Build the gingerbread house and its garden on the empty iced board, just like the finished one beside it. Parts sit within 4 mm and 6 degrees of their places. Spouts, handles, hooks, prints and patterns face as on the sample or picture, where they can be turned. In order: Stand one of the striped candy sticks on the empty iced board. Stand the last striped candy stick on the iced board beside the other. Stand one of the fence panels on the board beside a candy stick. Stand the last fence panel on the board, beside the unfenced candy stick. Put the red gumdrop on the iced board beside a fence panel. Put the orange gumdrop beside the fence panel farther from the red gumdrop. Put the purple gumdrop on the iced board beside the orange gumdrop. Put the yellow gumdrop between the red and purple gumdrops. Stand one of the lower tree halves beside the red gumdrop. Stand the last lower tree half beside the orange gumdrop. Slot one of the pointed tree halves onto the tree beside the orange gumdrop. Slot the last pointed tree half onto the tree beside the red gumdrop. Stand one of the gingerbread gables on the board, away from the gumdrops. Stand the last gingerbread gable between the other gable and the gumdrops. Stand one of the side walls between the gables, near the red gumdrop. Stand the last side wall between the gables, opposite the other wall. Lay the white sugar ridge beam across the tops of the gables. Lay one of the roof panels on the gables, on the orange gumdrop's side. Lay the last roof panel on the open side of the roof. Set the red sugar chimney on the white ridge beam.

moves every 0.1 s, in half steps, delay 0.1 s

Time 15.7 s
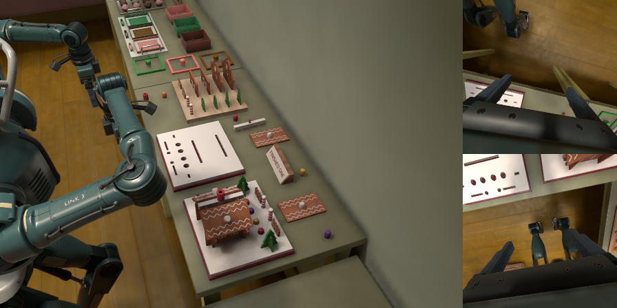C542 R423691460499600500537500407110e451645390 L380693533500600500463501593110e304639540

hold
B502501500
B506505499
B512511498
B518517498
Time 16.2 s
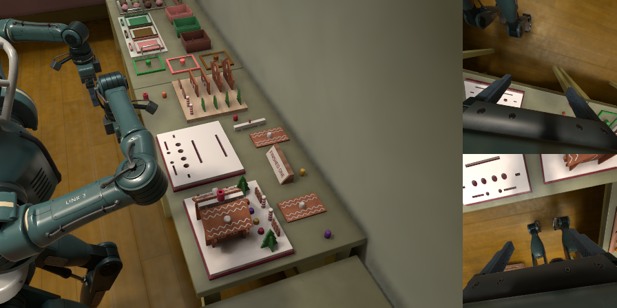C542 R424691461500600500537500407110e452645391 L381693534501600500464500593110e305639541

B524522498
B529526497
B533530496
B537534495
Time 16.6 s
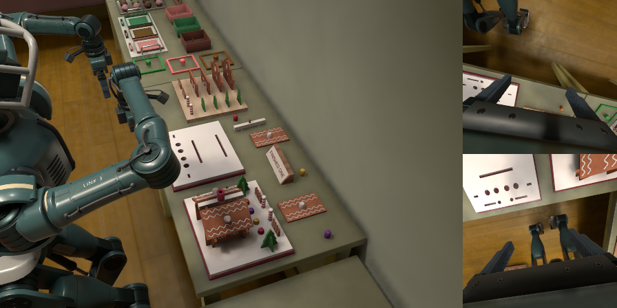C542 R430691474500600500536500407110e457645402 L388693547501600500464500593110e311639553

B539535495
B541537495
B541537495
B541537495
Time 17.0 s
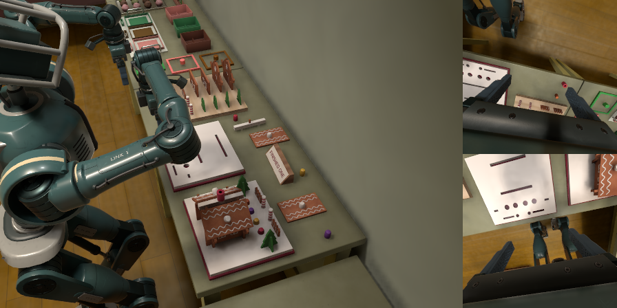C542 R441691493499600500535500406110e466645420 L400693567500600500466500594110e323639573

B539535495
B537533496
B534531496
B530527497
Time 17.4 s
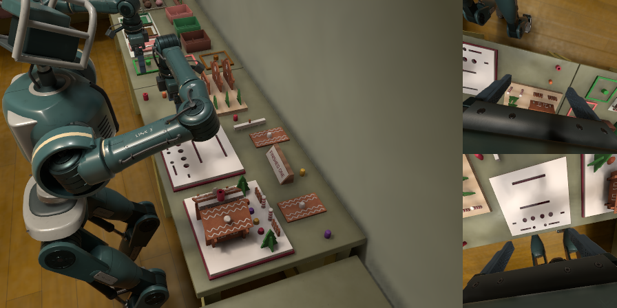C542 R452691511499600499534500406110e477645439 L412693586500600499467501594110e335639594

B525522497
B519518497
B513513498
B508507499
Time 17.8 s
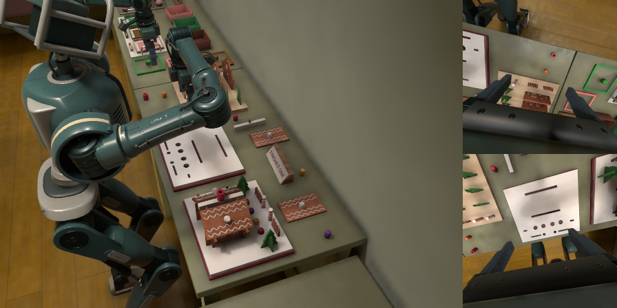C542 R459691523499600499533500406110e483645451 L419693598500600499468501595110e343639607

hold
hold
hold
hold
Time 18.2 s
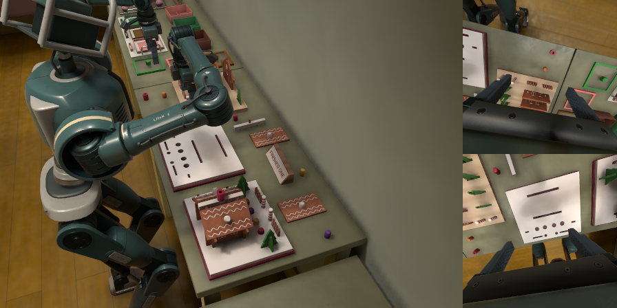C542 R459691524499600500533500406110e485645453 L420693599500600500468501595110e345639610

hold
hold
hold
E493502
E471507
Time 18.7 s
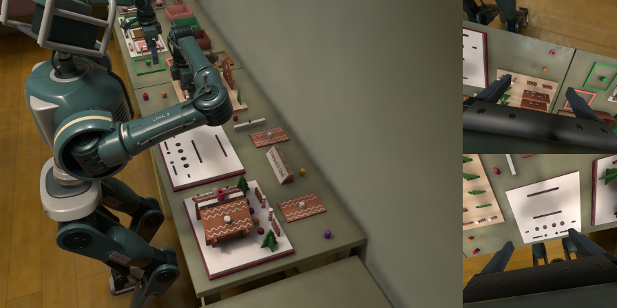C542 R459691524499600500533500406110e485645453 L420693599500600500468501595110e345639610

E440514
E412521
E400524
E411521
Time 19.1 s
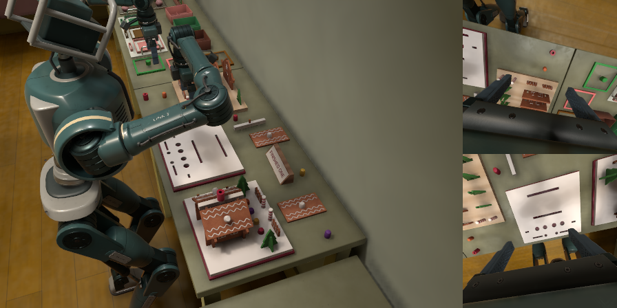C542 R459691524499600500533500406110e485645453 L420693599500600500468501595110e345639610

E440514
hold
hold
hold
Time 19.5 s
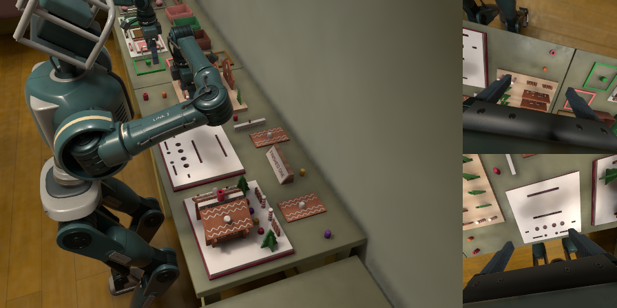C542 R459691524499600500533500406110e485645453 L420693599500600500468501595110e345639610

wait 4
L500502500500502500500
L502508501498506499500
L504516501494512498500e500530511
L508524501491520495500e503550516
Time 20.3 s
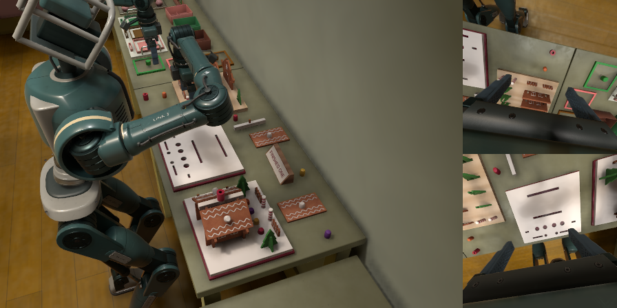C542 R459691524499600500533500406110e485645453 L420694599500600499470501595110e345640610

L514532496489528494500e508562520
L522540491489536494500e517572523
L532546481487546494500e531580526
L543548473488554492500e549580523
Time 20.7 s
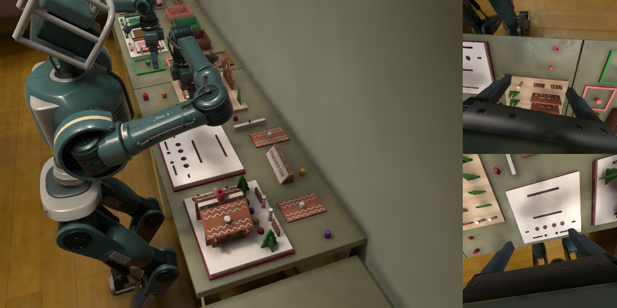C542 R459691524499600500533500406110e485645453 L423700598503600491489509599110e347652614

L550546465492562493500e562578524
L558544455496568492500e578572519
L563534448501572492500e591558513
L564526444505574491500e595542508
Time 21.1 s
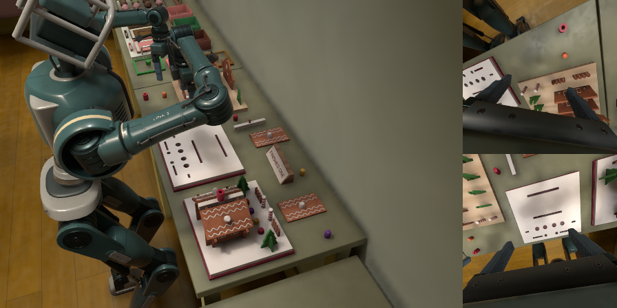C542 R459691524500600500533500406110e485644453 L433710590503599483533515593110e360669618

L561520445508572494500e599522503
L556512449512568496500e596508497
L549506456515562494500e588504490
L541502461514554496500e574498490
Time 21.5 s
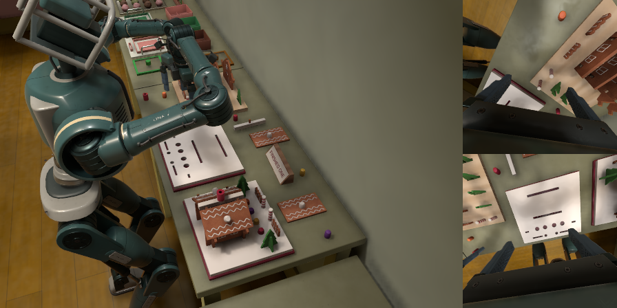C542 R459691524500600500533500406110e485645453 L446714579500599489577508564110e381675619

L531500471513542498500e558488491
L524500481511530498500e543488492
L514498490507518498500e525494494
Le510498497
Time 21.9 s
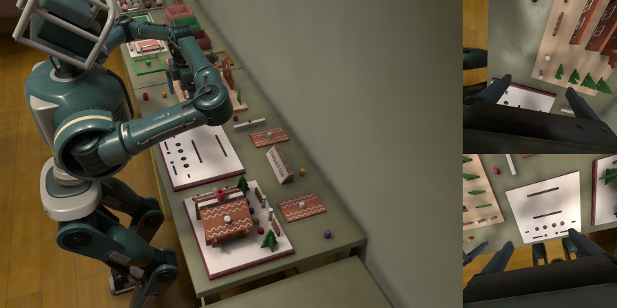C542 R460691524499600499533500406110e485645453 L454714572500600499593501536110e394673617

L501500498
hold
hold
R506492487500506500500
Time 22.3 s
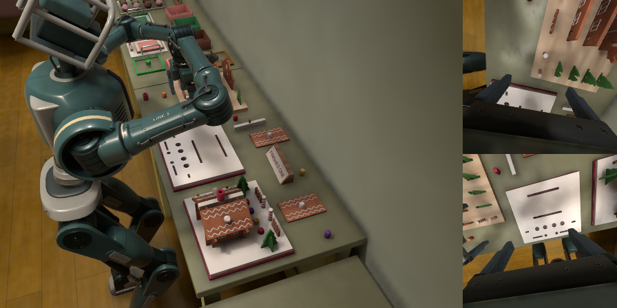C542 R459691524500600500533500406110e485645453 L454714571500600500594500533110e395673617

R516482472500514500500
R530480449500526500500
R539484431500532500500
R546490423500536500500
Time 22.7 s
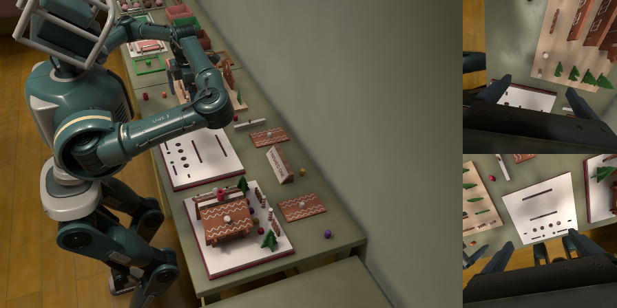C542 R463688518500600500523500403110e486644447 L454714571500600500594500533110e395673617

R547492419500536500500
R547494419500536500500
R548496417500538500500
R550498418500538500500
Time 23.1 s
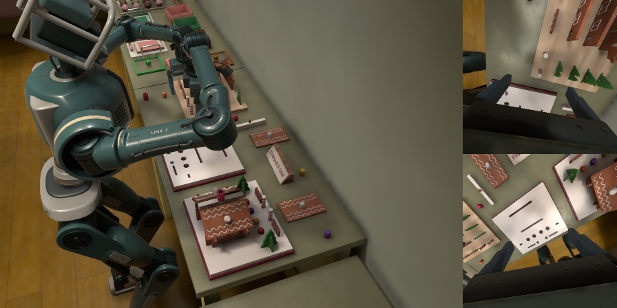C542 R473686501500600500497500400110e487645428 L454714571500600500594500533110e395673617

R549498420499538502500e483506416
R547498419497538501500e478502418
R548498417498536499500
R548500417498536499500
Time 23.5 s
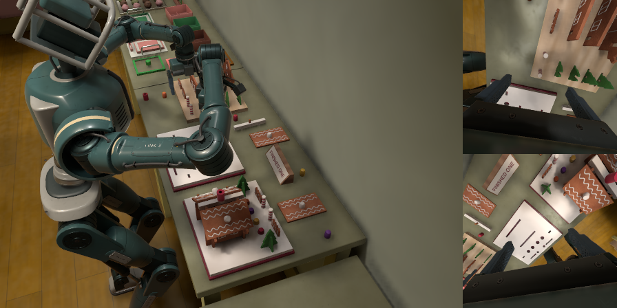C542 R483686484499600500469500405110e483646410 L454714571500600500594500533110e395673617

R549500420500536500500
R549500420500538500500
R548502417500538500500
R548502417498536499500
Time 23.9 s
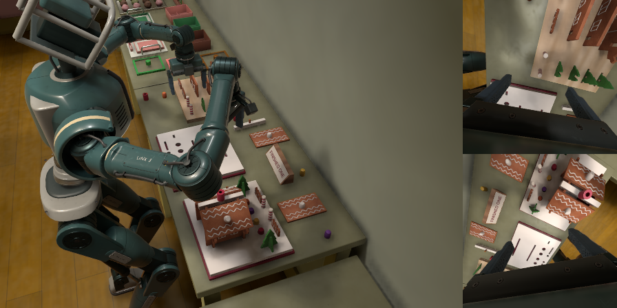C542 R494686467499600500445500417110e477649395 L454714571500600500594500533110e395673617

R549502420498536499500 L500502500502500501460
R549504420500538500500 L500514500500500500460
R548506417500538500500e469508462 L500528500500500500460
R547506419500536500500e471506467 L500542500500500500460
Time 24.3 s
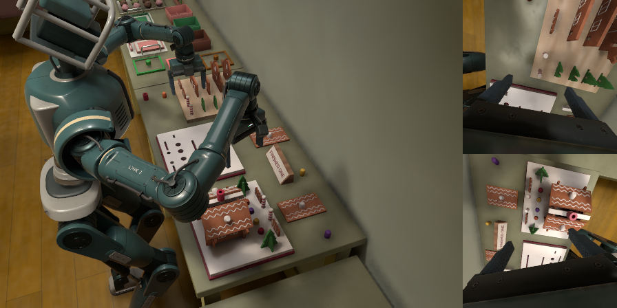C542 R504686449499600500424499435110e471653385 L454715571500600500594500533101e395674617

R548508423500536500500e476508472 L500546500500502500460
R543514430498532499500 L500538500500502500460
R536516438498528499500 L500524500500500500460
R523516459499520497500 L500512500500500500461
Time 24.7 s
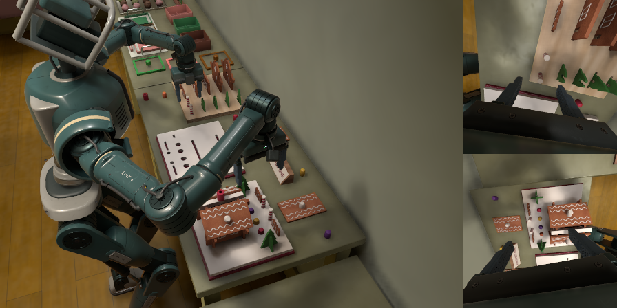C542 R514688433499600500410499457110e466655379 L454724571500600500595500532065e394677617

R512514479501512498500
R505510491500506500500
hold
hold
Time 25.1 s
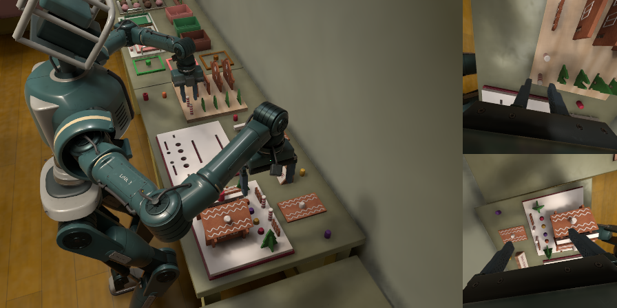C542 R517691427499600500406500467110e464656377 L454725571500600500595500532029e394677617

hold
hold
L501512496
L502526494
L503538497
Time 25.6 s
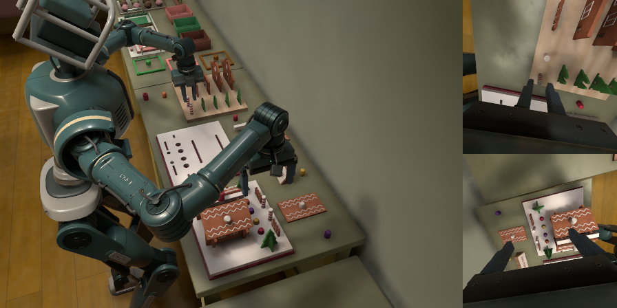C542 R517691427499600500406499467110e464656377 L454726571500600500595500532026e394678616

L503538499
L500530500501500498500
L500522500
hold
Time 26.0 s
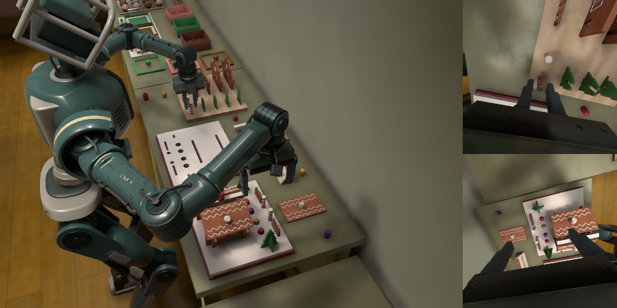C542 R517691427499600500406499467110e464656377 L455734570500600500595500532026e394680616

L500504500
hold
L500500500500500500484
hold
hold
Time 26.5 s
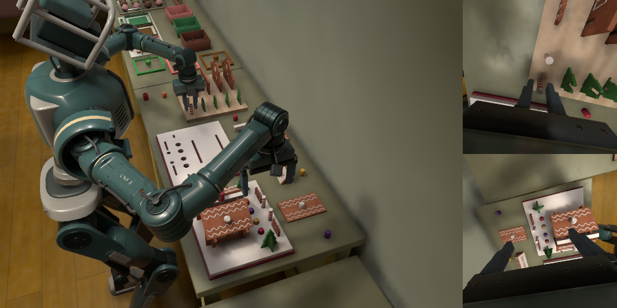C542 R517691427499600500406499467110e464656377 L455735570501600500595500532025e393681616

hold
hold
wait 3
L500486500
L498470499
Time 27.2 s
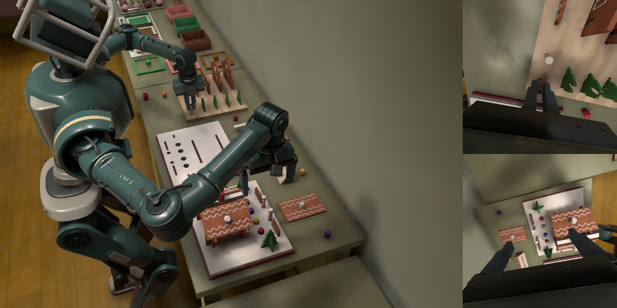C542 R517691427499600500406499467110e464656377 L455735570501600500595500532011e393681616

L498460499
L498458493
L493462472
L487468447
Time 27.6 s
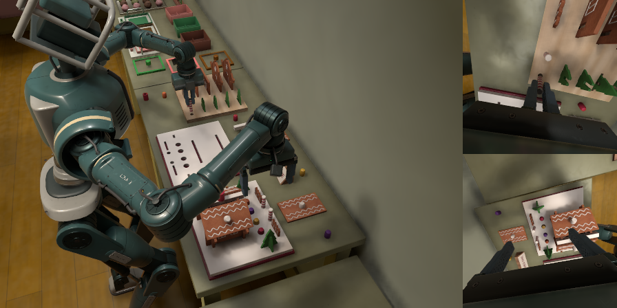C542 R517691427499600500406499467110e464656377 L454728570501600500595499532011e394679616

L478478423e543496487
L473486406
L472492399
L472496397
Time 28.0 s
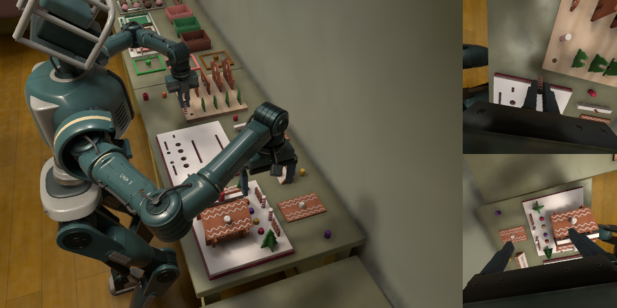C542 R517691427499600500406499467110e464656377 L450722555501600500595499532011e403678613

L472498397e582498452
L472502397e584488449
L472506399e583494438
L472510403499500502500e579496430
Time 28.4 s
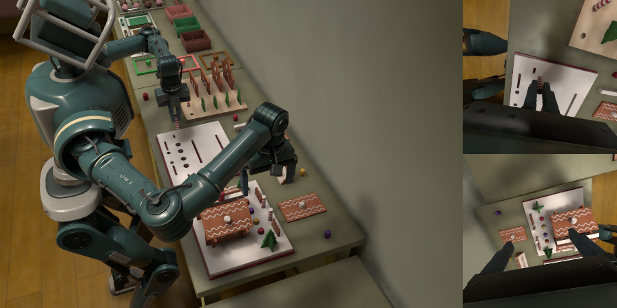C542 R517691427499600500406499467110e464656377 L444722533501600500595499532011e419678604

L478516418e565492436
L484522435500500500500e548498447
R500500500 L492526463
L494524485
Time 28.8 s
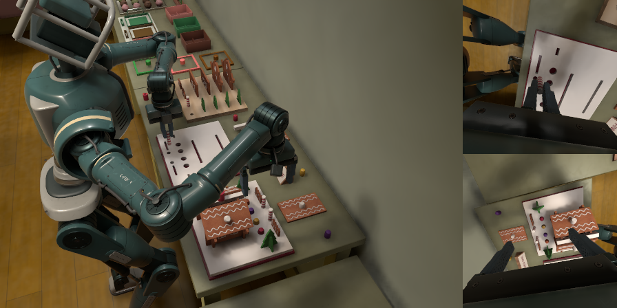C542 R517691427499600500406499467110e464656377 L439725515500600500595500532011e434678591

L499514497
hold
hold
hold
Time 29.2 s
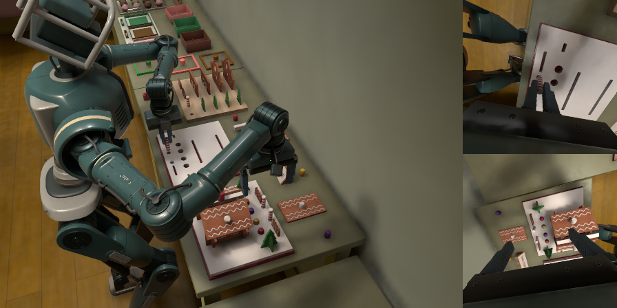C542 R517691427499600500406499467110e464656377 L438728513500600500595500532011e435680589

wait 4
L499502496
L498506493
L499510496
L500510500
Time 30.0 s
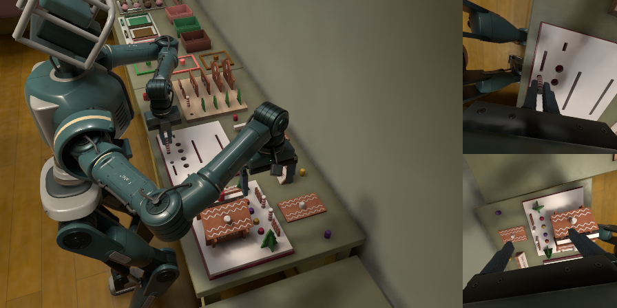C542 R517691427499600500406499467110e464656377 L438729513500600500595500532011e435680589

L499510502
L500512500
L500512500
L500512500
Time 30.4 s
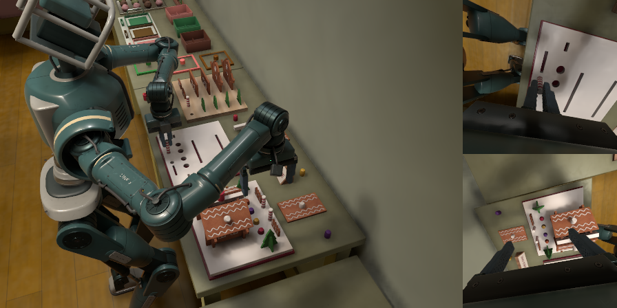C542 R517691427499600500406499467110e464656377 L438731513500600500595500532011e434681589

L500512500
L500508500
L500504500
L500500500
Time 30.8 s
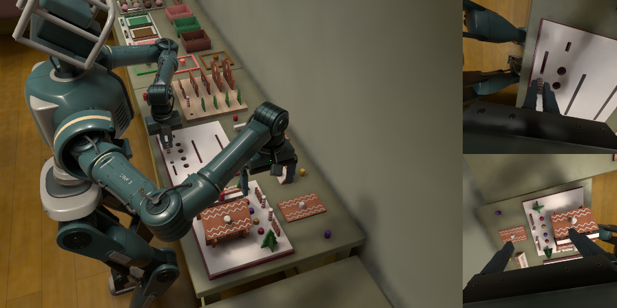C542 R517691427499600500406499467110e464656377 L438733513500600500595500532011e434683589

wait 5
L500500500500500500515
hold
hold
hold
hold
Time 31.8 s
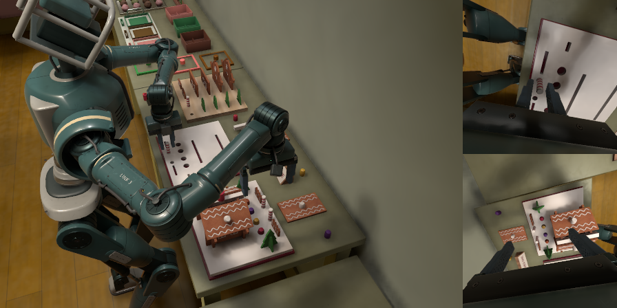C542 R517691427499600500406499467110e464656377 L438733513500600500595500532026e434683589

hold
hold
L498482499
L498464499
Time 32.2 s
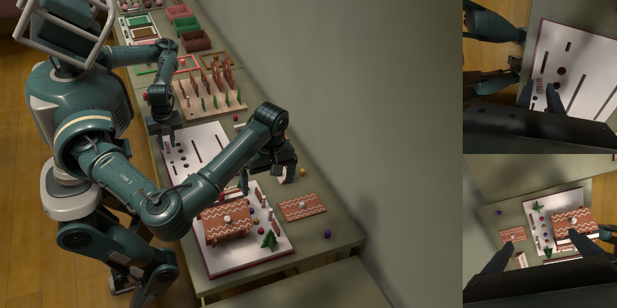C542 R517691427499600500406499467110e464656377 L438733513500600500595500532026e434683589

L500448500
L502442505
L505450527
L509466554
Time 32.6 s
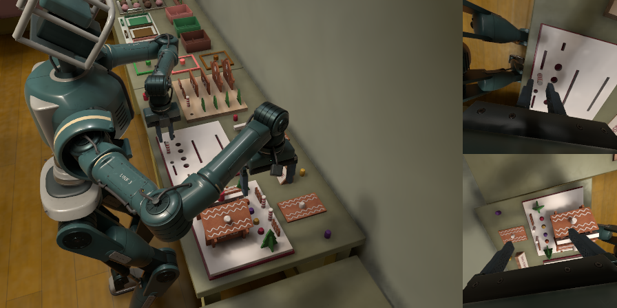C542 R517691427499600500406499467110e464656377 L438723513500600500595500532026e435677589

L512480580
L515490598
L516496605
L516498605
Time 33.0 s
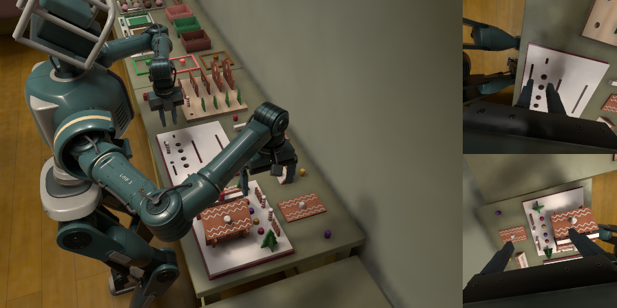C542 R517691427499600500406499467110e464656377 L441718529500600500595500532026e423674602

L518500606500500500500
L518502608
L518504608
L518506606500500500500
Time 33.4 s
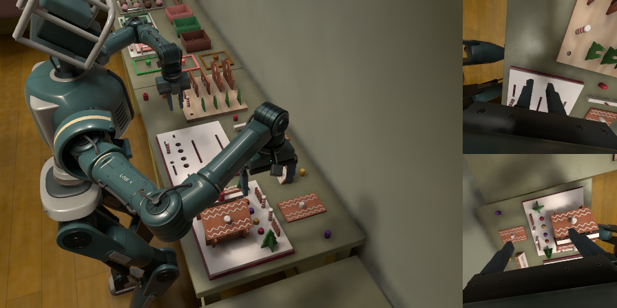C542 R517691427499600500406499467110e464656377 L445718551500600500595500532026e403672614

L519510604
L516514599
L514518587
L512522570
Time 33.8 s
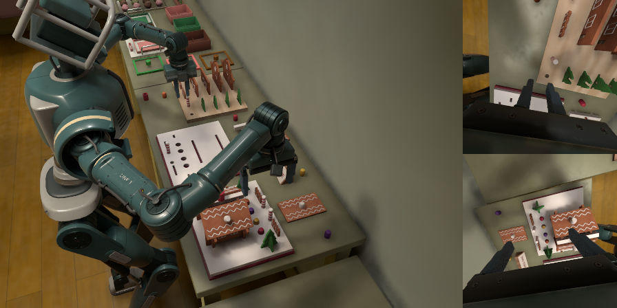C542 R517691427499600500406499467110e464656377 L449720573500600500595500532026e388671619

L507524541
L503522516
L501514504
hold
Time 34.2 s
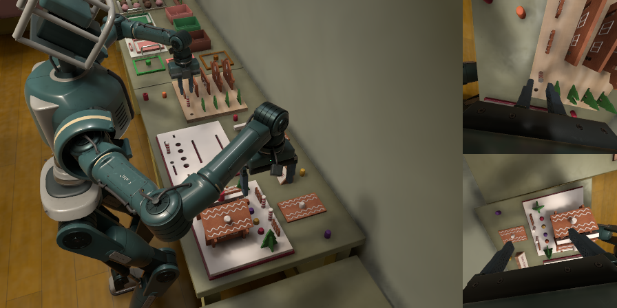C542 R517691427499600500406499467110e464656377 L450725583500600500595500532026e383672619

hold
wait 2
L500512500
L502526501
L502536501e500504500
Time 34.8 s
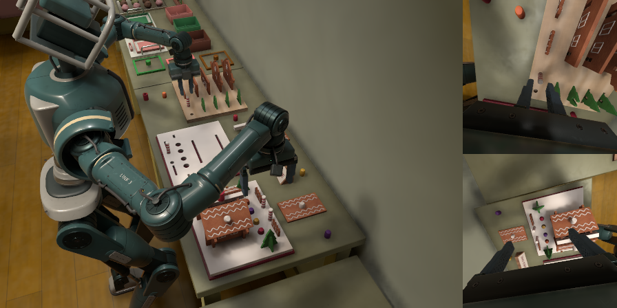C542 R517691427499600500406499467110e464656377 L450727584500600500595500532026e383672619

L500538500
L500530500
L500522500
L500510500
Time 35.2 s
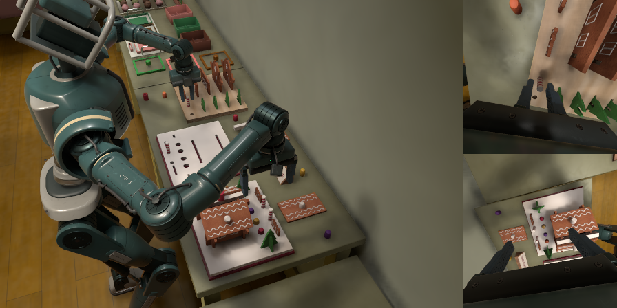C542 R517691427499600500406499467110e464656377 L451734584500600500595500532026e383674619

hold
hold
L500500500500500500483
hold
hold
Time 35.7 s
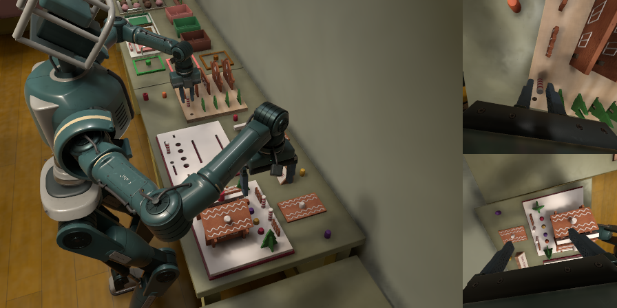C542 R517691427499600500406499467110e464656377 L451735584500600500595500532026e383674619

hold
hold
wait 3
L500486500
L500470500
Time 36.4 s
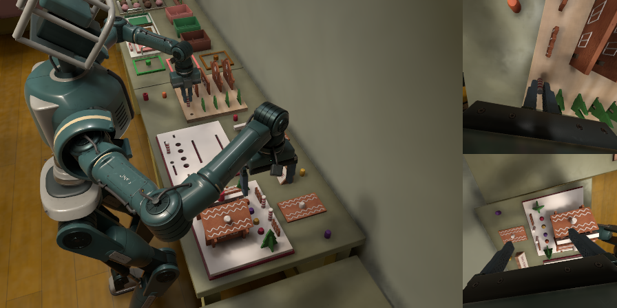C542 R517691427499600500406499467110e464656377 L451735584500600500595500532011e383674619

L500460500
L499458496
L498458487
L498460470
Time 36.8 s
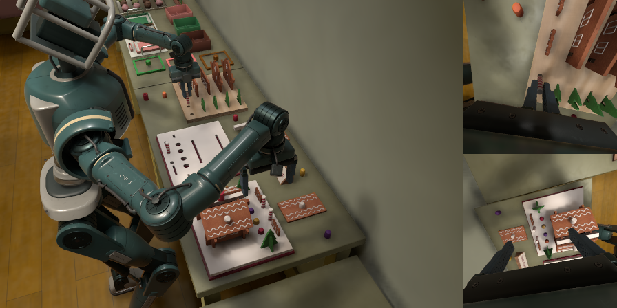C542 R517691427499600500406499467110e464656377 L451728583500600500595500532011e383672619

L495464441
L493470417
L492474402e562496488
L492480396e572496483
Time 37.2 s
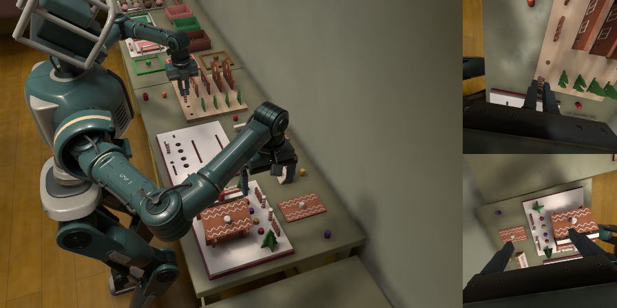C542 R517691427499600500406499467110e464656377 L449720572500600500595500532011e389671618

L490484395
L490486395
L490486395
L490488395
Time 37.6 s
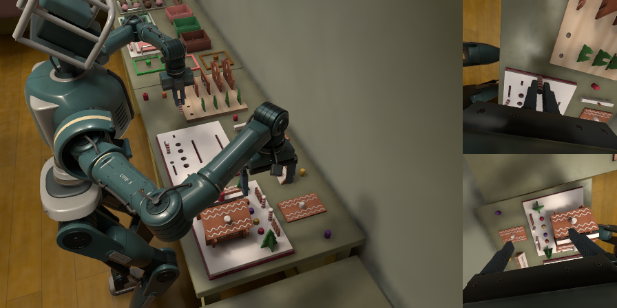C542 R517691427499600500406499467110e464656377 L447716550500600500595500532011e406671613

L491492393
L492496396
L492500396e585496420
L492508396e579498413
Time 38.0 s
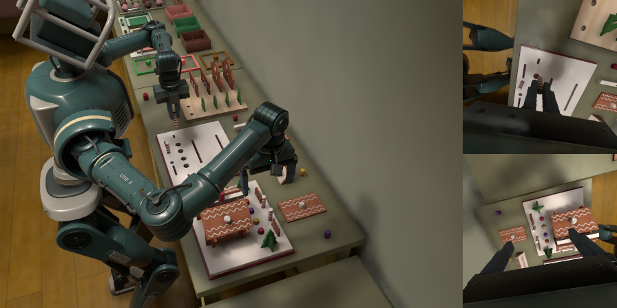C542 R517691427499600500406499467110e464656377 L445714527500600500595500532011e426672600

L491522399
L492536408
L496548433
L497556461
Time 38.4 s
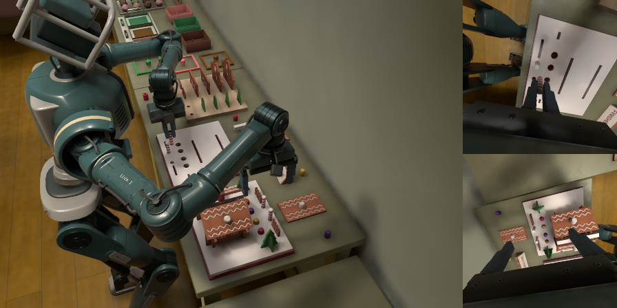C542 R517691427499600500406499467110e464656377 L443718506500600499595500532011e441673582

L498546482
L499530496
L500514500
L500504500500500500500
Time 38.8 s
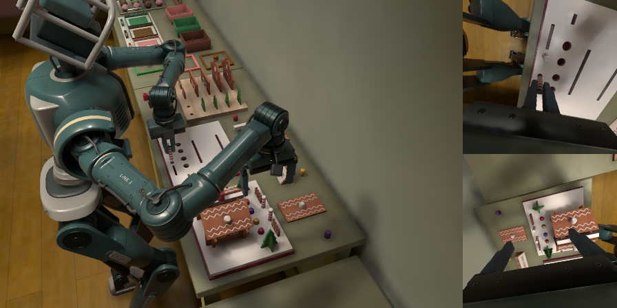C542 R517691427499600500406499467110e464656377 L442727500500600499595501532011e443679577

hold
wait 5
L500502500
L500506500
L500510500
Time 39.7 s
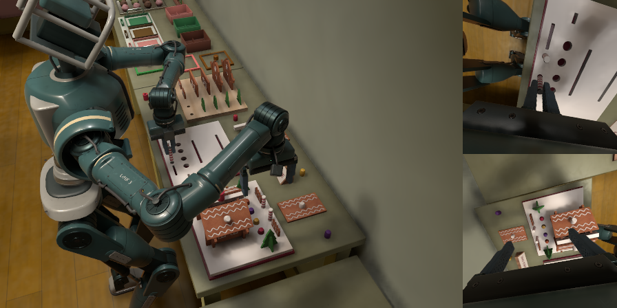C542 R517691427499600500406499467110e464656377 L442728500500600499595500532011e443679577

L500510500
L500512500
L500512500
L500512500
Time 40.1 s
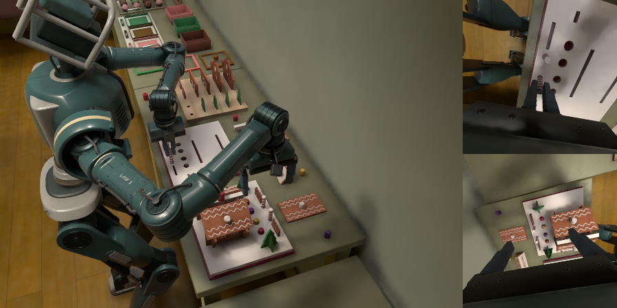C542 R517691427499600500406499467110e464656377 L442730500500600499595500532011e442680577

L500512500
L500512500
L500508500
hold
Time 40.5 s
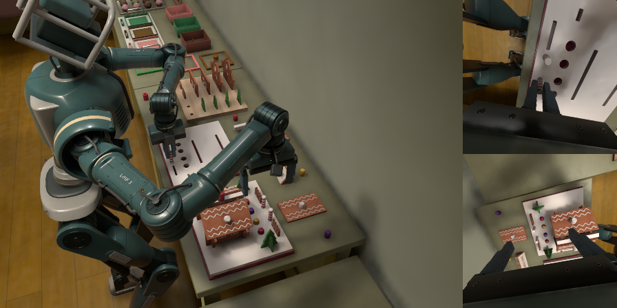C542 R517691427499600500406499467110e464656377 L442733500500600499595500532011e442681577

hold
L500500500500500500515
hold
hold
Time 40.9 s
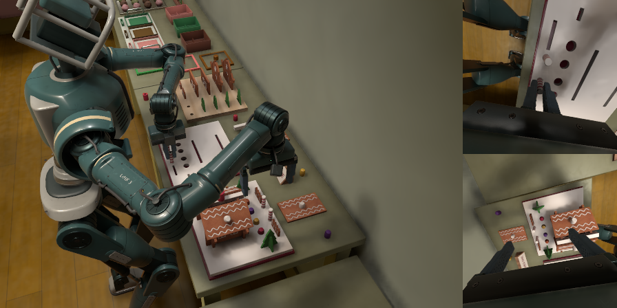C542 R517691427499600500406499467110e464656377 L442733500500600499595501532017e442682577

hold
hold
hold
hold
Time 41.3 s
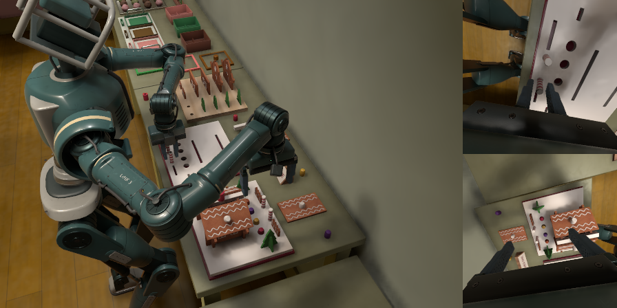C542 R517691427499600500406499467110e464656377 L442733500500600499595500532026e442682577

hold
hold
hold
L500484500
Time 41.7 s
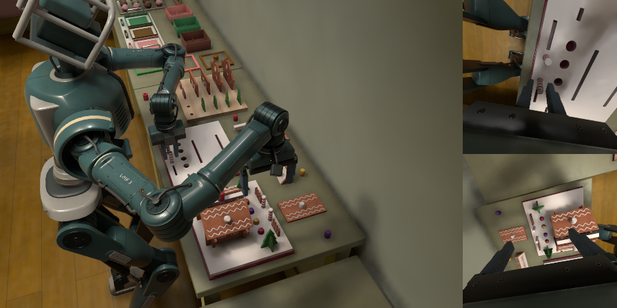C542 R517691427499600500406499467110e464656377 L442733500500600499595500532026e442682577

L500464500
L500446500
L499438502500500500494
L500448519
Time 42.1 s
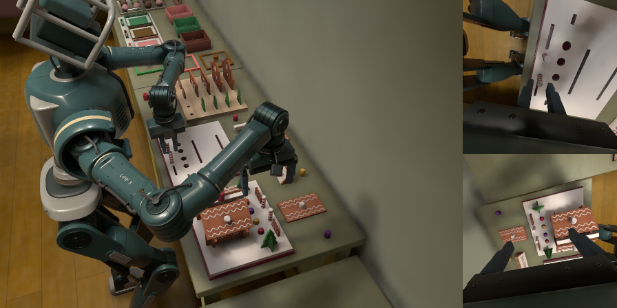C542 R517691427499600500406499467110e464656377 L442725500500600499595500532026e443678577

L501464540
L501480570
L499488593
L500496604
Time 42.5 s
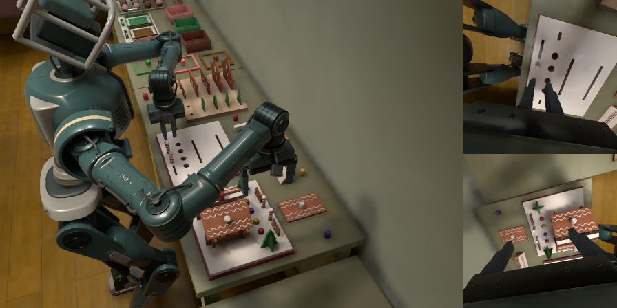C542 R517691427499600500406499467110e464656377 L442718511500600499595500532020e439674584

L501502606
L501504606
L501506606502502501500
L501506606
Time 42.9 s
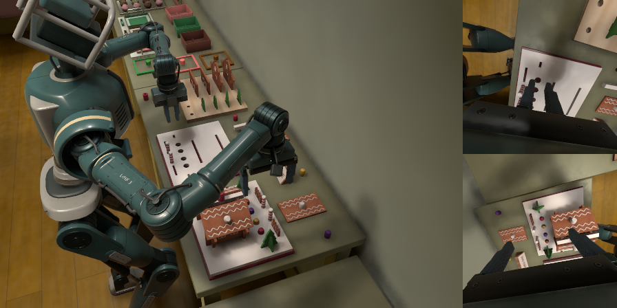C542 R517691427499600500406499467110e464656377 L443718534500600499595500532020e421673604

L501508606500502500500
L501508606
L501508606
L501510606e409484525
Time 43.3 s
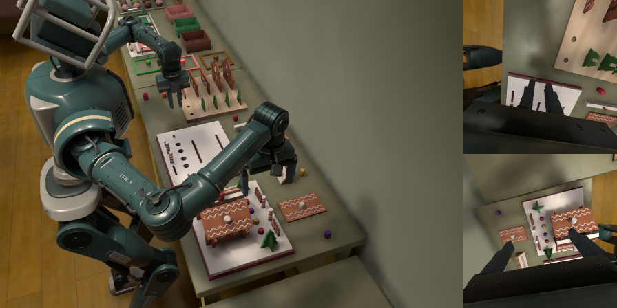C542 R517691427499600500406499467110e464656377 L443720556500600499595500531020e399672616

L501512606
L502512604
L502512604500502500500
L502516604
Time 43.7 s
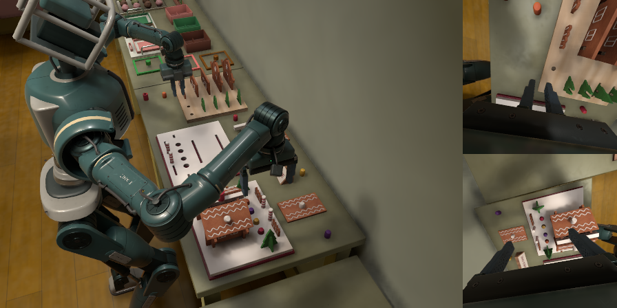C542 R517691427499600500406499467110e464656377 L444723579500600500595500531020e381670620

L502518602
L501522587
L502524568
L501524540
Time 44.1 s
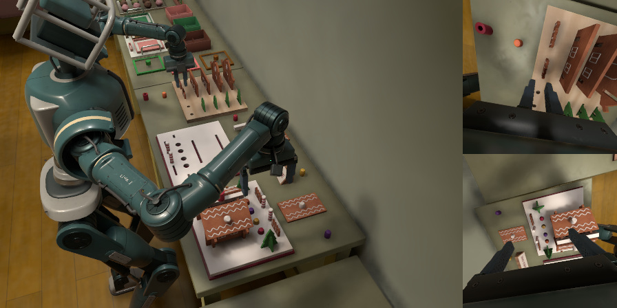C542 R517691427499600500406499467110e464656377 L445727599500600499595500530020e372669620

L500520517
L501512504
hold
hold
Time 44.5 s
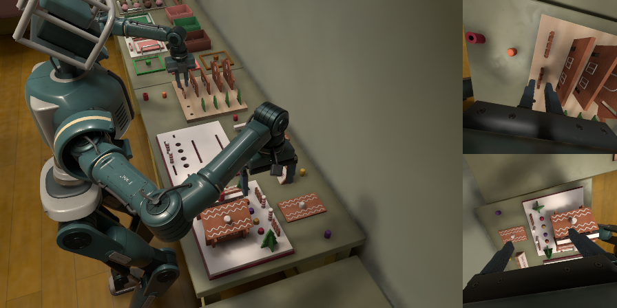C542 R517691427499600500406499467110e464656377 L445730603500600500595500530020e371670620

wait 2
L500512500
L500526500
L500534500
L500534500
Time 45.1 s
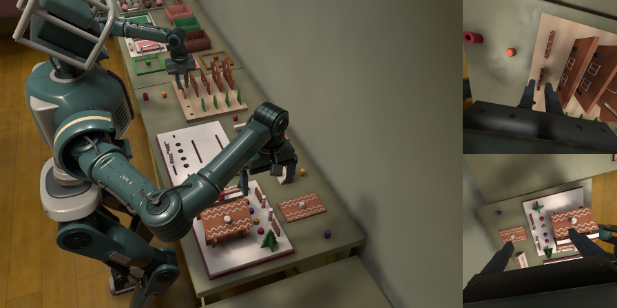C542 R517691427499600500406499467110e464656377 L445733603500600500595500530020e371671620

L500530500
L500520500
L500510500
hold
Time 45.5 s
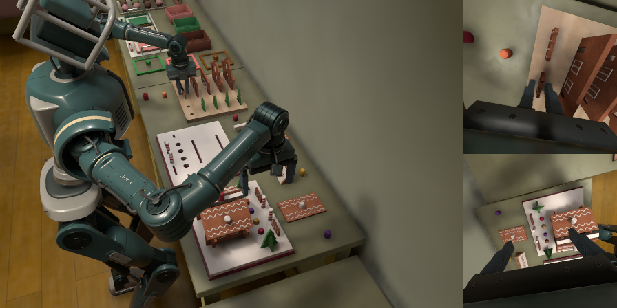C542 R517691427499600500406499467110e464656377 L445739603500600500595500530020e371672620

hold
L500500500501500498487
hold
hold
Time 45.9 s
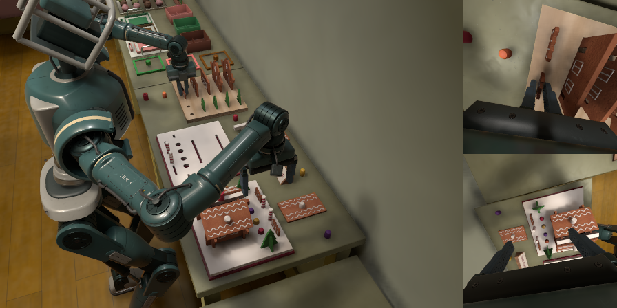C542 R517691427499600500406499467110e464656377 L445739603501600500595499530011e371672620

hold
hold
hold
L500486500
L500470500
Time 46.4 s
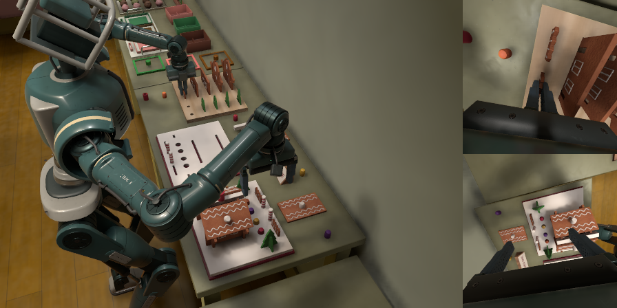C542 R517691427499600500406499467110e464656377 L445739603501600500595499530006e371672620

L500460500
L498460493
L497464472e502490501
L494470445499500502500e510490501
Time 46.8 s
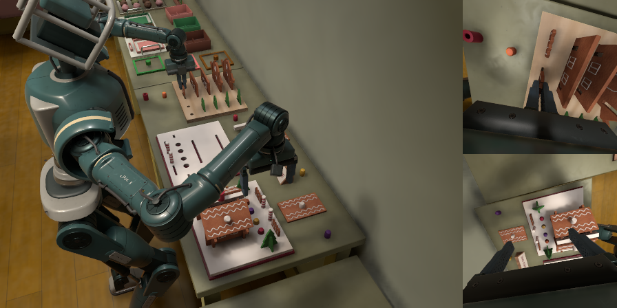C542 R517691427499600500406499467110e464656377 L444731602501600500595499530006e370671620

L492478419
L489486403
L489490397
L488494394500498500500
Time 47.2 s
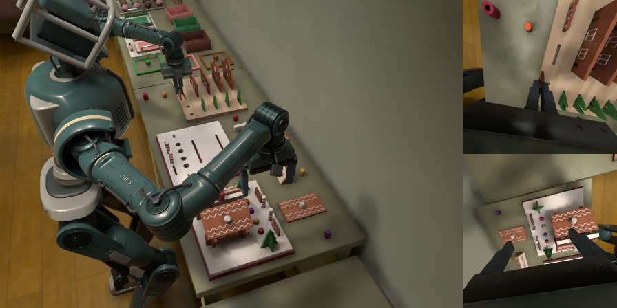C542 R517691427499600500406499467110e464656377 L442727584501600500595499530006e374670620

L488496394
L489498397
L489500397e582510484
L488502394
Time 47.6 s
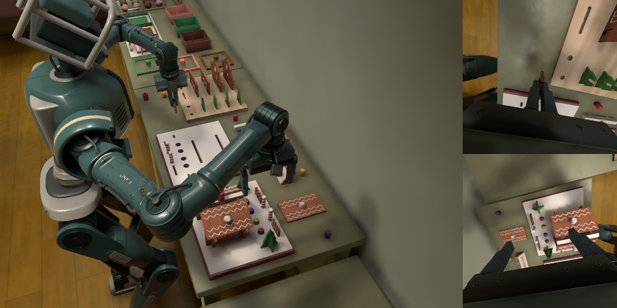C542 R517691427499600500406499467110e464656377 L440726562501600500595499531006e386673619

L490502395499498502500
L490504395
L489506399
L489510403
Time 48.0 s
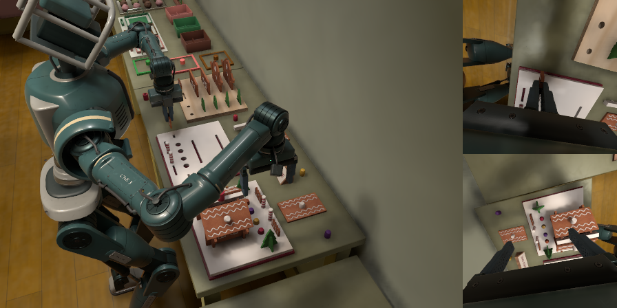C542 R517691427499600500406499467110e464656377 L437726539500600500595500532006e407677612

L491516416498498499500
L494522432
L497524461
L499520485
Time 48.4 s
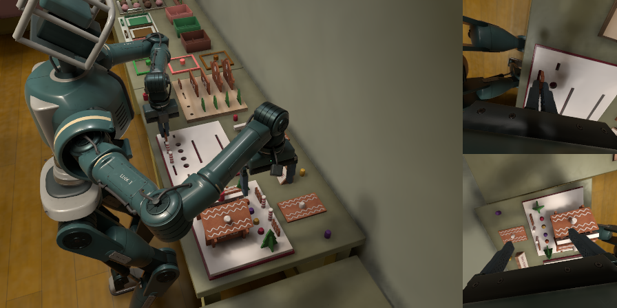C542 R517691427499600500406499467110e464656377 L435730523500600499595500532006e424682599

L499512497
L500504500
hold
hold
hold
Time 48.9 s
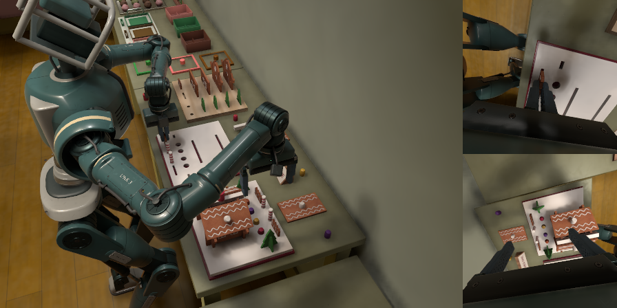C542 R517691427499600500406499467110e464656377 L435732522500600498595500533006e425684598

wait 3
L499502502
L499506502
L500510500
L500510500
L500510500
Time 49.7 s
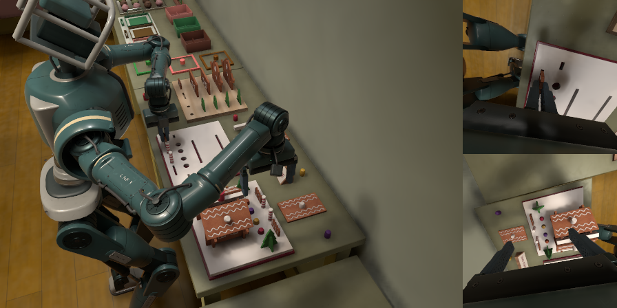C542 R517691427499600500406499467110e464656377 L435733522500600498595500533006e425685598

L500512500
L500512500
L500512500
L500512500
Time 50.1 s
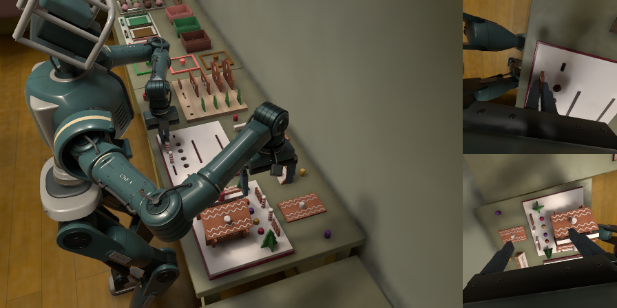C542 R517691427499600500406499467110e464656377 L435735522500600498595500533006e424686598

L500510500
hold
hold
hold
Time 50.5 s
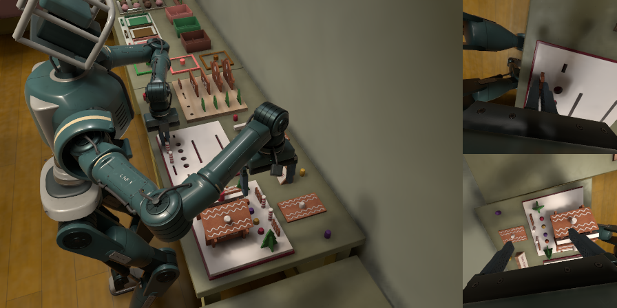C542 R517691427499600500406499467110e464656377 L435737522500600498595500533006e424687598

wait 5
L500500500500500500514
hold
hold
hold
hold
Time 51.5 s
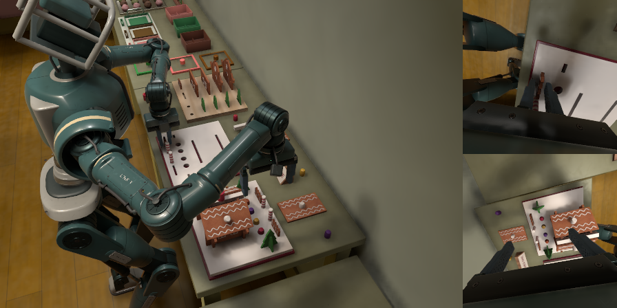C542 R517691427499600500406499467110e464656377 L435737522500600498595500533020e424687598

hold
L500482500
L500462500
L501446503
L501442509
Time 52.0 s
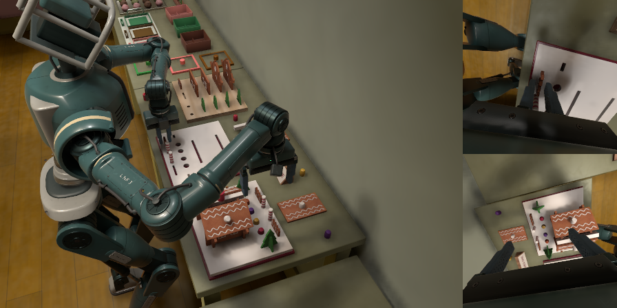C542 R517691427499600500406499467110e464656377 L435734522500600498595500533020e425685598

L508450532
L514466562
L520482588
L524490602
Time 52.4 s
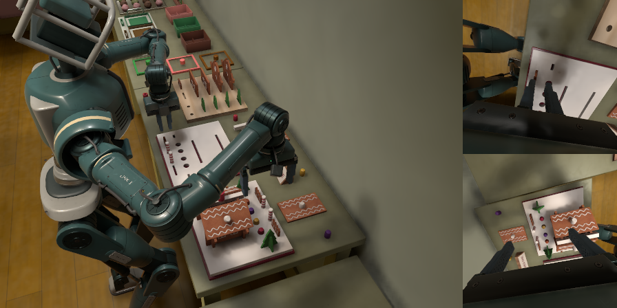C542 R517691427499600500406499467110e464656377 L437723529500600499595500533020e420678603

L524496608
L523500610500502500500
L519502610
L515502609
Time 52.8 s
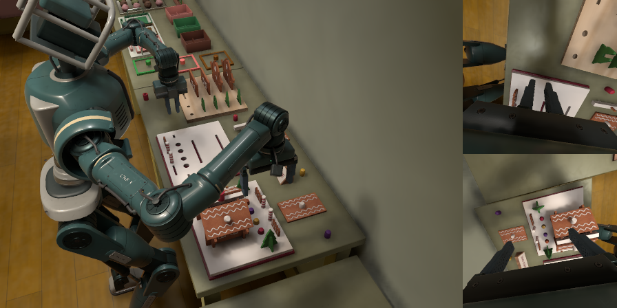C542 R517691427499600500406499467110e464656377 L442722551500600498595500532020e400675615

L508502611
L504502611
L500502610502502501500
L495502611
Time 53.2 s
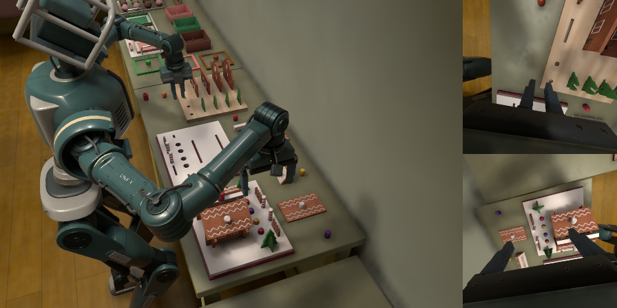C542 R517691427499600500406499467110e464656377 L444723575500600499595500532020e382672619

L489502611
L483502610
L482506608501502498500
L482510606
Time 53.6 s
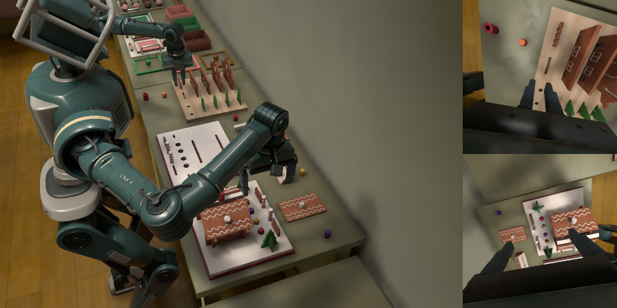C542 R517691427499600500406499467110e464656377 L442723599499600499595501531020e369669620

L485518592
L487524574
L493526544
L498524518
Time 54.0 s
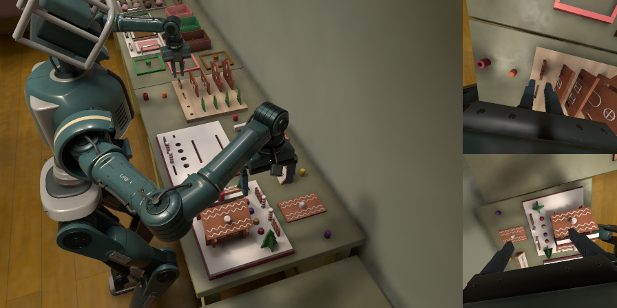C542 R517691427499600500406499467110e464656377 L439727618500600499595500530020e363668619

L501516503
hold
L499500497502500501500
hold
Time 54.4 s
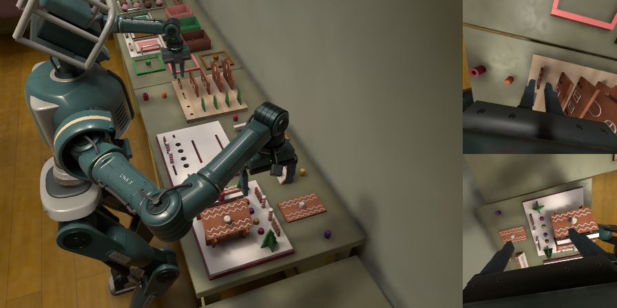C542 R517691427499600500406499467110e464656377 L439731621500600500595500530020e363669619

hold
hold
L500512500
L500526500
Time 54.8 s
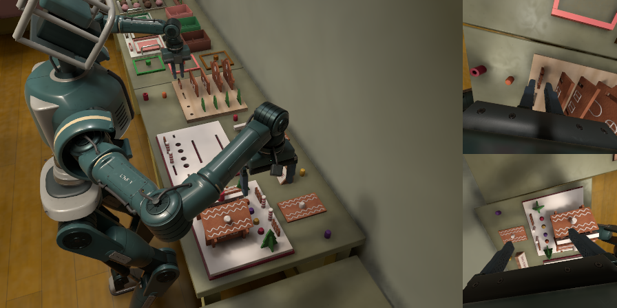C542 R517691427499600500406499467110e464656377 L439731620500600501595500530020e363669619

L500534500
L500534500
L500528500
L500520500
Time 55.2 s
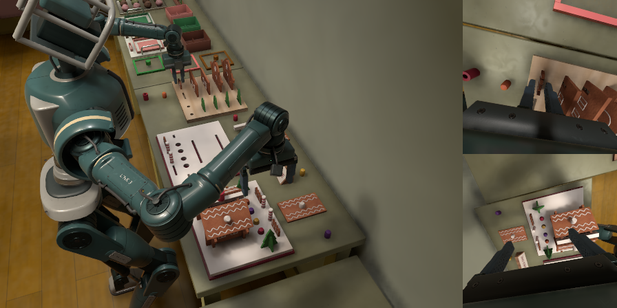C542 R517691427499600500406499467110e464656377 L439738620500600500595500530020e364670619

L500510500
hold
hold
L500500500500500500487
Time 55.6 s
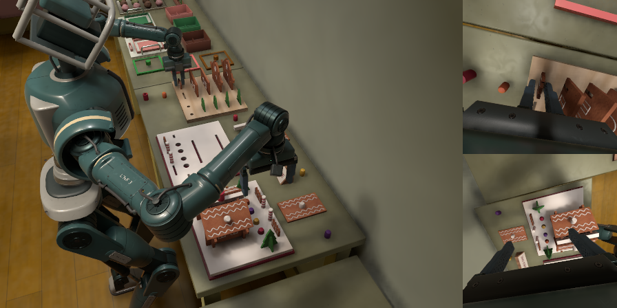C542 R517691427499600500406499467110e464656377 L439739620500600500595500530020e364670619

hold
hold
hold
hold
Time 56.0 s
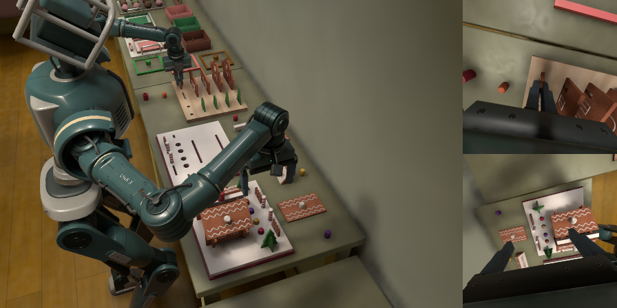C542 R517691427499600500406499467110e464656377 L439739620500600500595500530006e364670619

hold
L500484500
L499468497
L499456496
L500452487
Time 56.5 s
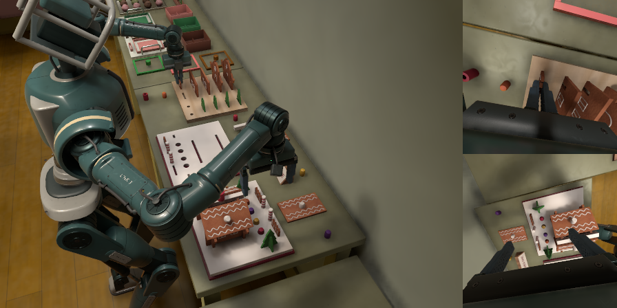C542 R517691427499600500406499467110e464656377 L439736620500600500595500530006e364670619

L504456465
L505464438
L507472413e511496504
L506480396e522496503
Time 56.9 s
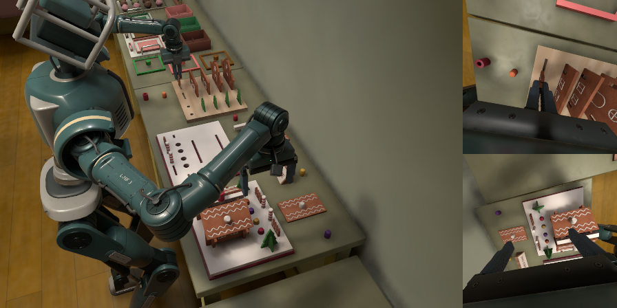C542 R517691427499600500406499467110e464656377 L439727613500600501595500530006e363669619

L506484390
L506484390
L506482390
L506482390
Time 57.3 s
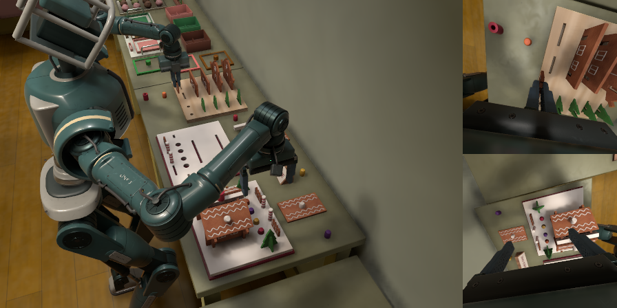C542 R517691427499600500406499467110e464656377 L440723591500600501595499530006e370669620

L506482392497498501500e573506498
L508482393
L508482393
L508482391500500500500
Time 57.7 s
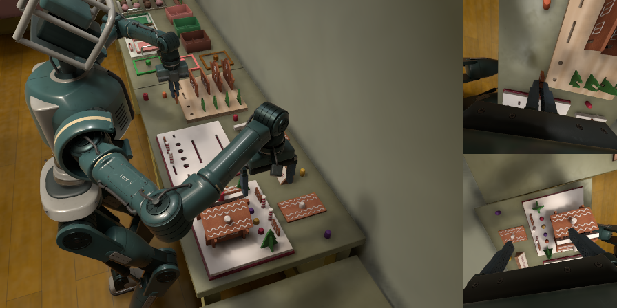C542 R517691427499600500406499467110e464656377 L441719567500600500595500531006e386671619

L508484393
L506484390
L506482390
L506482390
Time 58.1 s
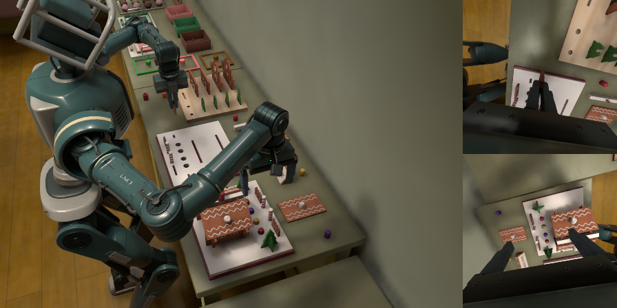C542 R517691427499600500406499467110e464656377 L443715544500600500595500531006e409672611

L508482391498498499500e602484421
L508482391e592456418
Re500498500 L508482391e582454410
L507482394e571470404
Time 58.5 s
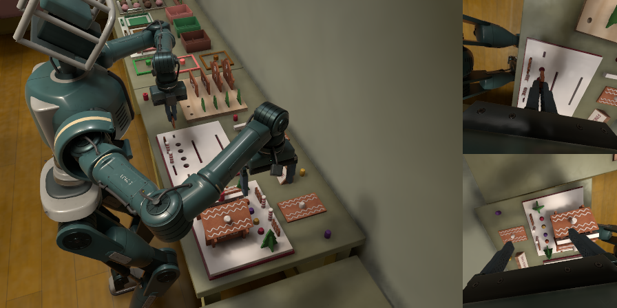C542 R517691427499600500406499467110e464657377 L444711521500600499595500531006e431668595

L506484403
L504490415
L505504432
L505526449
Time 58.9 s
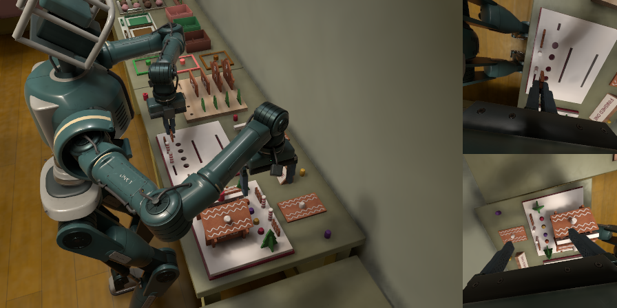C542 R517691427499600500406499467110e464656377 L445708500500600499595501532006e444663576

L503560467500498500500
L501584479
L501588490
L501578496
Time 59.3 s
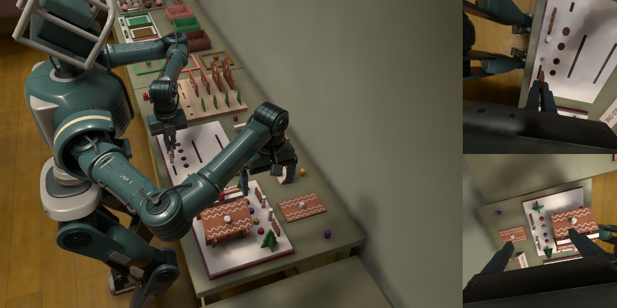C542 R517691427499600500406499467110e464656377 L445719492499600499595501532006e448668568

L500554500
L500532500
L500514500
hold
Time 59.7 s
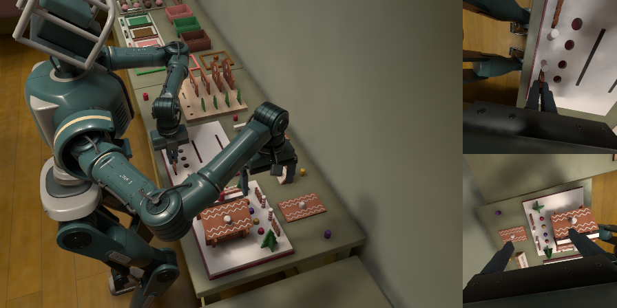C542 R517691427499600500406499467110e464656377 L445731491500600499595501532006e447675568

L500500500
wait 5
L501502498
L501506498
L499510497
L500510500
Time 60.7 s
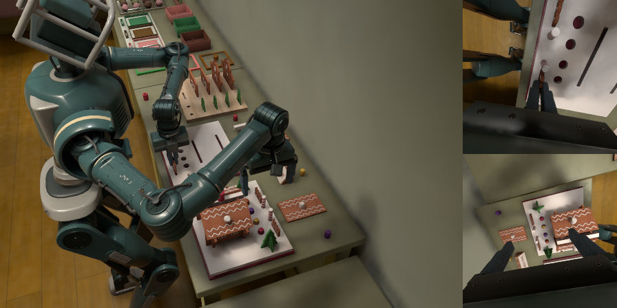C542 R517691427499600500406499467110e464656377 L445732491500600499595501532006e447676567

L500512500
L500512500
L500512500
L500512500
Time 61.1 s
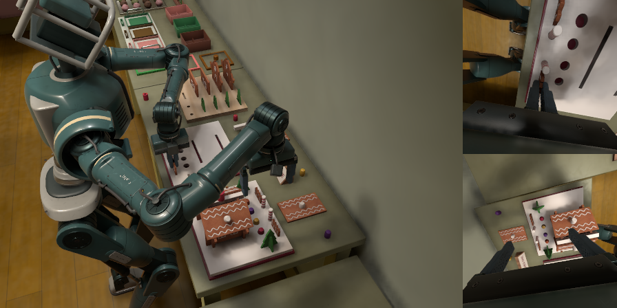C542 R517691427499600500406499467110e464656377 L445735491500600499595501532006e447677567

L500512500
L500508500
hold
hold
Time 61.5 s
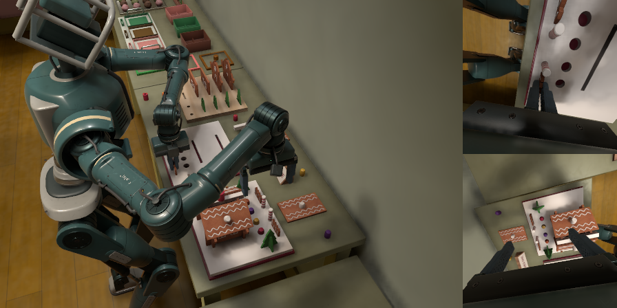C542 R517691427499600500406499467110e464656377 L445737491500600499595501532006e447678567

L500500500500500500514
hold
hold
hold
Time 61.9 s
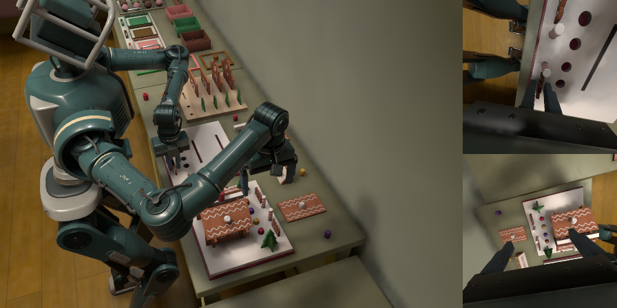C542 R517691427499600500406499467110e464656377 L445737491500600499595501532020e447678567

hold
hold
L500484500
L500464500
L500446500
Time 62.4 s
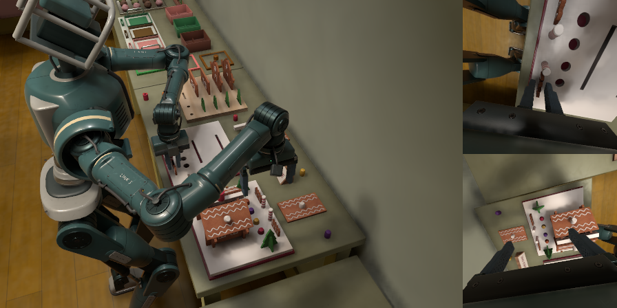C542 R517691427499600500406499467110e464656377 L445735491500600499595501532020e447678567

L501440503500500500510
L511450517
L524466536
L541482559e479480554
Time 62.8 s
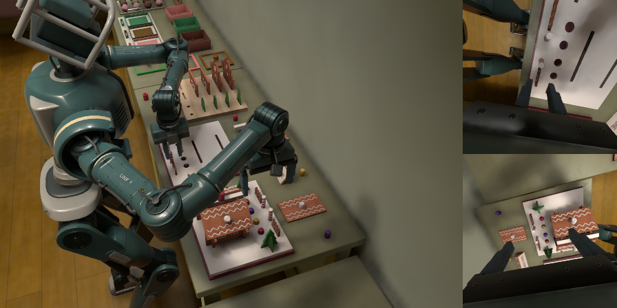C542 R517691427499600500406499467110e464656377 L447724493500600499595500532030e447672569

L552492575
L557500586
L560504589
L560506589
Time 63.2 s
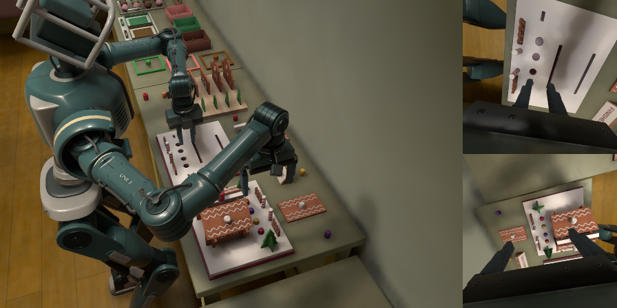C542 R517691427499600500406499467110e464656377 L458723509500600499595501532030e441669582

L559508586
L558510588
L558510588
L560512589
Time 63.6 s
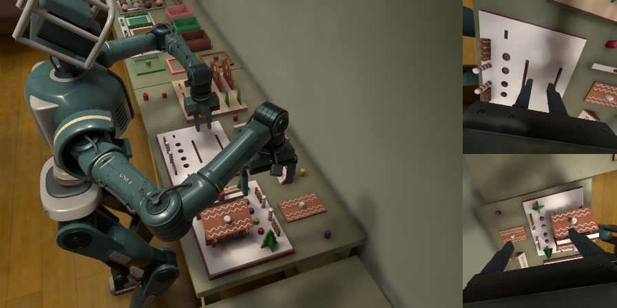C542 R517691427499600500406499467110e464656377 L471725528500600499595500532030e433670593

L561512587
L559514586e483496517
L557514585
L559518586
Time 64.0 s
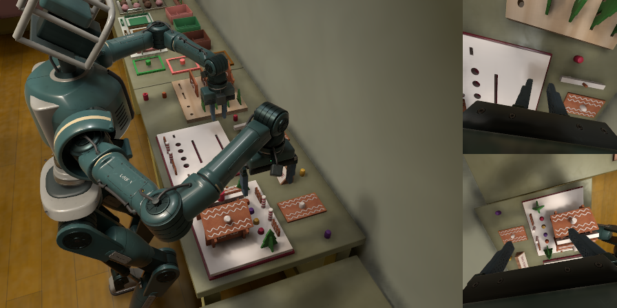C542 R517691427499600500406499467110e464656377 L484728546500600500595500532030e429670598

L558520582
L548524570
L538526556
L523524531
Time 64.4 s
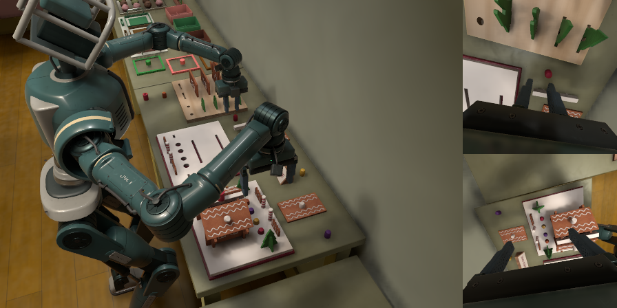C542 R517691427499600500406499467110e464656377 L495732562499600500595501532030e428672598

L511520512501500498500
L501514503
hold
L500500500
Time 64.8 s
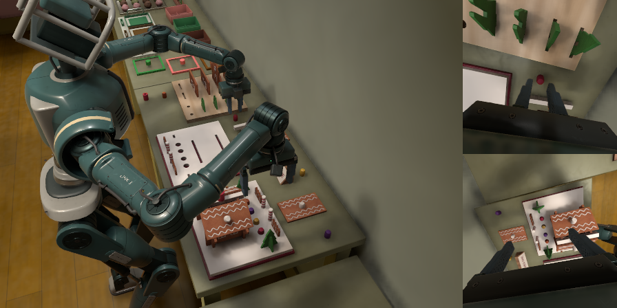C542 R517691427499600500406499467110e464656377 L497736565500600500595500532030e428674597

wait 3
L500510500
L503520499
L503528499
L503528499
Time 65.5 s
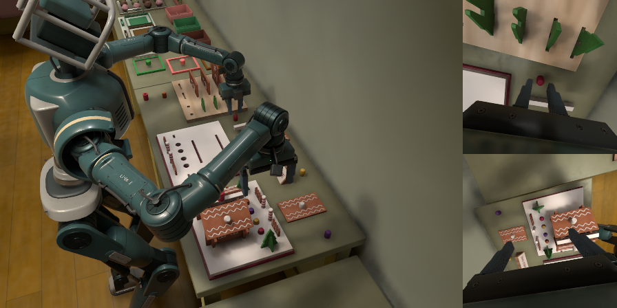C542 R517691427499600500406499467110e464656377 L497738565500600500595500532030e429675597

L500524500
L500516500e501502498
L500508500e500496500
hold
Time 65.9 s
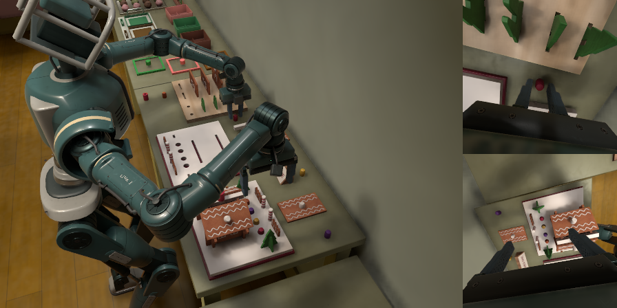C542 R517691427499600500406499467110e464656377 L497743565500600500595500532030e429677596

hold
L500500500500500500484
hold
L500500500
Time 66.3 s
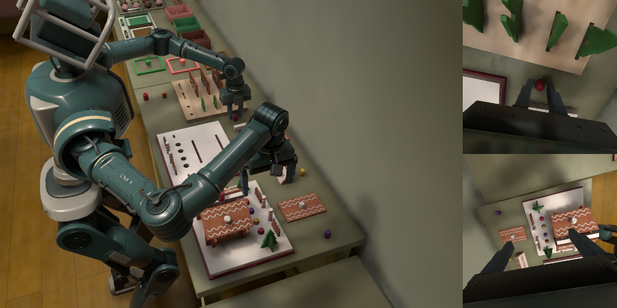C542 R517691427499600500406499467110e464656377 L498743565500600500595500532025e429676596

hold
hold
hold
L500486500
L495472496
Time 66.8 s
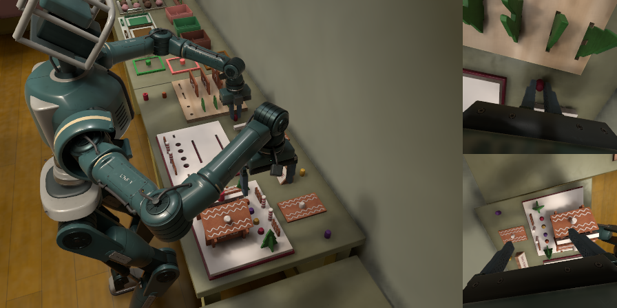C542 R517691427499600500406499467110e464656377 L497743565500600500595500532016e429676596

L480464485
L462466470
L442472454
L429476442
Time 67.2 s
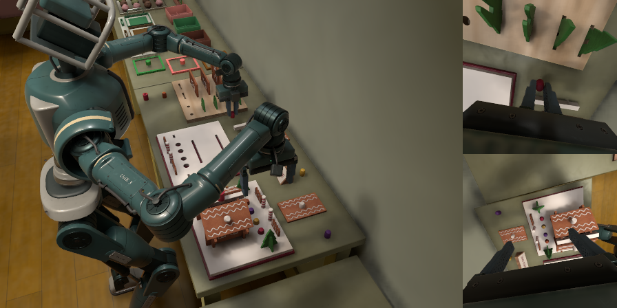C542 R517691427499600500406499467110e464656377 L493737562500600500595500532016e427674599

L422482437e481492517
L421484434e487488512
L419488434
L421490436
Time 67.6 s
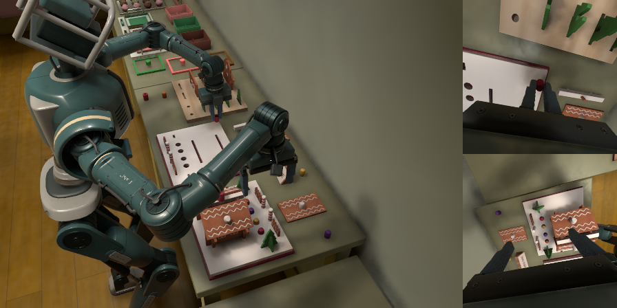C542 R517691427499600500406499467110e464656377 L478732549501600500595499532016e423672603

L421492434
L421494434
L421498434
L424502440
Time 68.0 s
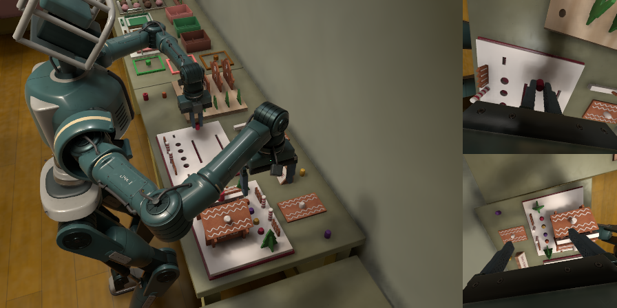C542 R517691427499600500406499467110e464656377 L461730535501600500595499532016e423672602

L436510448
L452518460
L472522477
L488520492
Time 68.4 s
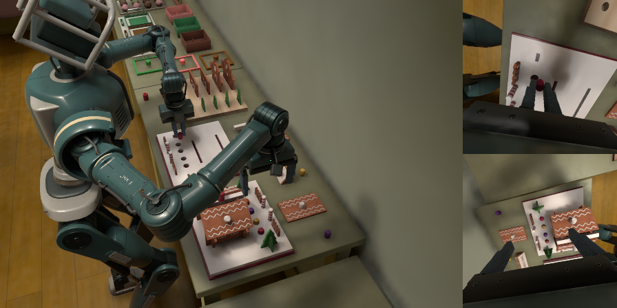C542 R517691427499600500406499467110e464656377 L447732525501600499595499532016e427675599

L499512497
hold
hold
hold
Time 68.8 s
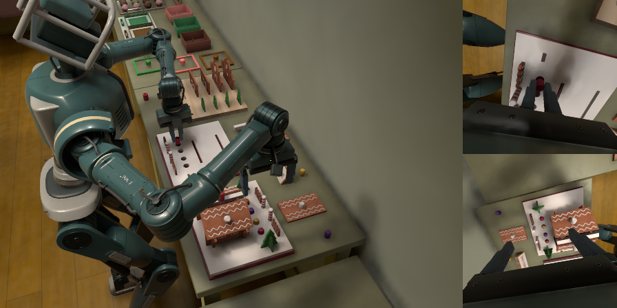C542 R517691427499600500406499467110e464656377 L446734523500600499595500532016e427677598

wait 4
L500502500
L500506500
L500510500
L498510499
L498512499
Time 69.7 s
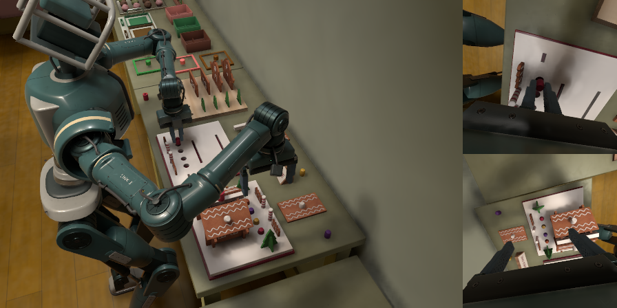C542 R517691427499600500406499467110e464656377 L446735523501600499595500532016e427678598

L500512500
L500512500
L500510500
L500510500
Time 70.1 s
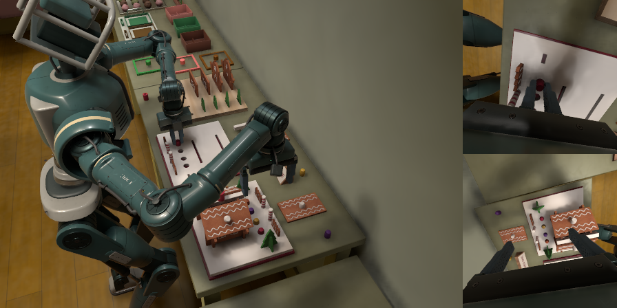C542 R517691427499600500406499467110e464656377 L445738523500600499595500532016e427679598

L500508500
L500506500
hold
hold
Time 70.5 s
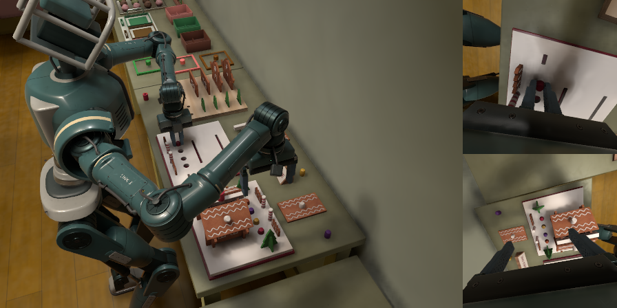C542 R517691427499600500406499467110e464656377 L445739523501600499595500532016e427680598

L500500500500500500514
hold
hold
hold
hold
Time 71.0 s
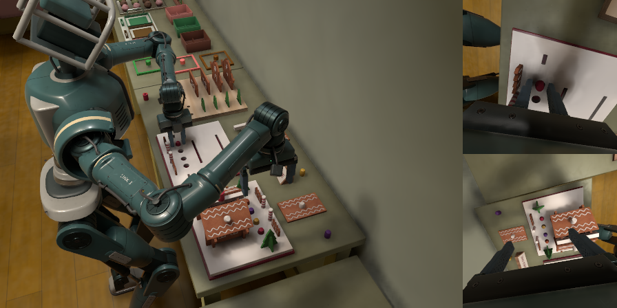C542 R517691427499600500406499467110e464656377 L445739523501600499595500532030e427680598

hold
L500482500e502486501
L500464500e506470502
L499448502e502468505
L497444508e497470509
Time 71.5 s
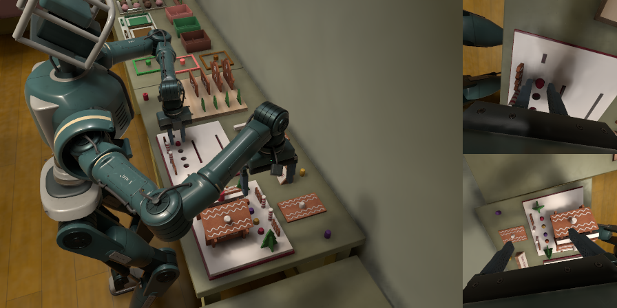C542 R517691427499600500406499467110e464656377 L445736523501600499595500532030e427677598

L491454533
L483472562
L477486585
L472494598
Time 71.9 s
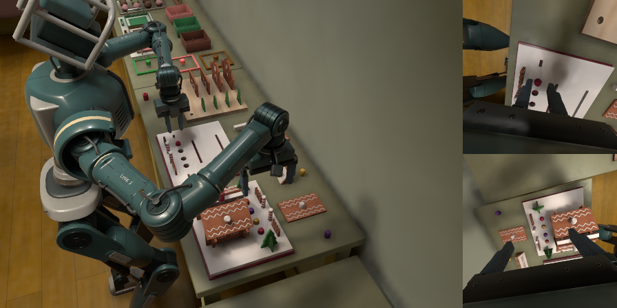C542 R517691427499600500406499467110e464656377 L444727530501600499595500532030e422672604

L470498606
L470500606
L470504606
L470506604
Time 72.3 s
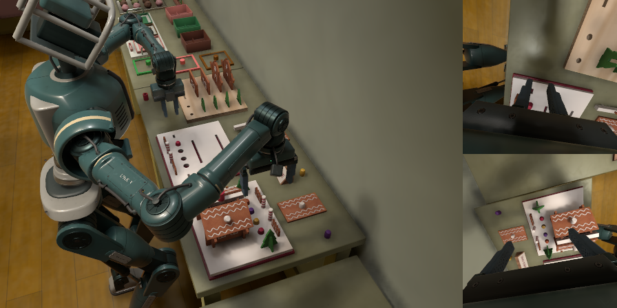C542 R517691427499600500406499467110e464656377 L438726552501600499595499532030e397670617

L470508606
L472508605
L471508607
L472510605
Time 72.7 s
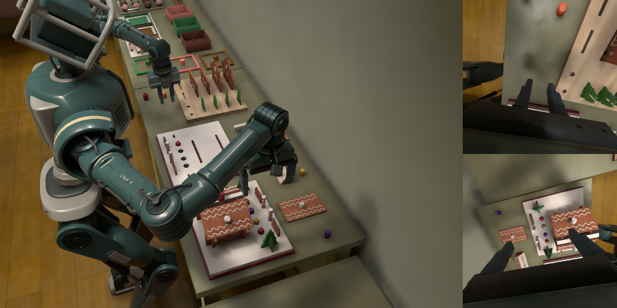C542 R517691427499600500406499467110e464656377 L432727575501600500595499532030e370668620

L470514604
L472516600
L476520587
L482524570
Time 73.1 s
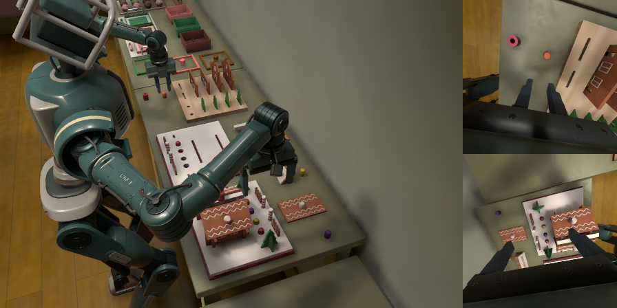C542 R517691427499600500406499467110e464656377 L426730597500600500595500532030e353665617

L489526543
L496522518
L499512504
hold
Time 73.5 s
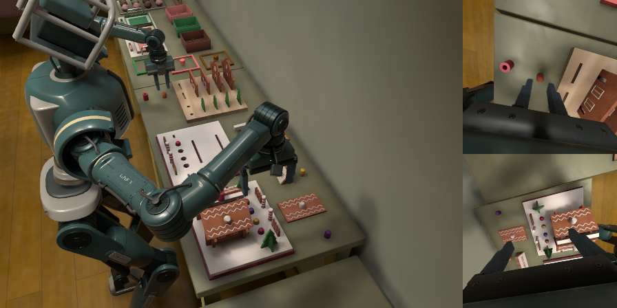C542 R517691427499600500406499467110e464656377 L423735607500600500595500532030e349665616

L500500500
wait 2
L500510500
L500520500
L500528500
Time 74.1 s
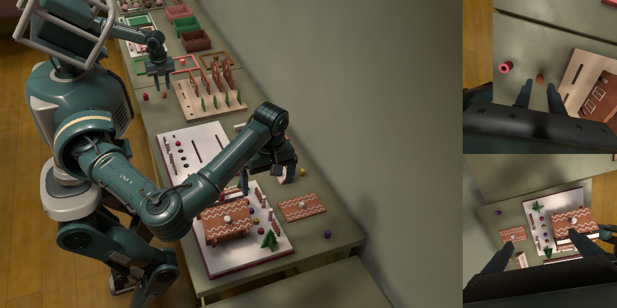C542 R517691427499600500406499467110e464656377 L423736607500600501595500532030e349665616

L500530500
L500524500
L500514500
L500506500
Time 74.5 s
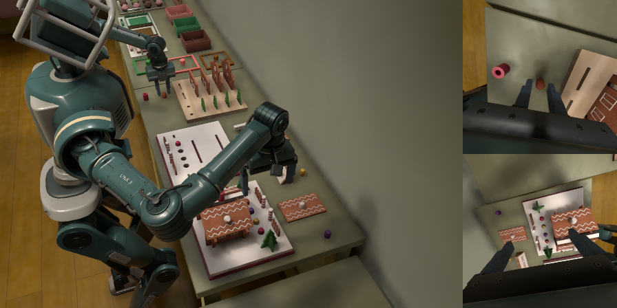C542 R517691427499600500406499467110e464656377 L423742607500600500595500532030e351665616

hold
hold
L500500500500500500484
hold
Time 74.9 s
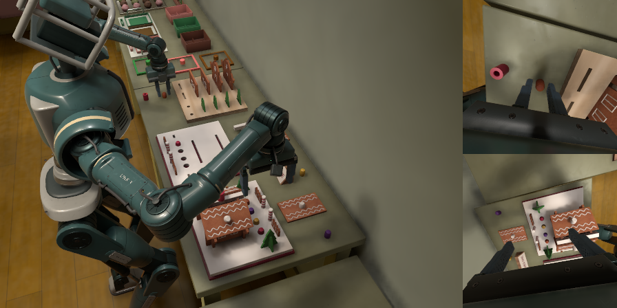C542 R517691427499600500406499467110e464656377 L423743607500600500595500532030e351665616

hold
hold
hold
hold
L501486498
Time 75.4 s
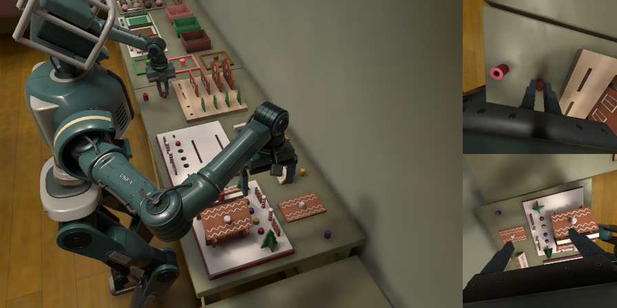C542 R517691427499600500406499467110e464656377 L423743607500600500595500532016e351665616

L503470491
L510464465
L518468436
L526472414
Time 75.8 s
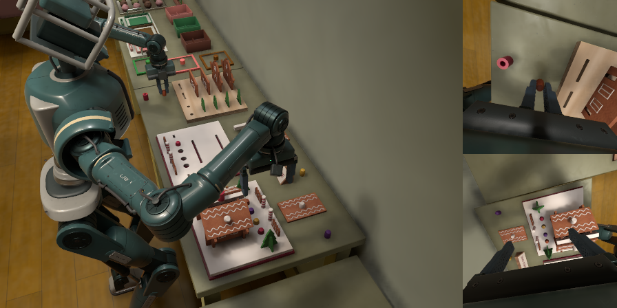C542 R517691427499600500406499467110e464656377 L425737602500600500595499532016e351665616

L530478402
L532480395e580510515
L530484394e593506511
L530484394
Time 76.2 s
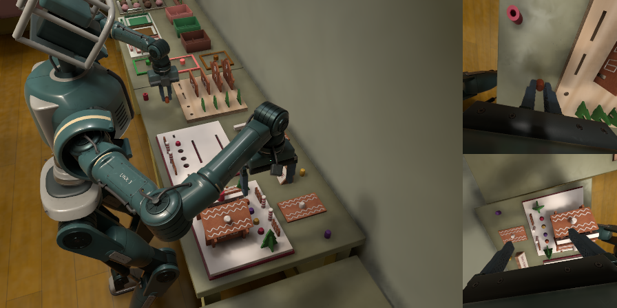C542 R517691427499600500406499467110e464656377 L431732581501600500595499532016e363668619

L530486396
L531488399
L528490406
L524490419
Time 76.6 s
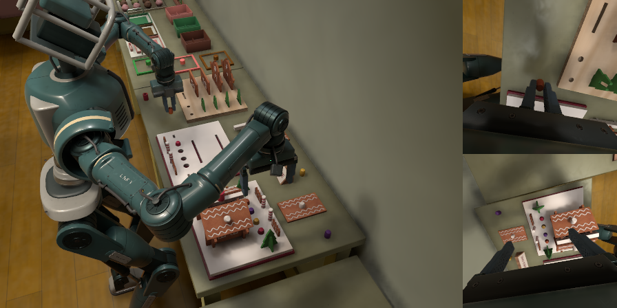C542 R517691427499600500406499467110e464656377 L437729559501600500595499532016e386670619

L521492429
L525492422e593500463
L530492407e610498445
L532492397
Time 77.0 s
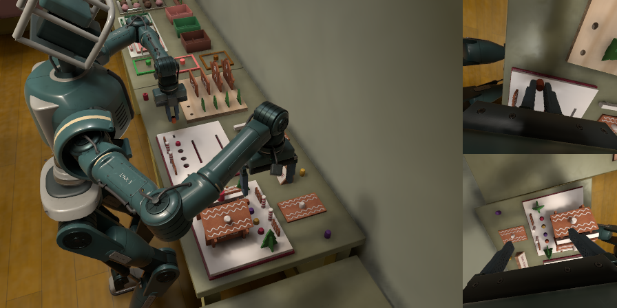C542 R517691427499600500406499467110e464656377 L442727542501600500595499532016e407671613

L530494394
L533496393
L531500392
L531504392
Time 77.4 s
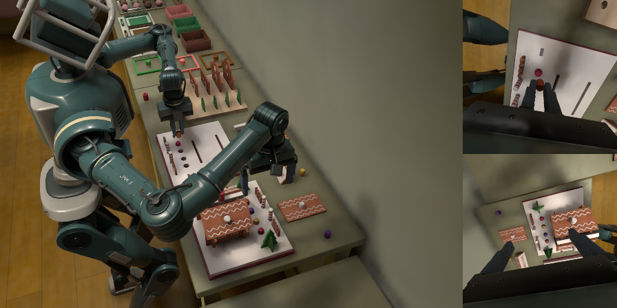C542 R517691427499600500406499467110e464656377 L448726519500600499595500532016e430672596

L532510397
L526524414
L520532435
L511534463
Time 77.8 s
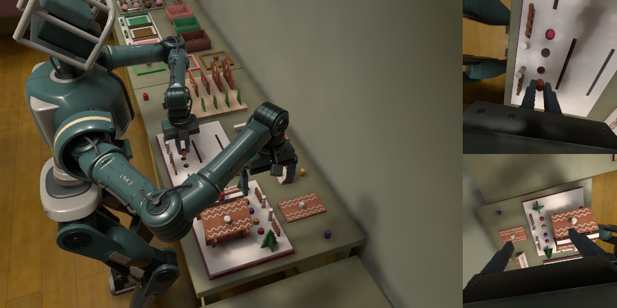C542 R517691427499600500406499467110e464656377 L454730499500600499595500532016e443675577

L505526487
L501516498
hold
hold
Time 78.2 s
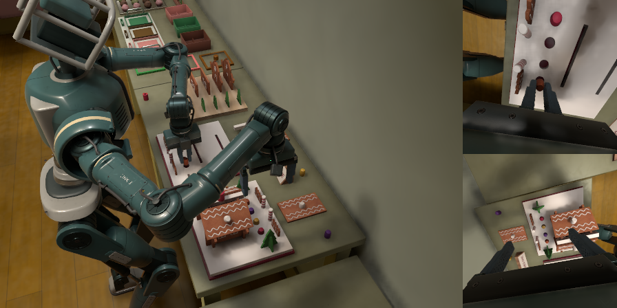C542 R517691427499600500406499467110e464656377 L455734496500600499595500532016e445678572

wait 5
L500502500
L500506500
L500510500
L500510500
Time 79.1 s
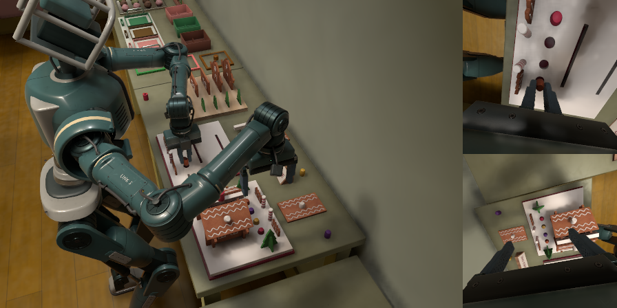C542 R517691427499600500406499467110e464656377 L455735496500600499595500532016e445678572

L500512500
L500512500
L500512500
L500512500
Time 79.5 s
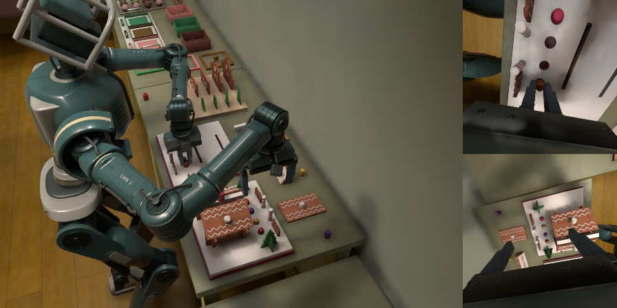C542 R517691427499600500406499467110e464656377 L455737496500600499595500532016e445680572

L500512500e501498498
L500508500
hold
hold
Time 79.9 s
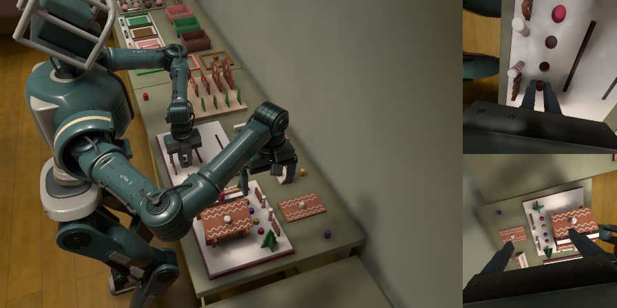C542 R517691427499600500406499467110e464656377 L455739496500600499595500532016e445680572

hold
L500500500500500500514
hold
hold
hold
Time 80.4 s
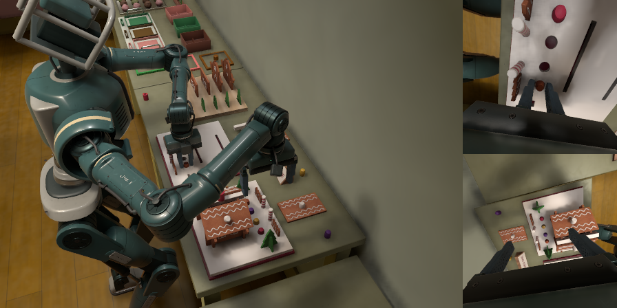C542 R517691427499600500406499467110e464656377 L455739496500600499595500532027e445680572

hold
hold
L500482500
L500464500
L499448502
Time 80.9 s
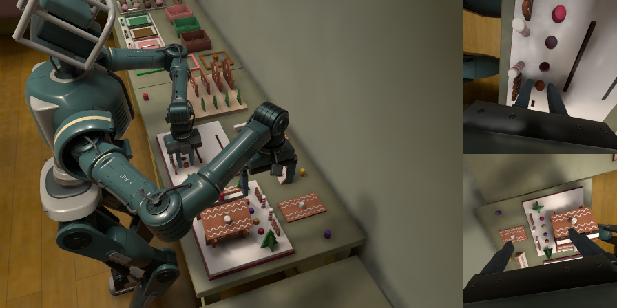C542 R517691427499600500406499467110e464656377 L455738496500600499595500532030e445679572

L500442506
L496444530
L491452556
L487456580
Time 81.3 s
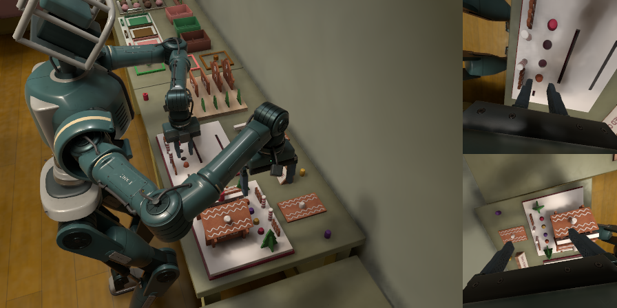C542 R517691427499600500406499467110e464656377 L454727498500600499595500532030e445673575

L485458592
L483460598
L482460600
L484462600
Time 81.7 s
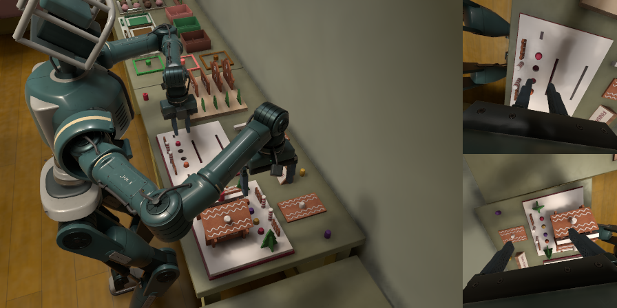C542 R517691427499600500406499467110e464656377 L452718517501600499595500532030e434669592

R502502501500500500460 L484464600
R513510500498500499460 L483466598
R525522500496500499460 L483466598e408480557
R544538501496500499460 L486470588e417480545
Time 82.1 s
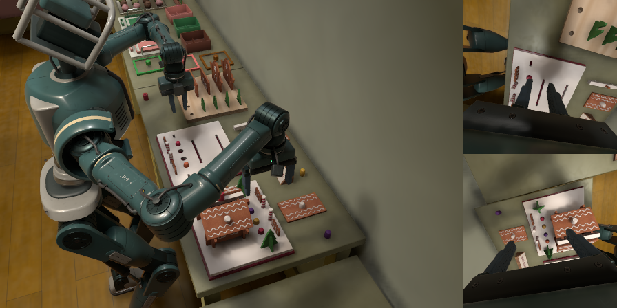C542 R518692427500600500406499467097e465656378 L448710539501600499595500532030e417665608

R561552502494500498460 L489474581
R571560503492500497460 L490478573
R575564503492500497460 L490478573
R577564504493500495500 L486474582
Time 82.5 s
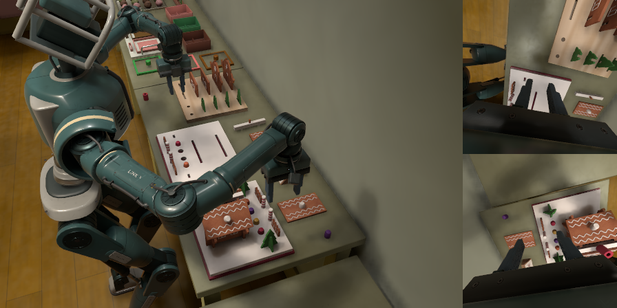C542 R530702427500600496406499467061e471657384 L446704556501600499595499532030e400663616

R578564502493500495500 L485470592
R575566503493500495500 L484470600
R575566503493500495500 L485470603
R571568502493500495500 L483472602
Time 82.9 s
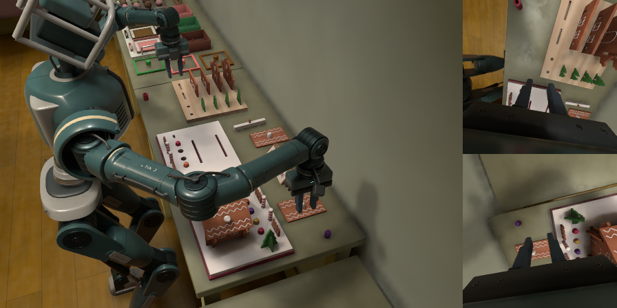C542 R546716428502600491406499467030e479661395 L443698576501600500595499532030e384662619

R567568502493500495500 L483472602
R554562502493500495500 L483474602
R540552501494500498500 L484476600
R521538501496500499500 L486484588
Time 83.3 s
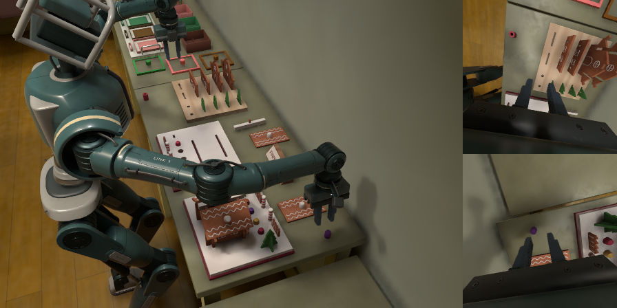C542 R559730428504599486406499467030e486667411 L440692598500600500595500532030e371662620

R508526501 L490492573
R504512499499500497500 L494500549
L497506527
L498506512
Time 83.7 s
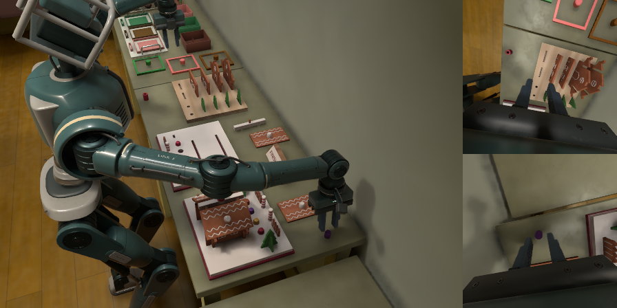C542 R562736428505599484406499467030e487671417 L438690613500600500595500532030e367662620

hold
hold
hold
R503508499
R505518498
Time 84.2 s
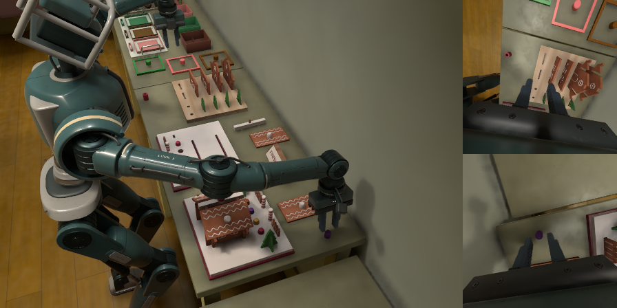C542 R562736428505599484406499467030e487671417 L437691615500600501595500532030e366662620

R505528498
R505530498
R503524499
R500516500
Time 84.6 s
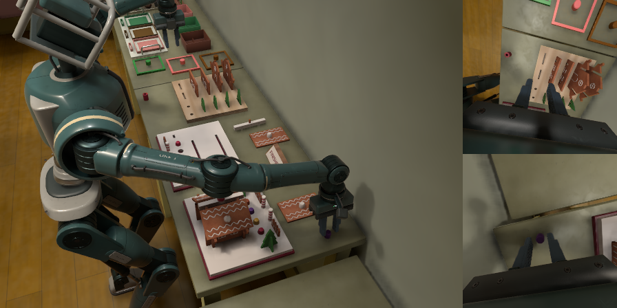C542 R563741428505599484406499467030e488673420 L438691615500600501595500532030e366662620

hold
hold
R500500500
R500500500500500500484
hold
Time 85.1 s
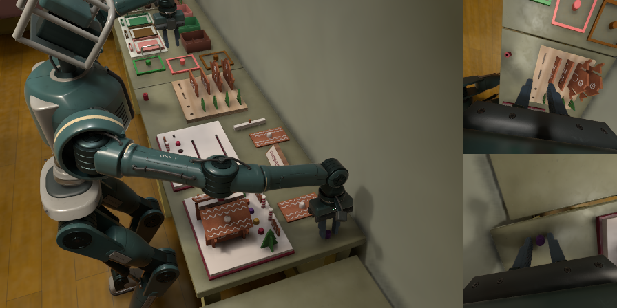C542 R563743428505599484406499467030e488674421 L438691615500600501595500532030e366662620

hold
hold
hold
hold
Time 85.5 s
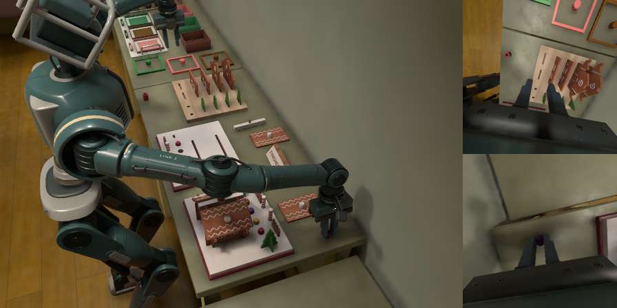C542 R563743428505599484406499467016e488674421 L438691615500600501595500532030e366662620

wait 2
R500484500
R497464501
R489440509
R473428518
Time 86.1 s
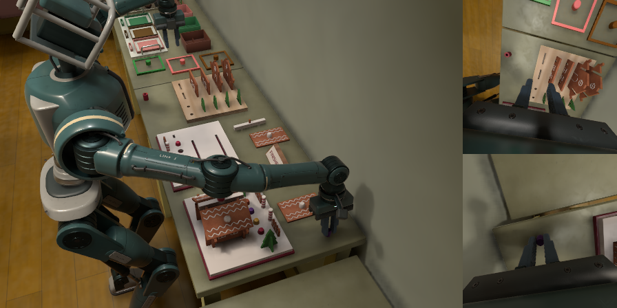C542 R563740428505599484406500467016e488673419 L438691615500600501595500532030e366662620

R453424532
R434430545
R422444553
R416456560
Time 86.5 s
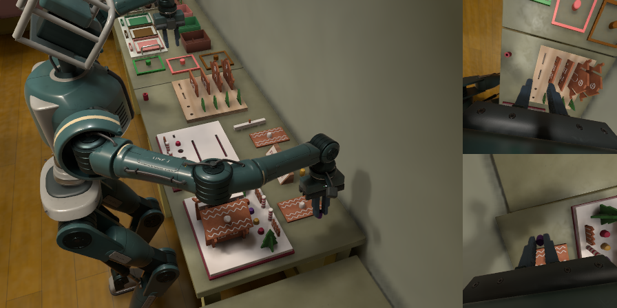C542 R554724434506598484406500467016e485664407 L438691615500600501595500532030e366662620

R413468563
R411474562e488480479
R410480564
R407484565 L500500500
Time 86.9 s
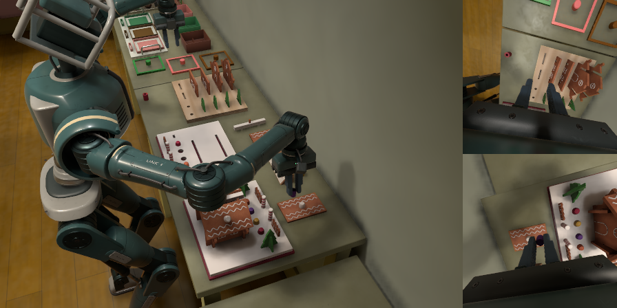C542 R536716447506598484406500467016e481660400 L438691615500600501595500532030e366662620

R409488566
R413490563
R421492557
R430494550
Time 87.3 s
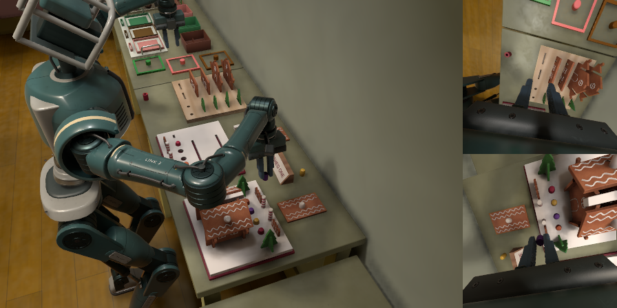C542 R517713460506598484406500467016e482659400 L438691615500600501595500532030e366663620

R435496547
R432498548
R423500556
R413500561
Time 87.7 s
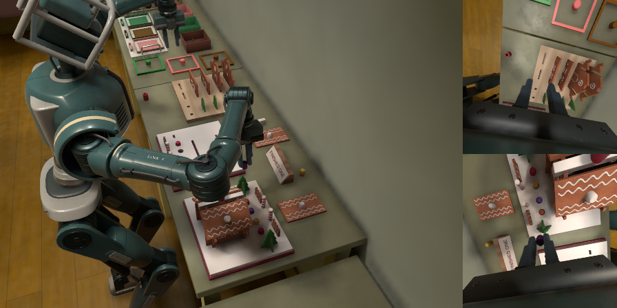C542 R502712470506599484406500467016e484658405 L438691615500600501595500532030e366663620

R410502564
R408506563e517492567
R410510564
R410514564
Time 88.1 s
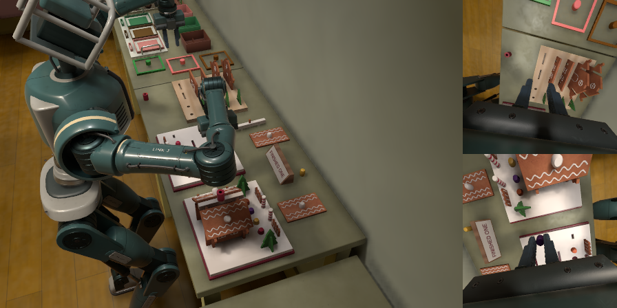C542 R483713483506599484406500467016e487657417 L438691615500600501595500532030e366663620

R410524564
R413532563
R421546557
R430558550
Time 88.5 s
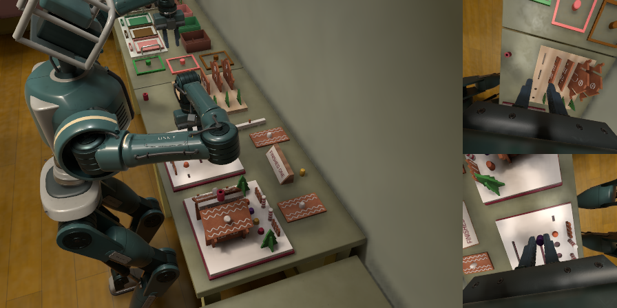C542 R464717497506599484406500467016e489659436 L438691615500600501595500532030e366663620

R449566537
R469564521
R486550510
R497534503
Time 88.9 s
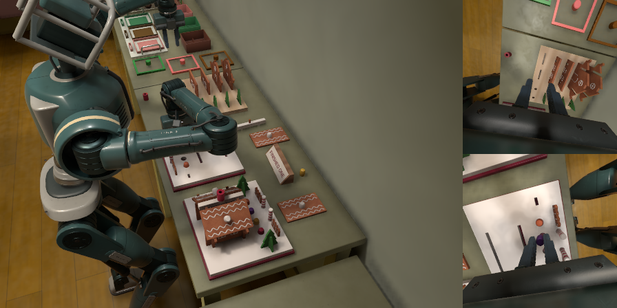C542 R452730505505599484406500467016e488666449 L438691615500600501595500532030e366663620

R500516500
hold
R500500500
hold
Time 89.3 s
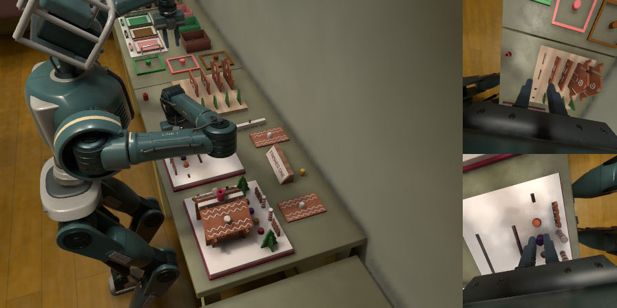C542 R452735505505599484406500467016e488669450 L438691615500600501595500532030e366663620

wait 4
R499500502
R499502502
R499508502
R500512500
R500512500
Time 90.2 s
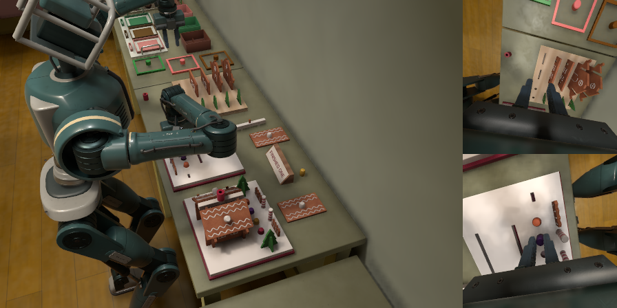C542 R452735506505599484406500467016e488669450 L438691615500600501595500532030e366663620

R500510500
R500512500
R500512500
R500512500500498500500
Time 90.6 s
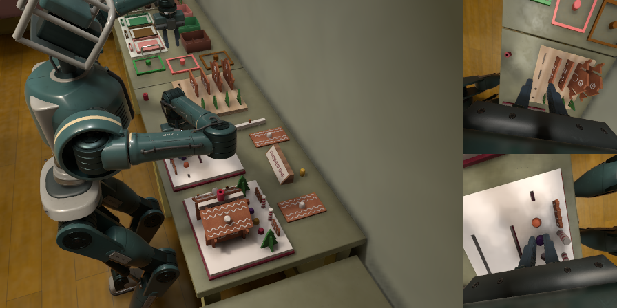C542 R452738506505599484406500467016e488671450 L438691615500600501595500532030e366663620

R500508500
R500504500
R500500500
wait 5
R500500500500500500514
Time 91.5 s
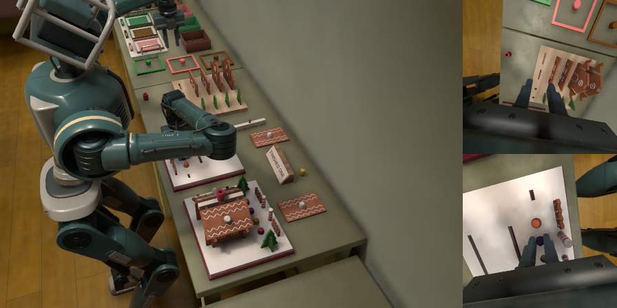C542 R452739506505599484406500466016e488672450 L438691615500600501595500532030e366663620

hold
hold
hold
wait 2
R500480500
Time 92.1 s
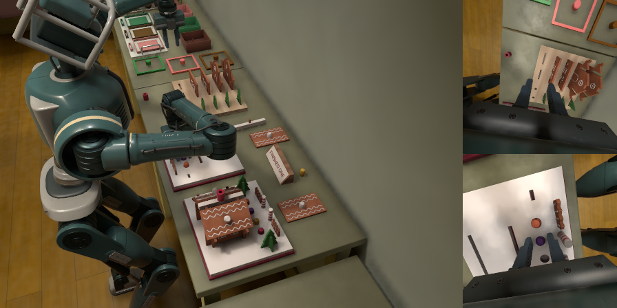C542 R452739506505599484406500466030e488672450 L438691615500600501595500532030e366663620

R500460500
R503446499500498500500
R511444498500494500500
R542456494500486500500
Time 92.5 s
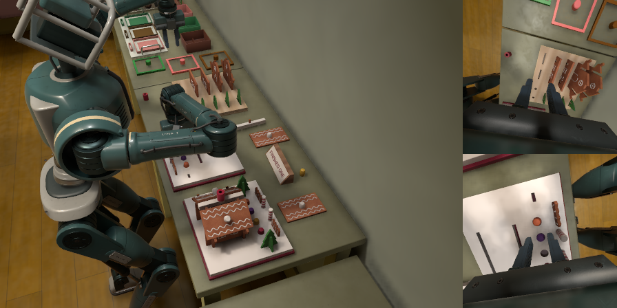C542 R452732505505599484406500466030e488668450 L438691615500600501595500532030e366663620

R574470490500476500500
R596482485500468500500
R607488484500466500500
R612492484498464499500
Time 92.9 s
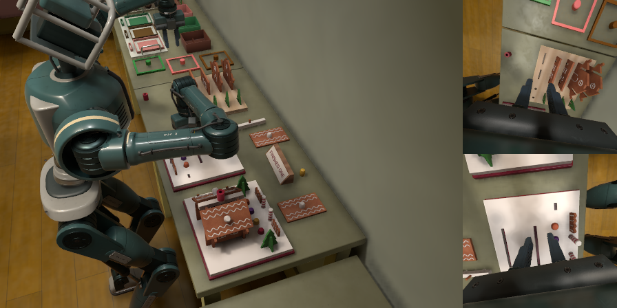C542 R465725504508599486413500451030e489663441 L438691615500600501595500532030e366663620

R614496483498462499500
R614498483500462500500
R614498483500464500500
R613498484501464498500
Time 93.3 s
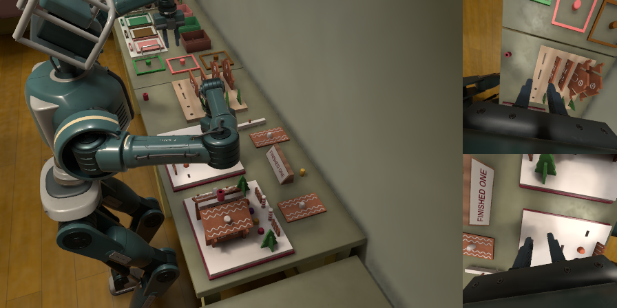C542 R489724500511599488429499430030e489662432 L438691615500600501595500532030e366663620

R613500486501462498500
R613502484501462498500
R612504484501462498500
R612506484498462499500
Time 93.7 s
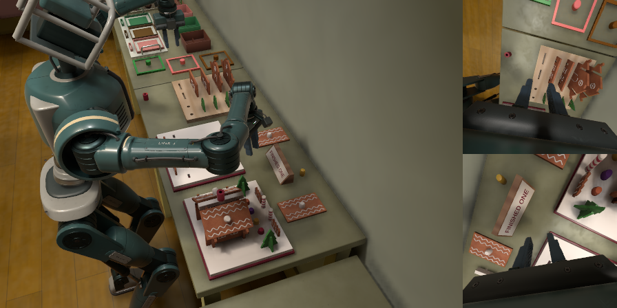C542 R514724497514599491449500414030e489662428 L438691615500600501595500532030e366663620

R611510486498464499500
R610516488501464498500
R606524488501464498500
R589532489501466498500
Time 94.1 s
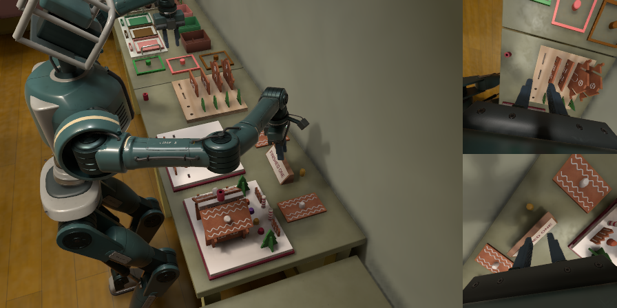C542 R537727493516599495474499404030e490664432 L438691615500600501595500532030e366663620

R567540491501472498500
R539536499501482498500
R516530503500490500500
R501516503
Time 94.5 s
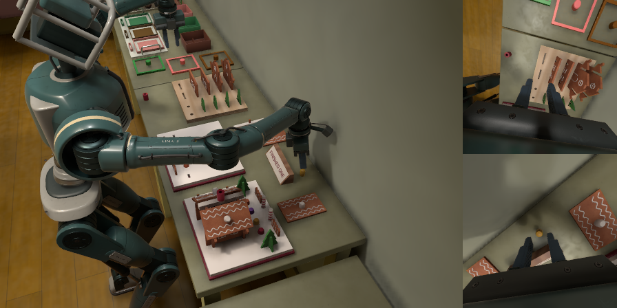C542 R552734491516599499493500400030e489670440 L438691615500600501595500532030e366663620

R499506502
hold
hold
hold
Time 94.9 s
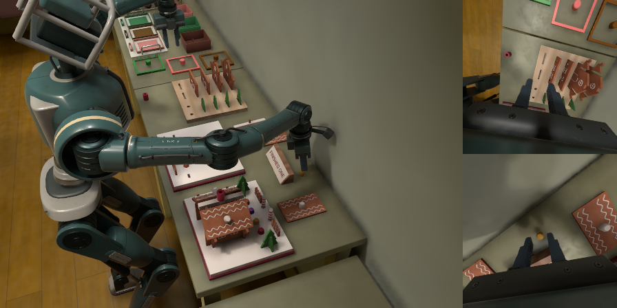C542 R553736491516599499495500400030e489671441 L438691615500600501595500532030e366663620

hold
R500510500
R502520501
R502528501
R502530501
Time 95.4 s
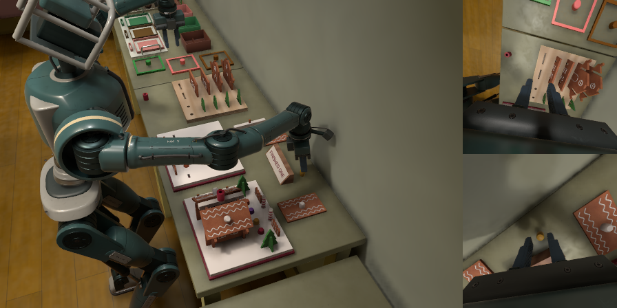C542 R553738492516599499495500400030e489672442 L438691615500600501595500532030e366663620

R500526500
R500516500
hold
hold
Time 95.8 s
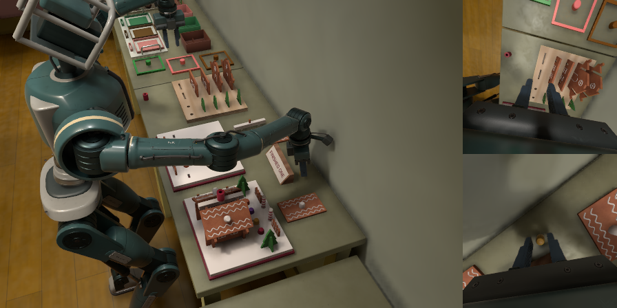C542 R553743492516599499495500400030e488674443 L438691615500600501595500532030e366663620

R500500500500500500484
hold
hold
hold
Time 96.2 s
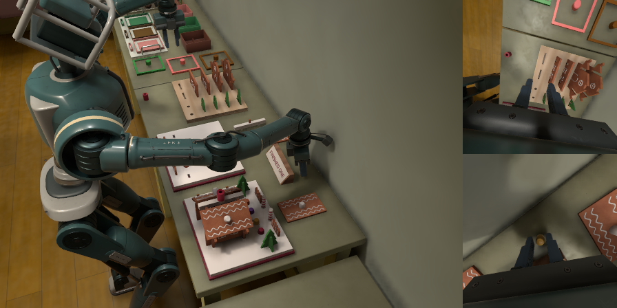C542 R553743492516599499495500400020e488674443 L438691615500600501595500532030e366663620

hold
hold
R500486500
R500470500
R497456501500502500500
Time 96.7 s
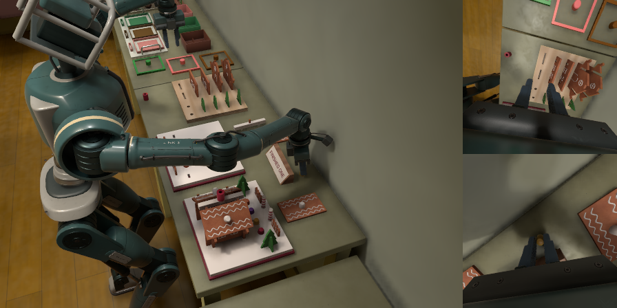C542 R553742492516599499495500400016e489674443 L438691615500600501595500532030e366663620

R491448501500508500500
R470442507500518500500
R445442513500524500500
R419454519500528500500
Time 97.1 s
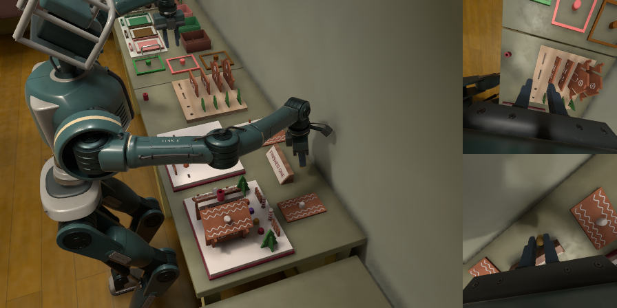C542 R550732492516599498488500401016e489668439 L438691615500600501595500532030e366663620

R404468522500532500500
R397480523499534502500e499474478
R394490525499532502500e500484489
R392496526499532502500e498490493
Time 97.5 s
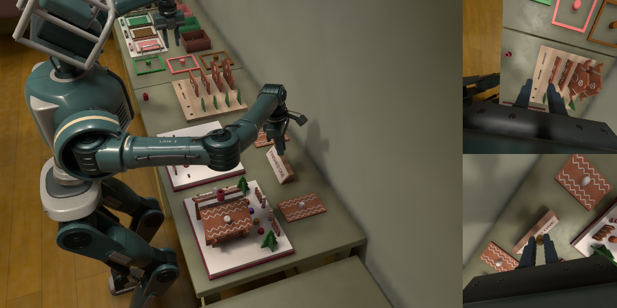C542 R531724496516599494467500406016e490662432 L438691615500600501595500532030e366663620

R392502524501532503500
R394504525501534503500
R392506526499534502500
R391508528499532502500
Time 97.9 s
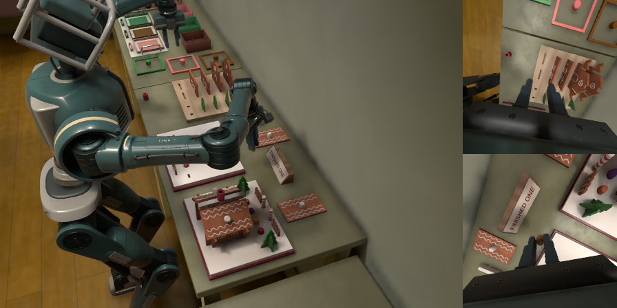C542 R509723501514599491445500416016e489661432 L438691615500600501595500532030e366663620

R393510526500532500500
R394512525500534500500
R394512525500534500500
R394512525501532503500
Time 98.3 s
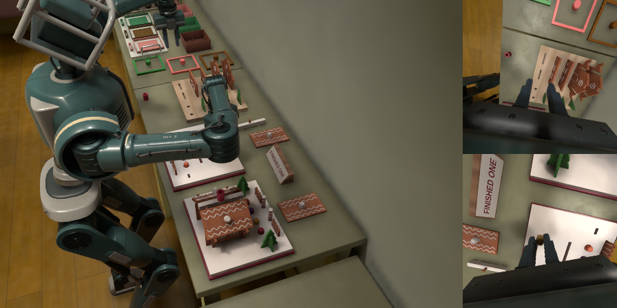C542 R486725507512599487427500431016e489662439 L438691615500600501595500532030e367663620

R393514526501532503500
R396516525500532500500
R398518524500532500500
R412522520499528502500
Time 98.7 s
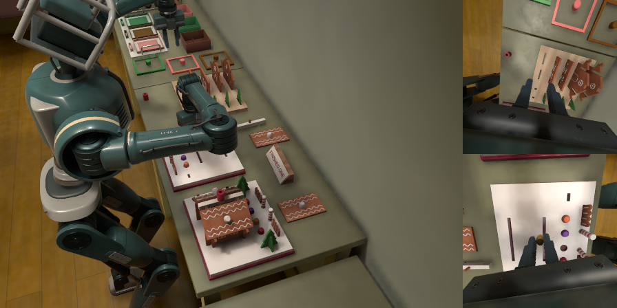C542 R464728512508599485413500450016e488665451 L438691615500600501595500532030e367663620

R431526516499524502500
R460526511500516500500
R483522505502508501500
R496514501
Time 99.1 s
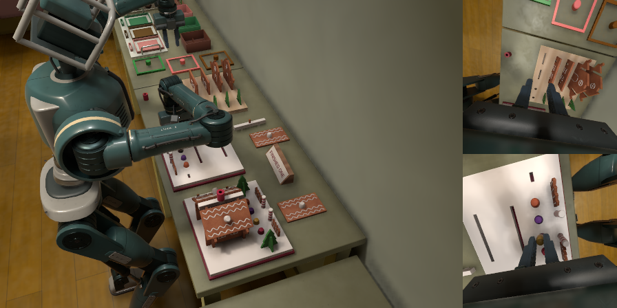C542 R449733515505599484406499466016e485669460 L438691615500600501595500532030e367663620

hold
R500500500
hold
hold
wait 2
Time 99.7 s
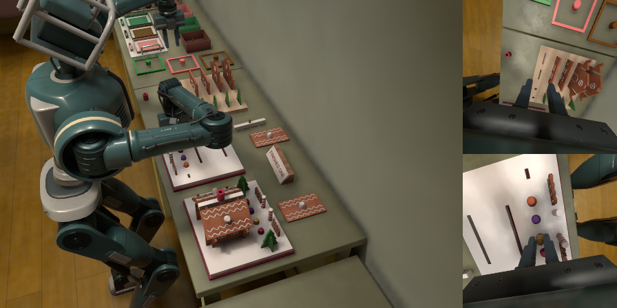C542 R448735515505599485406499467016e485670460 L438691615500600501595500532030e366663620

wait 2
R500504500
R500508500
R500512500
R500512500
R500512500
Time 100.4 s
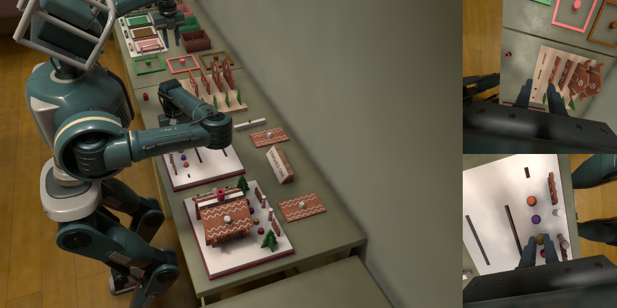C542 R448736515505599485406499467016e485671460 L438691615500600501595500532030e366663620

R500512500
R500512500
R500512500
R500508500
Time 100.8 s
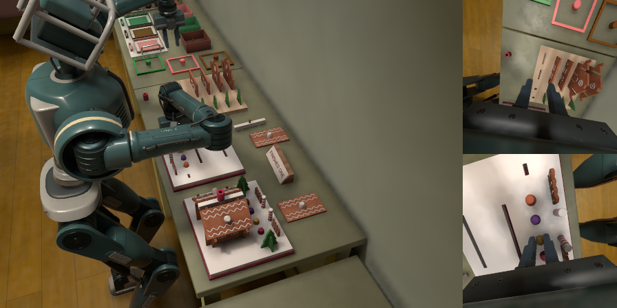C542 R448738516505599485406499467016e485672460 L438691615500600501595500532030e366663620

R500504500
hold
hold
R501502498500500500514
hold
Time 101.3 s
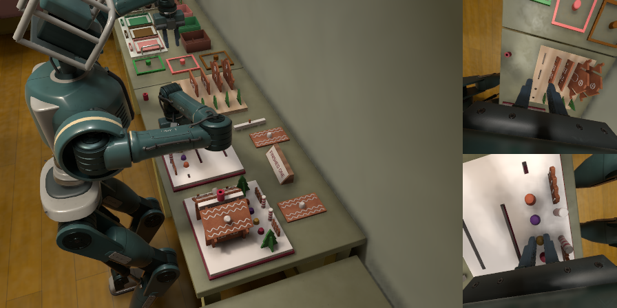C542 R448739516505599485406499467016e485673460 L438691615500600501595500532030e366663620

hold
hold
hold
hold
R500482500
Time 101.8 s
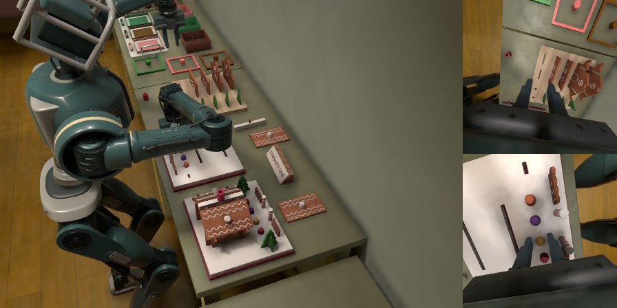C542 R448740515505599485406499467030e485673460 L438691615500600501595500532030e366663620

R500462500
R500446500
R505442493
R516444472502500501500
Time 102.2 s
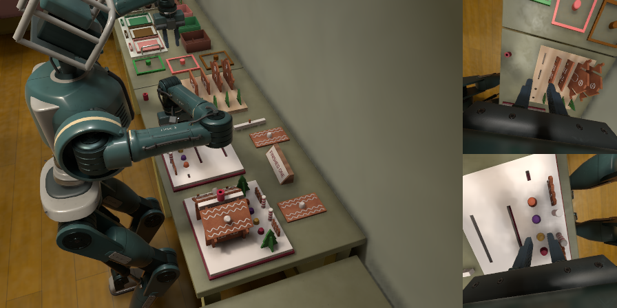C542 R448731515505599485406499466030e485669460 L438691615500600501595500532030e366663620

R530448449
R541452430504500501500
R547456419504500501500
R549458413504500501500
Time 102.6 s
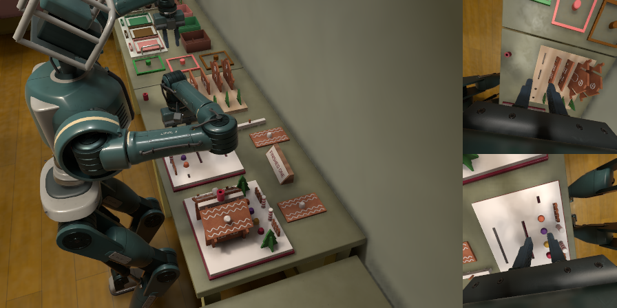C542 R455720504504599487406500467030e488663447 L438691615500600501595500532030e366663620

R551460414504500501500
R552460412
R552462412501500503500 L501502498500500500490
R549464415503500503500 L508508488
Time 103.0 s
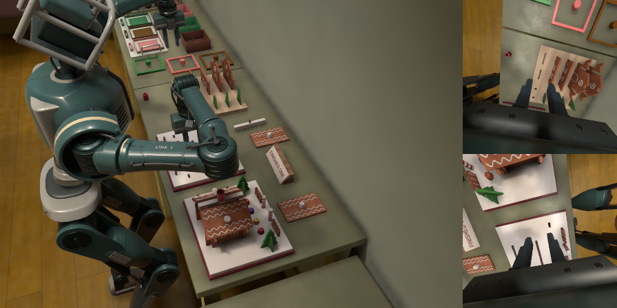C542 R466712485503599490406500467030e488660422 L438691615500600501595500532030e366663620

R547466421504500501500e465490395 L519520475
R541472430e465488418 L536534457
R536476438502500501500 L547546444500502500500
R539476437 L554554436
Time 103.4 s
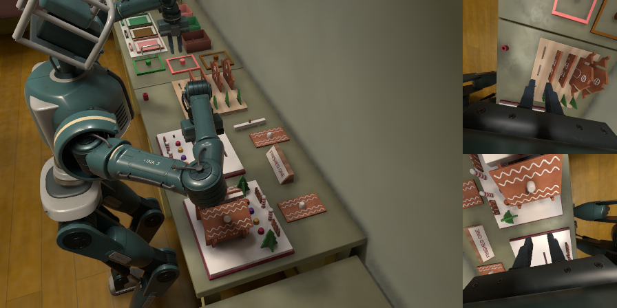C542 R476705469502600492406499466030e481658400 L443696608500600501595499532020e370663620

R545472427502500501500 L558556431500502500500
R548468417504500501500 L558556429
R552466412504500501500 L556558431
R552468412504500501500 L555558434500502500500
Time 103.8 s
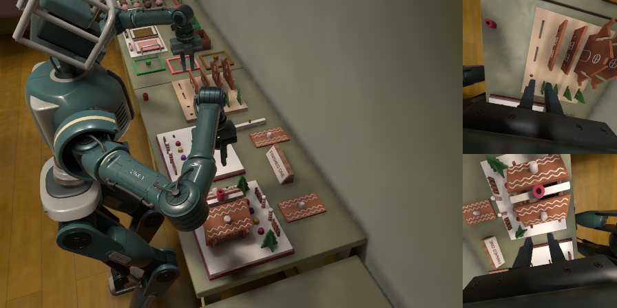C542 R485699453501600495406499466030e472658385 L455708593500600500595500531020e383667620

R552470412 L551560437
R552470410502500501500 L543560449e551518486
R552474412504500501500 L532554462
R546480423 L517538481
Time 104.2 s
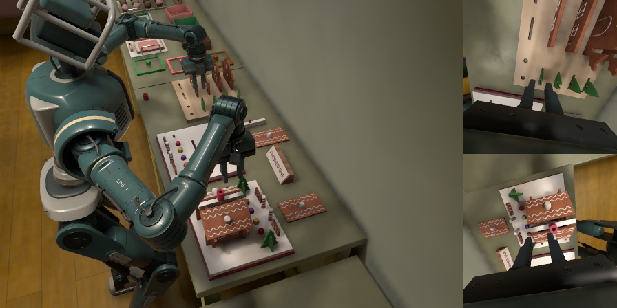C542 R497693434500600498406499467030e461659374 L464721581500600500595500530020e396671617

R538490435502500501500 L507526492
R525500458 L501514498
R515506476
R508506490 L499500502
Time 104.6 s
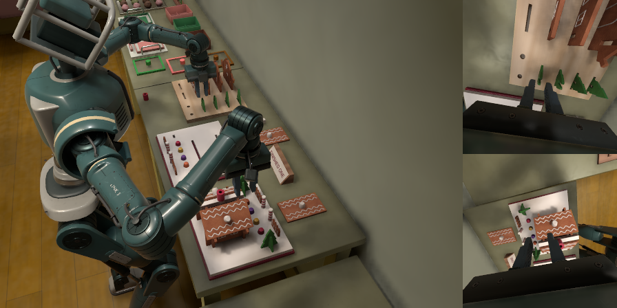C542 R504691423499600500406499466030e456661370 L466726579500600500595500530020e399674615

hold
hold
hold
L500516500
L500534500
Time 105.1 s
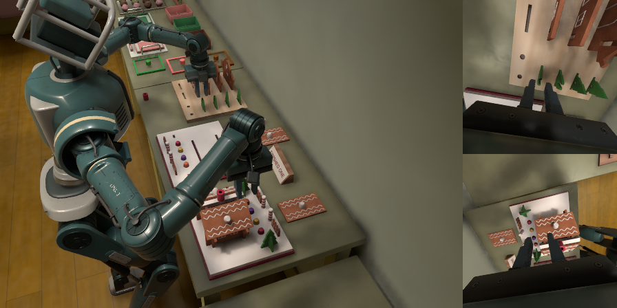C542 R504692422499600499406499467030e455661370 L466726579500600500595500530020e399674616

L500544500
L500542500
L500536500
L500528500
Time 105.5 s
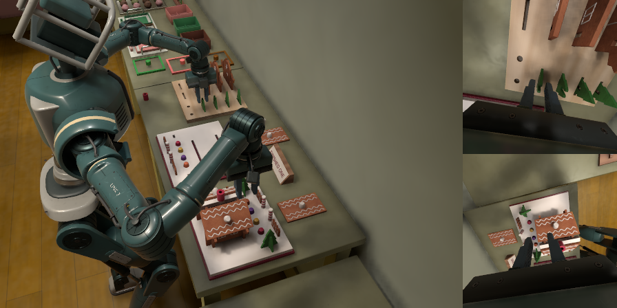C542 R504691422499600499406499467030e455661370 L466734579500600500595500530020e399677615

hold
L500504500
hold
L500500500501500498487
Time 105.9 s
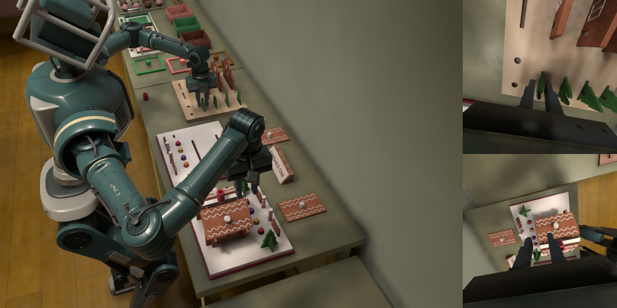C542 R504691422499600499406499467030e455661370 L466738579500600500595500530020e399678615

hold
hold
hold
hold
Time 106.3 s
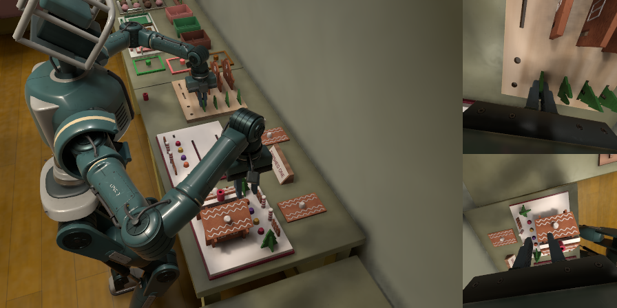C542 R504691422499600499406499467030e455661370 L466738579501600500595499530006e398678615

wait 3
L500484500
L500468500
L501458498
L496458492
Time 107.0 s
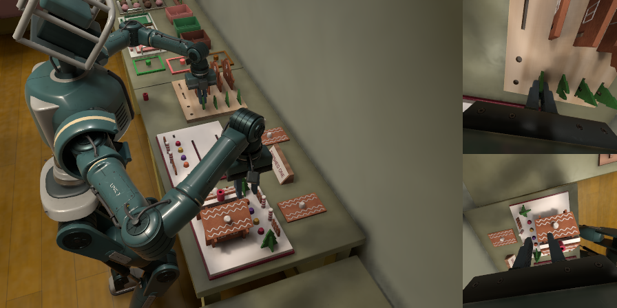C542 R504691422499600499406499467030e455661370 L466733579501600500595499530006e398677615

L485460471
L470468447499500502500
L457478424e509490499
L451486409
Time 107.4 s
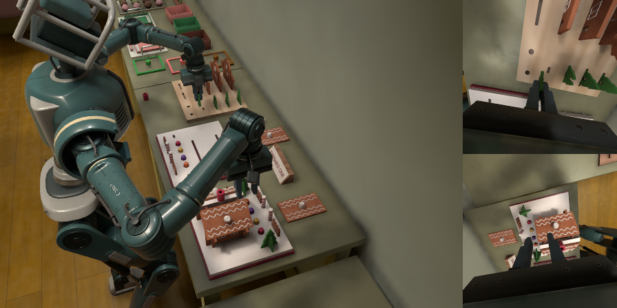C542 R504691422499600499406499467030e455661370 L461726571501600500595499530006e399675615

L446494405500498500500
L445498403
L446504405
L450508406499498502500
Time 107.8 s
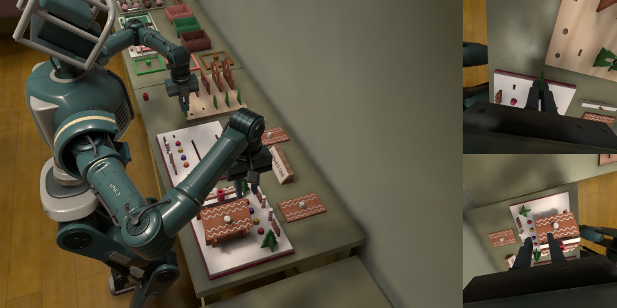C542 R504691422499600499406499467030e456661370 L450724551501600500595499531006e404675613

L456518419
L464524439
L478526465
L490524486
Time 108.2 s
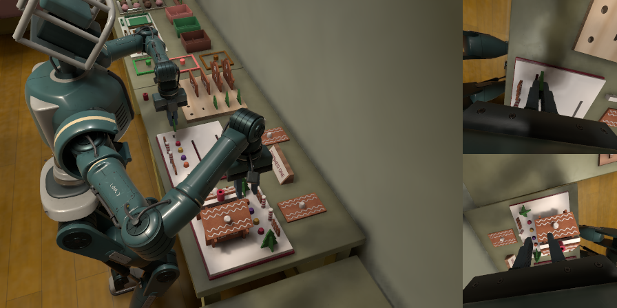C542 R504692422499600499406499467030e455661370 L441728536500600500595500532006e414679608

L499514497
hold
hold
L500500500
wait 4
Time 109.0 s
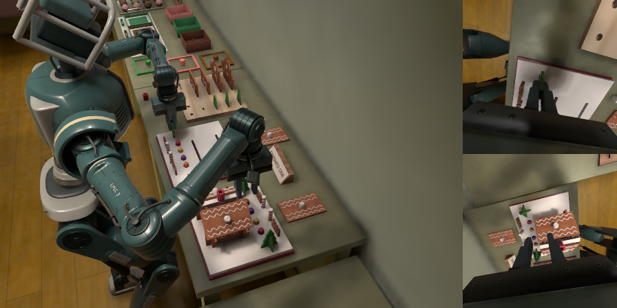C542 R504691422499600499406499467030e455661370 L440730535500600499595500532006e415681607

L500502500
L500506500
L500510500
L500512500
L500512500
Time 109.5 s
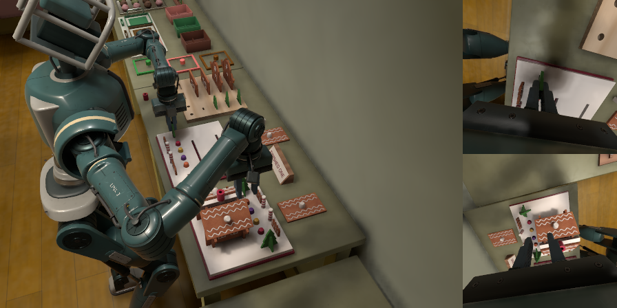C542 R504691422499600499406499467030e455661370 L440732535500600499595500532006e415682607

L500512500
L500512500
L500512500
L500510500
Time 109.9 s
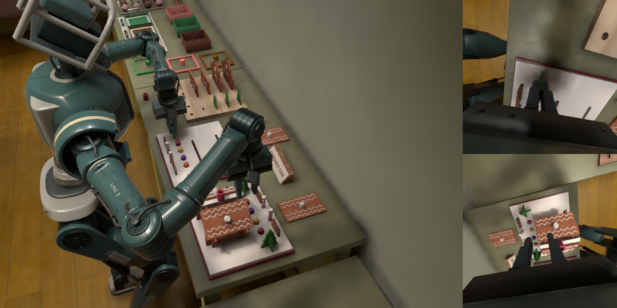C542 R504691422499600499406499467030e455661370 L441734535500600499595500532006e414683607

L500508500
hold
hold
L500500500500500500514
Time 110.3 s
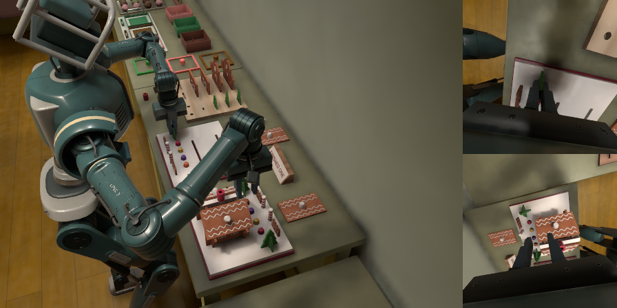C542 R504691422499600499406499467030e455661370 L441736535500600499595500532006e414684606

hold
hold
hold
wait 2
L500484500
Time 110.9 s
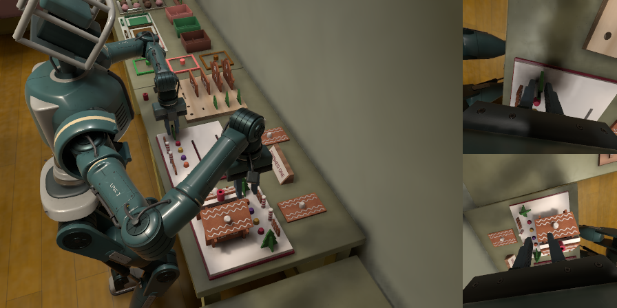C542 R504691422499600499406499467030e455661370 L441736535500600499595500532020e414684606

L500466500
L500446500
L500436500
L505438504
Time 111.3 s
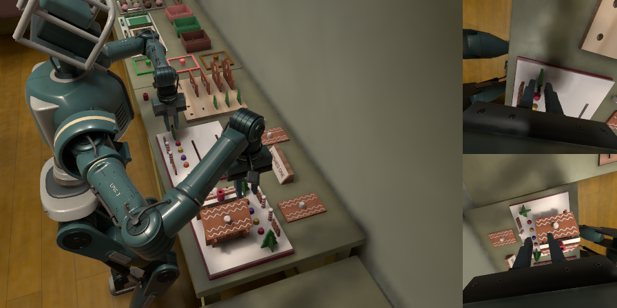C542 R504691422499600499406499467030e455661370 L440729535500600499595500532020e415681607

L511450512
L526464534e481470519
L542478557
L555490572
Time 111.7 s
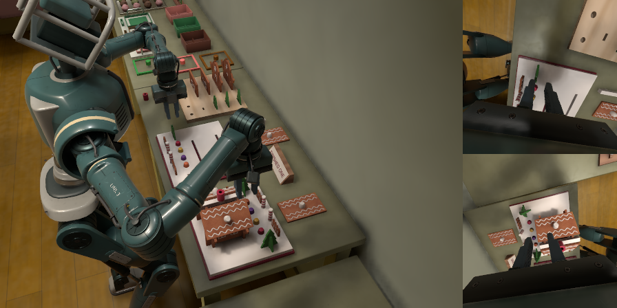C542 R504691422499600499406499467030e455661370 L443718538500600500595500532020e414674608

L561498580
L562502583
L562504583500502500500
L563506581
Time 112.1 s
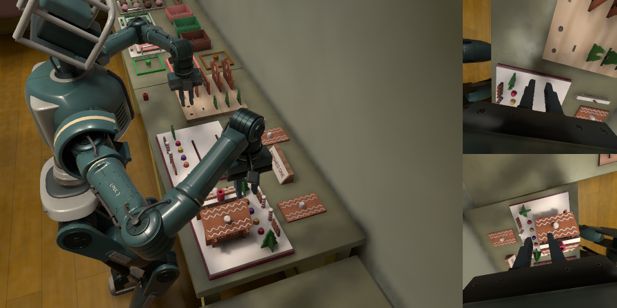C542 R504691422499600499406499467030e455661370 L456717555500600500595500532020e407673612

L563508581
L561512580501500498500
L558518577501502498500
L550524564
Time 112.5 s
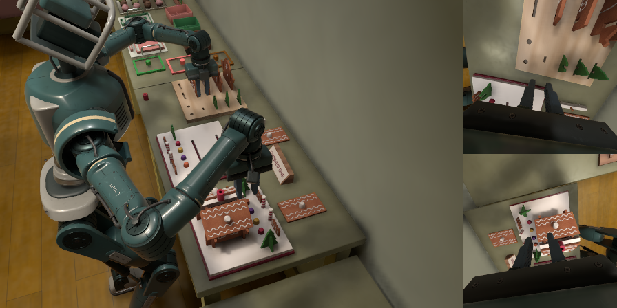C542 R504691422499600499406499467030e455661370 L469719572500600499595500531020e406673613

L539526547
L522526529e505502498
L509522511
hold
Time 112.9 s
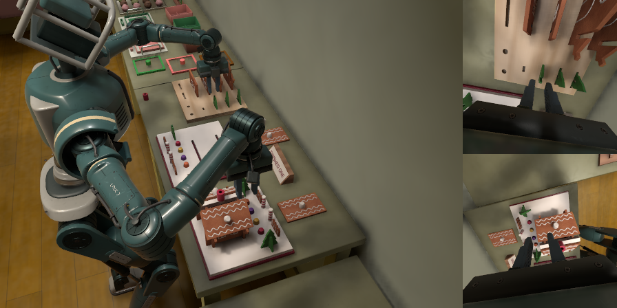C542 R504692422499600499406499467030e455661370 L477724583500600500595500530020e407674612

L501504498
hold
hold
hold
L501516498
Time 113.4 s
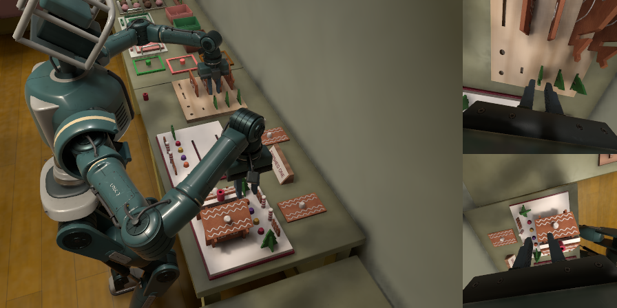C542 R504691422499600499406499467030e455661370 L478726583500600500595500530020e407674612

L501534498
L501544498
L500544500
L500536500
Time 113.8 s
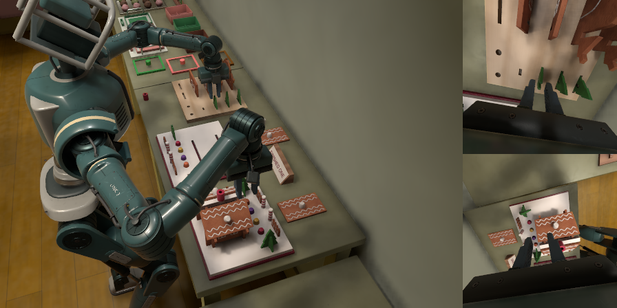C542 R504691422499600499406499467030e455661370 L478732583500600500595500530020e407677612

L500528500
L502514501
hold
hold
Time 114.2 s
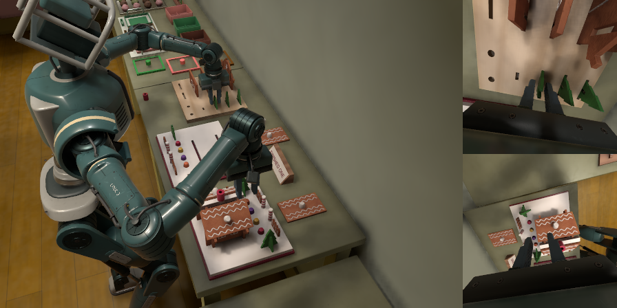C542 R504691422499600499406499467030e455661370 L478738583500600500595500530020e407679611

L498500499500500500487
hold
hold
hold
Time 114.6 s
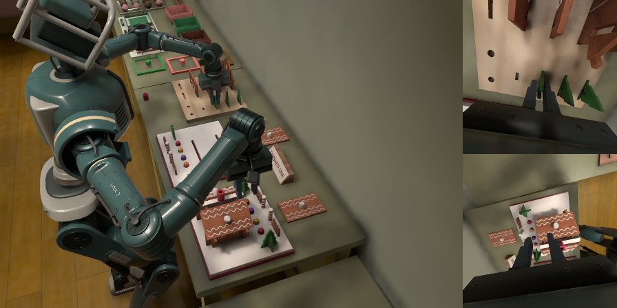C542 R504691422499600499406499467030e455661370 L478738582500600500595500530009e407679611

hold
hold
L500484500
L500468500
L501458498
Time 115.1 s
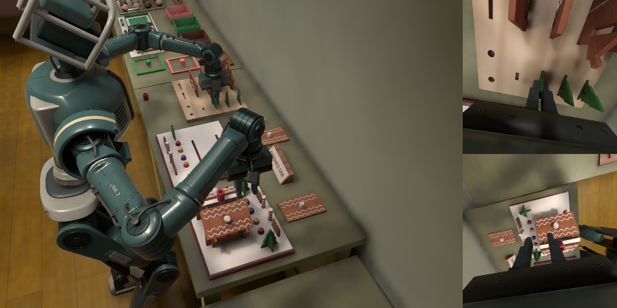C542 R504692422499600499406499467030e455661370 L478737583500600500595500530006e407679611

L500458489
L492464461
L486472432
L483480409e525494488
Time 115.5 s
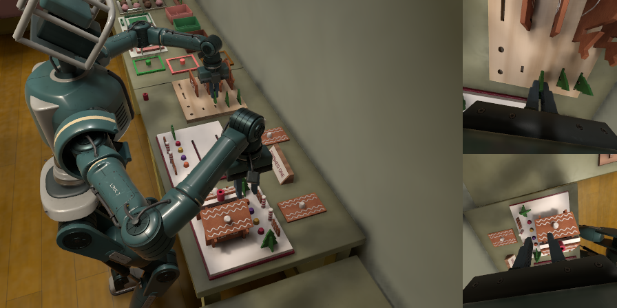C542 R504691422499600499406499467030e455661370 L477728579500600500595500530006e408676611

L481486396e536494481
L479492391
L479496391
L479496389
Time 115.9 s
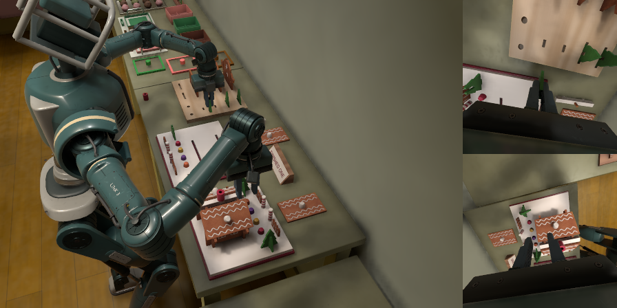C542 R504691422499600499406499467030e455661370 L473725558501600500595499530006e415675608

L479498391500498500500
L481500392
L479500389
L479500391
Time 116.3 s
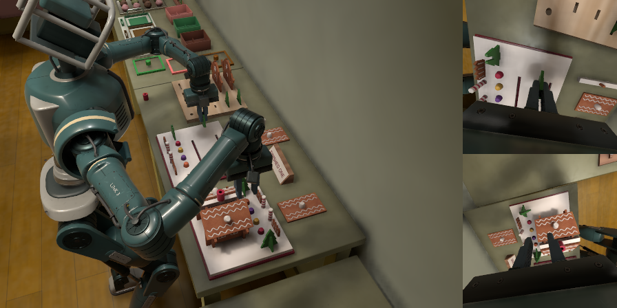C542 R504691422499600499406499467030e455661370 L468724535501600500595499531006e427678598

L479500391e555504432
L481502392e554504424
L481504392e550506418
L481508392498498499500e545504414
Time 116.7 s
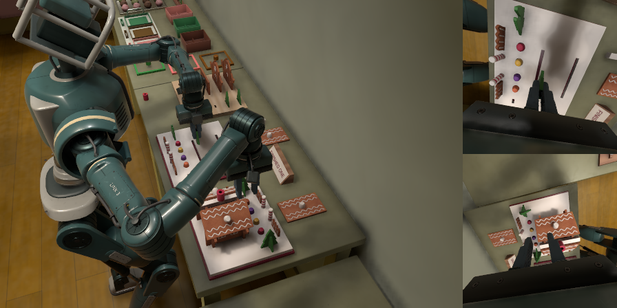C542 R504691422499600499406499467030e455661370 L463724512501600500595500531006e439679583

L482510394e538508409
L483516409e528510421
L485520427
L492522457
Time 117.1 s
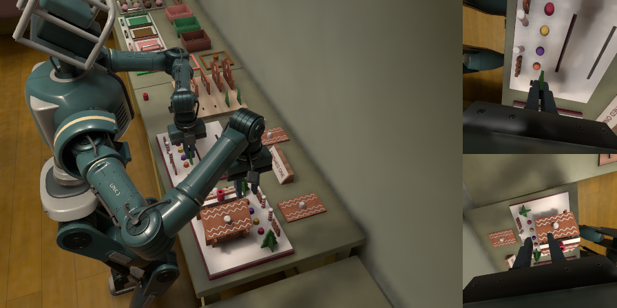C542 R504692422499600499406499467030e455661370 L459726490501600499595500532006e447681565

L496522480
L499514496
hold
hold
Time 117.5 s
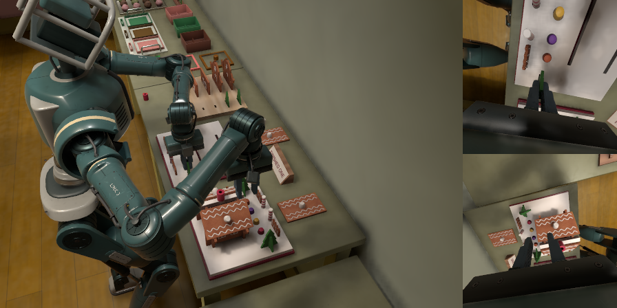C542 R504691422499600499406499467030e455661370 L458730484501600499595500532006e448683560

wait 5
L501502498
L501506498
L500510500
L500510500
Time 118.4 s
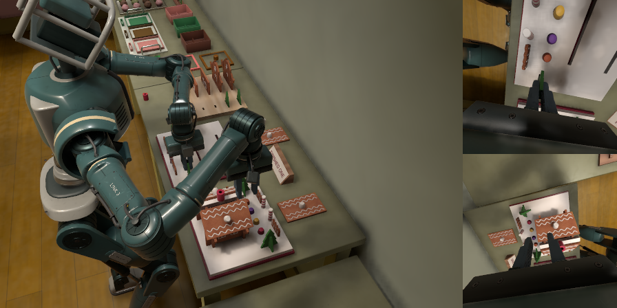C542 R504691422499600499406499467030e455661370 L458731484501600498595500532006e448683560

L500510500
L500512500
L500512500
L500512500
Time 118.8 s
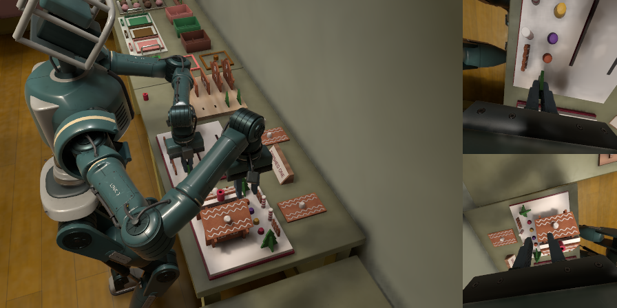C542 R504691422499600499406499467030e455661370 L458733484501600498595500532006e448684560

L500512500
L500508500
L500504500
hold
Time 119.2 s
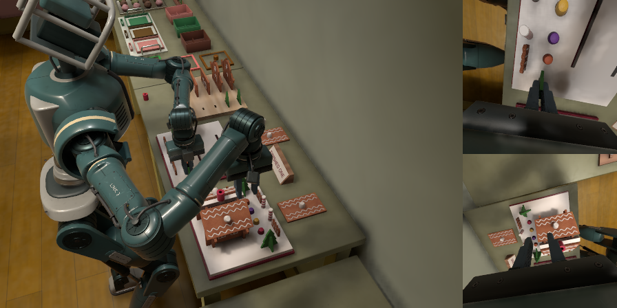C542 R504691422499600499406499467030e455661370 L458735484501600498595500532006e447685560

hold
L500502500500500500514
hold
hold
hold
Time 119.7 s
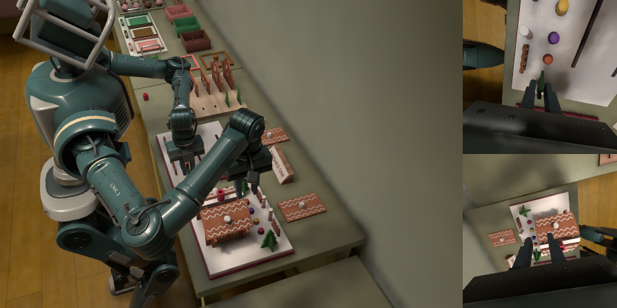C542 R504692422499600499406499467030e455661370 L458736484501600498595500532020e447685560

hold
hold
L500480500
L500460500
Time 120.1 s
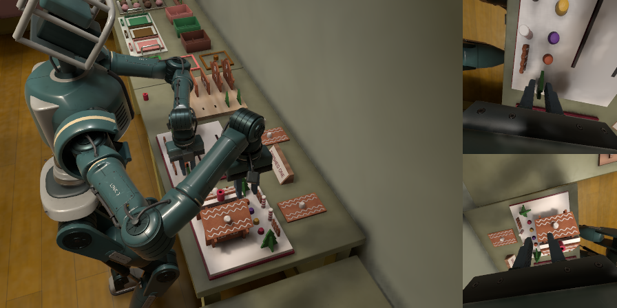C542 R504691422499600499406499467030e455661370 L458735484501600498595500532020e447685560

L498442499
L500434500
L503440510e507454511
L508452526e502448524
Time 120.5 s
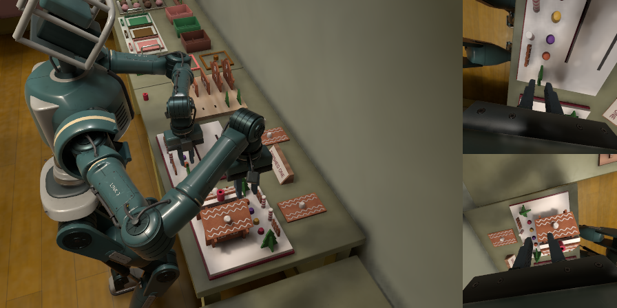C542 R504691422499600499406499467030e455661370 L458723484501600498595500532020e449680559

L516466557e490462552
L524478583e478480575
L529486599
L532490604
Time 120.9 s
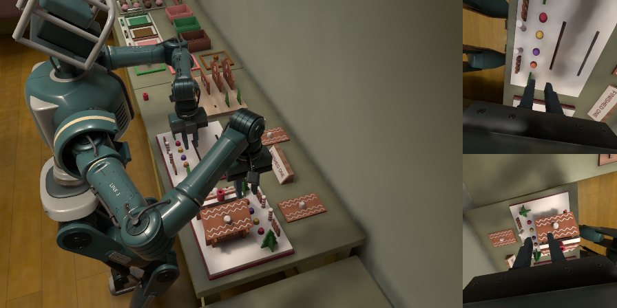C542 R504692422499600499406499467030e455661370 L462717497501600498595500532020e447672569

L531494606
L530498603
L528498601500502500500
L530498597
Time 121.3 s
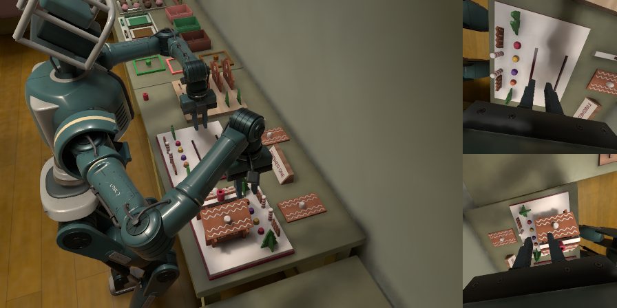C542 R504691422499600499406499467030e455661370 L469716519501600499595500532020e438672587

L525500587
L521502575502500501500
L522500576
L526500583
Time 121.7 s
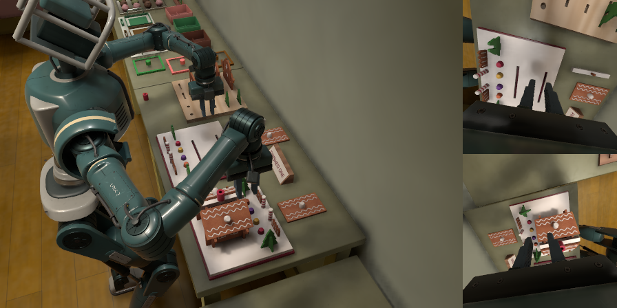C542 R504691422499600499406499467030e455661370 L474716537501600499595500531020e429672597

L527502592e466490531
L531504600500502500500
L532502604
L532504604
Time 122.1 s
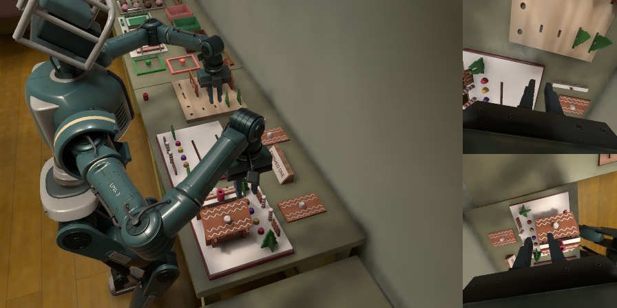C542 R504691422499600499406499467030e455661370 L481716557500600499595500530020e422670604

L530508603
L529512599
L527514588
L522518571
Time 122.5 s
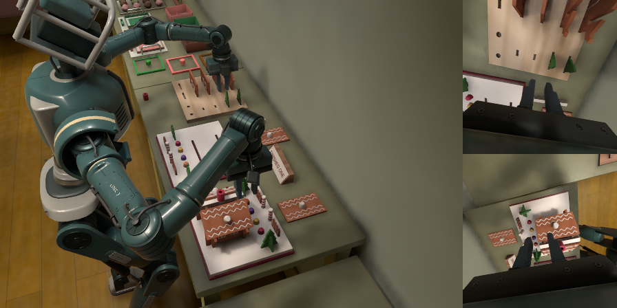C542 R504691422499600499406499467030e455661370 L487718579500600499595500530020e417671607

L513520543
L507520517
L503512503
L500506500
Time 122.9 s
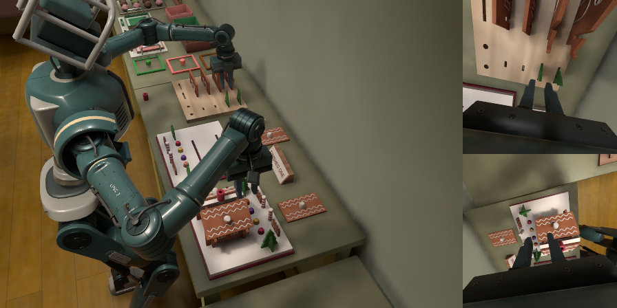C542 R504691422499600499406499467030e455661370 L490722587500600500595500530020e416672607

hold
hold
L500498500500502500500
hold
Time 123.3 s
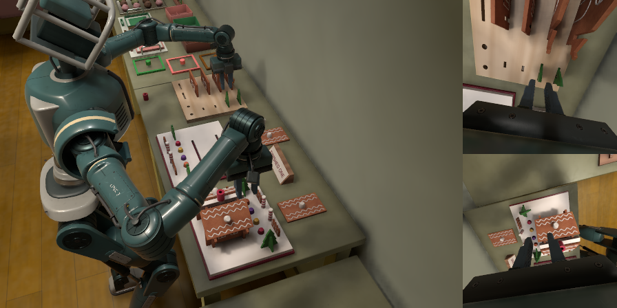C542 R504691422499600499406499467030e455661370 L490723587500600500595500530020e416672607

hold
hold
L501514498
L503528499e498504499
L502538501
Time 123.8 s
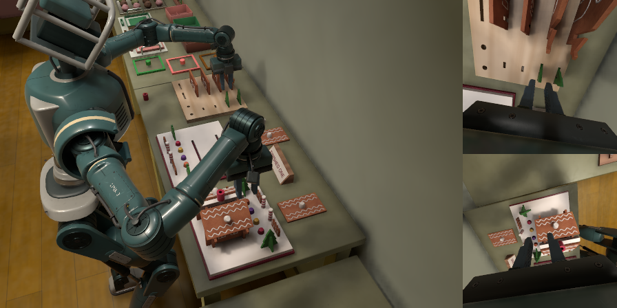C542 R504691422499600499406499467030e455661370 L490724586500600500596500529020e416673607

L500538500
L500532500
L500520500
L500512500
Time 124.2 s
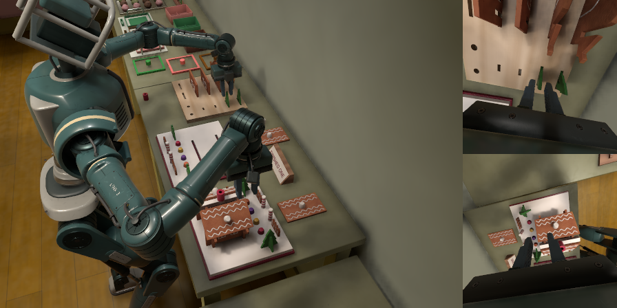C542 R504692422499600499406499467030e455660370 L490731586500600500596500529020e416675607

hold
hold
L500498500500502500487
hold
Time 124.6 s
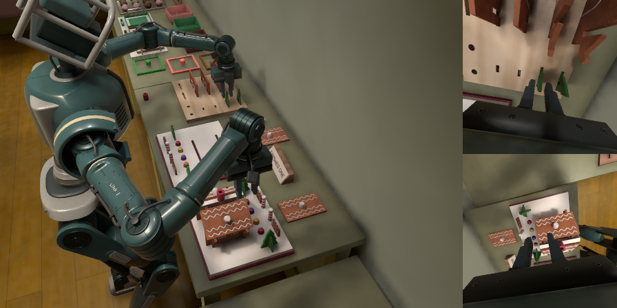C542 R504691422499600499406499467030e455660370 L490733586500600500596500529020e416676607

hold
hold
hold
hold
L500484500
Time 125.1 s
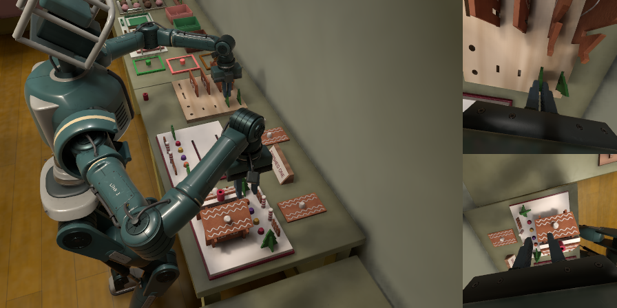C542 R504691422499600499406499467030e455660370 L490732586500600500596500528006e416675607

L500468500
L499458497500502500500
L495458490500506500500
L490460463500518500500
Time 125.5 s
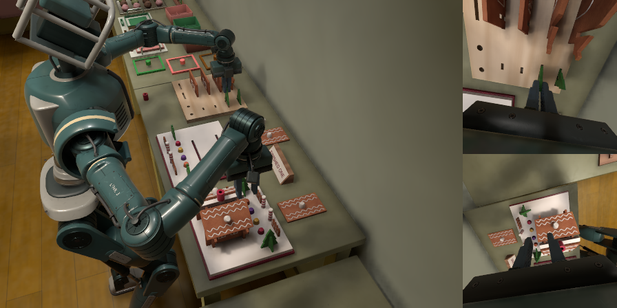C542 R504691422499600499406499467030e455660370 L490726586500600500596500527006e416673607

L482466437500528500500
L476474417500536500500
L472478410500538500500e516488491
L473482408499540502500
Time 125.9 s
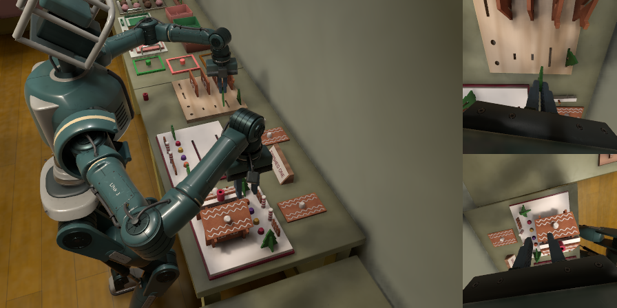C542 R504691422499600499406499467030e455660370 L485719572501600500600499506006e417671607

L473484408499540502500
L471486407500540500500
L473486408500538500500
L473486408499538502500
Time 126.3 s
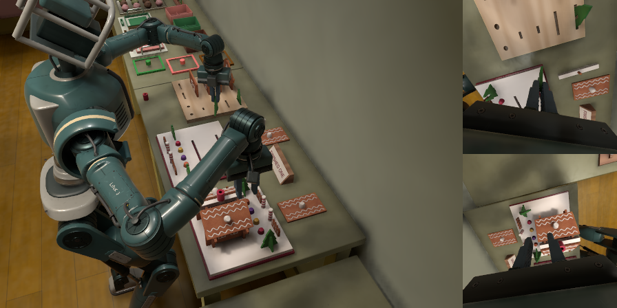C542 R504692422499600499406499467030e455660370 L479715553501600500597499477006e422670604

L474488410499538502500
L476490422498532499500
L480492430498530499500e529492472
L478492424500532500500
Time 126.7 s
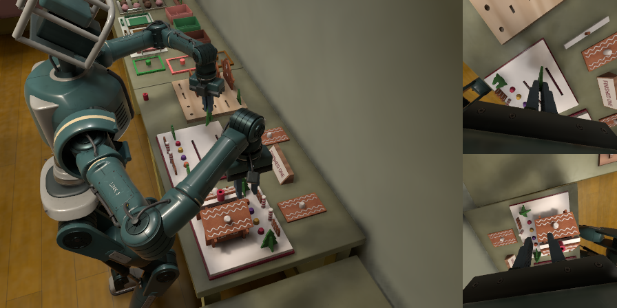C542 R504692422499600499406499467030e455660370 L474713535501600499589499454006e429670597

L475490413500536500500
L473490408500538500500
L473490408500538500500
L473492408499538502500
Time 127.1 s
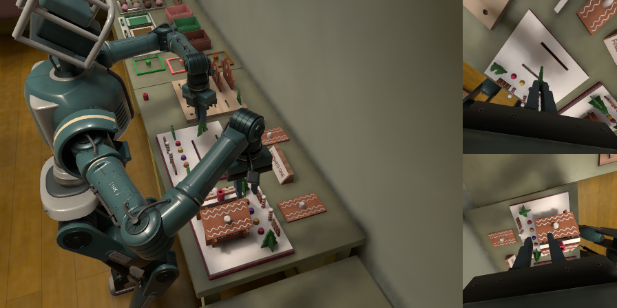C542 R504692422499600499406499467030e455660370 L468711517501600499573499432006e437668588

L471494405497540501500
L472496405498540499500
L473498408500538500500
L476504416500534500500e527490429
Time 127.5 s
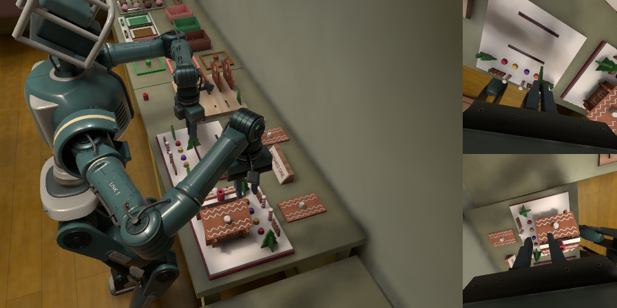C542 R504691422499600499406499467030e455660370 L462709497500600499550499414006e446667573

Re498500499 L479510427498530499500
L487516453498522499500
L495518479500512500500
L498516495
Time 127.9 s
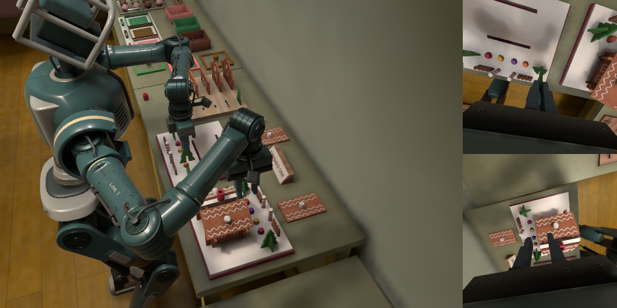C542 R504691422499600499406499467030e455660370 L458712484500600499533499406006e450666560

hold
hold
hold
hold
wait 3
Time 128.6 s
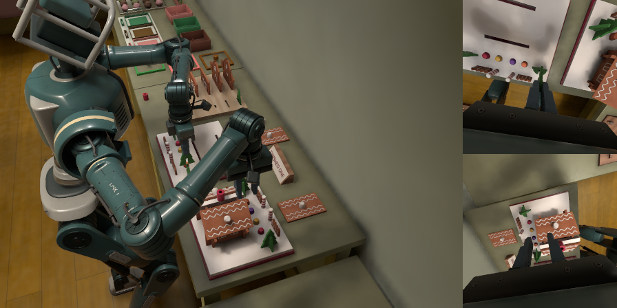C542 R504691422499600499406499467030e455660370 L457713484500600499532499405006e450667559

L500504500
L500506500
L500508500
L502510501
L500512500
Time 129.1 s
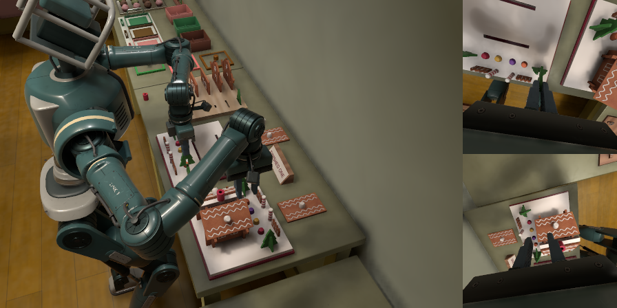C542 R504691422499600499406499467030e455660370 L458714484500600499532499405006e450668560

L500512500
L500512500
L500510500
L500510500
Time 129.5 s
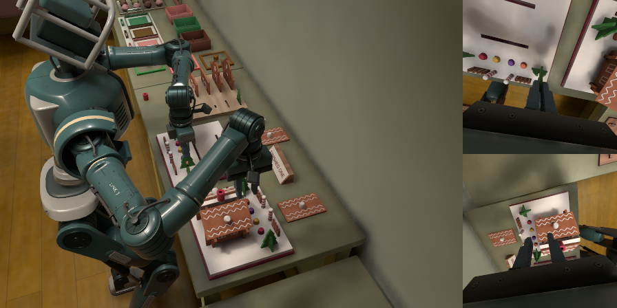C542 R504691422499600499406499467030e455660370 L458717484500600499532499405006e450669560

L500510500
L500510500
L500510500
L500512500
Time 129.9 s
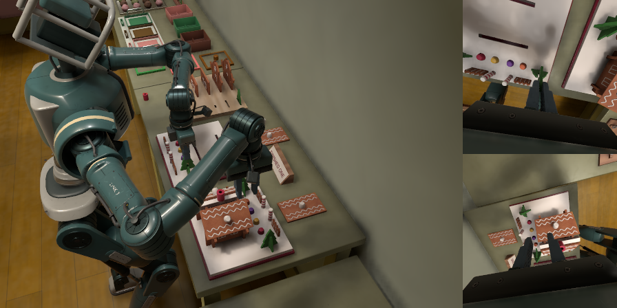C542 R504691422499600499406499467030e455660370 L458719484500600499532499405006e450670560

L500512500
L499512502
L499510502
L500510500
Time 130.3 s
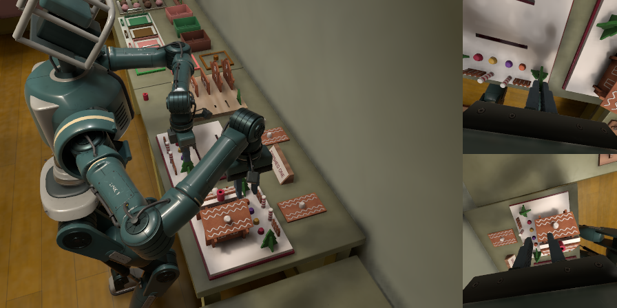C542 R504691422499600499406499467030e455660370 L458721484500600499532499405006e450671560

L501510498
L500510500
L500510500
L500512500
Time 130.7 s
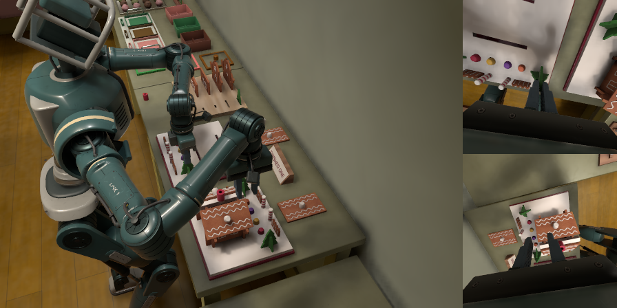C542 R504691422499600499406499467030e455660370 L458723484500600499532499405006e450673560

L500512500
L500510500
L500510500
L500510500
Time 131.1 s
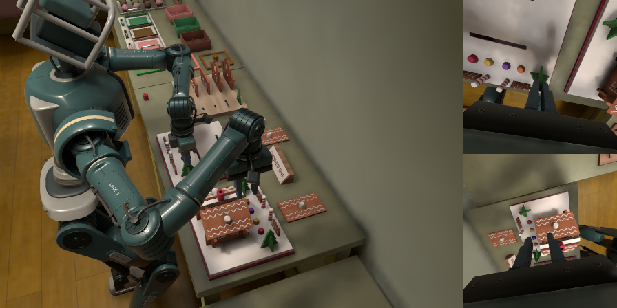C542 R504691422499600499406499467030e455660370 L458726484500600499532499405006e449674560

L500508500
hold
hold
L500502500500500500514
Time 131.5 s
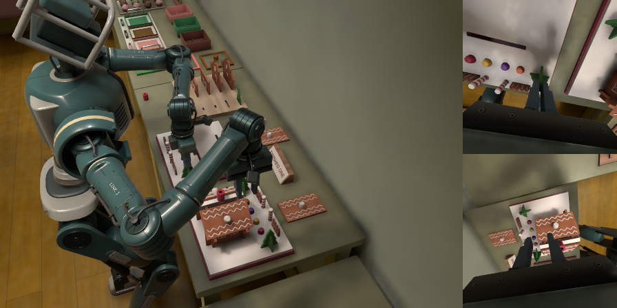C542 R504691422499600499406499467030e455660370 L458727484500600499532499405006e449675560

hold
hold
hold
hold
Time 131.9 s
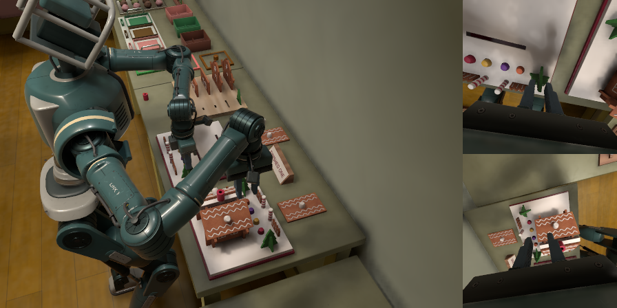C542 R504691422499600499406499467030e455660370 L458727484500600499532499405020e449675560

hold
L500482500
L500462500
L500446500500498500500
L502444505500496500500
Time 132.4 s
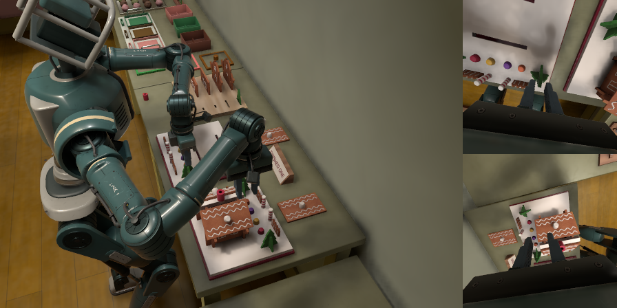C542 R504691422499600499406499467030e455660370 L458722484500600499532499405020e450673560

L512454527500488500500
L520468553500476500500
L529482576500468500500
L534490586499464502500
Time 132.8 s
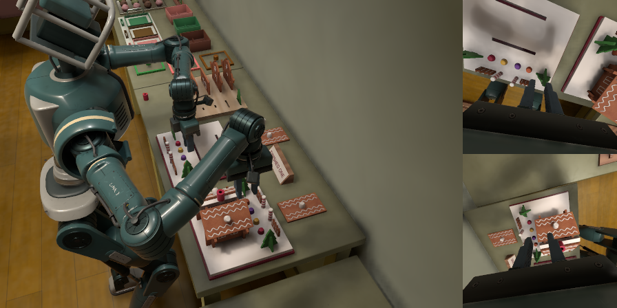C542 R504691422499600499406499467030e455660370 L461713491500600499544499410020e449668565

L536496591499464502500
L536498591500464500500
L536500591503462499500
L536502591502462501500
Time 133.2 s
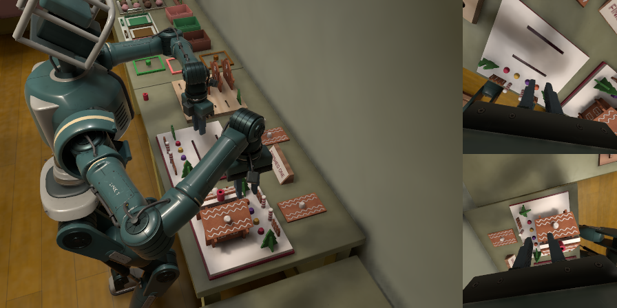C542 R504691422499600499406499467030e455660370 L469713510500600498566499425020e442668580

L536502591500464500500
L536502591500464500500
L533502581500466500500
L529504574500470500500
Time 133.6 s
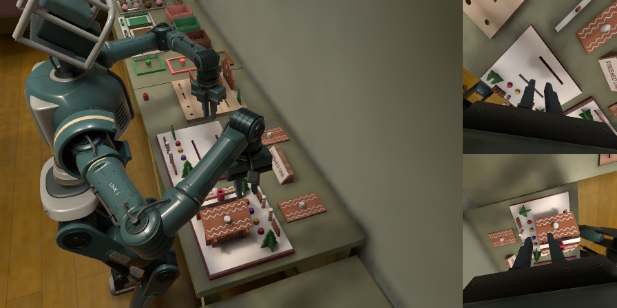C542 R504691422499600499406499467030e455660370 L477713530500600499584499445020e435669591

L529504569502472501500
L528504571502470501500
L532504579501468498500
L536504586501464498500e474492525
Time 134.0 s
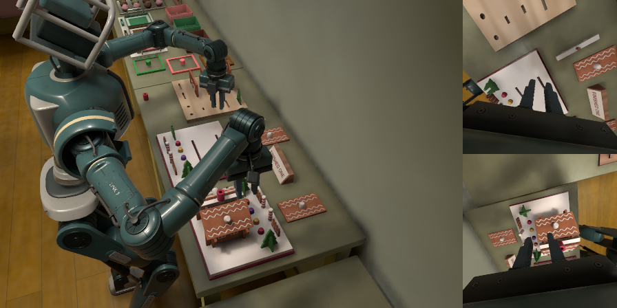C542 R504691422499600499406499467030e455660370 L483714545500600499594500465020e429669597

L535506593500462500500
L536506591500462500500
L537508589501464498500
L536508591503464499500
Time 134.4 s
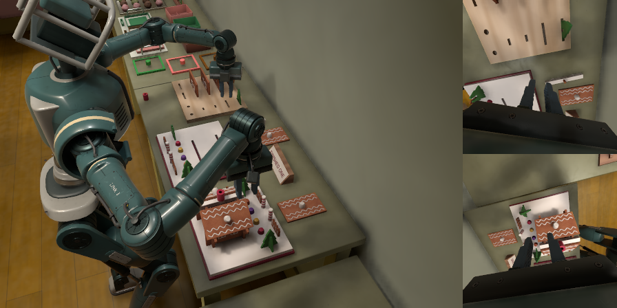C542 R504691422499600499406499467030e455660370 L491716564500600499600500492020e425669601

L536510591502464501500
L535514588500464500500
L532518579501466498500
L526520566503472499500
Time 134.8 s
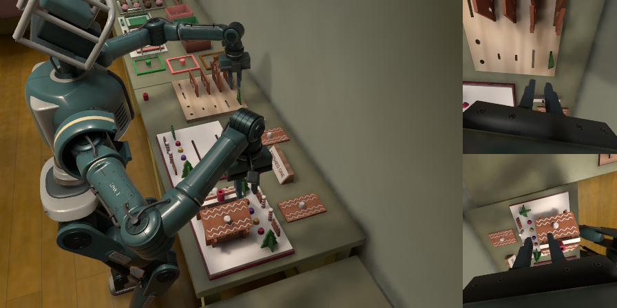C542 R504691422499600499406499467030e455660370 L498718583500600499598500518020e425669601

L518522540503482499500
L509520518500490500500
L503512503
L500504500
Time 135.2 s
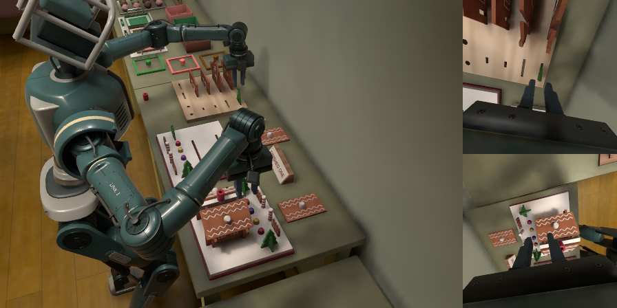C542 R504691422499600499406499467030e455660370 L501723590500600500595500530020e426671600

hold
hold
hold
L500514500
L500528500
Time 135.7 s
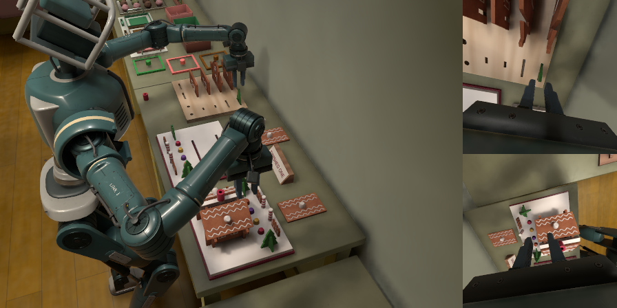C542 R504691422499600499406499467030e455660370 L501723590500600500595500530020e426671600

L500538500
L500538500
L500530500e498508499
L498522499e497502501
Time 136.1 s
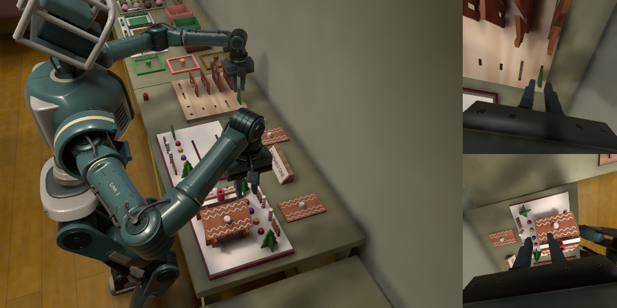C542 R504691422499600499406499467030e455660370 L501730590500600500595500530020e426674600

L500510500
L500504500
hold
L500500500500500500487
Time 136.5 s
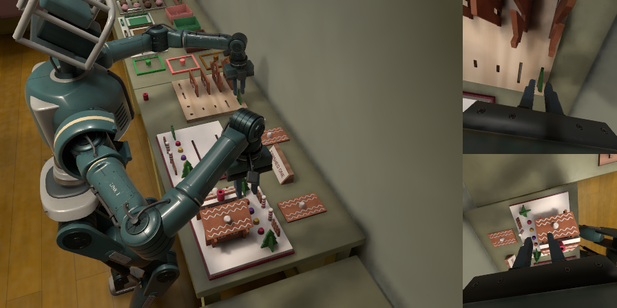C542 R504692422499600499406499467030e455660370 L501733590500600500595500530020e426674600

hold
hold
hold
hold
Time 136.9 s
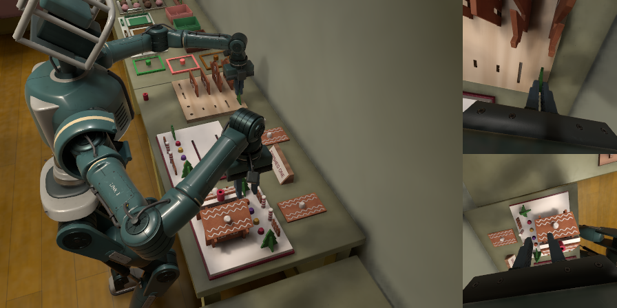C542 R504691422499600499406499467030e455660370 L501733590500600500595500530006e426674600

hold
L500486500
L500470500
L499458497500502500500
L494456494500506500500
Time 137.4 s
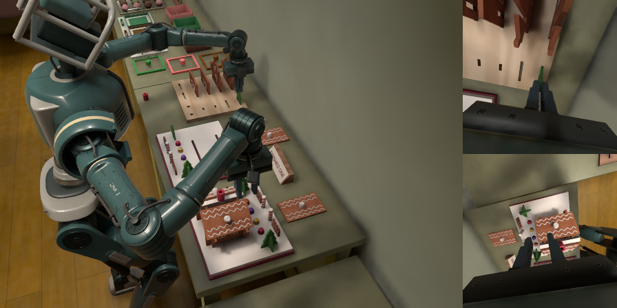C542 R504691422499600499406499467030e455660370 L501729590500600500595500530006e426673600

L479460480500518500500
L464466469500530500500
L455472459500536500500
L450478455500538500500
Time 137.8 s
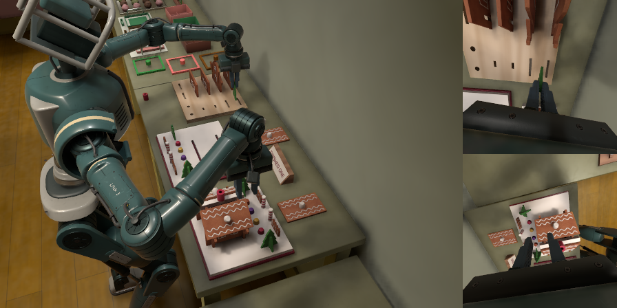C542 R504691422499600499406499467030e455660370 L496721585500600500599500515006e423670603

L449482453500538500500
L449484453499538502500
L447486452499538502500e478488516
L447488452499536502500e481490512
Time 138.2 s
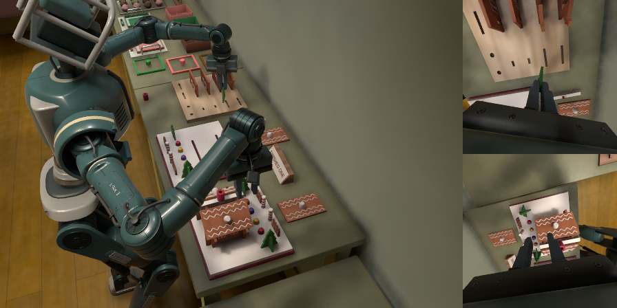C542 R504691422499600499406499467030e455660370 L485717576501600500599500486006e417670607

L449488451497536501500
L449488451497538501500
L447490452500538500500
L449488453500538500500
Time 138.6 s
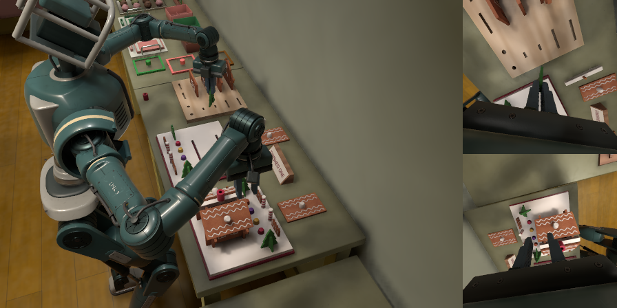C542 R504692422499600499406499467030e455660370 L474714565501600499592499460006e413669610

L447488452500538500500
L449490453499538502500
L449492453499538502500
L448492450499536502500
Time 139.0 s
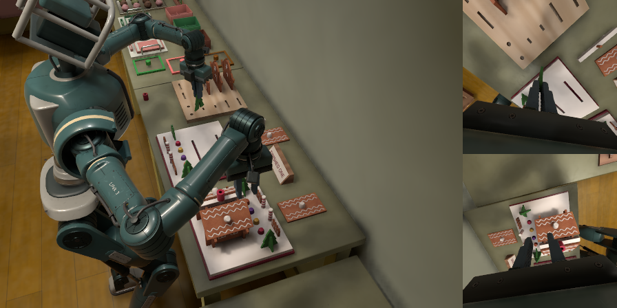C542 R504691422499600499406499467030e455660370 L463711555501600500577499436006e411668611

L448492450500536500500e504490499
L449492453500538500500
L447496452499538502500
L448498450499538502500
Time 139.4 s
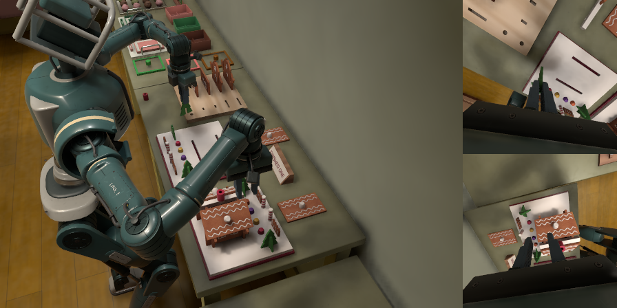C542 R504691422499600499406499467030e455660370 L452710545501600500557499418006e412667610

L451504453500536500500
L457510460500532500500
L471518473497522501500
L488520487497512501500
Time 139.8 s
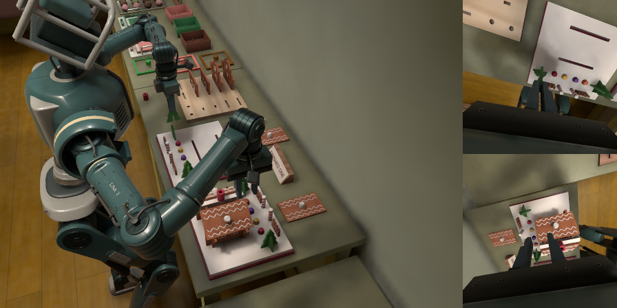C542 R504691422499600499406499467030e455660370 L442711536501600499535499406006e417668607

L497512497500506500500
L498504499
L500500500500500500500
hold
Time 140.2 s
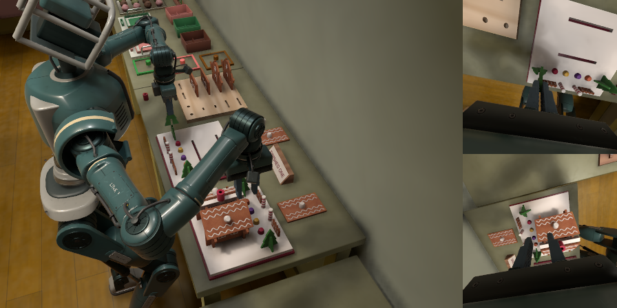C542 R504691422499600499406499467030e455660370 L441713535500600499531499405006e417669607

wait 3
L500502500
L500504500
L500506500
L499508502
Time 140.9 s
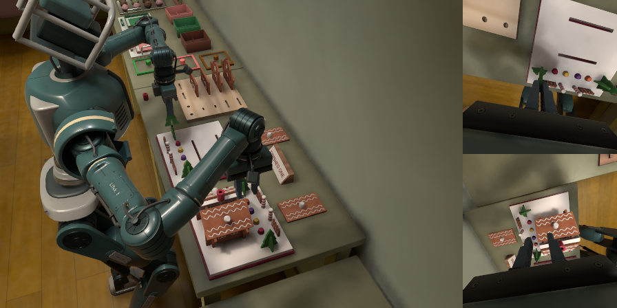C542 R504691422499600499406499467030e455660370 L441714535500600499531499405006e417670607

L499510502
L500510500
L500510500
L500512500
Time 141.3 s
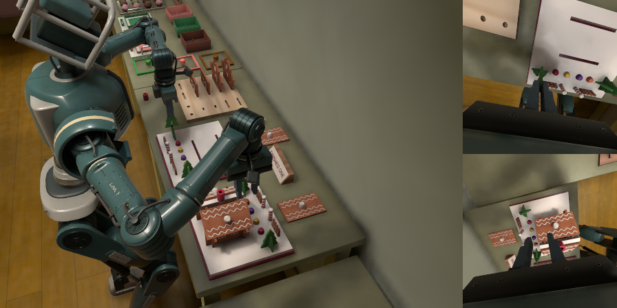C542 R504691422499600499406499467030e455660370 L441716535500600499531499405006e417671607

L500512500
L500510500
L500510500
L500510500
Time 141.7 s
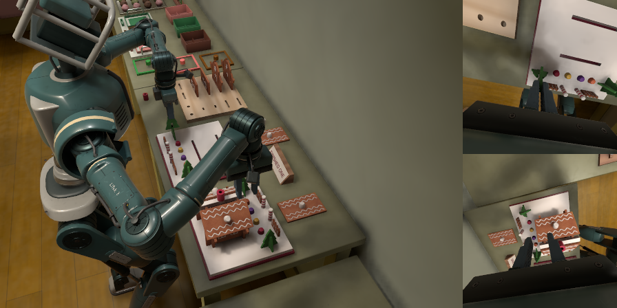C542 R504691422499600499406499467030e455660370 L441718535500600499531499405006e416672607

L500510500
L500510500
L500512500
L500512500
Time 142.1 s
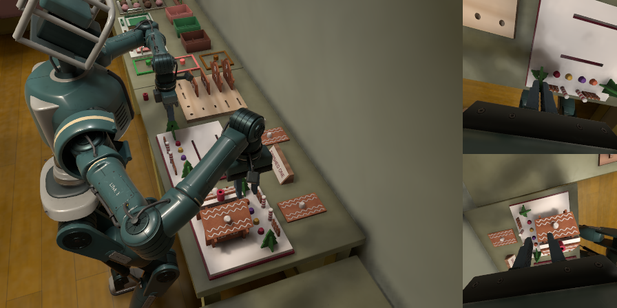C542 R504691422499600499406499467030e455660370 L441720535500600499531499405006e416673607

L500510500
L500510500
L500510500
L500510500
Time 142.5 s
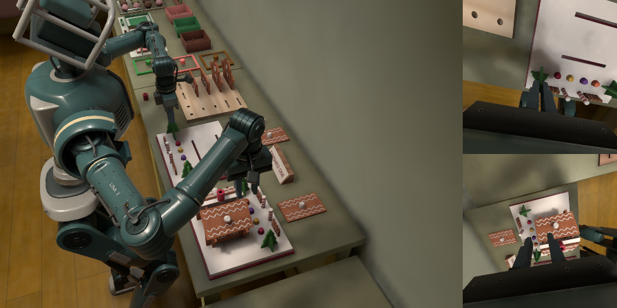C542 R504691422499600499406499467030e455660370 L441723535500600499531499405006e416674607

L500512500
L500512500
L500510500
L500510500
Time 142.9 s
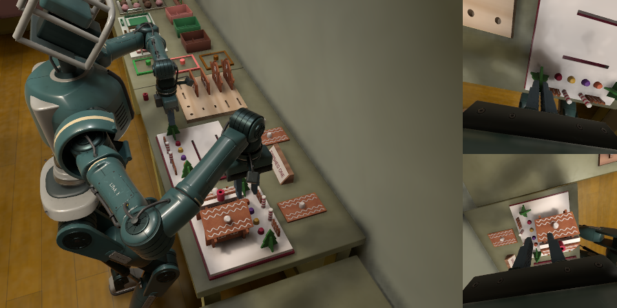C542 R504691422499600499406499467030e455660370 L441725535500600499531499405006e416676607

L500510500
L500510500
L500508500
hold
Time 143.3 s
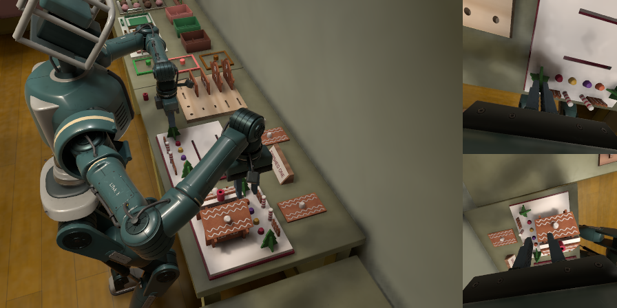C542 R504691422499600499406499467030e455660370 L441727535500600499531499405006e415677607

hold
hold
L500500500500500500514
hold
hold
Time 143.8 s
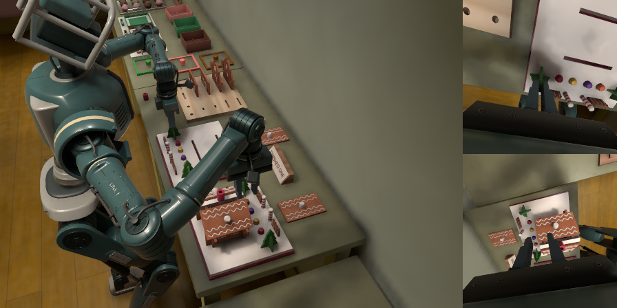C542 R504691422499600499406499467030e455660370 L441727535501600499531499405012e415677607

hold
hold
hold
hold
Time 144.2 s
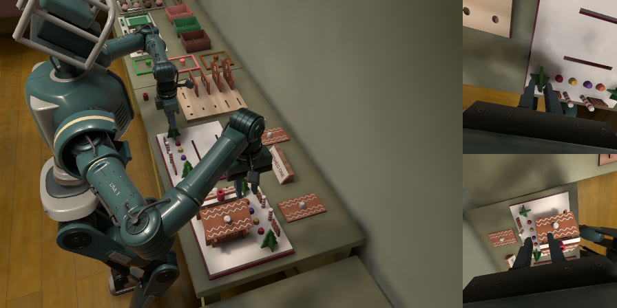C542 R504691422499600499406499467030e455660370 L441727535501600499531499405020e415677607

hold
hold
hold
hold
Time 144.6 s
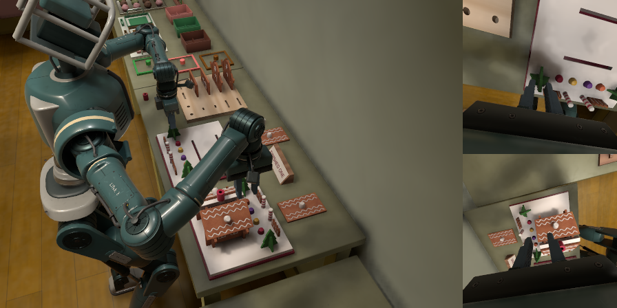C542 R504691422499600499406499467030e455660370 L441727535500600499531499405020e415677607

hold
L500482500
L500460500
L500440500
L501434503500498500500
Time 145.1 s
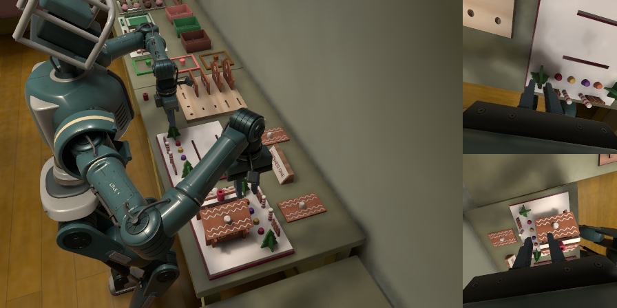C542 R504691422499600499406499467030e455660370 L441723535500600499531499405020e416675607

L512442521500488500500
L523460542500476500500
L533472562499466502500
L540480573499462502500e453482526
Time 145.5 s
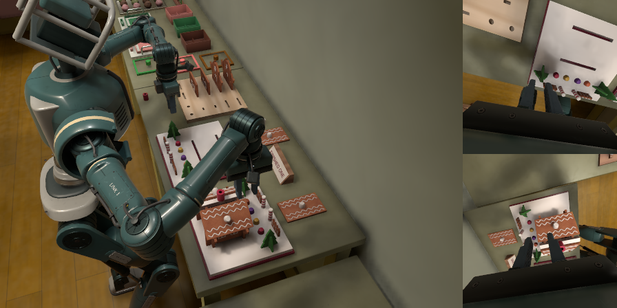C542 R504692422499600499406499467030e455660370 L443712540501600499539499408020e414669609

L542486580500460500500
L543490583501462498500
L543490583500462500500
L544490581500460500500
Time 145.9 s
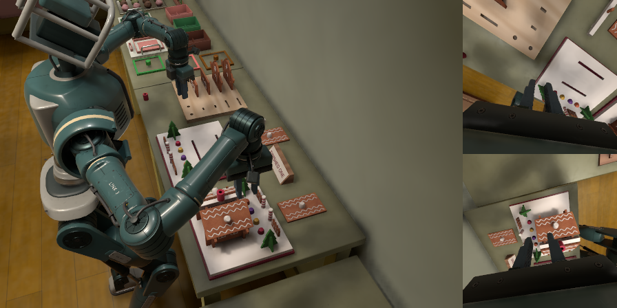C542 R504691422499600499406499467030e455660370 L452708556500600499563499423020e404667614

L542492580502460501500
L544494581502462501500
L544494581503462499500
L544494581501460498500
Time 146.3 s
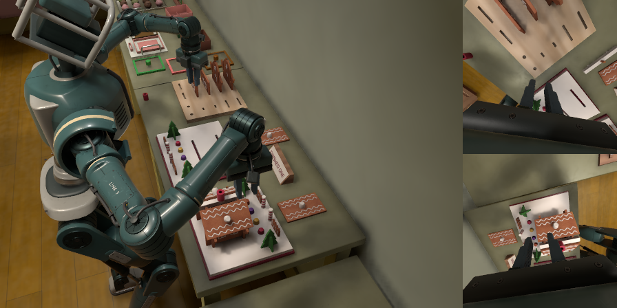C542 R504691422499600499406499467030e455660370 L461707573500600499583500444020e400666616

L543494583500460500500
L543494583502462501500
L544496581503462499500
L544496581503460499500
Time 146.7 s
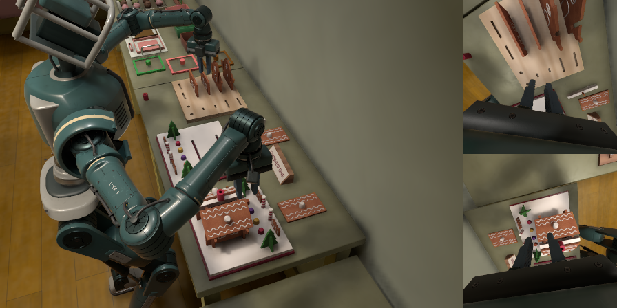C542 R504691422499600499406499467030e455660370 L471706591500600499595500470020e400666615

L544498581501460498500
L544500581500462500500e531490490
L546502582502462501500e536486481
L545502579503462499500
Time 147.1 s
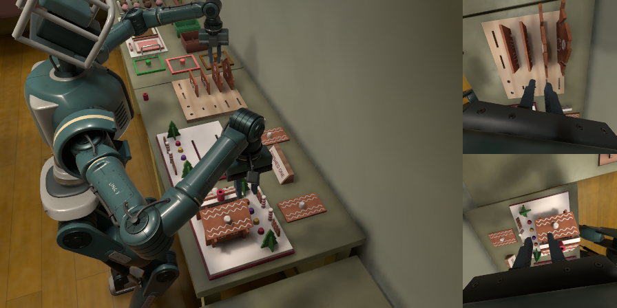C542 R504692422499600499406499467030e455660370 L480705608500600499600500498020e406665613

L540508573503464499500
L536512566501468498500
L525518543501478498500
L514520520503488499500
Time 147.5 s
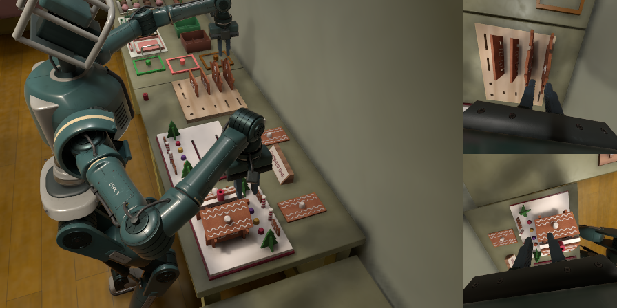C542 R504691422499600499406499467030e455660370 L489707623500600499597500525020e415663608

L504514506
hold
L500500500500500500500
hold
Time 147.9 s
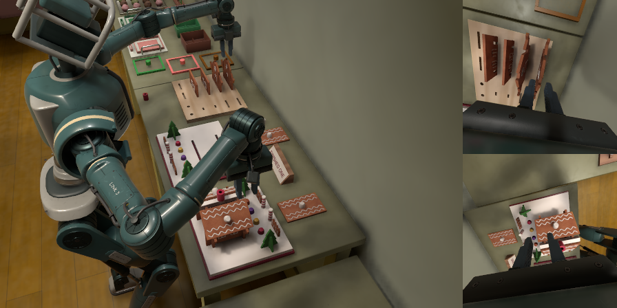C542 R504691422499600499406499467030e455660370 L490710626500600500595500530020e417664607

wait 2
L500518500
L502534501
L502544501
L500544500
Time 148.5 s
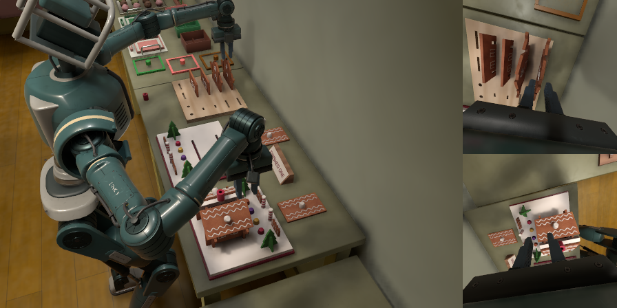C542 R504691422499600499406499467030e455660370 L490713626500600500595500530020e417665607

L500538500
L500528500
L500514500
hold
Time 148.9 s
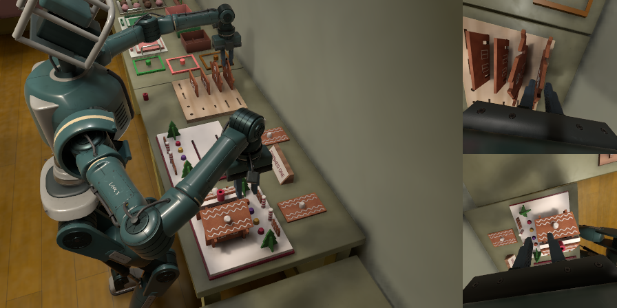C542 R504691422499600499406499467030e455660370 L490721626500600500595500530020e417669607

L500500500
L500500500500500500488
hold
hold
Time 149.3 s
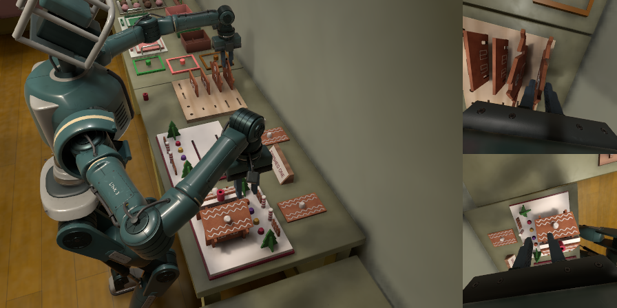C542 R504691422499600499406499467030e455660370 L490722626500600500595500530015e417669607

hold
hold
hold
L501484498
L501468498
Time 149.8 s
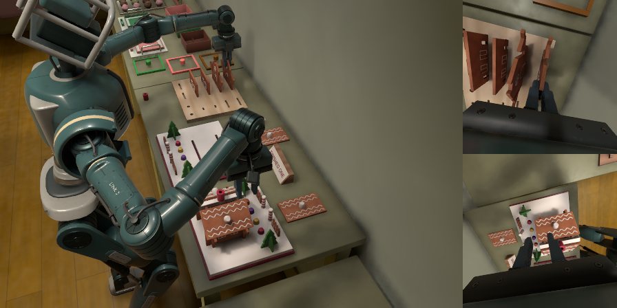C542 R504691422499600499406499467030e455660370 L490722626500600500595500530007e417669607

L501452498
L499444497
L499424491
L498406482e505452498
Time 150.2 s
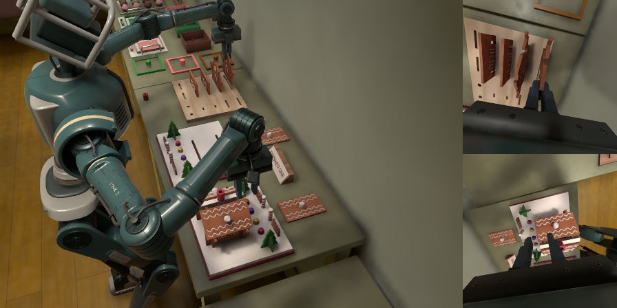C542 R504691422499600499406499467030e455660370 L490711626500600500595500530007e417666607

L498400463
L498408446
L496428427
L495446409
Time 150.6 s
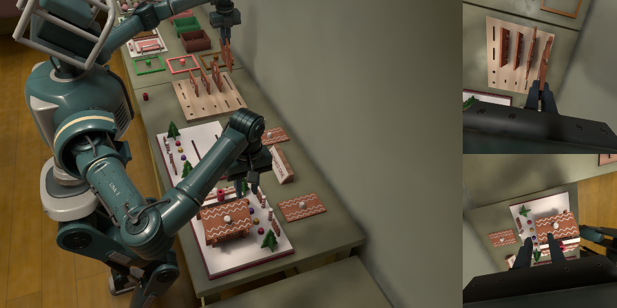C542 R504691422499600499406499467030e455660370 L490691617500600501595500530007e417657607

L494468396497498501500e494480500
L496488391e494474498
L493506392e499480497
L496516391e506492494
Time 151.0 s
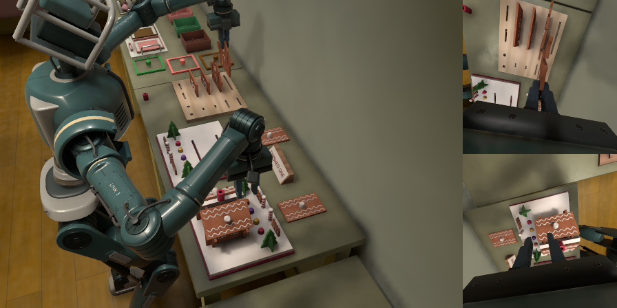C542 R504692422499600499406499467030e455660370 L489685595500600500595500531007e416652607

L495526392500498500500
L495532392
L495534392
L496534395
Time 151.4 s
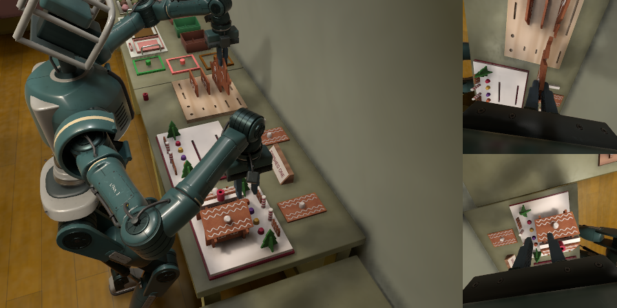C542 R504692422499600499406499467030e455660370 L487691572500600500595500531007e419653605

L496536395
L496538397e538512469
L496540397e540506463
L496540397
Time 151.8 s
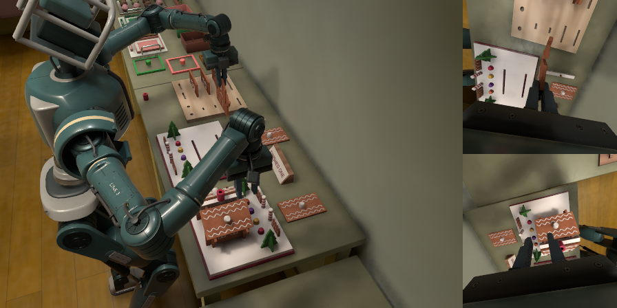C542 R504691422499600499406499467030e455660370 L486699550500600500595500531007e427655599

L495542399500498500500
L496544403
L495544416
L497540435
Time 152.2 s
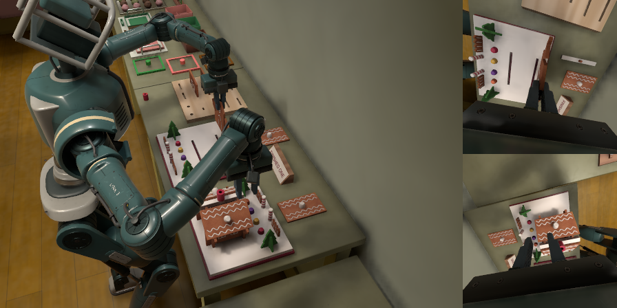C542 R504691422499600499406499467030e455660370 L484708529500600500595500532007e436658589

L498534463
L499526485
hold
L500504500
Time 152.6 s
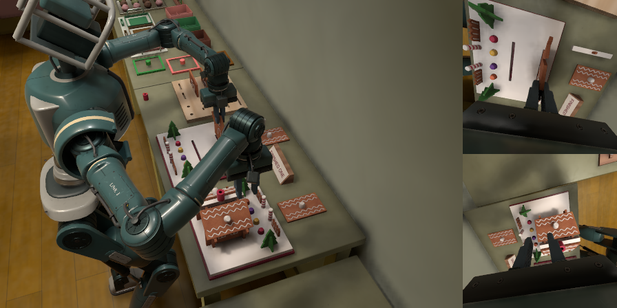C542 R504691422499600499406499467030e455660370 L484714522500600500595500532007e440662584

hold
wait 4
L501500498
L501502498
L501506498
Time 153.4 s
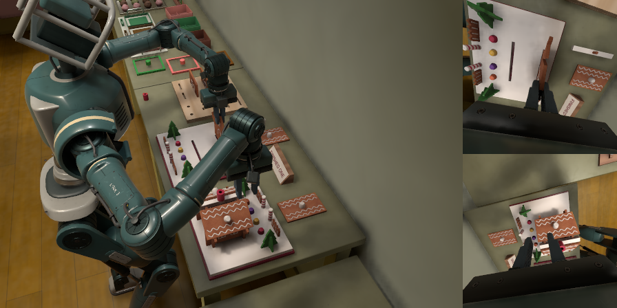C542 R504691422499600499406499467030e455660370 L484714522500600500595500532007e440662584

L501508498
L501510498
L500512500
L500512500
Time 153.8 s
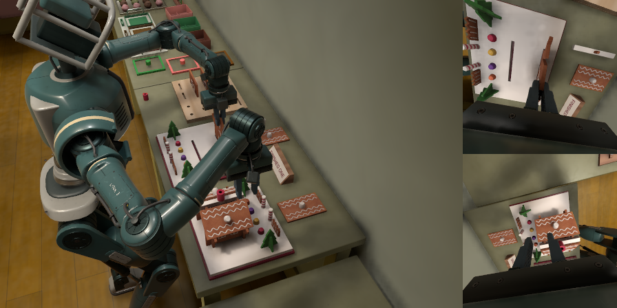C542 R504691422499600499406499467030e455660370 L484716521500600500595500532007e440663584

L500512500
L500512500
L500510500
L500508500
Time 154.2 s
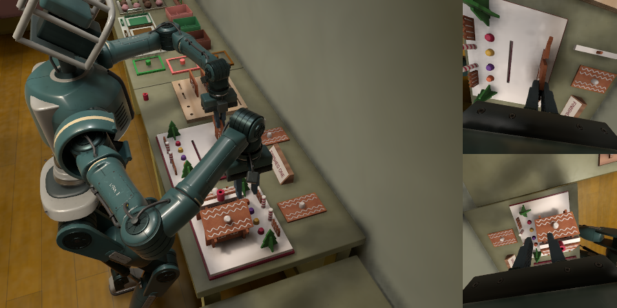C542 R504691422499600499406499467030e455660370 L484719521500600499595500532007e440665584

hold
hold
L500500500500500500513
hold
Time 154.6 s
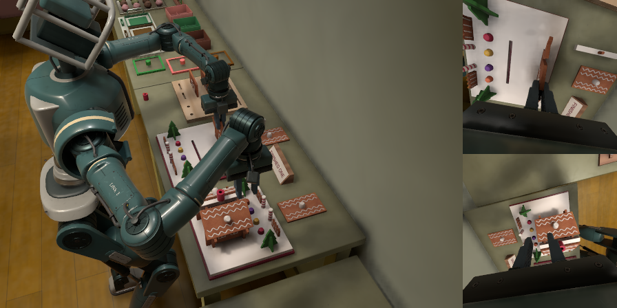C542 R504691422499600499406499467030e455660370 L484720521500600499595500532007e440665584

hold
hold
hold
hold
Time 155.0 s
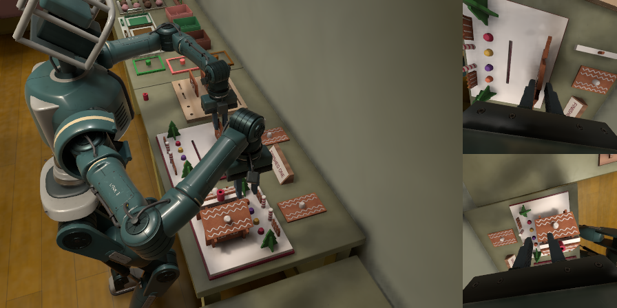C542 R504691422499600499406499467030e455660370 L484720521500600499595500532020e440665584

hold
L500482500e497482501
L500464500
L498444499
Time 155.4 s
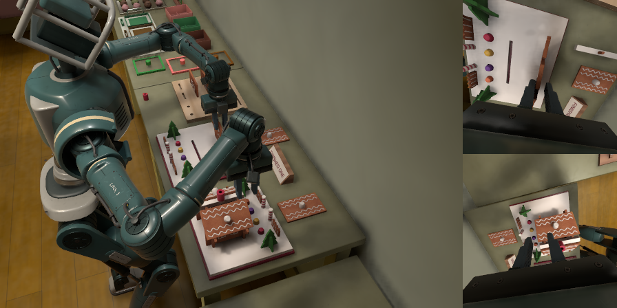C542 R504691422499600499406499467030e455660370 L484719521500600499595500532020e440664584

L497436501
L499436508
L498448523
L497464552
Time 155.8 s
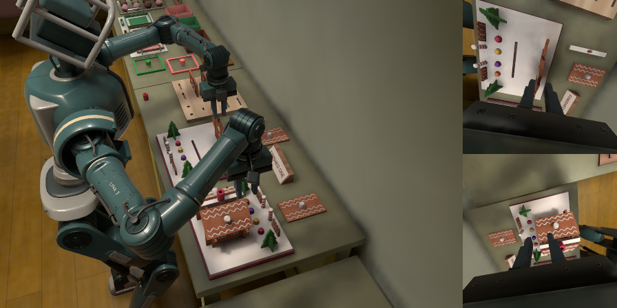C542 R504692422499600499406499467030e455660370 L484706522500600500595500532020e440658584

L495476581
L494486597
L492490603e449496556
L493494606
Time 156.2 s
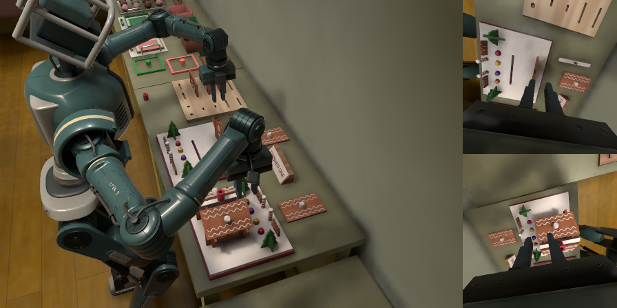C542 R504691422499600499406499467030e455660370 L483700537501600500595500532020e433656593

L493494606500502500500
L494494604
L494496597
L494500583
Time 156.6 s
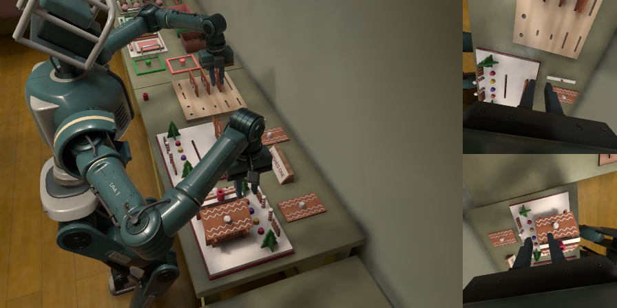C542 R504691422499600499406499467030e455660370 L482699559500600499595500531020e421657604

L494500572
L495500576e466494520
L495500587
L494500595500502500500
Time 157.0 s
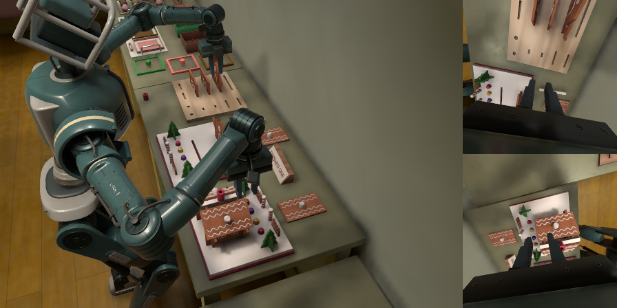C542 R504692422499600499406499467030e455660370 L481699577500600500595500531020e413657609

L494504602
L493508606
L493510606
L494514604
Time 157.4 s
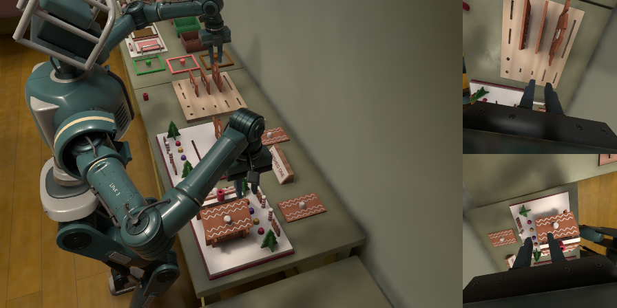C542 R504691422499600499406499467030e455660370 L480700598500600500595500530020e407658613

L496522598e485502506
L495532581
L496536560
L497534533
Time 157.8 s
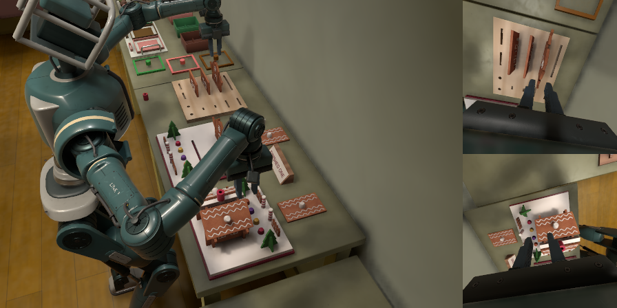C542 R504691422499600499406499467030e455660370 L479704618500600500595500530020e404660614

L500524511
L502514501
hold
L500500500
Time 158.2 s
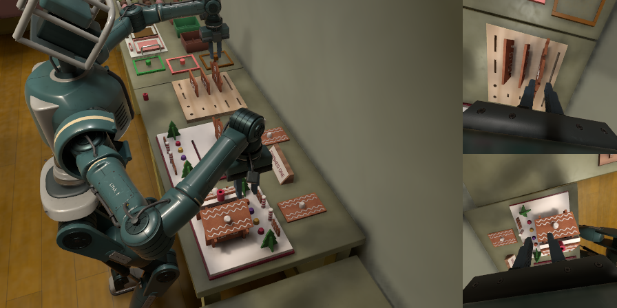C542 R504692422499600499406499467030e455660370 L479710623500600500595500530020e404662614

hold
hold
L498516499
L498534499
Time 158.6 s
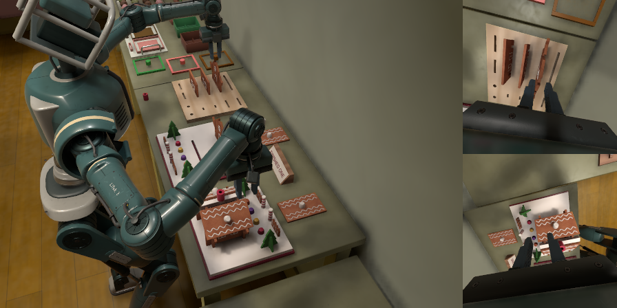C542 R504691422499600499406499467030e455660370 L479710623500600500595500530020e404662614

L499546502500502500500
L500544500
L500536500
L500526500
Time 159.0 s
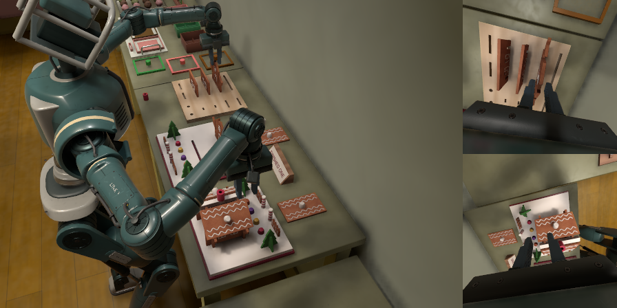C542 R504691422499600499406499467030e455660370 L479718623500600500596500530020e403665615

L500516500
hold
hold
L500498500500500500487
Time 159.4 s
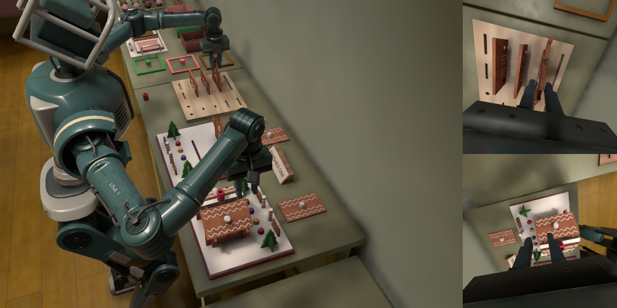C542 R504691422499600499406499467030e455660370 L478722622500600500596500530020e403667615

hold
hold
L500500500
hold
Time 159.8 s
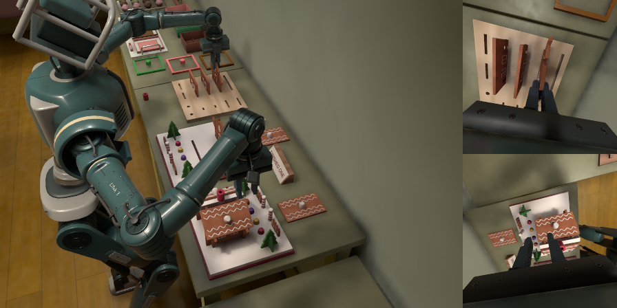C542 R504691422499600499406499467030e455660370 L478721622500600500596500530007e403667615

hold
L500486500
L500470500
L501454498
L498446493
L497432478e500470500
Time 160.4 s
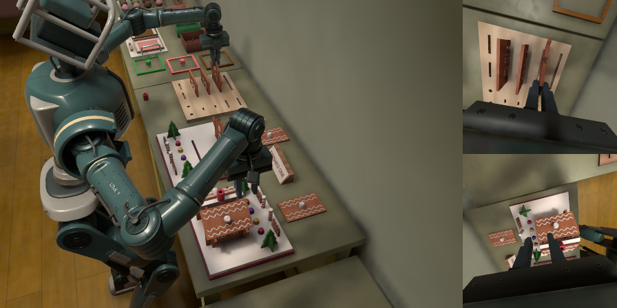C542 R504691422499600499406499467030e455660370 L478716622500600500596500530007e403665615

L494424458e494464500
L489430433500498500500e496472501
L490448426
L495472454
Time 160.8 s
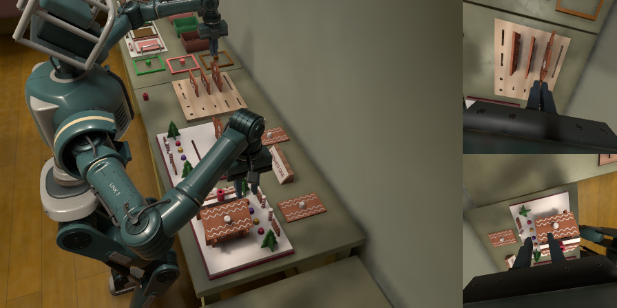C542 R504692422499600499406499467030e455660370 L477701614500600500595500530004e402659615

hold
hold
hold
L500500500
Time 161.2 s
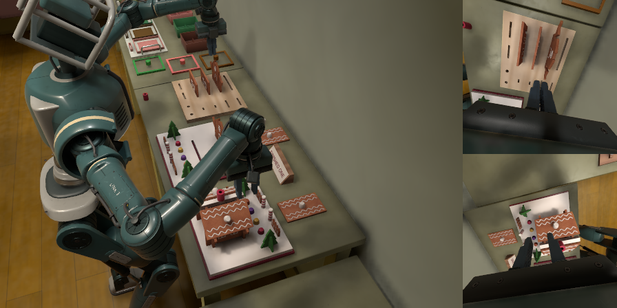C542 R504691422499600499406499467030e455660370 L476698608500600500595500530004e402658615

L500502506500500500516
L502508520
L506520538
L508530556
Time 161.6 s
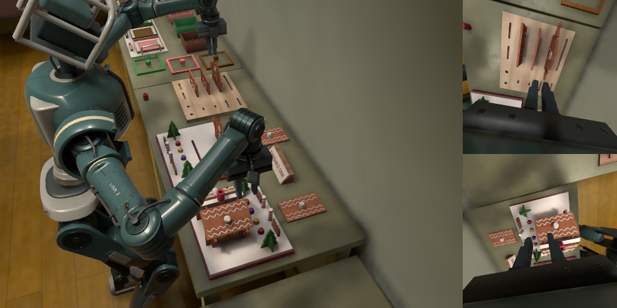C542 R504691422499600499406499467030e455660370 L477698610500600500595500530013e402658615

L509536558
L506540549
L504536531502502501500
L503528516
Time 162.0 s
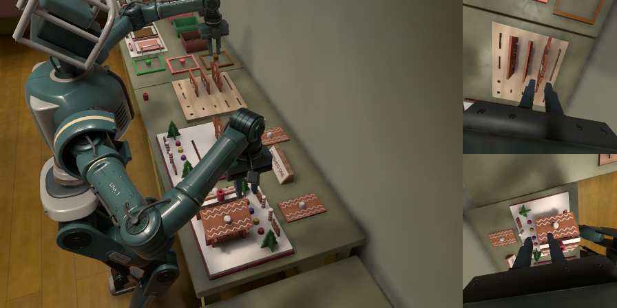C542 R504691422499600499406499467030e455660370 L478706621500600500595500530020e403661614

L502516505
hold
hold
hold
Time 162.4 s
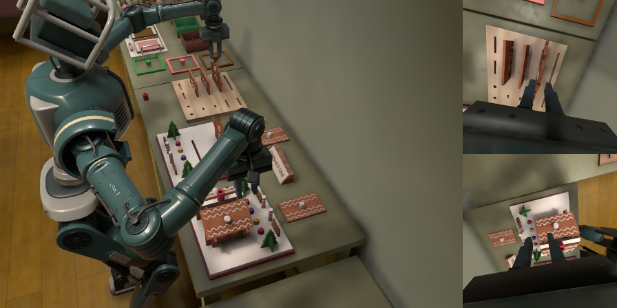C542 R504691422499600499406499467030e455660370 L479710623500600501596500530020e404662614

hold
hold
L498518499
L498534499
L500544500
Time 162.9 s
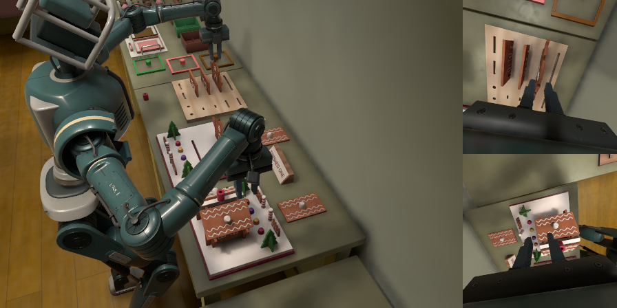C542 R504691422499600499406499467030e455660370 L478712623500600501596500530020e403663614

L500542500
L500536500
L500528500
L500516500
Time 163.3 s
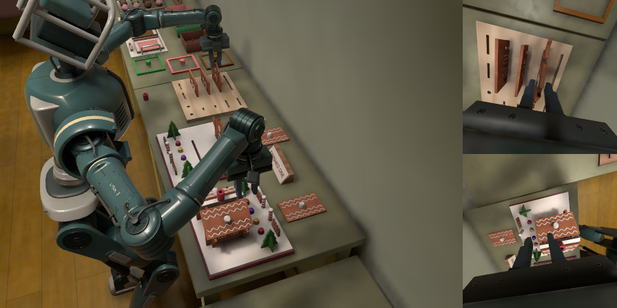C542 R504691422499600499406499467030e455660370 L478720623500600500596500530020e403666615

hold
L500500500
L500498500500500500487
hold
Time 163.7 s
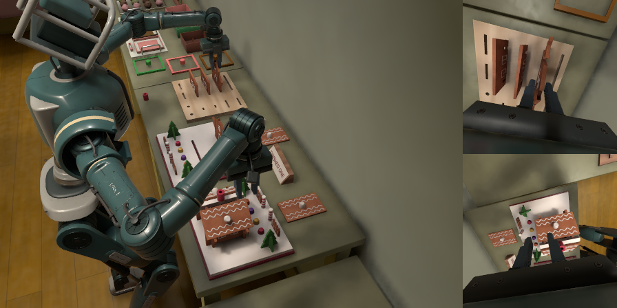C542 R504691422499600499406499467030e455660370 L478722623500600501596500530019e403667615

hold
hold
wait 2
L500486500
L500470500e499482502
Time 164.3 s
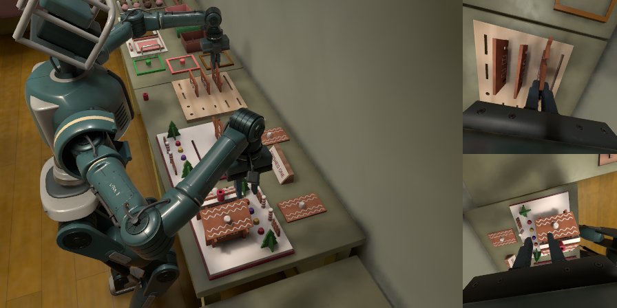C542 R504691422499600499406499467030e455660370 L478721623500600501596500530007e403667615

L501454498
L500446494
L498432476
L494422456
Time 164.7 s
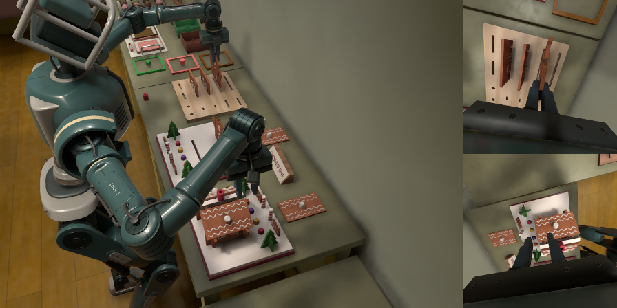C542 R504691422499600499406499467030e455660370 L478712622500600501596500530007e403663615

L489428433
L487442415
L487458402498498499500e498484499
L485472397e501484498
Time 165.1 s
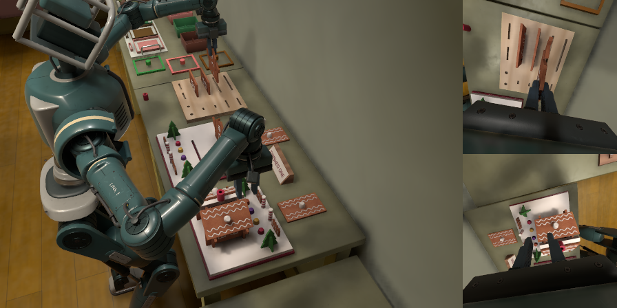C542 R504691422499600499406499467030e455660370 L476697607500600501595500530007e402659615

L484482393e510488495
L486490394e518490491
L487494392499500502500
L486498389
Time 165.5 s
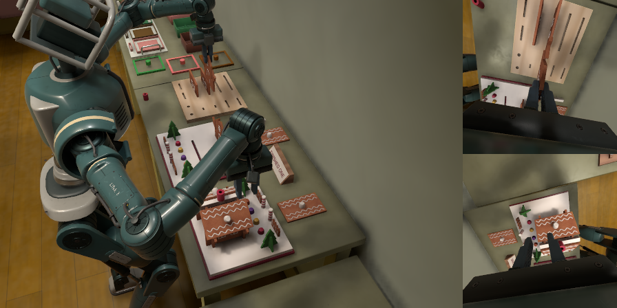C542 R504692422499600499406499467030e455660370 L473694584500600501595499531007e404656614

L485502391
L486506394
L486508394
L486510394498498499500
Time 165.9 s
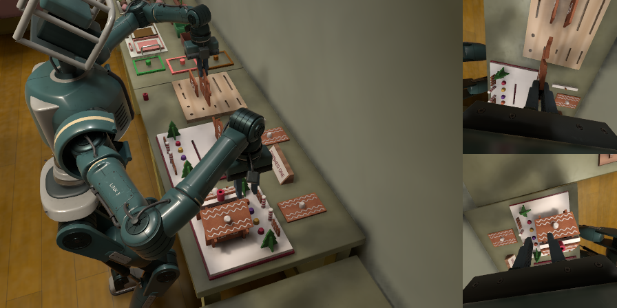C542 R504691422499600499406499467030e455660370 L469694561500600500595500531007e412655610

L486512394e554490461
L488514394
L487520396
L487528398
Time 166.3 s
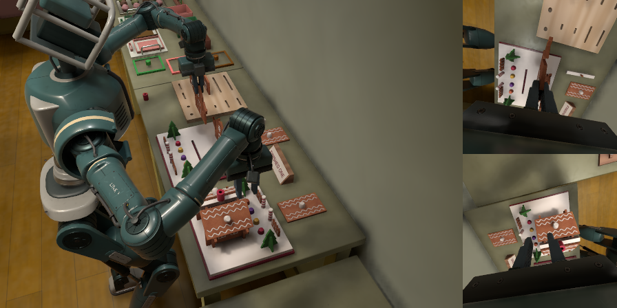C542 R504691422499600499406499467030e455660370 L466697538500600500595500531007e423654602

L488538401
L487546409500498500500
L489554433
L495556458e522518474
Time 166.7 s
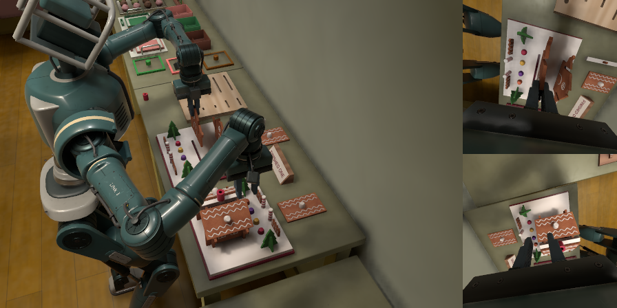C542 R504692422499600499406499467030e455660370 L463706518500600500595500532007e435656591

L498546480
L500528494
L500514500
hold
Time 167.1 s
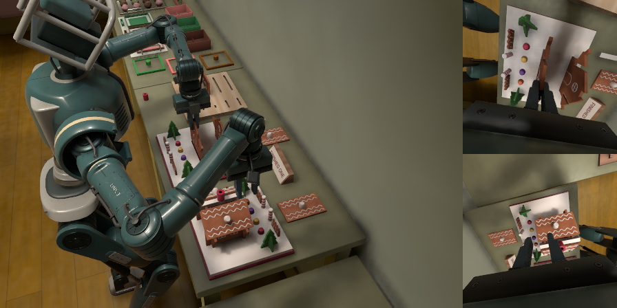C542 R504691422499600499406499467030e455661370 L463714514500600499595500532007e438660587

L500500500
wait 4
L500500500
L500502500
L498504499
L498508499
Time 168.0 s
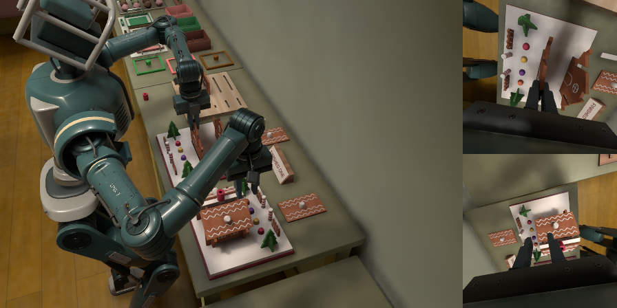C542 R504691422499600499406499467030e455661370 L463715514500600499595500532007e438660587

L500510500
L500512500
L500512500
L500512500
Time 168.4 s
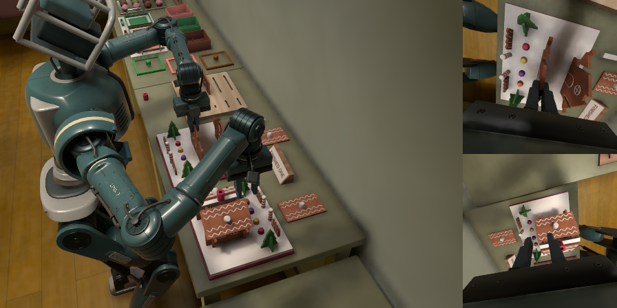C542 R504691422499600499406499467030e455661370 L462717514500600499595500532007e438661587

L500512500
L500510500
L500508500
hold
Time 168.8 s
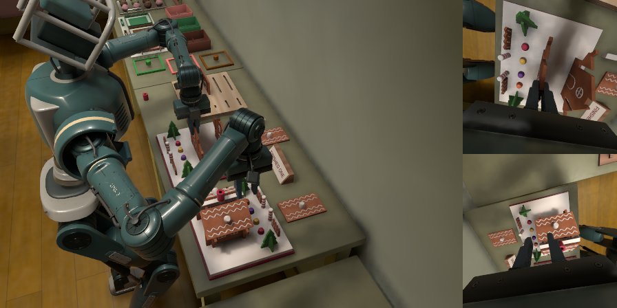C542 R504691422499600499406499467030e455661370 L462719514500600499595500532007e438663587

hold
L500500500500500500513
hold
hold
hold
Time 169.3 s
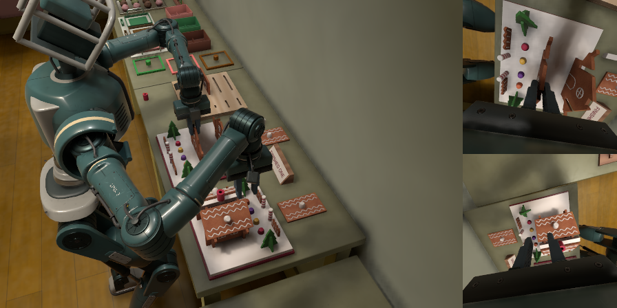C542 R504691422499600499406499467030e455661370 L462719514500600499595500532016e438663587

hold
hold
hold
L500482500
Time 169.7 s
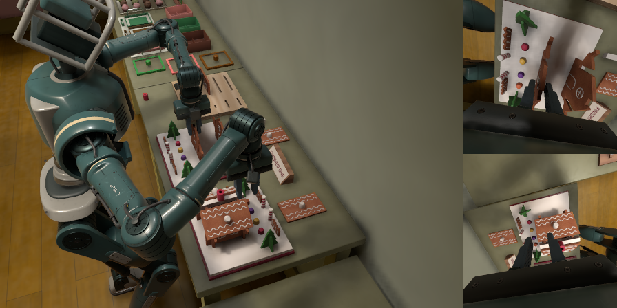C542 R504691422499600499406499467030e455661370 L462719514500600499595500532020e438663587

L500462500
L500442500
L499434502
L498440512
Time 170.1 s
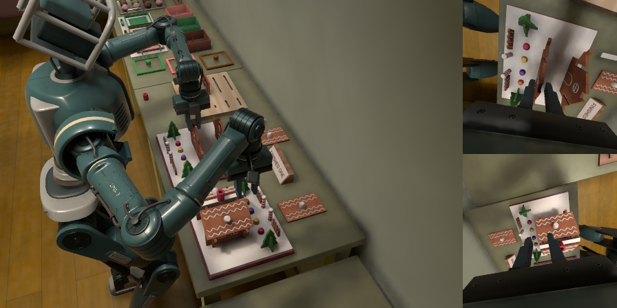C542 R504691422499600499406499467030e455661370 L463712514500600499595500532020e438660587

L497456527
L495476557
L491492586
L490504602e433510572
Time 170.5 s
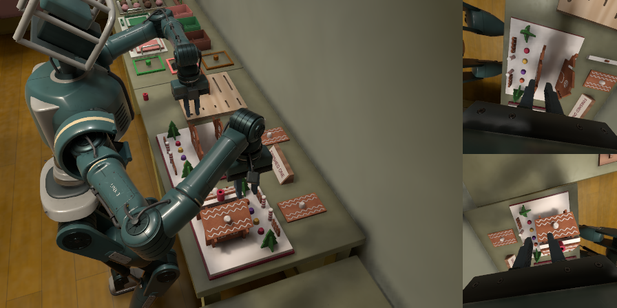C542 R504692422499600499406499467030e455661370 L462703520500600500595500532020e434655591

L490510607500502500500e425510569
L490514607e421512563
L490516607e420512555
L490516609
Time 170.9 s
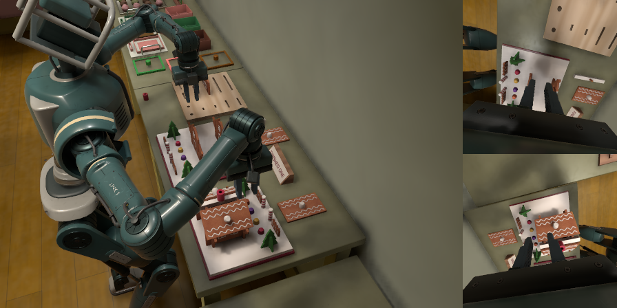C542 R504692422499600499406499467030e455660370 L460704543501600499595500531020e418658606

L490516609
L490518607
L490520607502502501500
L490520607
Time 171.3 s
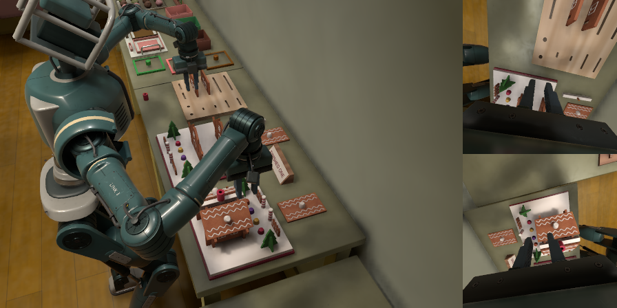C542 R504691422499600499406499467030e455660370 L459708566501600499595500531020e401661615

L490520607
L490522607500500500500
L490524607
L491526605e458504506
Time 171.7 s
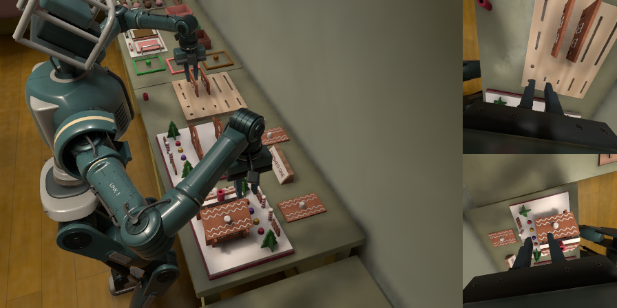C542 R504691422499600499406499467030e455660370 L457712589500600500595500530020e387664619

L492526601e469502504
L493530587e476502502
L493530568502502501500
L496528541
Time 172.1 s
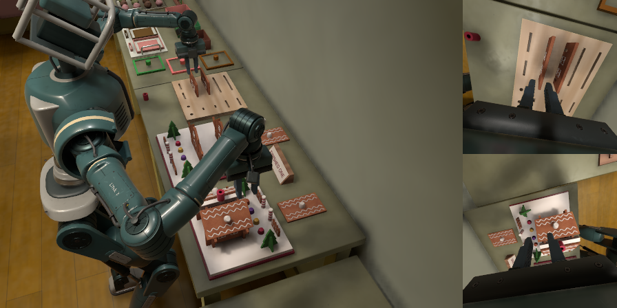C542 R504692422499600499406499467030e455660370 L455718610500600500595500530020e380665620

L500522519
L501512504
L500504500
hold
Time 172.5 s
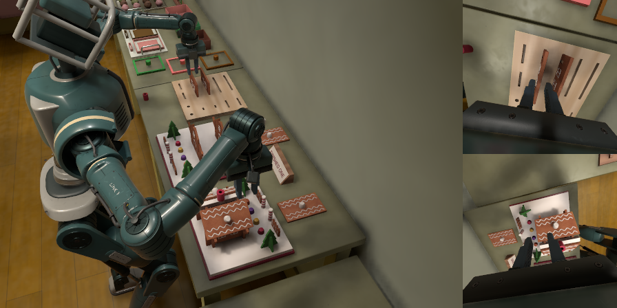C542 R504691422499600499406499467030e455660370 L455723615500600500596500529020e379666620

hold
hold
L500514500
L500528500
L500538500
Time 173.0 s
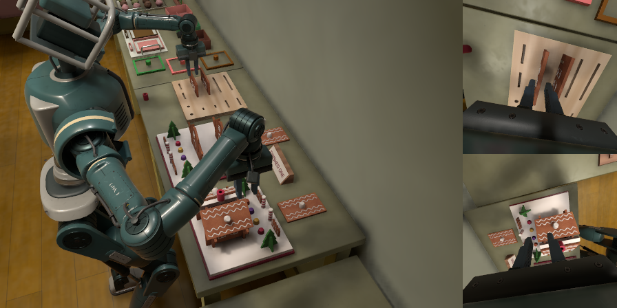C542 R504691422499600499406499467030e455660370 L455725615499600501596500529020e379666620

L500538500
L500532500
L500522500
hold
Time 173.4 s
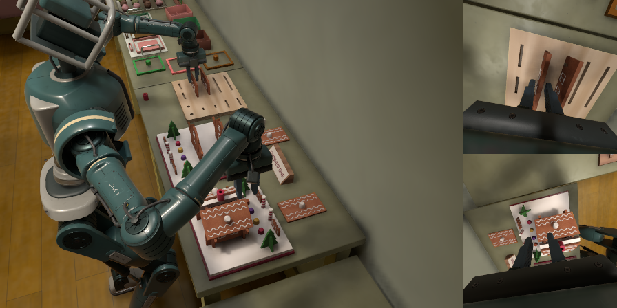C542 R504691422499600499406499467030e455660370 L455732615499600500596500529020e379668620

hold
L500500500
L500500500501500498487
hold
hold
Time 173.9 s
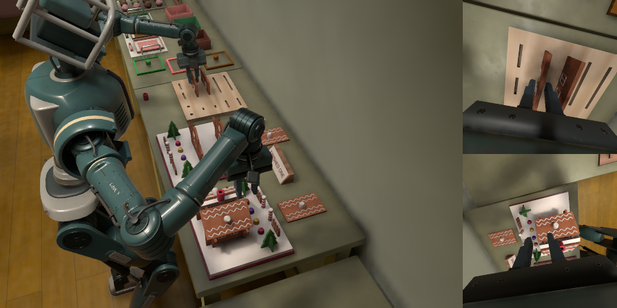C542 R504691422499600499406499467030e455660370 L455733615500600501596500529020e379669620

hold
hold
hold
hold
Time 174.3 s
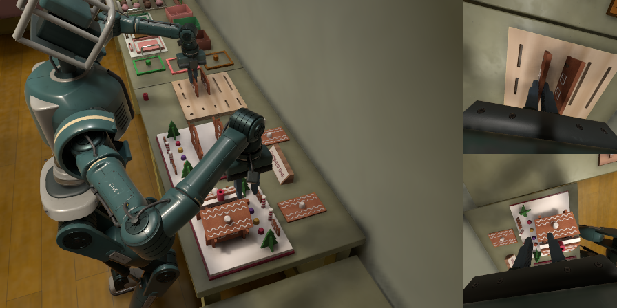C542 R504691422499600499406499467030e455660370 L455733615500600501596499529007e379669620

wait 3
L500486500
L500470500
L501458498500502500500
L501456492499506502500
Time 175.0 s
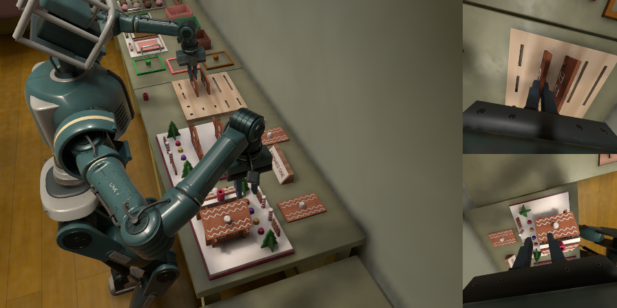C542 R504691422499600499406499467030e455660370 L455729615501600501596499529007e379668620

L505458472499518502500
L511460451500530500500
L512466434500536500500
L514470429498538499500e526488498
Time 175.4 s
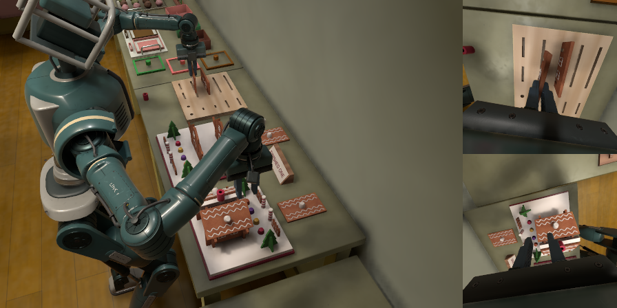C542 R504691422499600499406499467030e455660370 L456720608500600501599500514007e380666620

L513474426498538499500e528488499
L512476428500538500500e534492495
L513478426499538502500e536492494
L515478427500538500500
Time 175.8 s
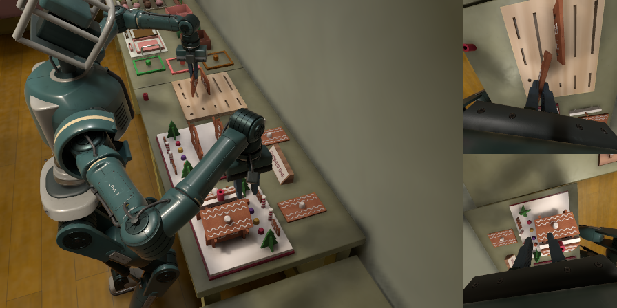C542 R504692422499600499406499467030e455660370 L458715592500600500599500486007e386664619

L515480427500538500500
L515480427500538500500
L514480424500538500500
L514480424500538500500
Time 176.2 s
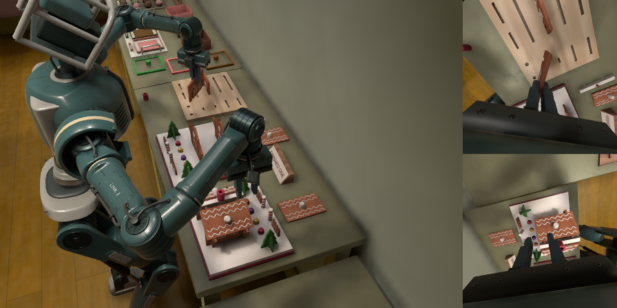C542 R504691422499600499406499467030e455660370 L461710577500600501591500459007e396663617

L513480426498536499500
L515482427498536499500
L515482427500538500500e556486473
L516482425500538500500e557484469
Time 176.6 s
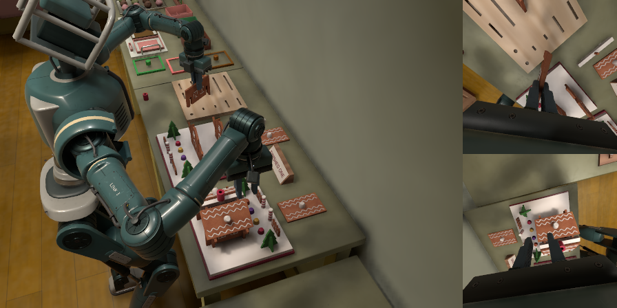C542 R504691422499600499406499467030e455660370 L464706561501600500577499436007e407661613

L516484425500538500500e556486467
L516486425500536500500e558490461
L514486424500538500500e557492458
L513490426498538499500e551490458
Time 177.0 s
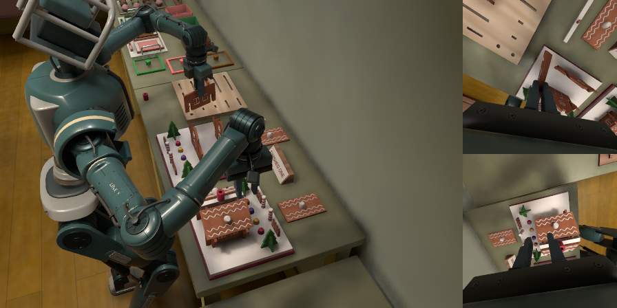C542 R504692422499600499406499467030e455660370 L467703545501600500556500417007e419658605

L514496429498536499500
L514504435500532500500
L508512458500520500500
L502518482500510500500
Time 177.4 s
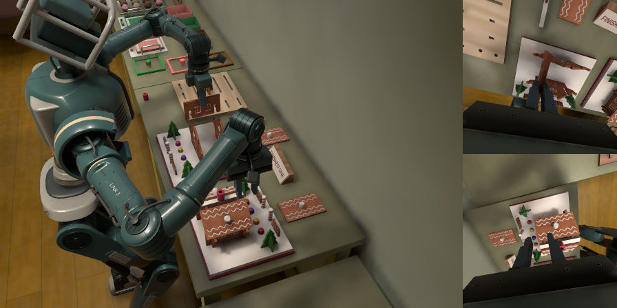C542 R504691422499600499406499467030e455660370 L470703530501600500534500406007e430657596

L499514496
hold
hold
hold
hold
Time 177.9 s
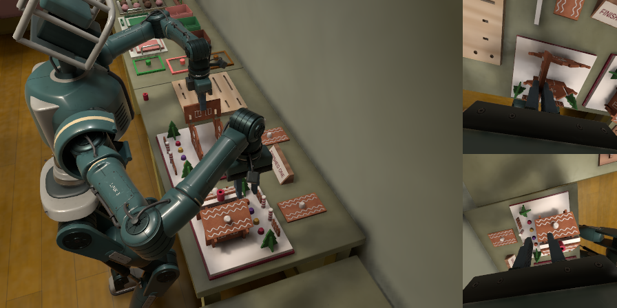C542 R504691422499600499406499467030e455660370 L470705529501600500532500405007e431658595

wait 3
L500502500
L500504500
L500508500
L500512500
L500512500
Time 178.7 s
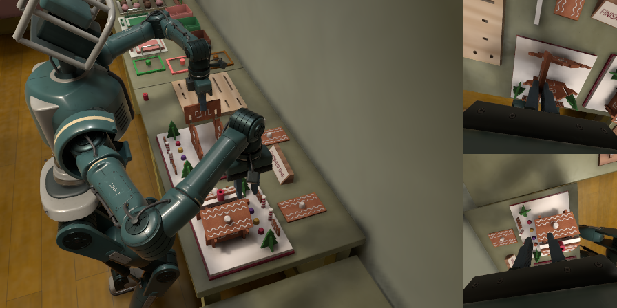C542 R504691422499600499406499467030e455660370 L470706529501600500532500405007e431659595

L500512500
L500512500
L500512500
L500512500
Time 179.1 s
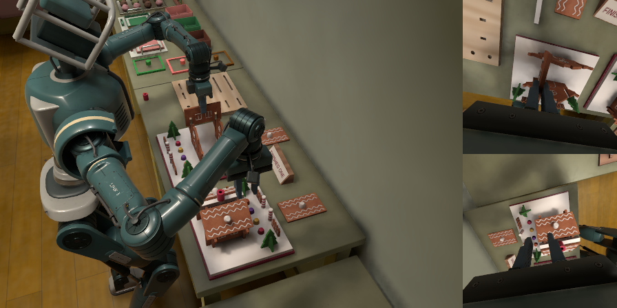C542 R504691422499600499406499467030e455660370 L470708529501600500532500405007e431660595

L500512500
L500510500
L500510500
L500512500
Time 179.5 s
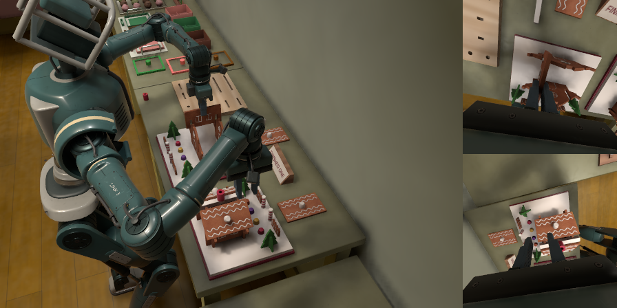C542 R504691422499600499406499467030e455660370 L470711529501600500532499405007e431661595

L500512500
L500512500
L500510500
L500510500
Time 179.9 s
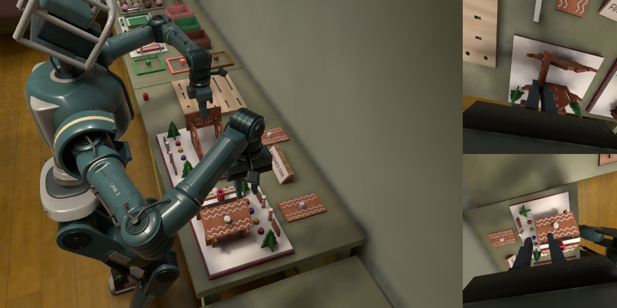C542 R504691422499600499406499467030e455660370 L470713529501600500532499405007e431663595

L500512500
L500512500
L500512500
L500512500
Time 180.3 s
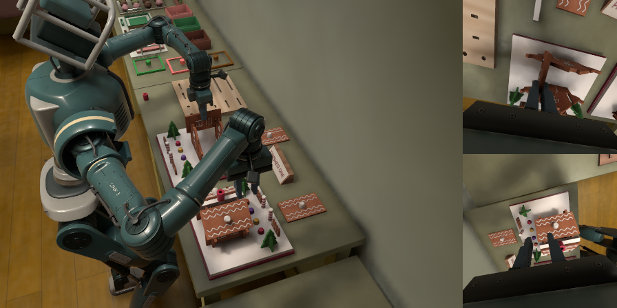C542 R504691422499600499406499467030e455660370 L470716529501600500532499405007e431664595

L500512500
L500510500
L500510500
L500510500
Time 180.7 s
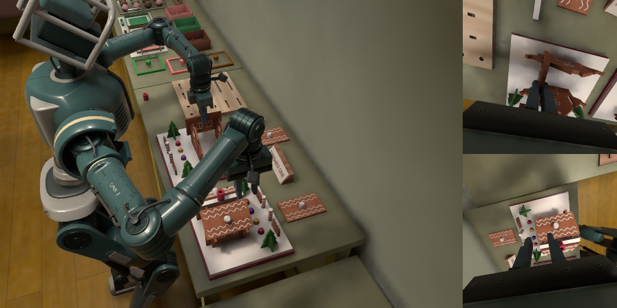C542 R504691422499600499406499467030e455660370 L470718529501600500532499405007e431665595

L500512500
L500512500
L499512502
L499512502
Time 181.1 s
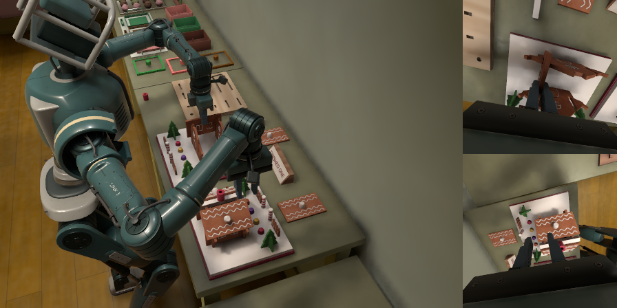C542 R504691422499600499406499467030e455660370 L470720529501600500532499405007e431667595

L500512500
L500510500
L500510500
L500512500
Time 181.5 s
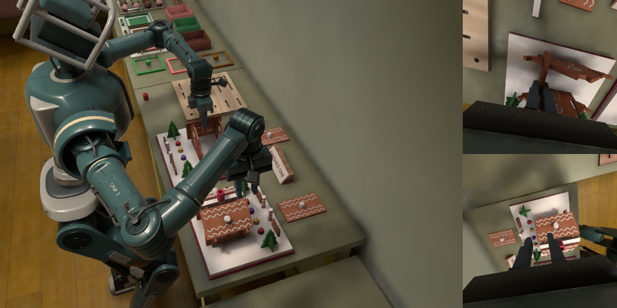C542 R504691422499600499406499467030e455660370 L470723529501600499532499405007e431668595

L500512500
L500512500
L500510500
L502510501
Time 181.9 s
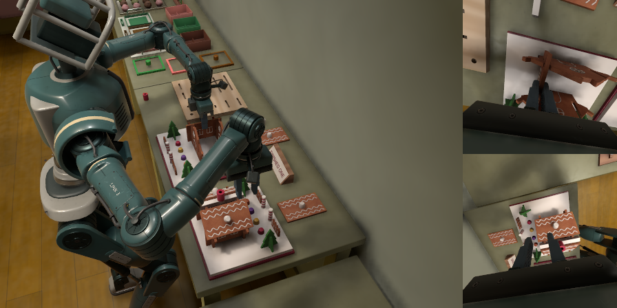C542 R504691422499600499406499467030e455660370 L470725529501600499532499405007e431669595

L502512501
L500512500
L500508500
L500504500
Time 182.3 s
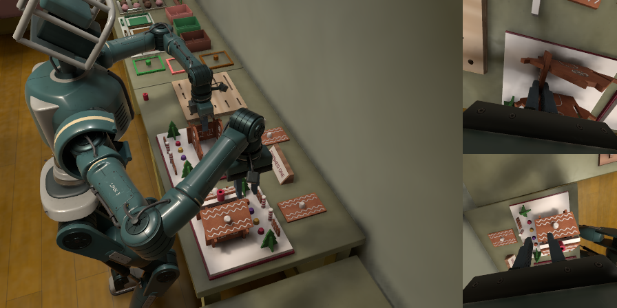C542 R504691422499600499406499467030e455660370 L470728529501600499532499405007e431671595

hold
hold
L500500500500500500514
Le499492502
hold
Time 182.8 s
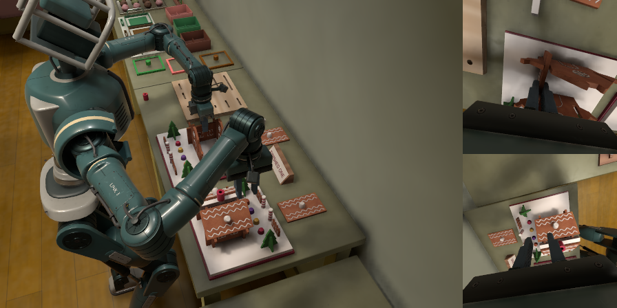C542 R504691422499600499406499467030e455660370 L470728529501600499532499405008e431671595

L500500500
hold
hold
L500482500
L500462500
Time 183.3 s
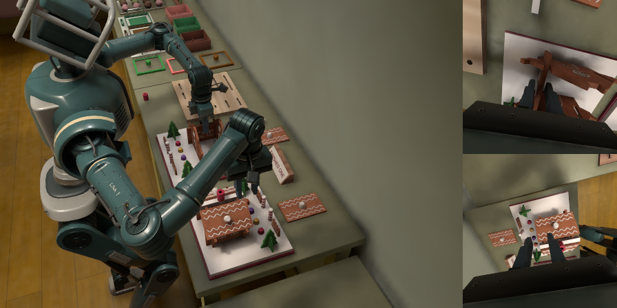C542 R504692422499600499406499467030e455660370 L470728529501600499532499405021e431670595

L500444500500498500500
L498440506500496500500
L499452527500484500500
L497470552500472500500
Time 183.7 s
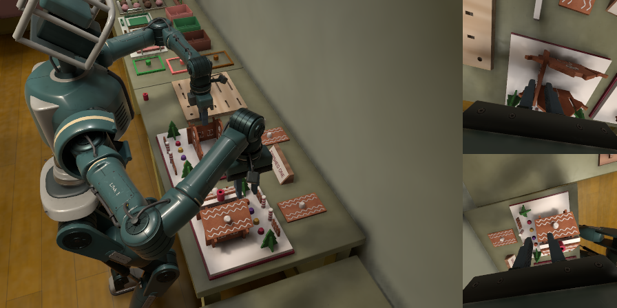C542 R504692422499600499406499467030e455660370 L470718530501600499533499406021e431665596

L495484568499466502500
L495492575499464502500
L496496577500462500500
L496498577500462500500e450494535
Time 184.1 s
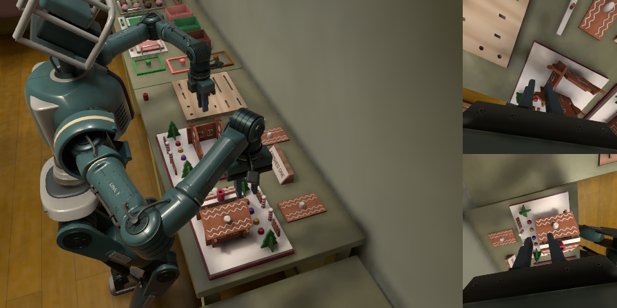C542 R504691422499600499406499467030e455660370 L469714543500600499554499416021e423664603

L496500577500462500500
L496502579500462500500
L496502579502462501500
L496502579502462501500
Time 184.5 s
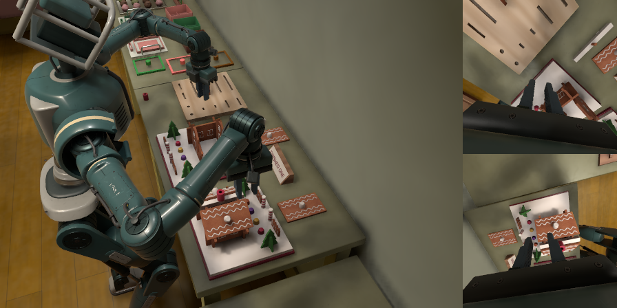C542 R504692422499600499406499467030e455660370 L469714559501600499575499434021e412663610

L496504577500462500500
L496506577500462500500
L496504577500464500500
L496504577500464500500
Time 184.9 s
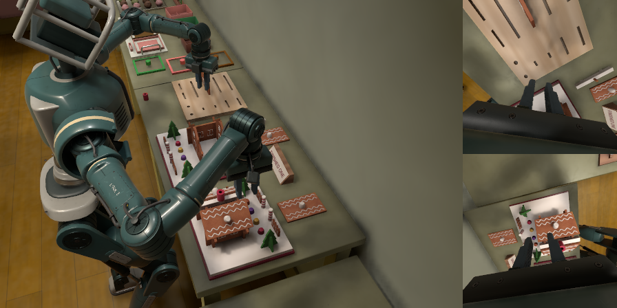C542 R504691422499600499406499467030e455660370 L468715576500600500591500458021e402664615

L496506579500462500500e466498512
L496506579502462501500e471496509
L498506578502462501500e474500508
L496508577500462500500e479504505
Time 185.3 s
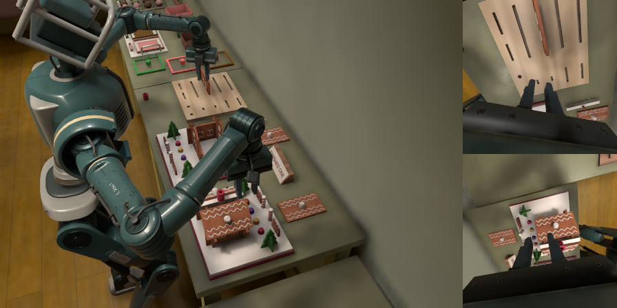C542 R504691422499600499406499467030e455660370 L467716593500600500599500484021e395664617

L496512577500462500500e479502505
L496514577500462500500
L497518571502464501500
L497522563503468499500
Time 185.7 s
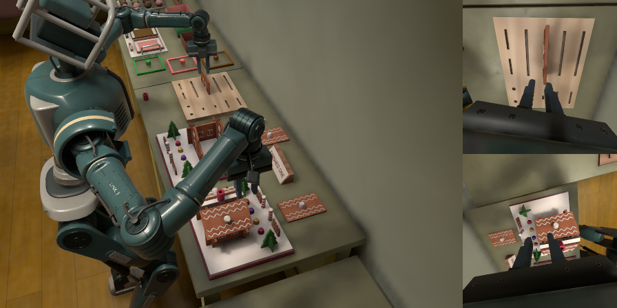C542 R504691422499600499406499467030e455660370 L467718609500600500599500512021e391665618

L498524542503478499500
L499520521500488500500
L501512504
L500504500500498500500
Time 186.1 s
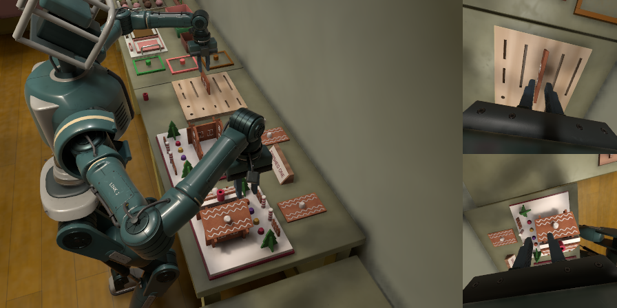C542 R504691422499600499406499467030e455660370 L466723619500600500596500529021e390666618

hold
L500500500
hold
hold
L500514500
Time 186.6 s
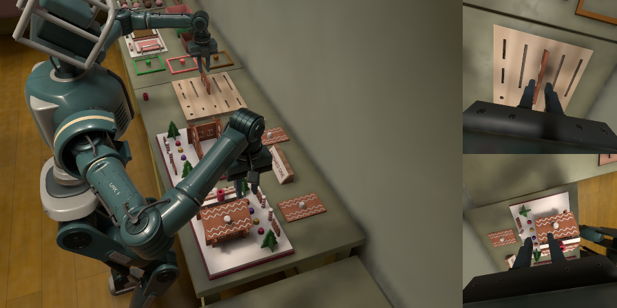C542 R504691422499600499406499467030e455660370 L466723619500600500595500530021e390667618

L500528500
L500538500
L502538501
L500532500
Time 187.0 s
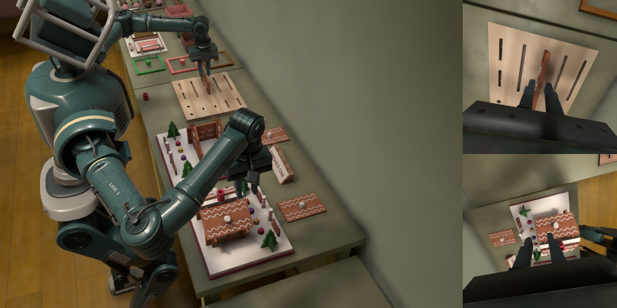C542 R504691422499600499406499467030e455660370 L466729619500600500595500530021e391668618

L500522500
L500512500
hold
hold
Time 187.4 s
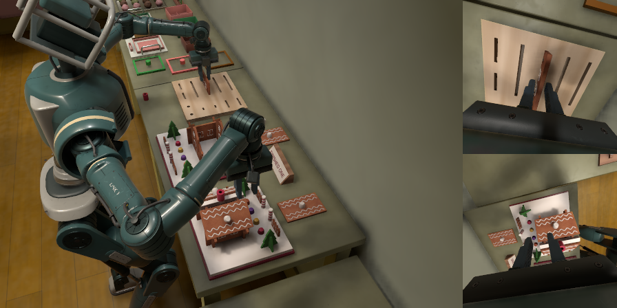C542 R504691422499600499406499467030e455660370 L467733619500600500595500530021e391670618

L500498500500500500487
hold
hold
L500500500
hold
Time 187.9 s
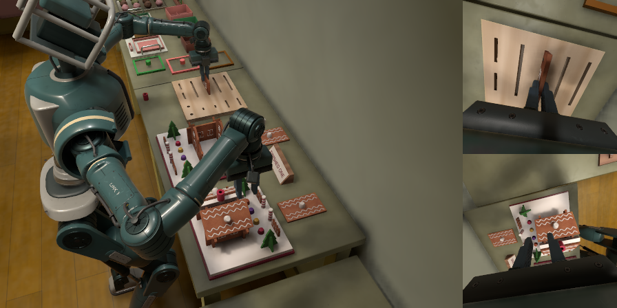C542 R504691422499600499406499467030e455660370 L467733619500600500595500530007e391670618

hold
L500484500
L500468500
L499458496501504498500
L500456487500508500500e499478502
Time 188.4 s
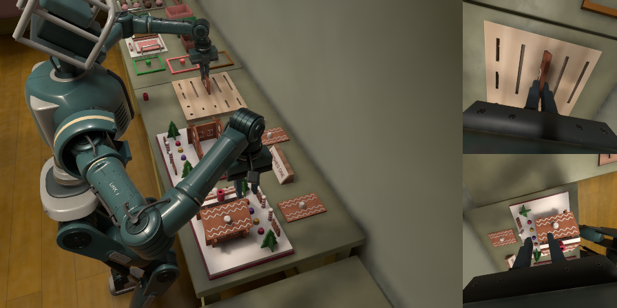C542 R504691422499600499406499467030e455660370 L467730619500600500595500530007e391669618

L504452463500516500500e504480499
L508450435500526500500e511482500
L509450414500534500500
L510452404499538502500
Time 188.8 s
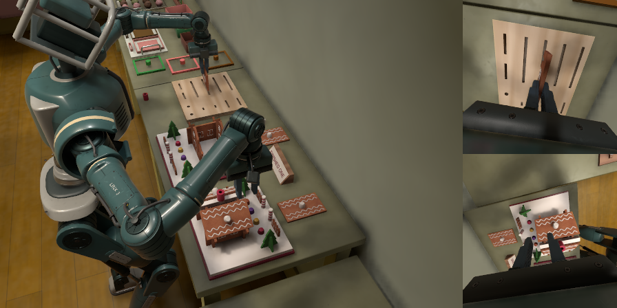C542 R504691422499600499406499467030e455660370 L467720611501600500598499518007e391665618

L512456398499540502500
L511458396500540500500
L511458396500538500500
L511458396498538499500
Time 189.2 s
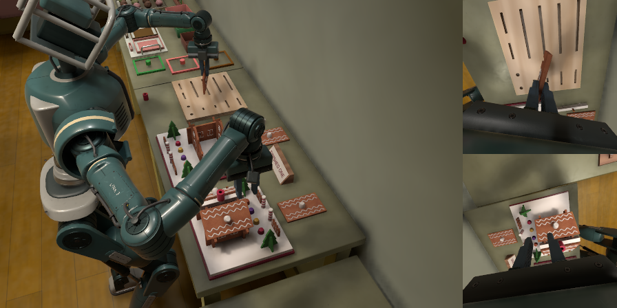C542 R504691422499600499406499467030e455660370 L469710590500600501599500490007e398663616

L511462396497540501500e552478478
L511460396499540502500e556474473
L511462396500538500500e563478465
L513464396500538500500e563478460
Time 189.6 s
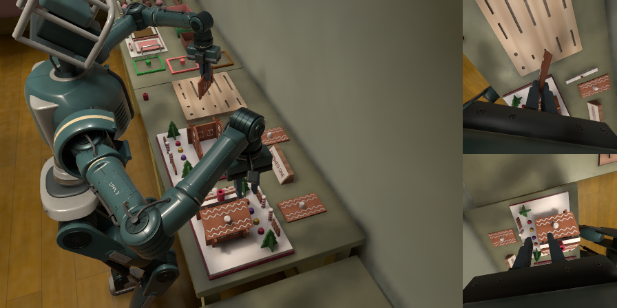C542 R504691422499600499406499467030e455660370 L471702568500600500592500462007e410658611

L513464396498538499500
L511466394498538499500
L512472394500538500500
L512476392500540500500
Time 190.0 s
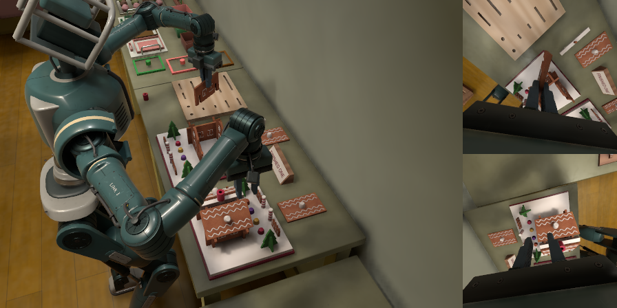C542 R504691422499600499406499467030e455660370 L473694546500600500578500438007e424654602

L513484390500540500500e561482428
L513494390498538499500e555486426
L511512396498538499500e551500427
L510532404500538500500e546512429
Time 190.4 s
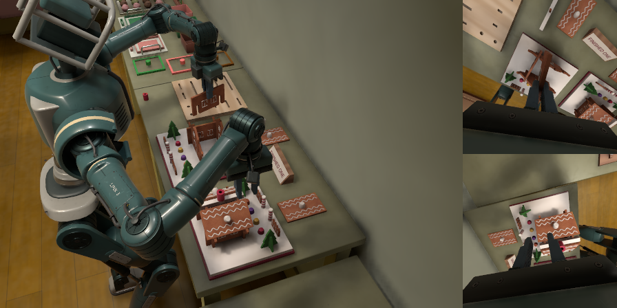C542 R504691422499600499406499467030e455660370 L476691522500600500557500418007e437650586

L508552433500532500500e532524450
L506562460500526500500e517530476
L503552484498518499500
L501534496498510499500
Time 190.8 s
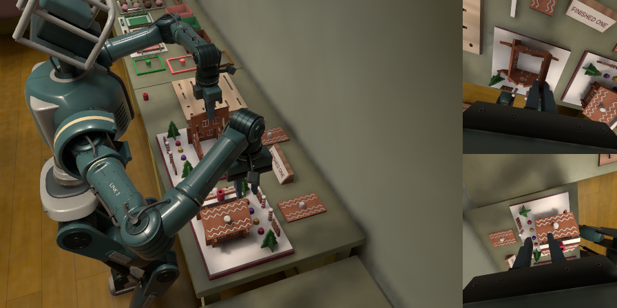C542 R504692422499600499406499467030e455660370 L477700507500600500536500407007e444654575

L500516500
hold
hold
hold
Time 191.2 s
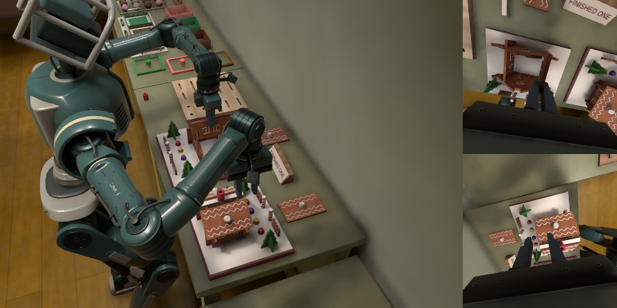C542 R504691422499600499406499467030e455660370 L477705506500600499531499405007e444657575

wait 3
L500500500
L500502500501500498500
L500506500
L500508500
L500510500
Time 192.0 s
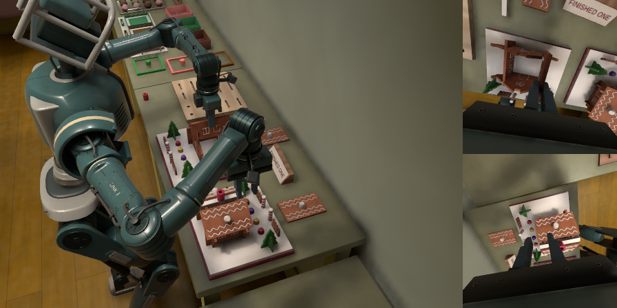C542 R504691422499600499406499467030e455660370 L477705506501600499531499405007e444657575

L500512500
L500512500
L500512500
L500512500
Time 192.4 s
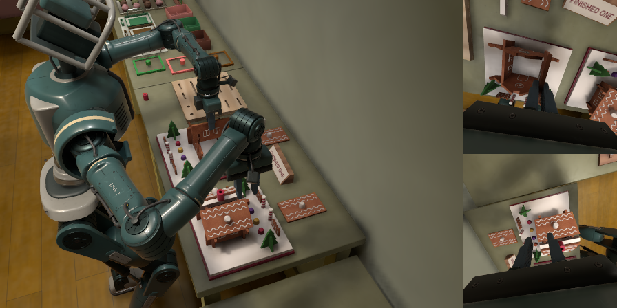C542 R504691422499600499406499467030e455660370 L477708506501600499531499405007e444659576

L500512500
L500510500
L500510500
L500512500
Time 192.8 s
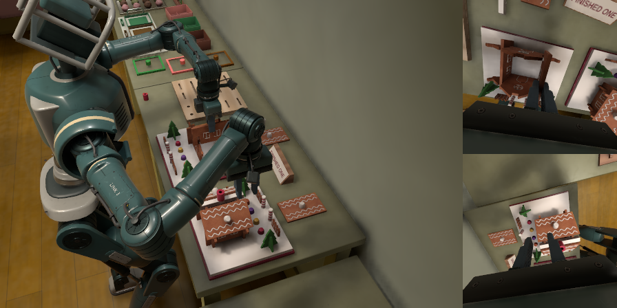C542 R504691422499600499406499467030e455660370 L477710506501600499531499405007e444660576

L500512500
L500512500
L500512500
L500512500
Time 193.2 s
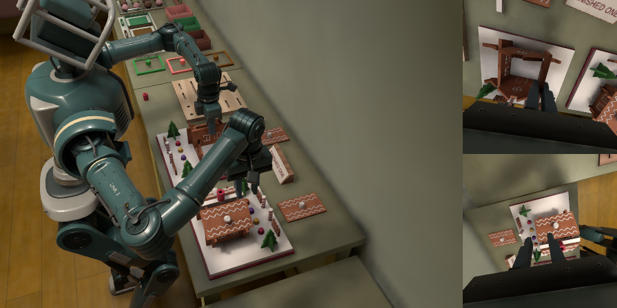C542 R504691422499600499406499467030e455660370 L477713506501600499531499405007e444661576

L500510500
L500510500
L500510500
L500512500
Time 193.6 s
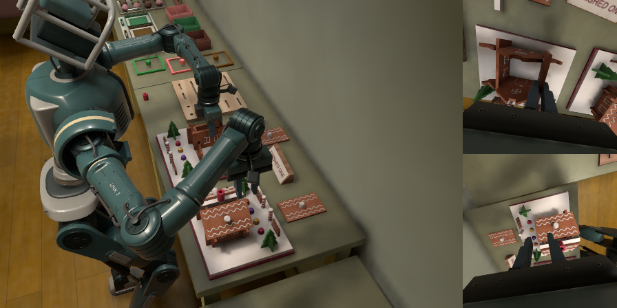C542 R504691422499600499406499467030e455660370 L477715506501600499531499405007e445663576

L500512500
L500512500
L500512500
L499512502
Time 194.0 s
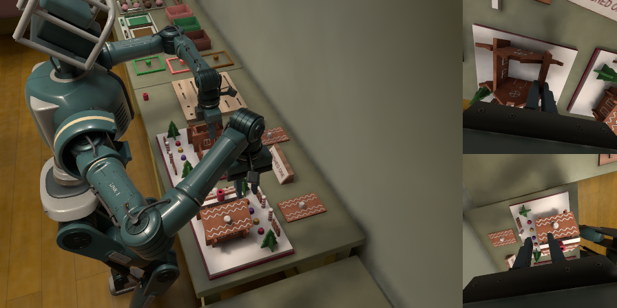C542 R504691422499600499406499467030e455660370 L477718506501600499531499405007e445664576

L499510502
L500510500
L500510500
L500512500
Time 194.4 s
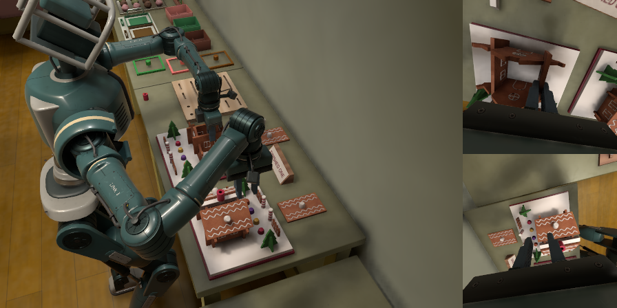C542 R504691422499600499406499467030e455660370 L477720506501600499531499405007e444665576

L500512500
L500512500
L500512500
L500512500
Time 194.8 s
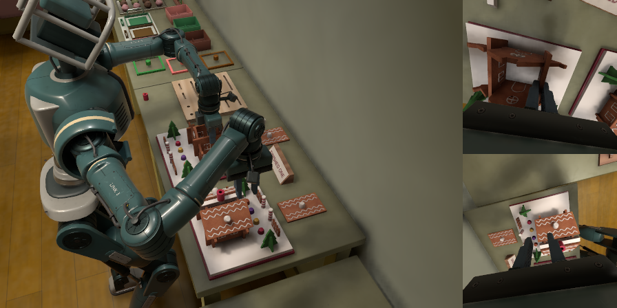C542 R504691422499600499406499467030e455660370 L477723506501600499531499405007e444667576

L500510500
L500510500
L500512500
L500512500
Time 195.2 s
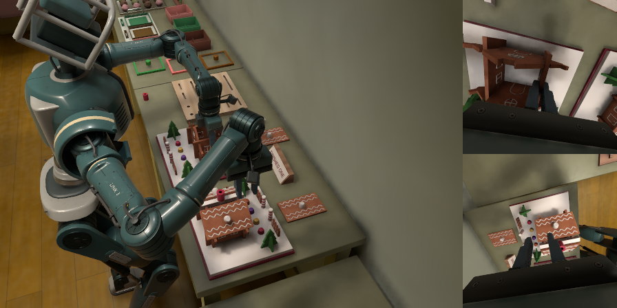C542 R504691422499600499406499467030e455660370 L477725506501600499531499405007e444668576

L500510500
L500510500
L500512500
L500510500
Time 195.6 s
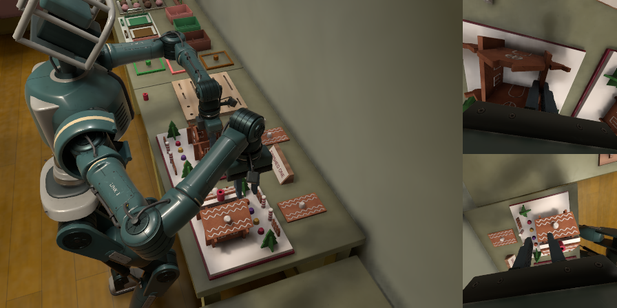C542 R504691422499600499406499467030e455660370 L477727506501600499531499405007e444669576

hold
hold
L500502500500500500513
hold
hold
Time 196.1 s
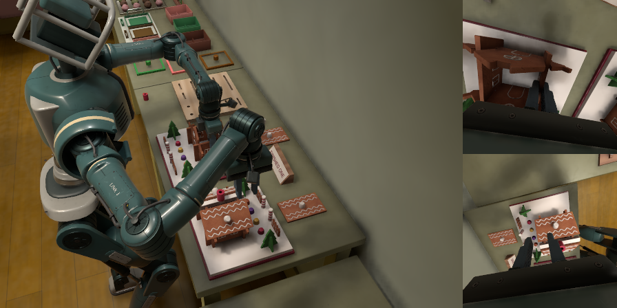C542 R504691422499600499406499467030e455660370 L477728506501600499531499405011e444670576

hold
hold
hold
L500482500e503480497
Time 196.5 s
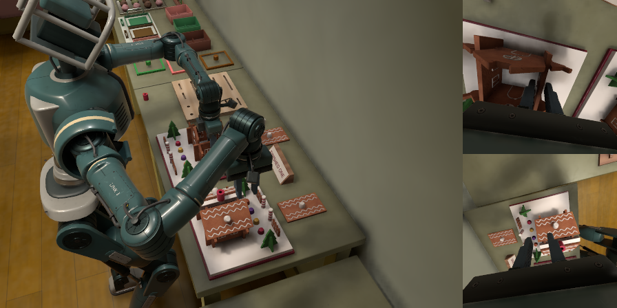C542 R504691422499600499406499467030e455660370 L477728506501600499531499405020e444670576

Re500498500 L500462500e503472499
L500440500
L501426503500500500509
L508420513
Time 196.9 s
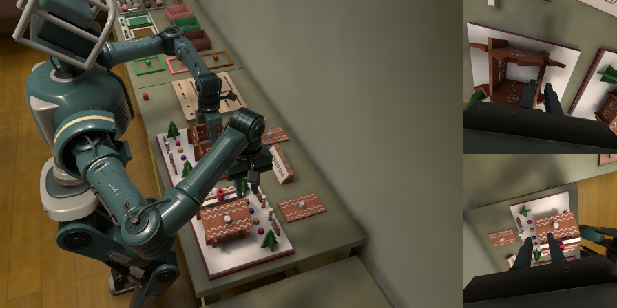C542 R504691422499600499406499467030e455660370 L477719506501600499531499405020e444665576

L519420526500498500500
L533442545
L544470562
L551502577
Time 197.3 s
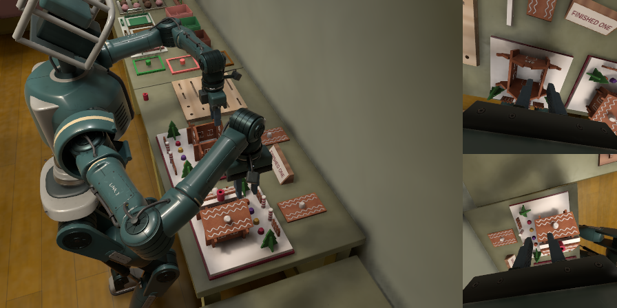C542 R504691422499600499406499467030e455660370 L482705514501600499532499405029e443658578

L554526582500498500500e487510525
L555542580e488514521
L555548579500498500500
L553552578
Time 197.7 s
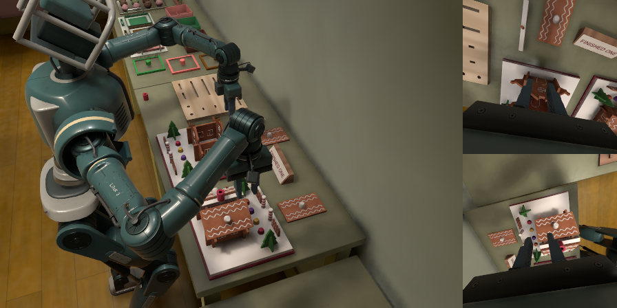C542 R504691422499600499406499467030e455660370 L494711530500600499533499406029e440660584

L551554577
L550558575
L548558570503498499500
L540554556
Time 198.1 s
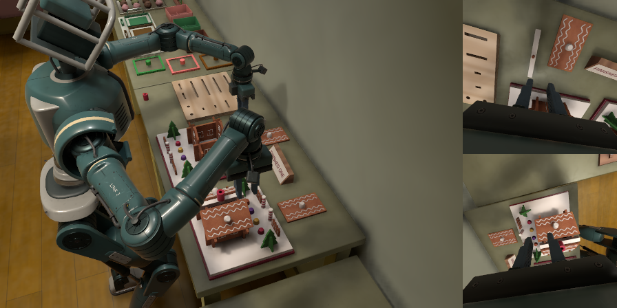C542 R504691422499600499406499467030e455660370 L505723546500600499534499406029e439666585

L530548542
L519538526
L507528511
L502514501500500500500
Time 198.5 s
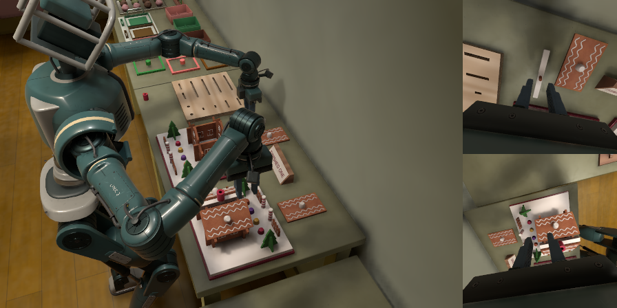C542 R504691422499600499406499467030e455661370 L511732554500600500534500406029e440671583

hold
hold
hold
hold
L500516500
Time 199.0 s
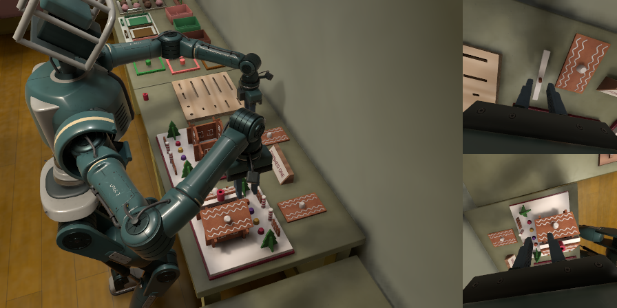C542 R504691422499600499406499467030e455661370 L511734554500600500534500406029e440672583

L501532498e502510494
L501542498e503514492
L503540499e500514494
L500536500
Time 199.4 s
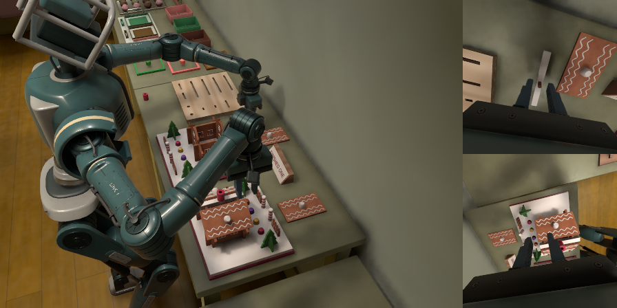C542 R504692422499600499406499467030e455660370 L511740554500600500534500406029e441674582

L500526500
L500514500
hold
hold
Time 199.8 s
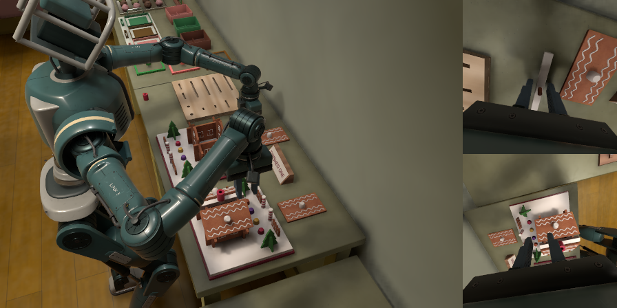C542 R504691422499600499406499467030e455660370 L511745554500600500534500406029e441677581

L500500500500500500481
hold
hold
hold
hold
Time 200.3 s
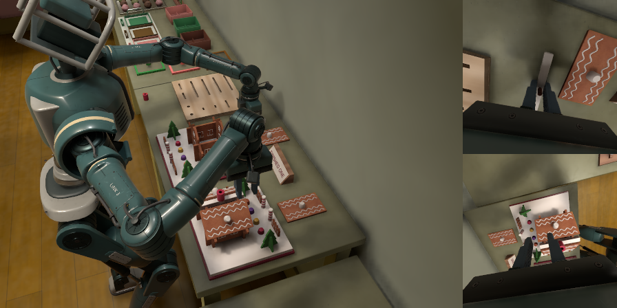C542 R504691422499600499406499467030e455660370 L511745554500600500534500406014e441677581

hold
L500484500
L501468498
L499448497
L493434495
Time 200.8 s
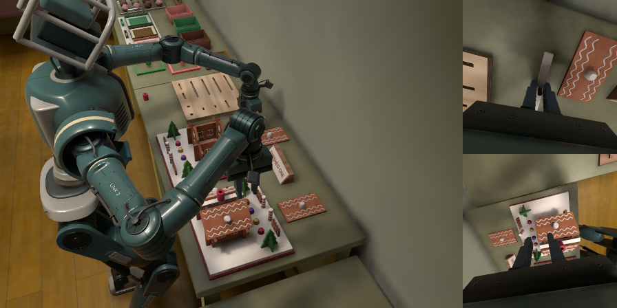C542 R504691422499600499406499467030e455660370 L511742554500600500534500406013e441675581

L486416487
L475408474498502499500
L463410462e488454521
L451420453e487454519
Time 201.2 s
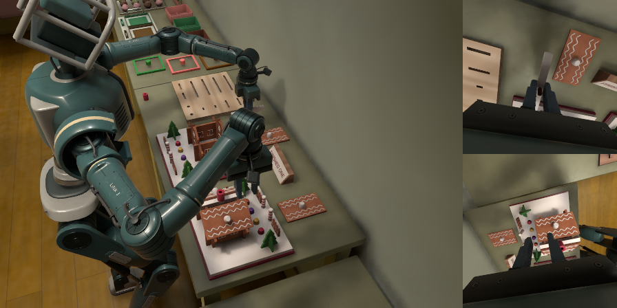C542 R504691422499600499406499467030e455660370 L508725551501600500534499406013e439668585

L440434441499502502500
L432450434
L429460431
L428468428
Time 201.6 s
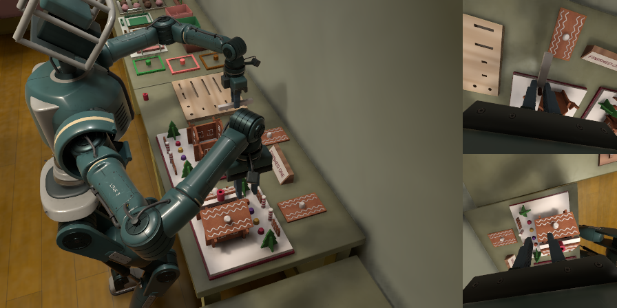C542 R504691422499600499406499467030e455660370 L496711539501600500533499406013e437661588

L428474428499502502500
L429482429
L439494438e509490486
L451504451
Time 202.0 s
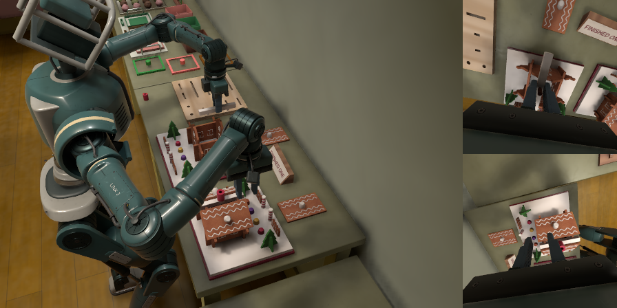C542 R504691422499600499406499467030e455660370 L480705525501600499532499405013e437658587

L472514471500502500500
L489520488
L499514497
hold
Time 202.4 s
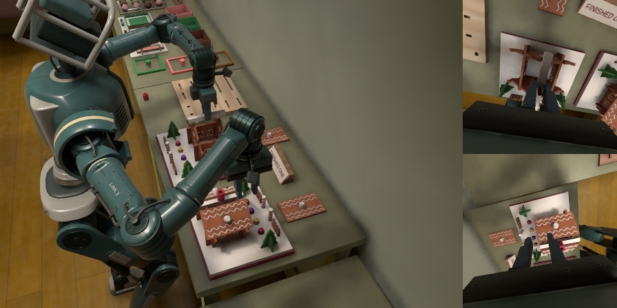C542 R504692422499600499406499467030e455660370 L474707518501600499531499405013e439658586

hold
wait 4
L500502500
L500504500
L500506500
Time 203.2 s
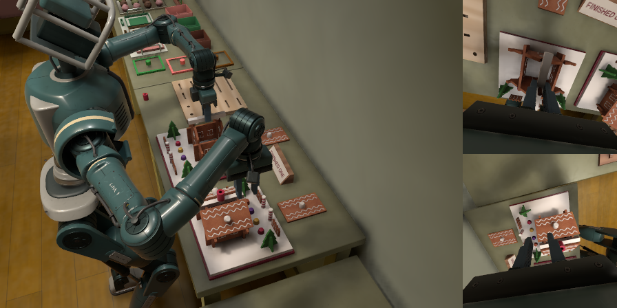C542 R504691422499600499406499467030e455660370 L474708518501600499531499405013e439659586

L500508500
L499510502
L499510502
L500510500
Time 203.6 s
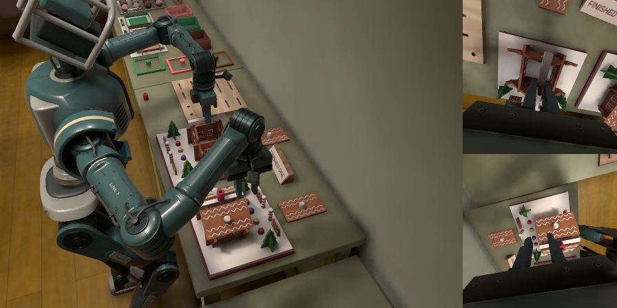C542 R504691422499600499406499467030e455660370 L473710518501600499531499405013e439660586

L500510500
L500510500
L500510500
L500510500
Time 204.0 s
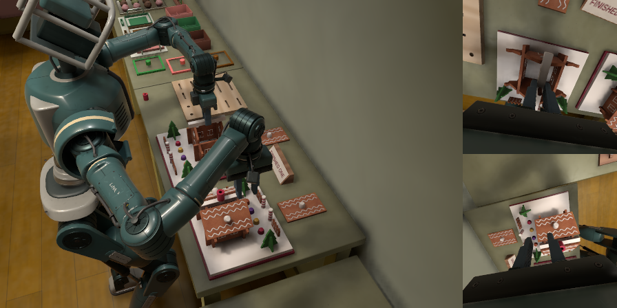C542 R504691422499600499406499467030e455660370 L473712518501600499531499405013e439661586

L500510500
L500508500
hold
hold
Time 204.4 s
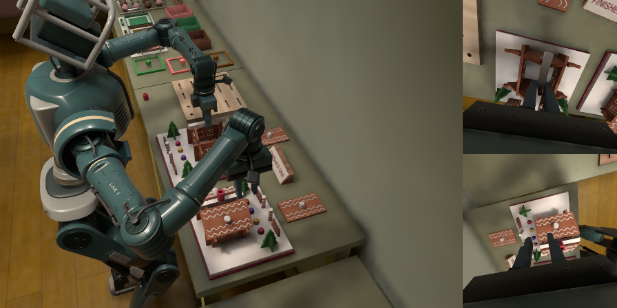C542 R504691422499600499406499467030e455660370 L473713518501600499531499405013e439662586

L500500500500500500516
hold
hold
hold
hold
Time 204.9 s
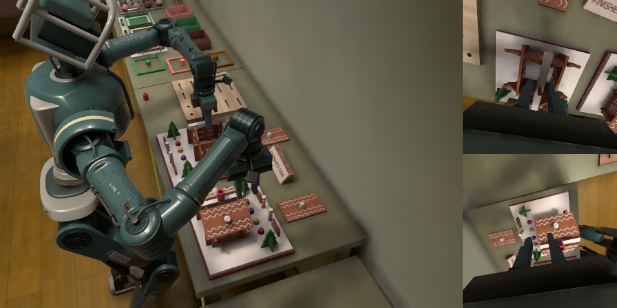C542 R504691422499600499406499467030e455660370 L473713518501600499531499405030e439662586

hold
L500482500
L500460500
L501438498
L497432501500498500500
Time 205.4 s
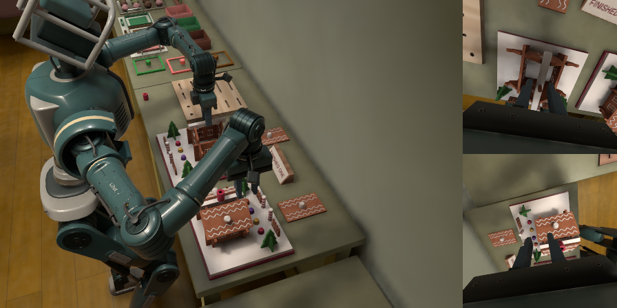C542 R504691422499600499406499467030e455660370 L473709518501600499531499405029e439660586

L492440516500494500500
L486452535500486500500e476470528
L476464564500476500500
R501500503500500500503 L465474587499470502500
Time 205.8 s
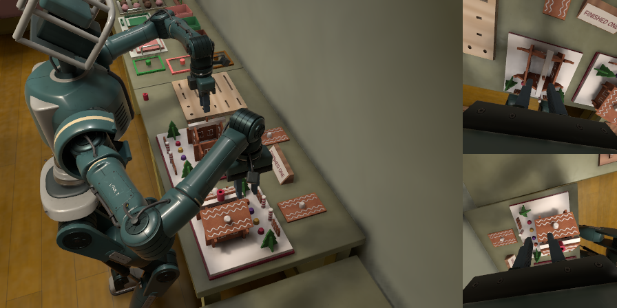C542 R504692422499600499406499467030e455660370 L472697521501600499536499407029e436654588

R511510510 L460480603499468502500
R525522519 L459484606500466500500
R544540532 L459486604500466500500
R560552546 L460490603501466503500e413500556
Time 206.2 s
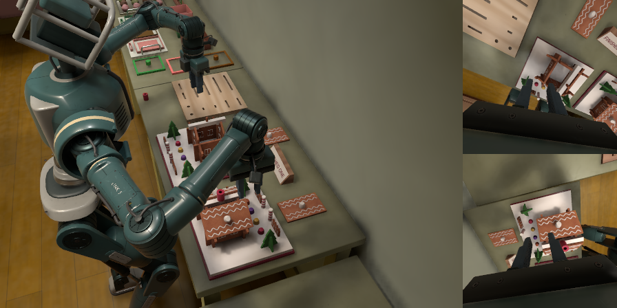C542 R507694424499600499406499467033e457660371 L465692542501600499557499418029e421653603

R568560553 L464492598501468503500
R570562554 L467492588502472501500
R573564553 L469492576500476500500
R574564555 L472494573500476500500
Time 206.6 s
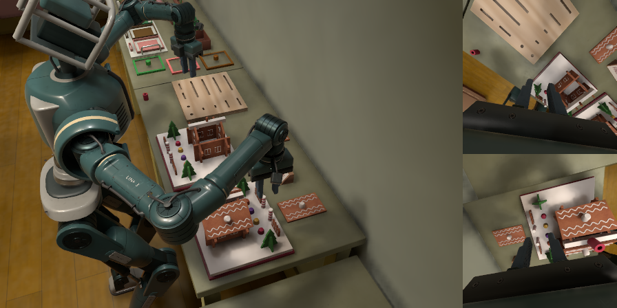C542 R520706434499600499406499466033e468662381 L457690563501600500574499433029e404654614

R571564557 L469494584499474502500
R570566554 L464494598501470503500
R569568551 L460494603502468501500
R567568551 L459496604502466501500
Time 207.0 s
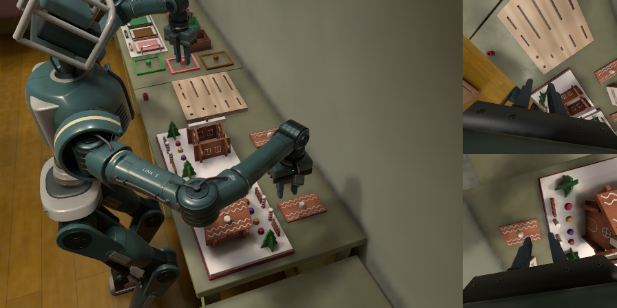C542 R535720446499600499406498466033e479666396 L450689581500600500586500449029e388657618

R555564542 L459498604500466500500e424506505
R542558532 L459502604500466500500
R526544517 L466506592502470501500
R513530506 L472510575502476501500
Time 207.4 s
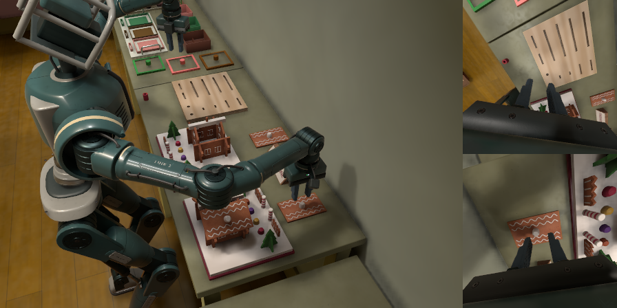C542 R546733455499600499406498466033e486672411 L442688603500600500596500471029e372659620

R504514501 L481514548500484500500
L489514526500490500500
L496510511
L499504502502498501500
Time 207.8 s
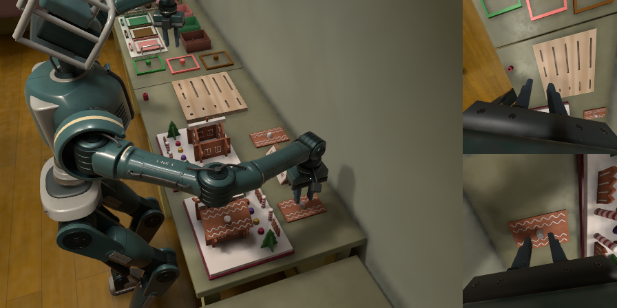C542 R548737456499600499406499466033e486674414 L438691615500600500599500484029e366661619

hold
hold
hold
R500510500 L502500501
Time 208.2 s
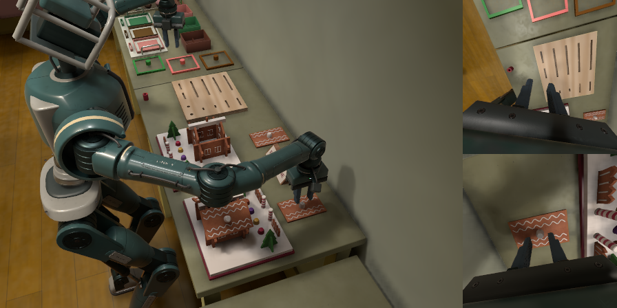C542 R548737456499600499406499466033e486674413 L438691615500600501599500485029e366661619

R498520499
R498530499
R500532500
R499526502
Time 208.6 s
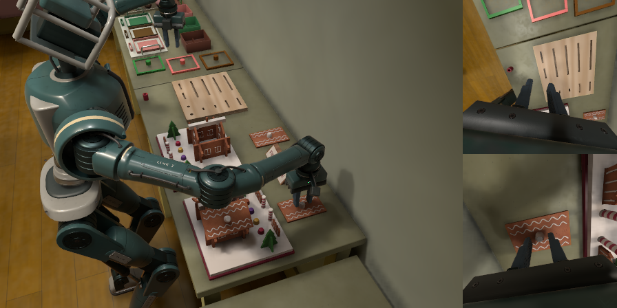C542 R547742456499600499406499466033e486675414 L438691615500600501599500485029e366661619

R499516502
R500508500
hold
hold
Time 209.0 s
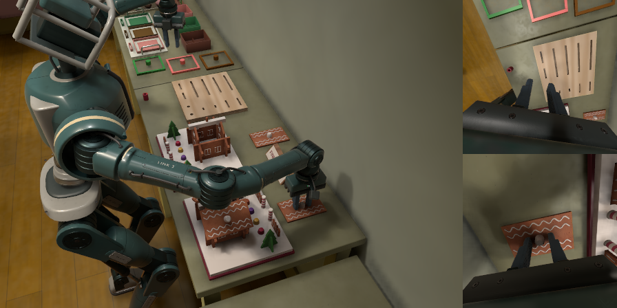C542 R547745456499600499406499466033e486677414 L438691615500600501599500485029e366661619

R500498500500500500480
hold
hold
hold
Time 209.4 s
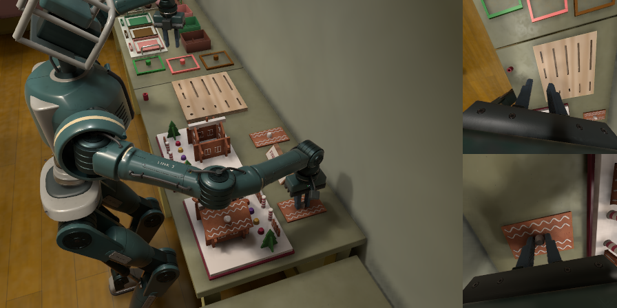C542 R547745456499600499406499466018e486677414 L438691615500600501599500485029e366661619

hold
hold
R500500500500500500495
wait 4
R500486500
R497466501502500501500
R492440506508500503500
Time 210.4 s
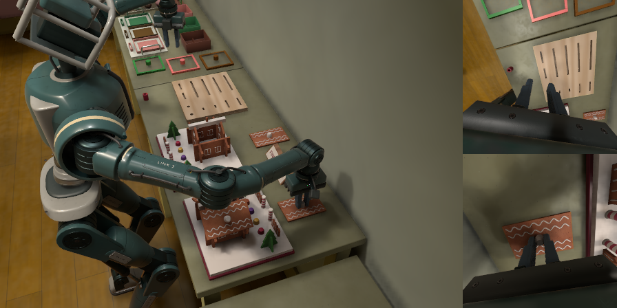C542 R547743456499600500406499466016e486676414 L438691615500600501599500485029e366661619

R483424513515500505500
R467414522519500507500
R450416534521500507500
R434426543521500507500e487476459
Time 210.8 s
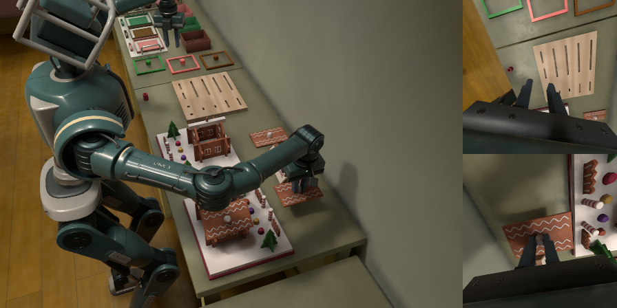C542 R542727459496599510406500466016e485671409 L438691615500600501599500485029e366661619

R423438550520500509500
R415450555520500509500
R412458558522500510500
R410468558522500510500
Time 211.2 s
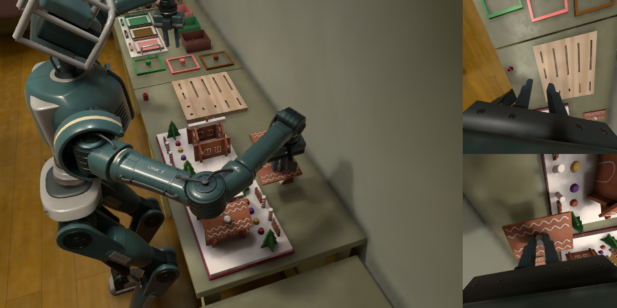C542 R526714470491596525406500467016e482668400 L438691615500600501599500485029e366661619

R408474559523500508500
R407480561521500507500
R407482561520500509500
R408486563522500510500
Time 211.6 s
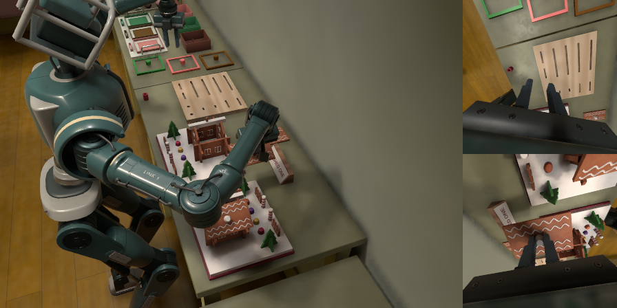C542 R507709482486591539406500467016e479669395 L438691615500600501599500485029e366661619

R408492563523500508500
R412498565521500507500e499510497
R416506564521500507500
R433520557518500508500
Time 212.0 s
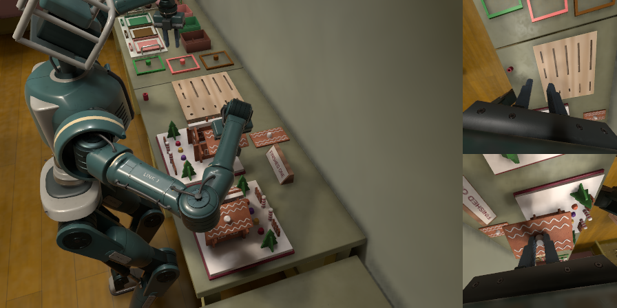C542 R487707496481583553406500467016e478671394 L438691615500600501599501485029e366661619

R452530547514500507500
R474528531509500503500
R487522519
hold
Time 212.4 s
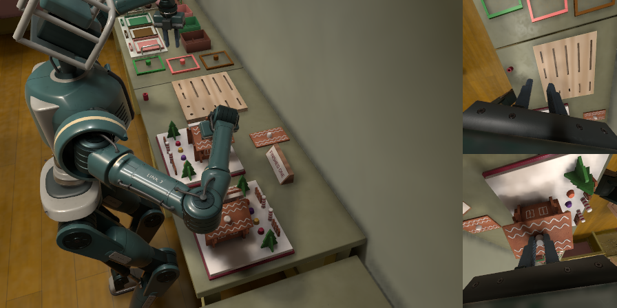C542 R478712504478577560406499467016e479676397 L438691615500600501599500485029e366661619

R499504502
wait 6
R499500502500498500500
R499502504
R498504506
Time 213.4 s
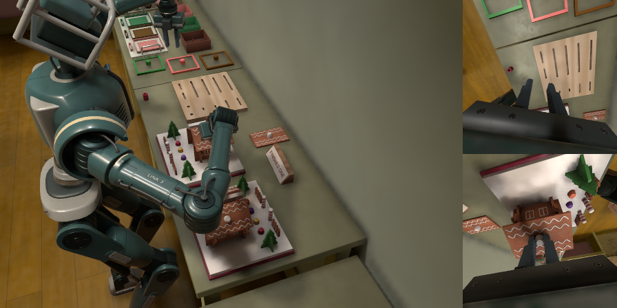C542 R478713505478577560406499467016e479677398 L438691615500600501599500485029e366661619

R498508506
R497508508
R497508508
R498508506
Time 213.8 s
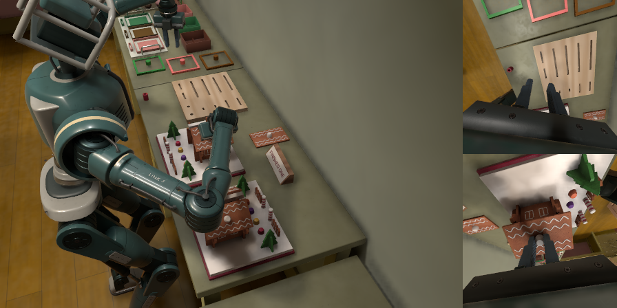C542 R478715506478577560406499466016e480678399 L438691615500600501599500485029e366661619

R498510506
R497510508
hold
R499502504
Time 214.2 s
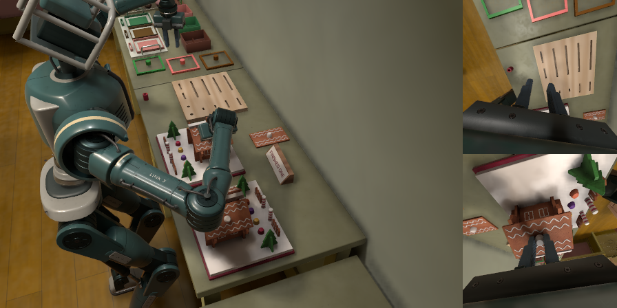C542 R477717508478577560406499466016e480679400 L438691615500600501599500485029e366661619

hold
hold
hold
R501500498500500500515
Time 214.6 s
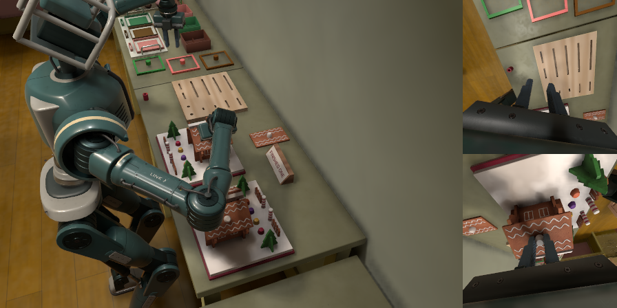C542 R477717508478577560406499466016e480679400 L438691615500600501599500485029e366661619

hold
hold
hold
hold
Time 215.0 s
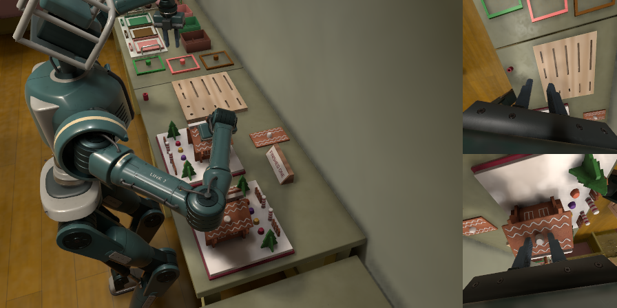C542 R477717508478577560406499466031e480679400 L438691615500600501599500485029e366661619

hold
R501486490 L513506488498492499503
R505472479 L528512476498482499500
R512460466498500499500 L545518461498472499500
R515456457494500498500 L555522451498466499500
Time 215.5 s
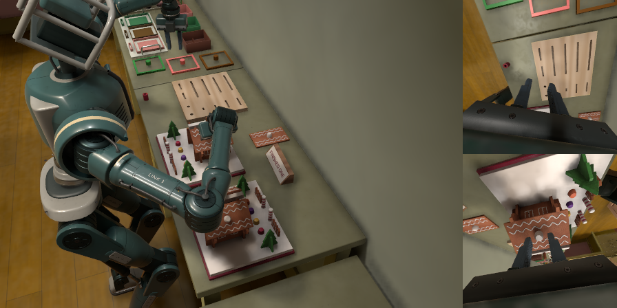C542 R478713505478577560406499466031e480678398 L441693612500600500600500494032e368661620

R521454440487500495500 L560526449497462501500e555494500
R526458420481500493500 L560526449496462501500e558490497
R529462404477500492500 L561524447496462499500e559496495
R529466398475500493500 L561526447496460499500
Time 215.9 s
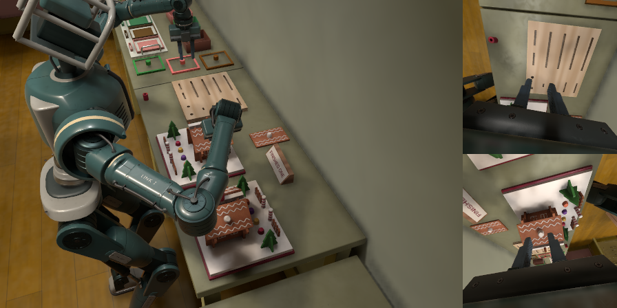C542 R483704491481584552406499467031e476671391 L454698600500600497598500521032e380660620

R531470399475500493500 L562526450496460499500
R531474399475500491500 L562526450499462497500
R528478406477500492500 L561526447499462497500
R524480419481500493500e475482474 L560524449497462497500
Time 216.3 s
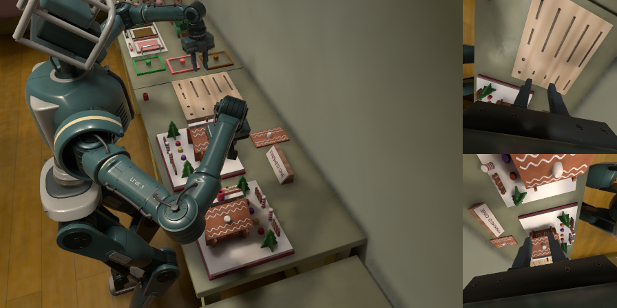C542 R489698469487592536406499467031e470666382 L467704589502600496588500548032e393661618

R524484426483500494500e477482479 L562526450497462497500
R524484424481500493500 L559526451497462497500
R526482412479500493500 L556524454499464497500
R530480402477500492500 L551520456499468497500
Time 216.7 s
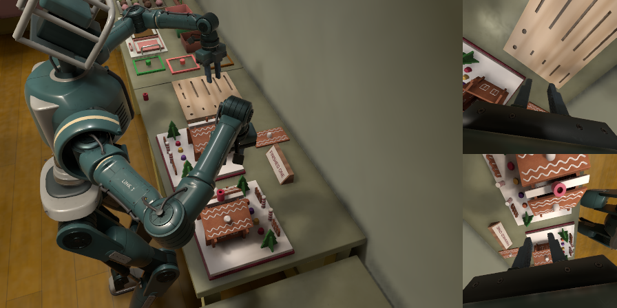C542 R494694453491597524406499467031e465663377 L479710578505600495571500570032e406662613

R532480395475500491500 L554522455499466497500
R532484397475500491500 L557524452497464497500
R528492408479500493500 L559526451499464497500e555506464
R524500426483500494500 L559526451499462497500e556504460
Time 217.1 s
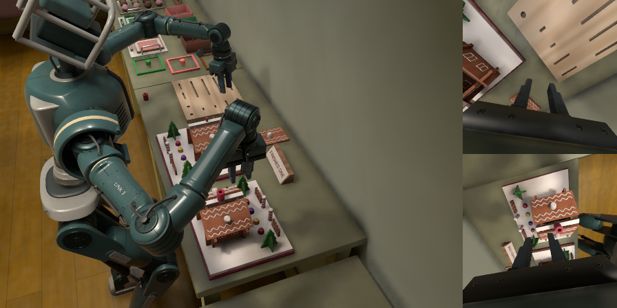C542 R501690431497600508406500467031e459662373 L491715568508600495551500586032e418664607

R515508450487500495500 L561526451499462496500e554504455
R509512474 L561528451499462496500
R503508491496500499500 L562526450499462496500
L561528451499462496500
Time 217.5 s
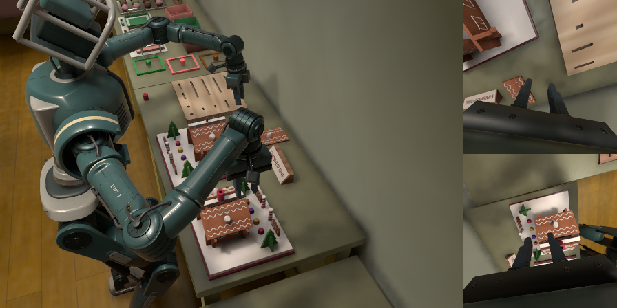C542 R504691422499600500406499467031e456662370 L504720557511599497526500597032e429665597

L559530451499462496500
L559530453499462496500
L559530451499462496500
L559532453501462496500
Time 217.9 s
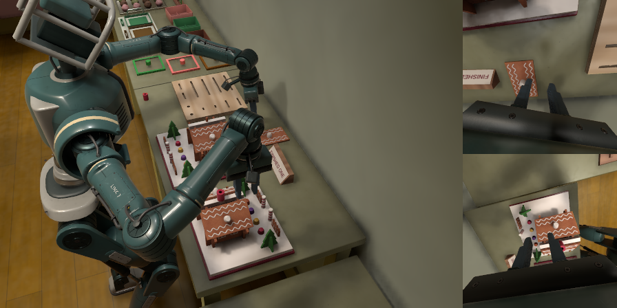C542 R504692422500600499406500467031e456662370 L516727547514599500498500600032e440669584

L554536455501464496500
L547536463502468494500
L531532477501478496500
R500500500 L516524491501488498500
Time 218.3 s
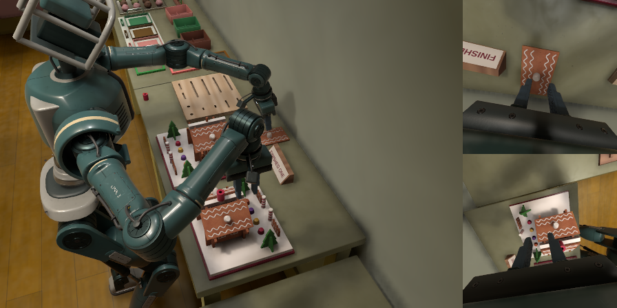C542 R504692422500600499406500467031e456662370 L527734538515599504473500596032e448673566

L504514499
L500506500
hold
hold
hold
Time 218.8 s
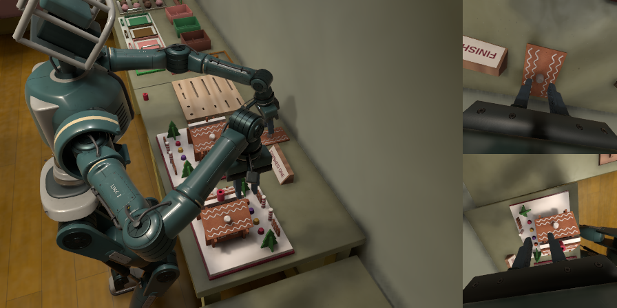C542 R504692422500600500406500467031e456662370 L528737537516599505470500595032e449674562

L502510501
L503520499
L503528499
L502530501
L500526500
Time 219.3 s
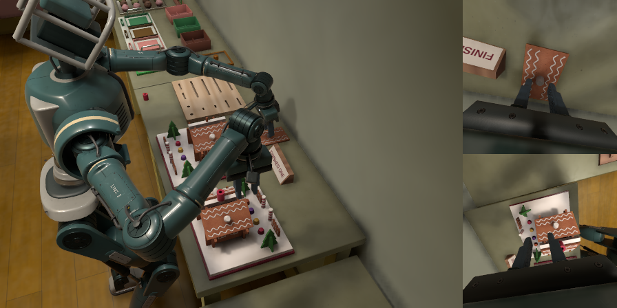C542 R504692422500600500406500467031e456662370 L528740537516599505470500595032e449676560

L500518500
L500506500499498497500
L500502500
L500500500500500500500
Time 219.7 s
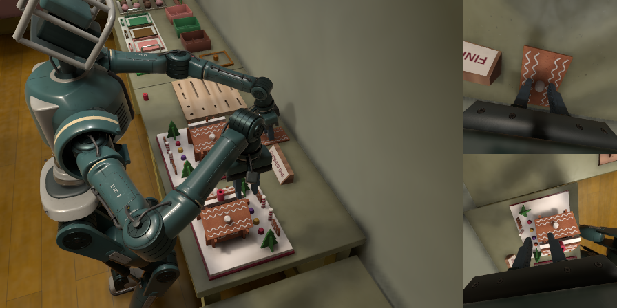C542 R504692422500600500406500467031e456662370 L528744537516599505469501595032e449678560

L501500498500500500481
L500500500500500500500
hold
hold
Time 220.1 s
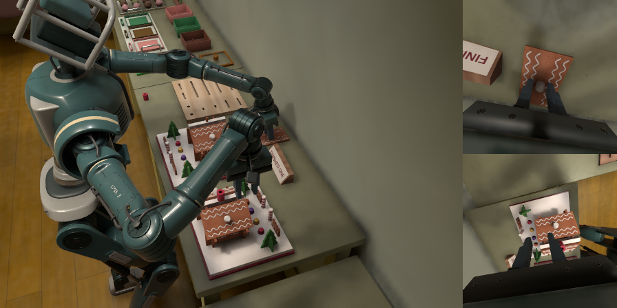C542 R504692422500600500406500467031e456662370 L528744537517599505469501595023e449678560

hold
hold
L498500499500500500496
hold
L500500500
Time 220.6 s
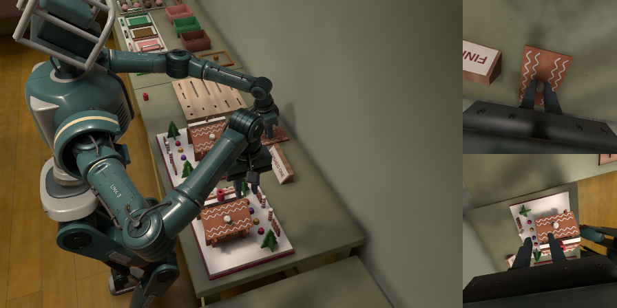C542 R504692422500600500406500467031e456662370 L528744537517599505469501595017e449678560

hold
hold
hold
hold
L500484500e503484503
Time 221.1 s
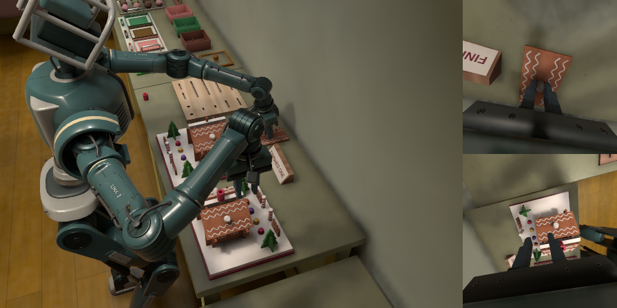C542 R504692422500600500406500467031e456662370 L528744537516599505469501595017e449678560

L500466500
L499444497494500498500
L493430495486500497500
L486410497479500495500
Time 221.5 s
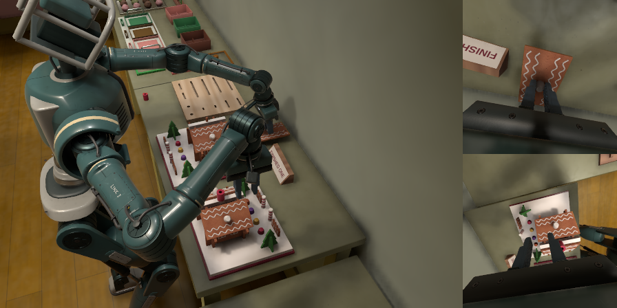C542 R504692422500600500406500467031e456662370 L528736537517598502469503595017e449674563

L472400496477500492500
L453400496475500491500e463466589
L437410499475500493500e451472593
Re498498499 L419428501475500493500
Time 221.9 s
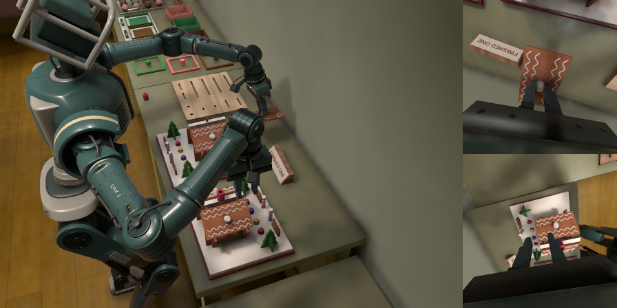C542 R504692422500600500406500467031e456662370 L521715536523596486470521593017e443668578

L404446503475500493500
L395464504475500493500
L393482503475500493500
L391492502475500493500
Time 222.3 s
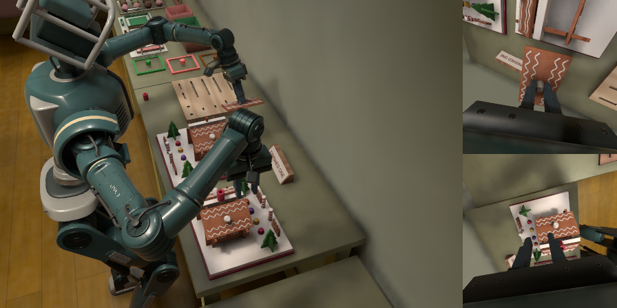C542 R504692422500600500406500467031e456662370 L501705537529591469471539588017e428666598

L387498501475500493500
L391506498475500493500
L397516492475500493500
L421532483479500495500
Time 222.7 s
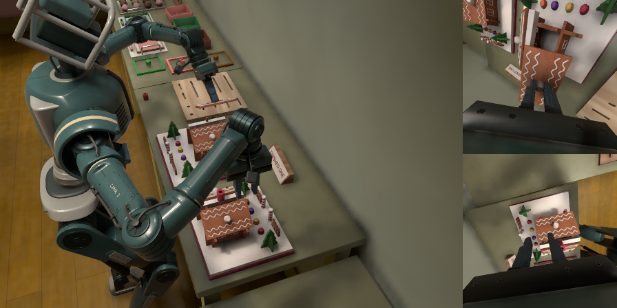C542 R504692422500600500406500467031e456662370 L478704538534582454474555579017e407672613

L448542480483500494500
L475538481489500496500
L494528485
L501514492
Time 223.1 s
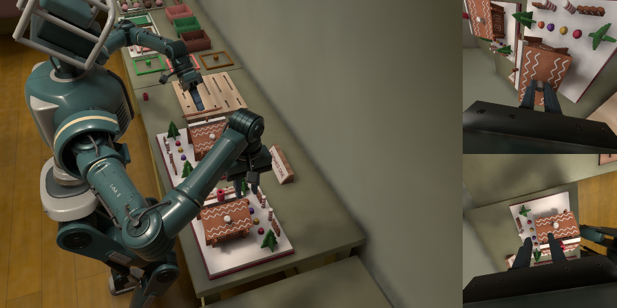C542 R504692422500600500406500467031e456662370 L468711534537575445476565572017e393677617

hold
L500500500
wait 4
L501500498
L503500497500502500500
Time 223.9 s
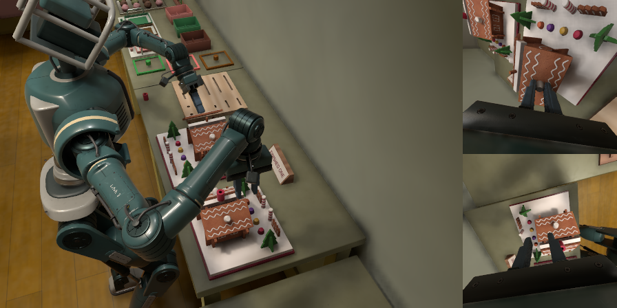C542 R504692422500600500406500467031e456662370 L468712533537575445476565572017e394678616

L504504495
L502506494
L500508494
L503508492
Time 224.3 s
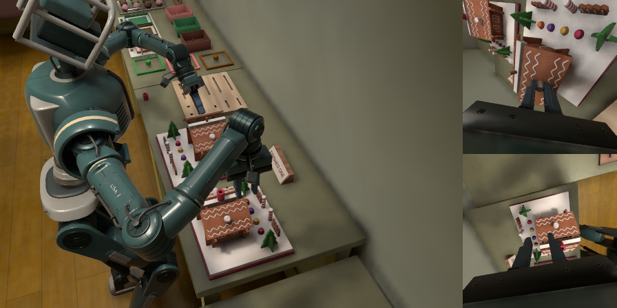C542 R504692422500600500406500467031e456662370 L469713532537575445476565573017e395679616

L503510492
L503510492
L502510494
L502508494
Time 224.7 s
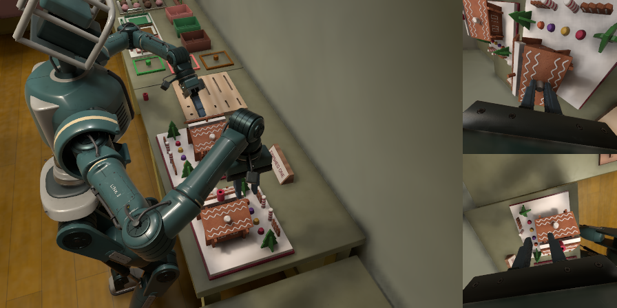C542 R504692422500600500406500467031e456662370 L469715531537575445476565573017e396680615

L502506494
hold
hold
hold
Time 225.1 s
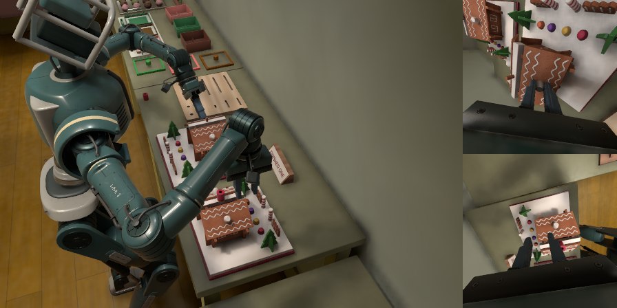C542 R504692422500600500406500467031e456662370 L470716530537575445476565572017e397680615

L500500500500500500515
hold
hold
hold
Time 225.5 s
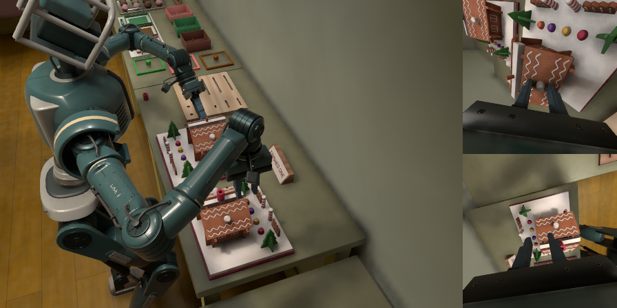C542 R504692422500600500406500467031e456662370 L470716530537575445476565572032e397680615

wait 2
L496486511
L491470525e480476510
L486458533500502500500
L481456538501506503503
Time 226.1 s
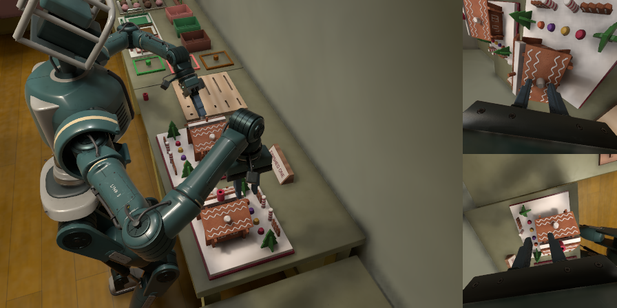C542 R504692422500600500406500467031e456662370 L469713532537575445476565573032e395678616

L469466546507516505500
L454482554513524506500
L441498560516530508500
L435510564518532508500
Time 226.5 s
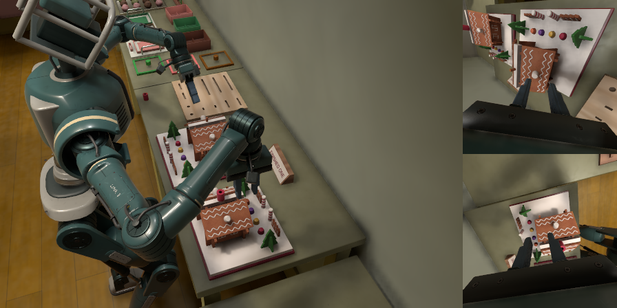C542 R504692422500600500406500467031e456662370 L462706542529579446483560578035e387673618

L435518564519534507500
L435522564519534507500
L435524564520534505500
L435524564520534505500
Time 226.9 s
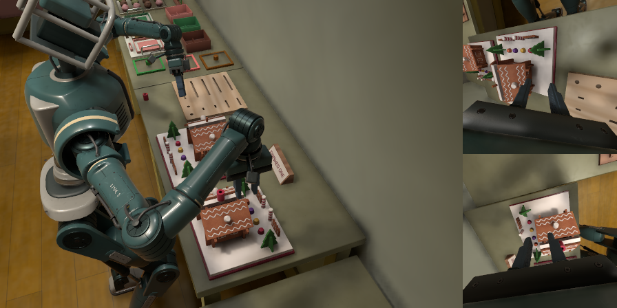C542 R504692422500600500406500467031e456662370 L449709556513587452500548587035e376671620

L435526564520534503500
L438528563520532503500
L438528563519532500500
L437528565520534498500
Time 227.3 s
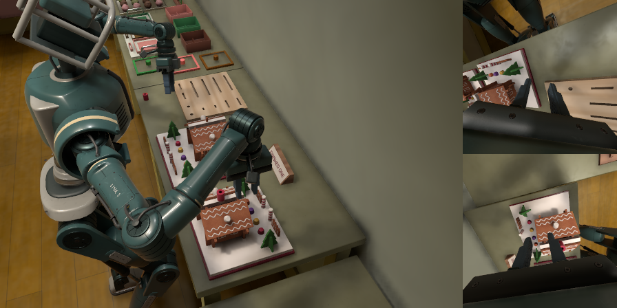C542 R504692422500600500406500467031e456662370 L436715570501593463521536591035e365668619

L437528565520534498500
L440528564520534498500
L442530564520534496500
L442530562519532494500e434478477
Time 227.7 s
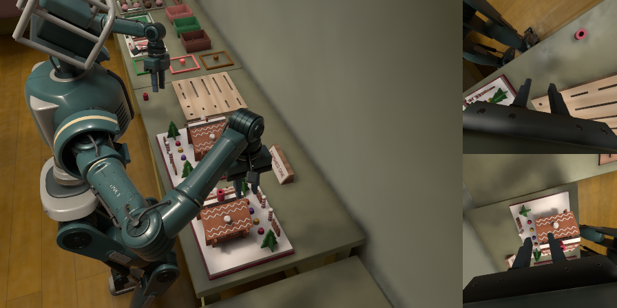C542 R504692422500600500406500467031e456662370 L422721583495597477544523587035e352664617

L442532563519532494500e433480473
L445534561518532491500e437476468
L449538556517532493500
L458538547515528493500
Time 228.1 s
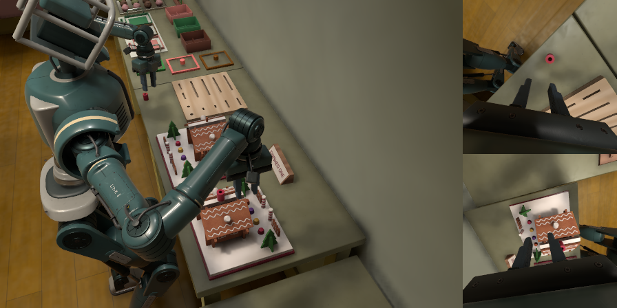C542 R504692422500600500406500467031e456662370 L411728597497600492564508576035e338659611

L474532531510520495500
L488524515505510498500
L497514503503504499500
hold
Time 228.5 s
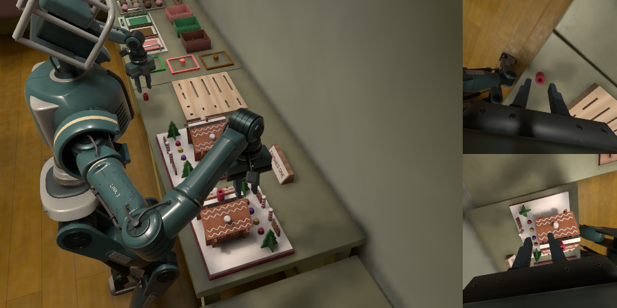C542 R504692422500600500406500467031e456662370 L404735604500600500575500566035e333655607

L500500500
hold
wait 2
L500510500
L500524500
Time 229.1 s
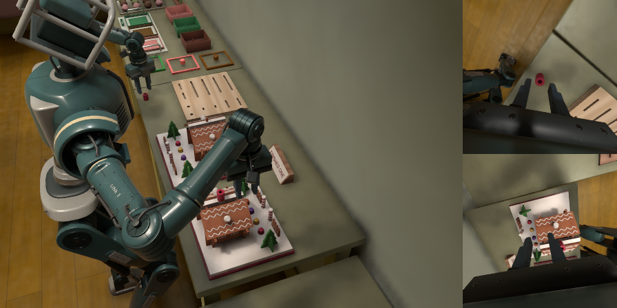C542 R504692422500600500406500467031e456662370 L404735604500600500576500565035e333655607

L500532500
L500532500
L500526500
L499518502
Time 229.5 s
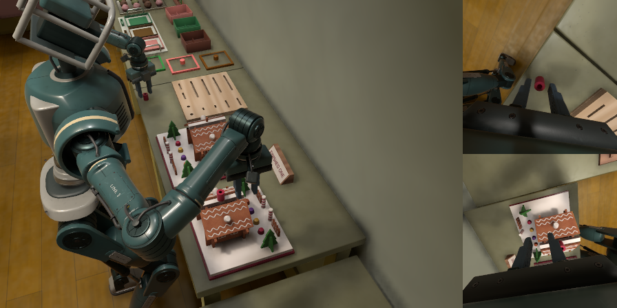C542 R504692422500600500406500467031e456662370 L404741604500600500576500566035e335656609

hold
L500504500
L500502500500500500482
L500500500
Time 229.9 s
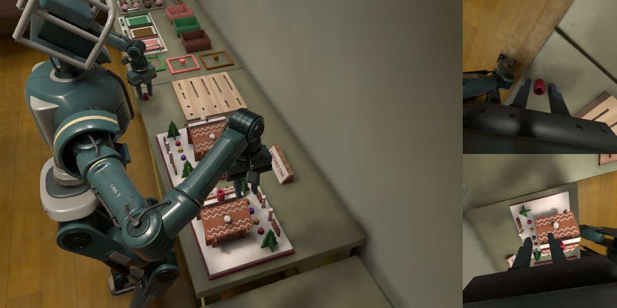C542 R504692422500600500406500467031e456662370 L404744604500600500576500565035e336656609

hold
hold
hold
hold
L501484498
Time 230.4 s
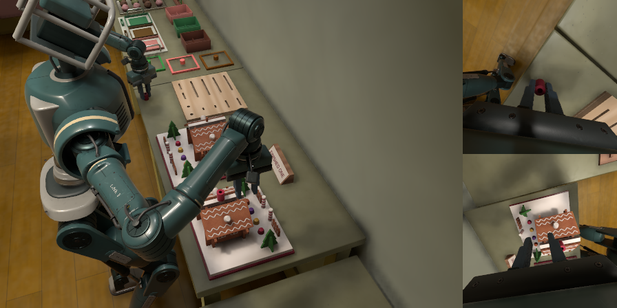C542 R504692422500600500406500467031e456662370 L404744604500600500576500566019e336656609

L505468493
L522458474500504500500
L540454452500508500500
L554452436500510500500
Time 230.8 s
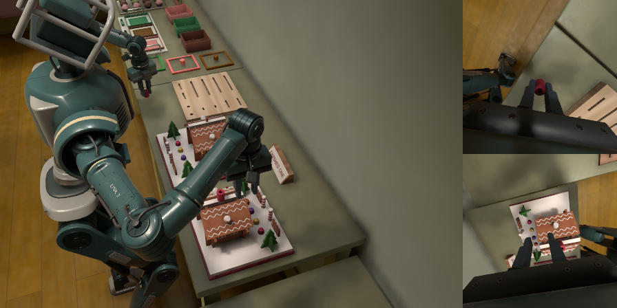C542 R504692422500600500406500467031e456662370 L407737600500600500577500564019e335656609

L559452427500510500500
L563454422500510500500
L566458421499510502500
L566460419499510502500
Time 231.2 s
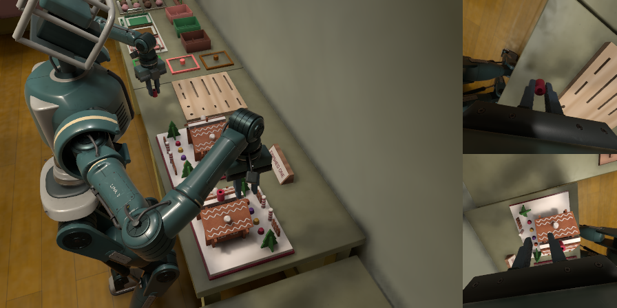C542 R504692422500600499406500467031e456662370 L420727585500600500581500558019e348663615

L566460419498510499500e627532519
L565460423498510499500
L561462428500510500500
L552470436500510500500
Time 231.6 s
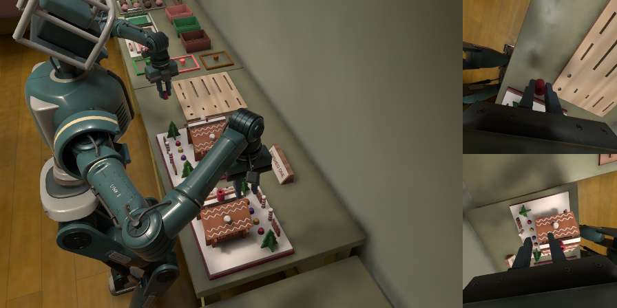C542 R504692422500600499406500467031e456662370 L433718568500600500585500552019e375670620

L545474444500508500500
L550472441500508500500
L557468433498508499500
L562466424498510499500e606472456
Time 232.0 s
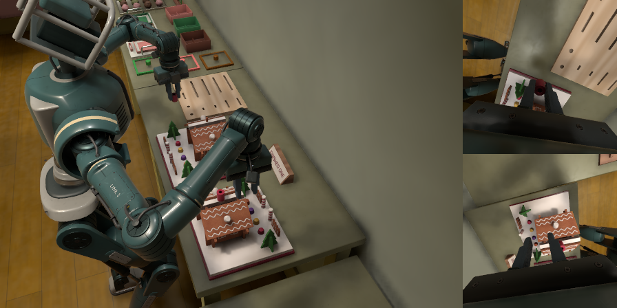C542 R504692422500600499406500467031e456662370 L444712555500600500588500547019e398672616

L566464419499510497500e602460451
L566464419501510498500e599460441
L567466417500510500500e588450435
L569468418498510499500e580452428
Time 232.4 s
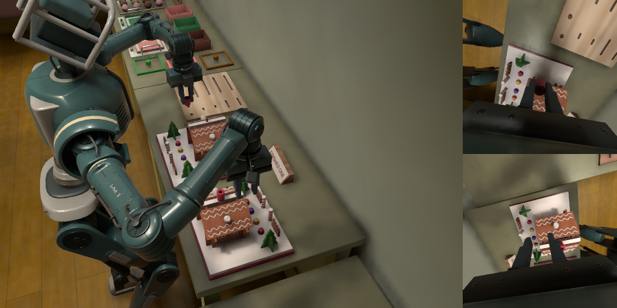C542 R504692422500600499406500467031e456662370 L458704538500600500591500540019e420665605

L568470420499510497500e569466429
L558480429498510499500
L548490442500508500500
L531504464
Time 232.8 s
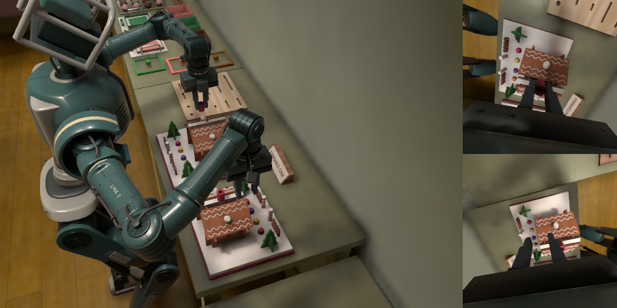C542 R504692422500600499406500467031e456662370 L470699522499600499594501534019e435658590

L516514484499502497500
L505514498
L500506500
hold
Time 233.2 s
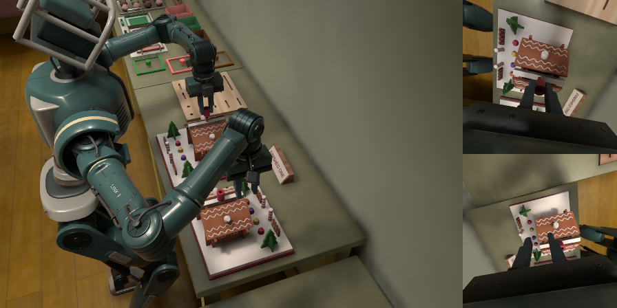C542 R504692422500600500406500467031e456662370 L474701518500600499595500532019e439658585

hold
hold
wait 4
L500504500
L500508500
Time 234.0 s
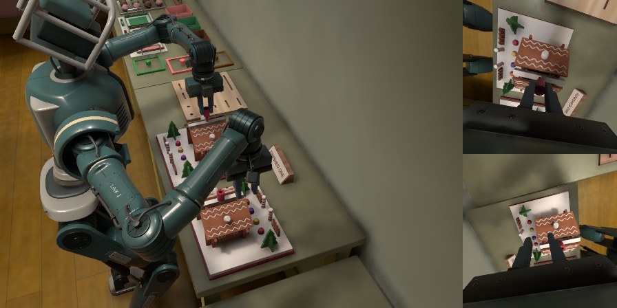C542 R504692422500600500406500467031e456662370 L473701518500600499595500532019e439659585

L500512500
L500512500
L500512500
L500512500
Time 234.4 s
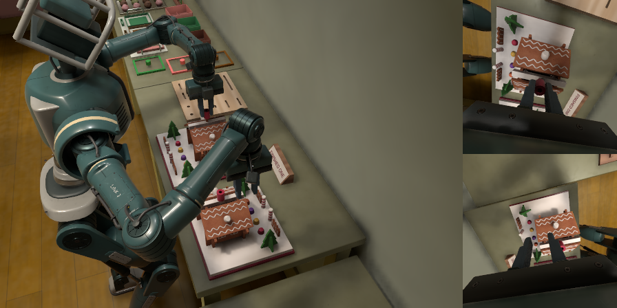C542 R504692422500600500406500467031e456662370 L474704518500600499595500532019e439660586

L500512500
L500510500
L500510500
L500512500
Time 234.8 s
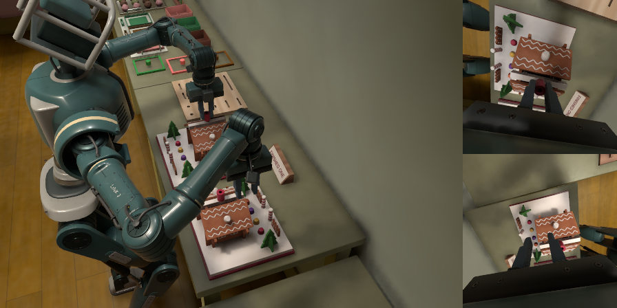C542 R504692422500600500406500467031e456662370 L474706518500600499595500532019e439661586

L500510500
hold
hold
hold
L500500500500500500516
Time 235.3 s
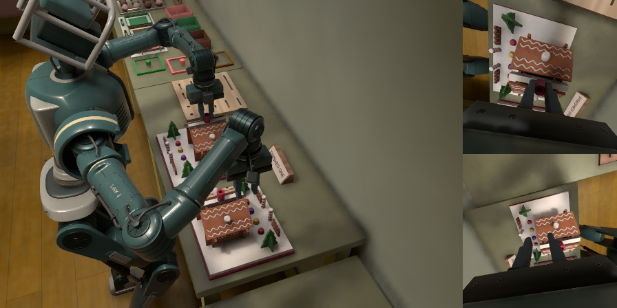C542 R504692422500600500406500467031e456662370 L474707518500600499595500532019e439662586

hold
hold
hold
hold
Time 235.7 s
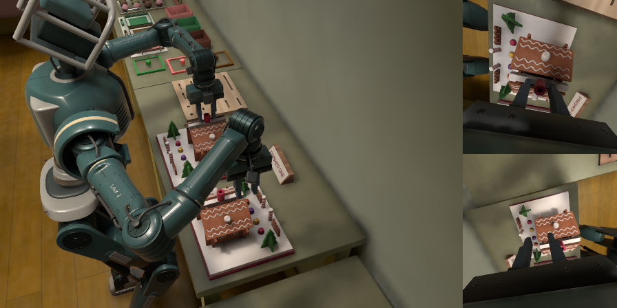C542 R504692422500600500406500467031e456662370 L474707518500600499595500532035e439662586

hold
L500484500
L500466500
L498450499
L496444505
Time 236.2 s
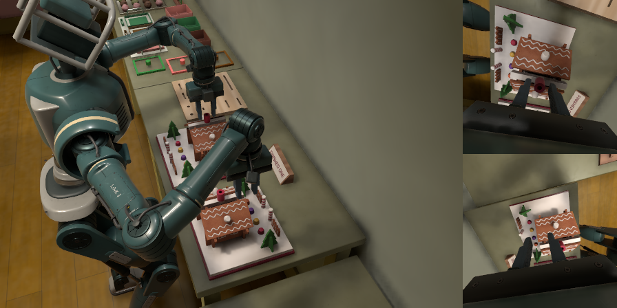C542 R504692422500600500406500467031e456662370 L474704518500600499595500532035e439660586

L491446526e483462517
L482452551e463452540
L475458572e449462554
L469464584e441478560
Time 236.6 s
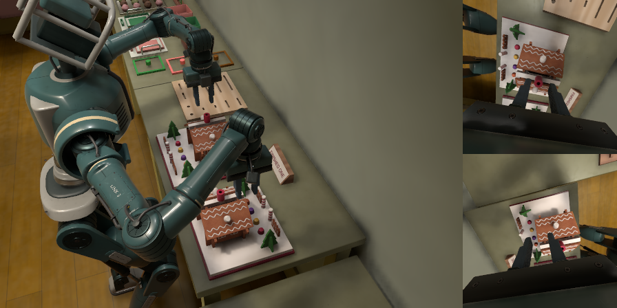C542 R504692422500600500406500467031e456662370 L472693524501600499595500532035e435652589

L468468593e426474565
L467474594e424480560
L468478593e426494555
L467484590
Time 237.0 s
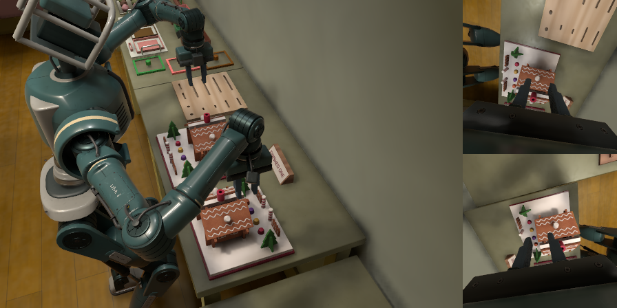C542 R504692422500600500406500467031e456662370 L465686543501600499595500532035e420648603

L472492579502502501500
L478502564
L486512540
L493516519
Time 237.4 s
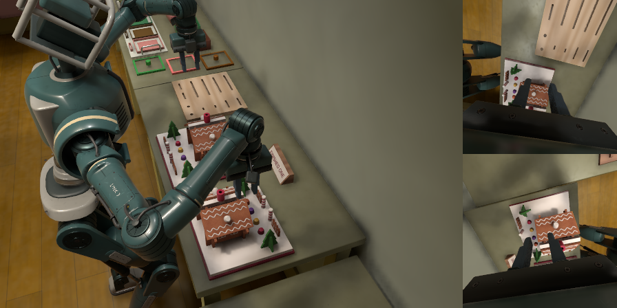C542 R504692422500600500406500467031e456662370 L460684559501600500595499532035e407650611

L498510506
hold
hold
hold
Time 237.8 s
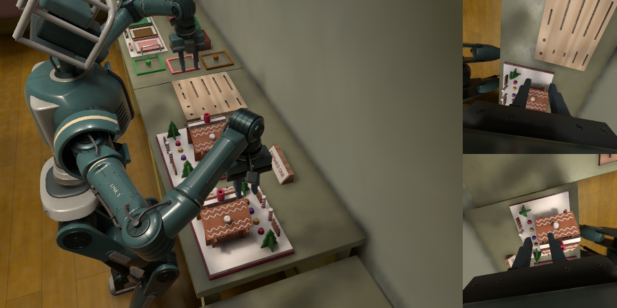C542 R504692422500600500406500467031e456662370 L459686562501600500595499531035e405651613

hold
hold
hold
hold
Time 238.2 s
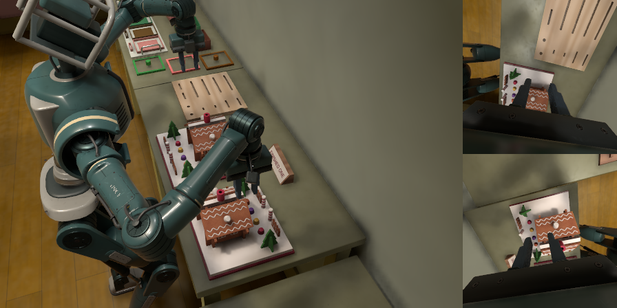C542 R504692422500600500406500467031e456662370 L459686562500600500595499532035e405651612

hold
hold
hold
hold
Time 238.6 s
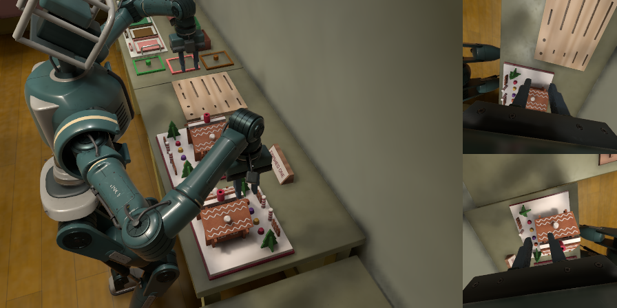C542 R504692422500600500406500467031e456662370 L459686562500600500595499532035e405651612

done
